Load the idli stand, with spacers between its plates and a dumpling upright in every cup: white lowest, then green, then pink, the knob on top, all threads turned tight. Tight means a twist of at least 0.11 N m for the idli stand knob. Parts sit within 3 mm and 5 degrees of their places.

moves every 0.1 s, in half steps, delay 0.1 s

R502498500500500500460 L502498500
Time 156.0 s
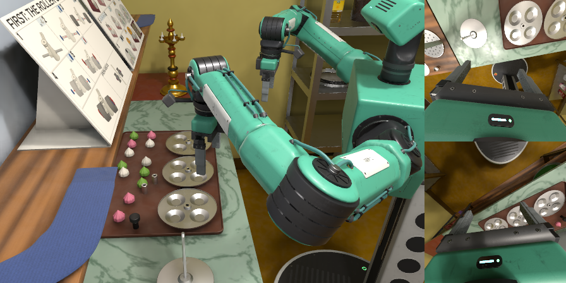C531 R549624530501600500470500405110e587580615 L499622429500600499531501595110e534580345

R499502506500510498460 L509498494
R494506513497528496460 L521500484
R488512523495552493460 L538502466
R482516532492574489477e524512518 L554504451
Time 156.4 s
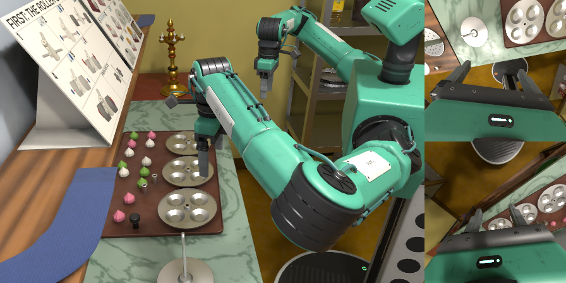C531 R547626533504600498451500413041e589582616 L503622425500600499531500595110e537583341

R475520538489588488500e533514524 L564504441
R473522540486594491500e537518523 L571504435
R471522540484594493500e542524526 L571506435
R469522541485594495500e544524526 L567506438
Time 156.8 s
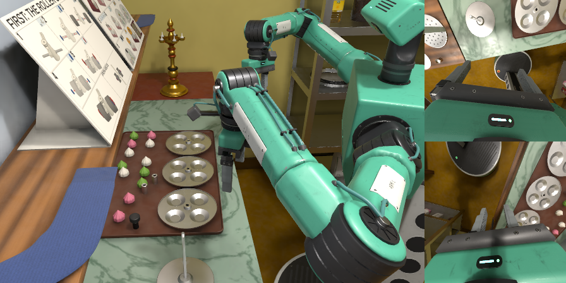C531 R541630541506599484407500462039e597585621 L517624412500600500531500595110e549593329

R467522541484594499500e545524524 L557504448
R465522541484594501500e550522525 L541502461
R464522544482594503500e551520523 L524500479
R462522544483594507500e549520519 L511498492
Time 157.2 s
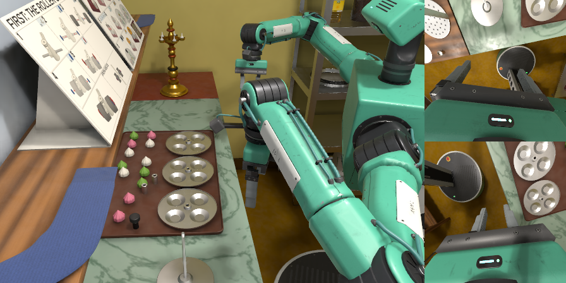C531 R533635549491596473405500530039e607590626 L525625404500600500531500595110e558602323

R462522546486596511500e546516515
R463520548488596512500e539514513
R464520548489594514500e530510508
R465520550491594516500e517508505
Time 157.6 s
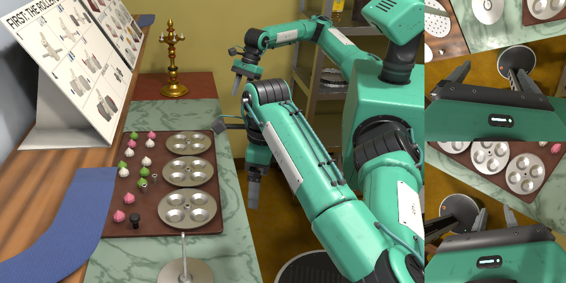C531 R524641559466592479447500585039e616593629 L526625404500600499531500595110e558602323

R465520552495594517500e502504502
R466520554497594517500e485498497
R472516546499580515500e474494493
R480510534500560512500
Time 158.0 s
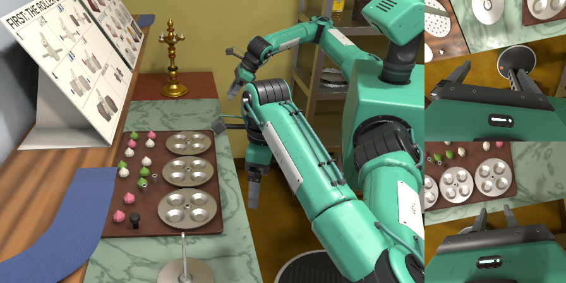C531 R517645570450586505509500600039e614593629 L526625404500600499531500595110e558602323

R490506522502536508500
R498500509501516504500
R502498502
hold
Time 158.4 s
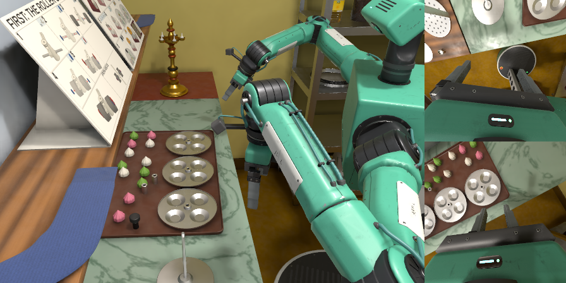C531 R515646573448585514526500597039e612593628 L526625404500600499531500595110e558602323

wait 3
R504496501 L504498499
hold
R504498499
hold
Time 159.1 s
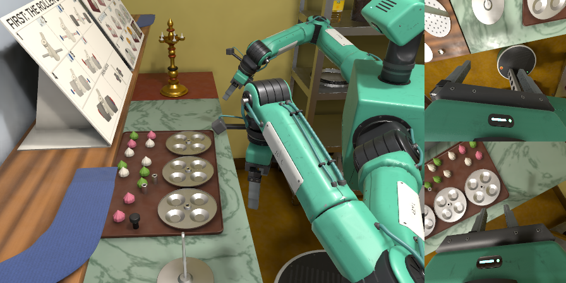C531 R516646573448585514526500597039e612593629 L526625403500600499531500595110e558602323

L502498502
B500500501
B501501510
B502504526
B503506544
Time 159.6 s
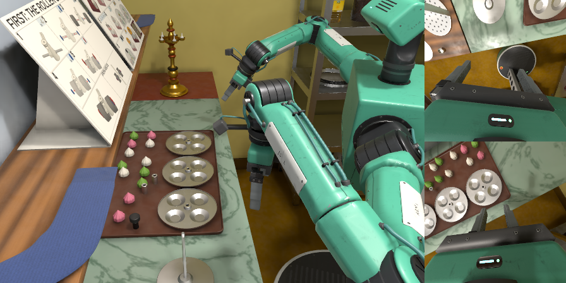C531 R510646566448585511521500598039e606593627 L529624398500600499526501597110e562602320

B504508556
B504509564
B504510567
B504509565
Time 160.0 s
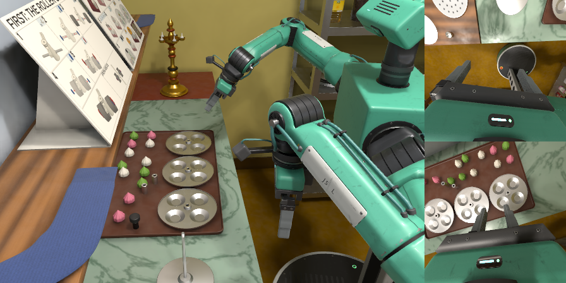C531 R493646541447585502505500600039e575593616 L539625378501600499510500600110e588602307

B504508557
B503506545
B502504529
B501502513
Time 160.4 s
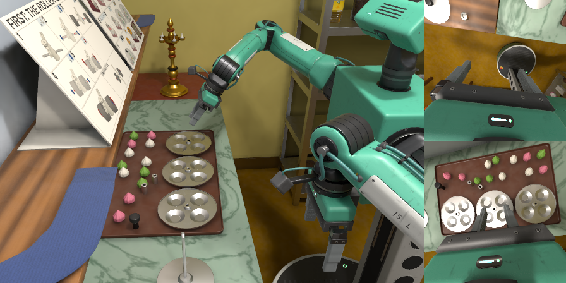C531 R482646519447585495491500600039e554593605 L550625363501600500496500600110e608602300

hold
hold
hold
hold
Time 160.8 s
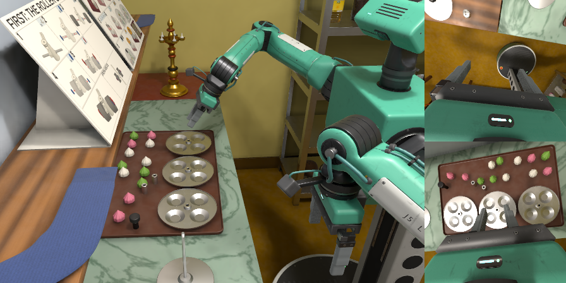C531 R482646518447585495490500600039e553593604 L551624364501600500496500600110e609602299

R500500500
R488508500500506500500
R471516499500512498500
R446530496500520498500
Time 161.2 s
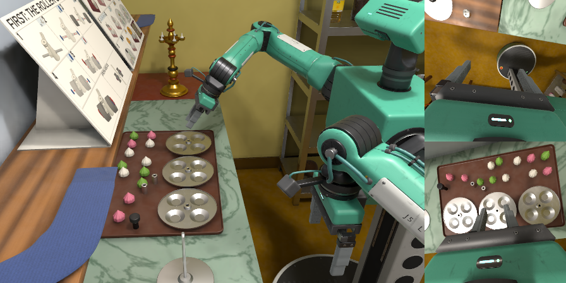C531 R479648518447585497495500600039e550593602 L551624363501600500496501600110e609602299

R428542496500528498500
R418548496498532498500e434508444
R417548494497532496500e435508439
R417548494500532498500e434514433
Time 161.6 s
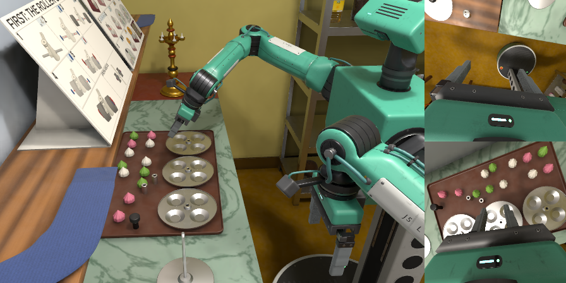C531 R462658517450586507516501599039e537595591 L551625363501600499496501600110e609602299

R415548494500532498500e438524435
R416550496498534498500e439526428
R418550496498534498500e443530426
R417548494500532498500e445528419
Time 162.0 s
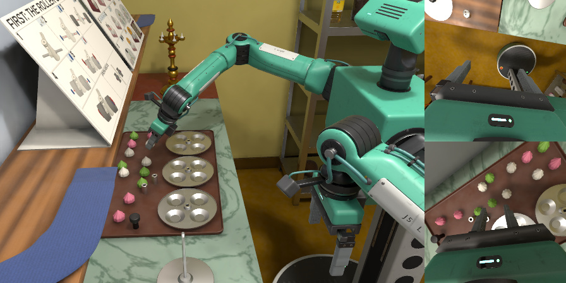C531 R442670515456588520543501590039e525600577 L551625363501600500496501600110e609602299

R417548494500532498500
R418546496498532498500
R424544497498530498500
R442534497500524498500
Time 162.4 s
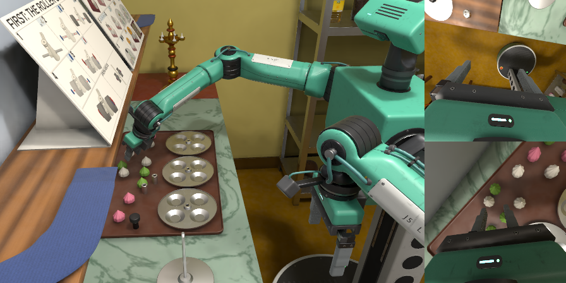C531 R426680513463589527560500580039e515608558 L551625363501600500496500600110e609602299

R461522497500516500500
R480508500500508502500
hold
hold
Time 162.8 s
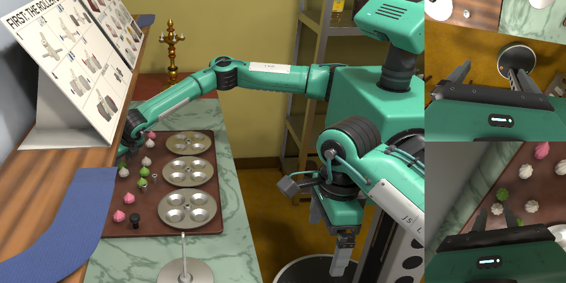C531 R421683512466589530566500575039e513611550 L551625363501600500496500600110e609602299

R503496504498500500500
hold
hold
R500502502500504500500
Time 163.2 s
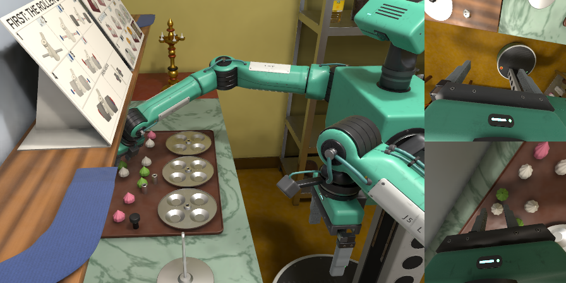C531 R421683512466589530566500575039e513611551 L551625363501600500496500600110e609602299

R501508504500510500500
R501514506500516500500
R500520508500520500500
R499532506500514500500
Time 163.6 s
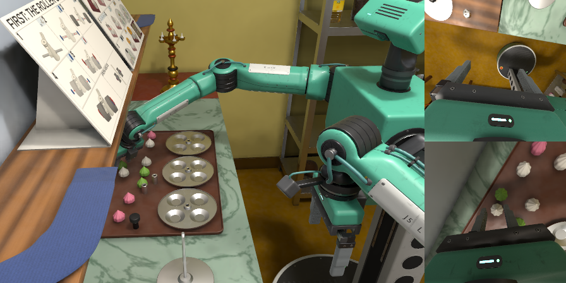C531 R420687513470589534575500567039e512613547 L551625363501600500496500600110e609602299

R503542504500506500500
R503540504
R500530502
R502516500
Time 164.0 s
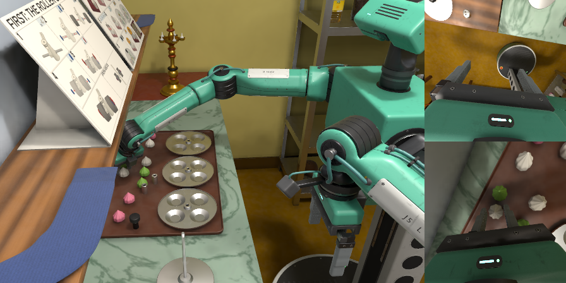C531 R420694514471589534575500566039e511618545 L551625363501600500496500600110e609602299

R502504502
hold
R503498504500502500496
R502498502
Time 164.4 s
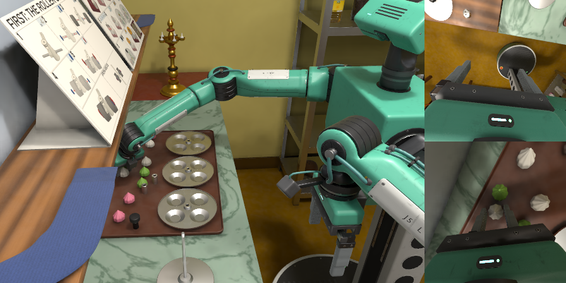C531 R420695514471589534576500565036e511619545 L551625363501600500496500600110e609602299

hold
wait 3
R502498502500500500496
hold
hold
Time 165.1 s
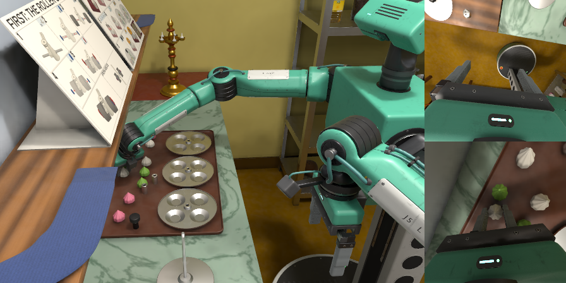C531 R420695514471589535576500565033e511619544 L551625363501600500496500600110e609602299

hold
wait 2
R502480502
R505460503
R505464503
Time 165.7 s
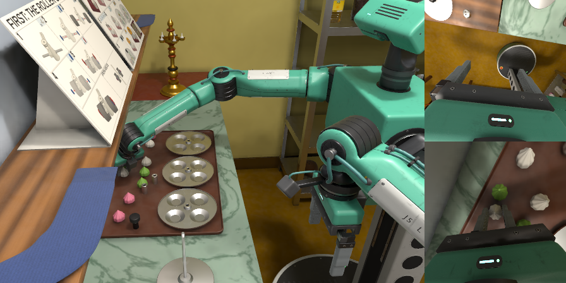C531 R420693514471589535576500565032e511616545 L551625363501600500496500600110e609602299

hold
hold
hold
R502498502
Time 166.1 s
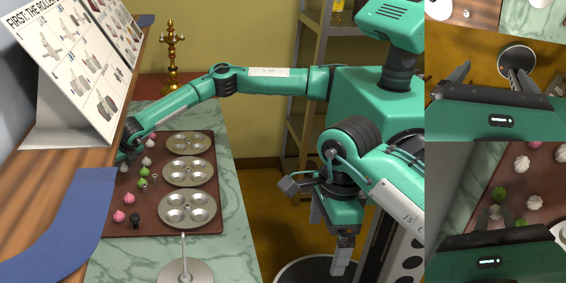C531 R420690514471589535576500565032e511616546 L551625363501600500496500600110e609602299

hold
R503492504
R505476503
R514458508500498500500
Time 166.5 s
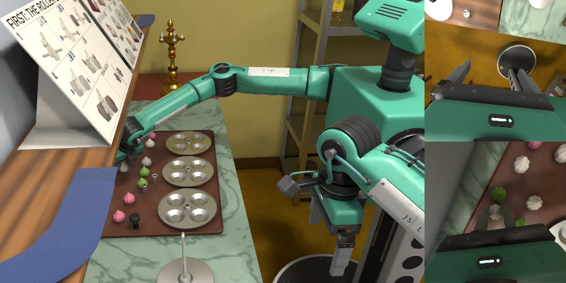C531 R421687514471589535576500565032e512615547 L551625363501600500496500600110e609602299

R540454525500492500500
R566464544500488500500
R585480559500484500500
R593494561498482500500
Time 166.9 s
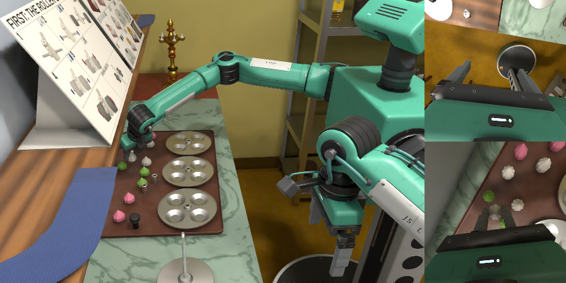C531 R435680523467589532569500572032e518608565 L551625363501600500496500600110e609602299

R596502563498482500500
R597502560500482498500
R597502560500480498500e571490592
R598502562500480498500e578488589
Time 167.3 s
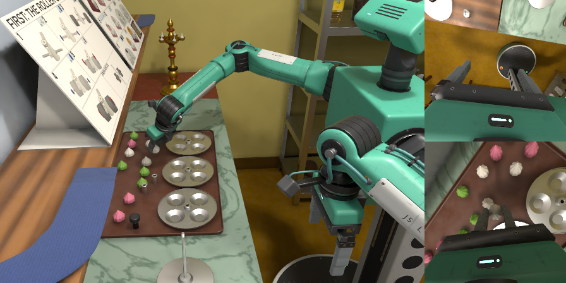C531 R452680535463589527559500580032e532605588 L551625363501600500496500600110e609602299

R598502562500482498500
R598502562500482500500
R596502563500482500500
R593504559500482498500
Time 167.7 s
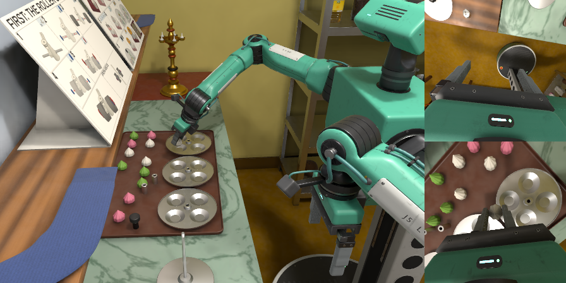C531 R472680548460589522548501588032e552606606 L551624363501600500496500600110e608603299

R583518551500482498500
R567532540500486500500e570510537
R540542525502492500500e536510519
R516542511e507508505
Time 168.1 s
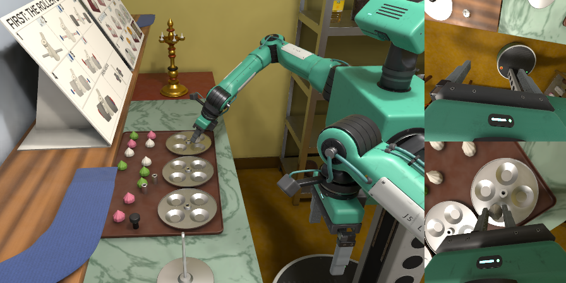C531 R486687557458589517538500592032e567609615 L551624364501600500496500600110e609602299

R507528503e496508499
hold
hold
hold
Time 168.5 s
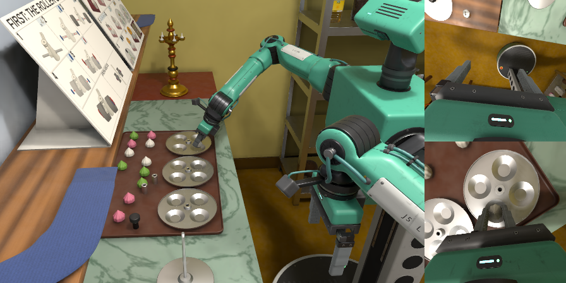C531 R487690557458589518539500592032e567610615 L551625364501600500496500600110e609602299

hold
hold
R500498500
R500498500
R500498500
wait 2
R502504500
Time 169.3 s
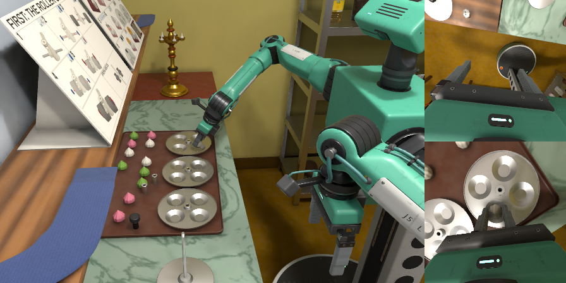C531 R486690557458589518539500592032e567610614 L551625364501600500496500600110e609602299

R502512500
R502516500
R502516500
R502510500
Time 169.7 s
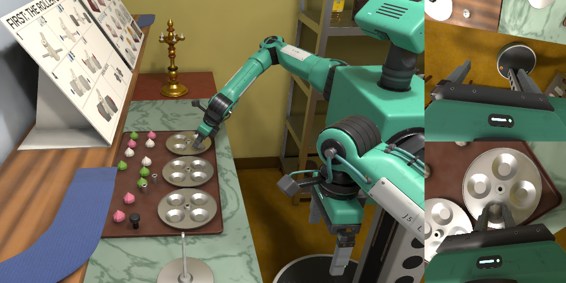C531 R486693557458589518539500592032e566611614 L551625364501600500496500600110e609602299

R502502500500500500507
hold
hold
hold
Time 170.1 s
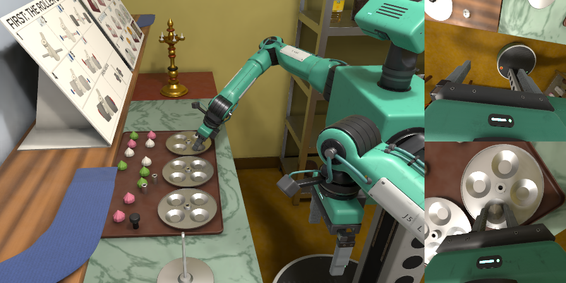C531 R486694557458589518539500592039e566611614 L551625363501600500496500600110e609602299

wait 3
R502480502
R498460500
R484442489500498500500
R463438477500494500500
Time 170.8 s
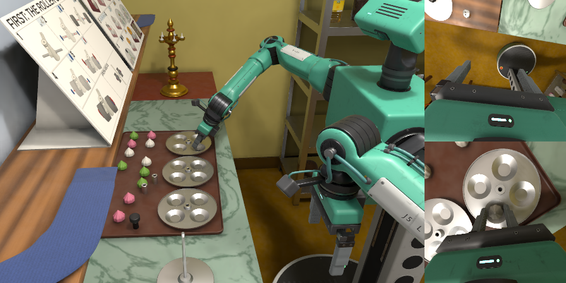C531 R486688557458589518539500592039e566609614 L551624364501600500496501600110e609602299

R435458462500490500500e443478470
R415486453500488500500e422482456
R406500449500488500500e417492449
R408502449500488500500e420494444
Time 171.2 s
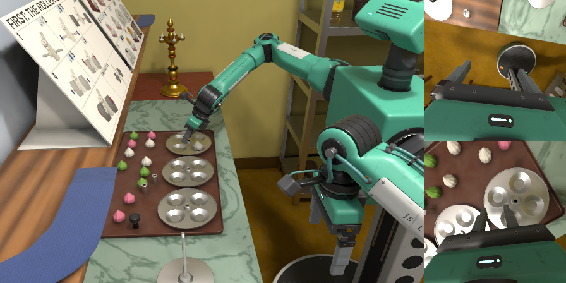C531 R471682548457589515532500595039e552606606 L551625363501600500496501600110e609602299

R410500448500488502500e426496443
R408498449500486502500e427500437
R411500450500486500500e433506438
R415502451498488500500e436508435
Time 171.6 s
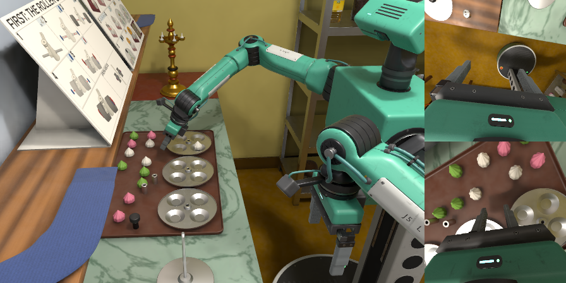C531 R451682537456589511523500597039e537606593 L551625363501600499496501600110e609602299

R433500462498490502500
R455498476500494502500
R480496490500496502500
R495498497
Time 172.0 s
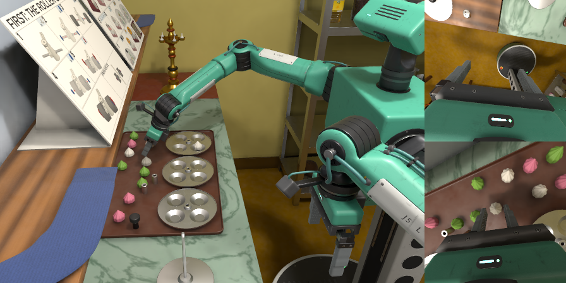C531 R438683529456589508517500599039e530606585 L551625363501600500496500600110e609603299

hold
hold
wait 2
R503500504
hold
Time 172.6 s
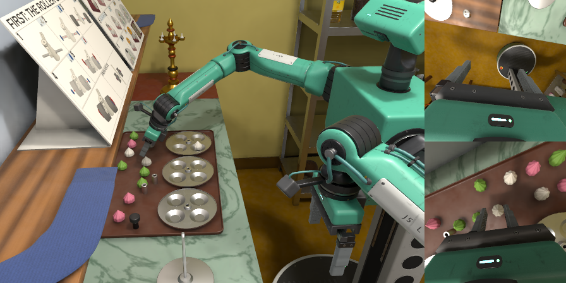C531 R438683529455589507516500599039e530607585 L551625363501600500496500600110e609603299

hold
hold
R502510502
R503524504
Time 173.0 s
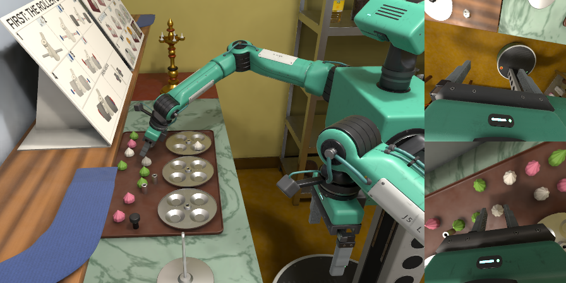C531 R438684529455589507516500599039e530607585 L551625363501600500496500600110e609603299

R503538504
R501544504
R502540502
R502530502
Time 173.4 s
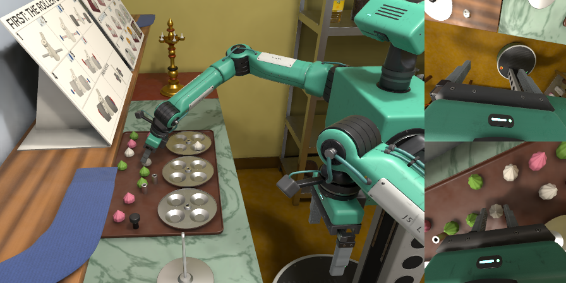C531 R438693530455589507516500599039e529611584 L551625363501600500496500600110e609603299

R502516502
hold
hold
R502496502500500500496
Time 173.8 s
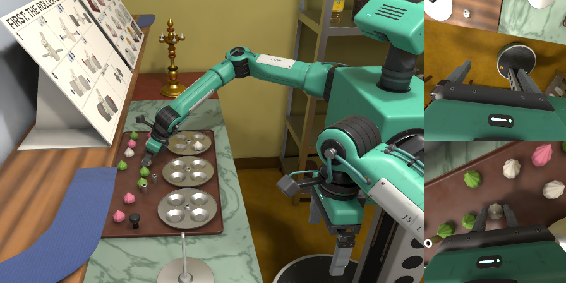C531 R438695530455589507516500599039e529613584 L551625363501600500496500600110e609603299

hold
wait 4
R500498502500500500496
hold
R502498500
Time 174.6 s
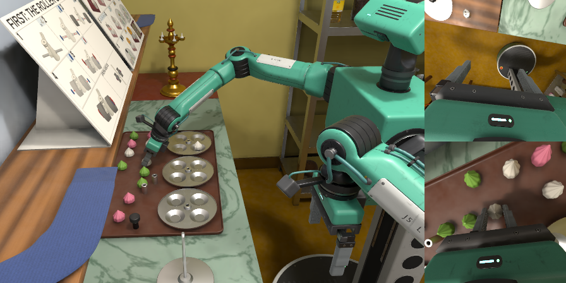C531 R438695530455589507516500599034e529613584 L551625363501600500496500600110e609603299

hold
hold
hold
R502478502
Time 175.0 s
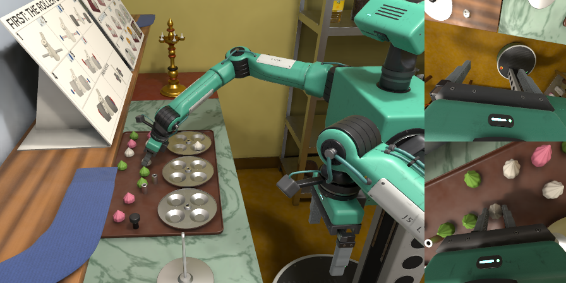C531 R438695530455589507516500599032e529613584 L551625363501600500496500600110e609603299

R505458503e503478504
R505464503
R504486501
hold
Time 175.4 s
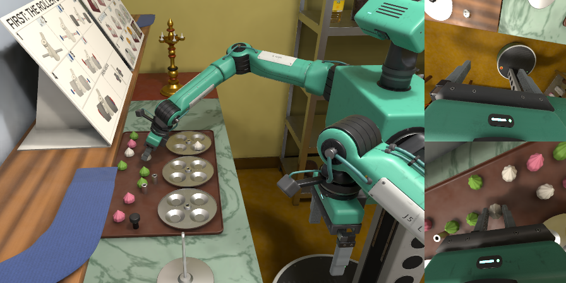C531 R439689530455589507516500599032e530609585 L551625363501600500496500600110e609602299

hold
R502498502
hold
hold
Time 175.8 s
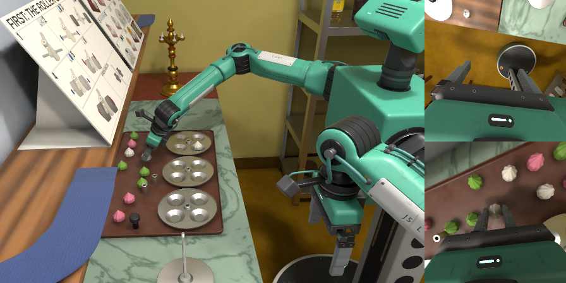C531 R439689530455589507516500599032e530609585 L551625363501600500496500600110e609602299

R502482502
R507464507
R529454523
R553460543
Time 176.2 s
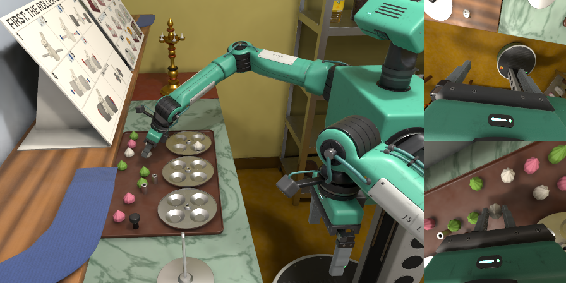C531 R441683532455589507516500599032e533607588 L550625363501600500496500600110e609602299

R568474558
R576492565
R579500568e573498561
R578504566e579500560
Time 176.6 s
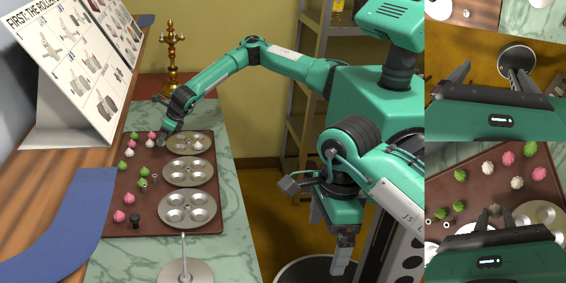C531 R456680546455589507516500599032e547605602 L551625364501600500496500600110e609602299

R570518558e568508548
R556534546
R534542528
R515540513
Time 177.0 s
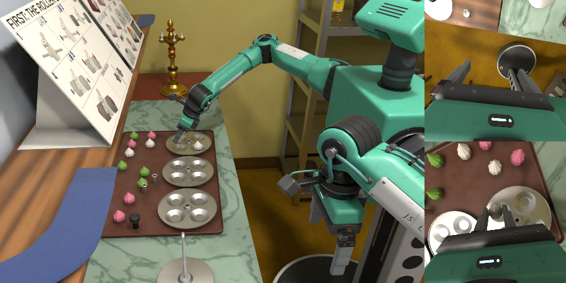C531 R467686556455589507516500599032e559608610 L551624364501600500496500600110e609602299

R505524503
R502506500
hold
hold
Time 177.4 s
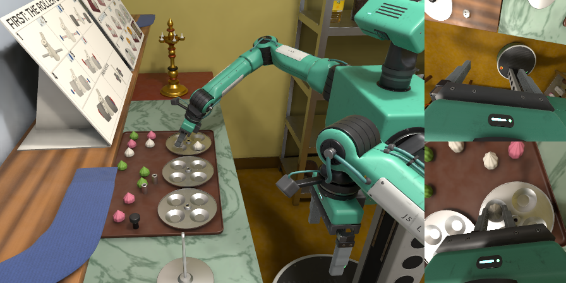C531 R468689556455589507516500599032e559609610 L551625363501600500496500600110e609602299

hold
hold
R500498500
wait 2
R502498500
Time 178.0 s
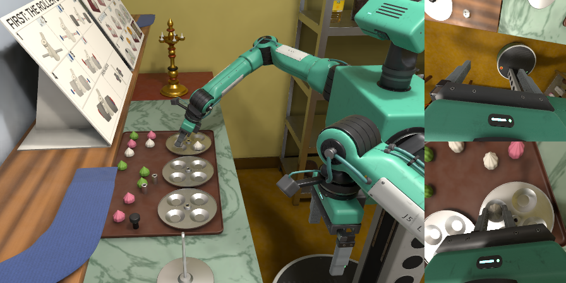C531 R468689556455589507516500599032e559609610 L551625364501600500496500600110e609602299

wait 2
R502506500
R502514500
R502520500
R502518500
R502510500
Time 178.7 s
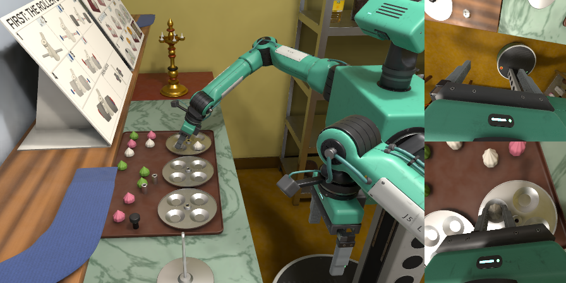C531 R468693556455589507516500599032e558611610 L551625364501600500496500600110e609602299

R502504500500500500507
hold
hold
hold
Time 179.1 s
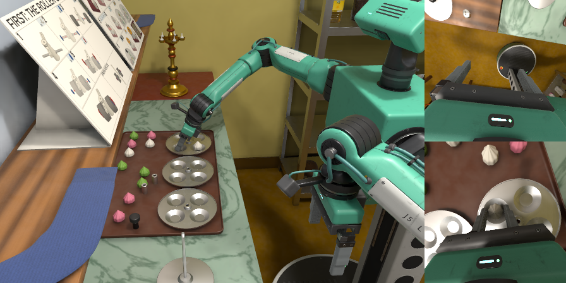C531 R468694556455589507516500599039e558611610 L551625363501600500496500600110e609602299

R502482502
R498464500
R485444497e498478498
R470436492e481474487
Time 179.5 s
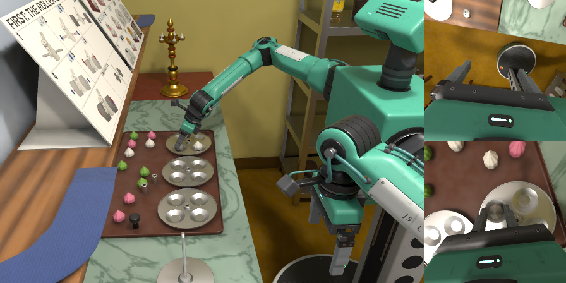C531 R466688556455589507516500599039e558609610 L551625364501600499496501600110e609602299

R440454487500498500500e460480475
R417482484e437492457
R404498480500498500500e426496447
R404500478500496502500
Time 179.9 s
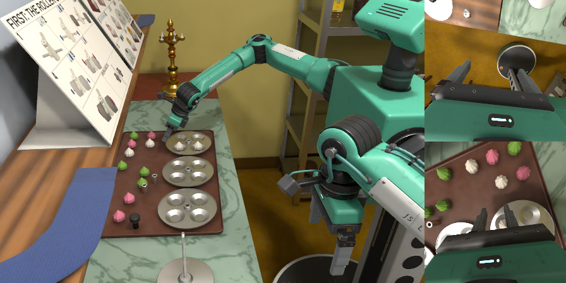C531 R447682551456589507514500599039e547606602 L550625363501600499496501600110e609602299

R406496480
R407498482500498502500
R406498480500498502500
R413500480500496500500
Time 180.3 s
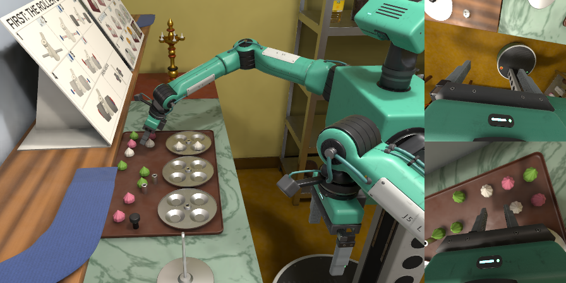C531 R427683547455589506512500599039e533608589 L551625363501600499496501600110e609602299

R434500486e454508442
R456500492
R479496498
hold
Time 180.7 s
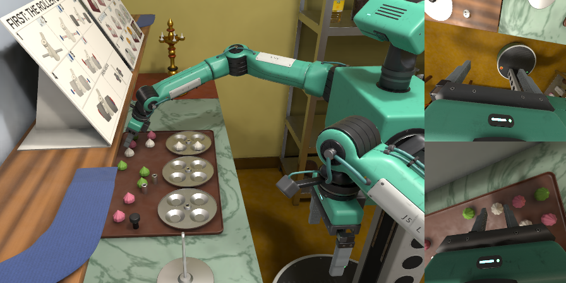C531 R419683545456589505511500599039e526609580 L551625363501600500496500600110e609602299

R502498502
hold
R502500500
R500510502
R500524502
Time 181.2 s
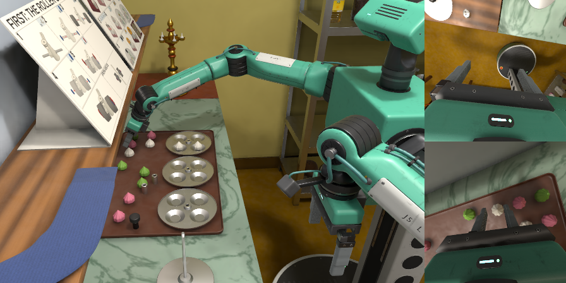C531 R419683545455589505511500599039e526610580 L551625363501600500496500600110e609602299

R501538504
R501546504
R501542504
R501530504
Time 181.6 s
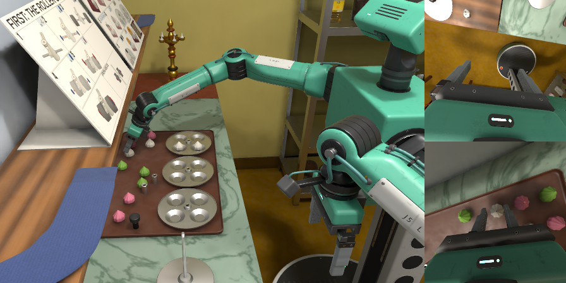C531 R419692545455589505511500599039e525614578 L551625363501600500496500600110e609602299

R502516502
hold
hold
R502498502500500500496
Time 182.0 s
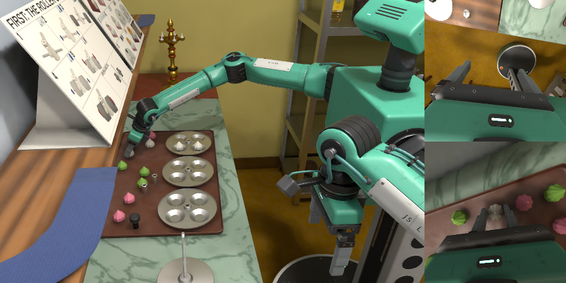C531 R419695546455589505511500599039e525616578 L551625363501600500496500600110e609602299

hold
hold
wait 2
R502498500500500500496
hold
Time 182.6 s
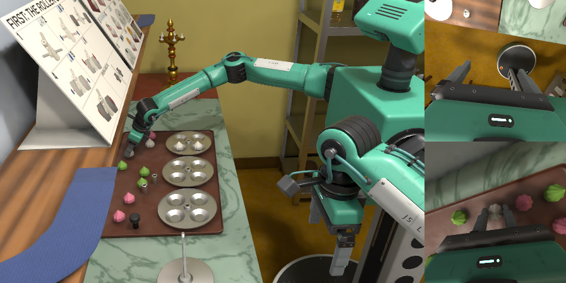C531 R419695546455589505511500599034e525616578 L551625363501600500496500600110e609602299

hold
hold
R502480502
R505458503
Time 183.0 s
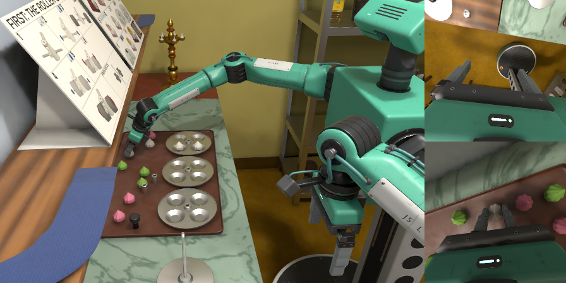C531 R419694546455589505511500599032e525615578 L551625363501600500496500600110e609602299

R509450504
R509470504
hold
hold
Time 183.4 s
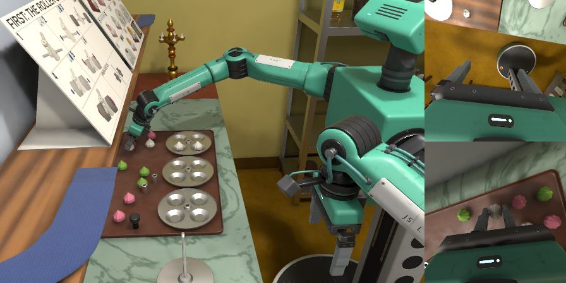C531 R420688546455589505511500599032e526612580 L551625363501600500496500600110e609602299

hold
hold
hold
R507480505
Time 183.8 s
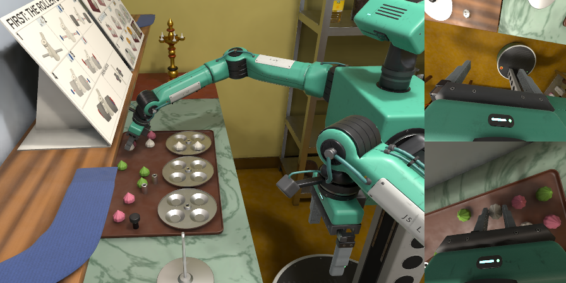C531 R419688546455589505511500599032e526612580 L551625363501600500496500600110e609602299

R516462509
R543460524500502500500
R572472543500506500500
R588486554500506500500
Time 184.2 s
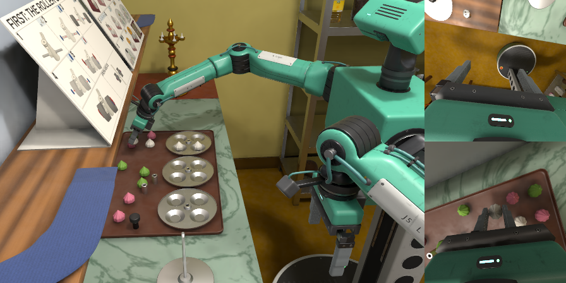C531 R428681551455589507513499599032e533608589 L551625363501600500496500600110e609603299

R594496555498506500500
R596500555498506500500
R595500557500506500500e579494562
R595500557500506498500
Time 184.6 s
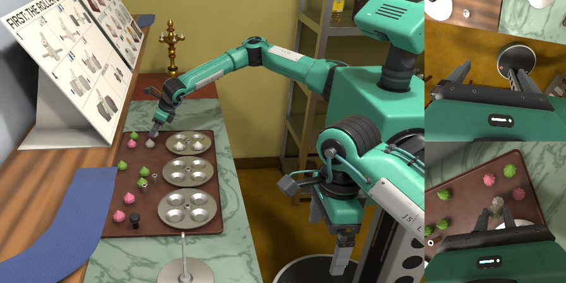C531 R447680563455589508517500598032e550607605 L551625364501600500496500600110e609603299

R594504555500506498500
R585518549500506500500
R569534540500504500500
R541542525
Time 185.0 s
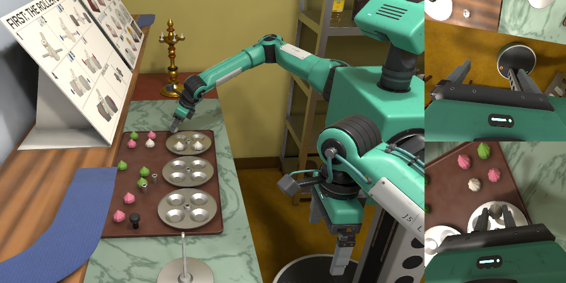C531 R466685575455589510521500598032e567609614 L551624364501600500496501600110e609602299

R518540511
R507526503
hold
R502498500
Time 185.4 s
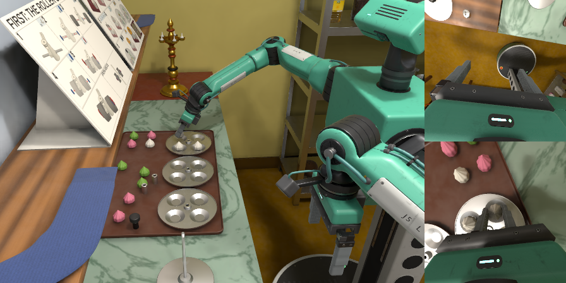C531 R467690575456589510521500598032e568611615 L550625364501600500496501600110e608602299

hold
hold
R500504500
R500512500
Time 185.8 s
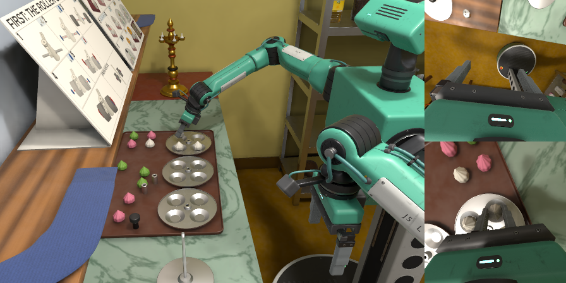C531 R467690575456589510521500598032e568611615 L551624364501600500496501600110e608602299

R502516500
R502514500e489500494
R502510500e491496496
R502504500500500500507
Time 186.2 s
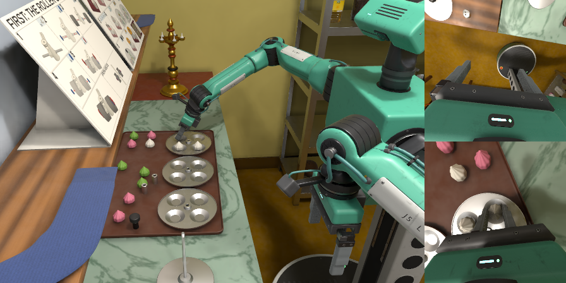C531 R467694575456589510521500598032e567611614 L551624364501600500496501600110e609602299

hold
hold
hold
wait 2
R502478500
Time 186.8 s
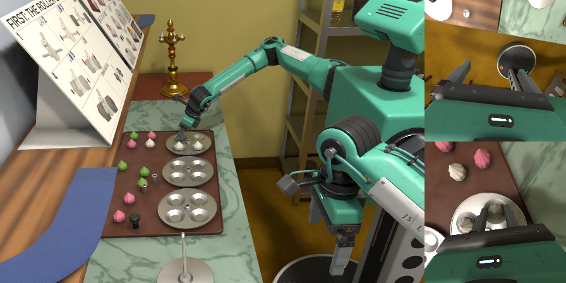C531 R467694575456589510521500598039e566611614 L551625364501600500496501600110e609602299

R498458498
R482442489
R462440481
R431460471
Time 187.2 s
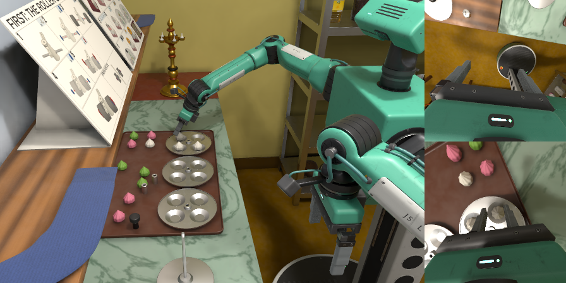C531 R462683573456589509521500598039e565609613 L551624364501600499496501600110e609602299

R412486464e415486451
R404502460
R409500463
R431500471
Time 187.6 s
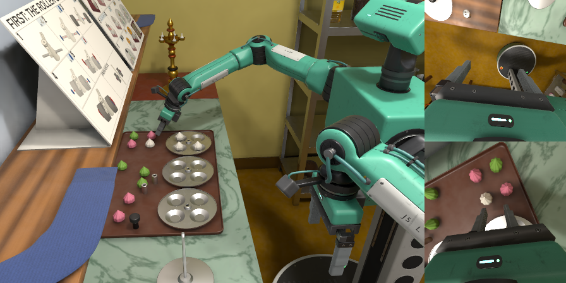C531 R443683565456589510521500598039e547607602 L550625363501600499496501600110e608603299

R455500480
R478498490
hold
hold
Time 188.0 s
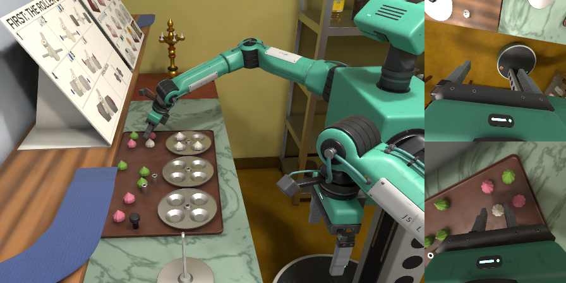C531 R436683562456589510521500598039e541608597 L551624363501600500496501600110e608603299

hold
hold
R502510502
R503524504
R503538504
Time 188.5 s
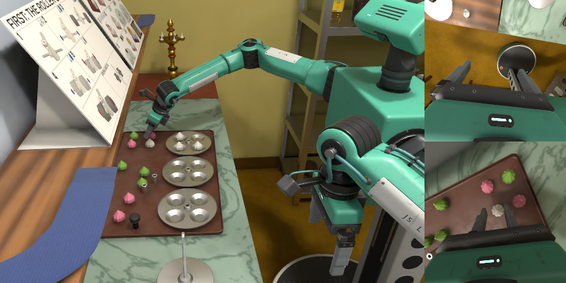C531 R437687563456589510521500598039e541609597 L551625363501600500496500600110e609603299

R501544504
R501540504
R502530502
R502516502
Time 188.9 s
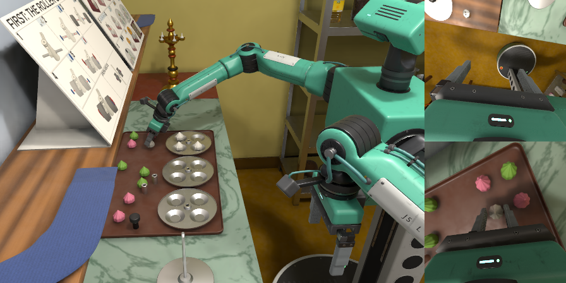C531 R437694563456589510521500598039e540613596 L551625363501600500496501600110e608603299

R502504502
hold
R502496500500500500496
hold
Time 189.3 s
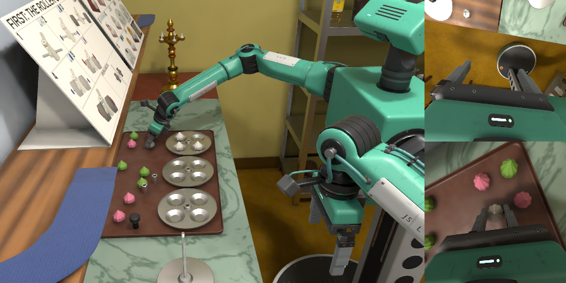C531 R437695563456589510521500598036e540613596 L551625363501600500496501600110e608603299

hold
hold
R502498500500500500496
Re495492497
hold
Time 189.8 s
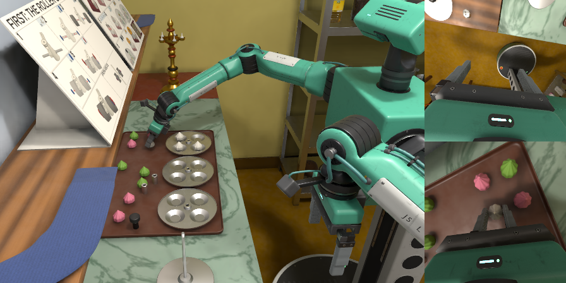C531 R437695563456589510521500598033e540613596 L551624363501600500496501600110e609603299

hold
hold
hold
R502478502
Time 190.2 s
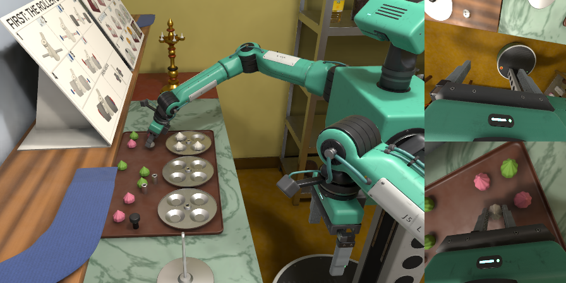C531 R437695563456589510521500598032e540612596 L551625363501600500496500600110e609602299

R502464500
R502472500
R502490500
hold
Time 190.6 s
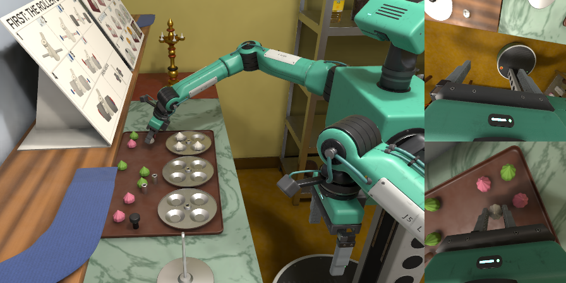C531 R437690563456589510521500598032e541610597 L551625363501600500496500600110e609602299

R502496500
R504480501
R511462502
R534452508
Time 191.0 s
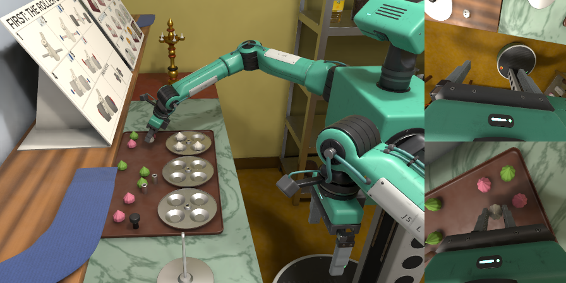C531 R437687563456589510521500598032e542609598 L551625363501600500496501600110e609602299

R564454516
R588470522
R599490526
R603500527e583498549
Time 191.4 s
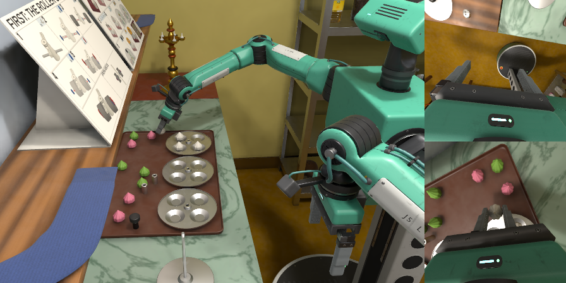C531 R454680568456589510521500598032e556607608 L551624364501600500496500600110e609602299

R603502525
R605502524
R605504524
R592518523
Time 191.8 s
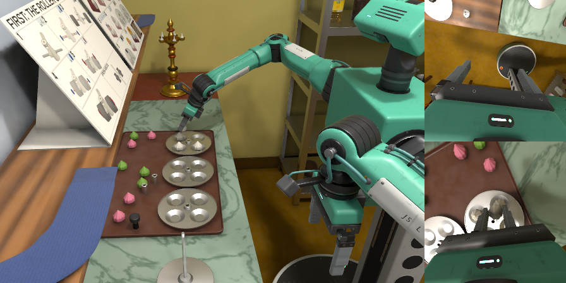C531 R475680573455589510521500598032e576609618 L551624364501600500496501600110e608603299

R575534518
R545544510
R519540504e504500501
R506524501
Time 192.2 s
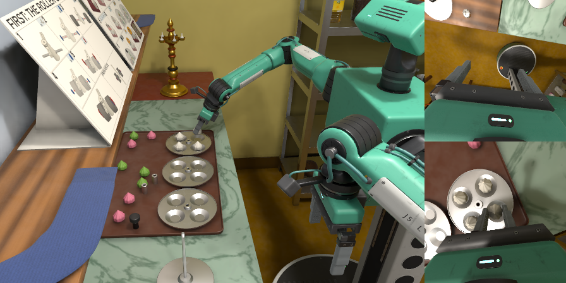C531 R486689576456589510521500598032e584612621 L551624364501600499496501600110e608603299

hold
R502500500
hold
hold
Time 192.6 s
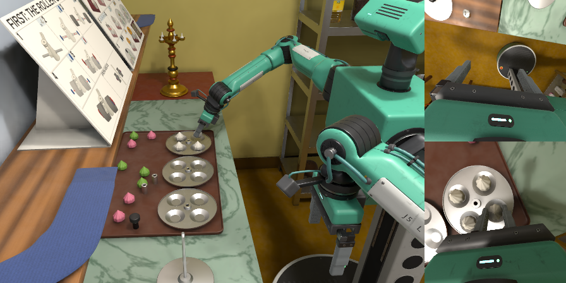C531 R486690576456589510521500598032e584612621 L551625364501600500496501600110e608602299

R500506500
R500512500
R502516500
R502514500
R502510500
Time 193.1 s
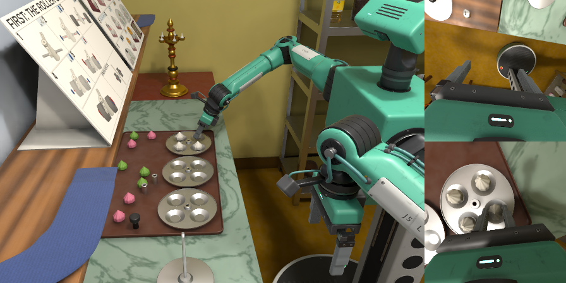C531 R486693576456589510521500598032e582612620 L551625364501600500496501600110e608602299

R500504500500500502507
hold
R502500500500500500500
hold
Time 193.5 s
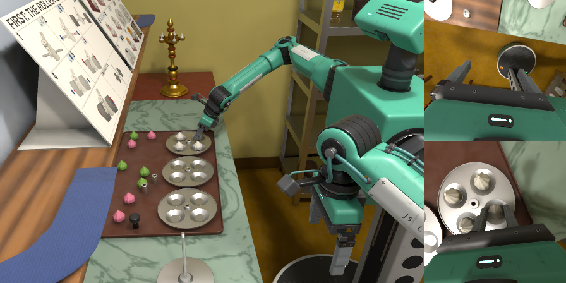C531 R486694576455589510521500598039e582612620 L551624364501600500496501600110e608602299

hold
hold
R502478500
R502458500500498500495
R495444495501492504500
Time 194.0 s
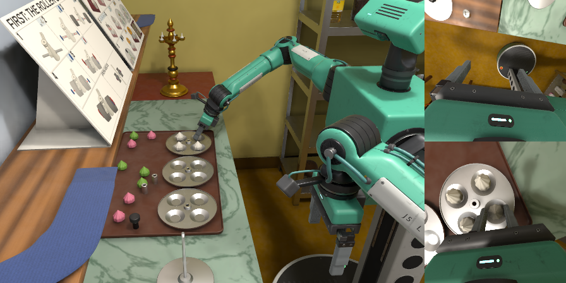C531 R486690576456589509521500598034e584612621 L551625364501600499496501600110e608602299

R489446488499486506500
R487464484498476511500
R487482484498468513500
R487492484499464515500
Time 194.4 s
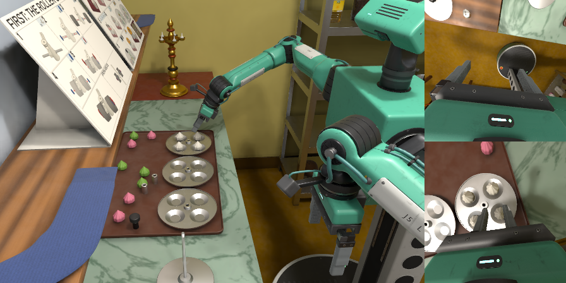C531 R483682573449586501504502600034e587612621 L551625363501600500496500600110e608602299

R484494483499464515500
R484498481499464515500
R486498480499464515500
R486498480499464515500
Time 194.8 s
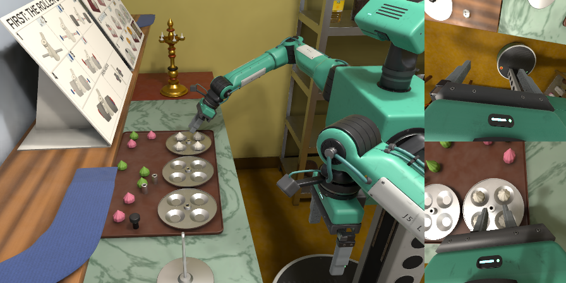C531 R479682568441579483474502597034e589612622 L551625364501600500496501600110e608602299

R488498480499466515500
R491500483498474513500
R494500489500482508500
R497498494499490504500
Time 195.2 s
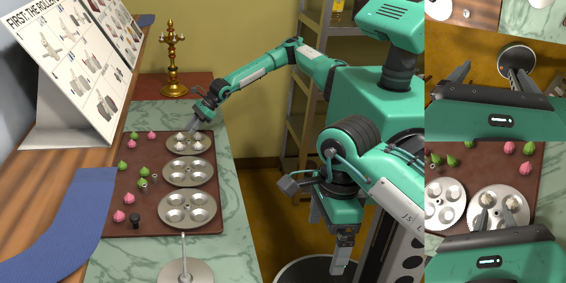C531 R477682566439575473459500591034e589613622 L551624364501600499496501600110e608602299

hold
hold
hold
R502510498
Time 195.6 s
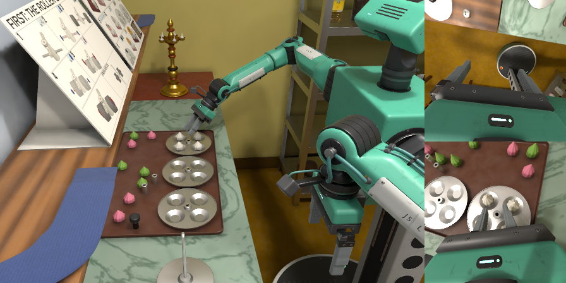C531 R477682565439574471457500590034e589613622 L551624364501600499496501600110e608602299

R502522498
R502534500
R502540500e481498498
R502538500
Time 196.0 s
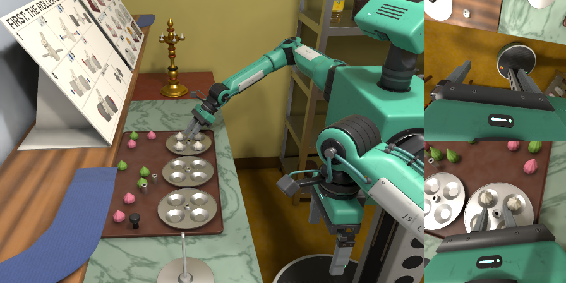C531 R477689565440574471457500590034e587613621 L551624364501600500496501600110e609602299

R502528500
R504516499502502500500
hold
hold
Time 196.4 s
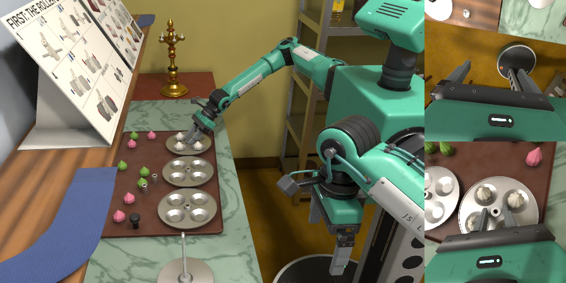C531 R477693565439575472458500591034e585613621 L551625364501600500496501600110e609602299

R502498500500500500479
hold
hold
hold
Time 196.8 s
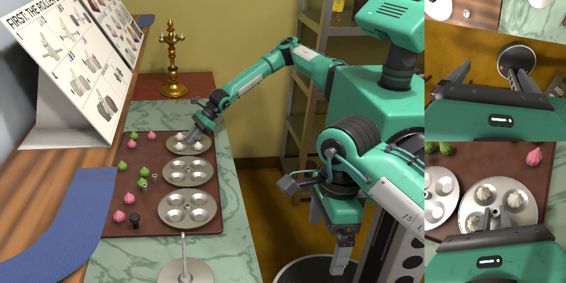C531 R477693565439575472458500591022e585613621 L551624364501600500496501600110e609602299

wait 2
R502480500
R502460500
R502440498
R503434495
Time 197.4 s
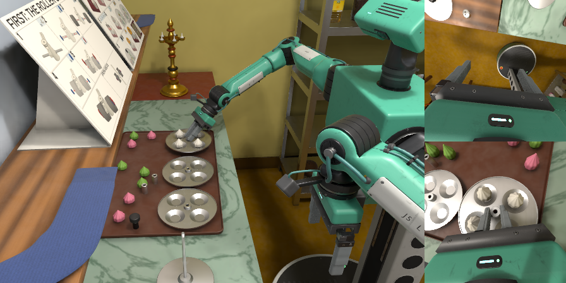C531 R477684565439575472458500591022e588613622 L551624364501600499496501600110e609602299

R502434481
R502440467
R501452445
R502462426
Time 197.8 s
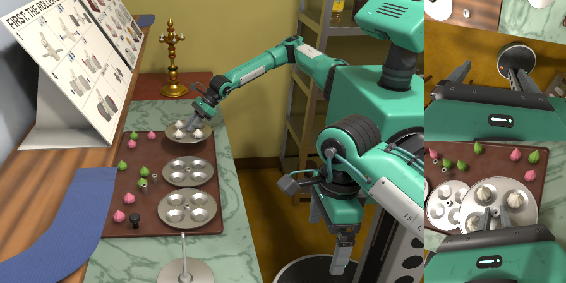C531 R477674558440575472458500591022e588612621 L551624364501600499496501600110e609602299

R504468414e453484489 Le498498502
R505468409
R505468409
R505470409
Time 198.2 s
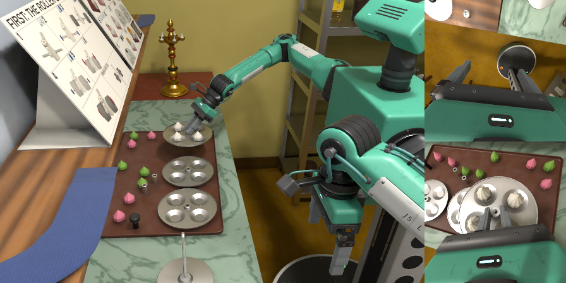C531 R478668540439575473458499591022e577609619 L551624364501600499496501600110e609602299

R503470410498498502500
R503470410e433480470
R505472411
R505470411
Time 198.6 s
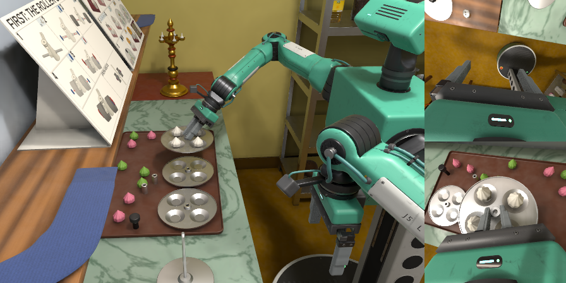C531 R479662521439574472458500591022e563605612 L551625364501600499496501600110e609602299

R505470411
R505470411e425474447
R505470411
R505468409
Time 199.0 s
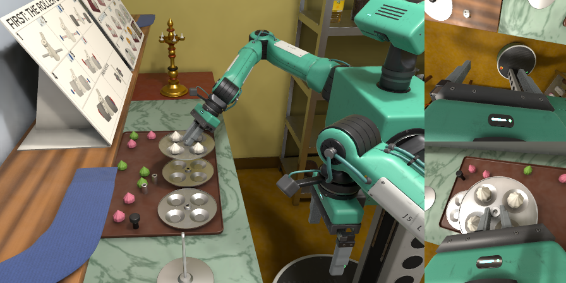C531 R479657502439574472458500591022e548600602 L551624363501600499496501600110e609602299

R505470411
R505470411e434476431
R505470411e437472427
R505470411e440474424
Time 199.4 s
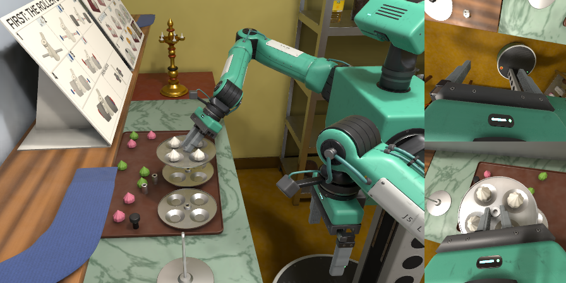C531 R480650480439574472458500591022e534595588 L551625363501600499496501600110e609602299

R505470413e446478423
R504470418e452478424
R505476432
R505480450
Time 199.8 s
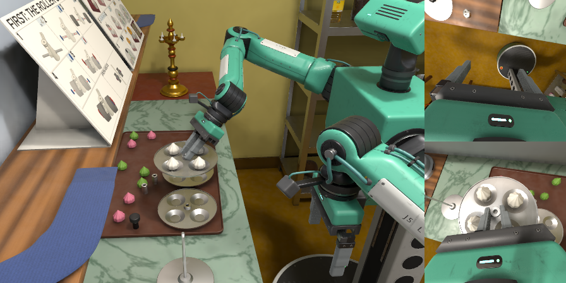C531 R481646465439574472458500591022e524591572 L551625363501600500496500600110e609602299

R504490477
hold
R503496504
hold
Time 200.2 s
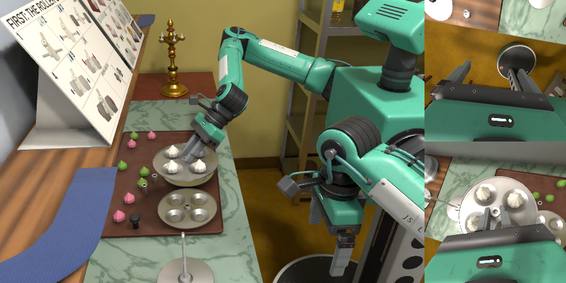C531 R481645462439574472457500590022e523590569 L551625363501600500496500600110e609602299

hold
hold
R501498485
R503500465
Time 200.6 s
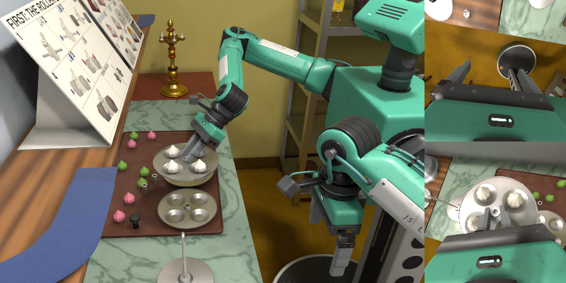C531 R481645459439574472457500591022e522590568 L551625363501600500496500600110e609602299

R504502436e470496432
R504502414e465496413
R506502403e465500403
R505502401e470500398
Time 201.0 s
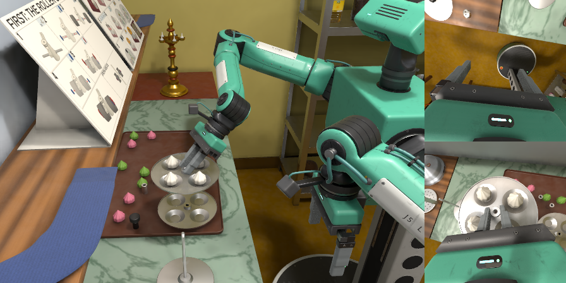C531 R482646443440575472458500591022e515589551 L551625363501600500496500600110e609602299

R505504401e476502397
R505504401e480508398
R505502401e486510397
R505502401e492508396
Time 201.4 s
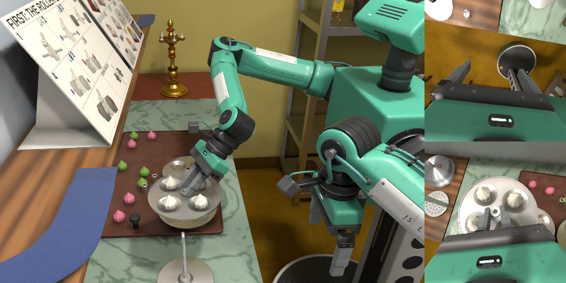C531 R483647422440575472458500591022e512590529 L551625363501600500496501600110e609602299

R506502403e498508396
R506502407
R505500430
R503498455
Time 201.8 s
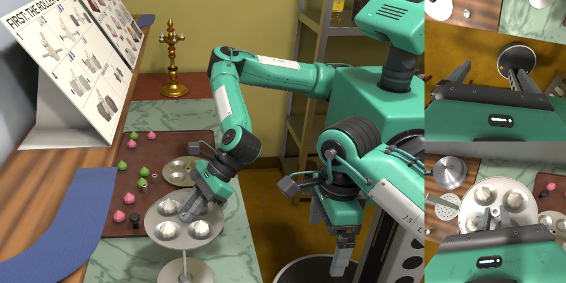C531 R484648402440575472458500591022e512592510 L551625363501600500496500600110e609602299

R502496479
hold
hold
hold
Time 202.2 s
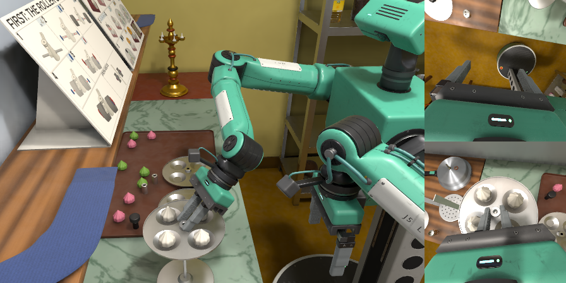C531 R484648399440574472457500590022e512593507 L551625363501600500496500600110e609602299

hold
hold
R503496504
hold
R503496504
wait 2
R501498504
R497500505
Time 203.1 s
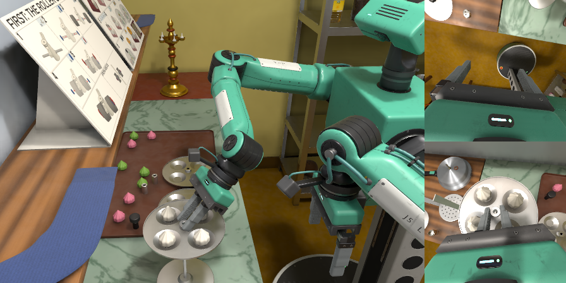C531 R484648400440574472457500590022e512593508 L551625363501600500496500600110e609602299

R495504505
R498506502
R500508502
R502508502
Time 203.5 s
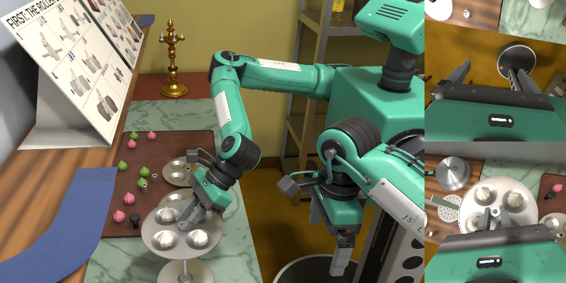C531 R483650400440574472457500590022e512594508 L551625363501600500496500600110e609602299

R502508502
R503508504
R503506504
hold
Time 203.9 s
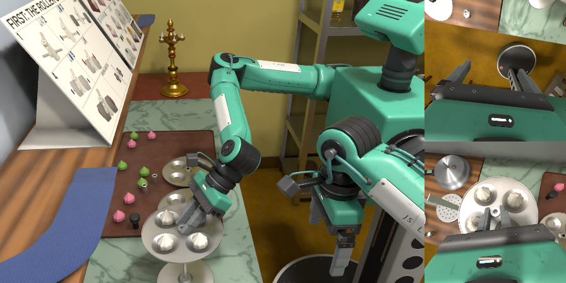C531 R483652400440574472457500590022e512595508 L551625363501600500496500600110e609602299

hold
hold
R502512502
R502532502
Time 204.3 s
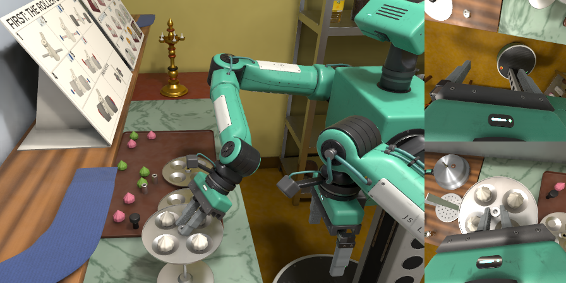C531 R483654400440574472457500590022e512596508 L551625363501600500496500600110e609602299

R502548502
R500554502e498528488
R501558504500502500500
R503558504
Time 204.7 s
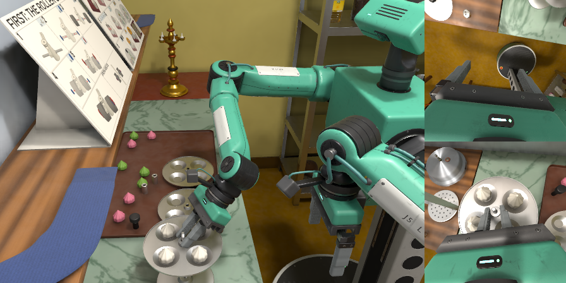C531 R483665400440575472458500591022e511602506 L551625363501600500496500600110e609602299

R503560504
R503560504
R503560504
R501558504500500502500e499534486
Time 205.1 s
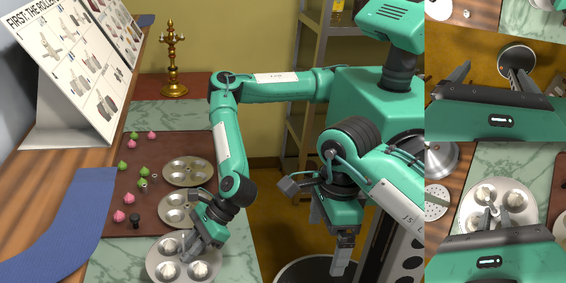C531 R483679400440575472458500591022e511610505 L551625363501600500496500600110e609602299

R500550502
R500542502
R501532504
R501522504
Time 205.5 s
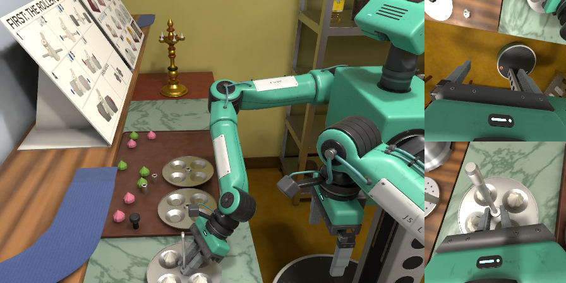C531 R483689400439574472458500591022e511616503 L551625363501600500496500600110e609602299

R501510504
hold
hold
R502498502500500500500
hold
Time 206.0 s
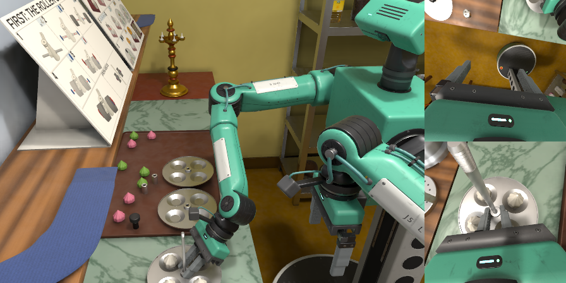C531 R483690400439574472458500591022e511617503 L551625363501600500496500600110e609602299

hold
hold
R502496502
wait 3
R502498502500500500510
hold
hold
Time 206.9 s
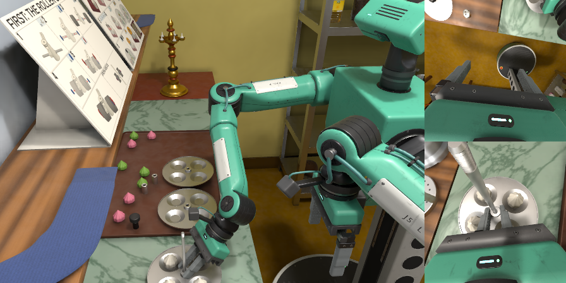C531 R483690400439574472458500591032e511617503 L551625363501600500496500600110e609602299

hold
R505494503
R514484509
R524470520500502500500
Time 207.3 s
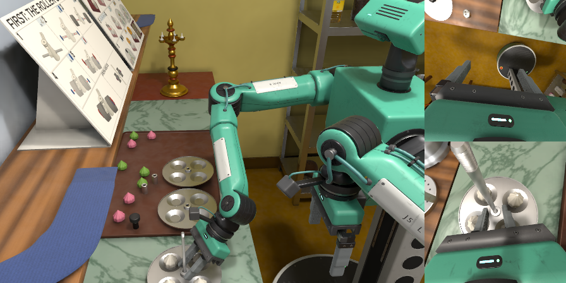C531 R484689400439574472458500591032e511616504 L551625363501600500496500600110e609602299

R530452539500504500500
R524446559500510500500
R494464583500528498500e495474546
R462486597497544496500e496488544
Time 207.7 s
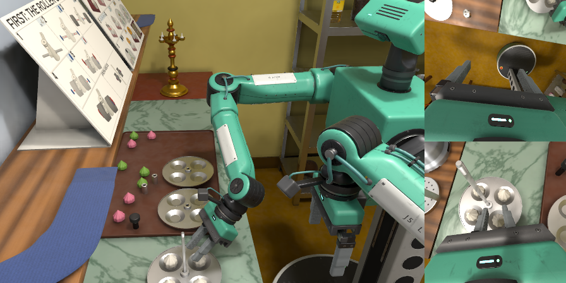C531 R486680415437575481471501596032e510610513 L551625363501600500496500600110e609602299

R445498604499548494500
R443500605499546494500
R443500607499544496500
R446502608499544496500
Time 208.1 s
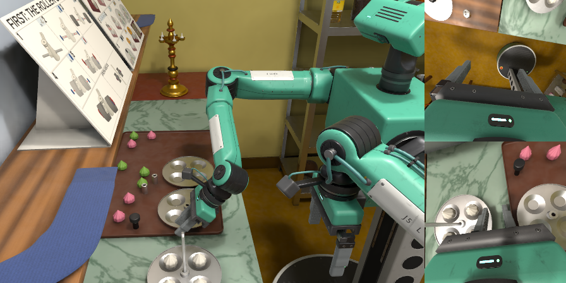C531 R474680434436577499501502600032e509611524 L551625363501600500496500600110e608602300

R445502606499544496500e501506547
R445502604499544496500e502502542
R447502606499544496500e503502538 Le500498500
R449504606499544496500e503510538
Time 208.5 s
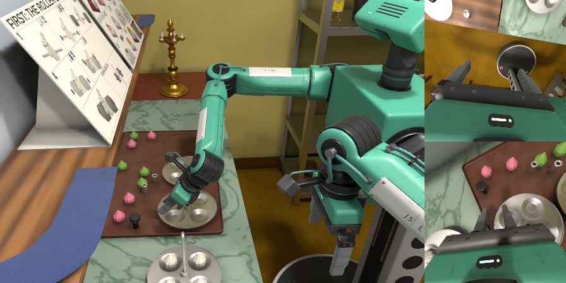C531 R462682456442579519533502594032e509611534 L551625363501600500496500600110e609602299

R447500604499544496500e505508534
R447498604497544496500e504504530
R449500604499544496500
R455500594499540496500
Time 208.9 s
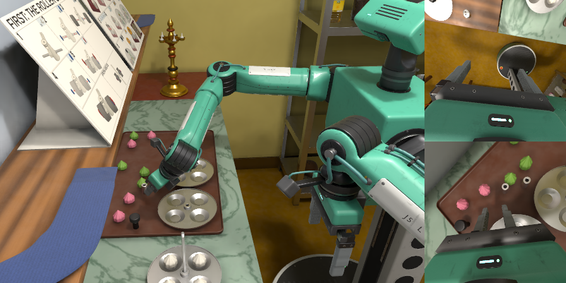C531 R450682478454581535561501579032e511613542 L551625363501600500496500600110e609602299

R466500574500532498500
R477500551500522500500
R491500526
R498498509500504500500
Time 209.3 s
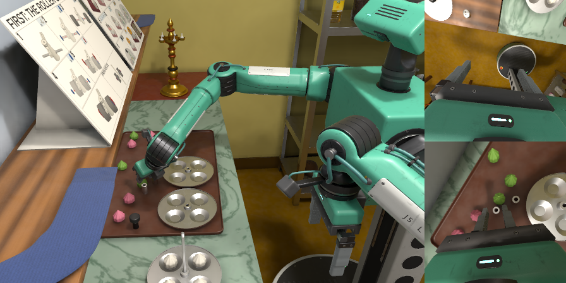C531 R444683489462582543574500567032e511614544 L551625363501600500496500600110e609602299

R502498502500500500500
hold
R500498502500500500500
R500502502500508500500
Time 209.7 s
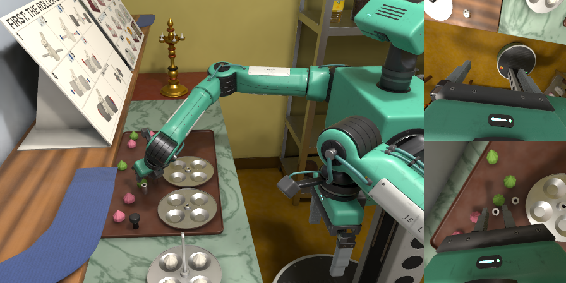C531 R444683489462582543574500567032e511614544 L551625363501600500496500600110e609602299

R500510502500514500500
R498526502500516500500
R498536502500516502500
R501542504500510502500
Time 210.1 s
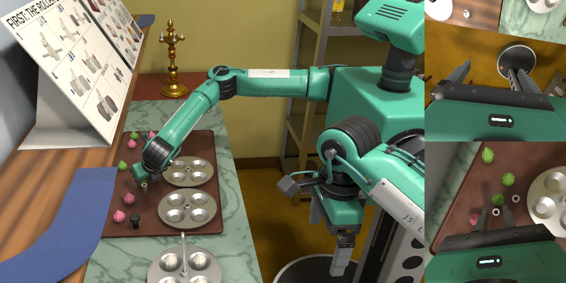C531 R443688489467582547581500558032e510618540 L551625363501600500496500600110e609602299

R502538502498504500500
R502522502
R502506502500500500500
hold
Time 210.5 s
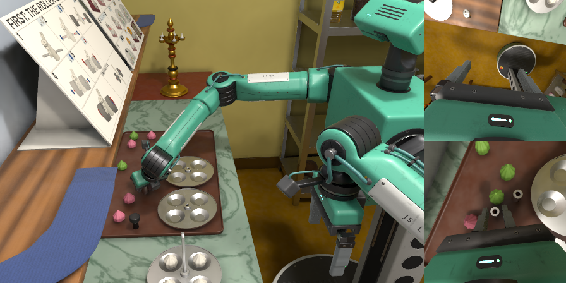C531 R443693489468582547583500557032e510621539 L551625363501600500496500600110e609602299

R502498502500500500481
hold
hold
hold
hold
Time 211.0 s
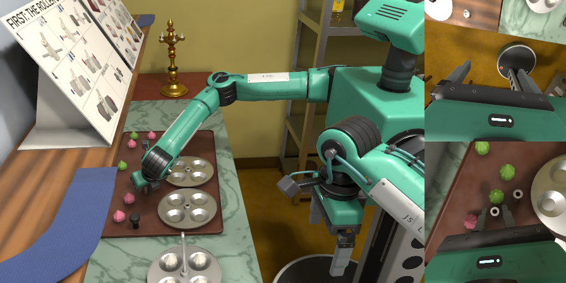C531 R443693489468582547583500557019e510621539 L551625363501600500496500600110e609602299

hold
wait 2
R502478502500500500490
R502456500
R506426491
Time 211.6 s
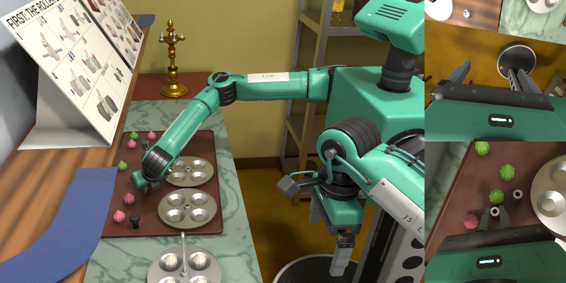C531 R443691489468582548582500557018e510619539 L551625363501600500496500600110e609602299

R514412477500496500500
R521420451500476500500
R529442429500456500500
R534452414500446500500e500462492
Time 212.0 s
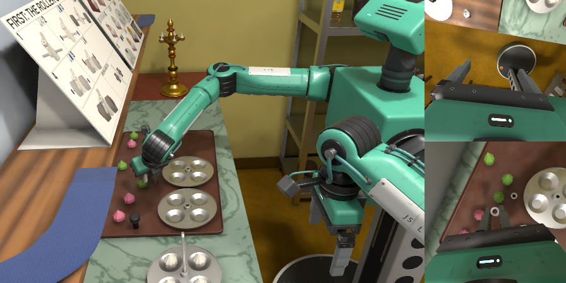C531 R446675482462582543575500566018e510610539 L551625363501600500496500600110e609602299

R537452407500446500500
R540450404500448500500
R540450404500448500500
R540452403500448500500
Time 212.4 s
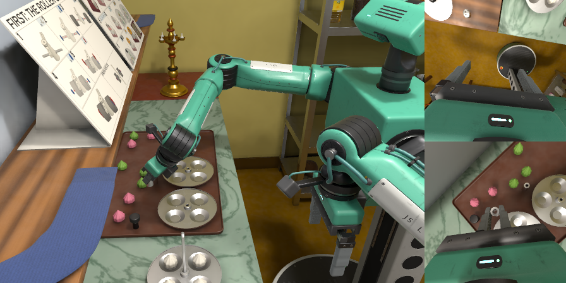C531 R455665462448582526544500590018e510603535 L551625363501600500496500600110e609602299

R540454403500448500500
R542452402500448498500
R544452404500448498500
R544454404498444500500e501478473
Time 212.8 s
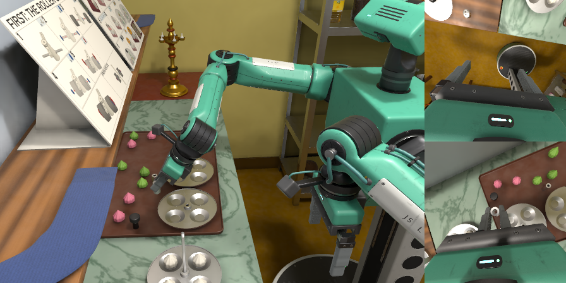C531 R463655441443582504507499600018e510598529 L551625363501600500496500600110e609602299

R544462404498440500500
R544470404500448500500
R546480403500460500500
R546490403500470500500
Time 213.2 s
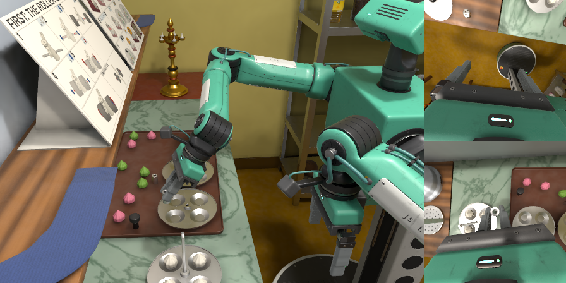C531 R473648420446582482468499595018e510595521 L551625363501600500496500600110e609602299

R545500408498476500500
R536506426498482500500
R525506450500486500500
R514502477500492500500
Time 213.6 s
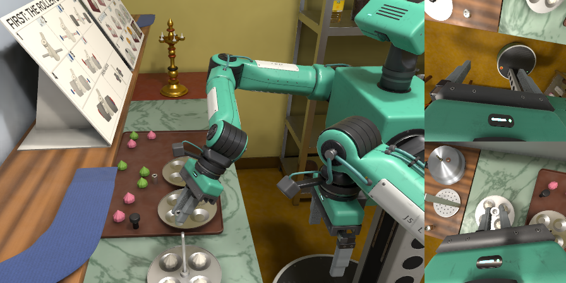C531 R482648402449582473453500588018e511597509 L551625363501600500496500600110e609602299

hold
hold
hold
hold
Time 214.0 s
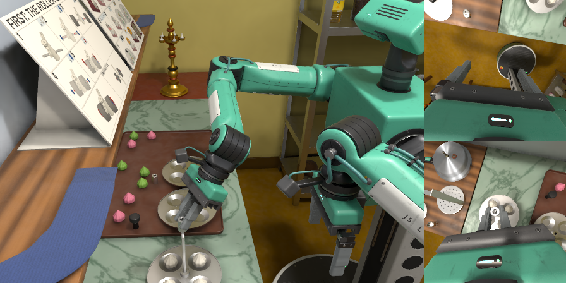C531 R483648400450582472451500587018e511597509 L551625363501600500496500600110e609602299

R502502502
R502506502
R502508502
R502508502
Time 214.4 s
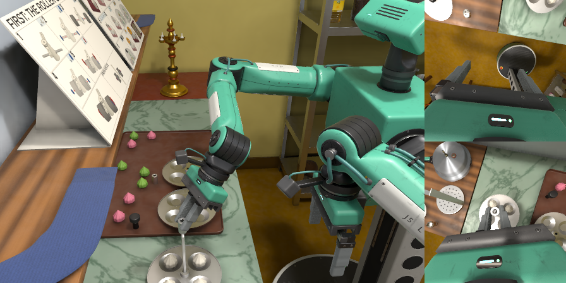C531 R483650400450582472451500587018e511598509 L551625363501600500496500600110e609602299

R502510502
R502510502
R502508502e500502500
R502506502e500502500
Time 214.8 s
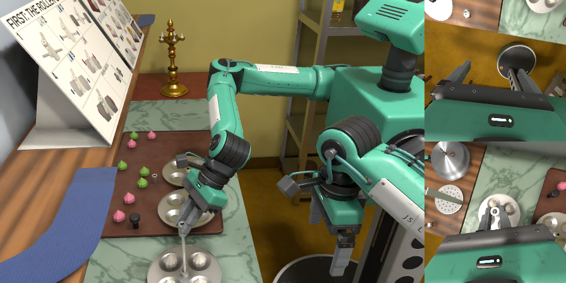C531 R483652400450582472451500587018e511599508 L551625363501600500496500600110e609602299

R503502504e500502500
Re500504500
hold
hold
R500518502
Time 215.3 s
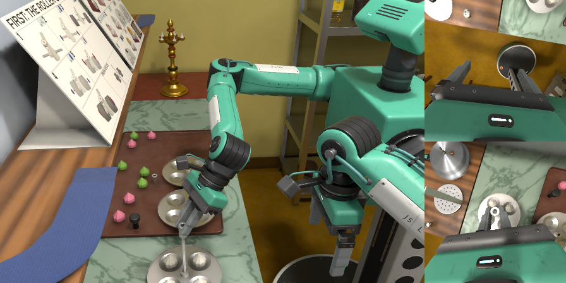C531 R483653400450582472451500587018e511599508 L551625363501600500496500600110e609602299

R500540502
R502564502
R502578502
R500586502e498548492
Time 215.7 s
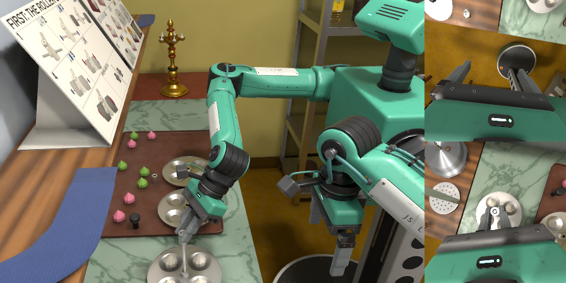C531 R483663400450582472451500587018e510606508 L551625363501600500496500600110e609602299

R500584502e498546492
R503572504e501540494
R503560504e501536496
R500540502e503526493
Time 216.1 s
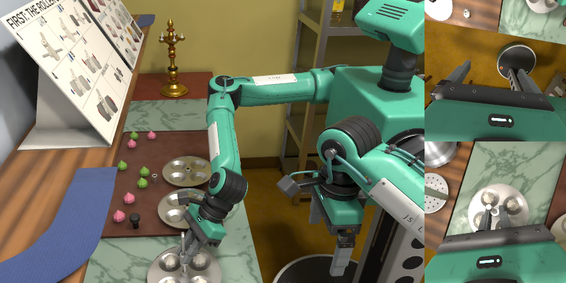C531 R483682400450582472451500587018e510615506 L551625363501600500496500600110e608602299

R500526502
hold
R503506504
hold
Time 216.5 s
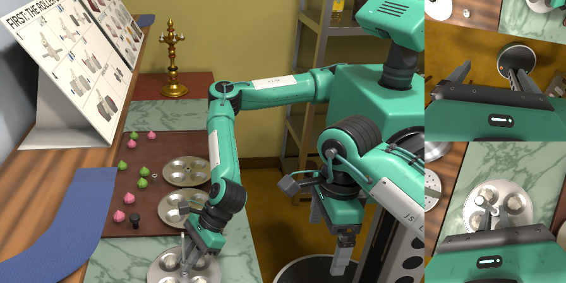C531 R483684400450582471451500587018e511617506 L551625363500600500496500600110e609601299

hold
R500498502500500500500
hold
hold
hold
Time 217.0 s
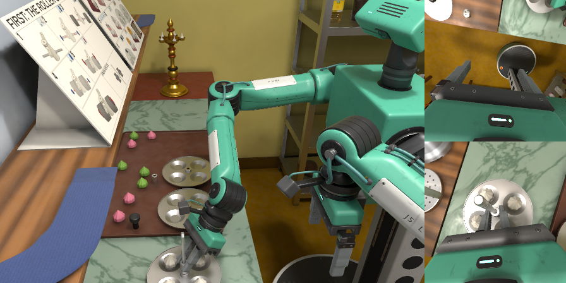C531 R483684400450582471451500587018e511617506 L551625363501600500496500600110e609601299

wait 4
R502498502500500500510
hold
hold
hold
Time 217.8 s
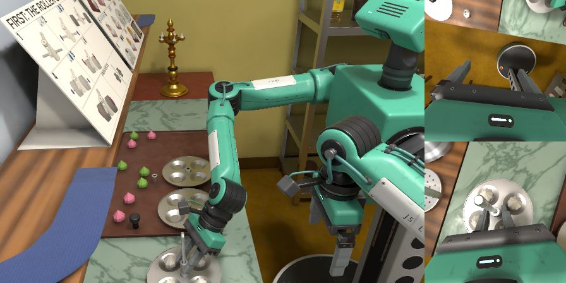C531 R483684400450582471451500587028e511617506 L551625363501600500496500600110e609601299

hold
R507490507
R518478511500500500511
R524460528
R524442550
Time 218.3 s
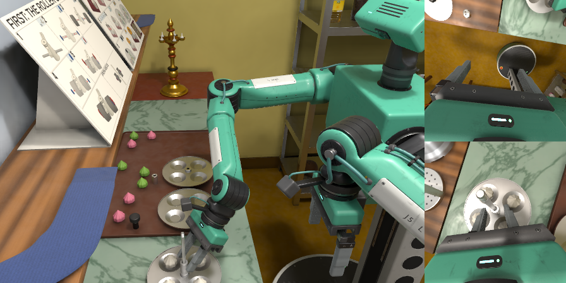C531 R486679404450582471451500587039e510614509 L551625363501600500496500600110e609601299

R504452575502504498500
R477480592503506495500
R456502600503508495500e500492582
R449508602501508496500e502496583
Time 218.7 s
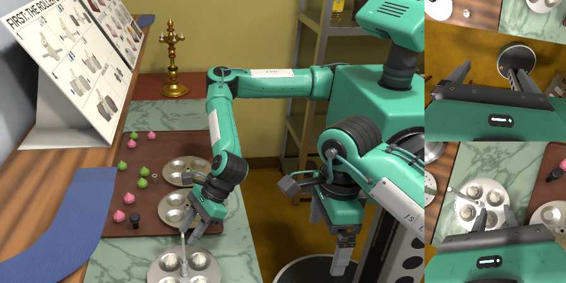C531 R480675423451583475455500589039e509609526 L551625363501600500496500600110e609601299

R449508602501508496500e506498582 Le502492502
R452508601501506496500e510502582
R452510601501506496500e513504575 Le496506501
R450506599501508496500e516498572
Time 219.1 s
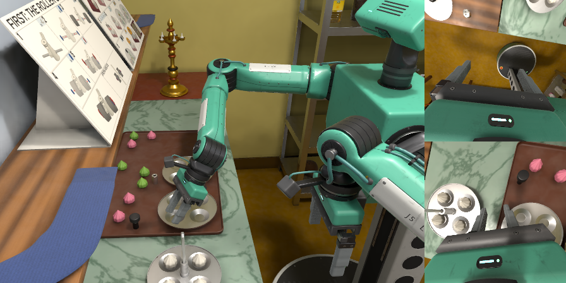C531 R470677441452585478459501591039e511609543 L551624363500600500496500600110e610600299

R448510600503508495500
R448506600501506496500
R451508601501506496500
R451508603502508498500e521502557
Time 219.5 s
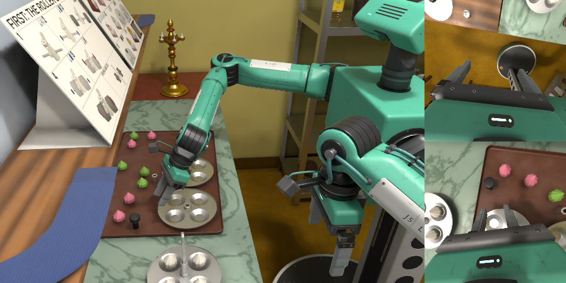C531 R457679465454587482464501593039e515610558 L551625363501600500496500600110e609601299

R452510601502508498500e519500547
R452508599501508496500e521500543
R452510599501506496500
R450506597502506498500
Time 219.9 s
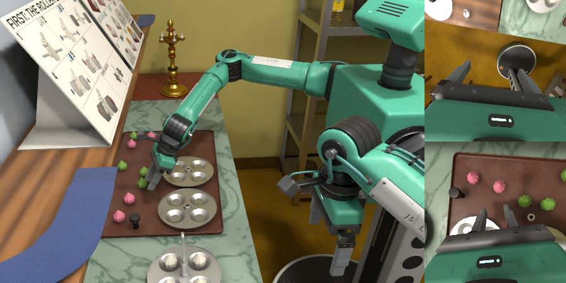C531 R446682485456588485469500595039e520610569 L551625363501600500496500600110e609601299

R460506585502506498500
R470504563502506498500
R485500536
R494498513
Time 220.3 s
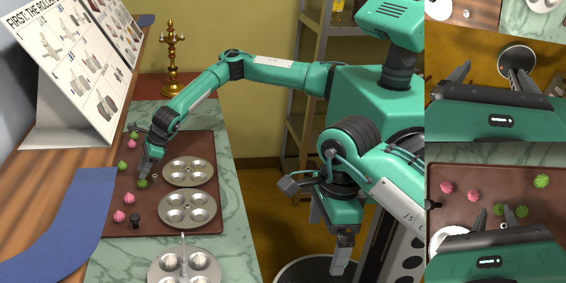C531 R440683496457589487472500596039e522611573 L551625363501600500496500600110e609601299

hold
hold
R502500502
R502510502
R502524502
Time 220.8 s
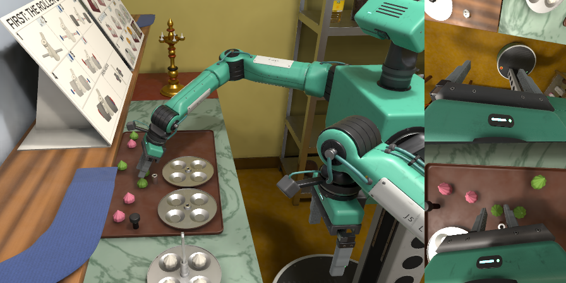C531 R440683496456589487472500596039e522612573 L551625363501600500496500600110e609601299

R500538502
R500544502e494516489
R500540502
R502530502
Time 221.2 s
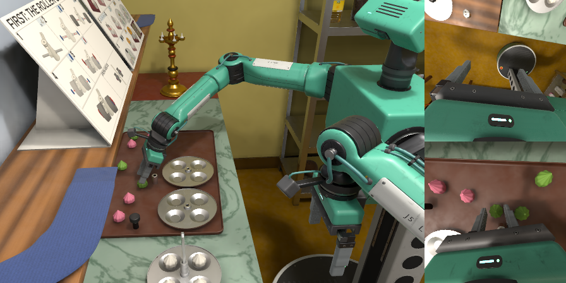C531 R440692497456589487472500596039e521615572 L551625363501600500496500600110e609601299

R502514502
R502504502
hold
R502498502500500500496
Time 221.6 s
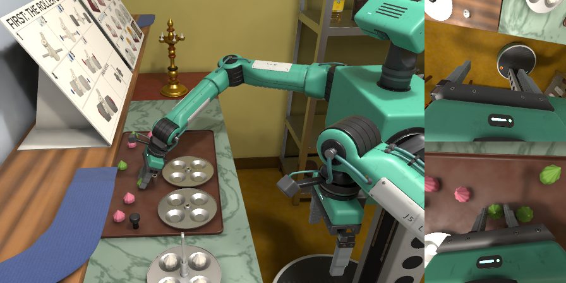C531 R440695497456589487472500596039e521617572 L551625363501600500496500600110e609601299

hold
hold
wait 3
R502498500500500500495
hold
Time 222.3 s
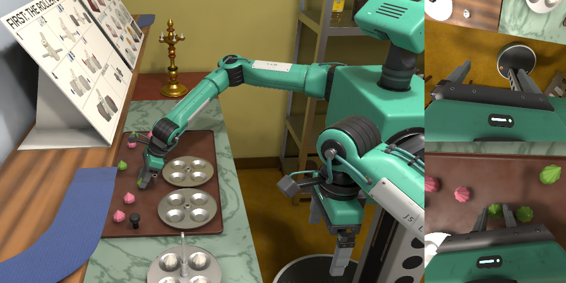C531 R440695497457589487472500596035e521616572 L551625363501600500496500600110e609601299

hold
hold
hold
hold
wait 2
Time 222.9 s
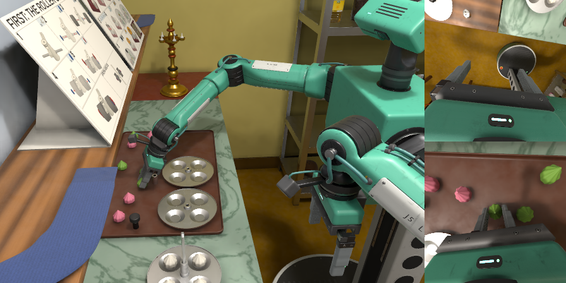C531 R440695496457589487472500596031e521616572 L551625363501600500496500600110e609601299

R502482502
R504462501
R511436504
R526426507
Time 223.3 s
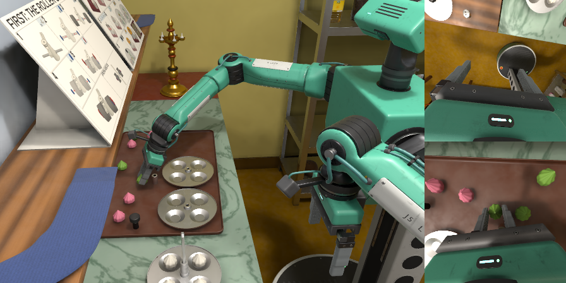C531 R440688497457589487472500596031e522613573 L551625363501600500496500600110e609601299

R554442518500508500500
R582472525500514500500e532478547
R596492530500516500500e536486550
R594502531500516500500e535492546
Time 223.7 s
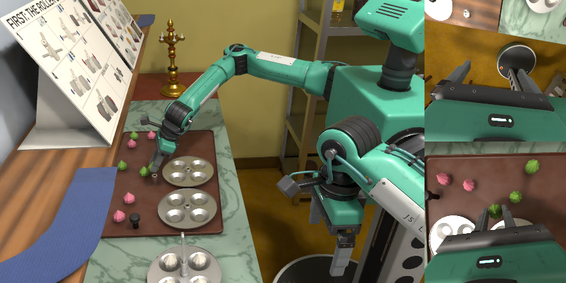C531 R458680502455589492481500598031e529608583 L551625363501600500496500600110e609602299

R585520526500514498500
R567536521500510498500
R542544514500506500500
R520540506
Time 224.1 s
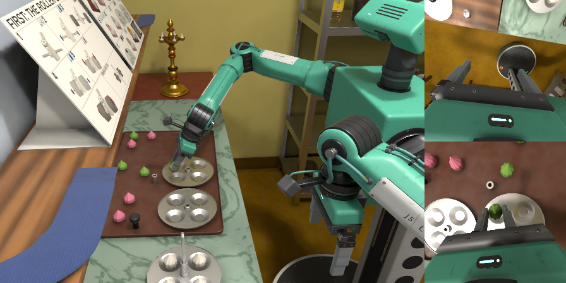C531 R469686506455589494487500599031e534611590 L551625363501600500496500600110e609602299

R506524501
hold
hold
hold
R502506502
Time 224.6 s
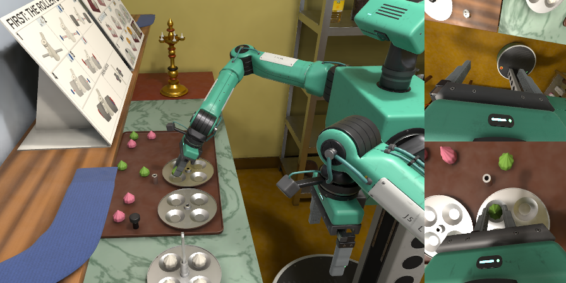C531 R470689506455589494487500599031e534612590 L551625363501600500496500600110e609602299

R502514502
R504518501
R504518499
R504512499
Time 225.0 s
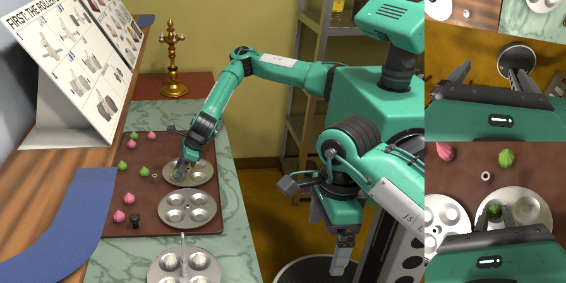C531 R470693506455589494487500599031e533614589 L551625363501600500496500600110e609602299

R502504502500500500508
hold
hold
hold
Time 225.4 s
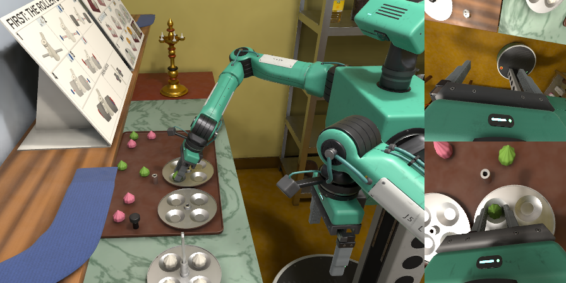C531 R470693506455589494487500599039e533615589 L551625363501600500496500600110e609602299

hold
hold
R502480500
R498460500
R483442505498502500500e500468498
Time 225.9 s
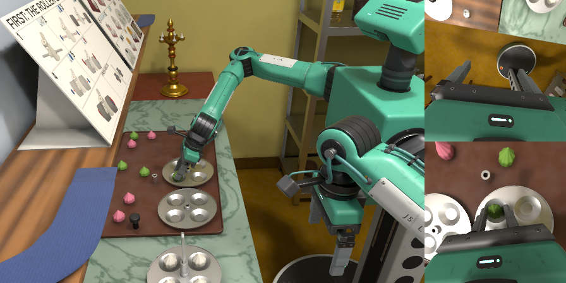C531 R470690506455589494487500599039e534613590 L551625363501600500496500600110e609602299

R462440512
R432460519500504500500
R411488524500506500500
R401502525500506500500
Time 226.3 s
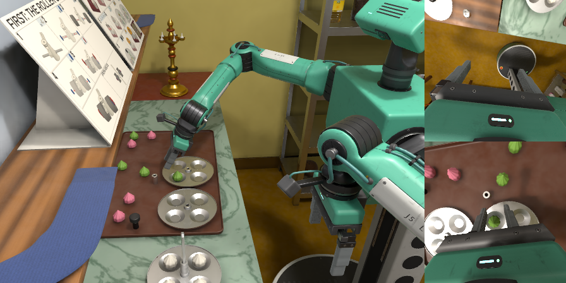C531 R456682509455589495490500600039e531609587 L551625363501600500496500600110e609601299

R407504524500506500500e470506463
R429502520e478502470
R452500515
R477500509500502502500
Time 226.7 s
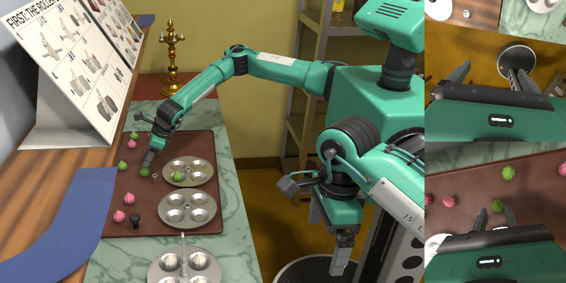C531 R440683513455589497493500600039e527610581 L551625363501600500496500600110e609602299

R493496503
hold
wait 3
R502500500
hold
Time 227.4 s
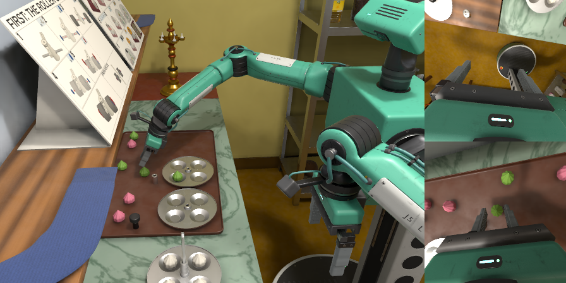C531 R439683513455589497494500600039e526610580 L551625363501600500496500600110e609602299

hold
hold
R502510502
R502524502
R502538502
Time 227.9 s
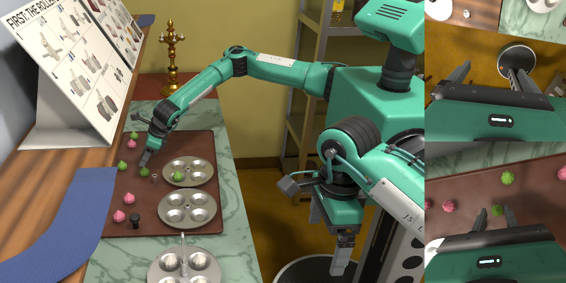C531 R439686513455589497494500600039e526612580 L551625363501600500496500600110e609602299

R500544502
R500540502
R502530502
R502514502
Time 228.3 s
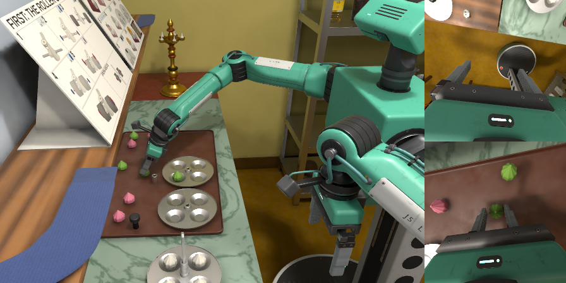C531 R439693513455589497494500600039e526616579 L551625363501600500496500600110e609602299

hold
hold
R502498502500500500496
hold
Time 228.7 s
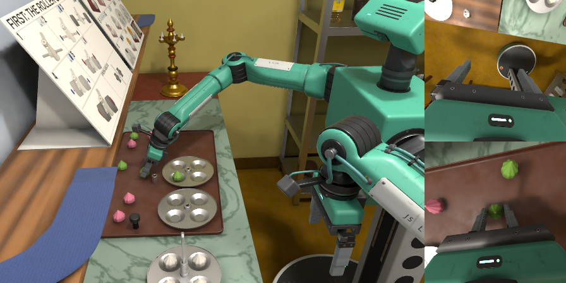C531 R439695513455589497494500600038e526616579 L551625363501600500496500600110e609602299

hold
hold
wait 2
R502498502500500500495
hold
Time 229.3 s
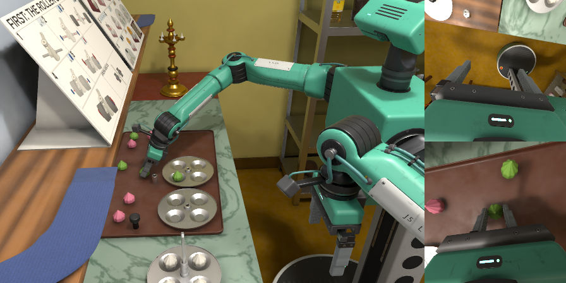C531 R439695513455589497494500600035e526616579 L551625363501600500496500600110e609602299

hold
R502498502500500500490
hold
R502498502500500500503
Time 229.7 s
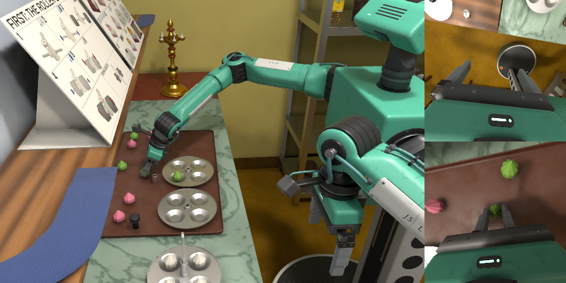C531 R439695513455589497494500600028e526616579 L551625363501600500496500600110e609602299

hold
hold
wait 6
R502478502
R506456501
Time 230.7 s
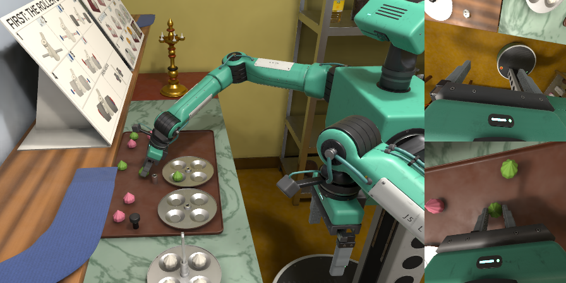C531 R439695513455589497494500600032e526616579 L551625363501600500496500600110e609602299

R522432498
R542424494500498500500
R571446490500496500500
R597478487500496500500e532486541
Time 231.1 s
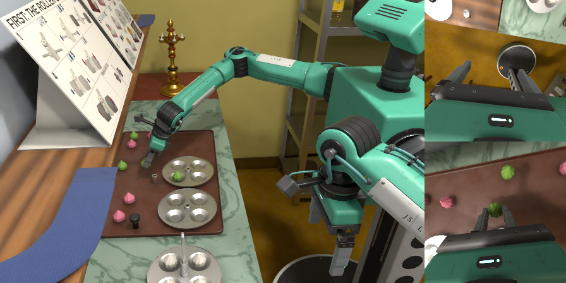C531 R445681512455589497493500600032e530610585 L551625363501600500496500600110e609602299

R609498485500496500500e532488537
R611502484500494500500
R613504484500494498500
R611502484500496500500
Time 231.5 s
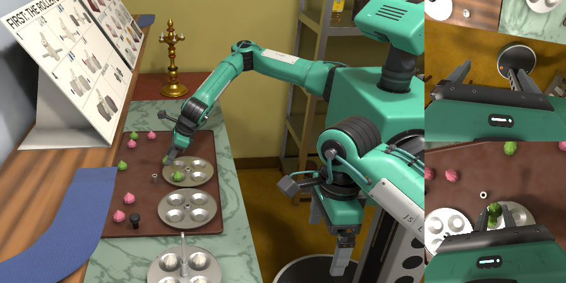C531 R471680509455589495489500599032e537609593 L551625363501600500496500600110e609602299

R601518486500496500500e521510522
R585534487500496498500e510514510
R553544492e503520504 Le498496500
R524544497500498500500e500524498
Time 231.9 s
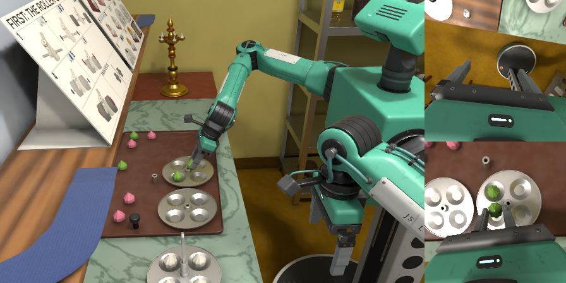C531 R488684507455589494486500599032e540612596 L551625363501600500496500600110e609602299

R508528500e498512498
Re497504496
hold
hold
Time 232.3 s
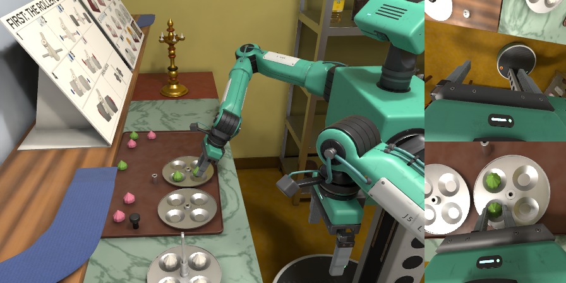C531 R489689507455589494486500599032e540613596 L551625363501600500496500600110e609602299

hold
R500506502
R502512502
R504516501
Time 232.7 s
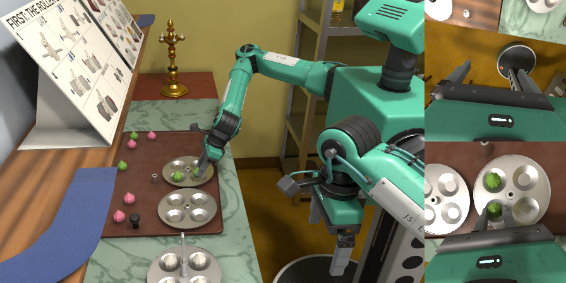C531 R489691507455589494486500599032e540614596 L551625363501600500496500600110e609602299

R504516501
R504510501
R502504502500500500507
hold
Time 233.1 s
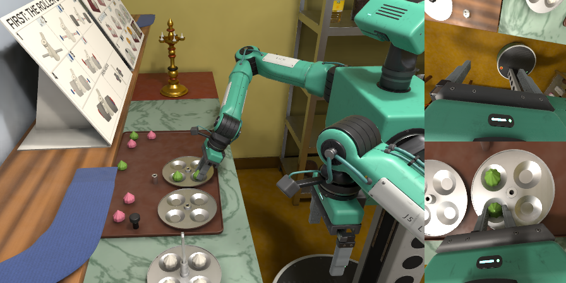C531 R489693507455589494486500599039e539615596 L551625363501600500496500600110e609602299

hold
hold
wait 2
R502480500
R500462500
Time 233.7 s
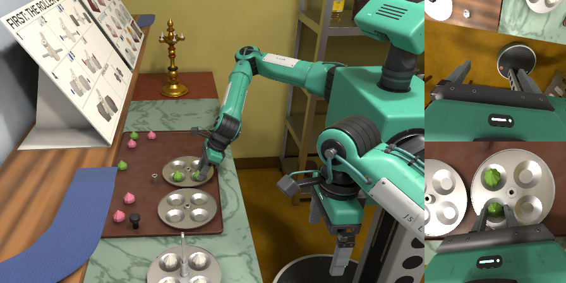C531 R490692507455589494486500599039e540615596 L551625363501600500496500600110e609602299

R485442505500502500500
R463436511e500464500 Le498498500
R434456517500504500500e493472493
R412484521498504500500e485488485
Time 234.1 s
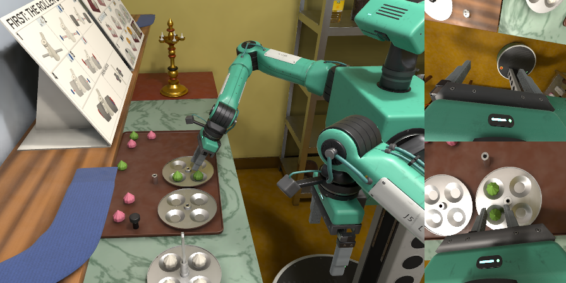C531 R479681509455589495488500599039e540609596 L551624363500600500496500600110e609602299

R403500525498506500500
R401502525500506500500
R401502525500506500500
R401500525e469502465
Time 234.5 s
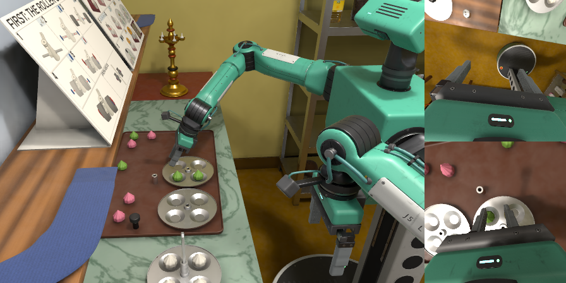C531 R460682513455589496492500600039e535610591 L551625363501600500496500600110e609601299

R403500525500506502500
R403498523500506502500
R403500523500506502500
R403500525500506502500
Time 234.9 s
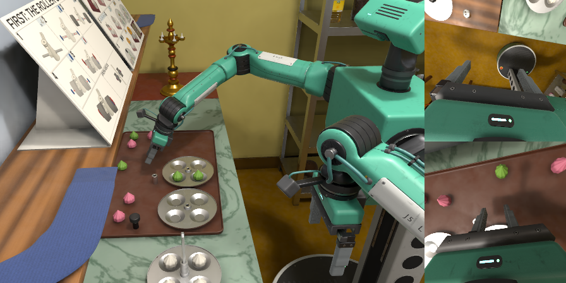C531 R438682518455589498496500600039e528611583 L551625363501600500496500600110e609602299

R405500525
R409498524500504502500e462510442
R430500518500504502500
R454500513500504500500
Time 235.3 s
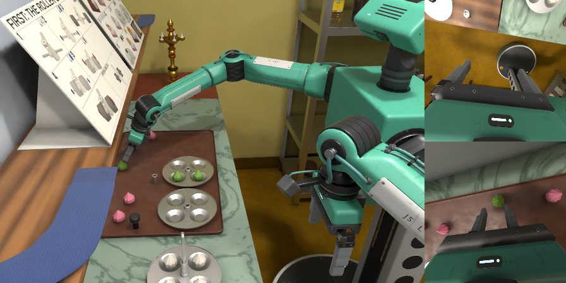C531 R419683522455589499499500600039e521613572 L551625363501600500496500600110e609602299

R479498506
R494498503
R502498502500500502500
hold
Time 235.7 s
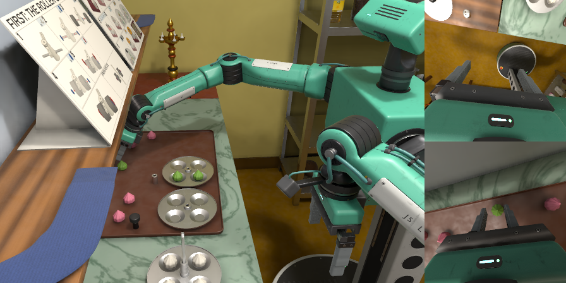C531 R416683523455589500500500600039e520614570 L551625363501600500496500600110e609602299

R502500502
R500510502
R500524502
R502538502
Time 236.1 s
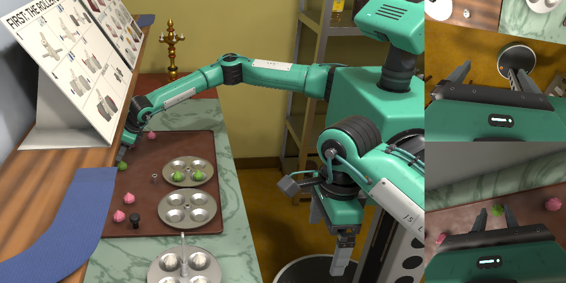C531 R416686523455589500500500600039e520615569 L551625363501600500496500600110e609602299

R503544504
R503540504
R500530502
R502516502
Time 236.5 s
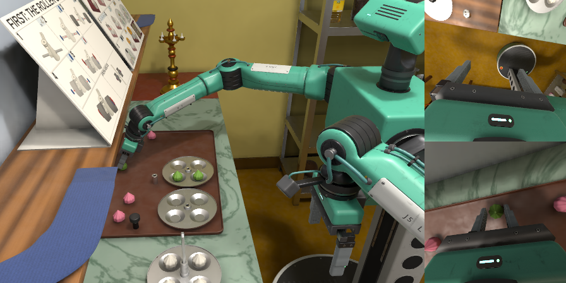C531 R416695523455589500500500600039e519619568 L551625363501600500496500600110e609602299

R502504502
hold
R502496502500500500496
hold
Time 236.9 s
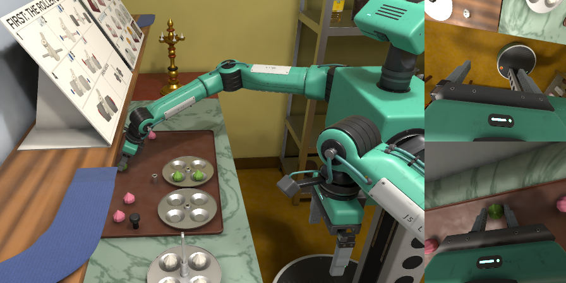C531 R416695523455589500500500600035e519620568 L551625363501600500496500600110e609602299

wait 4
R502498502500500500496
hold
hold
hold
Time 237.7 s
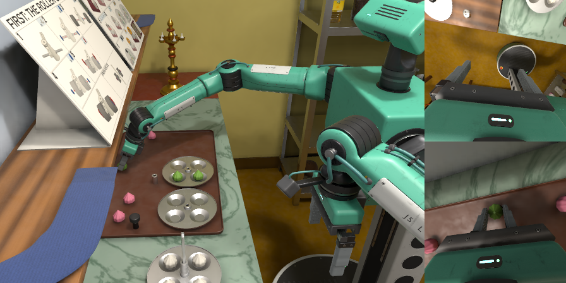C531 R416695523455589500500500600033e519620568 L551625363501600500496500600110e609602299

hold
hold
R502476500
R504456501
R506462501
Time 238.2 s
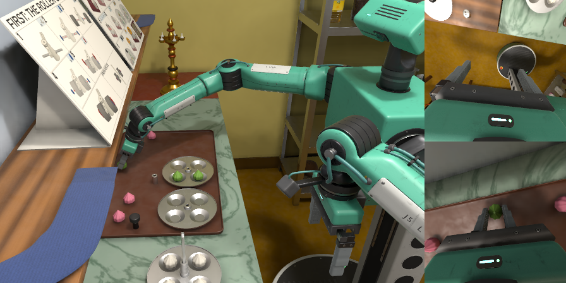C531 R416691523455589500500500600032e520618569 L551625363501600500496500600110e609602299

hold
hold
R504480501
R513462502
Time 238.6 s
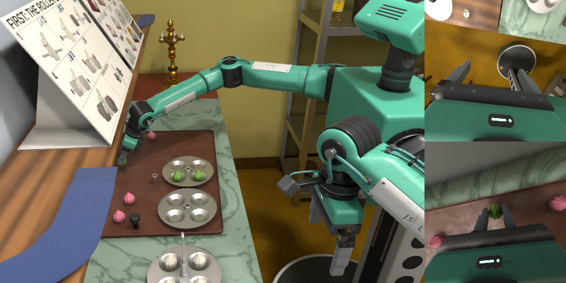C531 R417688523455589500500500600032e520616570 L550625363501600500496500600110e609602299

R541454502
R572462504
R595476504
R605492504
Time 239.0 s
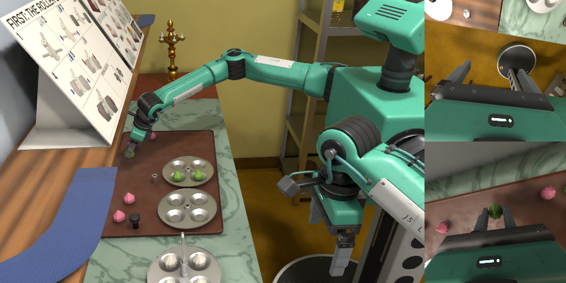C531 R430680524455589500500500600032e527611581 L551625363501600500496500600110e609602299

R609500503
R609502503e550490557
R609502503e546492550
R606504502500500500500e546500546
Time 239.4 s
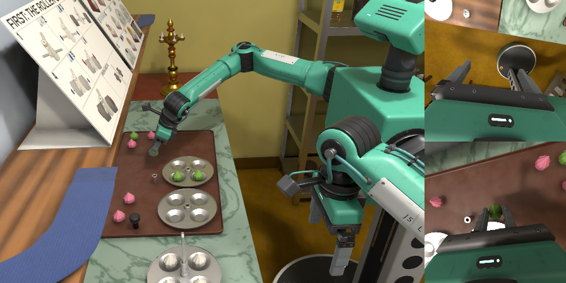C531 R452680525454589500500500600032e537609593 L551625363501600500496500600110e609602299

R596520502e540508537
R580536503e530512527
R547544501
R520540500
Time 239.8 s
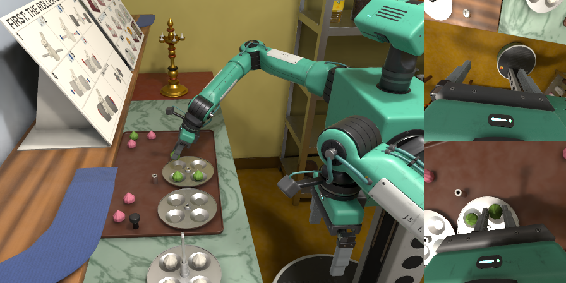C531 R468686525454589500500500600032e544611600 L551624363501600500496501600110e609602299

R508528500
hold
hold
hold
hold
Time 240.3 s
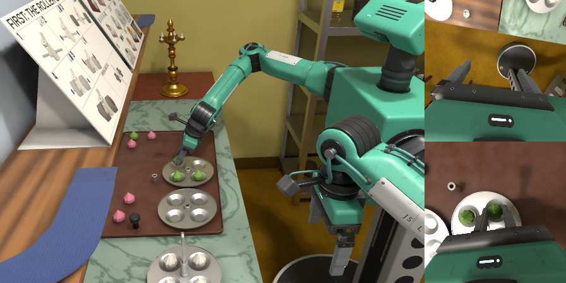C531 R469690525455589500500500600032e544613600 L551625363501600500496500600110e609602299

R500506502
R500514502
R502516502
R502514502
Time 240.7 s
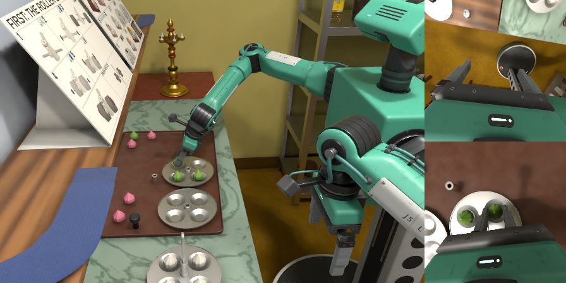C531 R469692525455589500500500600032e543614599 L551625363501600500496500600110e609602299

R502510502
R502504500500500500507
R502500500
hold
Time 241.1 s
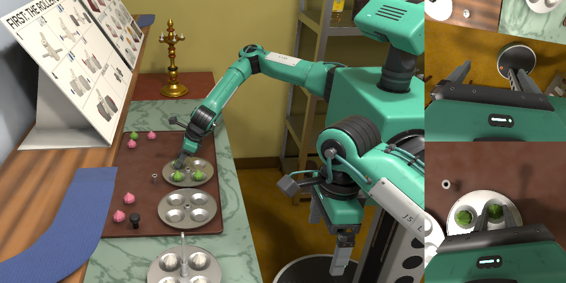C531 R469694525455589500500500600039e543615599 L551625363501600500496500600110e609602299

hold
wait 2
R502478502
R499454504
R482440522500502500500
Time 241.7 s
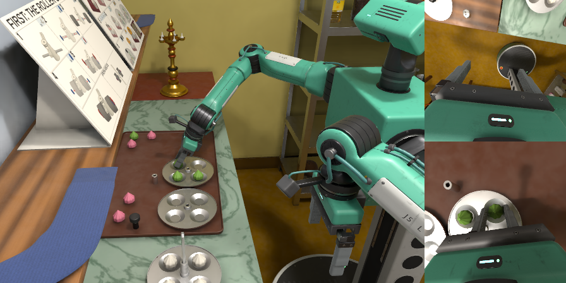C531 R469689526455589500500500600039e544613600 L551625363501600500496500600110e609602299

R463440542500504500500e512472510
R443462564500506500500e505480503
R429488577500506500500e500494500
R423500584500506500500e498502498
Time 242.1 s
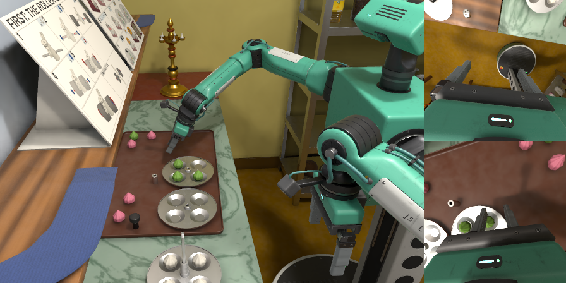C531 R457682537455589502503500600039e546609601 L551624363501600500496500600110e609602299

R423502584500506500500e488506490
R425500584500506502500e486506489
R425500584500506502500e480506483
R425500584500508502500
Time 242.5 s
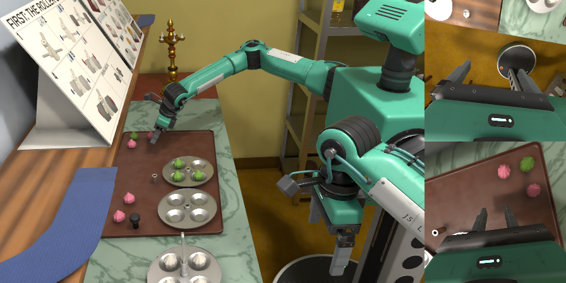C531 R438683557455589504508500600039e543610599 L551625363501600500496500600110e609602299

R423500584500508500500
R424498582500506500500
R427500577500506502500
R443500562500506502500
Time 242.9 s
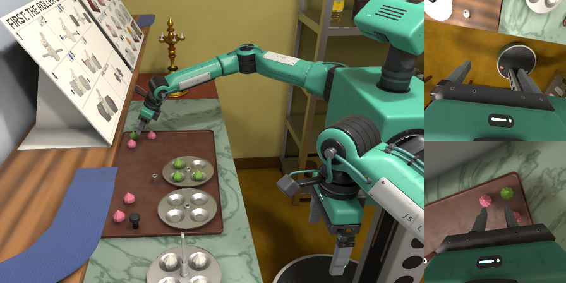C531 R423683572456589505513500599039e536614592 L551625364501600500496501600110e609602299

R461498542500504502500
R482498522
hold
R502498502
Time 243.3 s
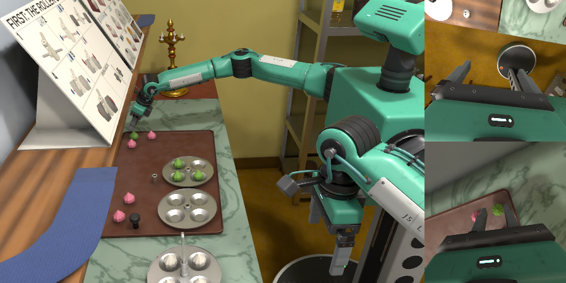C531 R417683578455589506514500599039e533615589 L551625364501600500496500600110e609602299

hold
R502500502
R500510502
R500522502
R500536502
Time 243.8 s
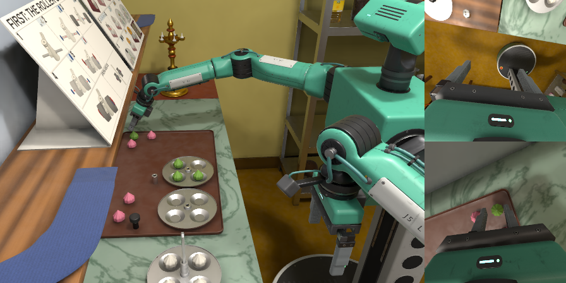C531 R417685578455589506514500599039e533617588 L551625363501600500496500600110e609602299

R500542502
R500538502
R500530502
R502514500
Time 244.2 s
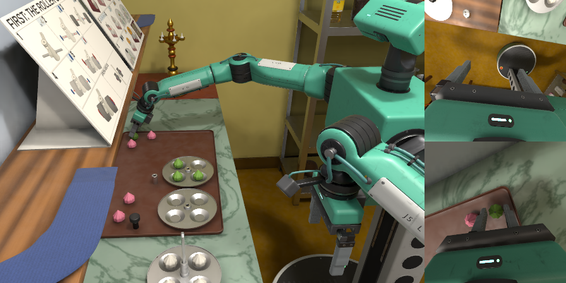C531 R417694579455589506514500599039e532621587 L551625364501600500496500600110e609602299

hold
hold
R502498502500502500496
hold
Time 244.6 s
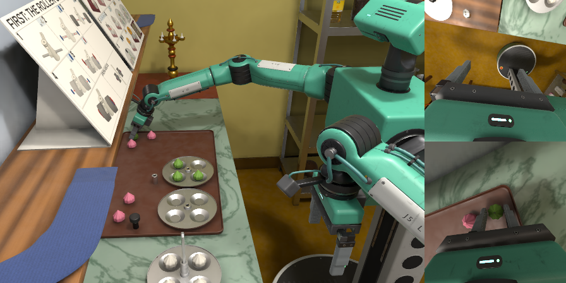C531 R417695579455589506515500599035e532621587 L551625363501600500496500600110e609602299

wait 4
R502498500500500500496
hold
hold
hold
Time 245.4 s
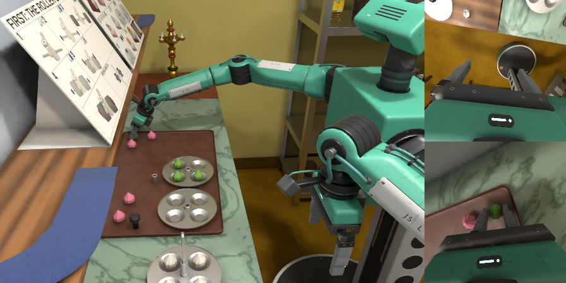C531 R417695579455589507515500599033e531621586 L551625363501600500496500600110e609602299

hold
hold
R502476500
R504458499
R504466499
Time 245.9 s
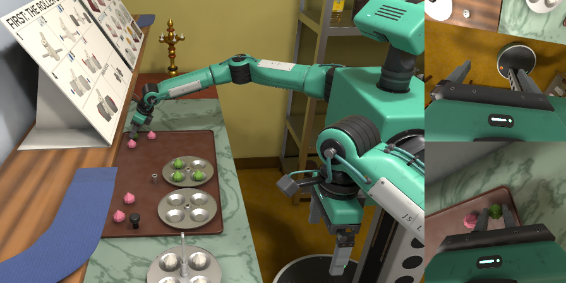C531 R417691579455589507515500599032e532619587 L551625364501600500496501600110e609602299

R504486499
R502498500
hold
hold
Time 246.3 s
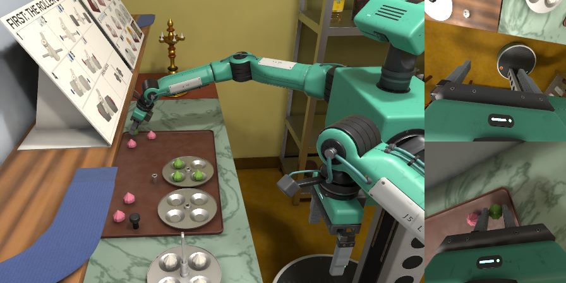C531 R417690579455589507515500599032e532618588 L551625364501600500496500600110e609602299

hold
R504478499
R509460494
R532452477500498500500
R559458458500496500500
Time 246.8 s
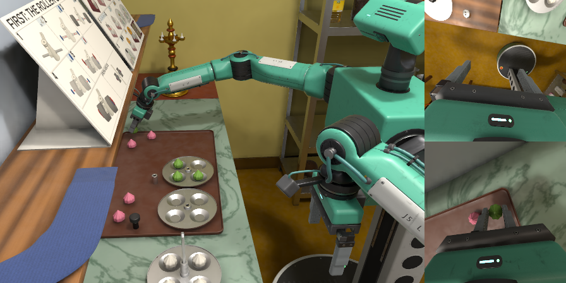C531 R418684578455589507515500599032e535615591 L551625364501600500496501600110e609602299

R577474444500496500500
R585490434500496500500
R589500432500496500500
R587500432500494500500
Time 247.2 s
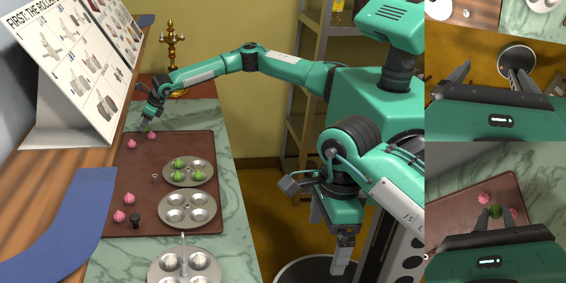C531 R437680564455589506512500599032e545611601 L551625364501600500496500600110e609602299

R587500434
R589500432500494498500e529494521
R589500432500494498500e521492514
R589500432498494500500e521496514
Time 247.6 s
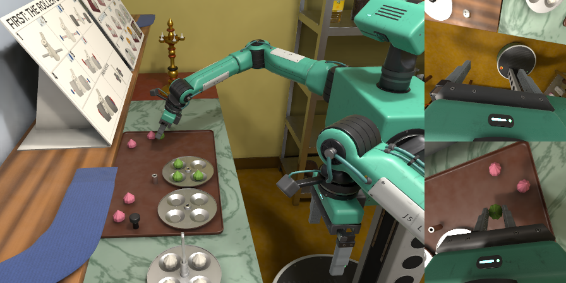C531 R455680550454589504508500600032e551610606 L551625364501600500496500600110e609602299

R589502432e516500511
R589500432500496498500
R587500432500494498500
R585502434500494500500
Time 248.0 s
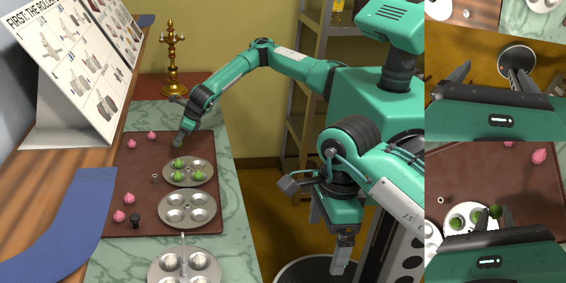C531 R472680538454589502505500600032e555610608 L551624364501600500496500600110e609602299

R576518442500496500500
R564534453500496500500
R539542470e486512492
R518542488
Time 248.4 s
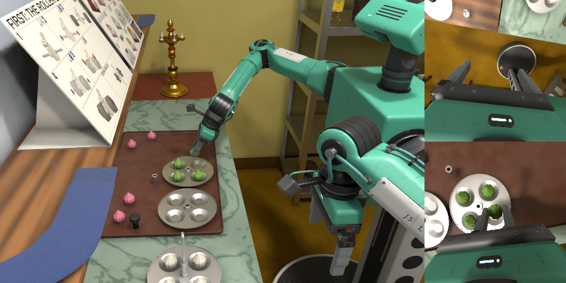C531 R488686526454589501502500600032e553613607 L551625363501600500496500600110e609602299

R506526497
hold
hold
hold
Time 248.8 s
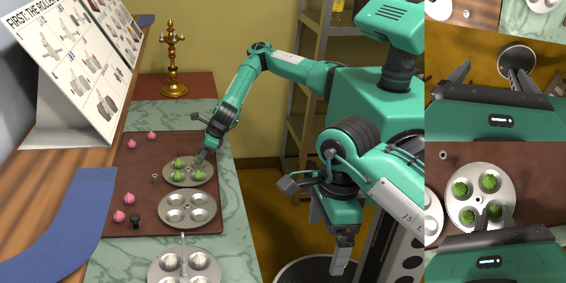C531 R488689526454589501502500600032e552614606 L551625363501600500496500600110e609602299

R500504500
R500512502
R500518502
R500516502
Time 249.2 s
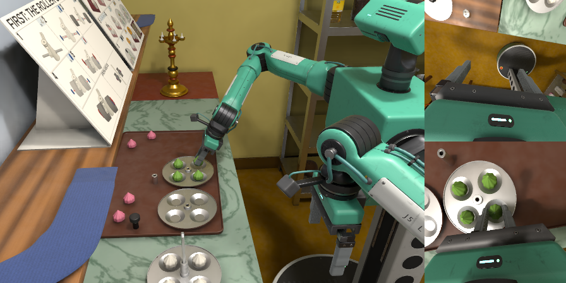C531 R488692526454589501502500600032e552615606 L551625363501600500496500600110e609602299

R502510500
R502504500500500500507
hold
R502498502
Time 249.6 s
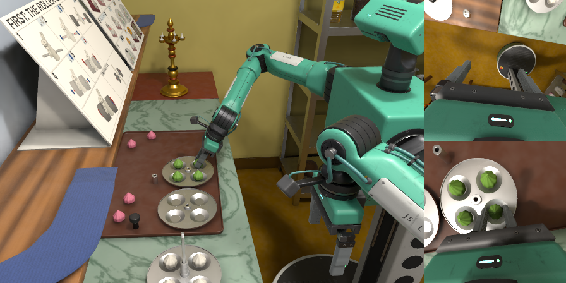C531 R488693526454589501502500600039e552616606 L551625363501600500496500600110e609602299

hold
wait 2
R502480500
R500460498500500500495
R495446493498494502500
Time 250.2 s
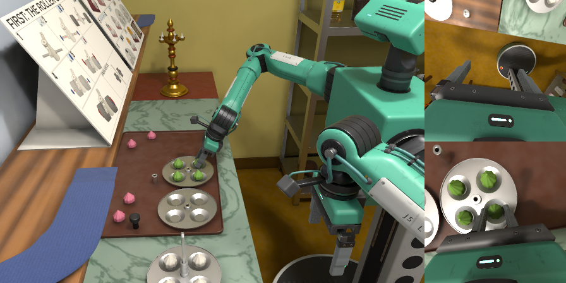C531 R488689526454589501502500600039e552615606 L551625363501600500496500600110e609602299

R489444488499488506500e505478503 Le498498500
R486460482498478513500e507484505
R484482481497472517500
R482496479496468519500
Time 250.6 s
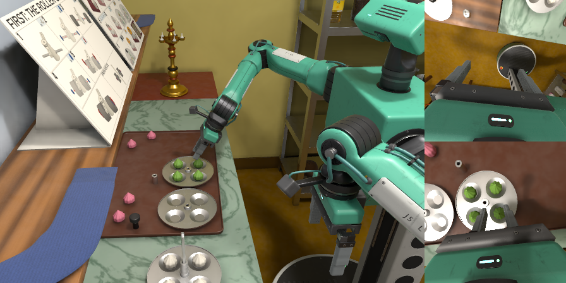C531 R485682523449586494490501599034e554612607 L551625363501600500496500600110e609602299

R480498480496468519500
R479500478497468517500
R481500477497470517500
R486500480497476515500
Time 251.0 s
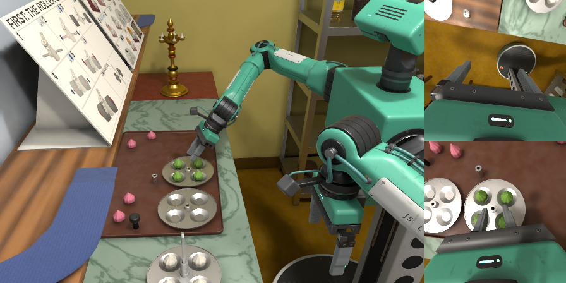C531 R481682518442579479467501594034e556614609 L551625363501600500496500600110e609602299

R491500487498484511500
R497498494499492504500
hold
hold
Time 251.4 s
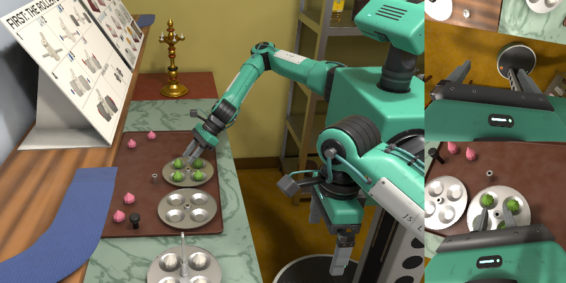C531 R479682515440575472457500590034e557615609 L551625363501600500496500600110e609602299

hold
R500510500
R500522500
R502536500e491508496
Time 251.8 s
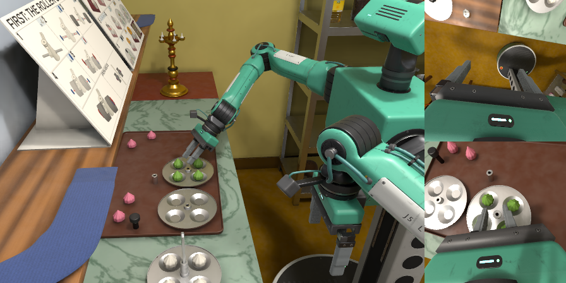C531 R479685515440575472458500591034e556616609 L551625363501600500496500600110e609602299

R502542500
R502538500
R502528500
R502514502
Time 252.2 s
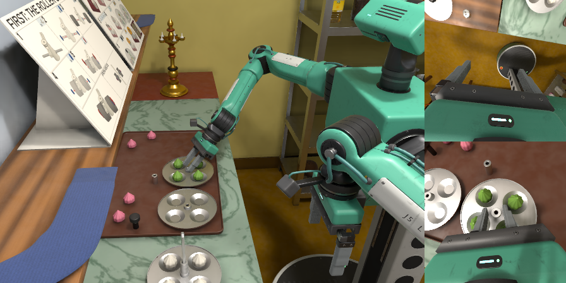C531 R479692515440575472458500591034e555619607 L551625363501600500496500600110e609602299

hold
hold
R502498500500500500479
hold
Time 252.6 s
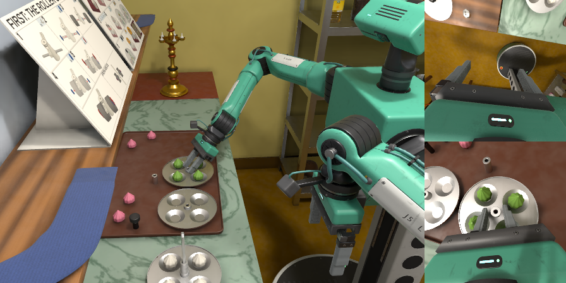C531 R479693515440575472458500591022e555619607 L551625363501600500496500600110e609602299

hold
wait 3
R502478502
R502458500
R502440498
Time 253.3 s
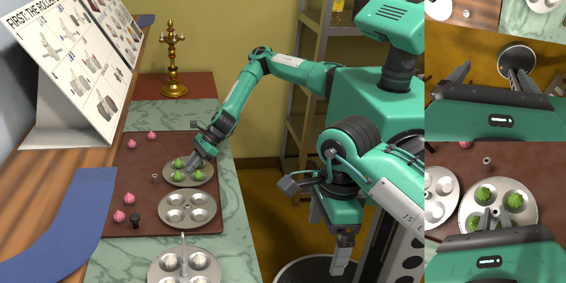C531 R479690515440575472458500591022e555618608 L551625363501600500496500600110e609602299

R503432495e502472502
R501432484e491470498
R502438467e479476486
R501446445e460478475
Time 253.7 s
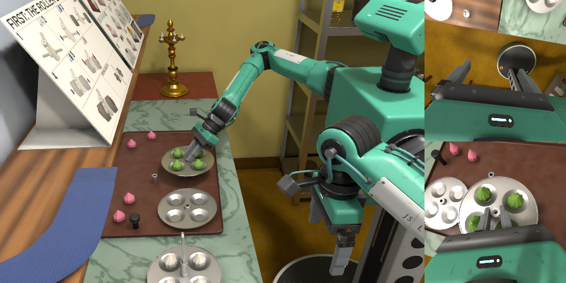C531 R479677513440575472458500591022e554612607 L551624364501600499496501600110e609602299

R504454426e443482460
R504458414e433482450
R503460412498500502500e434486446
R503458412e436482441
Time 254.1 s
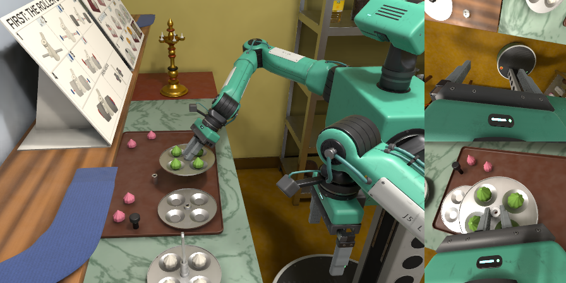C531 R479668497440575472458500591022e541608597 L551625363501600500496501600110e609602299

R505458413e436480433
R504458414e440478430
R505462413e443480426
R503460412e446478423
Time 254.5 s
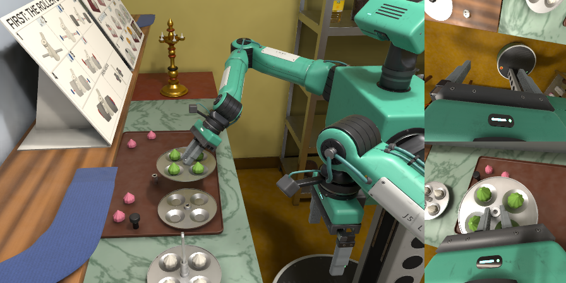C531 R480660478439574472458500591022e529604583 L551625363501600500496500600110e609602299

R504456414e450478420
R505458413e455474417
R505460413
R504464414
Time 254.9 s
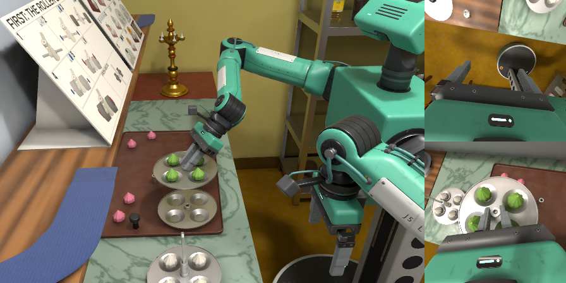C531 R481651457439574472458500591022e519598565 L551625363501600500496500600110e609602299

R503466412
R505474411e472482408
R505480409e476484407
R504488407e479492404
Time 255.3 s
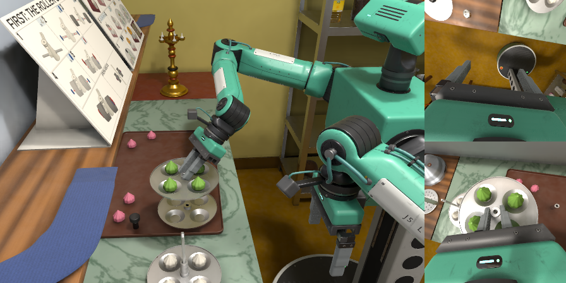C531 R481646437439574472458500591022e513595546 L551625363501600500496500600110e609602299

R504496407e483500403
R504502407
R505504409
R505506409
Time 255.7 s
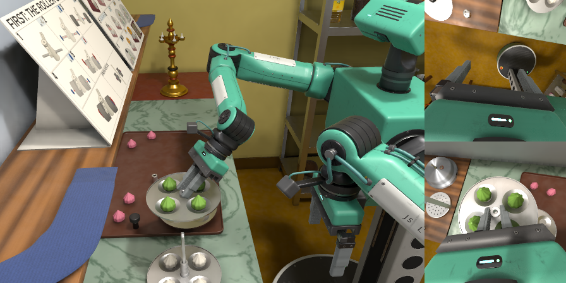C531 R482646420440575472458500591022e510595525 L551625363501600500496500600110e609602299

R505504411
R504502428
R504500448e505502444
R503498475
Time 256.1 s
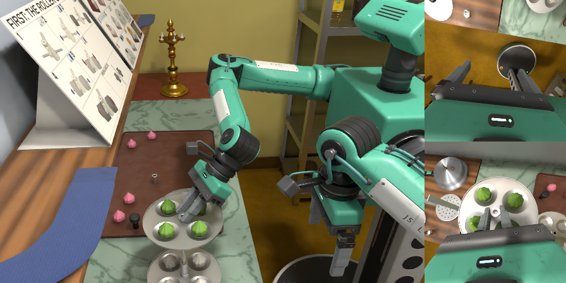C531 R483648402440575472458500591022e511597510 L551625363501600500496500600110e609602299

hold
hold
hold
hold
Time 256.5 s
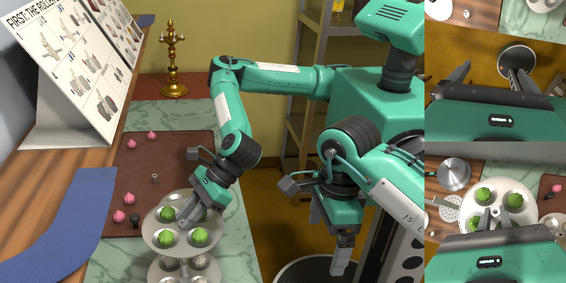C531 R483648400440574471458500591022e511597509 L551625363501600500496500600110e609602300

hold
R502500502
R500502500
R498506500
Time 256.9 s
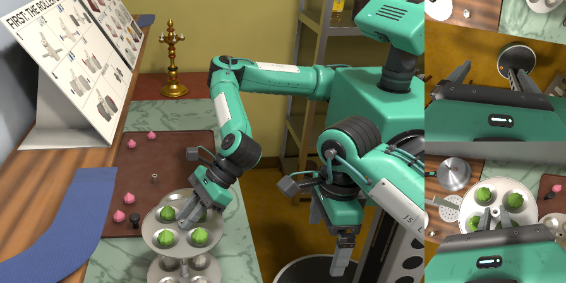C531 R483648400440574472458500591022e511597508 L551625363501600500496500600110e609602299

R500506502
R502508502
R502506502
R503506504
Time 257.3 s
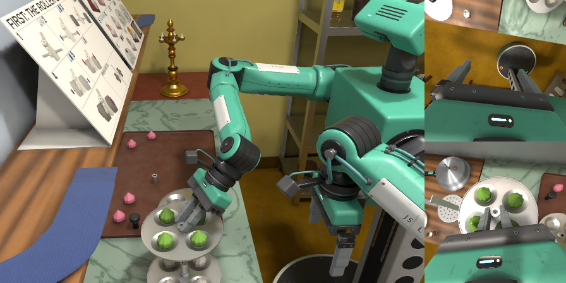C531 R482651399440574472458500591022e511598508 L551625363501600500496500600110e609602299

R503506504
R502504502
R502500502
hold
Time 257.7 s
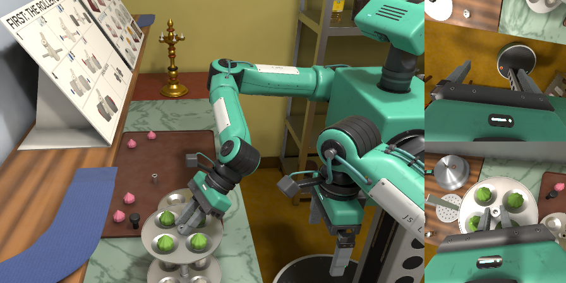C531 R482652400440574472458500591022e511599508 L551625363501600500496500600110e609602299

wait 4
R503496504
hold
hold
hold
R502512502
R502530502
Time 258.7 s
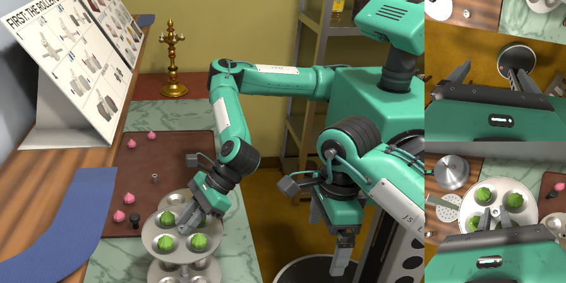C531 R483653400440574472458500591022e511600508 L551625363501600500496500600110e609602299

R502546502
R501554504
R501558504
R502556502
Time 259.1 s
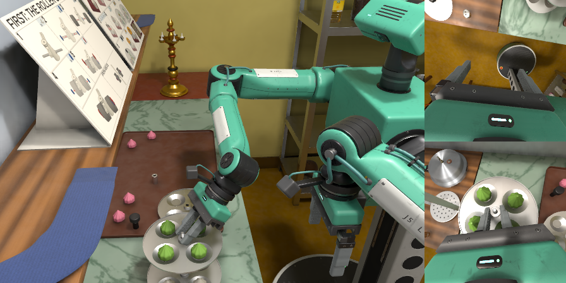C531 R482663400440574471458500591022e510607508 L551625363501600500496500600110e609602299

R502550502e500526492
R503542504
R503530504
R503520504
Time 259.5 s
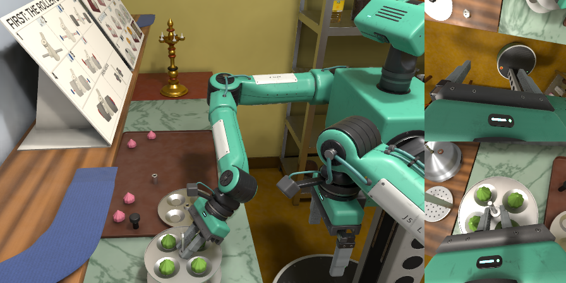C531 R483674400440574471458500591022e510612507 L551625363501600500496500600110e609602300

R502510502
hold
hold
hold
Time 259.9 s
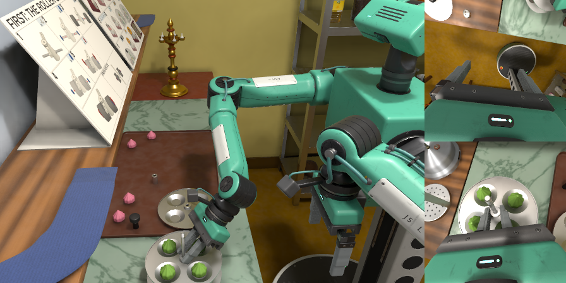C531 R483676400440574471458500591022e510613506 L551625363501600500496500600110e609602300

R501498504500502500510
hold
hold
hold
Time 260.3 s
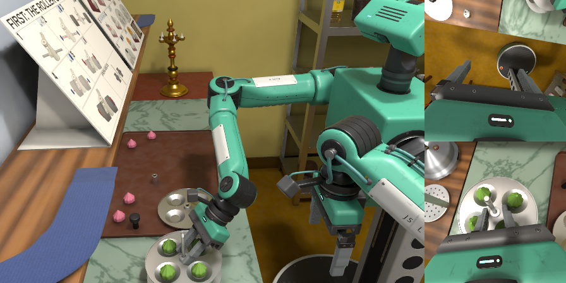C531 R483676400439574472458500591032e510613506 L551625363501600500496500600110e609602300

R504496501
R514482508
R525466515
R534452538
R533450563
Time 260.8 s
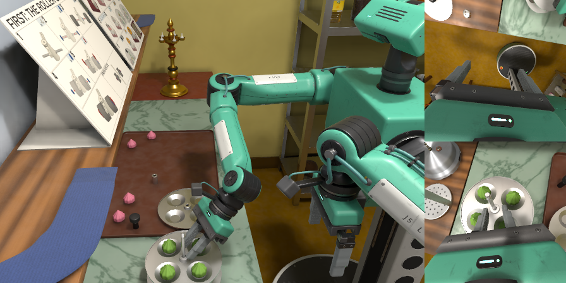C531 R487670404439574472458500591032e510609510 L551625363501600500496500600110e609602300

R505472587502504498500e495476578
R477500602501506496500e497490590
R460516608501506496500e502500591
R458518606501506496500e506504595
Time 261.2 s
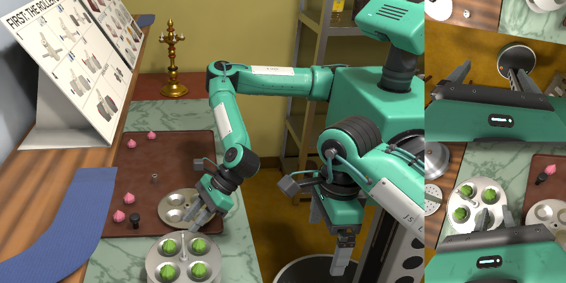C531 R482669426440576475462500592032e509606529 L551625363501600500496500600110e609601299

R460518606501504496500e511504589
R461516605501504496500
R461516605502506498500
R460516606502506498500
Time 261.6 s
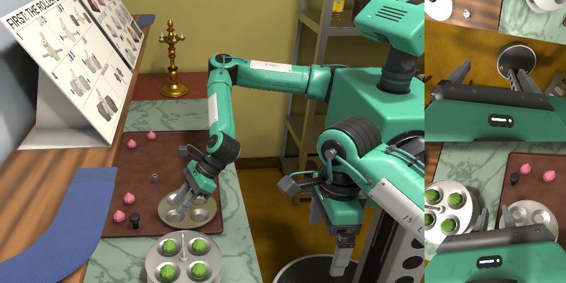C531 R473673448441578478465500594032e512607549 L551625363501600500496500600110e609602299

R460516606501506496500e526502581
R460516606501504496500e529498576
R460516606502504498500e533500573
R460518606501506496500e531506567
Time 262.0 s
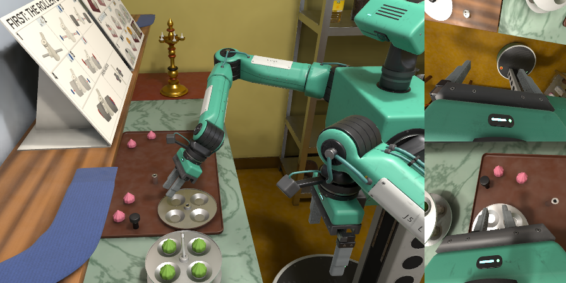C531 R464677470443579480468500595032e518608566 L551625363501600500496500600110e609602299

R460516606501506496500e532506561
R461514605502506498500e534504559
R463520605502504498500e535508554
R462514597502504498500e531500545
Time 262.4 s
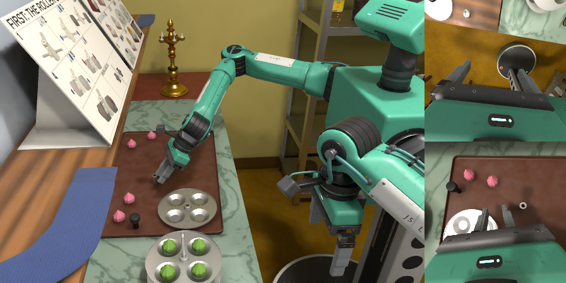C531 R456680489444581483471500596032e526609579 L551625363501600500496500600110e609602299

R471512579502504498500
R480504555502504498500
R491502528
hold
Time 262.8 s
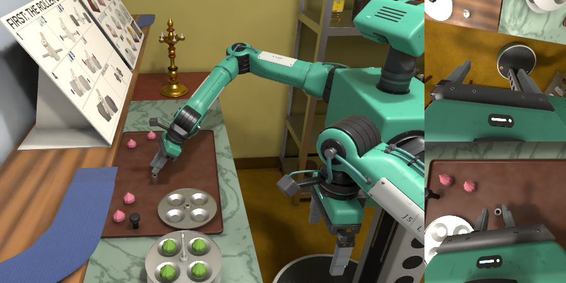C531 R450682502445582485474500596032e530609585 L551624363501600500496500600110e609602299

hold
hold
hold
R502510502e495500497 Le500490500
R500522502
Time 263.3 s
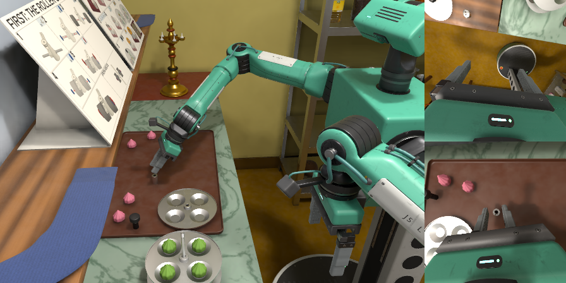C531 R450683502445582485474500596032e529609584 L551624363501600500496500600110e609602299

R500534500
R502544500
R502538500
R500528502
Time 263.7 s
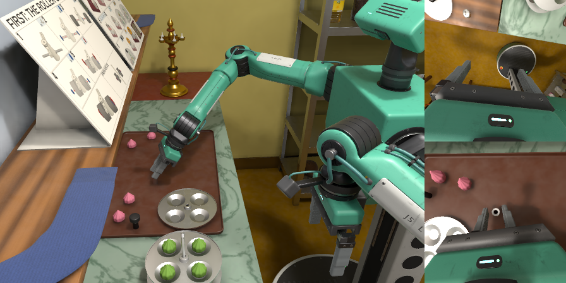C531 R450692501445582485474500596032e528613583 L551625363501600500496500600110e609602299

R502514502
hold
R502498500
R500496500500500500481
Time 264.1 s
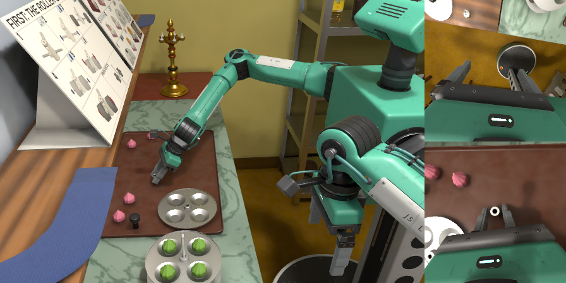C531 R450694501445582485474500596032e528614583 L551625363501600500496500600110e609602299

hold
R502498502
hold
hold
R502498502498500500490
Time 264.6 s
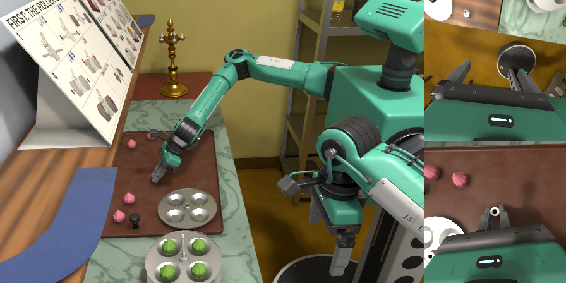C531 R450694501445582485474500596018e528614583 L551625363501600500496500600110e609602299

hold
hold
hold
R500478500
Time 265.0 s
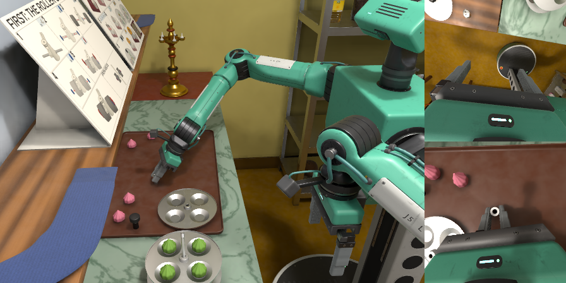C531 R450694501445582485474500596018e528615583 L551625363501600500496500600110e609601299

R502456500e498474500
R504430491e500458498 Le500496500
R511416475500498500500
R520422445500494500500
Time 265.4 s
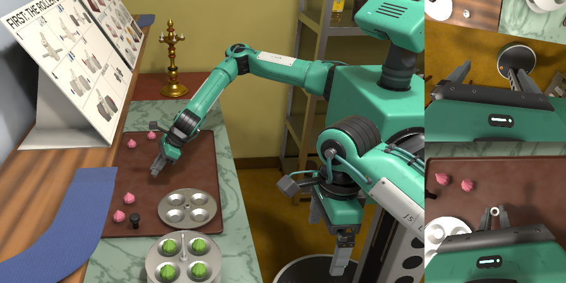C531 R451681499445582484473500596018e529607583 L551625363501600500496500600110e609601299

R525440420500490500500
R528454405500488500500e468476449
R530458404500488500500e467476443
R532456404500488500500e468476441
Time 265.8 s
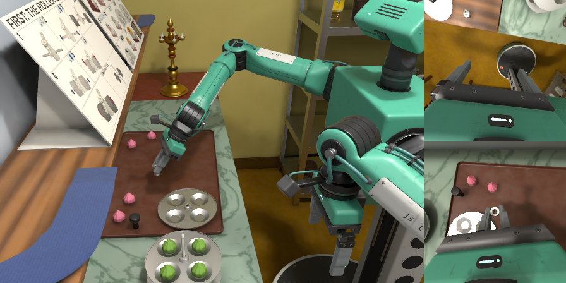C531 R457670480446582480466500594018e523602574 L551625363501600500496500600110e609601299

R532458404500488500500e470478441
R532458404500488500500e471478436
R532460402498488500500e473480434
R530458404498488500500e474482430
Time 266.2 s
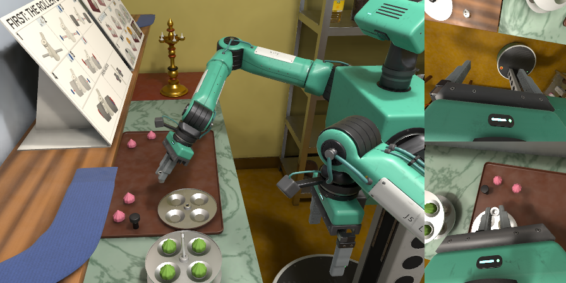C531 R464661459448582476458500591018e517597561 L551625363501600500496500600110e609601299

R530458404500488500500e478478429
R532458404500488500500
R532458404500488500500
R532458404498486500500
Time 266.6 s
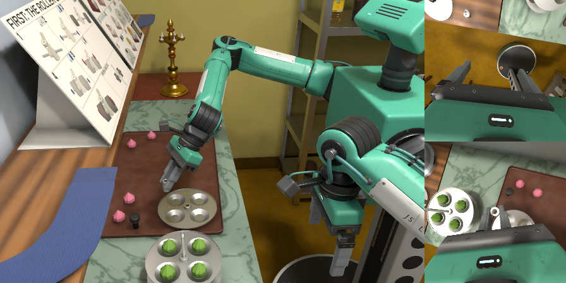C531 R470653439451582472450500586018e513592545 L551625363501600500496500600110e609601299

R534464404498484500500e489484423
R534474402498488502500e491484414
R531482400500492502500
R531492400500494500500
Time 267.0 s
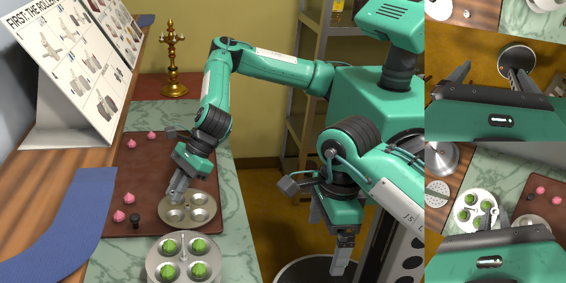C531 R477647417453582467442500582018e512589528 L551625363501600500496500600110e609601299

R531502406498494500500
R527506428498496500500
R519504451
R510502478500498500500
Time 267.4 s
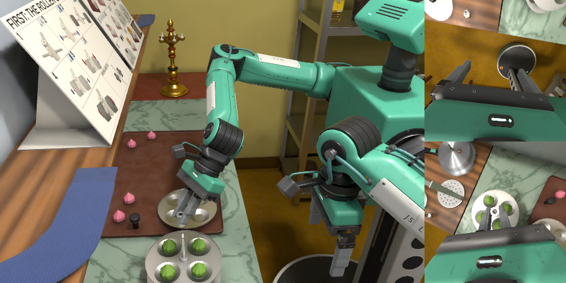C531 R482648401454582466440500580018e512590513 L551625363501600500496500600110e609601299

hold
hold
hold
R502498502
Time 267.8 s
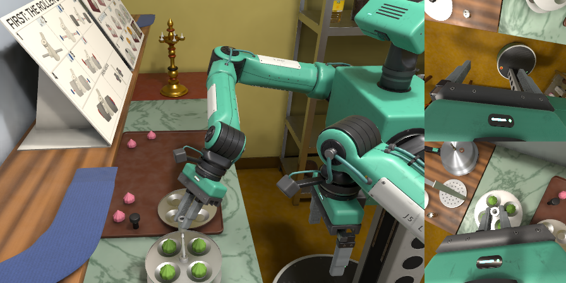C531 R483649400455582465440500580018e512591512 L551625363501600500496500600110e609601299

R502500498
R501504496
R502508498
R502508502
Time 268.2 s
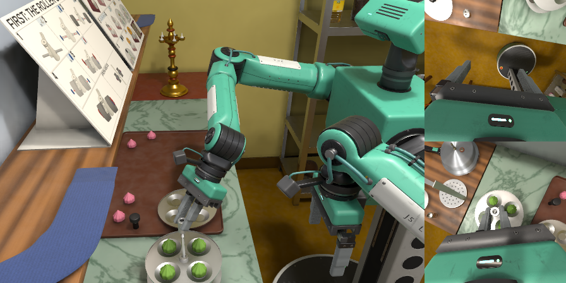C531 R483650399455582466440500580018e512592511 L551625363501600500496500600110e609601299

R503508504
R503508504
R502508502
R502506502
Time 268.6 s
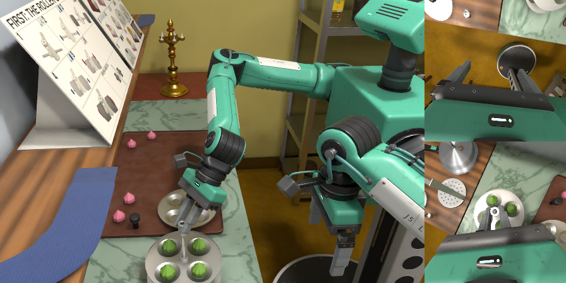C531 R483652399455582465440500580018e512593511 L551625363501600500496500600110e609601299

R502504502
hold
hold
hold
R502514502
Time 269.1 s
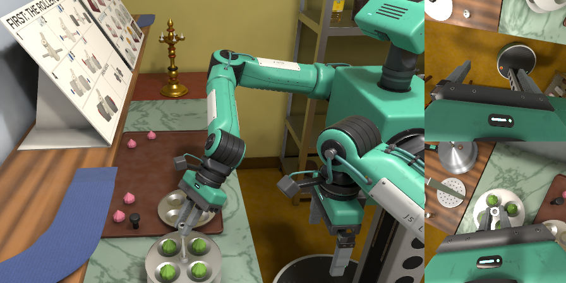C531 R483653399455582465440500580018e512593511 L551625363501600500496500600110e609601299

R500532502
R500552502e497526493
R500562502e497530493
R502558502
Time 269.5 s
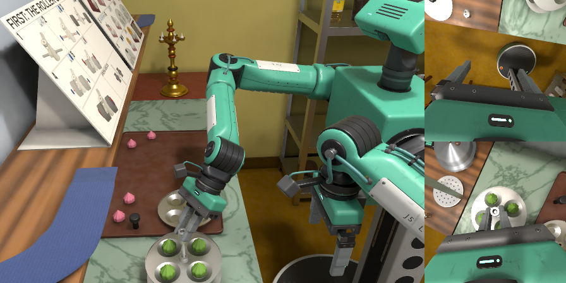C531 R483661399455582465440500580018e511598510 L551625363501600500496500600110e609601299

R502544502
R500530502
R500522502
R502510502
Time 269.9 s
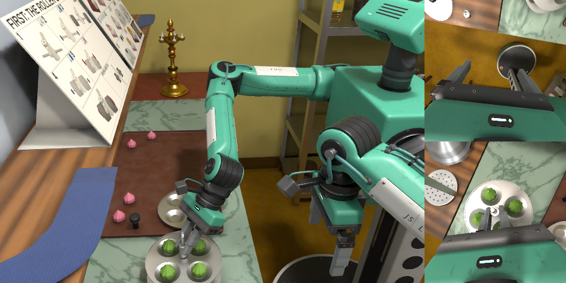C531 R483671399455582465440500580018e510603509 L551625363501600500496500600110e609601299

hold
hold
R500498502500500500500
hold
hold
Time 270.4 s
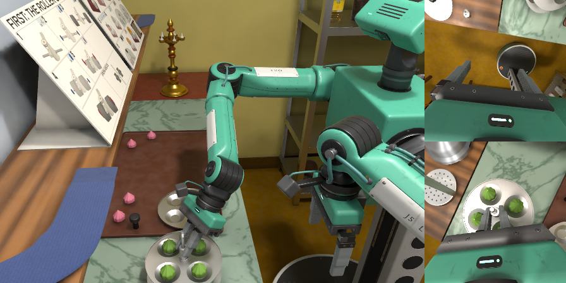C531 R483671399454582465440500580018e510603509 L551625363501600500496500600110e609601299

hold
R502498502
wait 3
R502498502500500500510
hold
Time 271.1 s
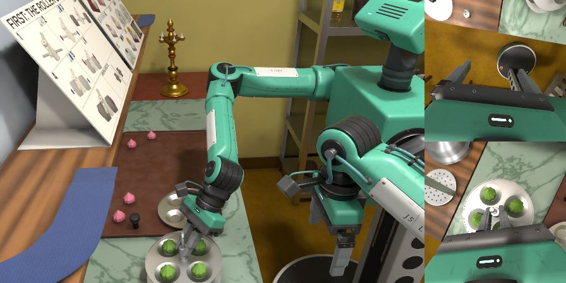C531 R483671399454582465440500580028e510603509 L551625363501600500496500600110e609601299

hold
hold
R503494504
R512482510
R518468521500500500511
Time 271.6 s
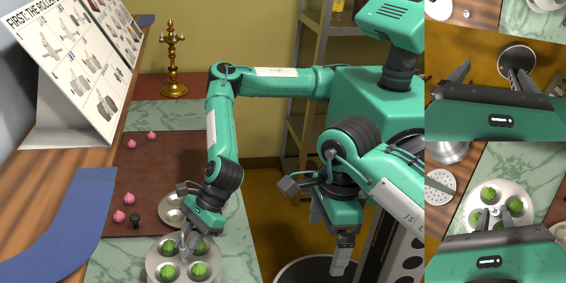C531 R483670400454582465440500580028e510602510 L551625363501600500496500600110e609601299

R516452540500502500500
R501452557500506498500
R465480570501512496500
R435512572503516495500
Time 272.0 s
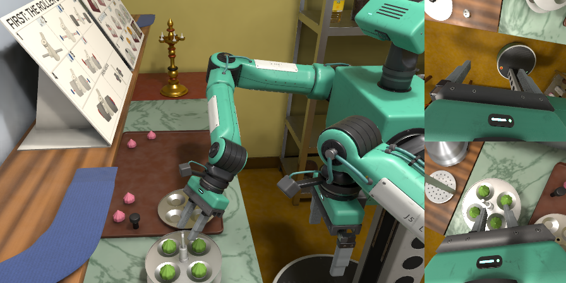C531 R482662410454583468443501582039e510597520 L551624363500600500496500600110e609601299

R420530573503518495500e497518539
R418532571503516495500e499518535
R420530573503516495500e500518531
R420530573501516496500e499522527
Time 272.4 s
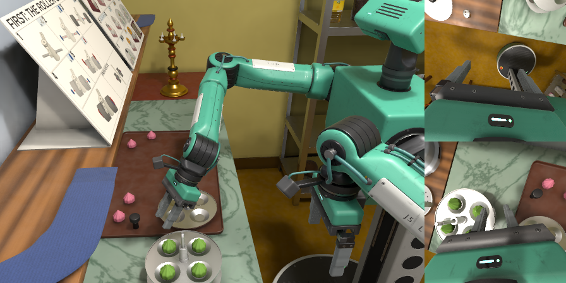C531 R462670427454585476455500589039e510601528 L551625363501600500496500600110e609601299

R420528571501516496500
R420530571501516496500
R422530570503516495500
R422528572503516495500
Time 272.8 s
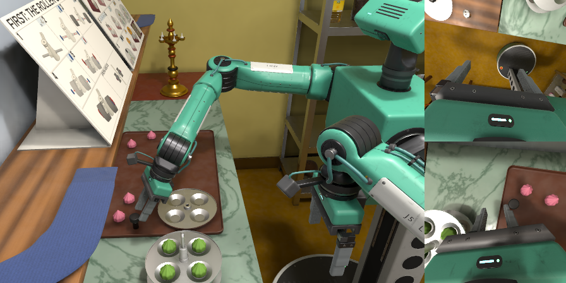C531 R446676439455587482465501594039e509606532 L551625363501600500496500600110e609601299

R422528570501516496500
R427528565501516496500
R445520552502512498500
R464512534502508500500
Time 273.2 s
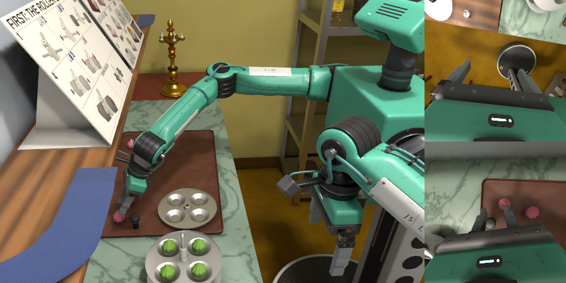C531 R431683452456589488475500597039e509612533 L551625363501600500496500600110e609601299

R483504518
hold
hold
hold
R501508504
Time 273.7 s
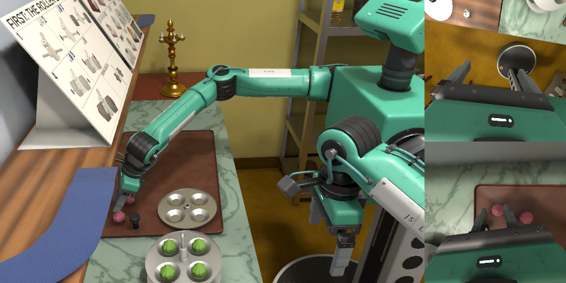C531 R428683454456589489477500597039e509612532 L551625363501600500496500600110e609601299

R501522504
R501538504
R501542504
R501538504
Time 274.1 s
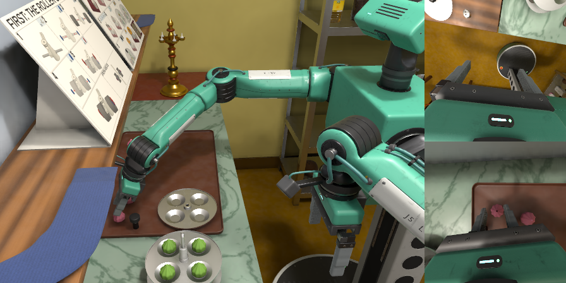C531 R428689455456589490477500597039e509617531 L551625363501600500496500600110e609601299

R503530504
R501514504
hold
R502498502
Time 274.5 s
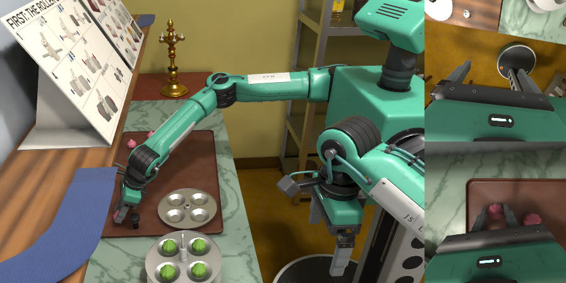C531 R428695455456589490477500597039e509619531 L551625363501600500496500600110e609601299

R504498501500500500496
R502498502
hold
hold
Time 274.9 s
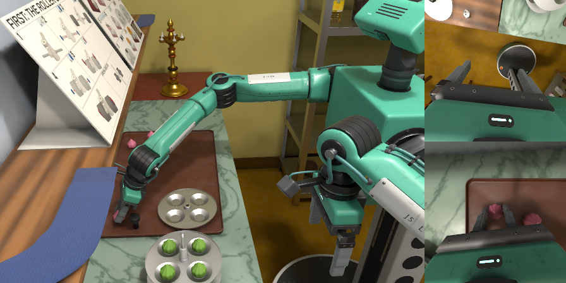C531 R428695455456589490477500597035e509619531 L551625363501600500496500600110e609601299

hold
hold
hold
R502498502500500500495
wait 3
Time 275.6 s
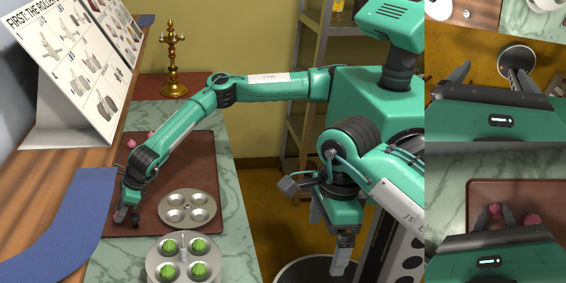C531 R428695455456589490477500597033e509619531 L551625363501600500496500600110e609601299

R502496502498500500490
hold
R503498504500500500503
hold
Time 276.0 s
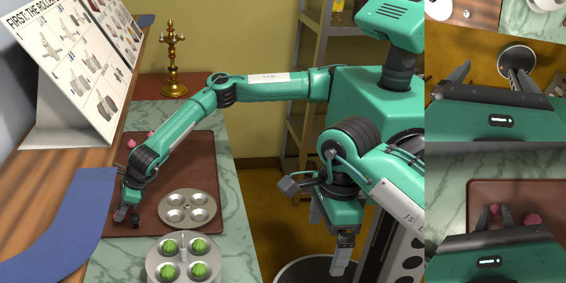C531 R428695455456589489477500597027e509619531 L551625363501600500496500600110e609601299

hold
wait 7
R502498502500500500496
hold
hold
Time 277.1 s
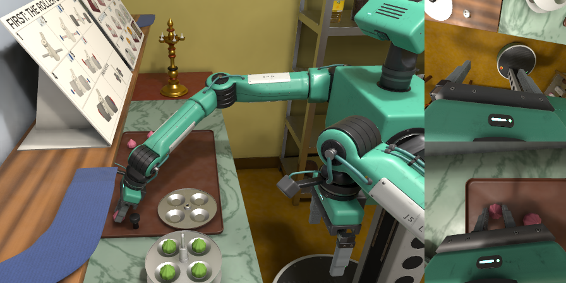C531 R428695455456589490477500597031e509619531 L551625363501600500496500600110e609601299

hold
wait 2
R502480502
R504458501
R513436502
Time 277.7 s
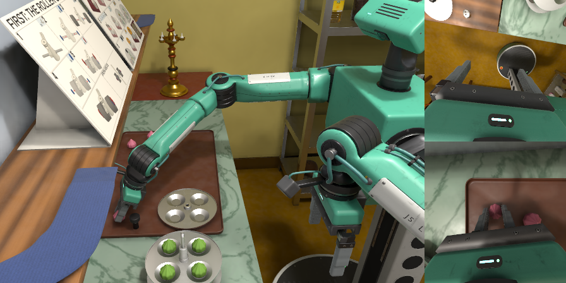C531 R428693455456589489476500597029e509617532 L551625363501600500496500600110e609601299

R513450504
R507478503
hold
R500498502
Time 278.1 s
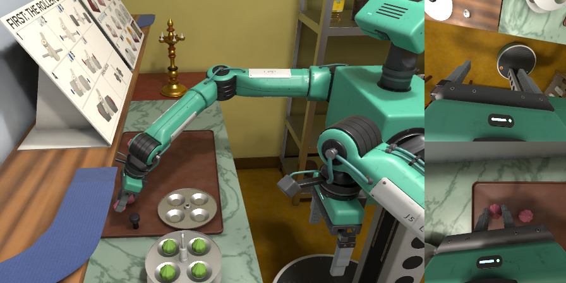C531 R430685455456589490477500597029e509613533 L551625363501600500496500600110e609601299

hold
hold
R511482502
R523470502
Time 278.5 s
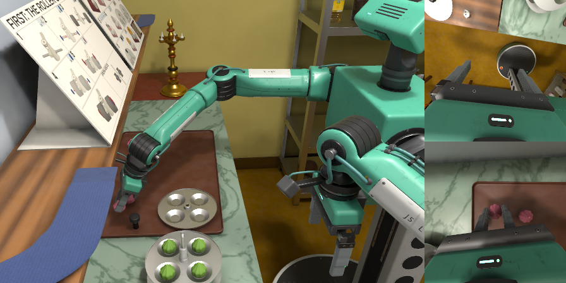C531 R430685455456589490477500597029e509613534 L551625363501600500496500600110e609601299

R551468502500498500500
R580480503500494500500
R598490501500492500500
R606498500500494500500
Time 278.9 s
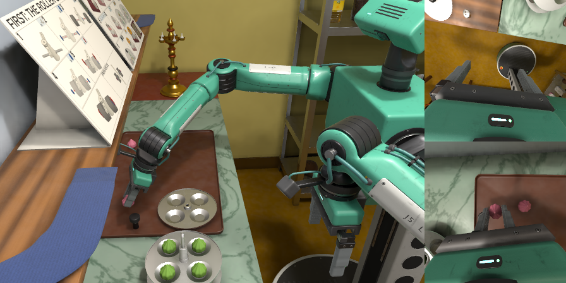C531 R445679456456589488473500596029e511608543 L551625363501600500496500600110e609601299

R606500500500494500500
R604504500500494498500e508488531
R592518502500494498500e507498523
R576534502500494500500e505510513
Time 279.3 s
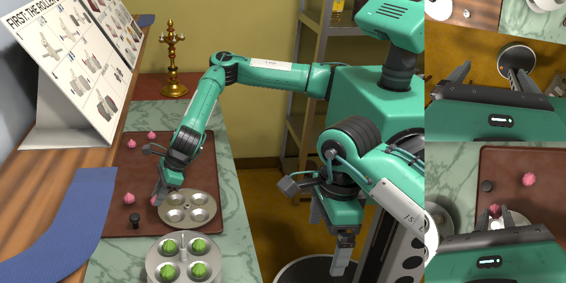C531 R464680456457589486470500595029e513605551 L551624363501600500496500600110e609601299

R547546503 Le498500500
R520538500e497526496
R506522501e497522494
R505512503e500514500
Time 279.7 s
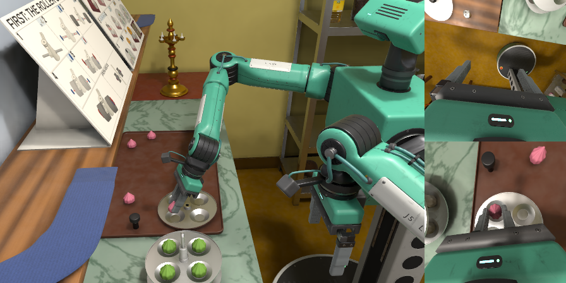C531 R472688456457589485468500595029e513610551 L551624363501600500496500600110e610600299

Re500500498
hold
hold
hold
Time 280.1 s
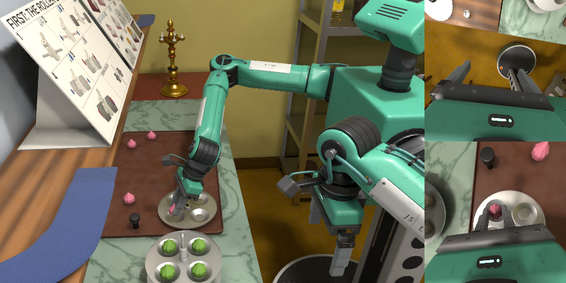C531 R472689456457589485468500595029e513610551 L551625363501600500496500600110e609601299

R502508502
R502518500
R502522500
R502520500
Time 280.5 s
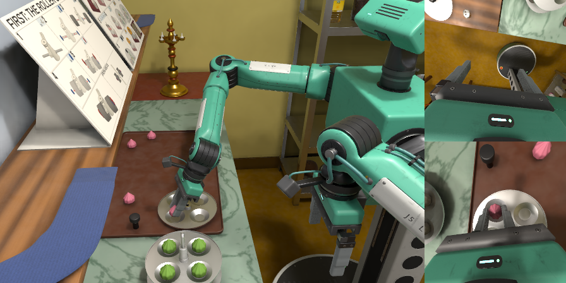C531 R472692456457589485467500595029e513612551 L551625363501600500496500600110e609601299

R500512502
R500504502500500500510
hold
hold
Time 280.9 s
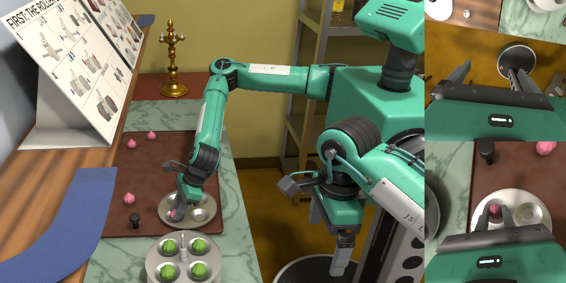C531 R472694456457589485468500595038e513613550 L551625363501600500496500600110e609601299

hold
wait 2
R502478502
R499458504
R482440512
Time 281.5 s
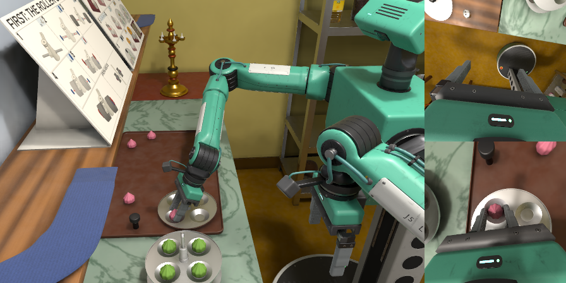C531 R472690456457589485468500595039e513611551 L551625363501600500496500600110e609601299

R460438524e505466515
R436460537e505478515 Le498498500
R415486545e504496511
R408504551e501516506
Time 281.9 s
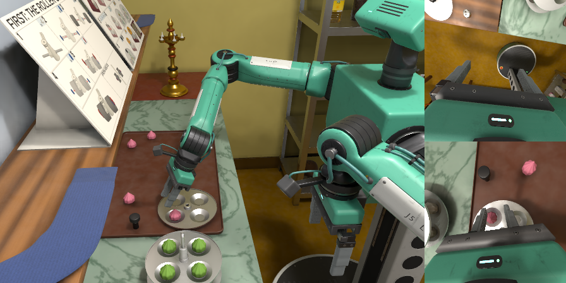C531 R461682461457589486468500595039e514607554 L551625363501600500496500600110e609601299

R406500551498500500500e501510504
R410504550
R413502547
R432500538500500500500
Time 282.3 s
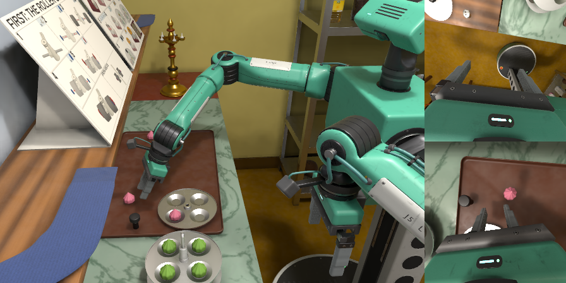C531 R441683471458589485468500595039e514609555 L551625363501600500496500600110e609601299

R454500527
R478498512
hold
hold
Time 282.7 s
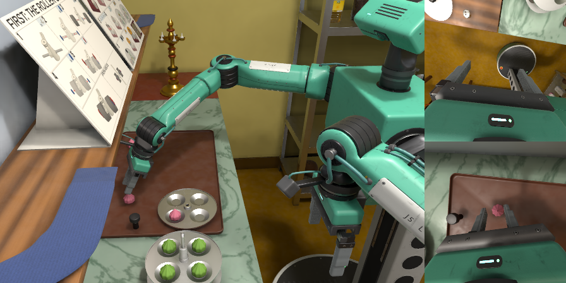C531 R432683475458589485467500595039e513611553 L551625363501600500496500600110e609601299

hold
R503510504
R503524506
R501538506
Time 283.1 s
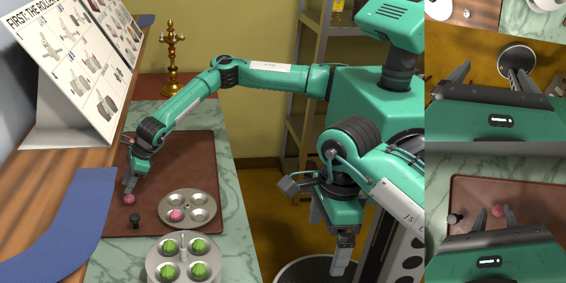C531 R432685475458589485468500595039e513612553 L551625363501600500496500600110e609601299

R501542506
R503540504
R503530504
R503516504
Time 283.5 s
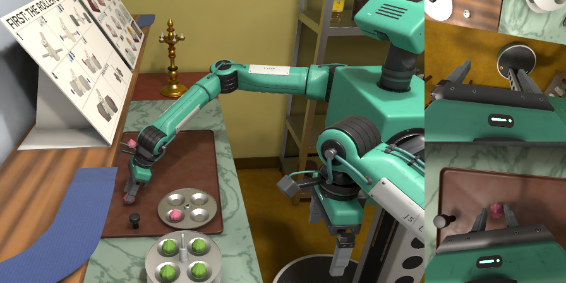C531 R432694476458589485468500595039e513617553 L551625363501600500496500600110e609601299

hold
hold
R502498502500500500496
hold
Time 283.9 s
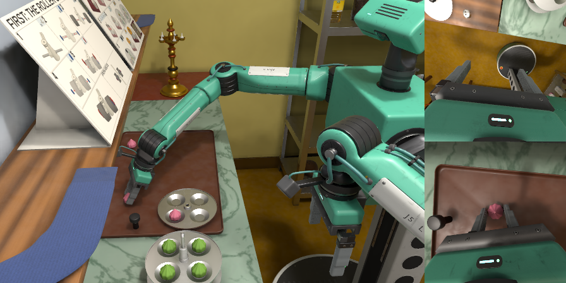C531 R432695476458589485468500595039e513617553 L551625363501600500496500600110e609601299

hold
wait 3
R502498502500500500495
hold
hold
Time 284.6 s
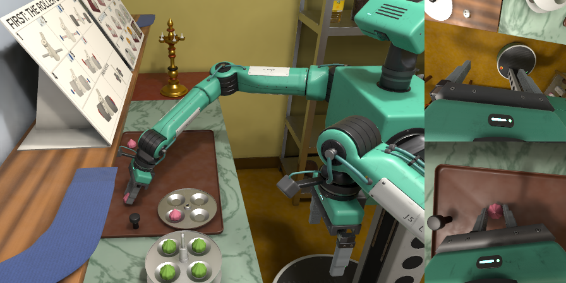C531 R432695476458589485468500595033e513617553 L551625363501600500496500600110e609601299

hold
R500498502500500500490
hold
R502498502498500500503
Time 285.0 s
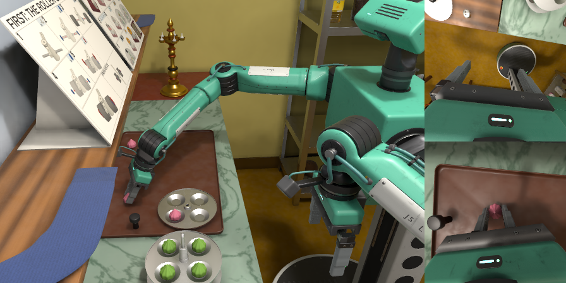C531 R432695476458590485468500595028e513617552 L551625363501600500496500600110e609601299

hold
hold
hold
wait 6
R502478502
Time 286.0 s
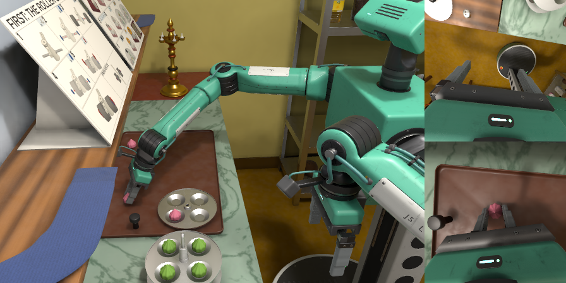C531 R432695476458589485468501595033e513617553 L551625363501600500496500600110e609601299

R506454501
R522430500500502500500
R545424499500504500500
R575446498500506500500
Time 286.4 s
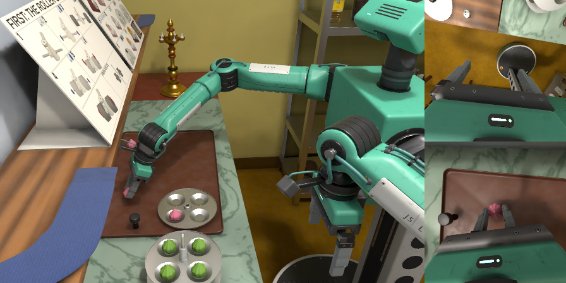C531 R435685476458589485469501595032e515610557 L551625363501600500496500600110e609601299

R600480499500508500500
R612498499500510500500e514480532
R611504497500510500500
R605518496500510500500
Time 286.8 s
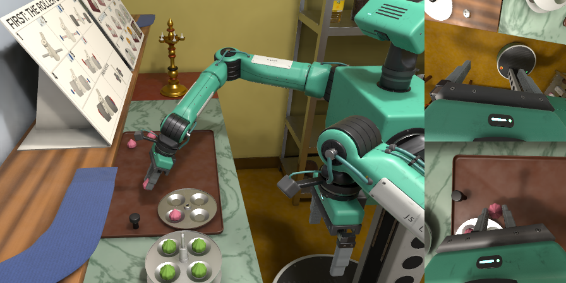C531 R456680476456589488474500597032e518605565 L551625363501600500496500600110e609601299

R589532497500508500500
R557544499502506500500
R525544501
R508530500
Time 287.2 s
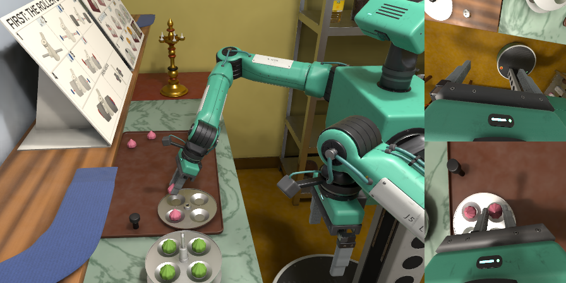C531 R471687475455589491480500598032e518610566 L551625363501600500496500600110e609601299

hold
hold
hold
R502504502
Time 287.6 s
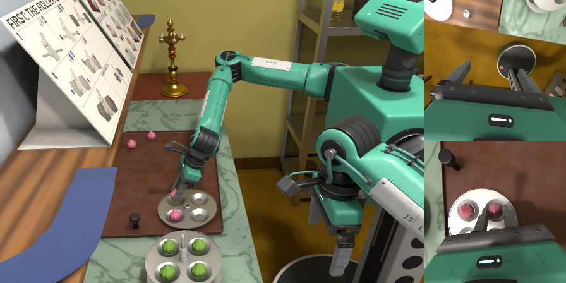C531 R471689475456589491480500598032e518611566 L551625363501600500496500600110e609601299

R502512502
R502518502e497506496
R502516502e497504496
R500508502
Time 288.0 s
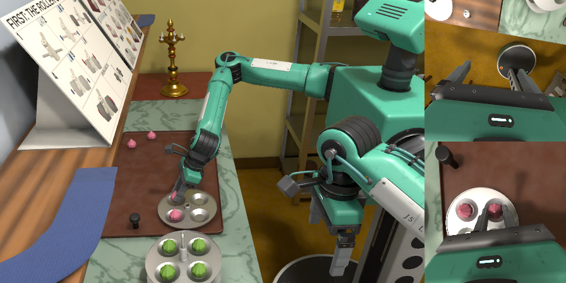C531 R472693475456589491479500598032e518612565 L551625363501600500496500600110e609601299

R500504502500500500507
hold
hold
R503498504
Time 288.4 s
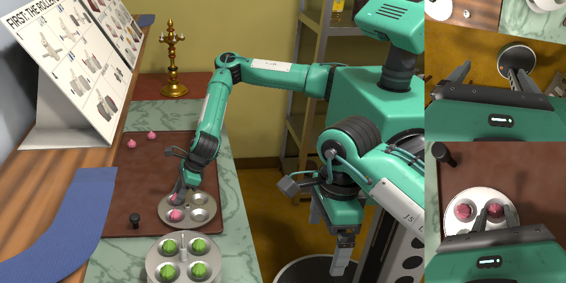C531 R472694475456589491479500598039e518612565 L551625363501600500496500600110e609601299

hold
hold
hold
R502480502
R501458504
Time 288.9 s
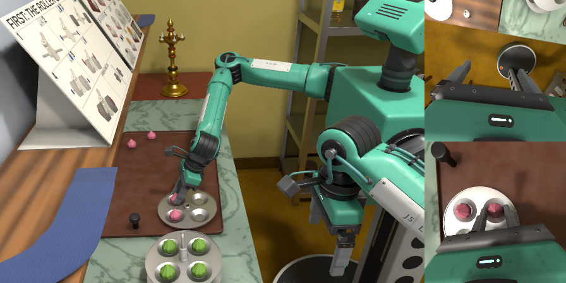C531 R472691475456589491479500598039e518612566 L551625363501600500496500600110e609601299

R491440518498502500500
R479438539
R464458566500506500500e525472542
R454486586500508500500e527486546
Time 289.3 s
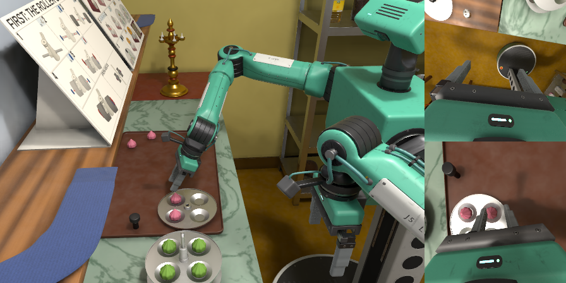C531 R465681485455589492482500598039e522606572 L551625363501600500496500600110e609601299

R447500594500508500500
R447500594500508500500
R447500594500508500500
R447500594500508500500e522500530
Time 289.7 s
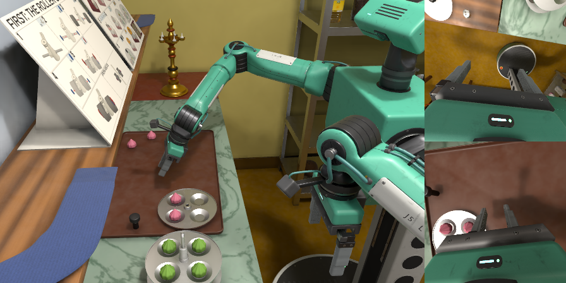C531 R455682502455589494487500599039e528606582 L551625363501600500496500600110e609601299

R447500594500508500500
R447500592500508502500
R449500592500510502500
R449500592500510500500
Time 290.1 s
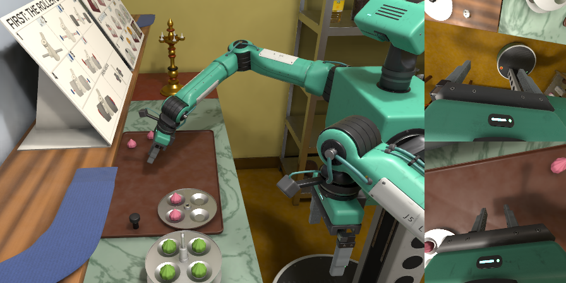C531 R441682524455589498495500600039e532607587 L551625363501600500496500600110e609601299

R447500594500508500500
R447500592500508500500e503508504
R449500592500508500500e500502498
R449498592500508502500
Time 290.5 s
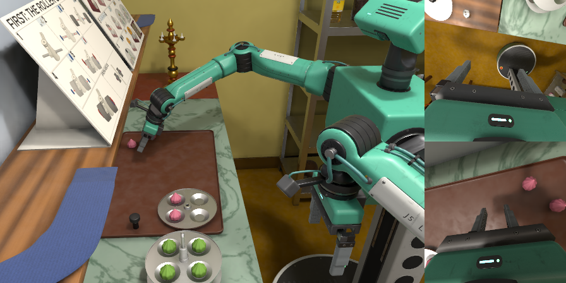C531 R429683544455589500500500600039e533608588 L551625363501600500496500600110e609601299

R451500591500508502500
R451496585500508502500
R462500568500506500500
R474498546500504500500
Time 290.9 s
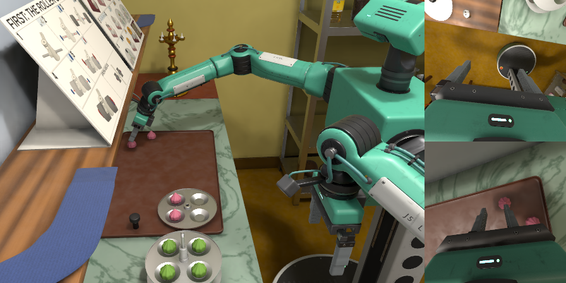C531 R420683559455589502505500600039e531612587 L551624364501600500496501600110e609602299

R488498523
R498498509500502502500
hold
hold
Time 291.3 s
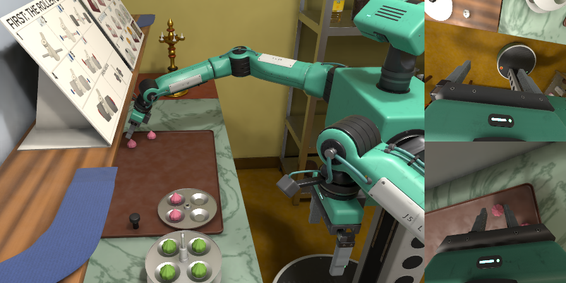C531 R418683562455589503506500600039e531612586 L551625363501600500496500600110e609602299

hold
hold
R502498498
hold
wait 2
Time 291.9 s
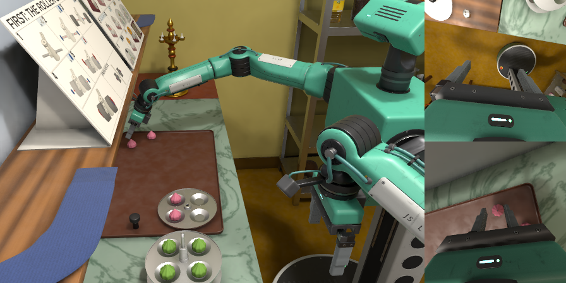C531 R418683561455589503506500600039e530612586 L551625363501600500496500600110e609602299

R502510502
R502524502
R502538502
R501544504
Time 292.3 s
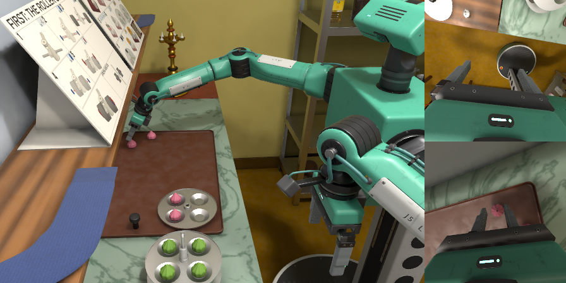C531 R418688561455589503506500600039e530615585 L551625363501600500496500600110e609602299

R501540504
R502528502
R502514502
hold
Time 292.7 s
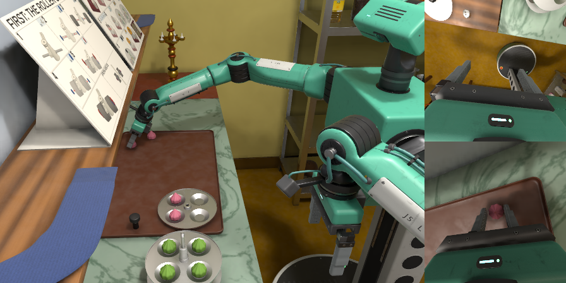C531 R418695562455589503506500600039e529618584 L551625363501600500496500600110e609602299

hold
R502498500500500500496
hold
hold
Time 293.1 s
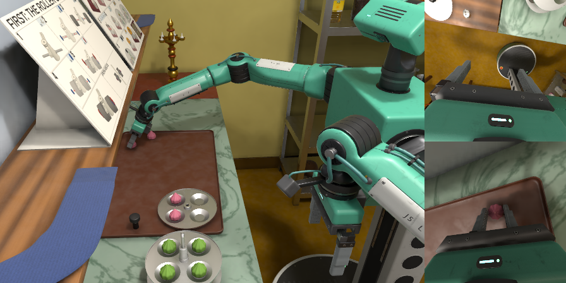C531 R418695562455589503506500600036e529618584 L551625363501600500496500600110e609602299

hold
hold
hold
R504498501500500500495
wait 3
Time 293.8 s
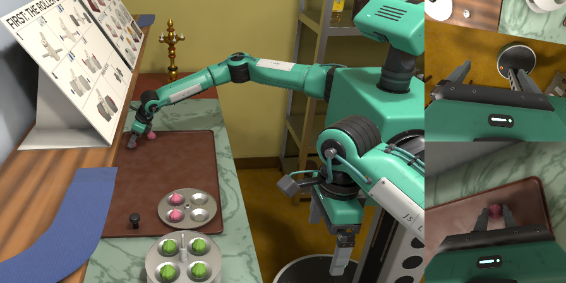C531 R418695562455589503506500600032e530618584 L551625363501600500496500600110e609602299

hold
hold
R502482500
hold
R500488500
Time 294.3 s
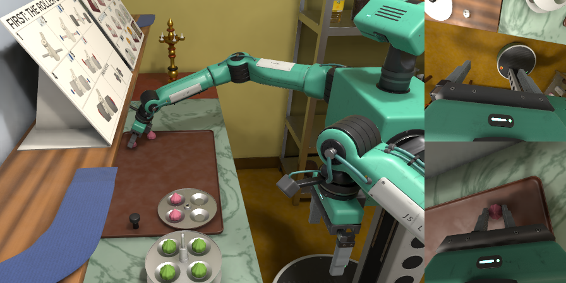C531 R418693562455589503506500600031e530617585 L551625363501600500496500600110e609602299

R502498500
R502496500
R502478502
R506456497
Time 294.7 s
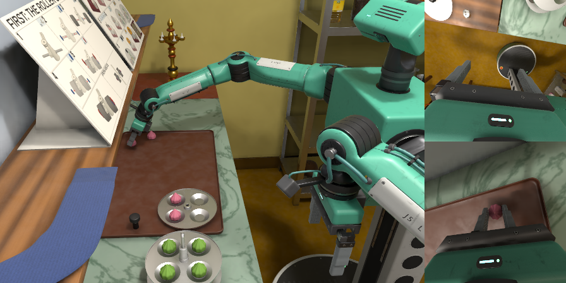C531 R418693562455589503506500600031e530617585 L551625363501600500496500600110e609602299

R520438480
R537434458500498500500
R553456439500496500500
R566484422500494500500
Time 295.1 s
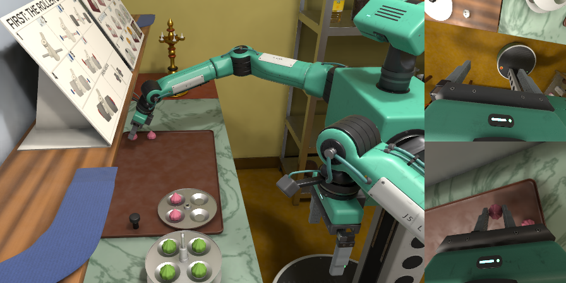C531 R423680556454589502505500600031e534610590 L551625363501600500496500600110e609602299

R571500415500494500500
R573500412500494500500e507484507
R573500412500494498500
R573500412500494498500
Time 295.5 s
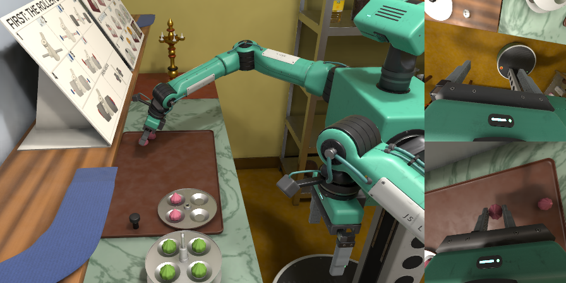C531 R438680538454589501501500600031e536607592 L551625364501600500496500600110e609602300

R571500413500494500500
R571500413500496500500
R573500412500496500500
R573498412500494498500e482496481
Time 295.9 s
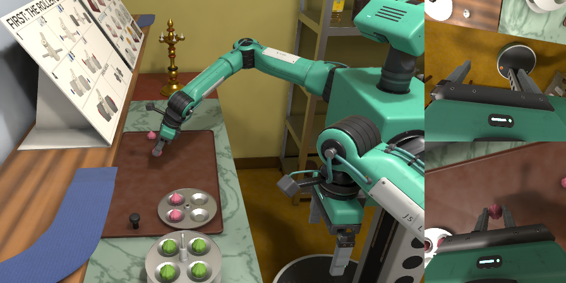C531 R456680517454589499497500600031e535606591 L551625363501600500496500600110e609602300

R571498413500494498500e477494474
R573500412500494500500e473492469
R573502414500494500500e470496463
R571498415500494500500e467500456
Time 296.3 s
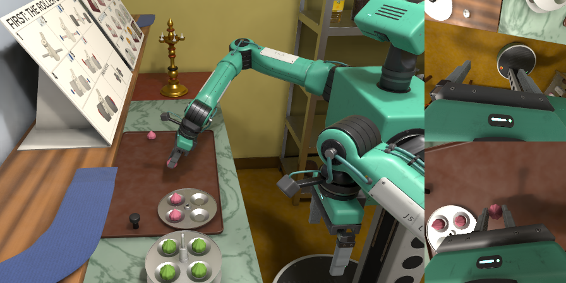C531 R471680499454589497493500600031e530605584 L551625363501600500496500600110e609602299

R571498413500494500500e464502452
R571504415e463504448
R564516422498496500500e465510446
R553530437500494498500
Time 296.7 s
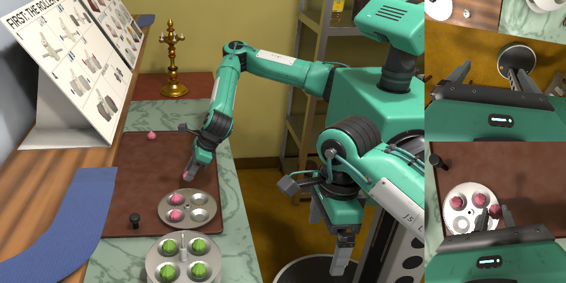C531 R484681483454589496490500599031e522606573 L551625363501600500496500600110e609602300

R534538463
R517542484
R506528497
hold
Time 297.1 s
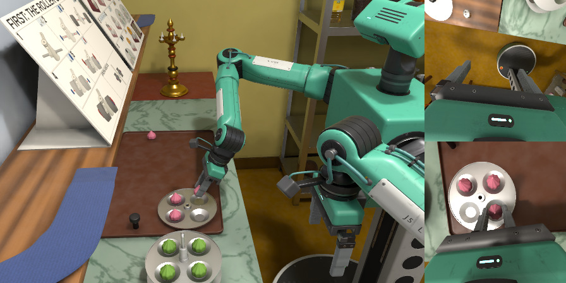C531 R491689476455589495488500599031e519611568 L551625363501600500496500600110e609602300

hold
hold
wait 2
R501498504
hold
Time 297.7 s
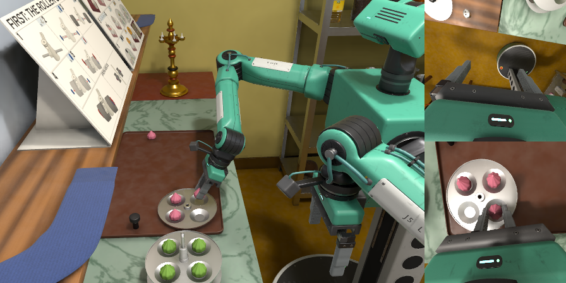C531 R490689476455589495488500599031e519611568 L551625363501600500496500600110e609602300

hold
hold
R500508502 Le502488500
R500516502
R502520502
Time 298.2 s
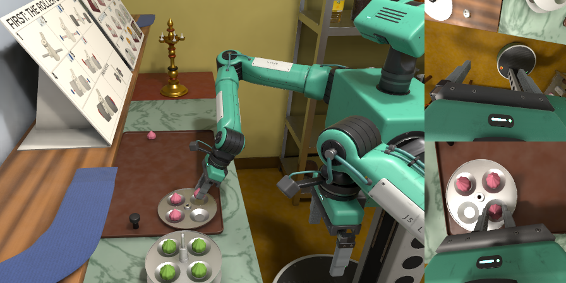C531 R490690476455589494487500599031e519611568 L551624363501600500496500600110e609601299

R502520502
R500510502
R502504502500500502508
hold
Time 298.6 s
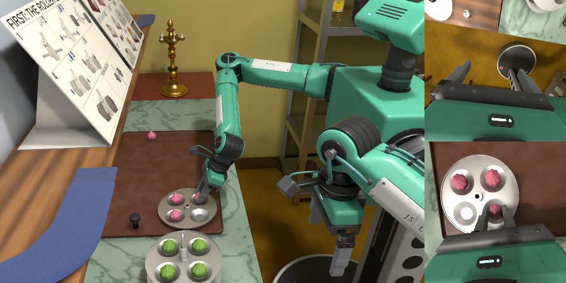C531 R490694476455589495488500599033e519613567 L551625363501600500496500600110e609601299

hold
hold
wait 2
R502480502
R499458504
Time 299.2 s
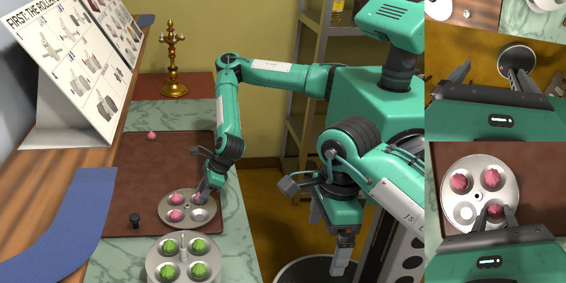C531 R490693476455589495488499599039e519613567 L551625363501600500496500600110e609601299

R490440522498502500500e512460522
R481438547e525458544 Le498500500
R467458572500504500500e536474558
R459488592500504498500e546496570
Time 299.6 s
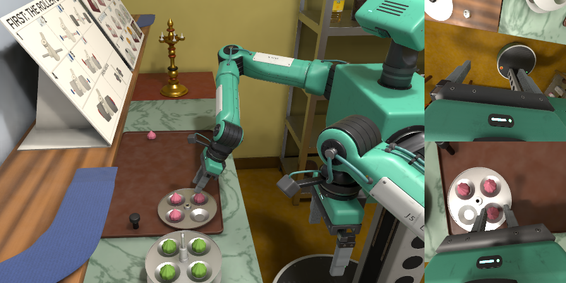C531 R487682482454589495489500599039e524606576 L551625363501600500496500600110e609601299

R450496599500504500500e548494568
R452502601500504500500e549500564
R452498599500506500500e545500552
R452500599500506500500e544502548
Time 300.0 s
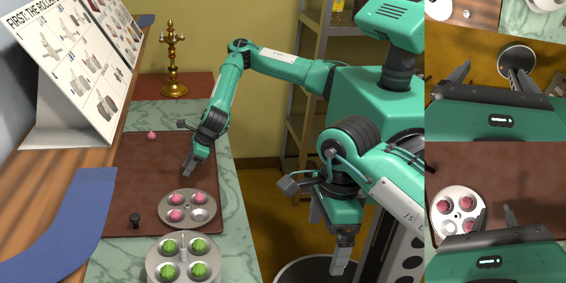C531 R476682503455589496492500600039e534605590 L551625363501600500496500600110e609602299

R452500599500504500500e541502543
R454502599500504500500e541504541
R454500599500506502500e535504532
R454500599e529504525
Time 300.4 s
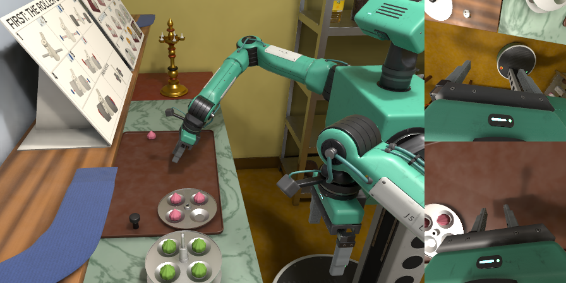C531 R465682524455589498495500600039e543606599 L551625363501600500496500600110e609601299

R452498599500504500500e524504520
R452500599500506500500e524504520
R454500599e517504513
R454498599500504500500
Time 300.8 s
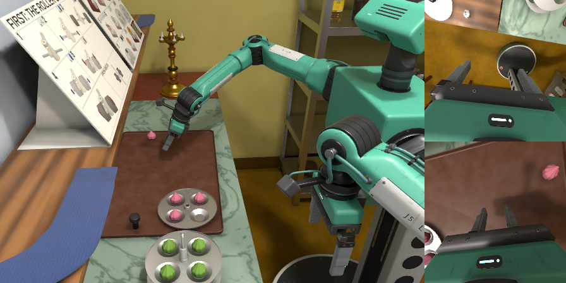C531 R454683544455589499499500600039e548606603 L551625363501600500496500600110e609601299

R452498597500506500500
R452498597500506502500
R454500597500504502500
R457498592500504502500
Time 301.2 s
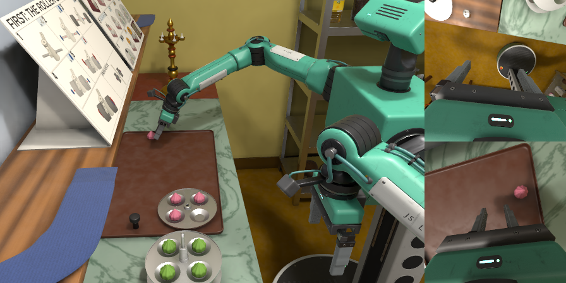C531 R443683565455589501502500600039e549609604 L551625363501600500496500600110e609601299

R467498572500504500500e490500492
R477498549
R489496525
hold
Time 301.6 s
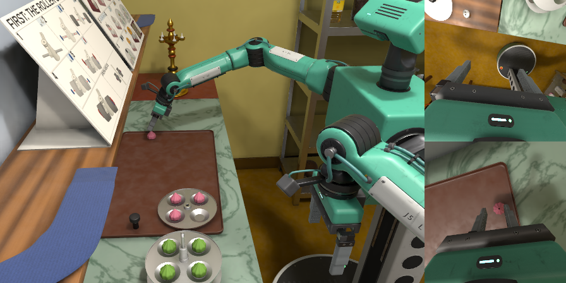C531 R436683579455589502504500600039e548609603 L551625364501600500496500600110e609601299

hold
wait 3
R502498498
hold
R502498498
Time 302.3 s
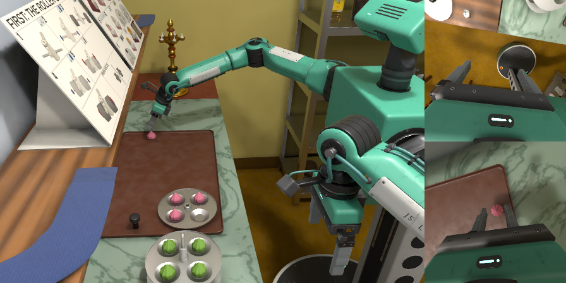C531 R436683579455589502504500600039e548609603 L551625364501600500496500600110e609601299

hold
hold
hold
R502510500
R502522502
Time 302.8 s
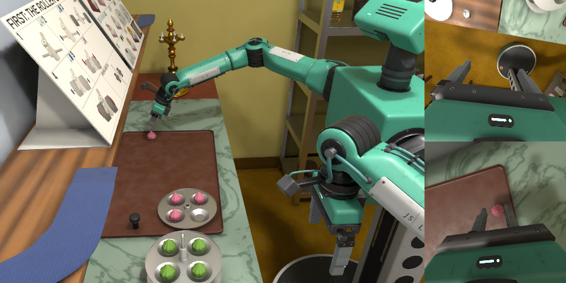C531 R436684579455589502504500600039e548609603 L551625364501600500496500600110e609601299

R502536502
R500542502
R500540502
R503528504500502502500
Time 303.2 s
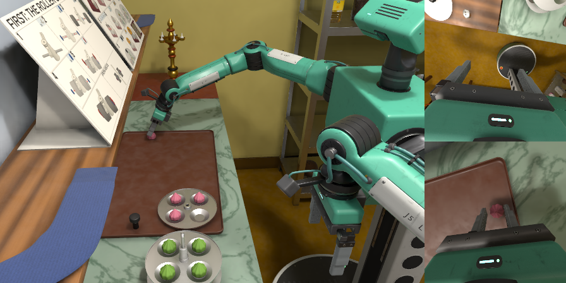C531 R436693579455589502504500600039e546613602 L551625364501600500496500600110e609601299

R502514502
hold
R502498500
R502498500500500500496
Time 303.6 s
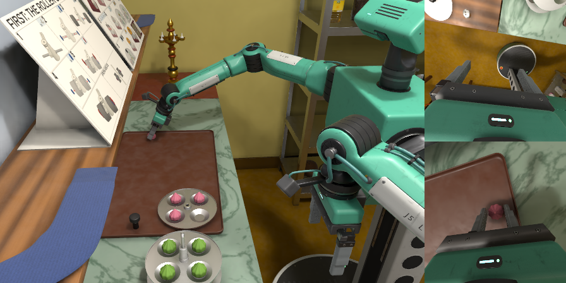C531 R436695579454589502505500600039e546614601 L551625364501600500496500600110e609601299

hold
hold
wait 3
R502498502500500500496
hold
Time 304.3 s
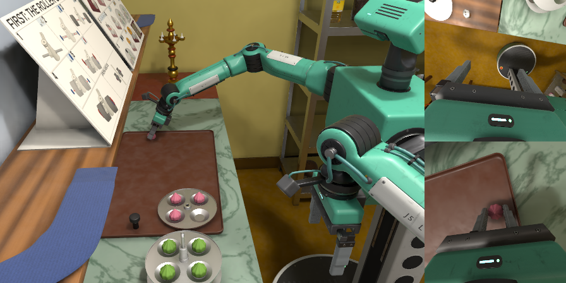C531 R436695579454589502505500600034e546614601 L551625364501600500496500600110e609601299

hold
hold
hold
hold
R502478500
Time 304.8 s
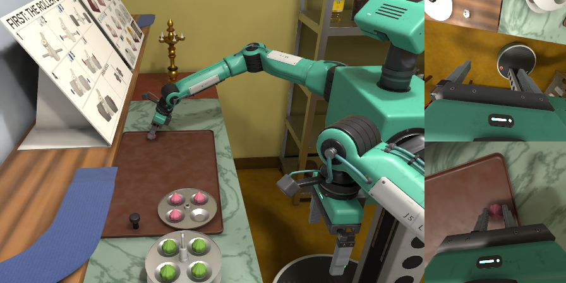C531 R436695579454589502505500600032e546614601 L551625364501600500496500600110e609601299

R504458497
R503462495
hold
hold
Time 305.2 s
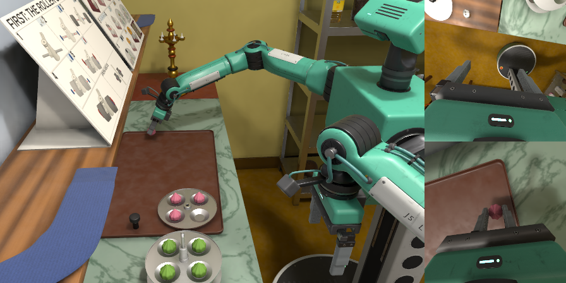C531 R436689579454589502505500600032e547611602 L551624364501600500496500600110e609601299

R502480498
R506460491
R519452464500498500500
R530458435500494500500
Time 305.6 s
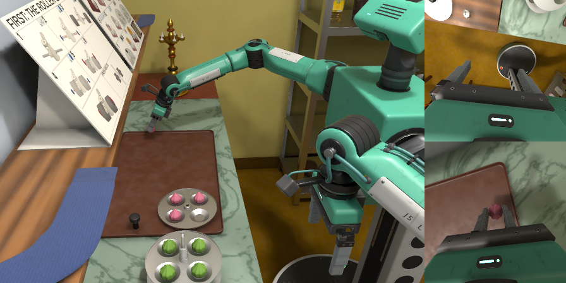C531 R438683576455589502505500600032e549609603 L551624364501600500496501600110e609601299

R538474413500494500500
R542490404500494500500
R544500402500492500500e490488492
R544500402500492500500
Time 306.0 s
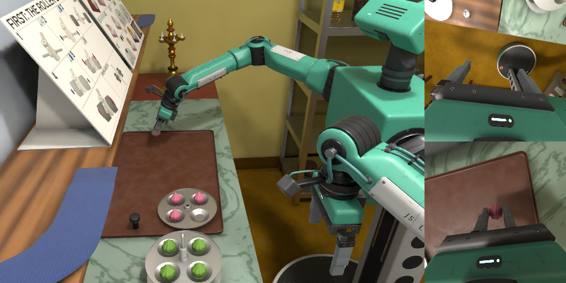C531 R446680556454589500500500600032e549607604 L551625364501600500496501600110e609601299

R544498400500492500500
R544498400500492500500
R544500402500494500500
R544500402500494500500e468494474
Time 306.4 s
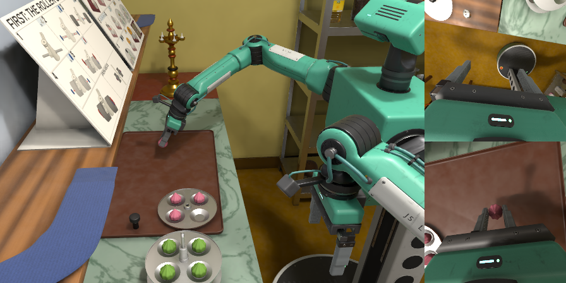C531 R456680535454589498494500600032e545606600 L551624363501600500496500600110e609601299

R544498400500492498500e463492468
R544498400500492498500e463492466
R544500402500492500500
R544500402500492500500
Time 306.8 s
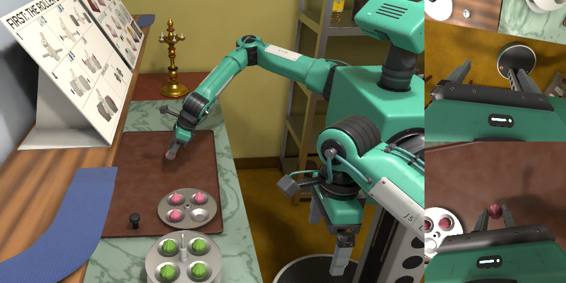C531 R465680514455589495489499599032e537605593 L551625363501600500496500600110e609601299

R544498402498492500500
R544500402498494500500e455496448
R544498402500494500500
R544496400500492500500
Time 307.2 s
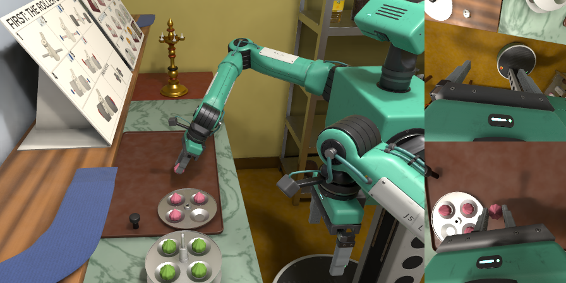C531 R476680490455589493483500599032e528604582 L551625363501600500496500600110e609601299

R544500402500492500500
R544500402500492500500e455500427
R544500402500492500500e456498419
R542500404500492500500e462502418
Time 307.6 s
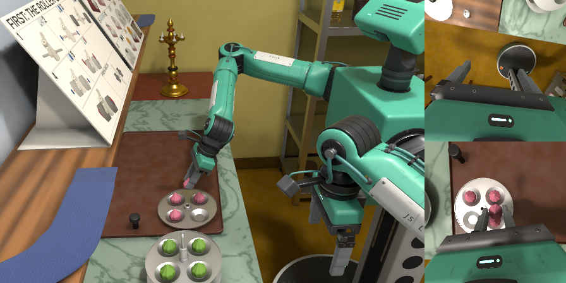C531 R484680472455589490478500598032e519605566 L551625363501600500496500600110e609601299

R538516415500494500500e467516423
R532532433500494500500e473524436
R519538460 Le498492500
R511542486
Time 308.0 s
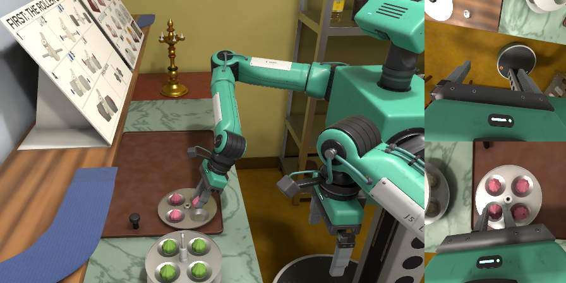C531 R491685457456589489474499597032e513609553 L551624363501600500496500600110e609600299

R504528499
hold
R502498502
hold
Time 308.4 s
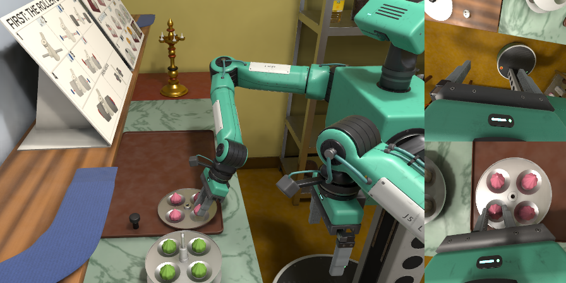C531 R491689457456589489474500597032e513612552 L551625363501600500496500600110e609601299

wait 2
R501498504
hold
R501498504
hold
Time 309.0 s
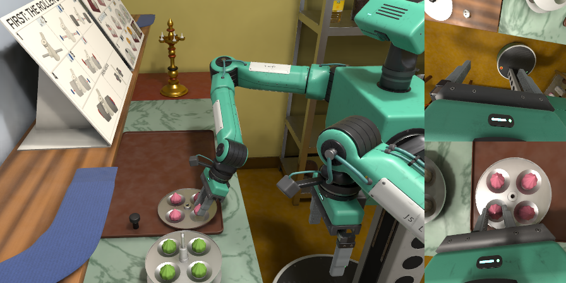C531 R491689457456589489474500597032e513612552 L551625363501600500496500600110e609601299

hold
hold
R500506502
R500514502
R502520502e497506494
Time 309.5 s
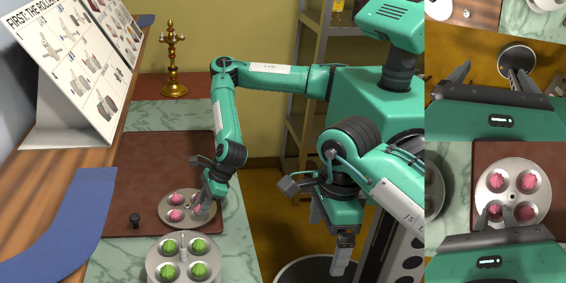C531 R491691457456589489474500597032e513613552 L551625363501600500496500600110e609601299

R502518500
R502510500
R502504502500500500507
hold
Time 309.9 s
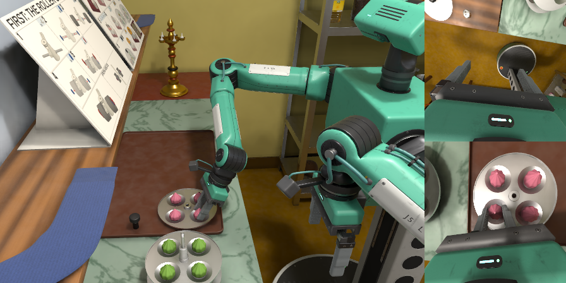C531 R491694457456589489474500597039e513613551 L551625363501600500496500600110e609601299

hold
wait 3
R502482502
R500464502500500500495
R496446509498498502500
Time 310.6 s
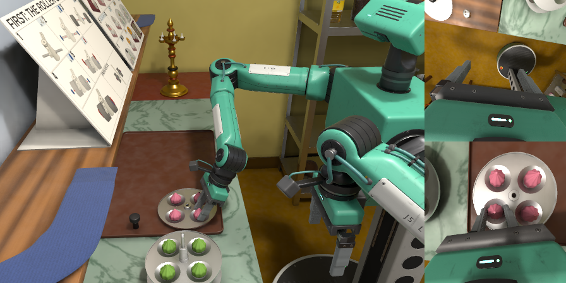C531 R491692457456589489474500597038e513612552 L551625363501600500496500600110e609602299

R489440514497496507500
R482456522494490513500
R474480525492484522500
R471496530491482526500e521504555
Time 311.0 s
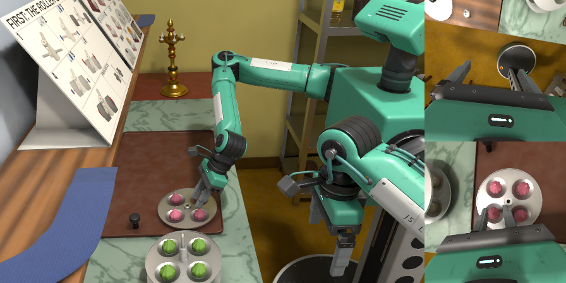C531 R488682460450585484469500595034e516608560 L551625363501600500496500600110e609602299

R472500532492484524500
R479500527493486518500
R487502517496490513500
R494498509
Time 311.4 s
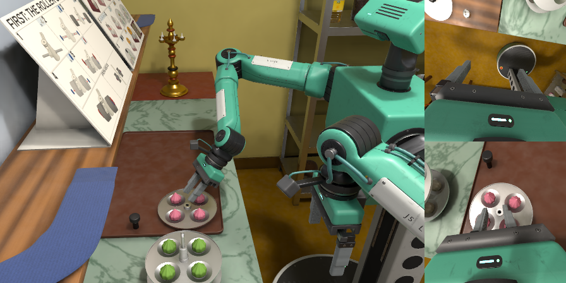C531 R482682465441576473459500591034e520610569 L551625363501600500496500600110e609601299

hold
hold
hold
R500508500498500500500
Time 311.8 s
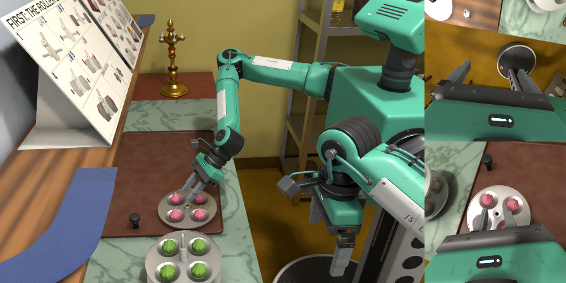C531 R481682466440575472458499591034e520610569 L551625363501600500496500600110e609601299

R500522500
R500536502
R502542502
R502538500e496522491
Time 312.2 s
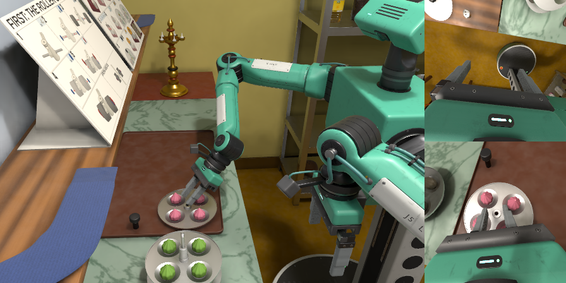C531 R481690466440574472458500591034e520616569 L551625363501600500496500600110e609601299

R502528500
R502514502
hold
hold
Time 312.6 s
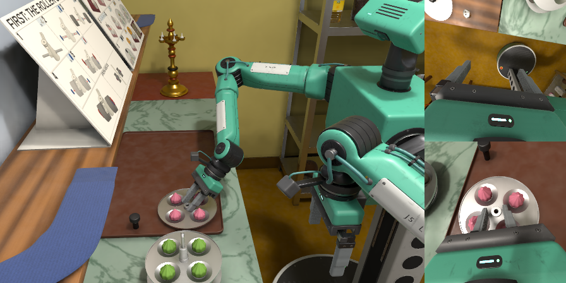C531 R481693465440574472458500591034e519618568 L551625363501600500496500600110e609601299

R500498502500500500479
hold
hold
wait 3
R502478502
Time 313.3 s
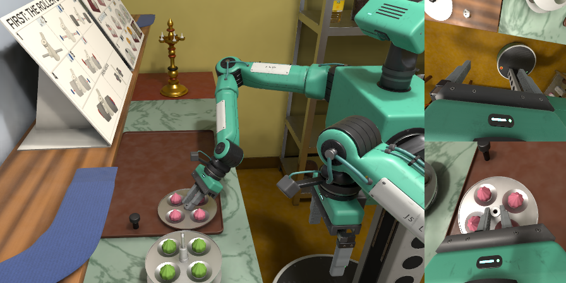C531 R481693465440574472458500591022e519618568 L551625363501600500496500600110e609601299

R502458502
R502440500e498462502
R502434500e500456502 Le498498500
R502430491e499456496
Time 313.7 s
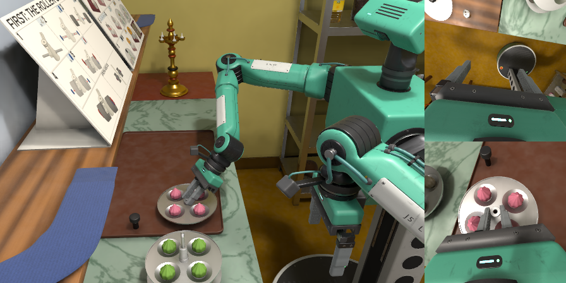C531 R481682465440575472458500591022e520611569 L551625363501600500496500600110e609601299

R503430483e496456491
R502428469e491458475
R502422457e487458466
R504422446e485456454
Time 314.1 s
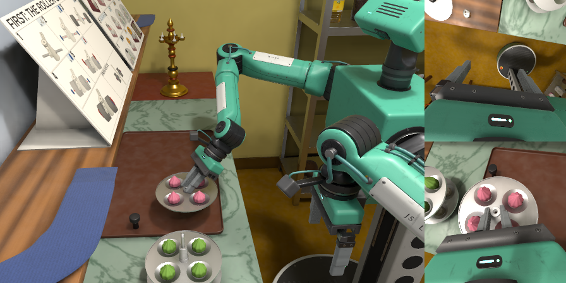C531 R481670460440575472458500591022e518601564 L551625363501600500496500600110e609601299

R503420442e486450448
R503428440
R503430434
R502442428
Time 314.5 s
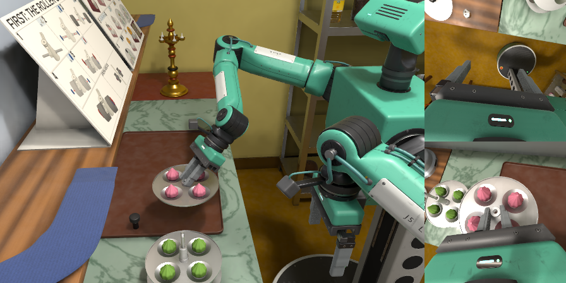C531 R482652446440575472458500591022e515592553 L551625363501600500496500600110e609601299

R503456420e485476421
R504472414e485484413
R504484407498498502500e486494409
R502496408e488504409
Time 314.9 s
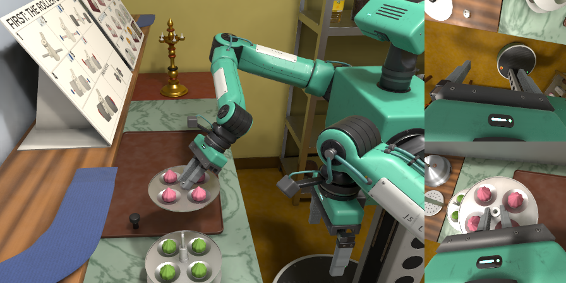C531 R482646427440575472457500590022e512588535 L551625363501600500496500600110e609601299

R503502410e492508406
R503506410e496512407
R503506412e500512408
R504504428
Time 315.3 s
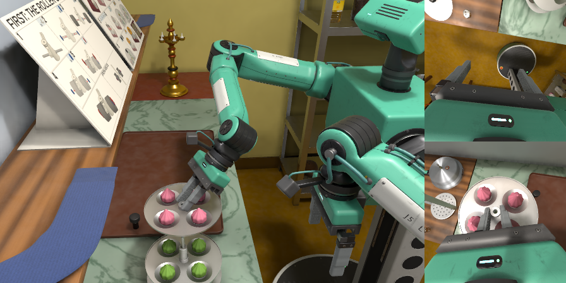C531 R482648409440574472457500590022e512590515 L551625363501600500496500600110e609601299

R505500450
R502500477
R501498496
hold
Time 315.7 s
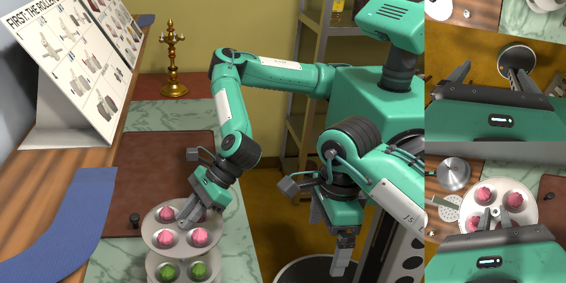C531 R483648400439574471457500590022e512591508 L551625363501600500496500600110e609601299

hold
hold
R502500502
R502504502
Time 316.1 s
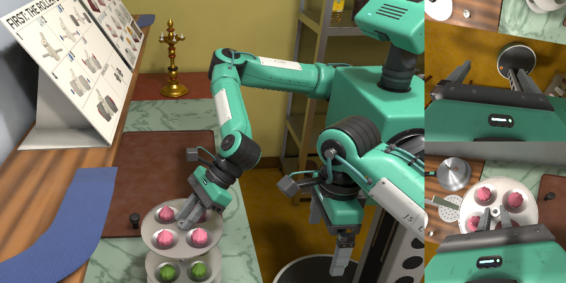C531 R483648400439574471457500590022e512591508 L551625363501600500496500600110e609601299

R500508502
R500508502
R502506502
R502504502
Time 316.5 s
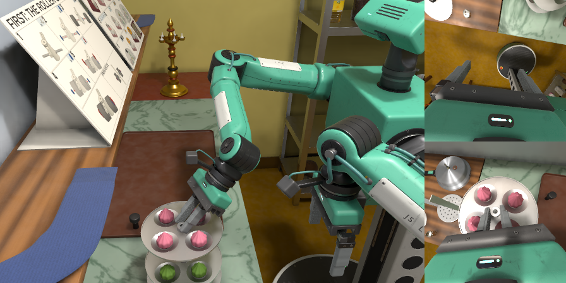C531 R482651400440574471457500590022e512593508 L551625363501600500496500600110e609601299

R502506502
R502506502
hold
hold
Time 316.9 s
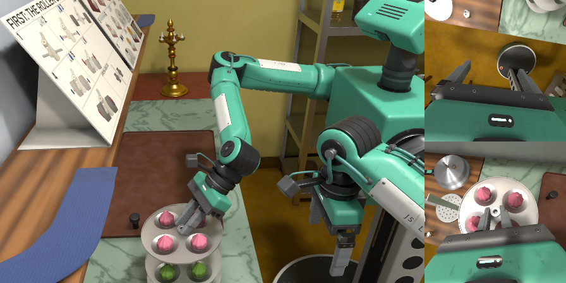C531 R483653400439574471457500590022e512594507 L551625363501600500496500600110e609601299

hold
hold
R503512504
R503526504500502500500
R502534502
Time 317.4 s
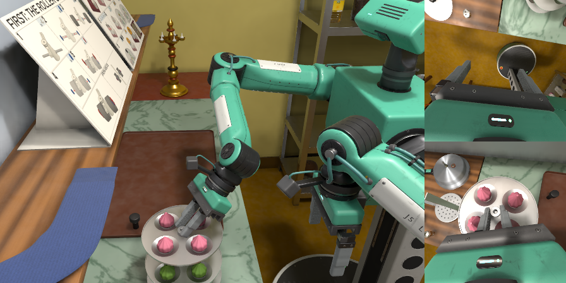C531 R483657400439574472458500591022e512595507 L551625363501600500496500600110e609601299

R500532502
R503528504
R503520504
R502510502
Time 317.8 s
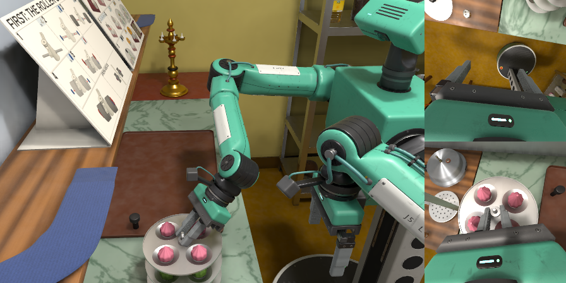C531 R483662400439574472458500591022e511599506 L551625363501600500496500600110e609601299

hold
hold
hold
R502498502
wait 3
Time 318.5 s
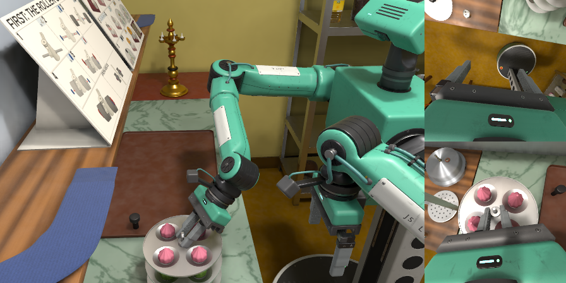C531 R483662400439574472458500591022e511599506 L551625363501600500496500600110e609601299

R502498502500500500510
hold
hold
hold
R505494505
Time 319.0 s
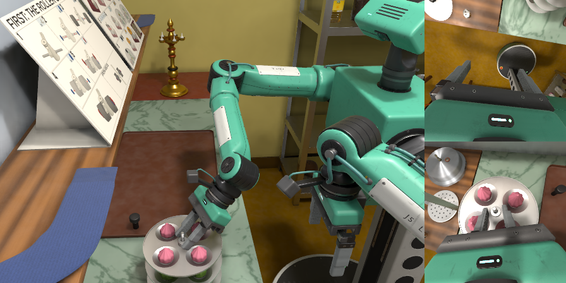C531 R483662400439574472458500591032e511599506 L551625363501600500496500600110e609601299

R516482509
R526466517500500500514
R529448533502496500500
R515446546507484497500
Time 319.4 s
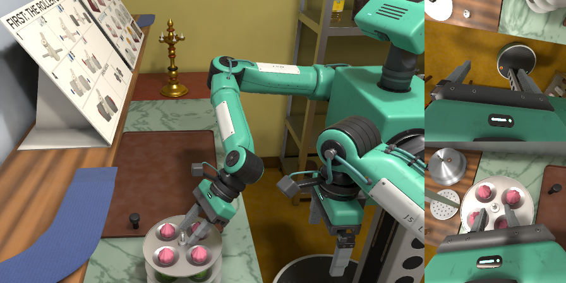C531 R487656403440575472457499590046e511595510 L551625363501600500496500600110e609601299

R482466552519460494500
R452488556529442490500
R435500564531436490500
R431508564531436490500
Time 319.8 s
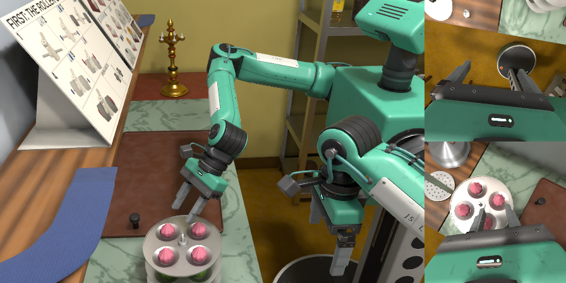C531 R478652415455583466427488568046e511592525 L551625363501600500496500600110e609601299

R435518562533434490500
R444532558533432490500
R451552552533432492500
R458570547533432492500
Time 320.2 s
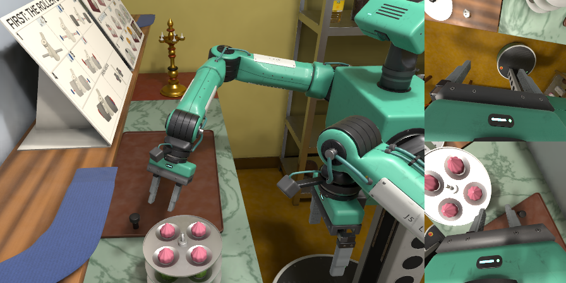C531 R465659427477593471404483522046e510598530 L551625363501600500496500600110e609601299

R465582541533432490500
R471582538531434492500
R471570538531436492500
R462554544529442492500
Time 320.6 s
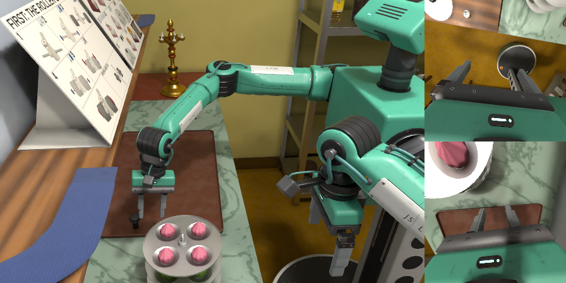C531 R457677435494599486405491471046e509608522 L551625363501600500496500600110e609601299

R447542553521454494500
R440532559516466497500
R450516548512478498500
R469504530508486500500
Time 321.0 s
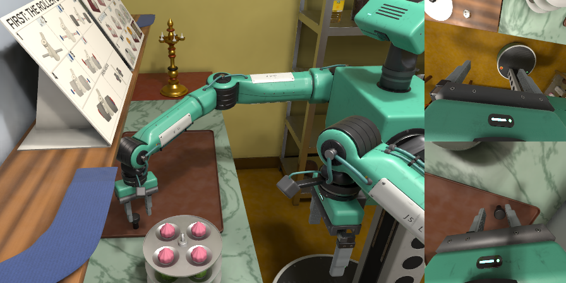C531 R446684445501600498416500446046e509614513 L551625363501600500496500600110e609601299

R489498514
R497496507500498502500
hold
hold
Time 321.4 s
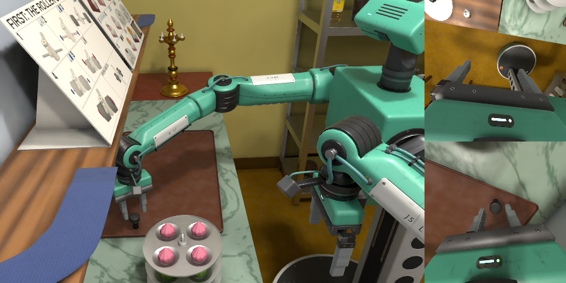C531 R444684447500600500417500444046e510614512 L551625363501600500496500600110e609601299

R500514502500500500496
R501530504
R499538506
R499534506
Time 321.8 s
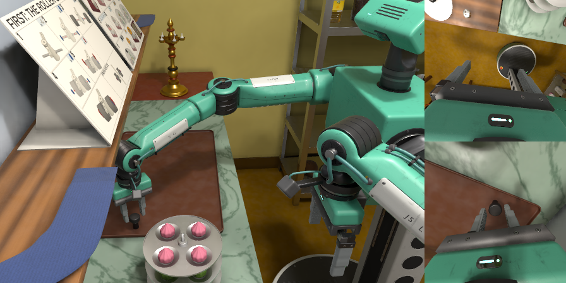C531 R443691447500600500417500444042e510617511 L551625363501600500496500600110e609601299

R501522504
hold
hold
R504498501500500500486
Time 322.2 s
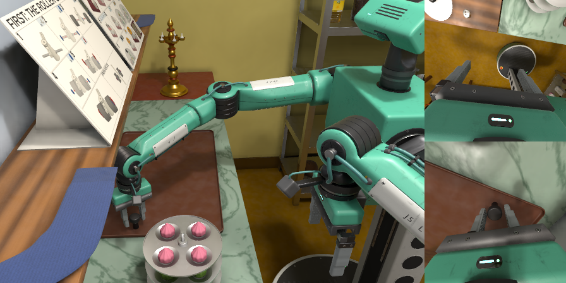C531 R443693447500600500417500444042e510619511 L551625363501600500496500600110e609601299

hold
R502498502
R503498504500500500495
hold
hold
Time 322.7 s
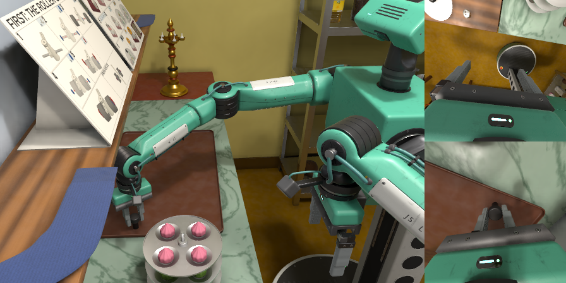C531 R443693447500600500417500444031e510619511 L551625363501600500496500600110e609601299

R502498502
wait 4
R504498501
hold
hold
hold
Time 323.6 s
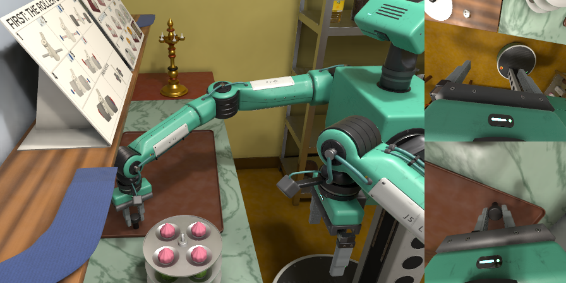C531 R443693447500600500417500444031e510619511 L551625363501600500496500600110e609601299

R503478504
R506458501500498500500
R519442494500490500500
R540440486500478500500
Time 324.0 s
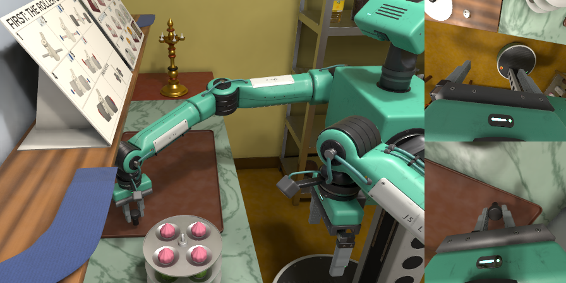C531 R445686447500600500419500441031e510614513 L551625363501600500496500600110e609601299

R567456477500456500500
R587476465500438500500
R592476458500430500500e501474514
R587464454500428498500
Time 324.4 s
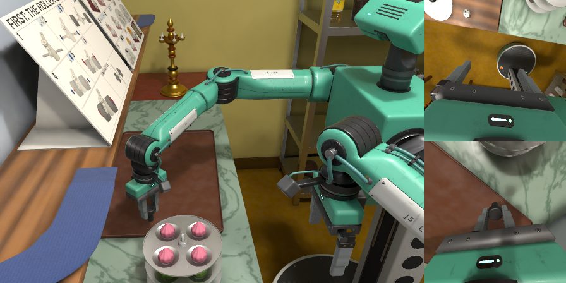C531 R461678440499600500449500414031e509608519 L551625363501600500496500600110e609601299

R569446456502426498500
R549432458502424498500
R533418459500426498500
R525408459500428498500
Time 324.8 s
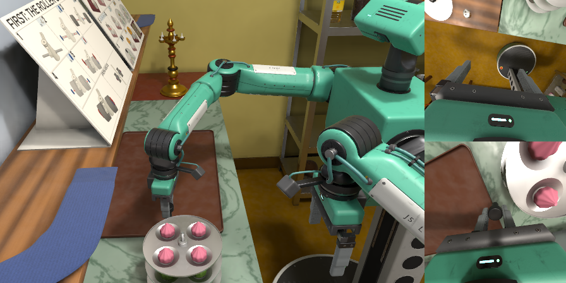C531 R472665431500600500501500400031e510601516 L551625363501600500496500600110e609601300

R520406457500428500500
R520414455500428500500
R524430446500432500500
R526448434500440500500
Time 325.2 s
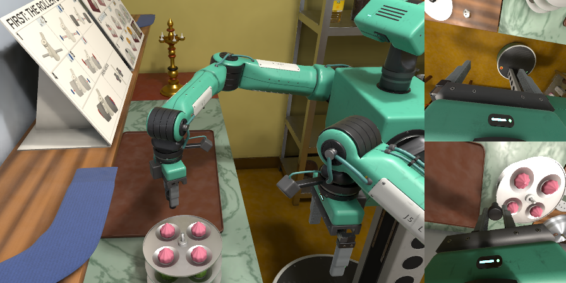C531 R476647420500600500551500414031e512593507 L551625363501600500496500600110e609601299

R531470421500450500500
R534486414500458502500
R529498427500468502500
R521504451498478500500
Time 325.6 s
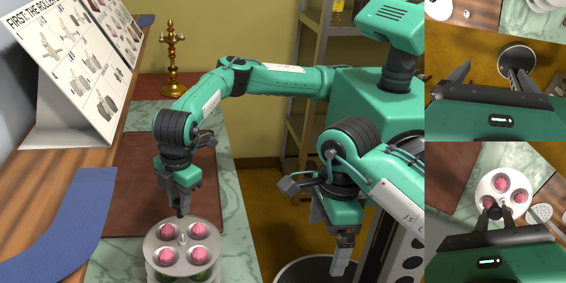C531 R483643403500600501576500435031e517593490 L551625363501600500496500600110e609601300

R510504480498490500500
R504500497
hold
R502498502500500500500
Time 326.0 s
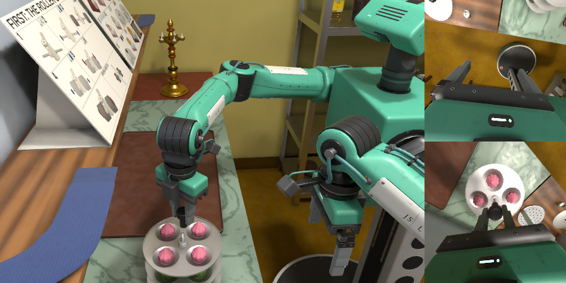C531 R484644400500600500579500438031e518593488 L551625363501600500496500600110e609601300

hold
hold
R500502502
R498506500
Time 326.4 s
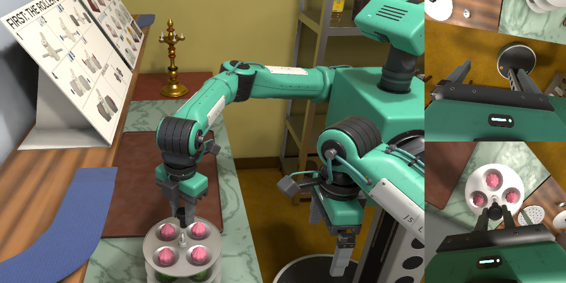C531 R484645400500600500579500438031e518594487 L551625363501600500496500600110e609601300

R498508500
R500508500
R502508502
R502508502
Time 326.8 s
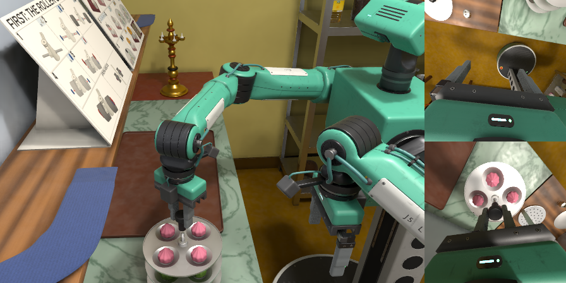C531 R483647400500600500579500438031e518595487 L551625363501600500496500600110e609601300

R502508502
R502508502
R503508504
R501508504
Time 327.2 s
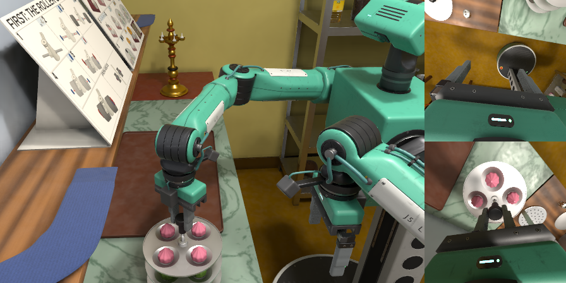C531 R483649400500600500579500438031e517596487 L551625363501600500496500600110e609601300

R501508504
R502508502
R502508502
R502506502
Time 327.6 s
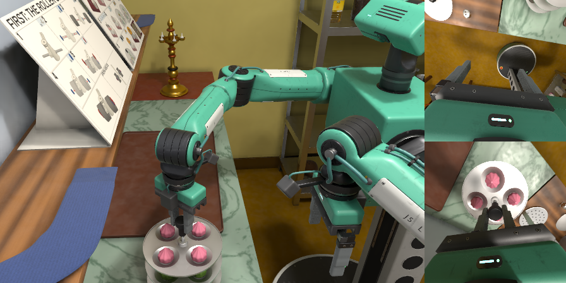C531 R483651400500600500579500438031e517597487 L551625363501600500496500600110e609601300

R502504502
hold
hold
hold
R502504502
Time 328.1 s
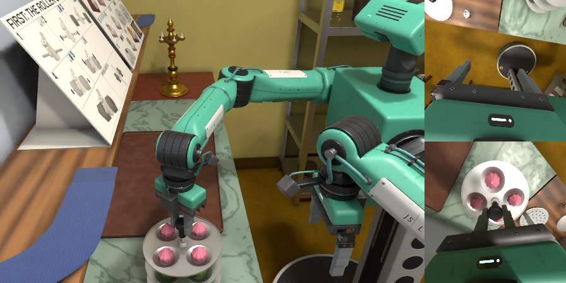C531 R483652400500600500579500438031e517598487 L551625363501600500496500600110e609601300

R502512502
R502514502
R502510502498508500500
R503504504498548500500
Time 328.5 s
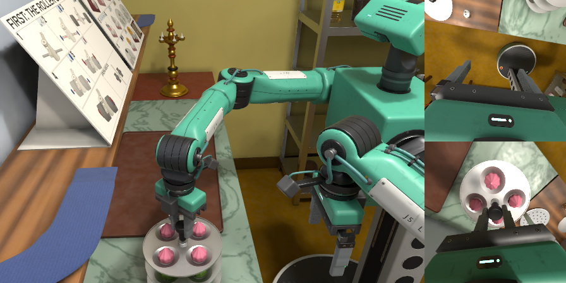C531 R483655400500600500577500437031e517599487 L551625363501600500496500600110e609601300

R502502502498590500500
R502500502500612500500e504488491
R502500502500618500500
R502500502498618500500
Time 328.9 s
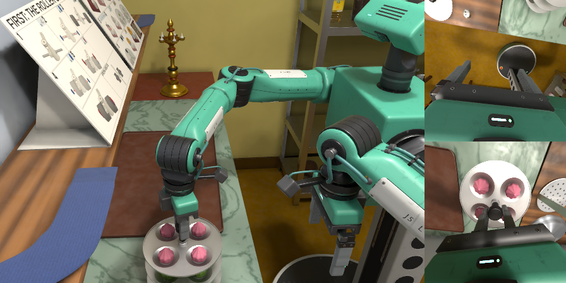C531 R483655400500600500514500401031e517597487 L551625363501600500496500600110e609601300

R502500502498618500500
R502500502498618500500
R504500501498618500500
R504500501498616500500
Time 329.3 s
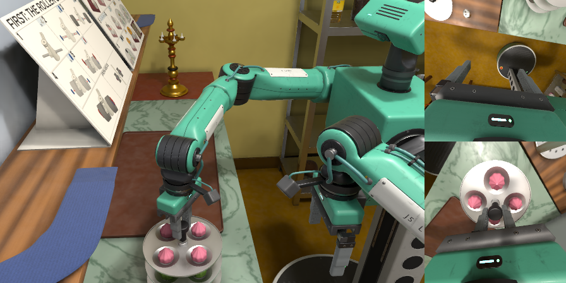C531 R483655400501600500434501425031e517595487 L551625363501600500496500600110e609601299

R504500501498616502500
R504500501498618502500
R504500501498618502500
R504500499498618502500
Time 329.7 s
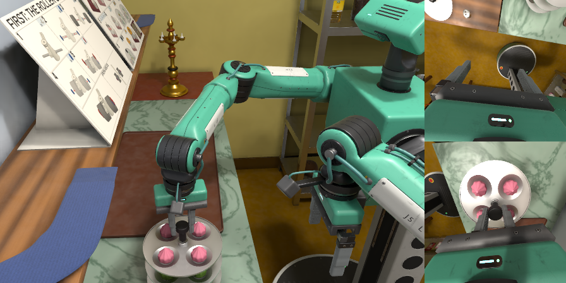C531 R483655401501600500400501501031e518593487 L551625363501600500496500600110e609601299

R504500499498618502500
R504500499498616502500
R504500499498616502500
R504500499498618500500
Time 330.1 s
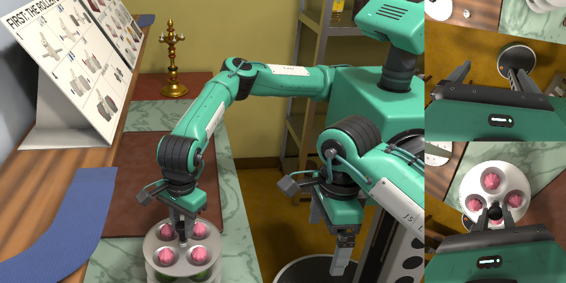C531 R483655400500600500444500583031e518591487 L551625363501600500496500600110e609601299

R504500499498618500500e506486489
R504500497498618500500
R504500497498616500500
R504500497498616500500
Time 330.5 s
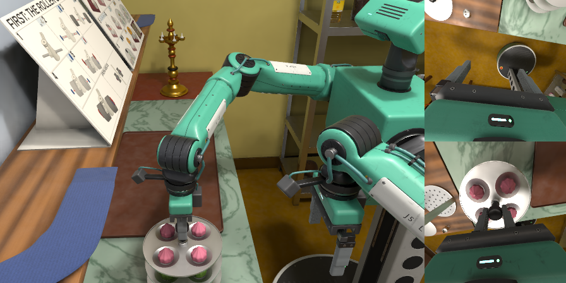C531 R484655400500600500517500599031e520588486 L551625363501600500496500600110e609601299

R502498498498616500500
R502498498498618500500
R502498498496618501500
R502498498496618503500
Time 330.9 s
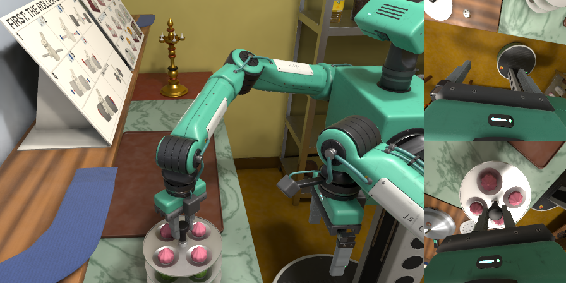C531 R483655400501600500591499542031e521585485 L551625363501600500496500600110e609601299

R502498498498608502514e511484486
R502498500498568502500
R502498500498526500500
hold
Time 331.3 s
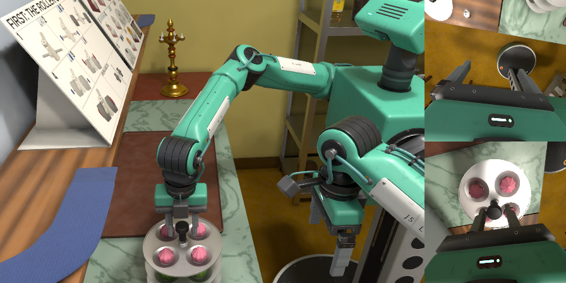C531 R484655399500600500600500502045e522582483 L551625363501600500496500600110e609601299

hold
hold
hold
hold
R503498504500452502500
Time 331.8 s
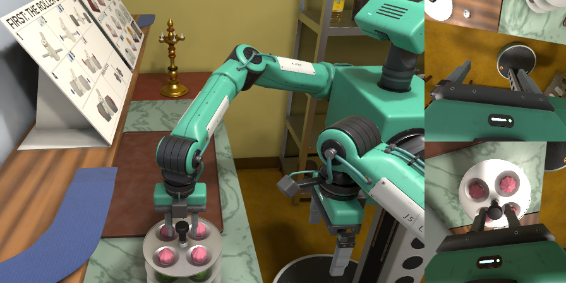C531 R483655399500600500600500502045e522582484 L551625363501600500496500600110e609601299

R503498506502406502500
R503498506502386500500
R505498503502386500500
R503498504500384500500
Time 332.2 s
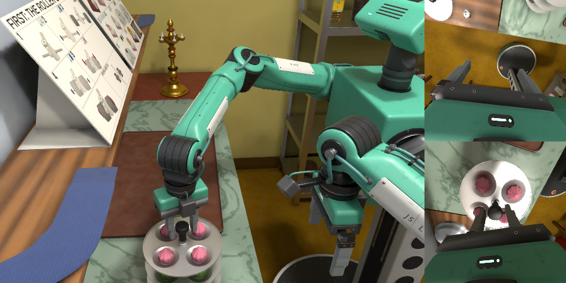C531 R483655400500600500578500562045e521585485 L551625363501600500496500600110e609601299

R503498506500384500500
R501498506500384500500
R501500504500384500500
R500498502502386500500
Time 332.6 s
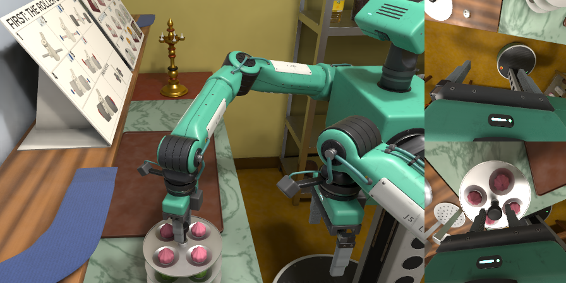C531 R483655400500600500494500600045e519589487 L551625363501600500496500600110e609601299

R502498502502386500500
R504498501500384500500
R503498504500384500500
R503498504500384500500
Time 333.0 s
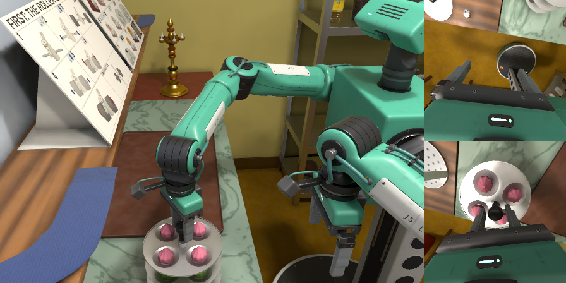C531 R483655400500600500428500569045e518592487 L551625363501600500496500600110e609601299

R502498502500384500500
R502498502500384500500
R502498502500386500500
R503500504500386500500e501504496
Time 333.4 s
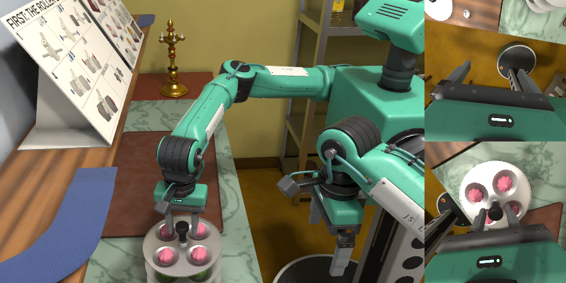C531 R483655400500600500400500492045e517595488 L551625363501600500496500600110e609601299

R503498504500384500500
R500496502500384500500
R500498502502384500500
R502500502502384500500
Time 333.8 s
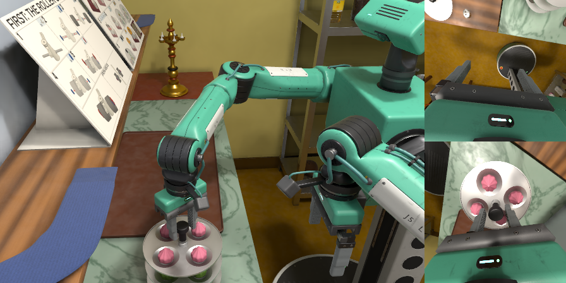C531 R483655400500600500449500414045e517596488 L551625363501600500496500600110e609601299

R503498504500386500500
R503498504500386500500
R503498504500384500500
R502498502500384500500
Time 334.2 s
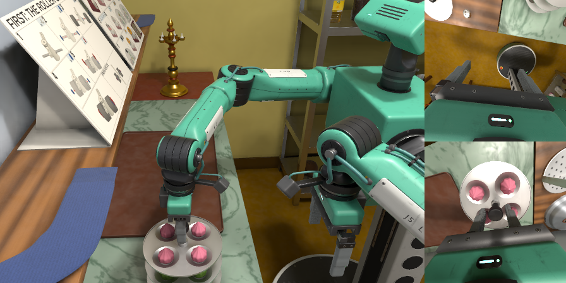C531 R483655400500600500531500405045e516598488 L551625363501600500496500600110e609601299

R502498502500392500483
R502498502502432502500
R503498504502474502500
R502498502500496500495
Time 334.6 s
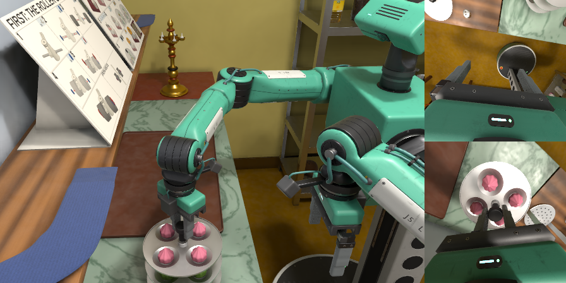C531 R483655400500600500574500433031e516599488 L551625363501600500496500600110e609601300

hold
hold
R502498502500548500500
R502498502498594500500
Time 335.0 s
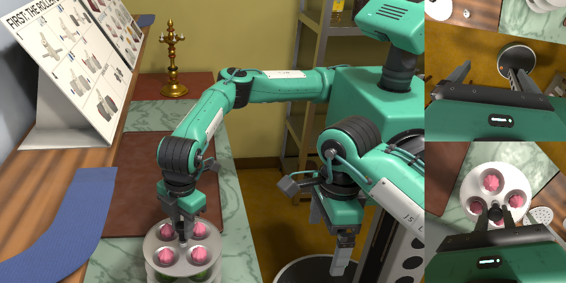C531 R483655400500600500572500431031e516599488 L551625363501600500496500600110e609601299

R502498502498614500500
R502498502498614500500
R502498502498616500500
R502498502498616502500
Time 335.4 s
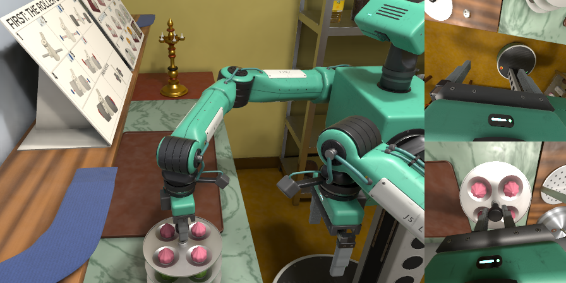C531 R483655400500600500498500400031e517597488 L551625363501600500496500600110e609601299

R503498504498616502500
R503498504498614500500e503488495
R503498504498614500500
R503498504498616502500
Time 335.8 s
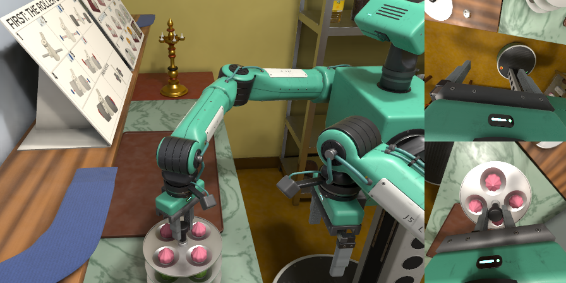C531 R483655400501600500424501436031e517595487 L551625363501600500496500600110e609601299

R503498504498616502500
R503498504498614502500
R503496504498614502500
R503496504500616502500
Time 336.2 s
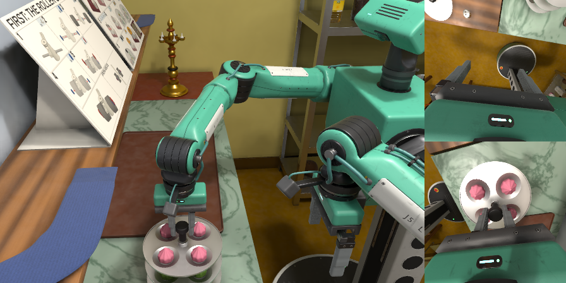C531 R483655400501600500401501515031e518593487 L551625363501600500496500600110e609601299

R503496504500616502500
R505496503500616502500
R505496503500616502500
R505496503500614500500
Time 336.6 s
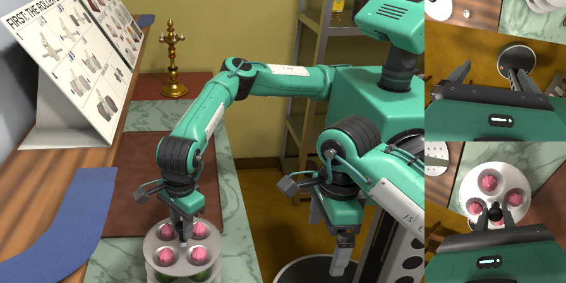C531 R483656400500600500446500584031e518591487 L551625363501600500496500600110e609601299

R504496501500614500500
R504496501500616500500e510486488
R504496501498616500500
R504496501498616502500
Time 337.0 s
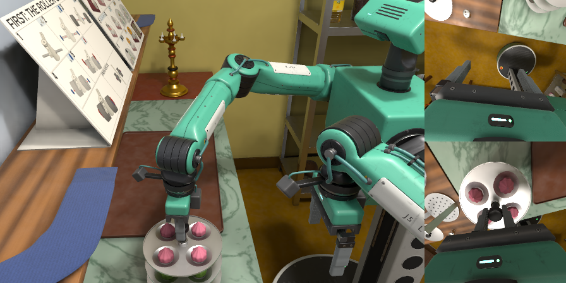C531 R483656400500600500528500596031e520587486 L551625363501600500496500600110e609601299

R504496501498616502500
R504496499498614500500
R504496499498614500500
R504496499498608500514
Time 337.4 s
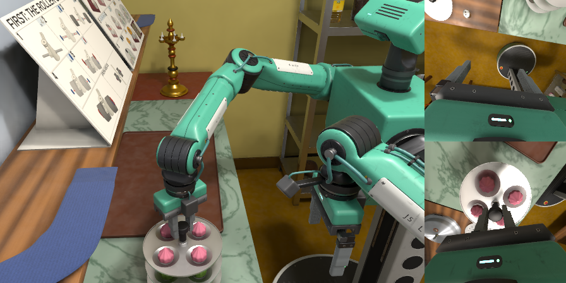C531 R483656401500600501590499543031e521584485 L551625363501600500496500600110e609601299

R504496499498568500500
R502496502498526502500
hold
hold
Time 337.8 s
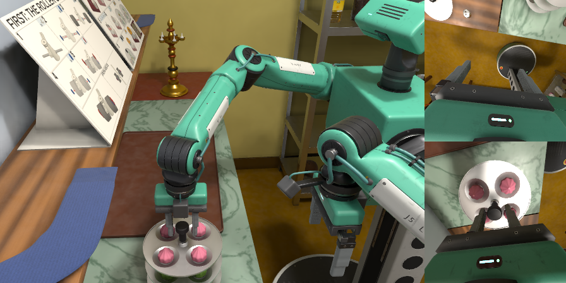C531 R484656400500600500600500503045e522582484 L551625363501600500496500600110e609601299

hold
hold
R502498502500452500500
R503498504502406500500
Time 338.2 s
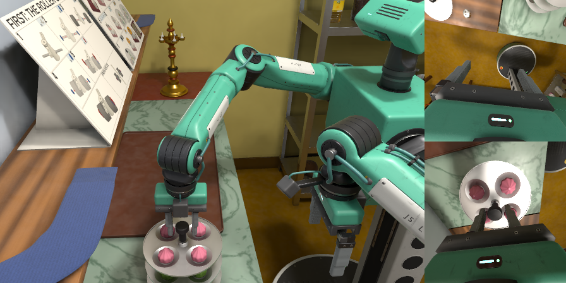C531 R484656400500600500597500526045e521583485 L551625363501600500496500600110e609601299

R501498504502386500500
R501498504500384500500
R503498504500384500500
R503498504502384500500
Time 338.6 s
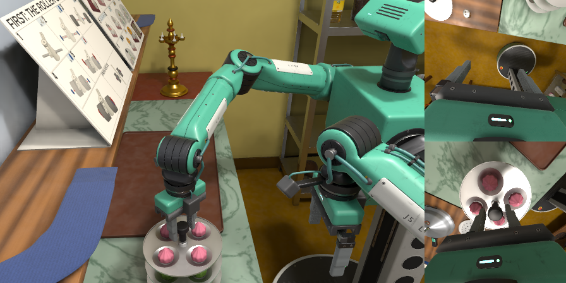C531 R483655400500600500554500584045e520587486 L551625363501600500496500600110e609601299

R502498502502384500500
R502498502500386500500
R503498504500386500500e498510498
R503498504500384500500
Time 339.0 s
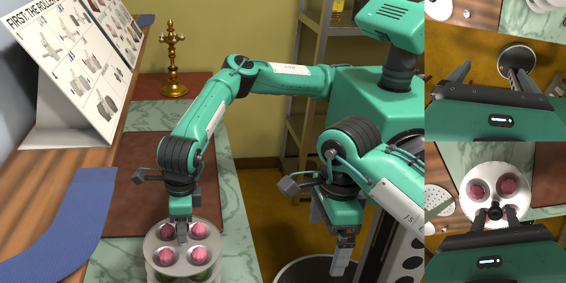C531 R483656401500600500473500596045e519590487 L551625363501600500496500600110e609601299

R502498502500384500500
R502498502500384500500
R502498502500384500500
R503498504500384500500
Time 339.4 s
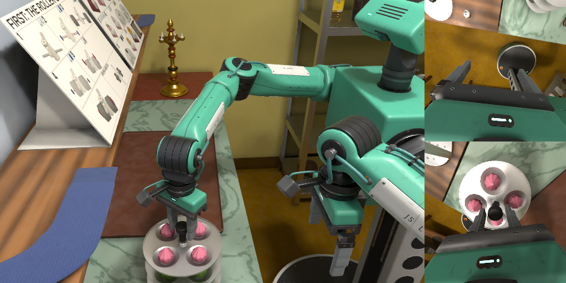C531 R483655400500600500409500542045e518592488 L551625363501600500496500600110e609601299

R503498504502386500500
R500498502502386500500
R502498502500384500500
R502500502500384500500
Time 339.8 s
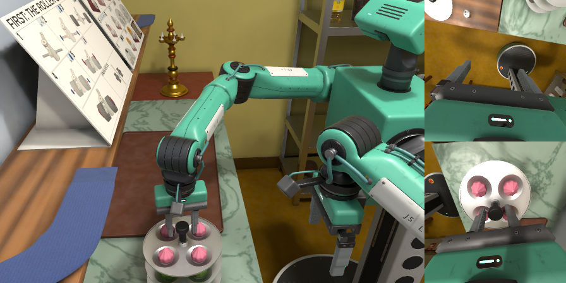C531 R483655400500600500408500460045e517595488 L551625363501600500496500600110e609601299

R503498504500384500500
R503498504500386500500
R503498504500386500500
R502498502502384500500
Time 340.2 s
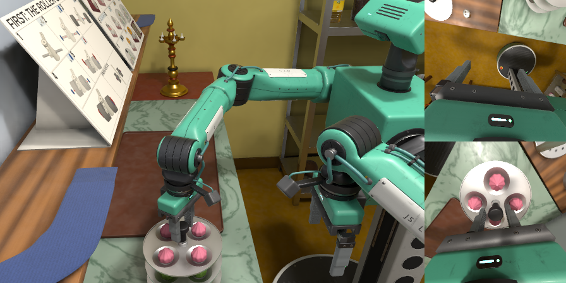C531 R483655400500600500469500405045e516597489 L551625363501600500496500600110e609601299

R500498502502384500500
R502498502500384500500
R503498504500384500500
R503498504502392500483
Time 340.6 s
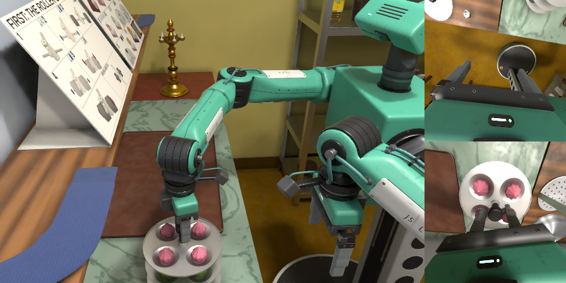C531 R483655400500600500552500414045e516599489 L551625363501600500496500600110e609601299

R502498502500432500500
hold
R502498502500496500495
hold
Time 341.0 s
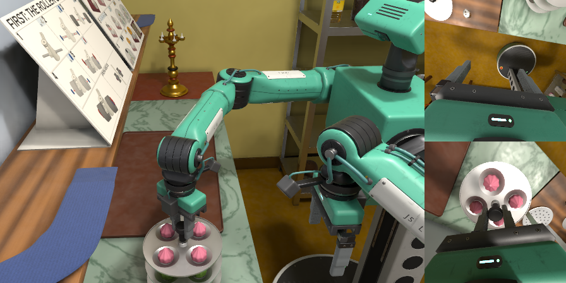C531 R483655400500600500575500434031e516600488 L551625363501600500496500600110e609601299

hold
R502498502498548500500
R502498502498596500500e503490495
R502498502498614500500
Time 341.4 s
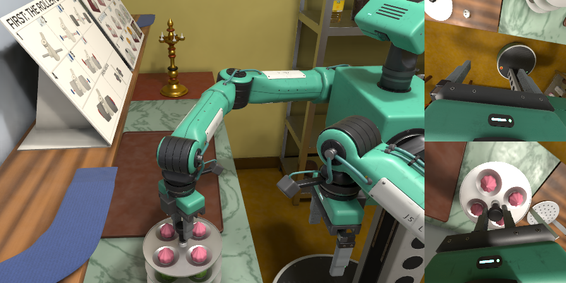C531 R483655400500600500549500413031e516599488 L551625363501600500496500600110e609601299

R500498502498614500500
R500498502498616500500
R501498504498616502500
R501498504498616502500
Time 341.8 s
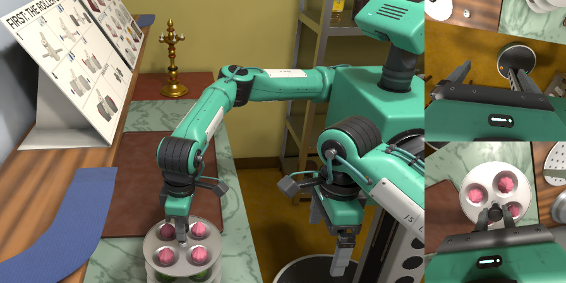C531 R483656400500600500467500406031e517597488 L551625363501600500496500600110e609601299

R501498504498616500500
R501498504498614500500
R501498504498614502500
R501498504498616502500
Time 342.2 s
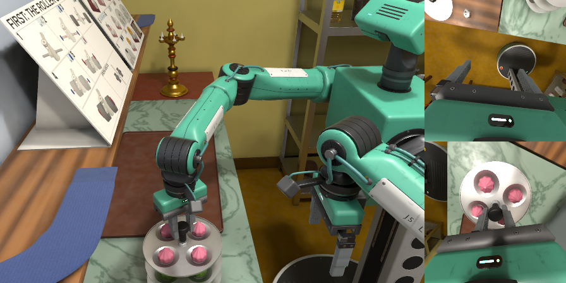C531 R483656400501600500407501462031e517595487 L551625363501600500496500600110e609601299

R503498504498616502500
R503498504498616502500
R503498506500616502500
R503496506500616502500e506482491
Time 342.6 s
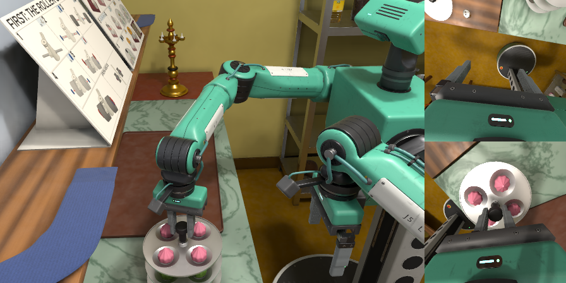C531 R483656400501600499416501554031e517593488 L551625363501600500496500600110e609601299

R503496504500616502500
R505496503500614502500
R505496503500614500500
R505496503500616500500
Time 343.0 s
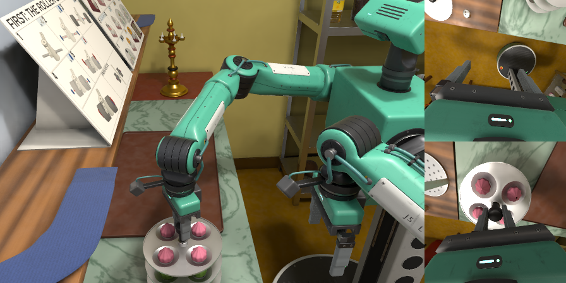C531 R483656400500600500475500597031e519590487 L551625363501600500496500600110e609601299

R504496501500616500500
R504496501500616500500
R504496501498616500500
R504496501498614500500
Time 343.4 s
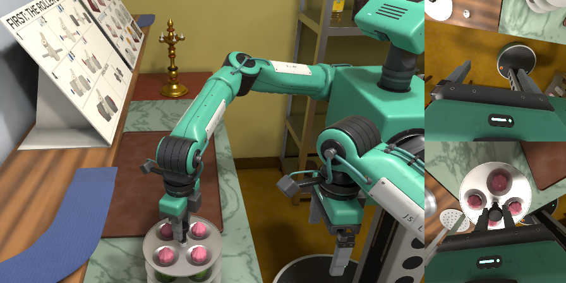C531 R483656401500600500557500582031e520587486 L551625363501600500496500600110e609601300

R504496501498614500500
R504496499498616502500
R504496499498608502514
R502496500498568502500
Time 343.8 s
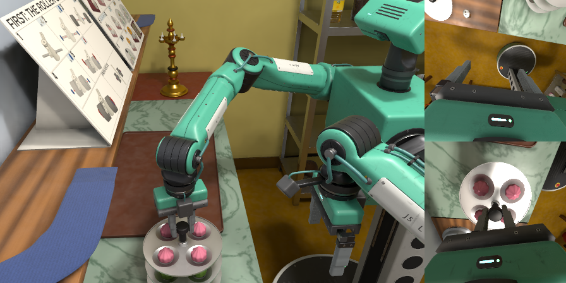C531 R483656400500600500599500514034e521584485 L551625363501600500496500600110e609601299

R502496502498526500500
hold
hold
hold
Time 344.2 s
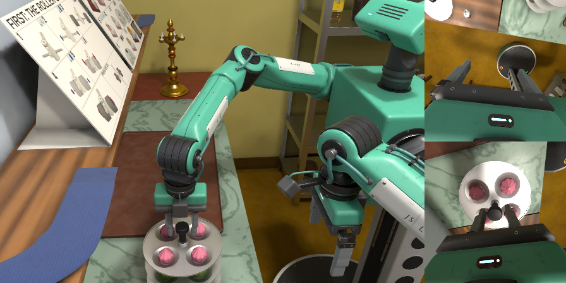C531 R483656400500600500600500503045e521583485 L551625363501600500496500600110e609601299

hold
R502498502500452502500
R502498502502404502500
R503498504502386500500
R501498504502386500500
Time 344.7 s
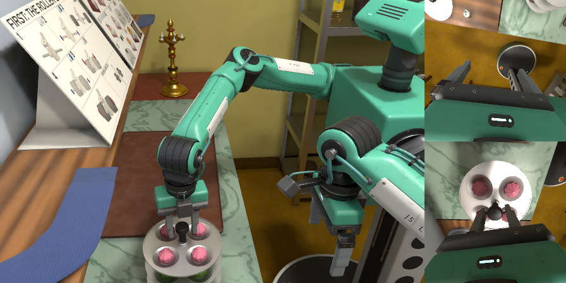C531 R483656400500600500589500546045e520586485 L551625363501600500496500600110e609601299

R501498504500386500500
R502498502500384500500
R502500502500384500500
R502498502502384500500e501512494
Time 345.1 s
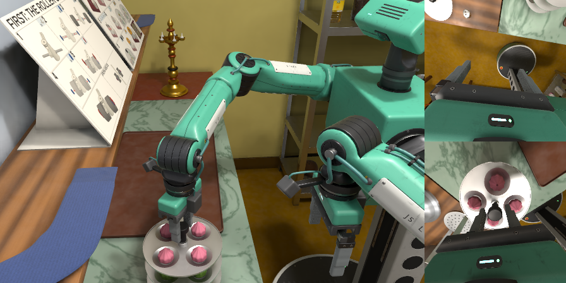C531 R483656400500600500525500597045e519589487 L551625363501600500496500600110e609601299

R502498502502384500500
R504498501500384500500
R503500504500386500500
R503498504500386500500
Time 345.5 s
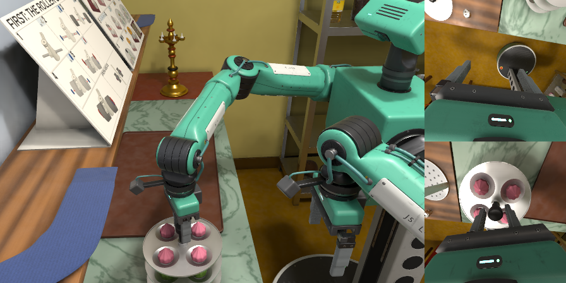C531 R483656400500600500443500582045e518591487 L551625363501600500496500600110e609601299

R503498504500384500500
R502498502500384500500
R502498502502384500500
R502498502502384500500
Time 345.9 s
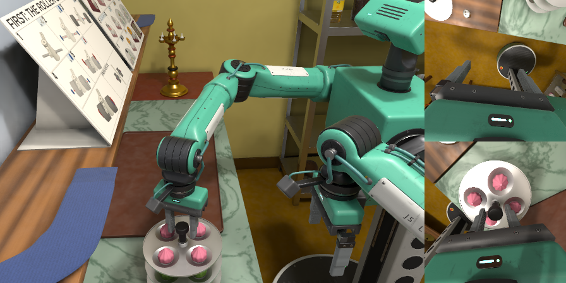C531 R483656400500600500400500501045e517594487 L551625363501600500496500600110e609601299

R503498504500386500500
R503498504500386500500
R502498502500384500500
R502498502500384500500
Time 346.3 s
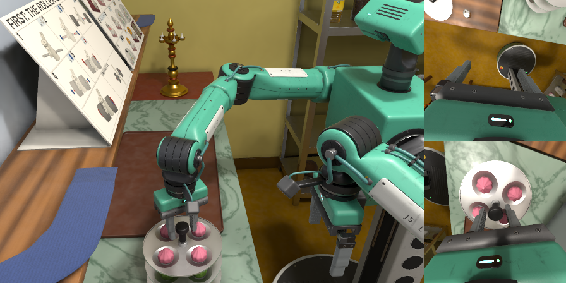C531 R483656400500600500425500433045e517597488 L551625363501600500496500600110e609601299

R502498502500386500500
R501498504502386500500
R501498504502384500500
R502498502500384500500
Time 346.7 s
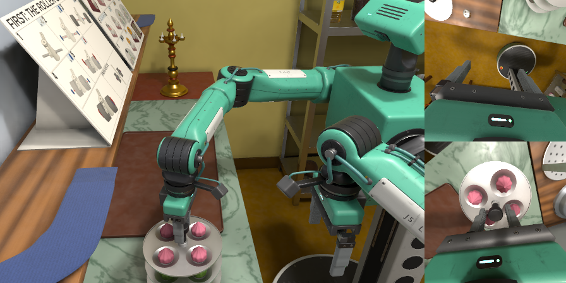C531 R483656400500600500501500400045e516599488 L551625363501600500496500600110e609601299

R502498502500384500500
R503498504502392500483
R503498504502432500500
R502498502500474500500
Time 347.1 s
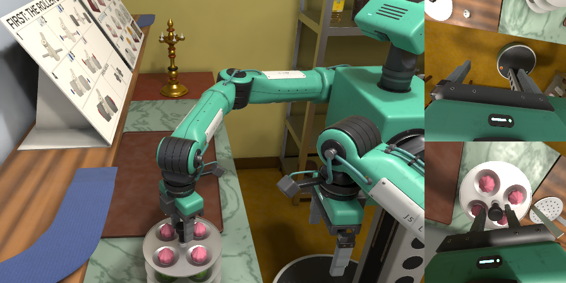C531 R483656400500600500572500430031e516600488 L551625363501600500496500600110e609601299

R502498502500496500495
hold
hold
R502498502498548500500
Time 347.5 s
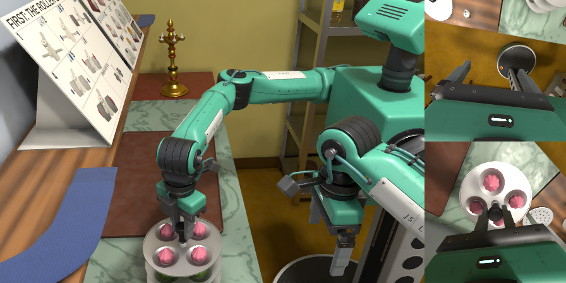C531 R483656400500600500575500434031e516600488 L551625363501600500496500600110e609601299

R502498502498594500500e503490495
R502498502498614500500
R502498502498616500500
R502498502498616500500
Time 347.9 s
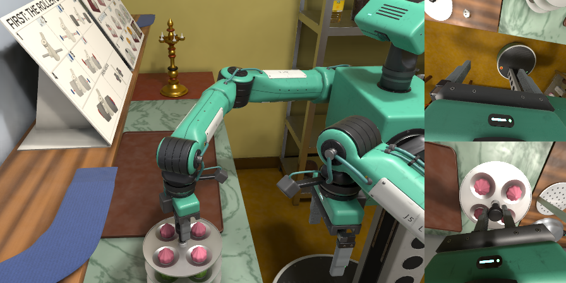C531 R483656400500600500519500402031e517598488 L551625363501600500496500600110e609601299

R503498504498616502500
R503498504498616502500
R503498504498616500500
R503498504498614500500
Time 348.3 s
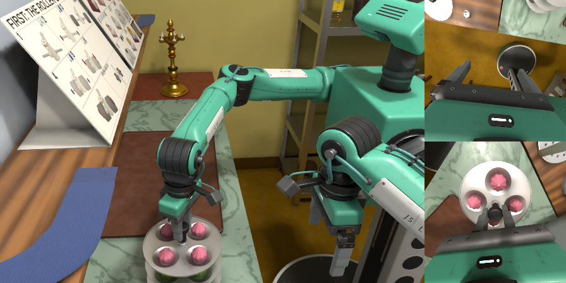C531 R483656400500600501439501421031e517596487 L551625363501600500496500600110e609601299

R503498504498614502500
R503498504498616502500
R503498504498616502500
R503498504498614502500
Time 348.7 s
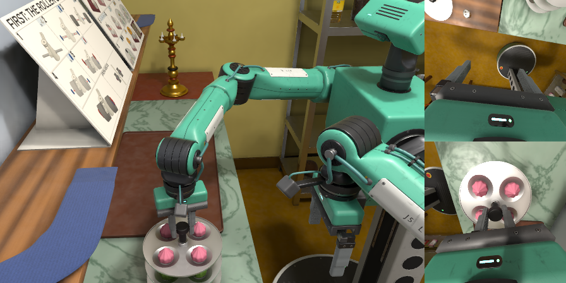C531 R483656400501600500400501494031e517595487 L551625363501600500496500600110e609601299

R503498504498616502500
R503498504500616502500
R503498504500614502500
R503498504500614502500e508482490
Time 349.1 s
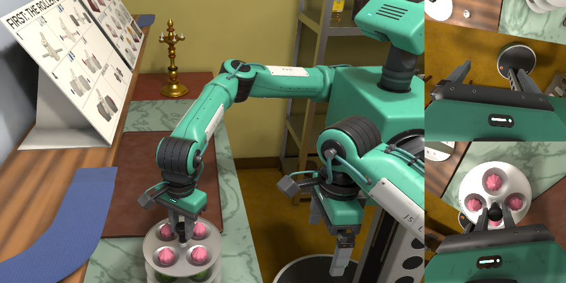C531 R483656400500600500429501571031e518592487 L551625363501600500496500600110e609601299

R503498504500616500500
R505496503500616500500
R505496503500616500500
R505496503498616500500
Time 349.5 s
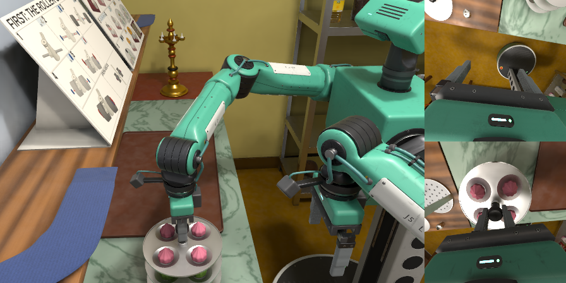C531 R483656400500600500517500599031e519589486 L551625363501600500496500600110e609601299

R504496501498616500500
R504496501498614500500
R504496501498614500500
R502496502498616500500
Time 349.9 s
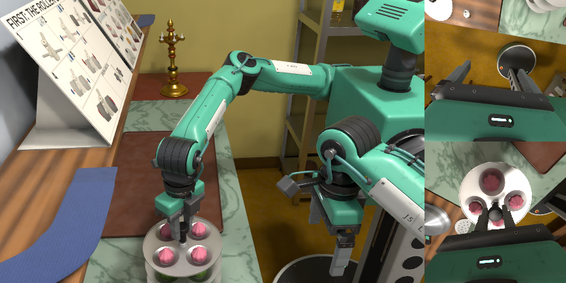C531 R483656400501600500585499552031e520586485 L551625363501600500496500600110e609601299

R502496502498608502514
R502496502498568502500
R502496502500526500500
R502498502500504500500
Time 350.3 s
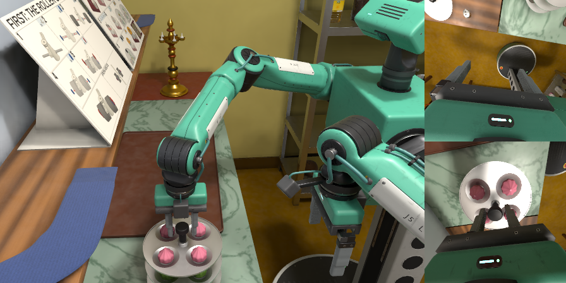C531 R483656400500600500600500503045e521584485 L551625363501600500496500600110e609601299

hold
hold
hold
R503496504500452500500
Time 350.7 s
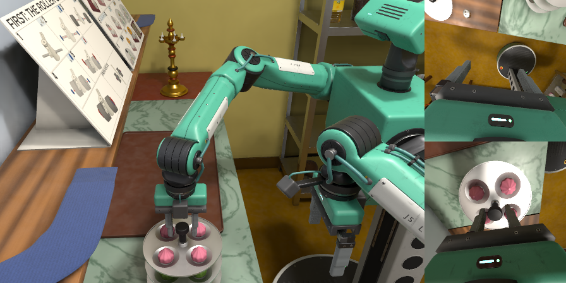C531 R483656400500600500600500503045e521584484 L551625363501600500496500600110e609601299

R503498504500406500500
R501498504500386500500
R500498502500386500500
R500498502502384500500
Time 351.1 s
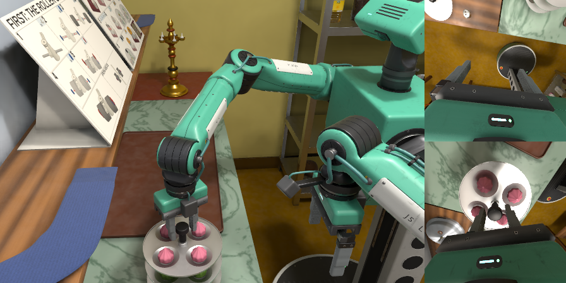C531 R483656400500600500571500571045e520587486 L551625363501600500496500600110e609601299

R503498504502384500500
R504498501500384500500
R503498504500384500500
R503498504500384500500
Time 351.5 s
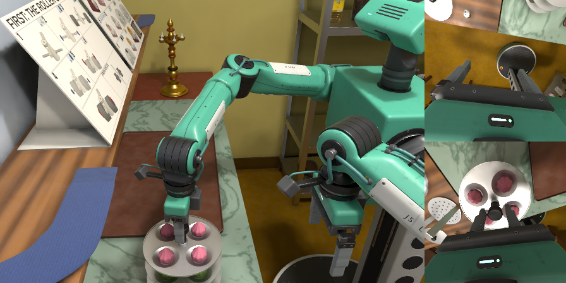C531 R483656400501600500482500598045e518590487 L551625363501600500496500600110e609601299

R502498502500386500500
R502498502500386500500
R502498502500384500500
R503498504500384500500e499508496
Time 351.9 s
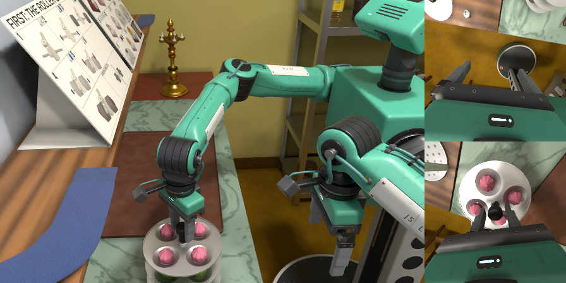C531 R483656400501600500414501552045e518593487 L551625363501600500496500600110e609601299

R503498504500384502500
R502498502500384502500
R502498502502386500500
R501498504502386500500
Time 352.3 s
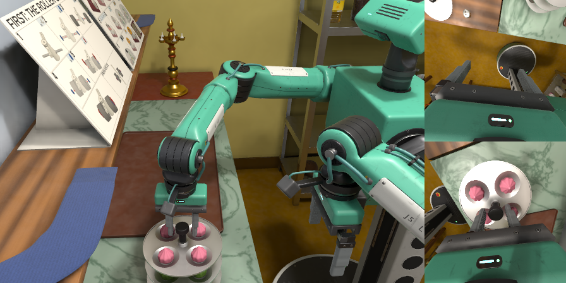C531 R483656400500600500405500470045e517595488 L551625363501600500496500600110e609601299

R503498504500384500500
R502498502500384500500
R500498502502384500500
R502498502502384500500
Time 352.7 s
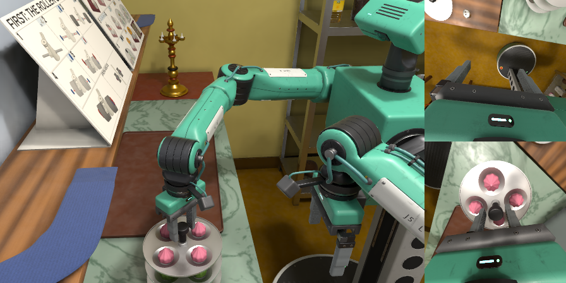C531 R483656400500600500450500413045e517597488 L551625363501600500496500600110e609601299

R503498504502384500500
R503500504500386500500
R502498502500386500500
R502498502502384500500
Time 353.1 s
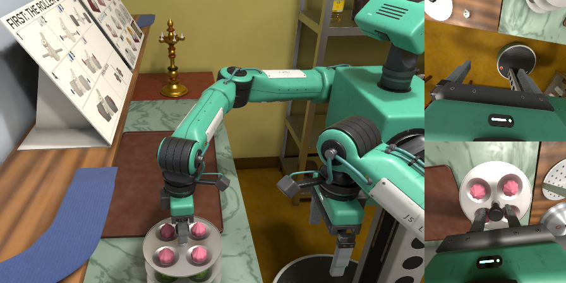C531 R483656400500600500532500405045e516599489 L551625363501600500496500600110e609601299

R502498502502392500483
R502498502500432500500
R503498504500474500500
R503498504500496500495
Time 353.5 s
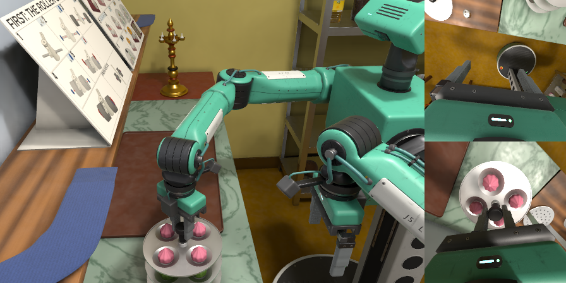C531 R483656400500600500575500434031e516600488 L551625363501600500496500600110e609601299

hold
hold
R503498504500548500500
R503498504500594500500
R503498504498614500500
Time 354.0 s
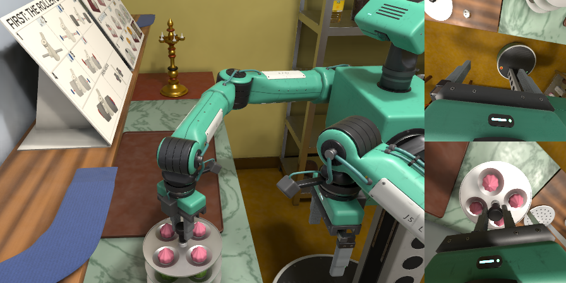C531 R483656400500600500558500419031e516599488 L551625363501600500496500600110e609601299

R503498504498616500500
R503498504498616500500e503490493
R503498504498616500500
R503498504498614500500
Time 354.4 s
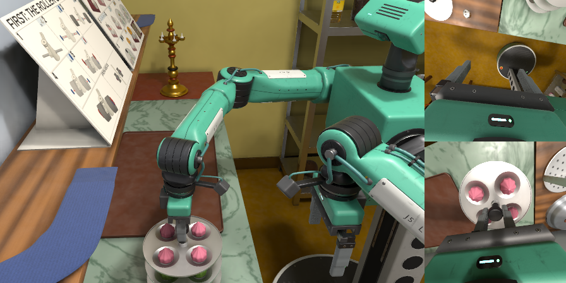C531 R483656400500600500467500406031e517597488 L551625363501600500496500600110e609601299

R503498504498616500500
R503498504498616502500
R503498504498616502500
R503498504498616502500
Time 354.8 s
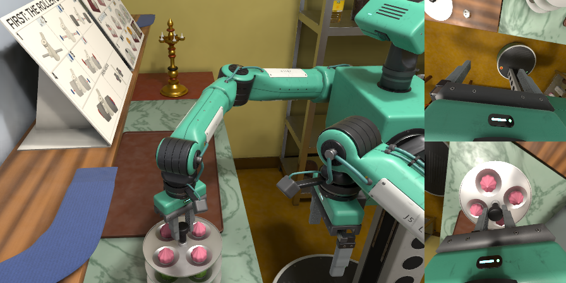C531 R483656400500600500412501453031e517596488 L551625363501600500496500600110e609601299

R503498504498616502500
R503496504498614502500
R502496502498610502500
R504498501500582502500
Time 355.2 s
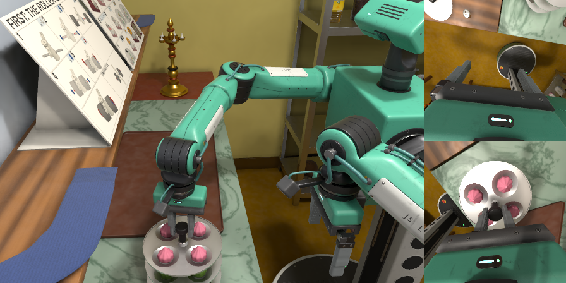C531 R483656400501600500410501544031e517594488 L551625363501600500496500600110e609601299

R505498503500552502500e504492491
R505498503500536502500
R504498501500532502500
R504500501500532500500
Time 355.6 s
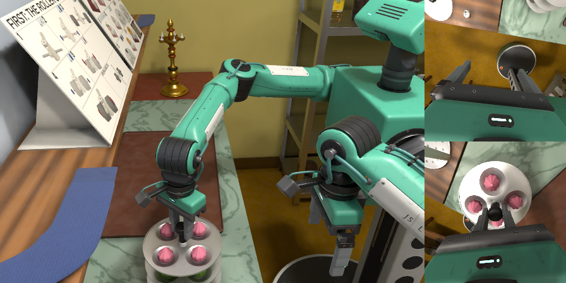C531 R483656400500600500429500570031e518592488 L551625363501600500496500600110e609601299

R504500501500532500500
R504500501500532500500
R504500501500532500500
R504500501500532500500
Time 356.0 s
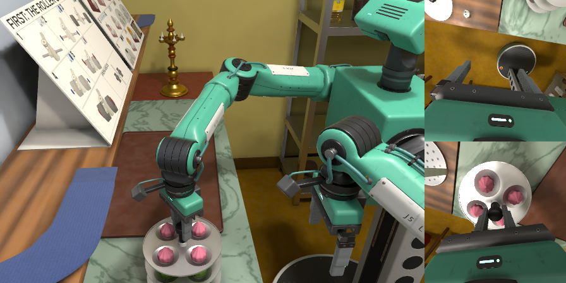C531 R483656400500600500445500584031e518592487 L551625363501600500496500600110e609601299

R504500501500532500500
R504500501500532500500
R504500501500532500500
R504500501500532500500
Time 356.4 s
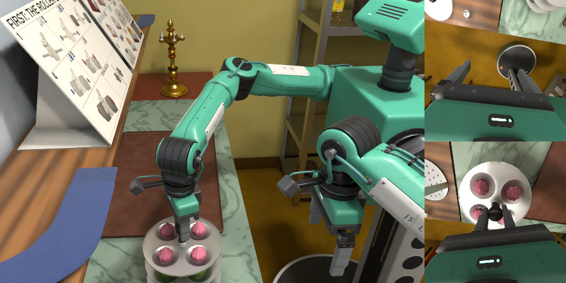C531 R483656400500600500467500594031e518591487 L551625363501600500496500600110e609601299

R504500501500532500500
R504500501500532500500
R504500501500534500500
R504500501498534500500
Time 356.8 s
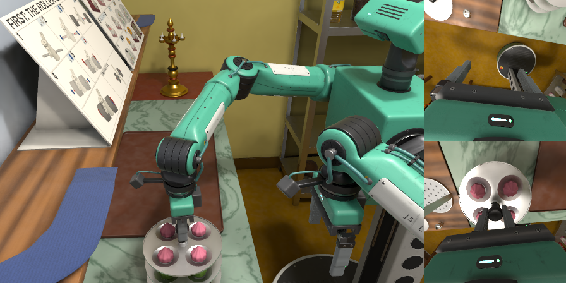C531 R483656401500600500491500600031e518590487 L551625363501600500496500600110e609601299

R504500501498530500500
R504500501500524500500
R504500501500516500500
R504500501500512500500
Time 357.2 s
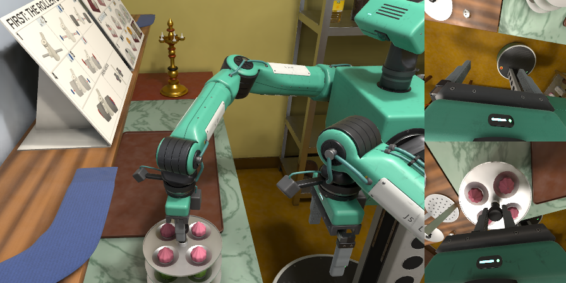C531 R483656401500600500511500599031e519590487 L551625363501600500496500600110e609601299

R502498502500496500500
hold
R502498502500496500500
hold
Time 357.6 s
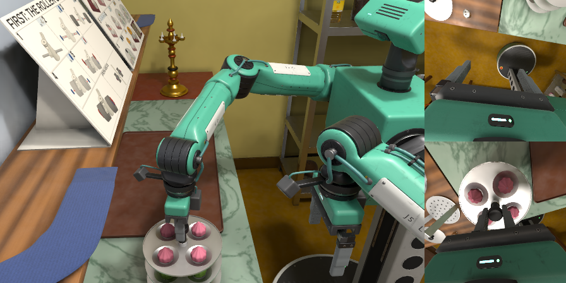C531 R483656401500600500511500599031e519590487 L551625363501600500496500600110e609601299

hold
R502498502500516500500
R502498502500530500500
R502498502500524500500
hold
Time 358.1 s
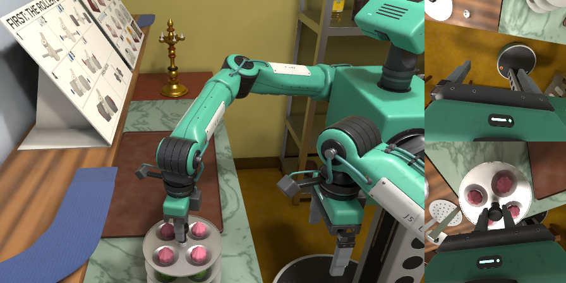C531 R483656401500600500523500597031e519590487 L551625363501600500496500600110e609601299

hold
R502498502500502500520
hold
hold
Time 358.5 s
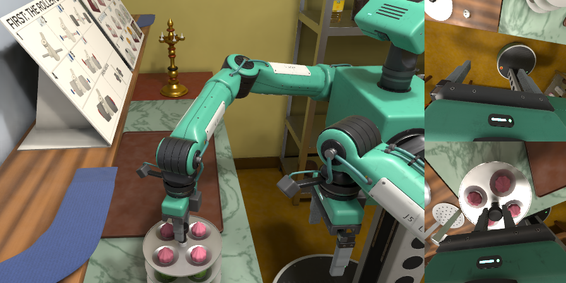C531 R483656400500600500525500597043e519590486 L551625363501600500496500600110e609601299

hold
R503494504
R503478504
R505460505
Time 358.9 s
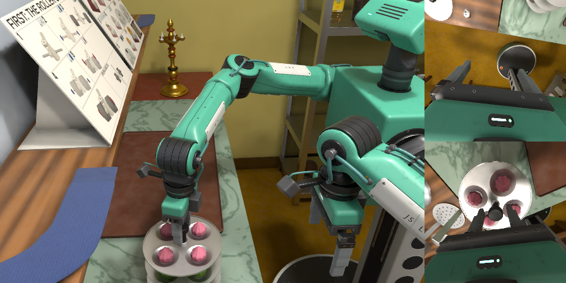C531 R483656400500600500525499597051e519589487 L551625363501600500496500600110e609601299

R523442512
R545436522
R572448533
R589468540
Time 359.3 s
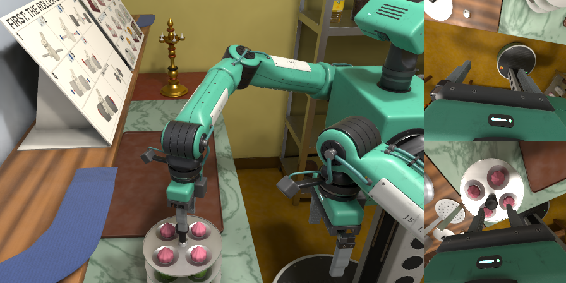C531 R489644403500600500525500597051e519579494 L551625363501600500496500600110e609601299

R594478543
R592480541
R574486534
R552490525
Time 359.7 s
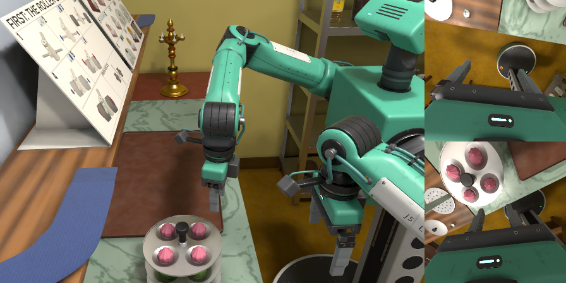C531 R508640412500600500525500597051e519571505 L551625363501600500496500600110e609601299

R527494511
R511498504
hold
hold
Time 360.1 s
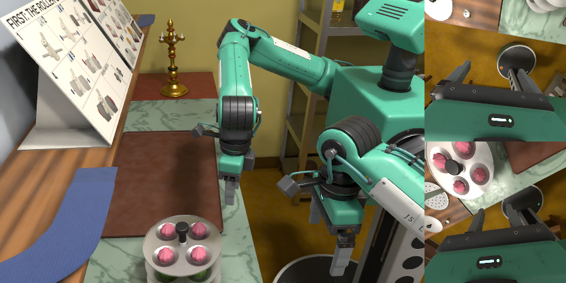C531 R513639414500600500525500597051e520570507 L551625363501600500496500600110e609601299

hold
hold
hold
hold
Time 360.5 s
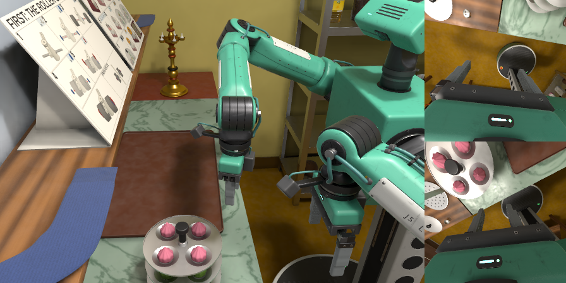C531 R513639414500600500525500597051e520570507 L551625363501600500496500600110e609601299

hold
hold
hold
hold
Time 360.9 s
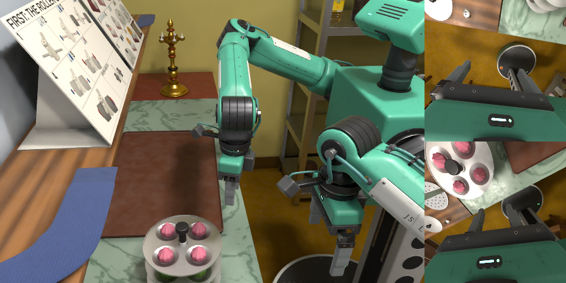C531 R513639414500600500525499597051e520570507 L551625363501600500496500600110e609601299

done
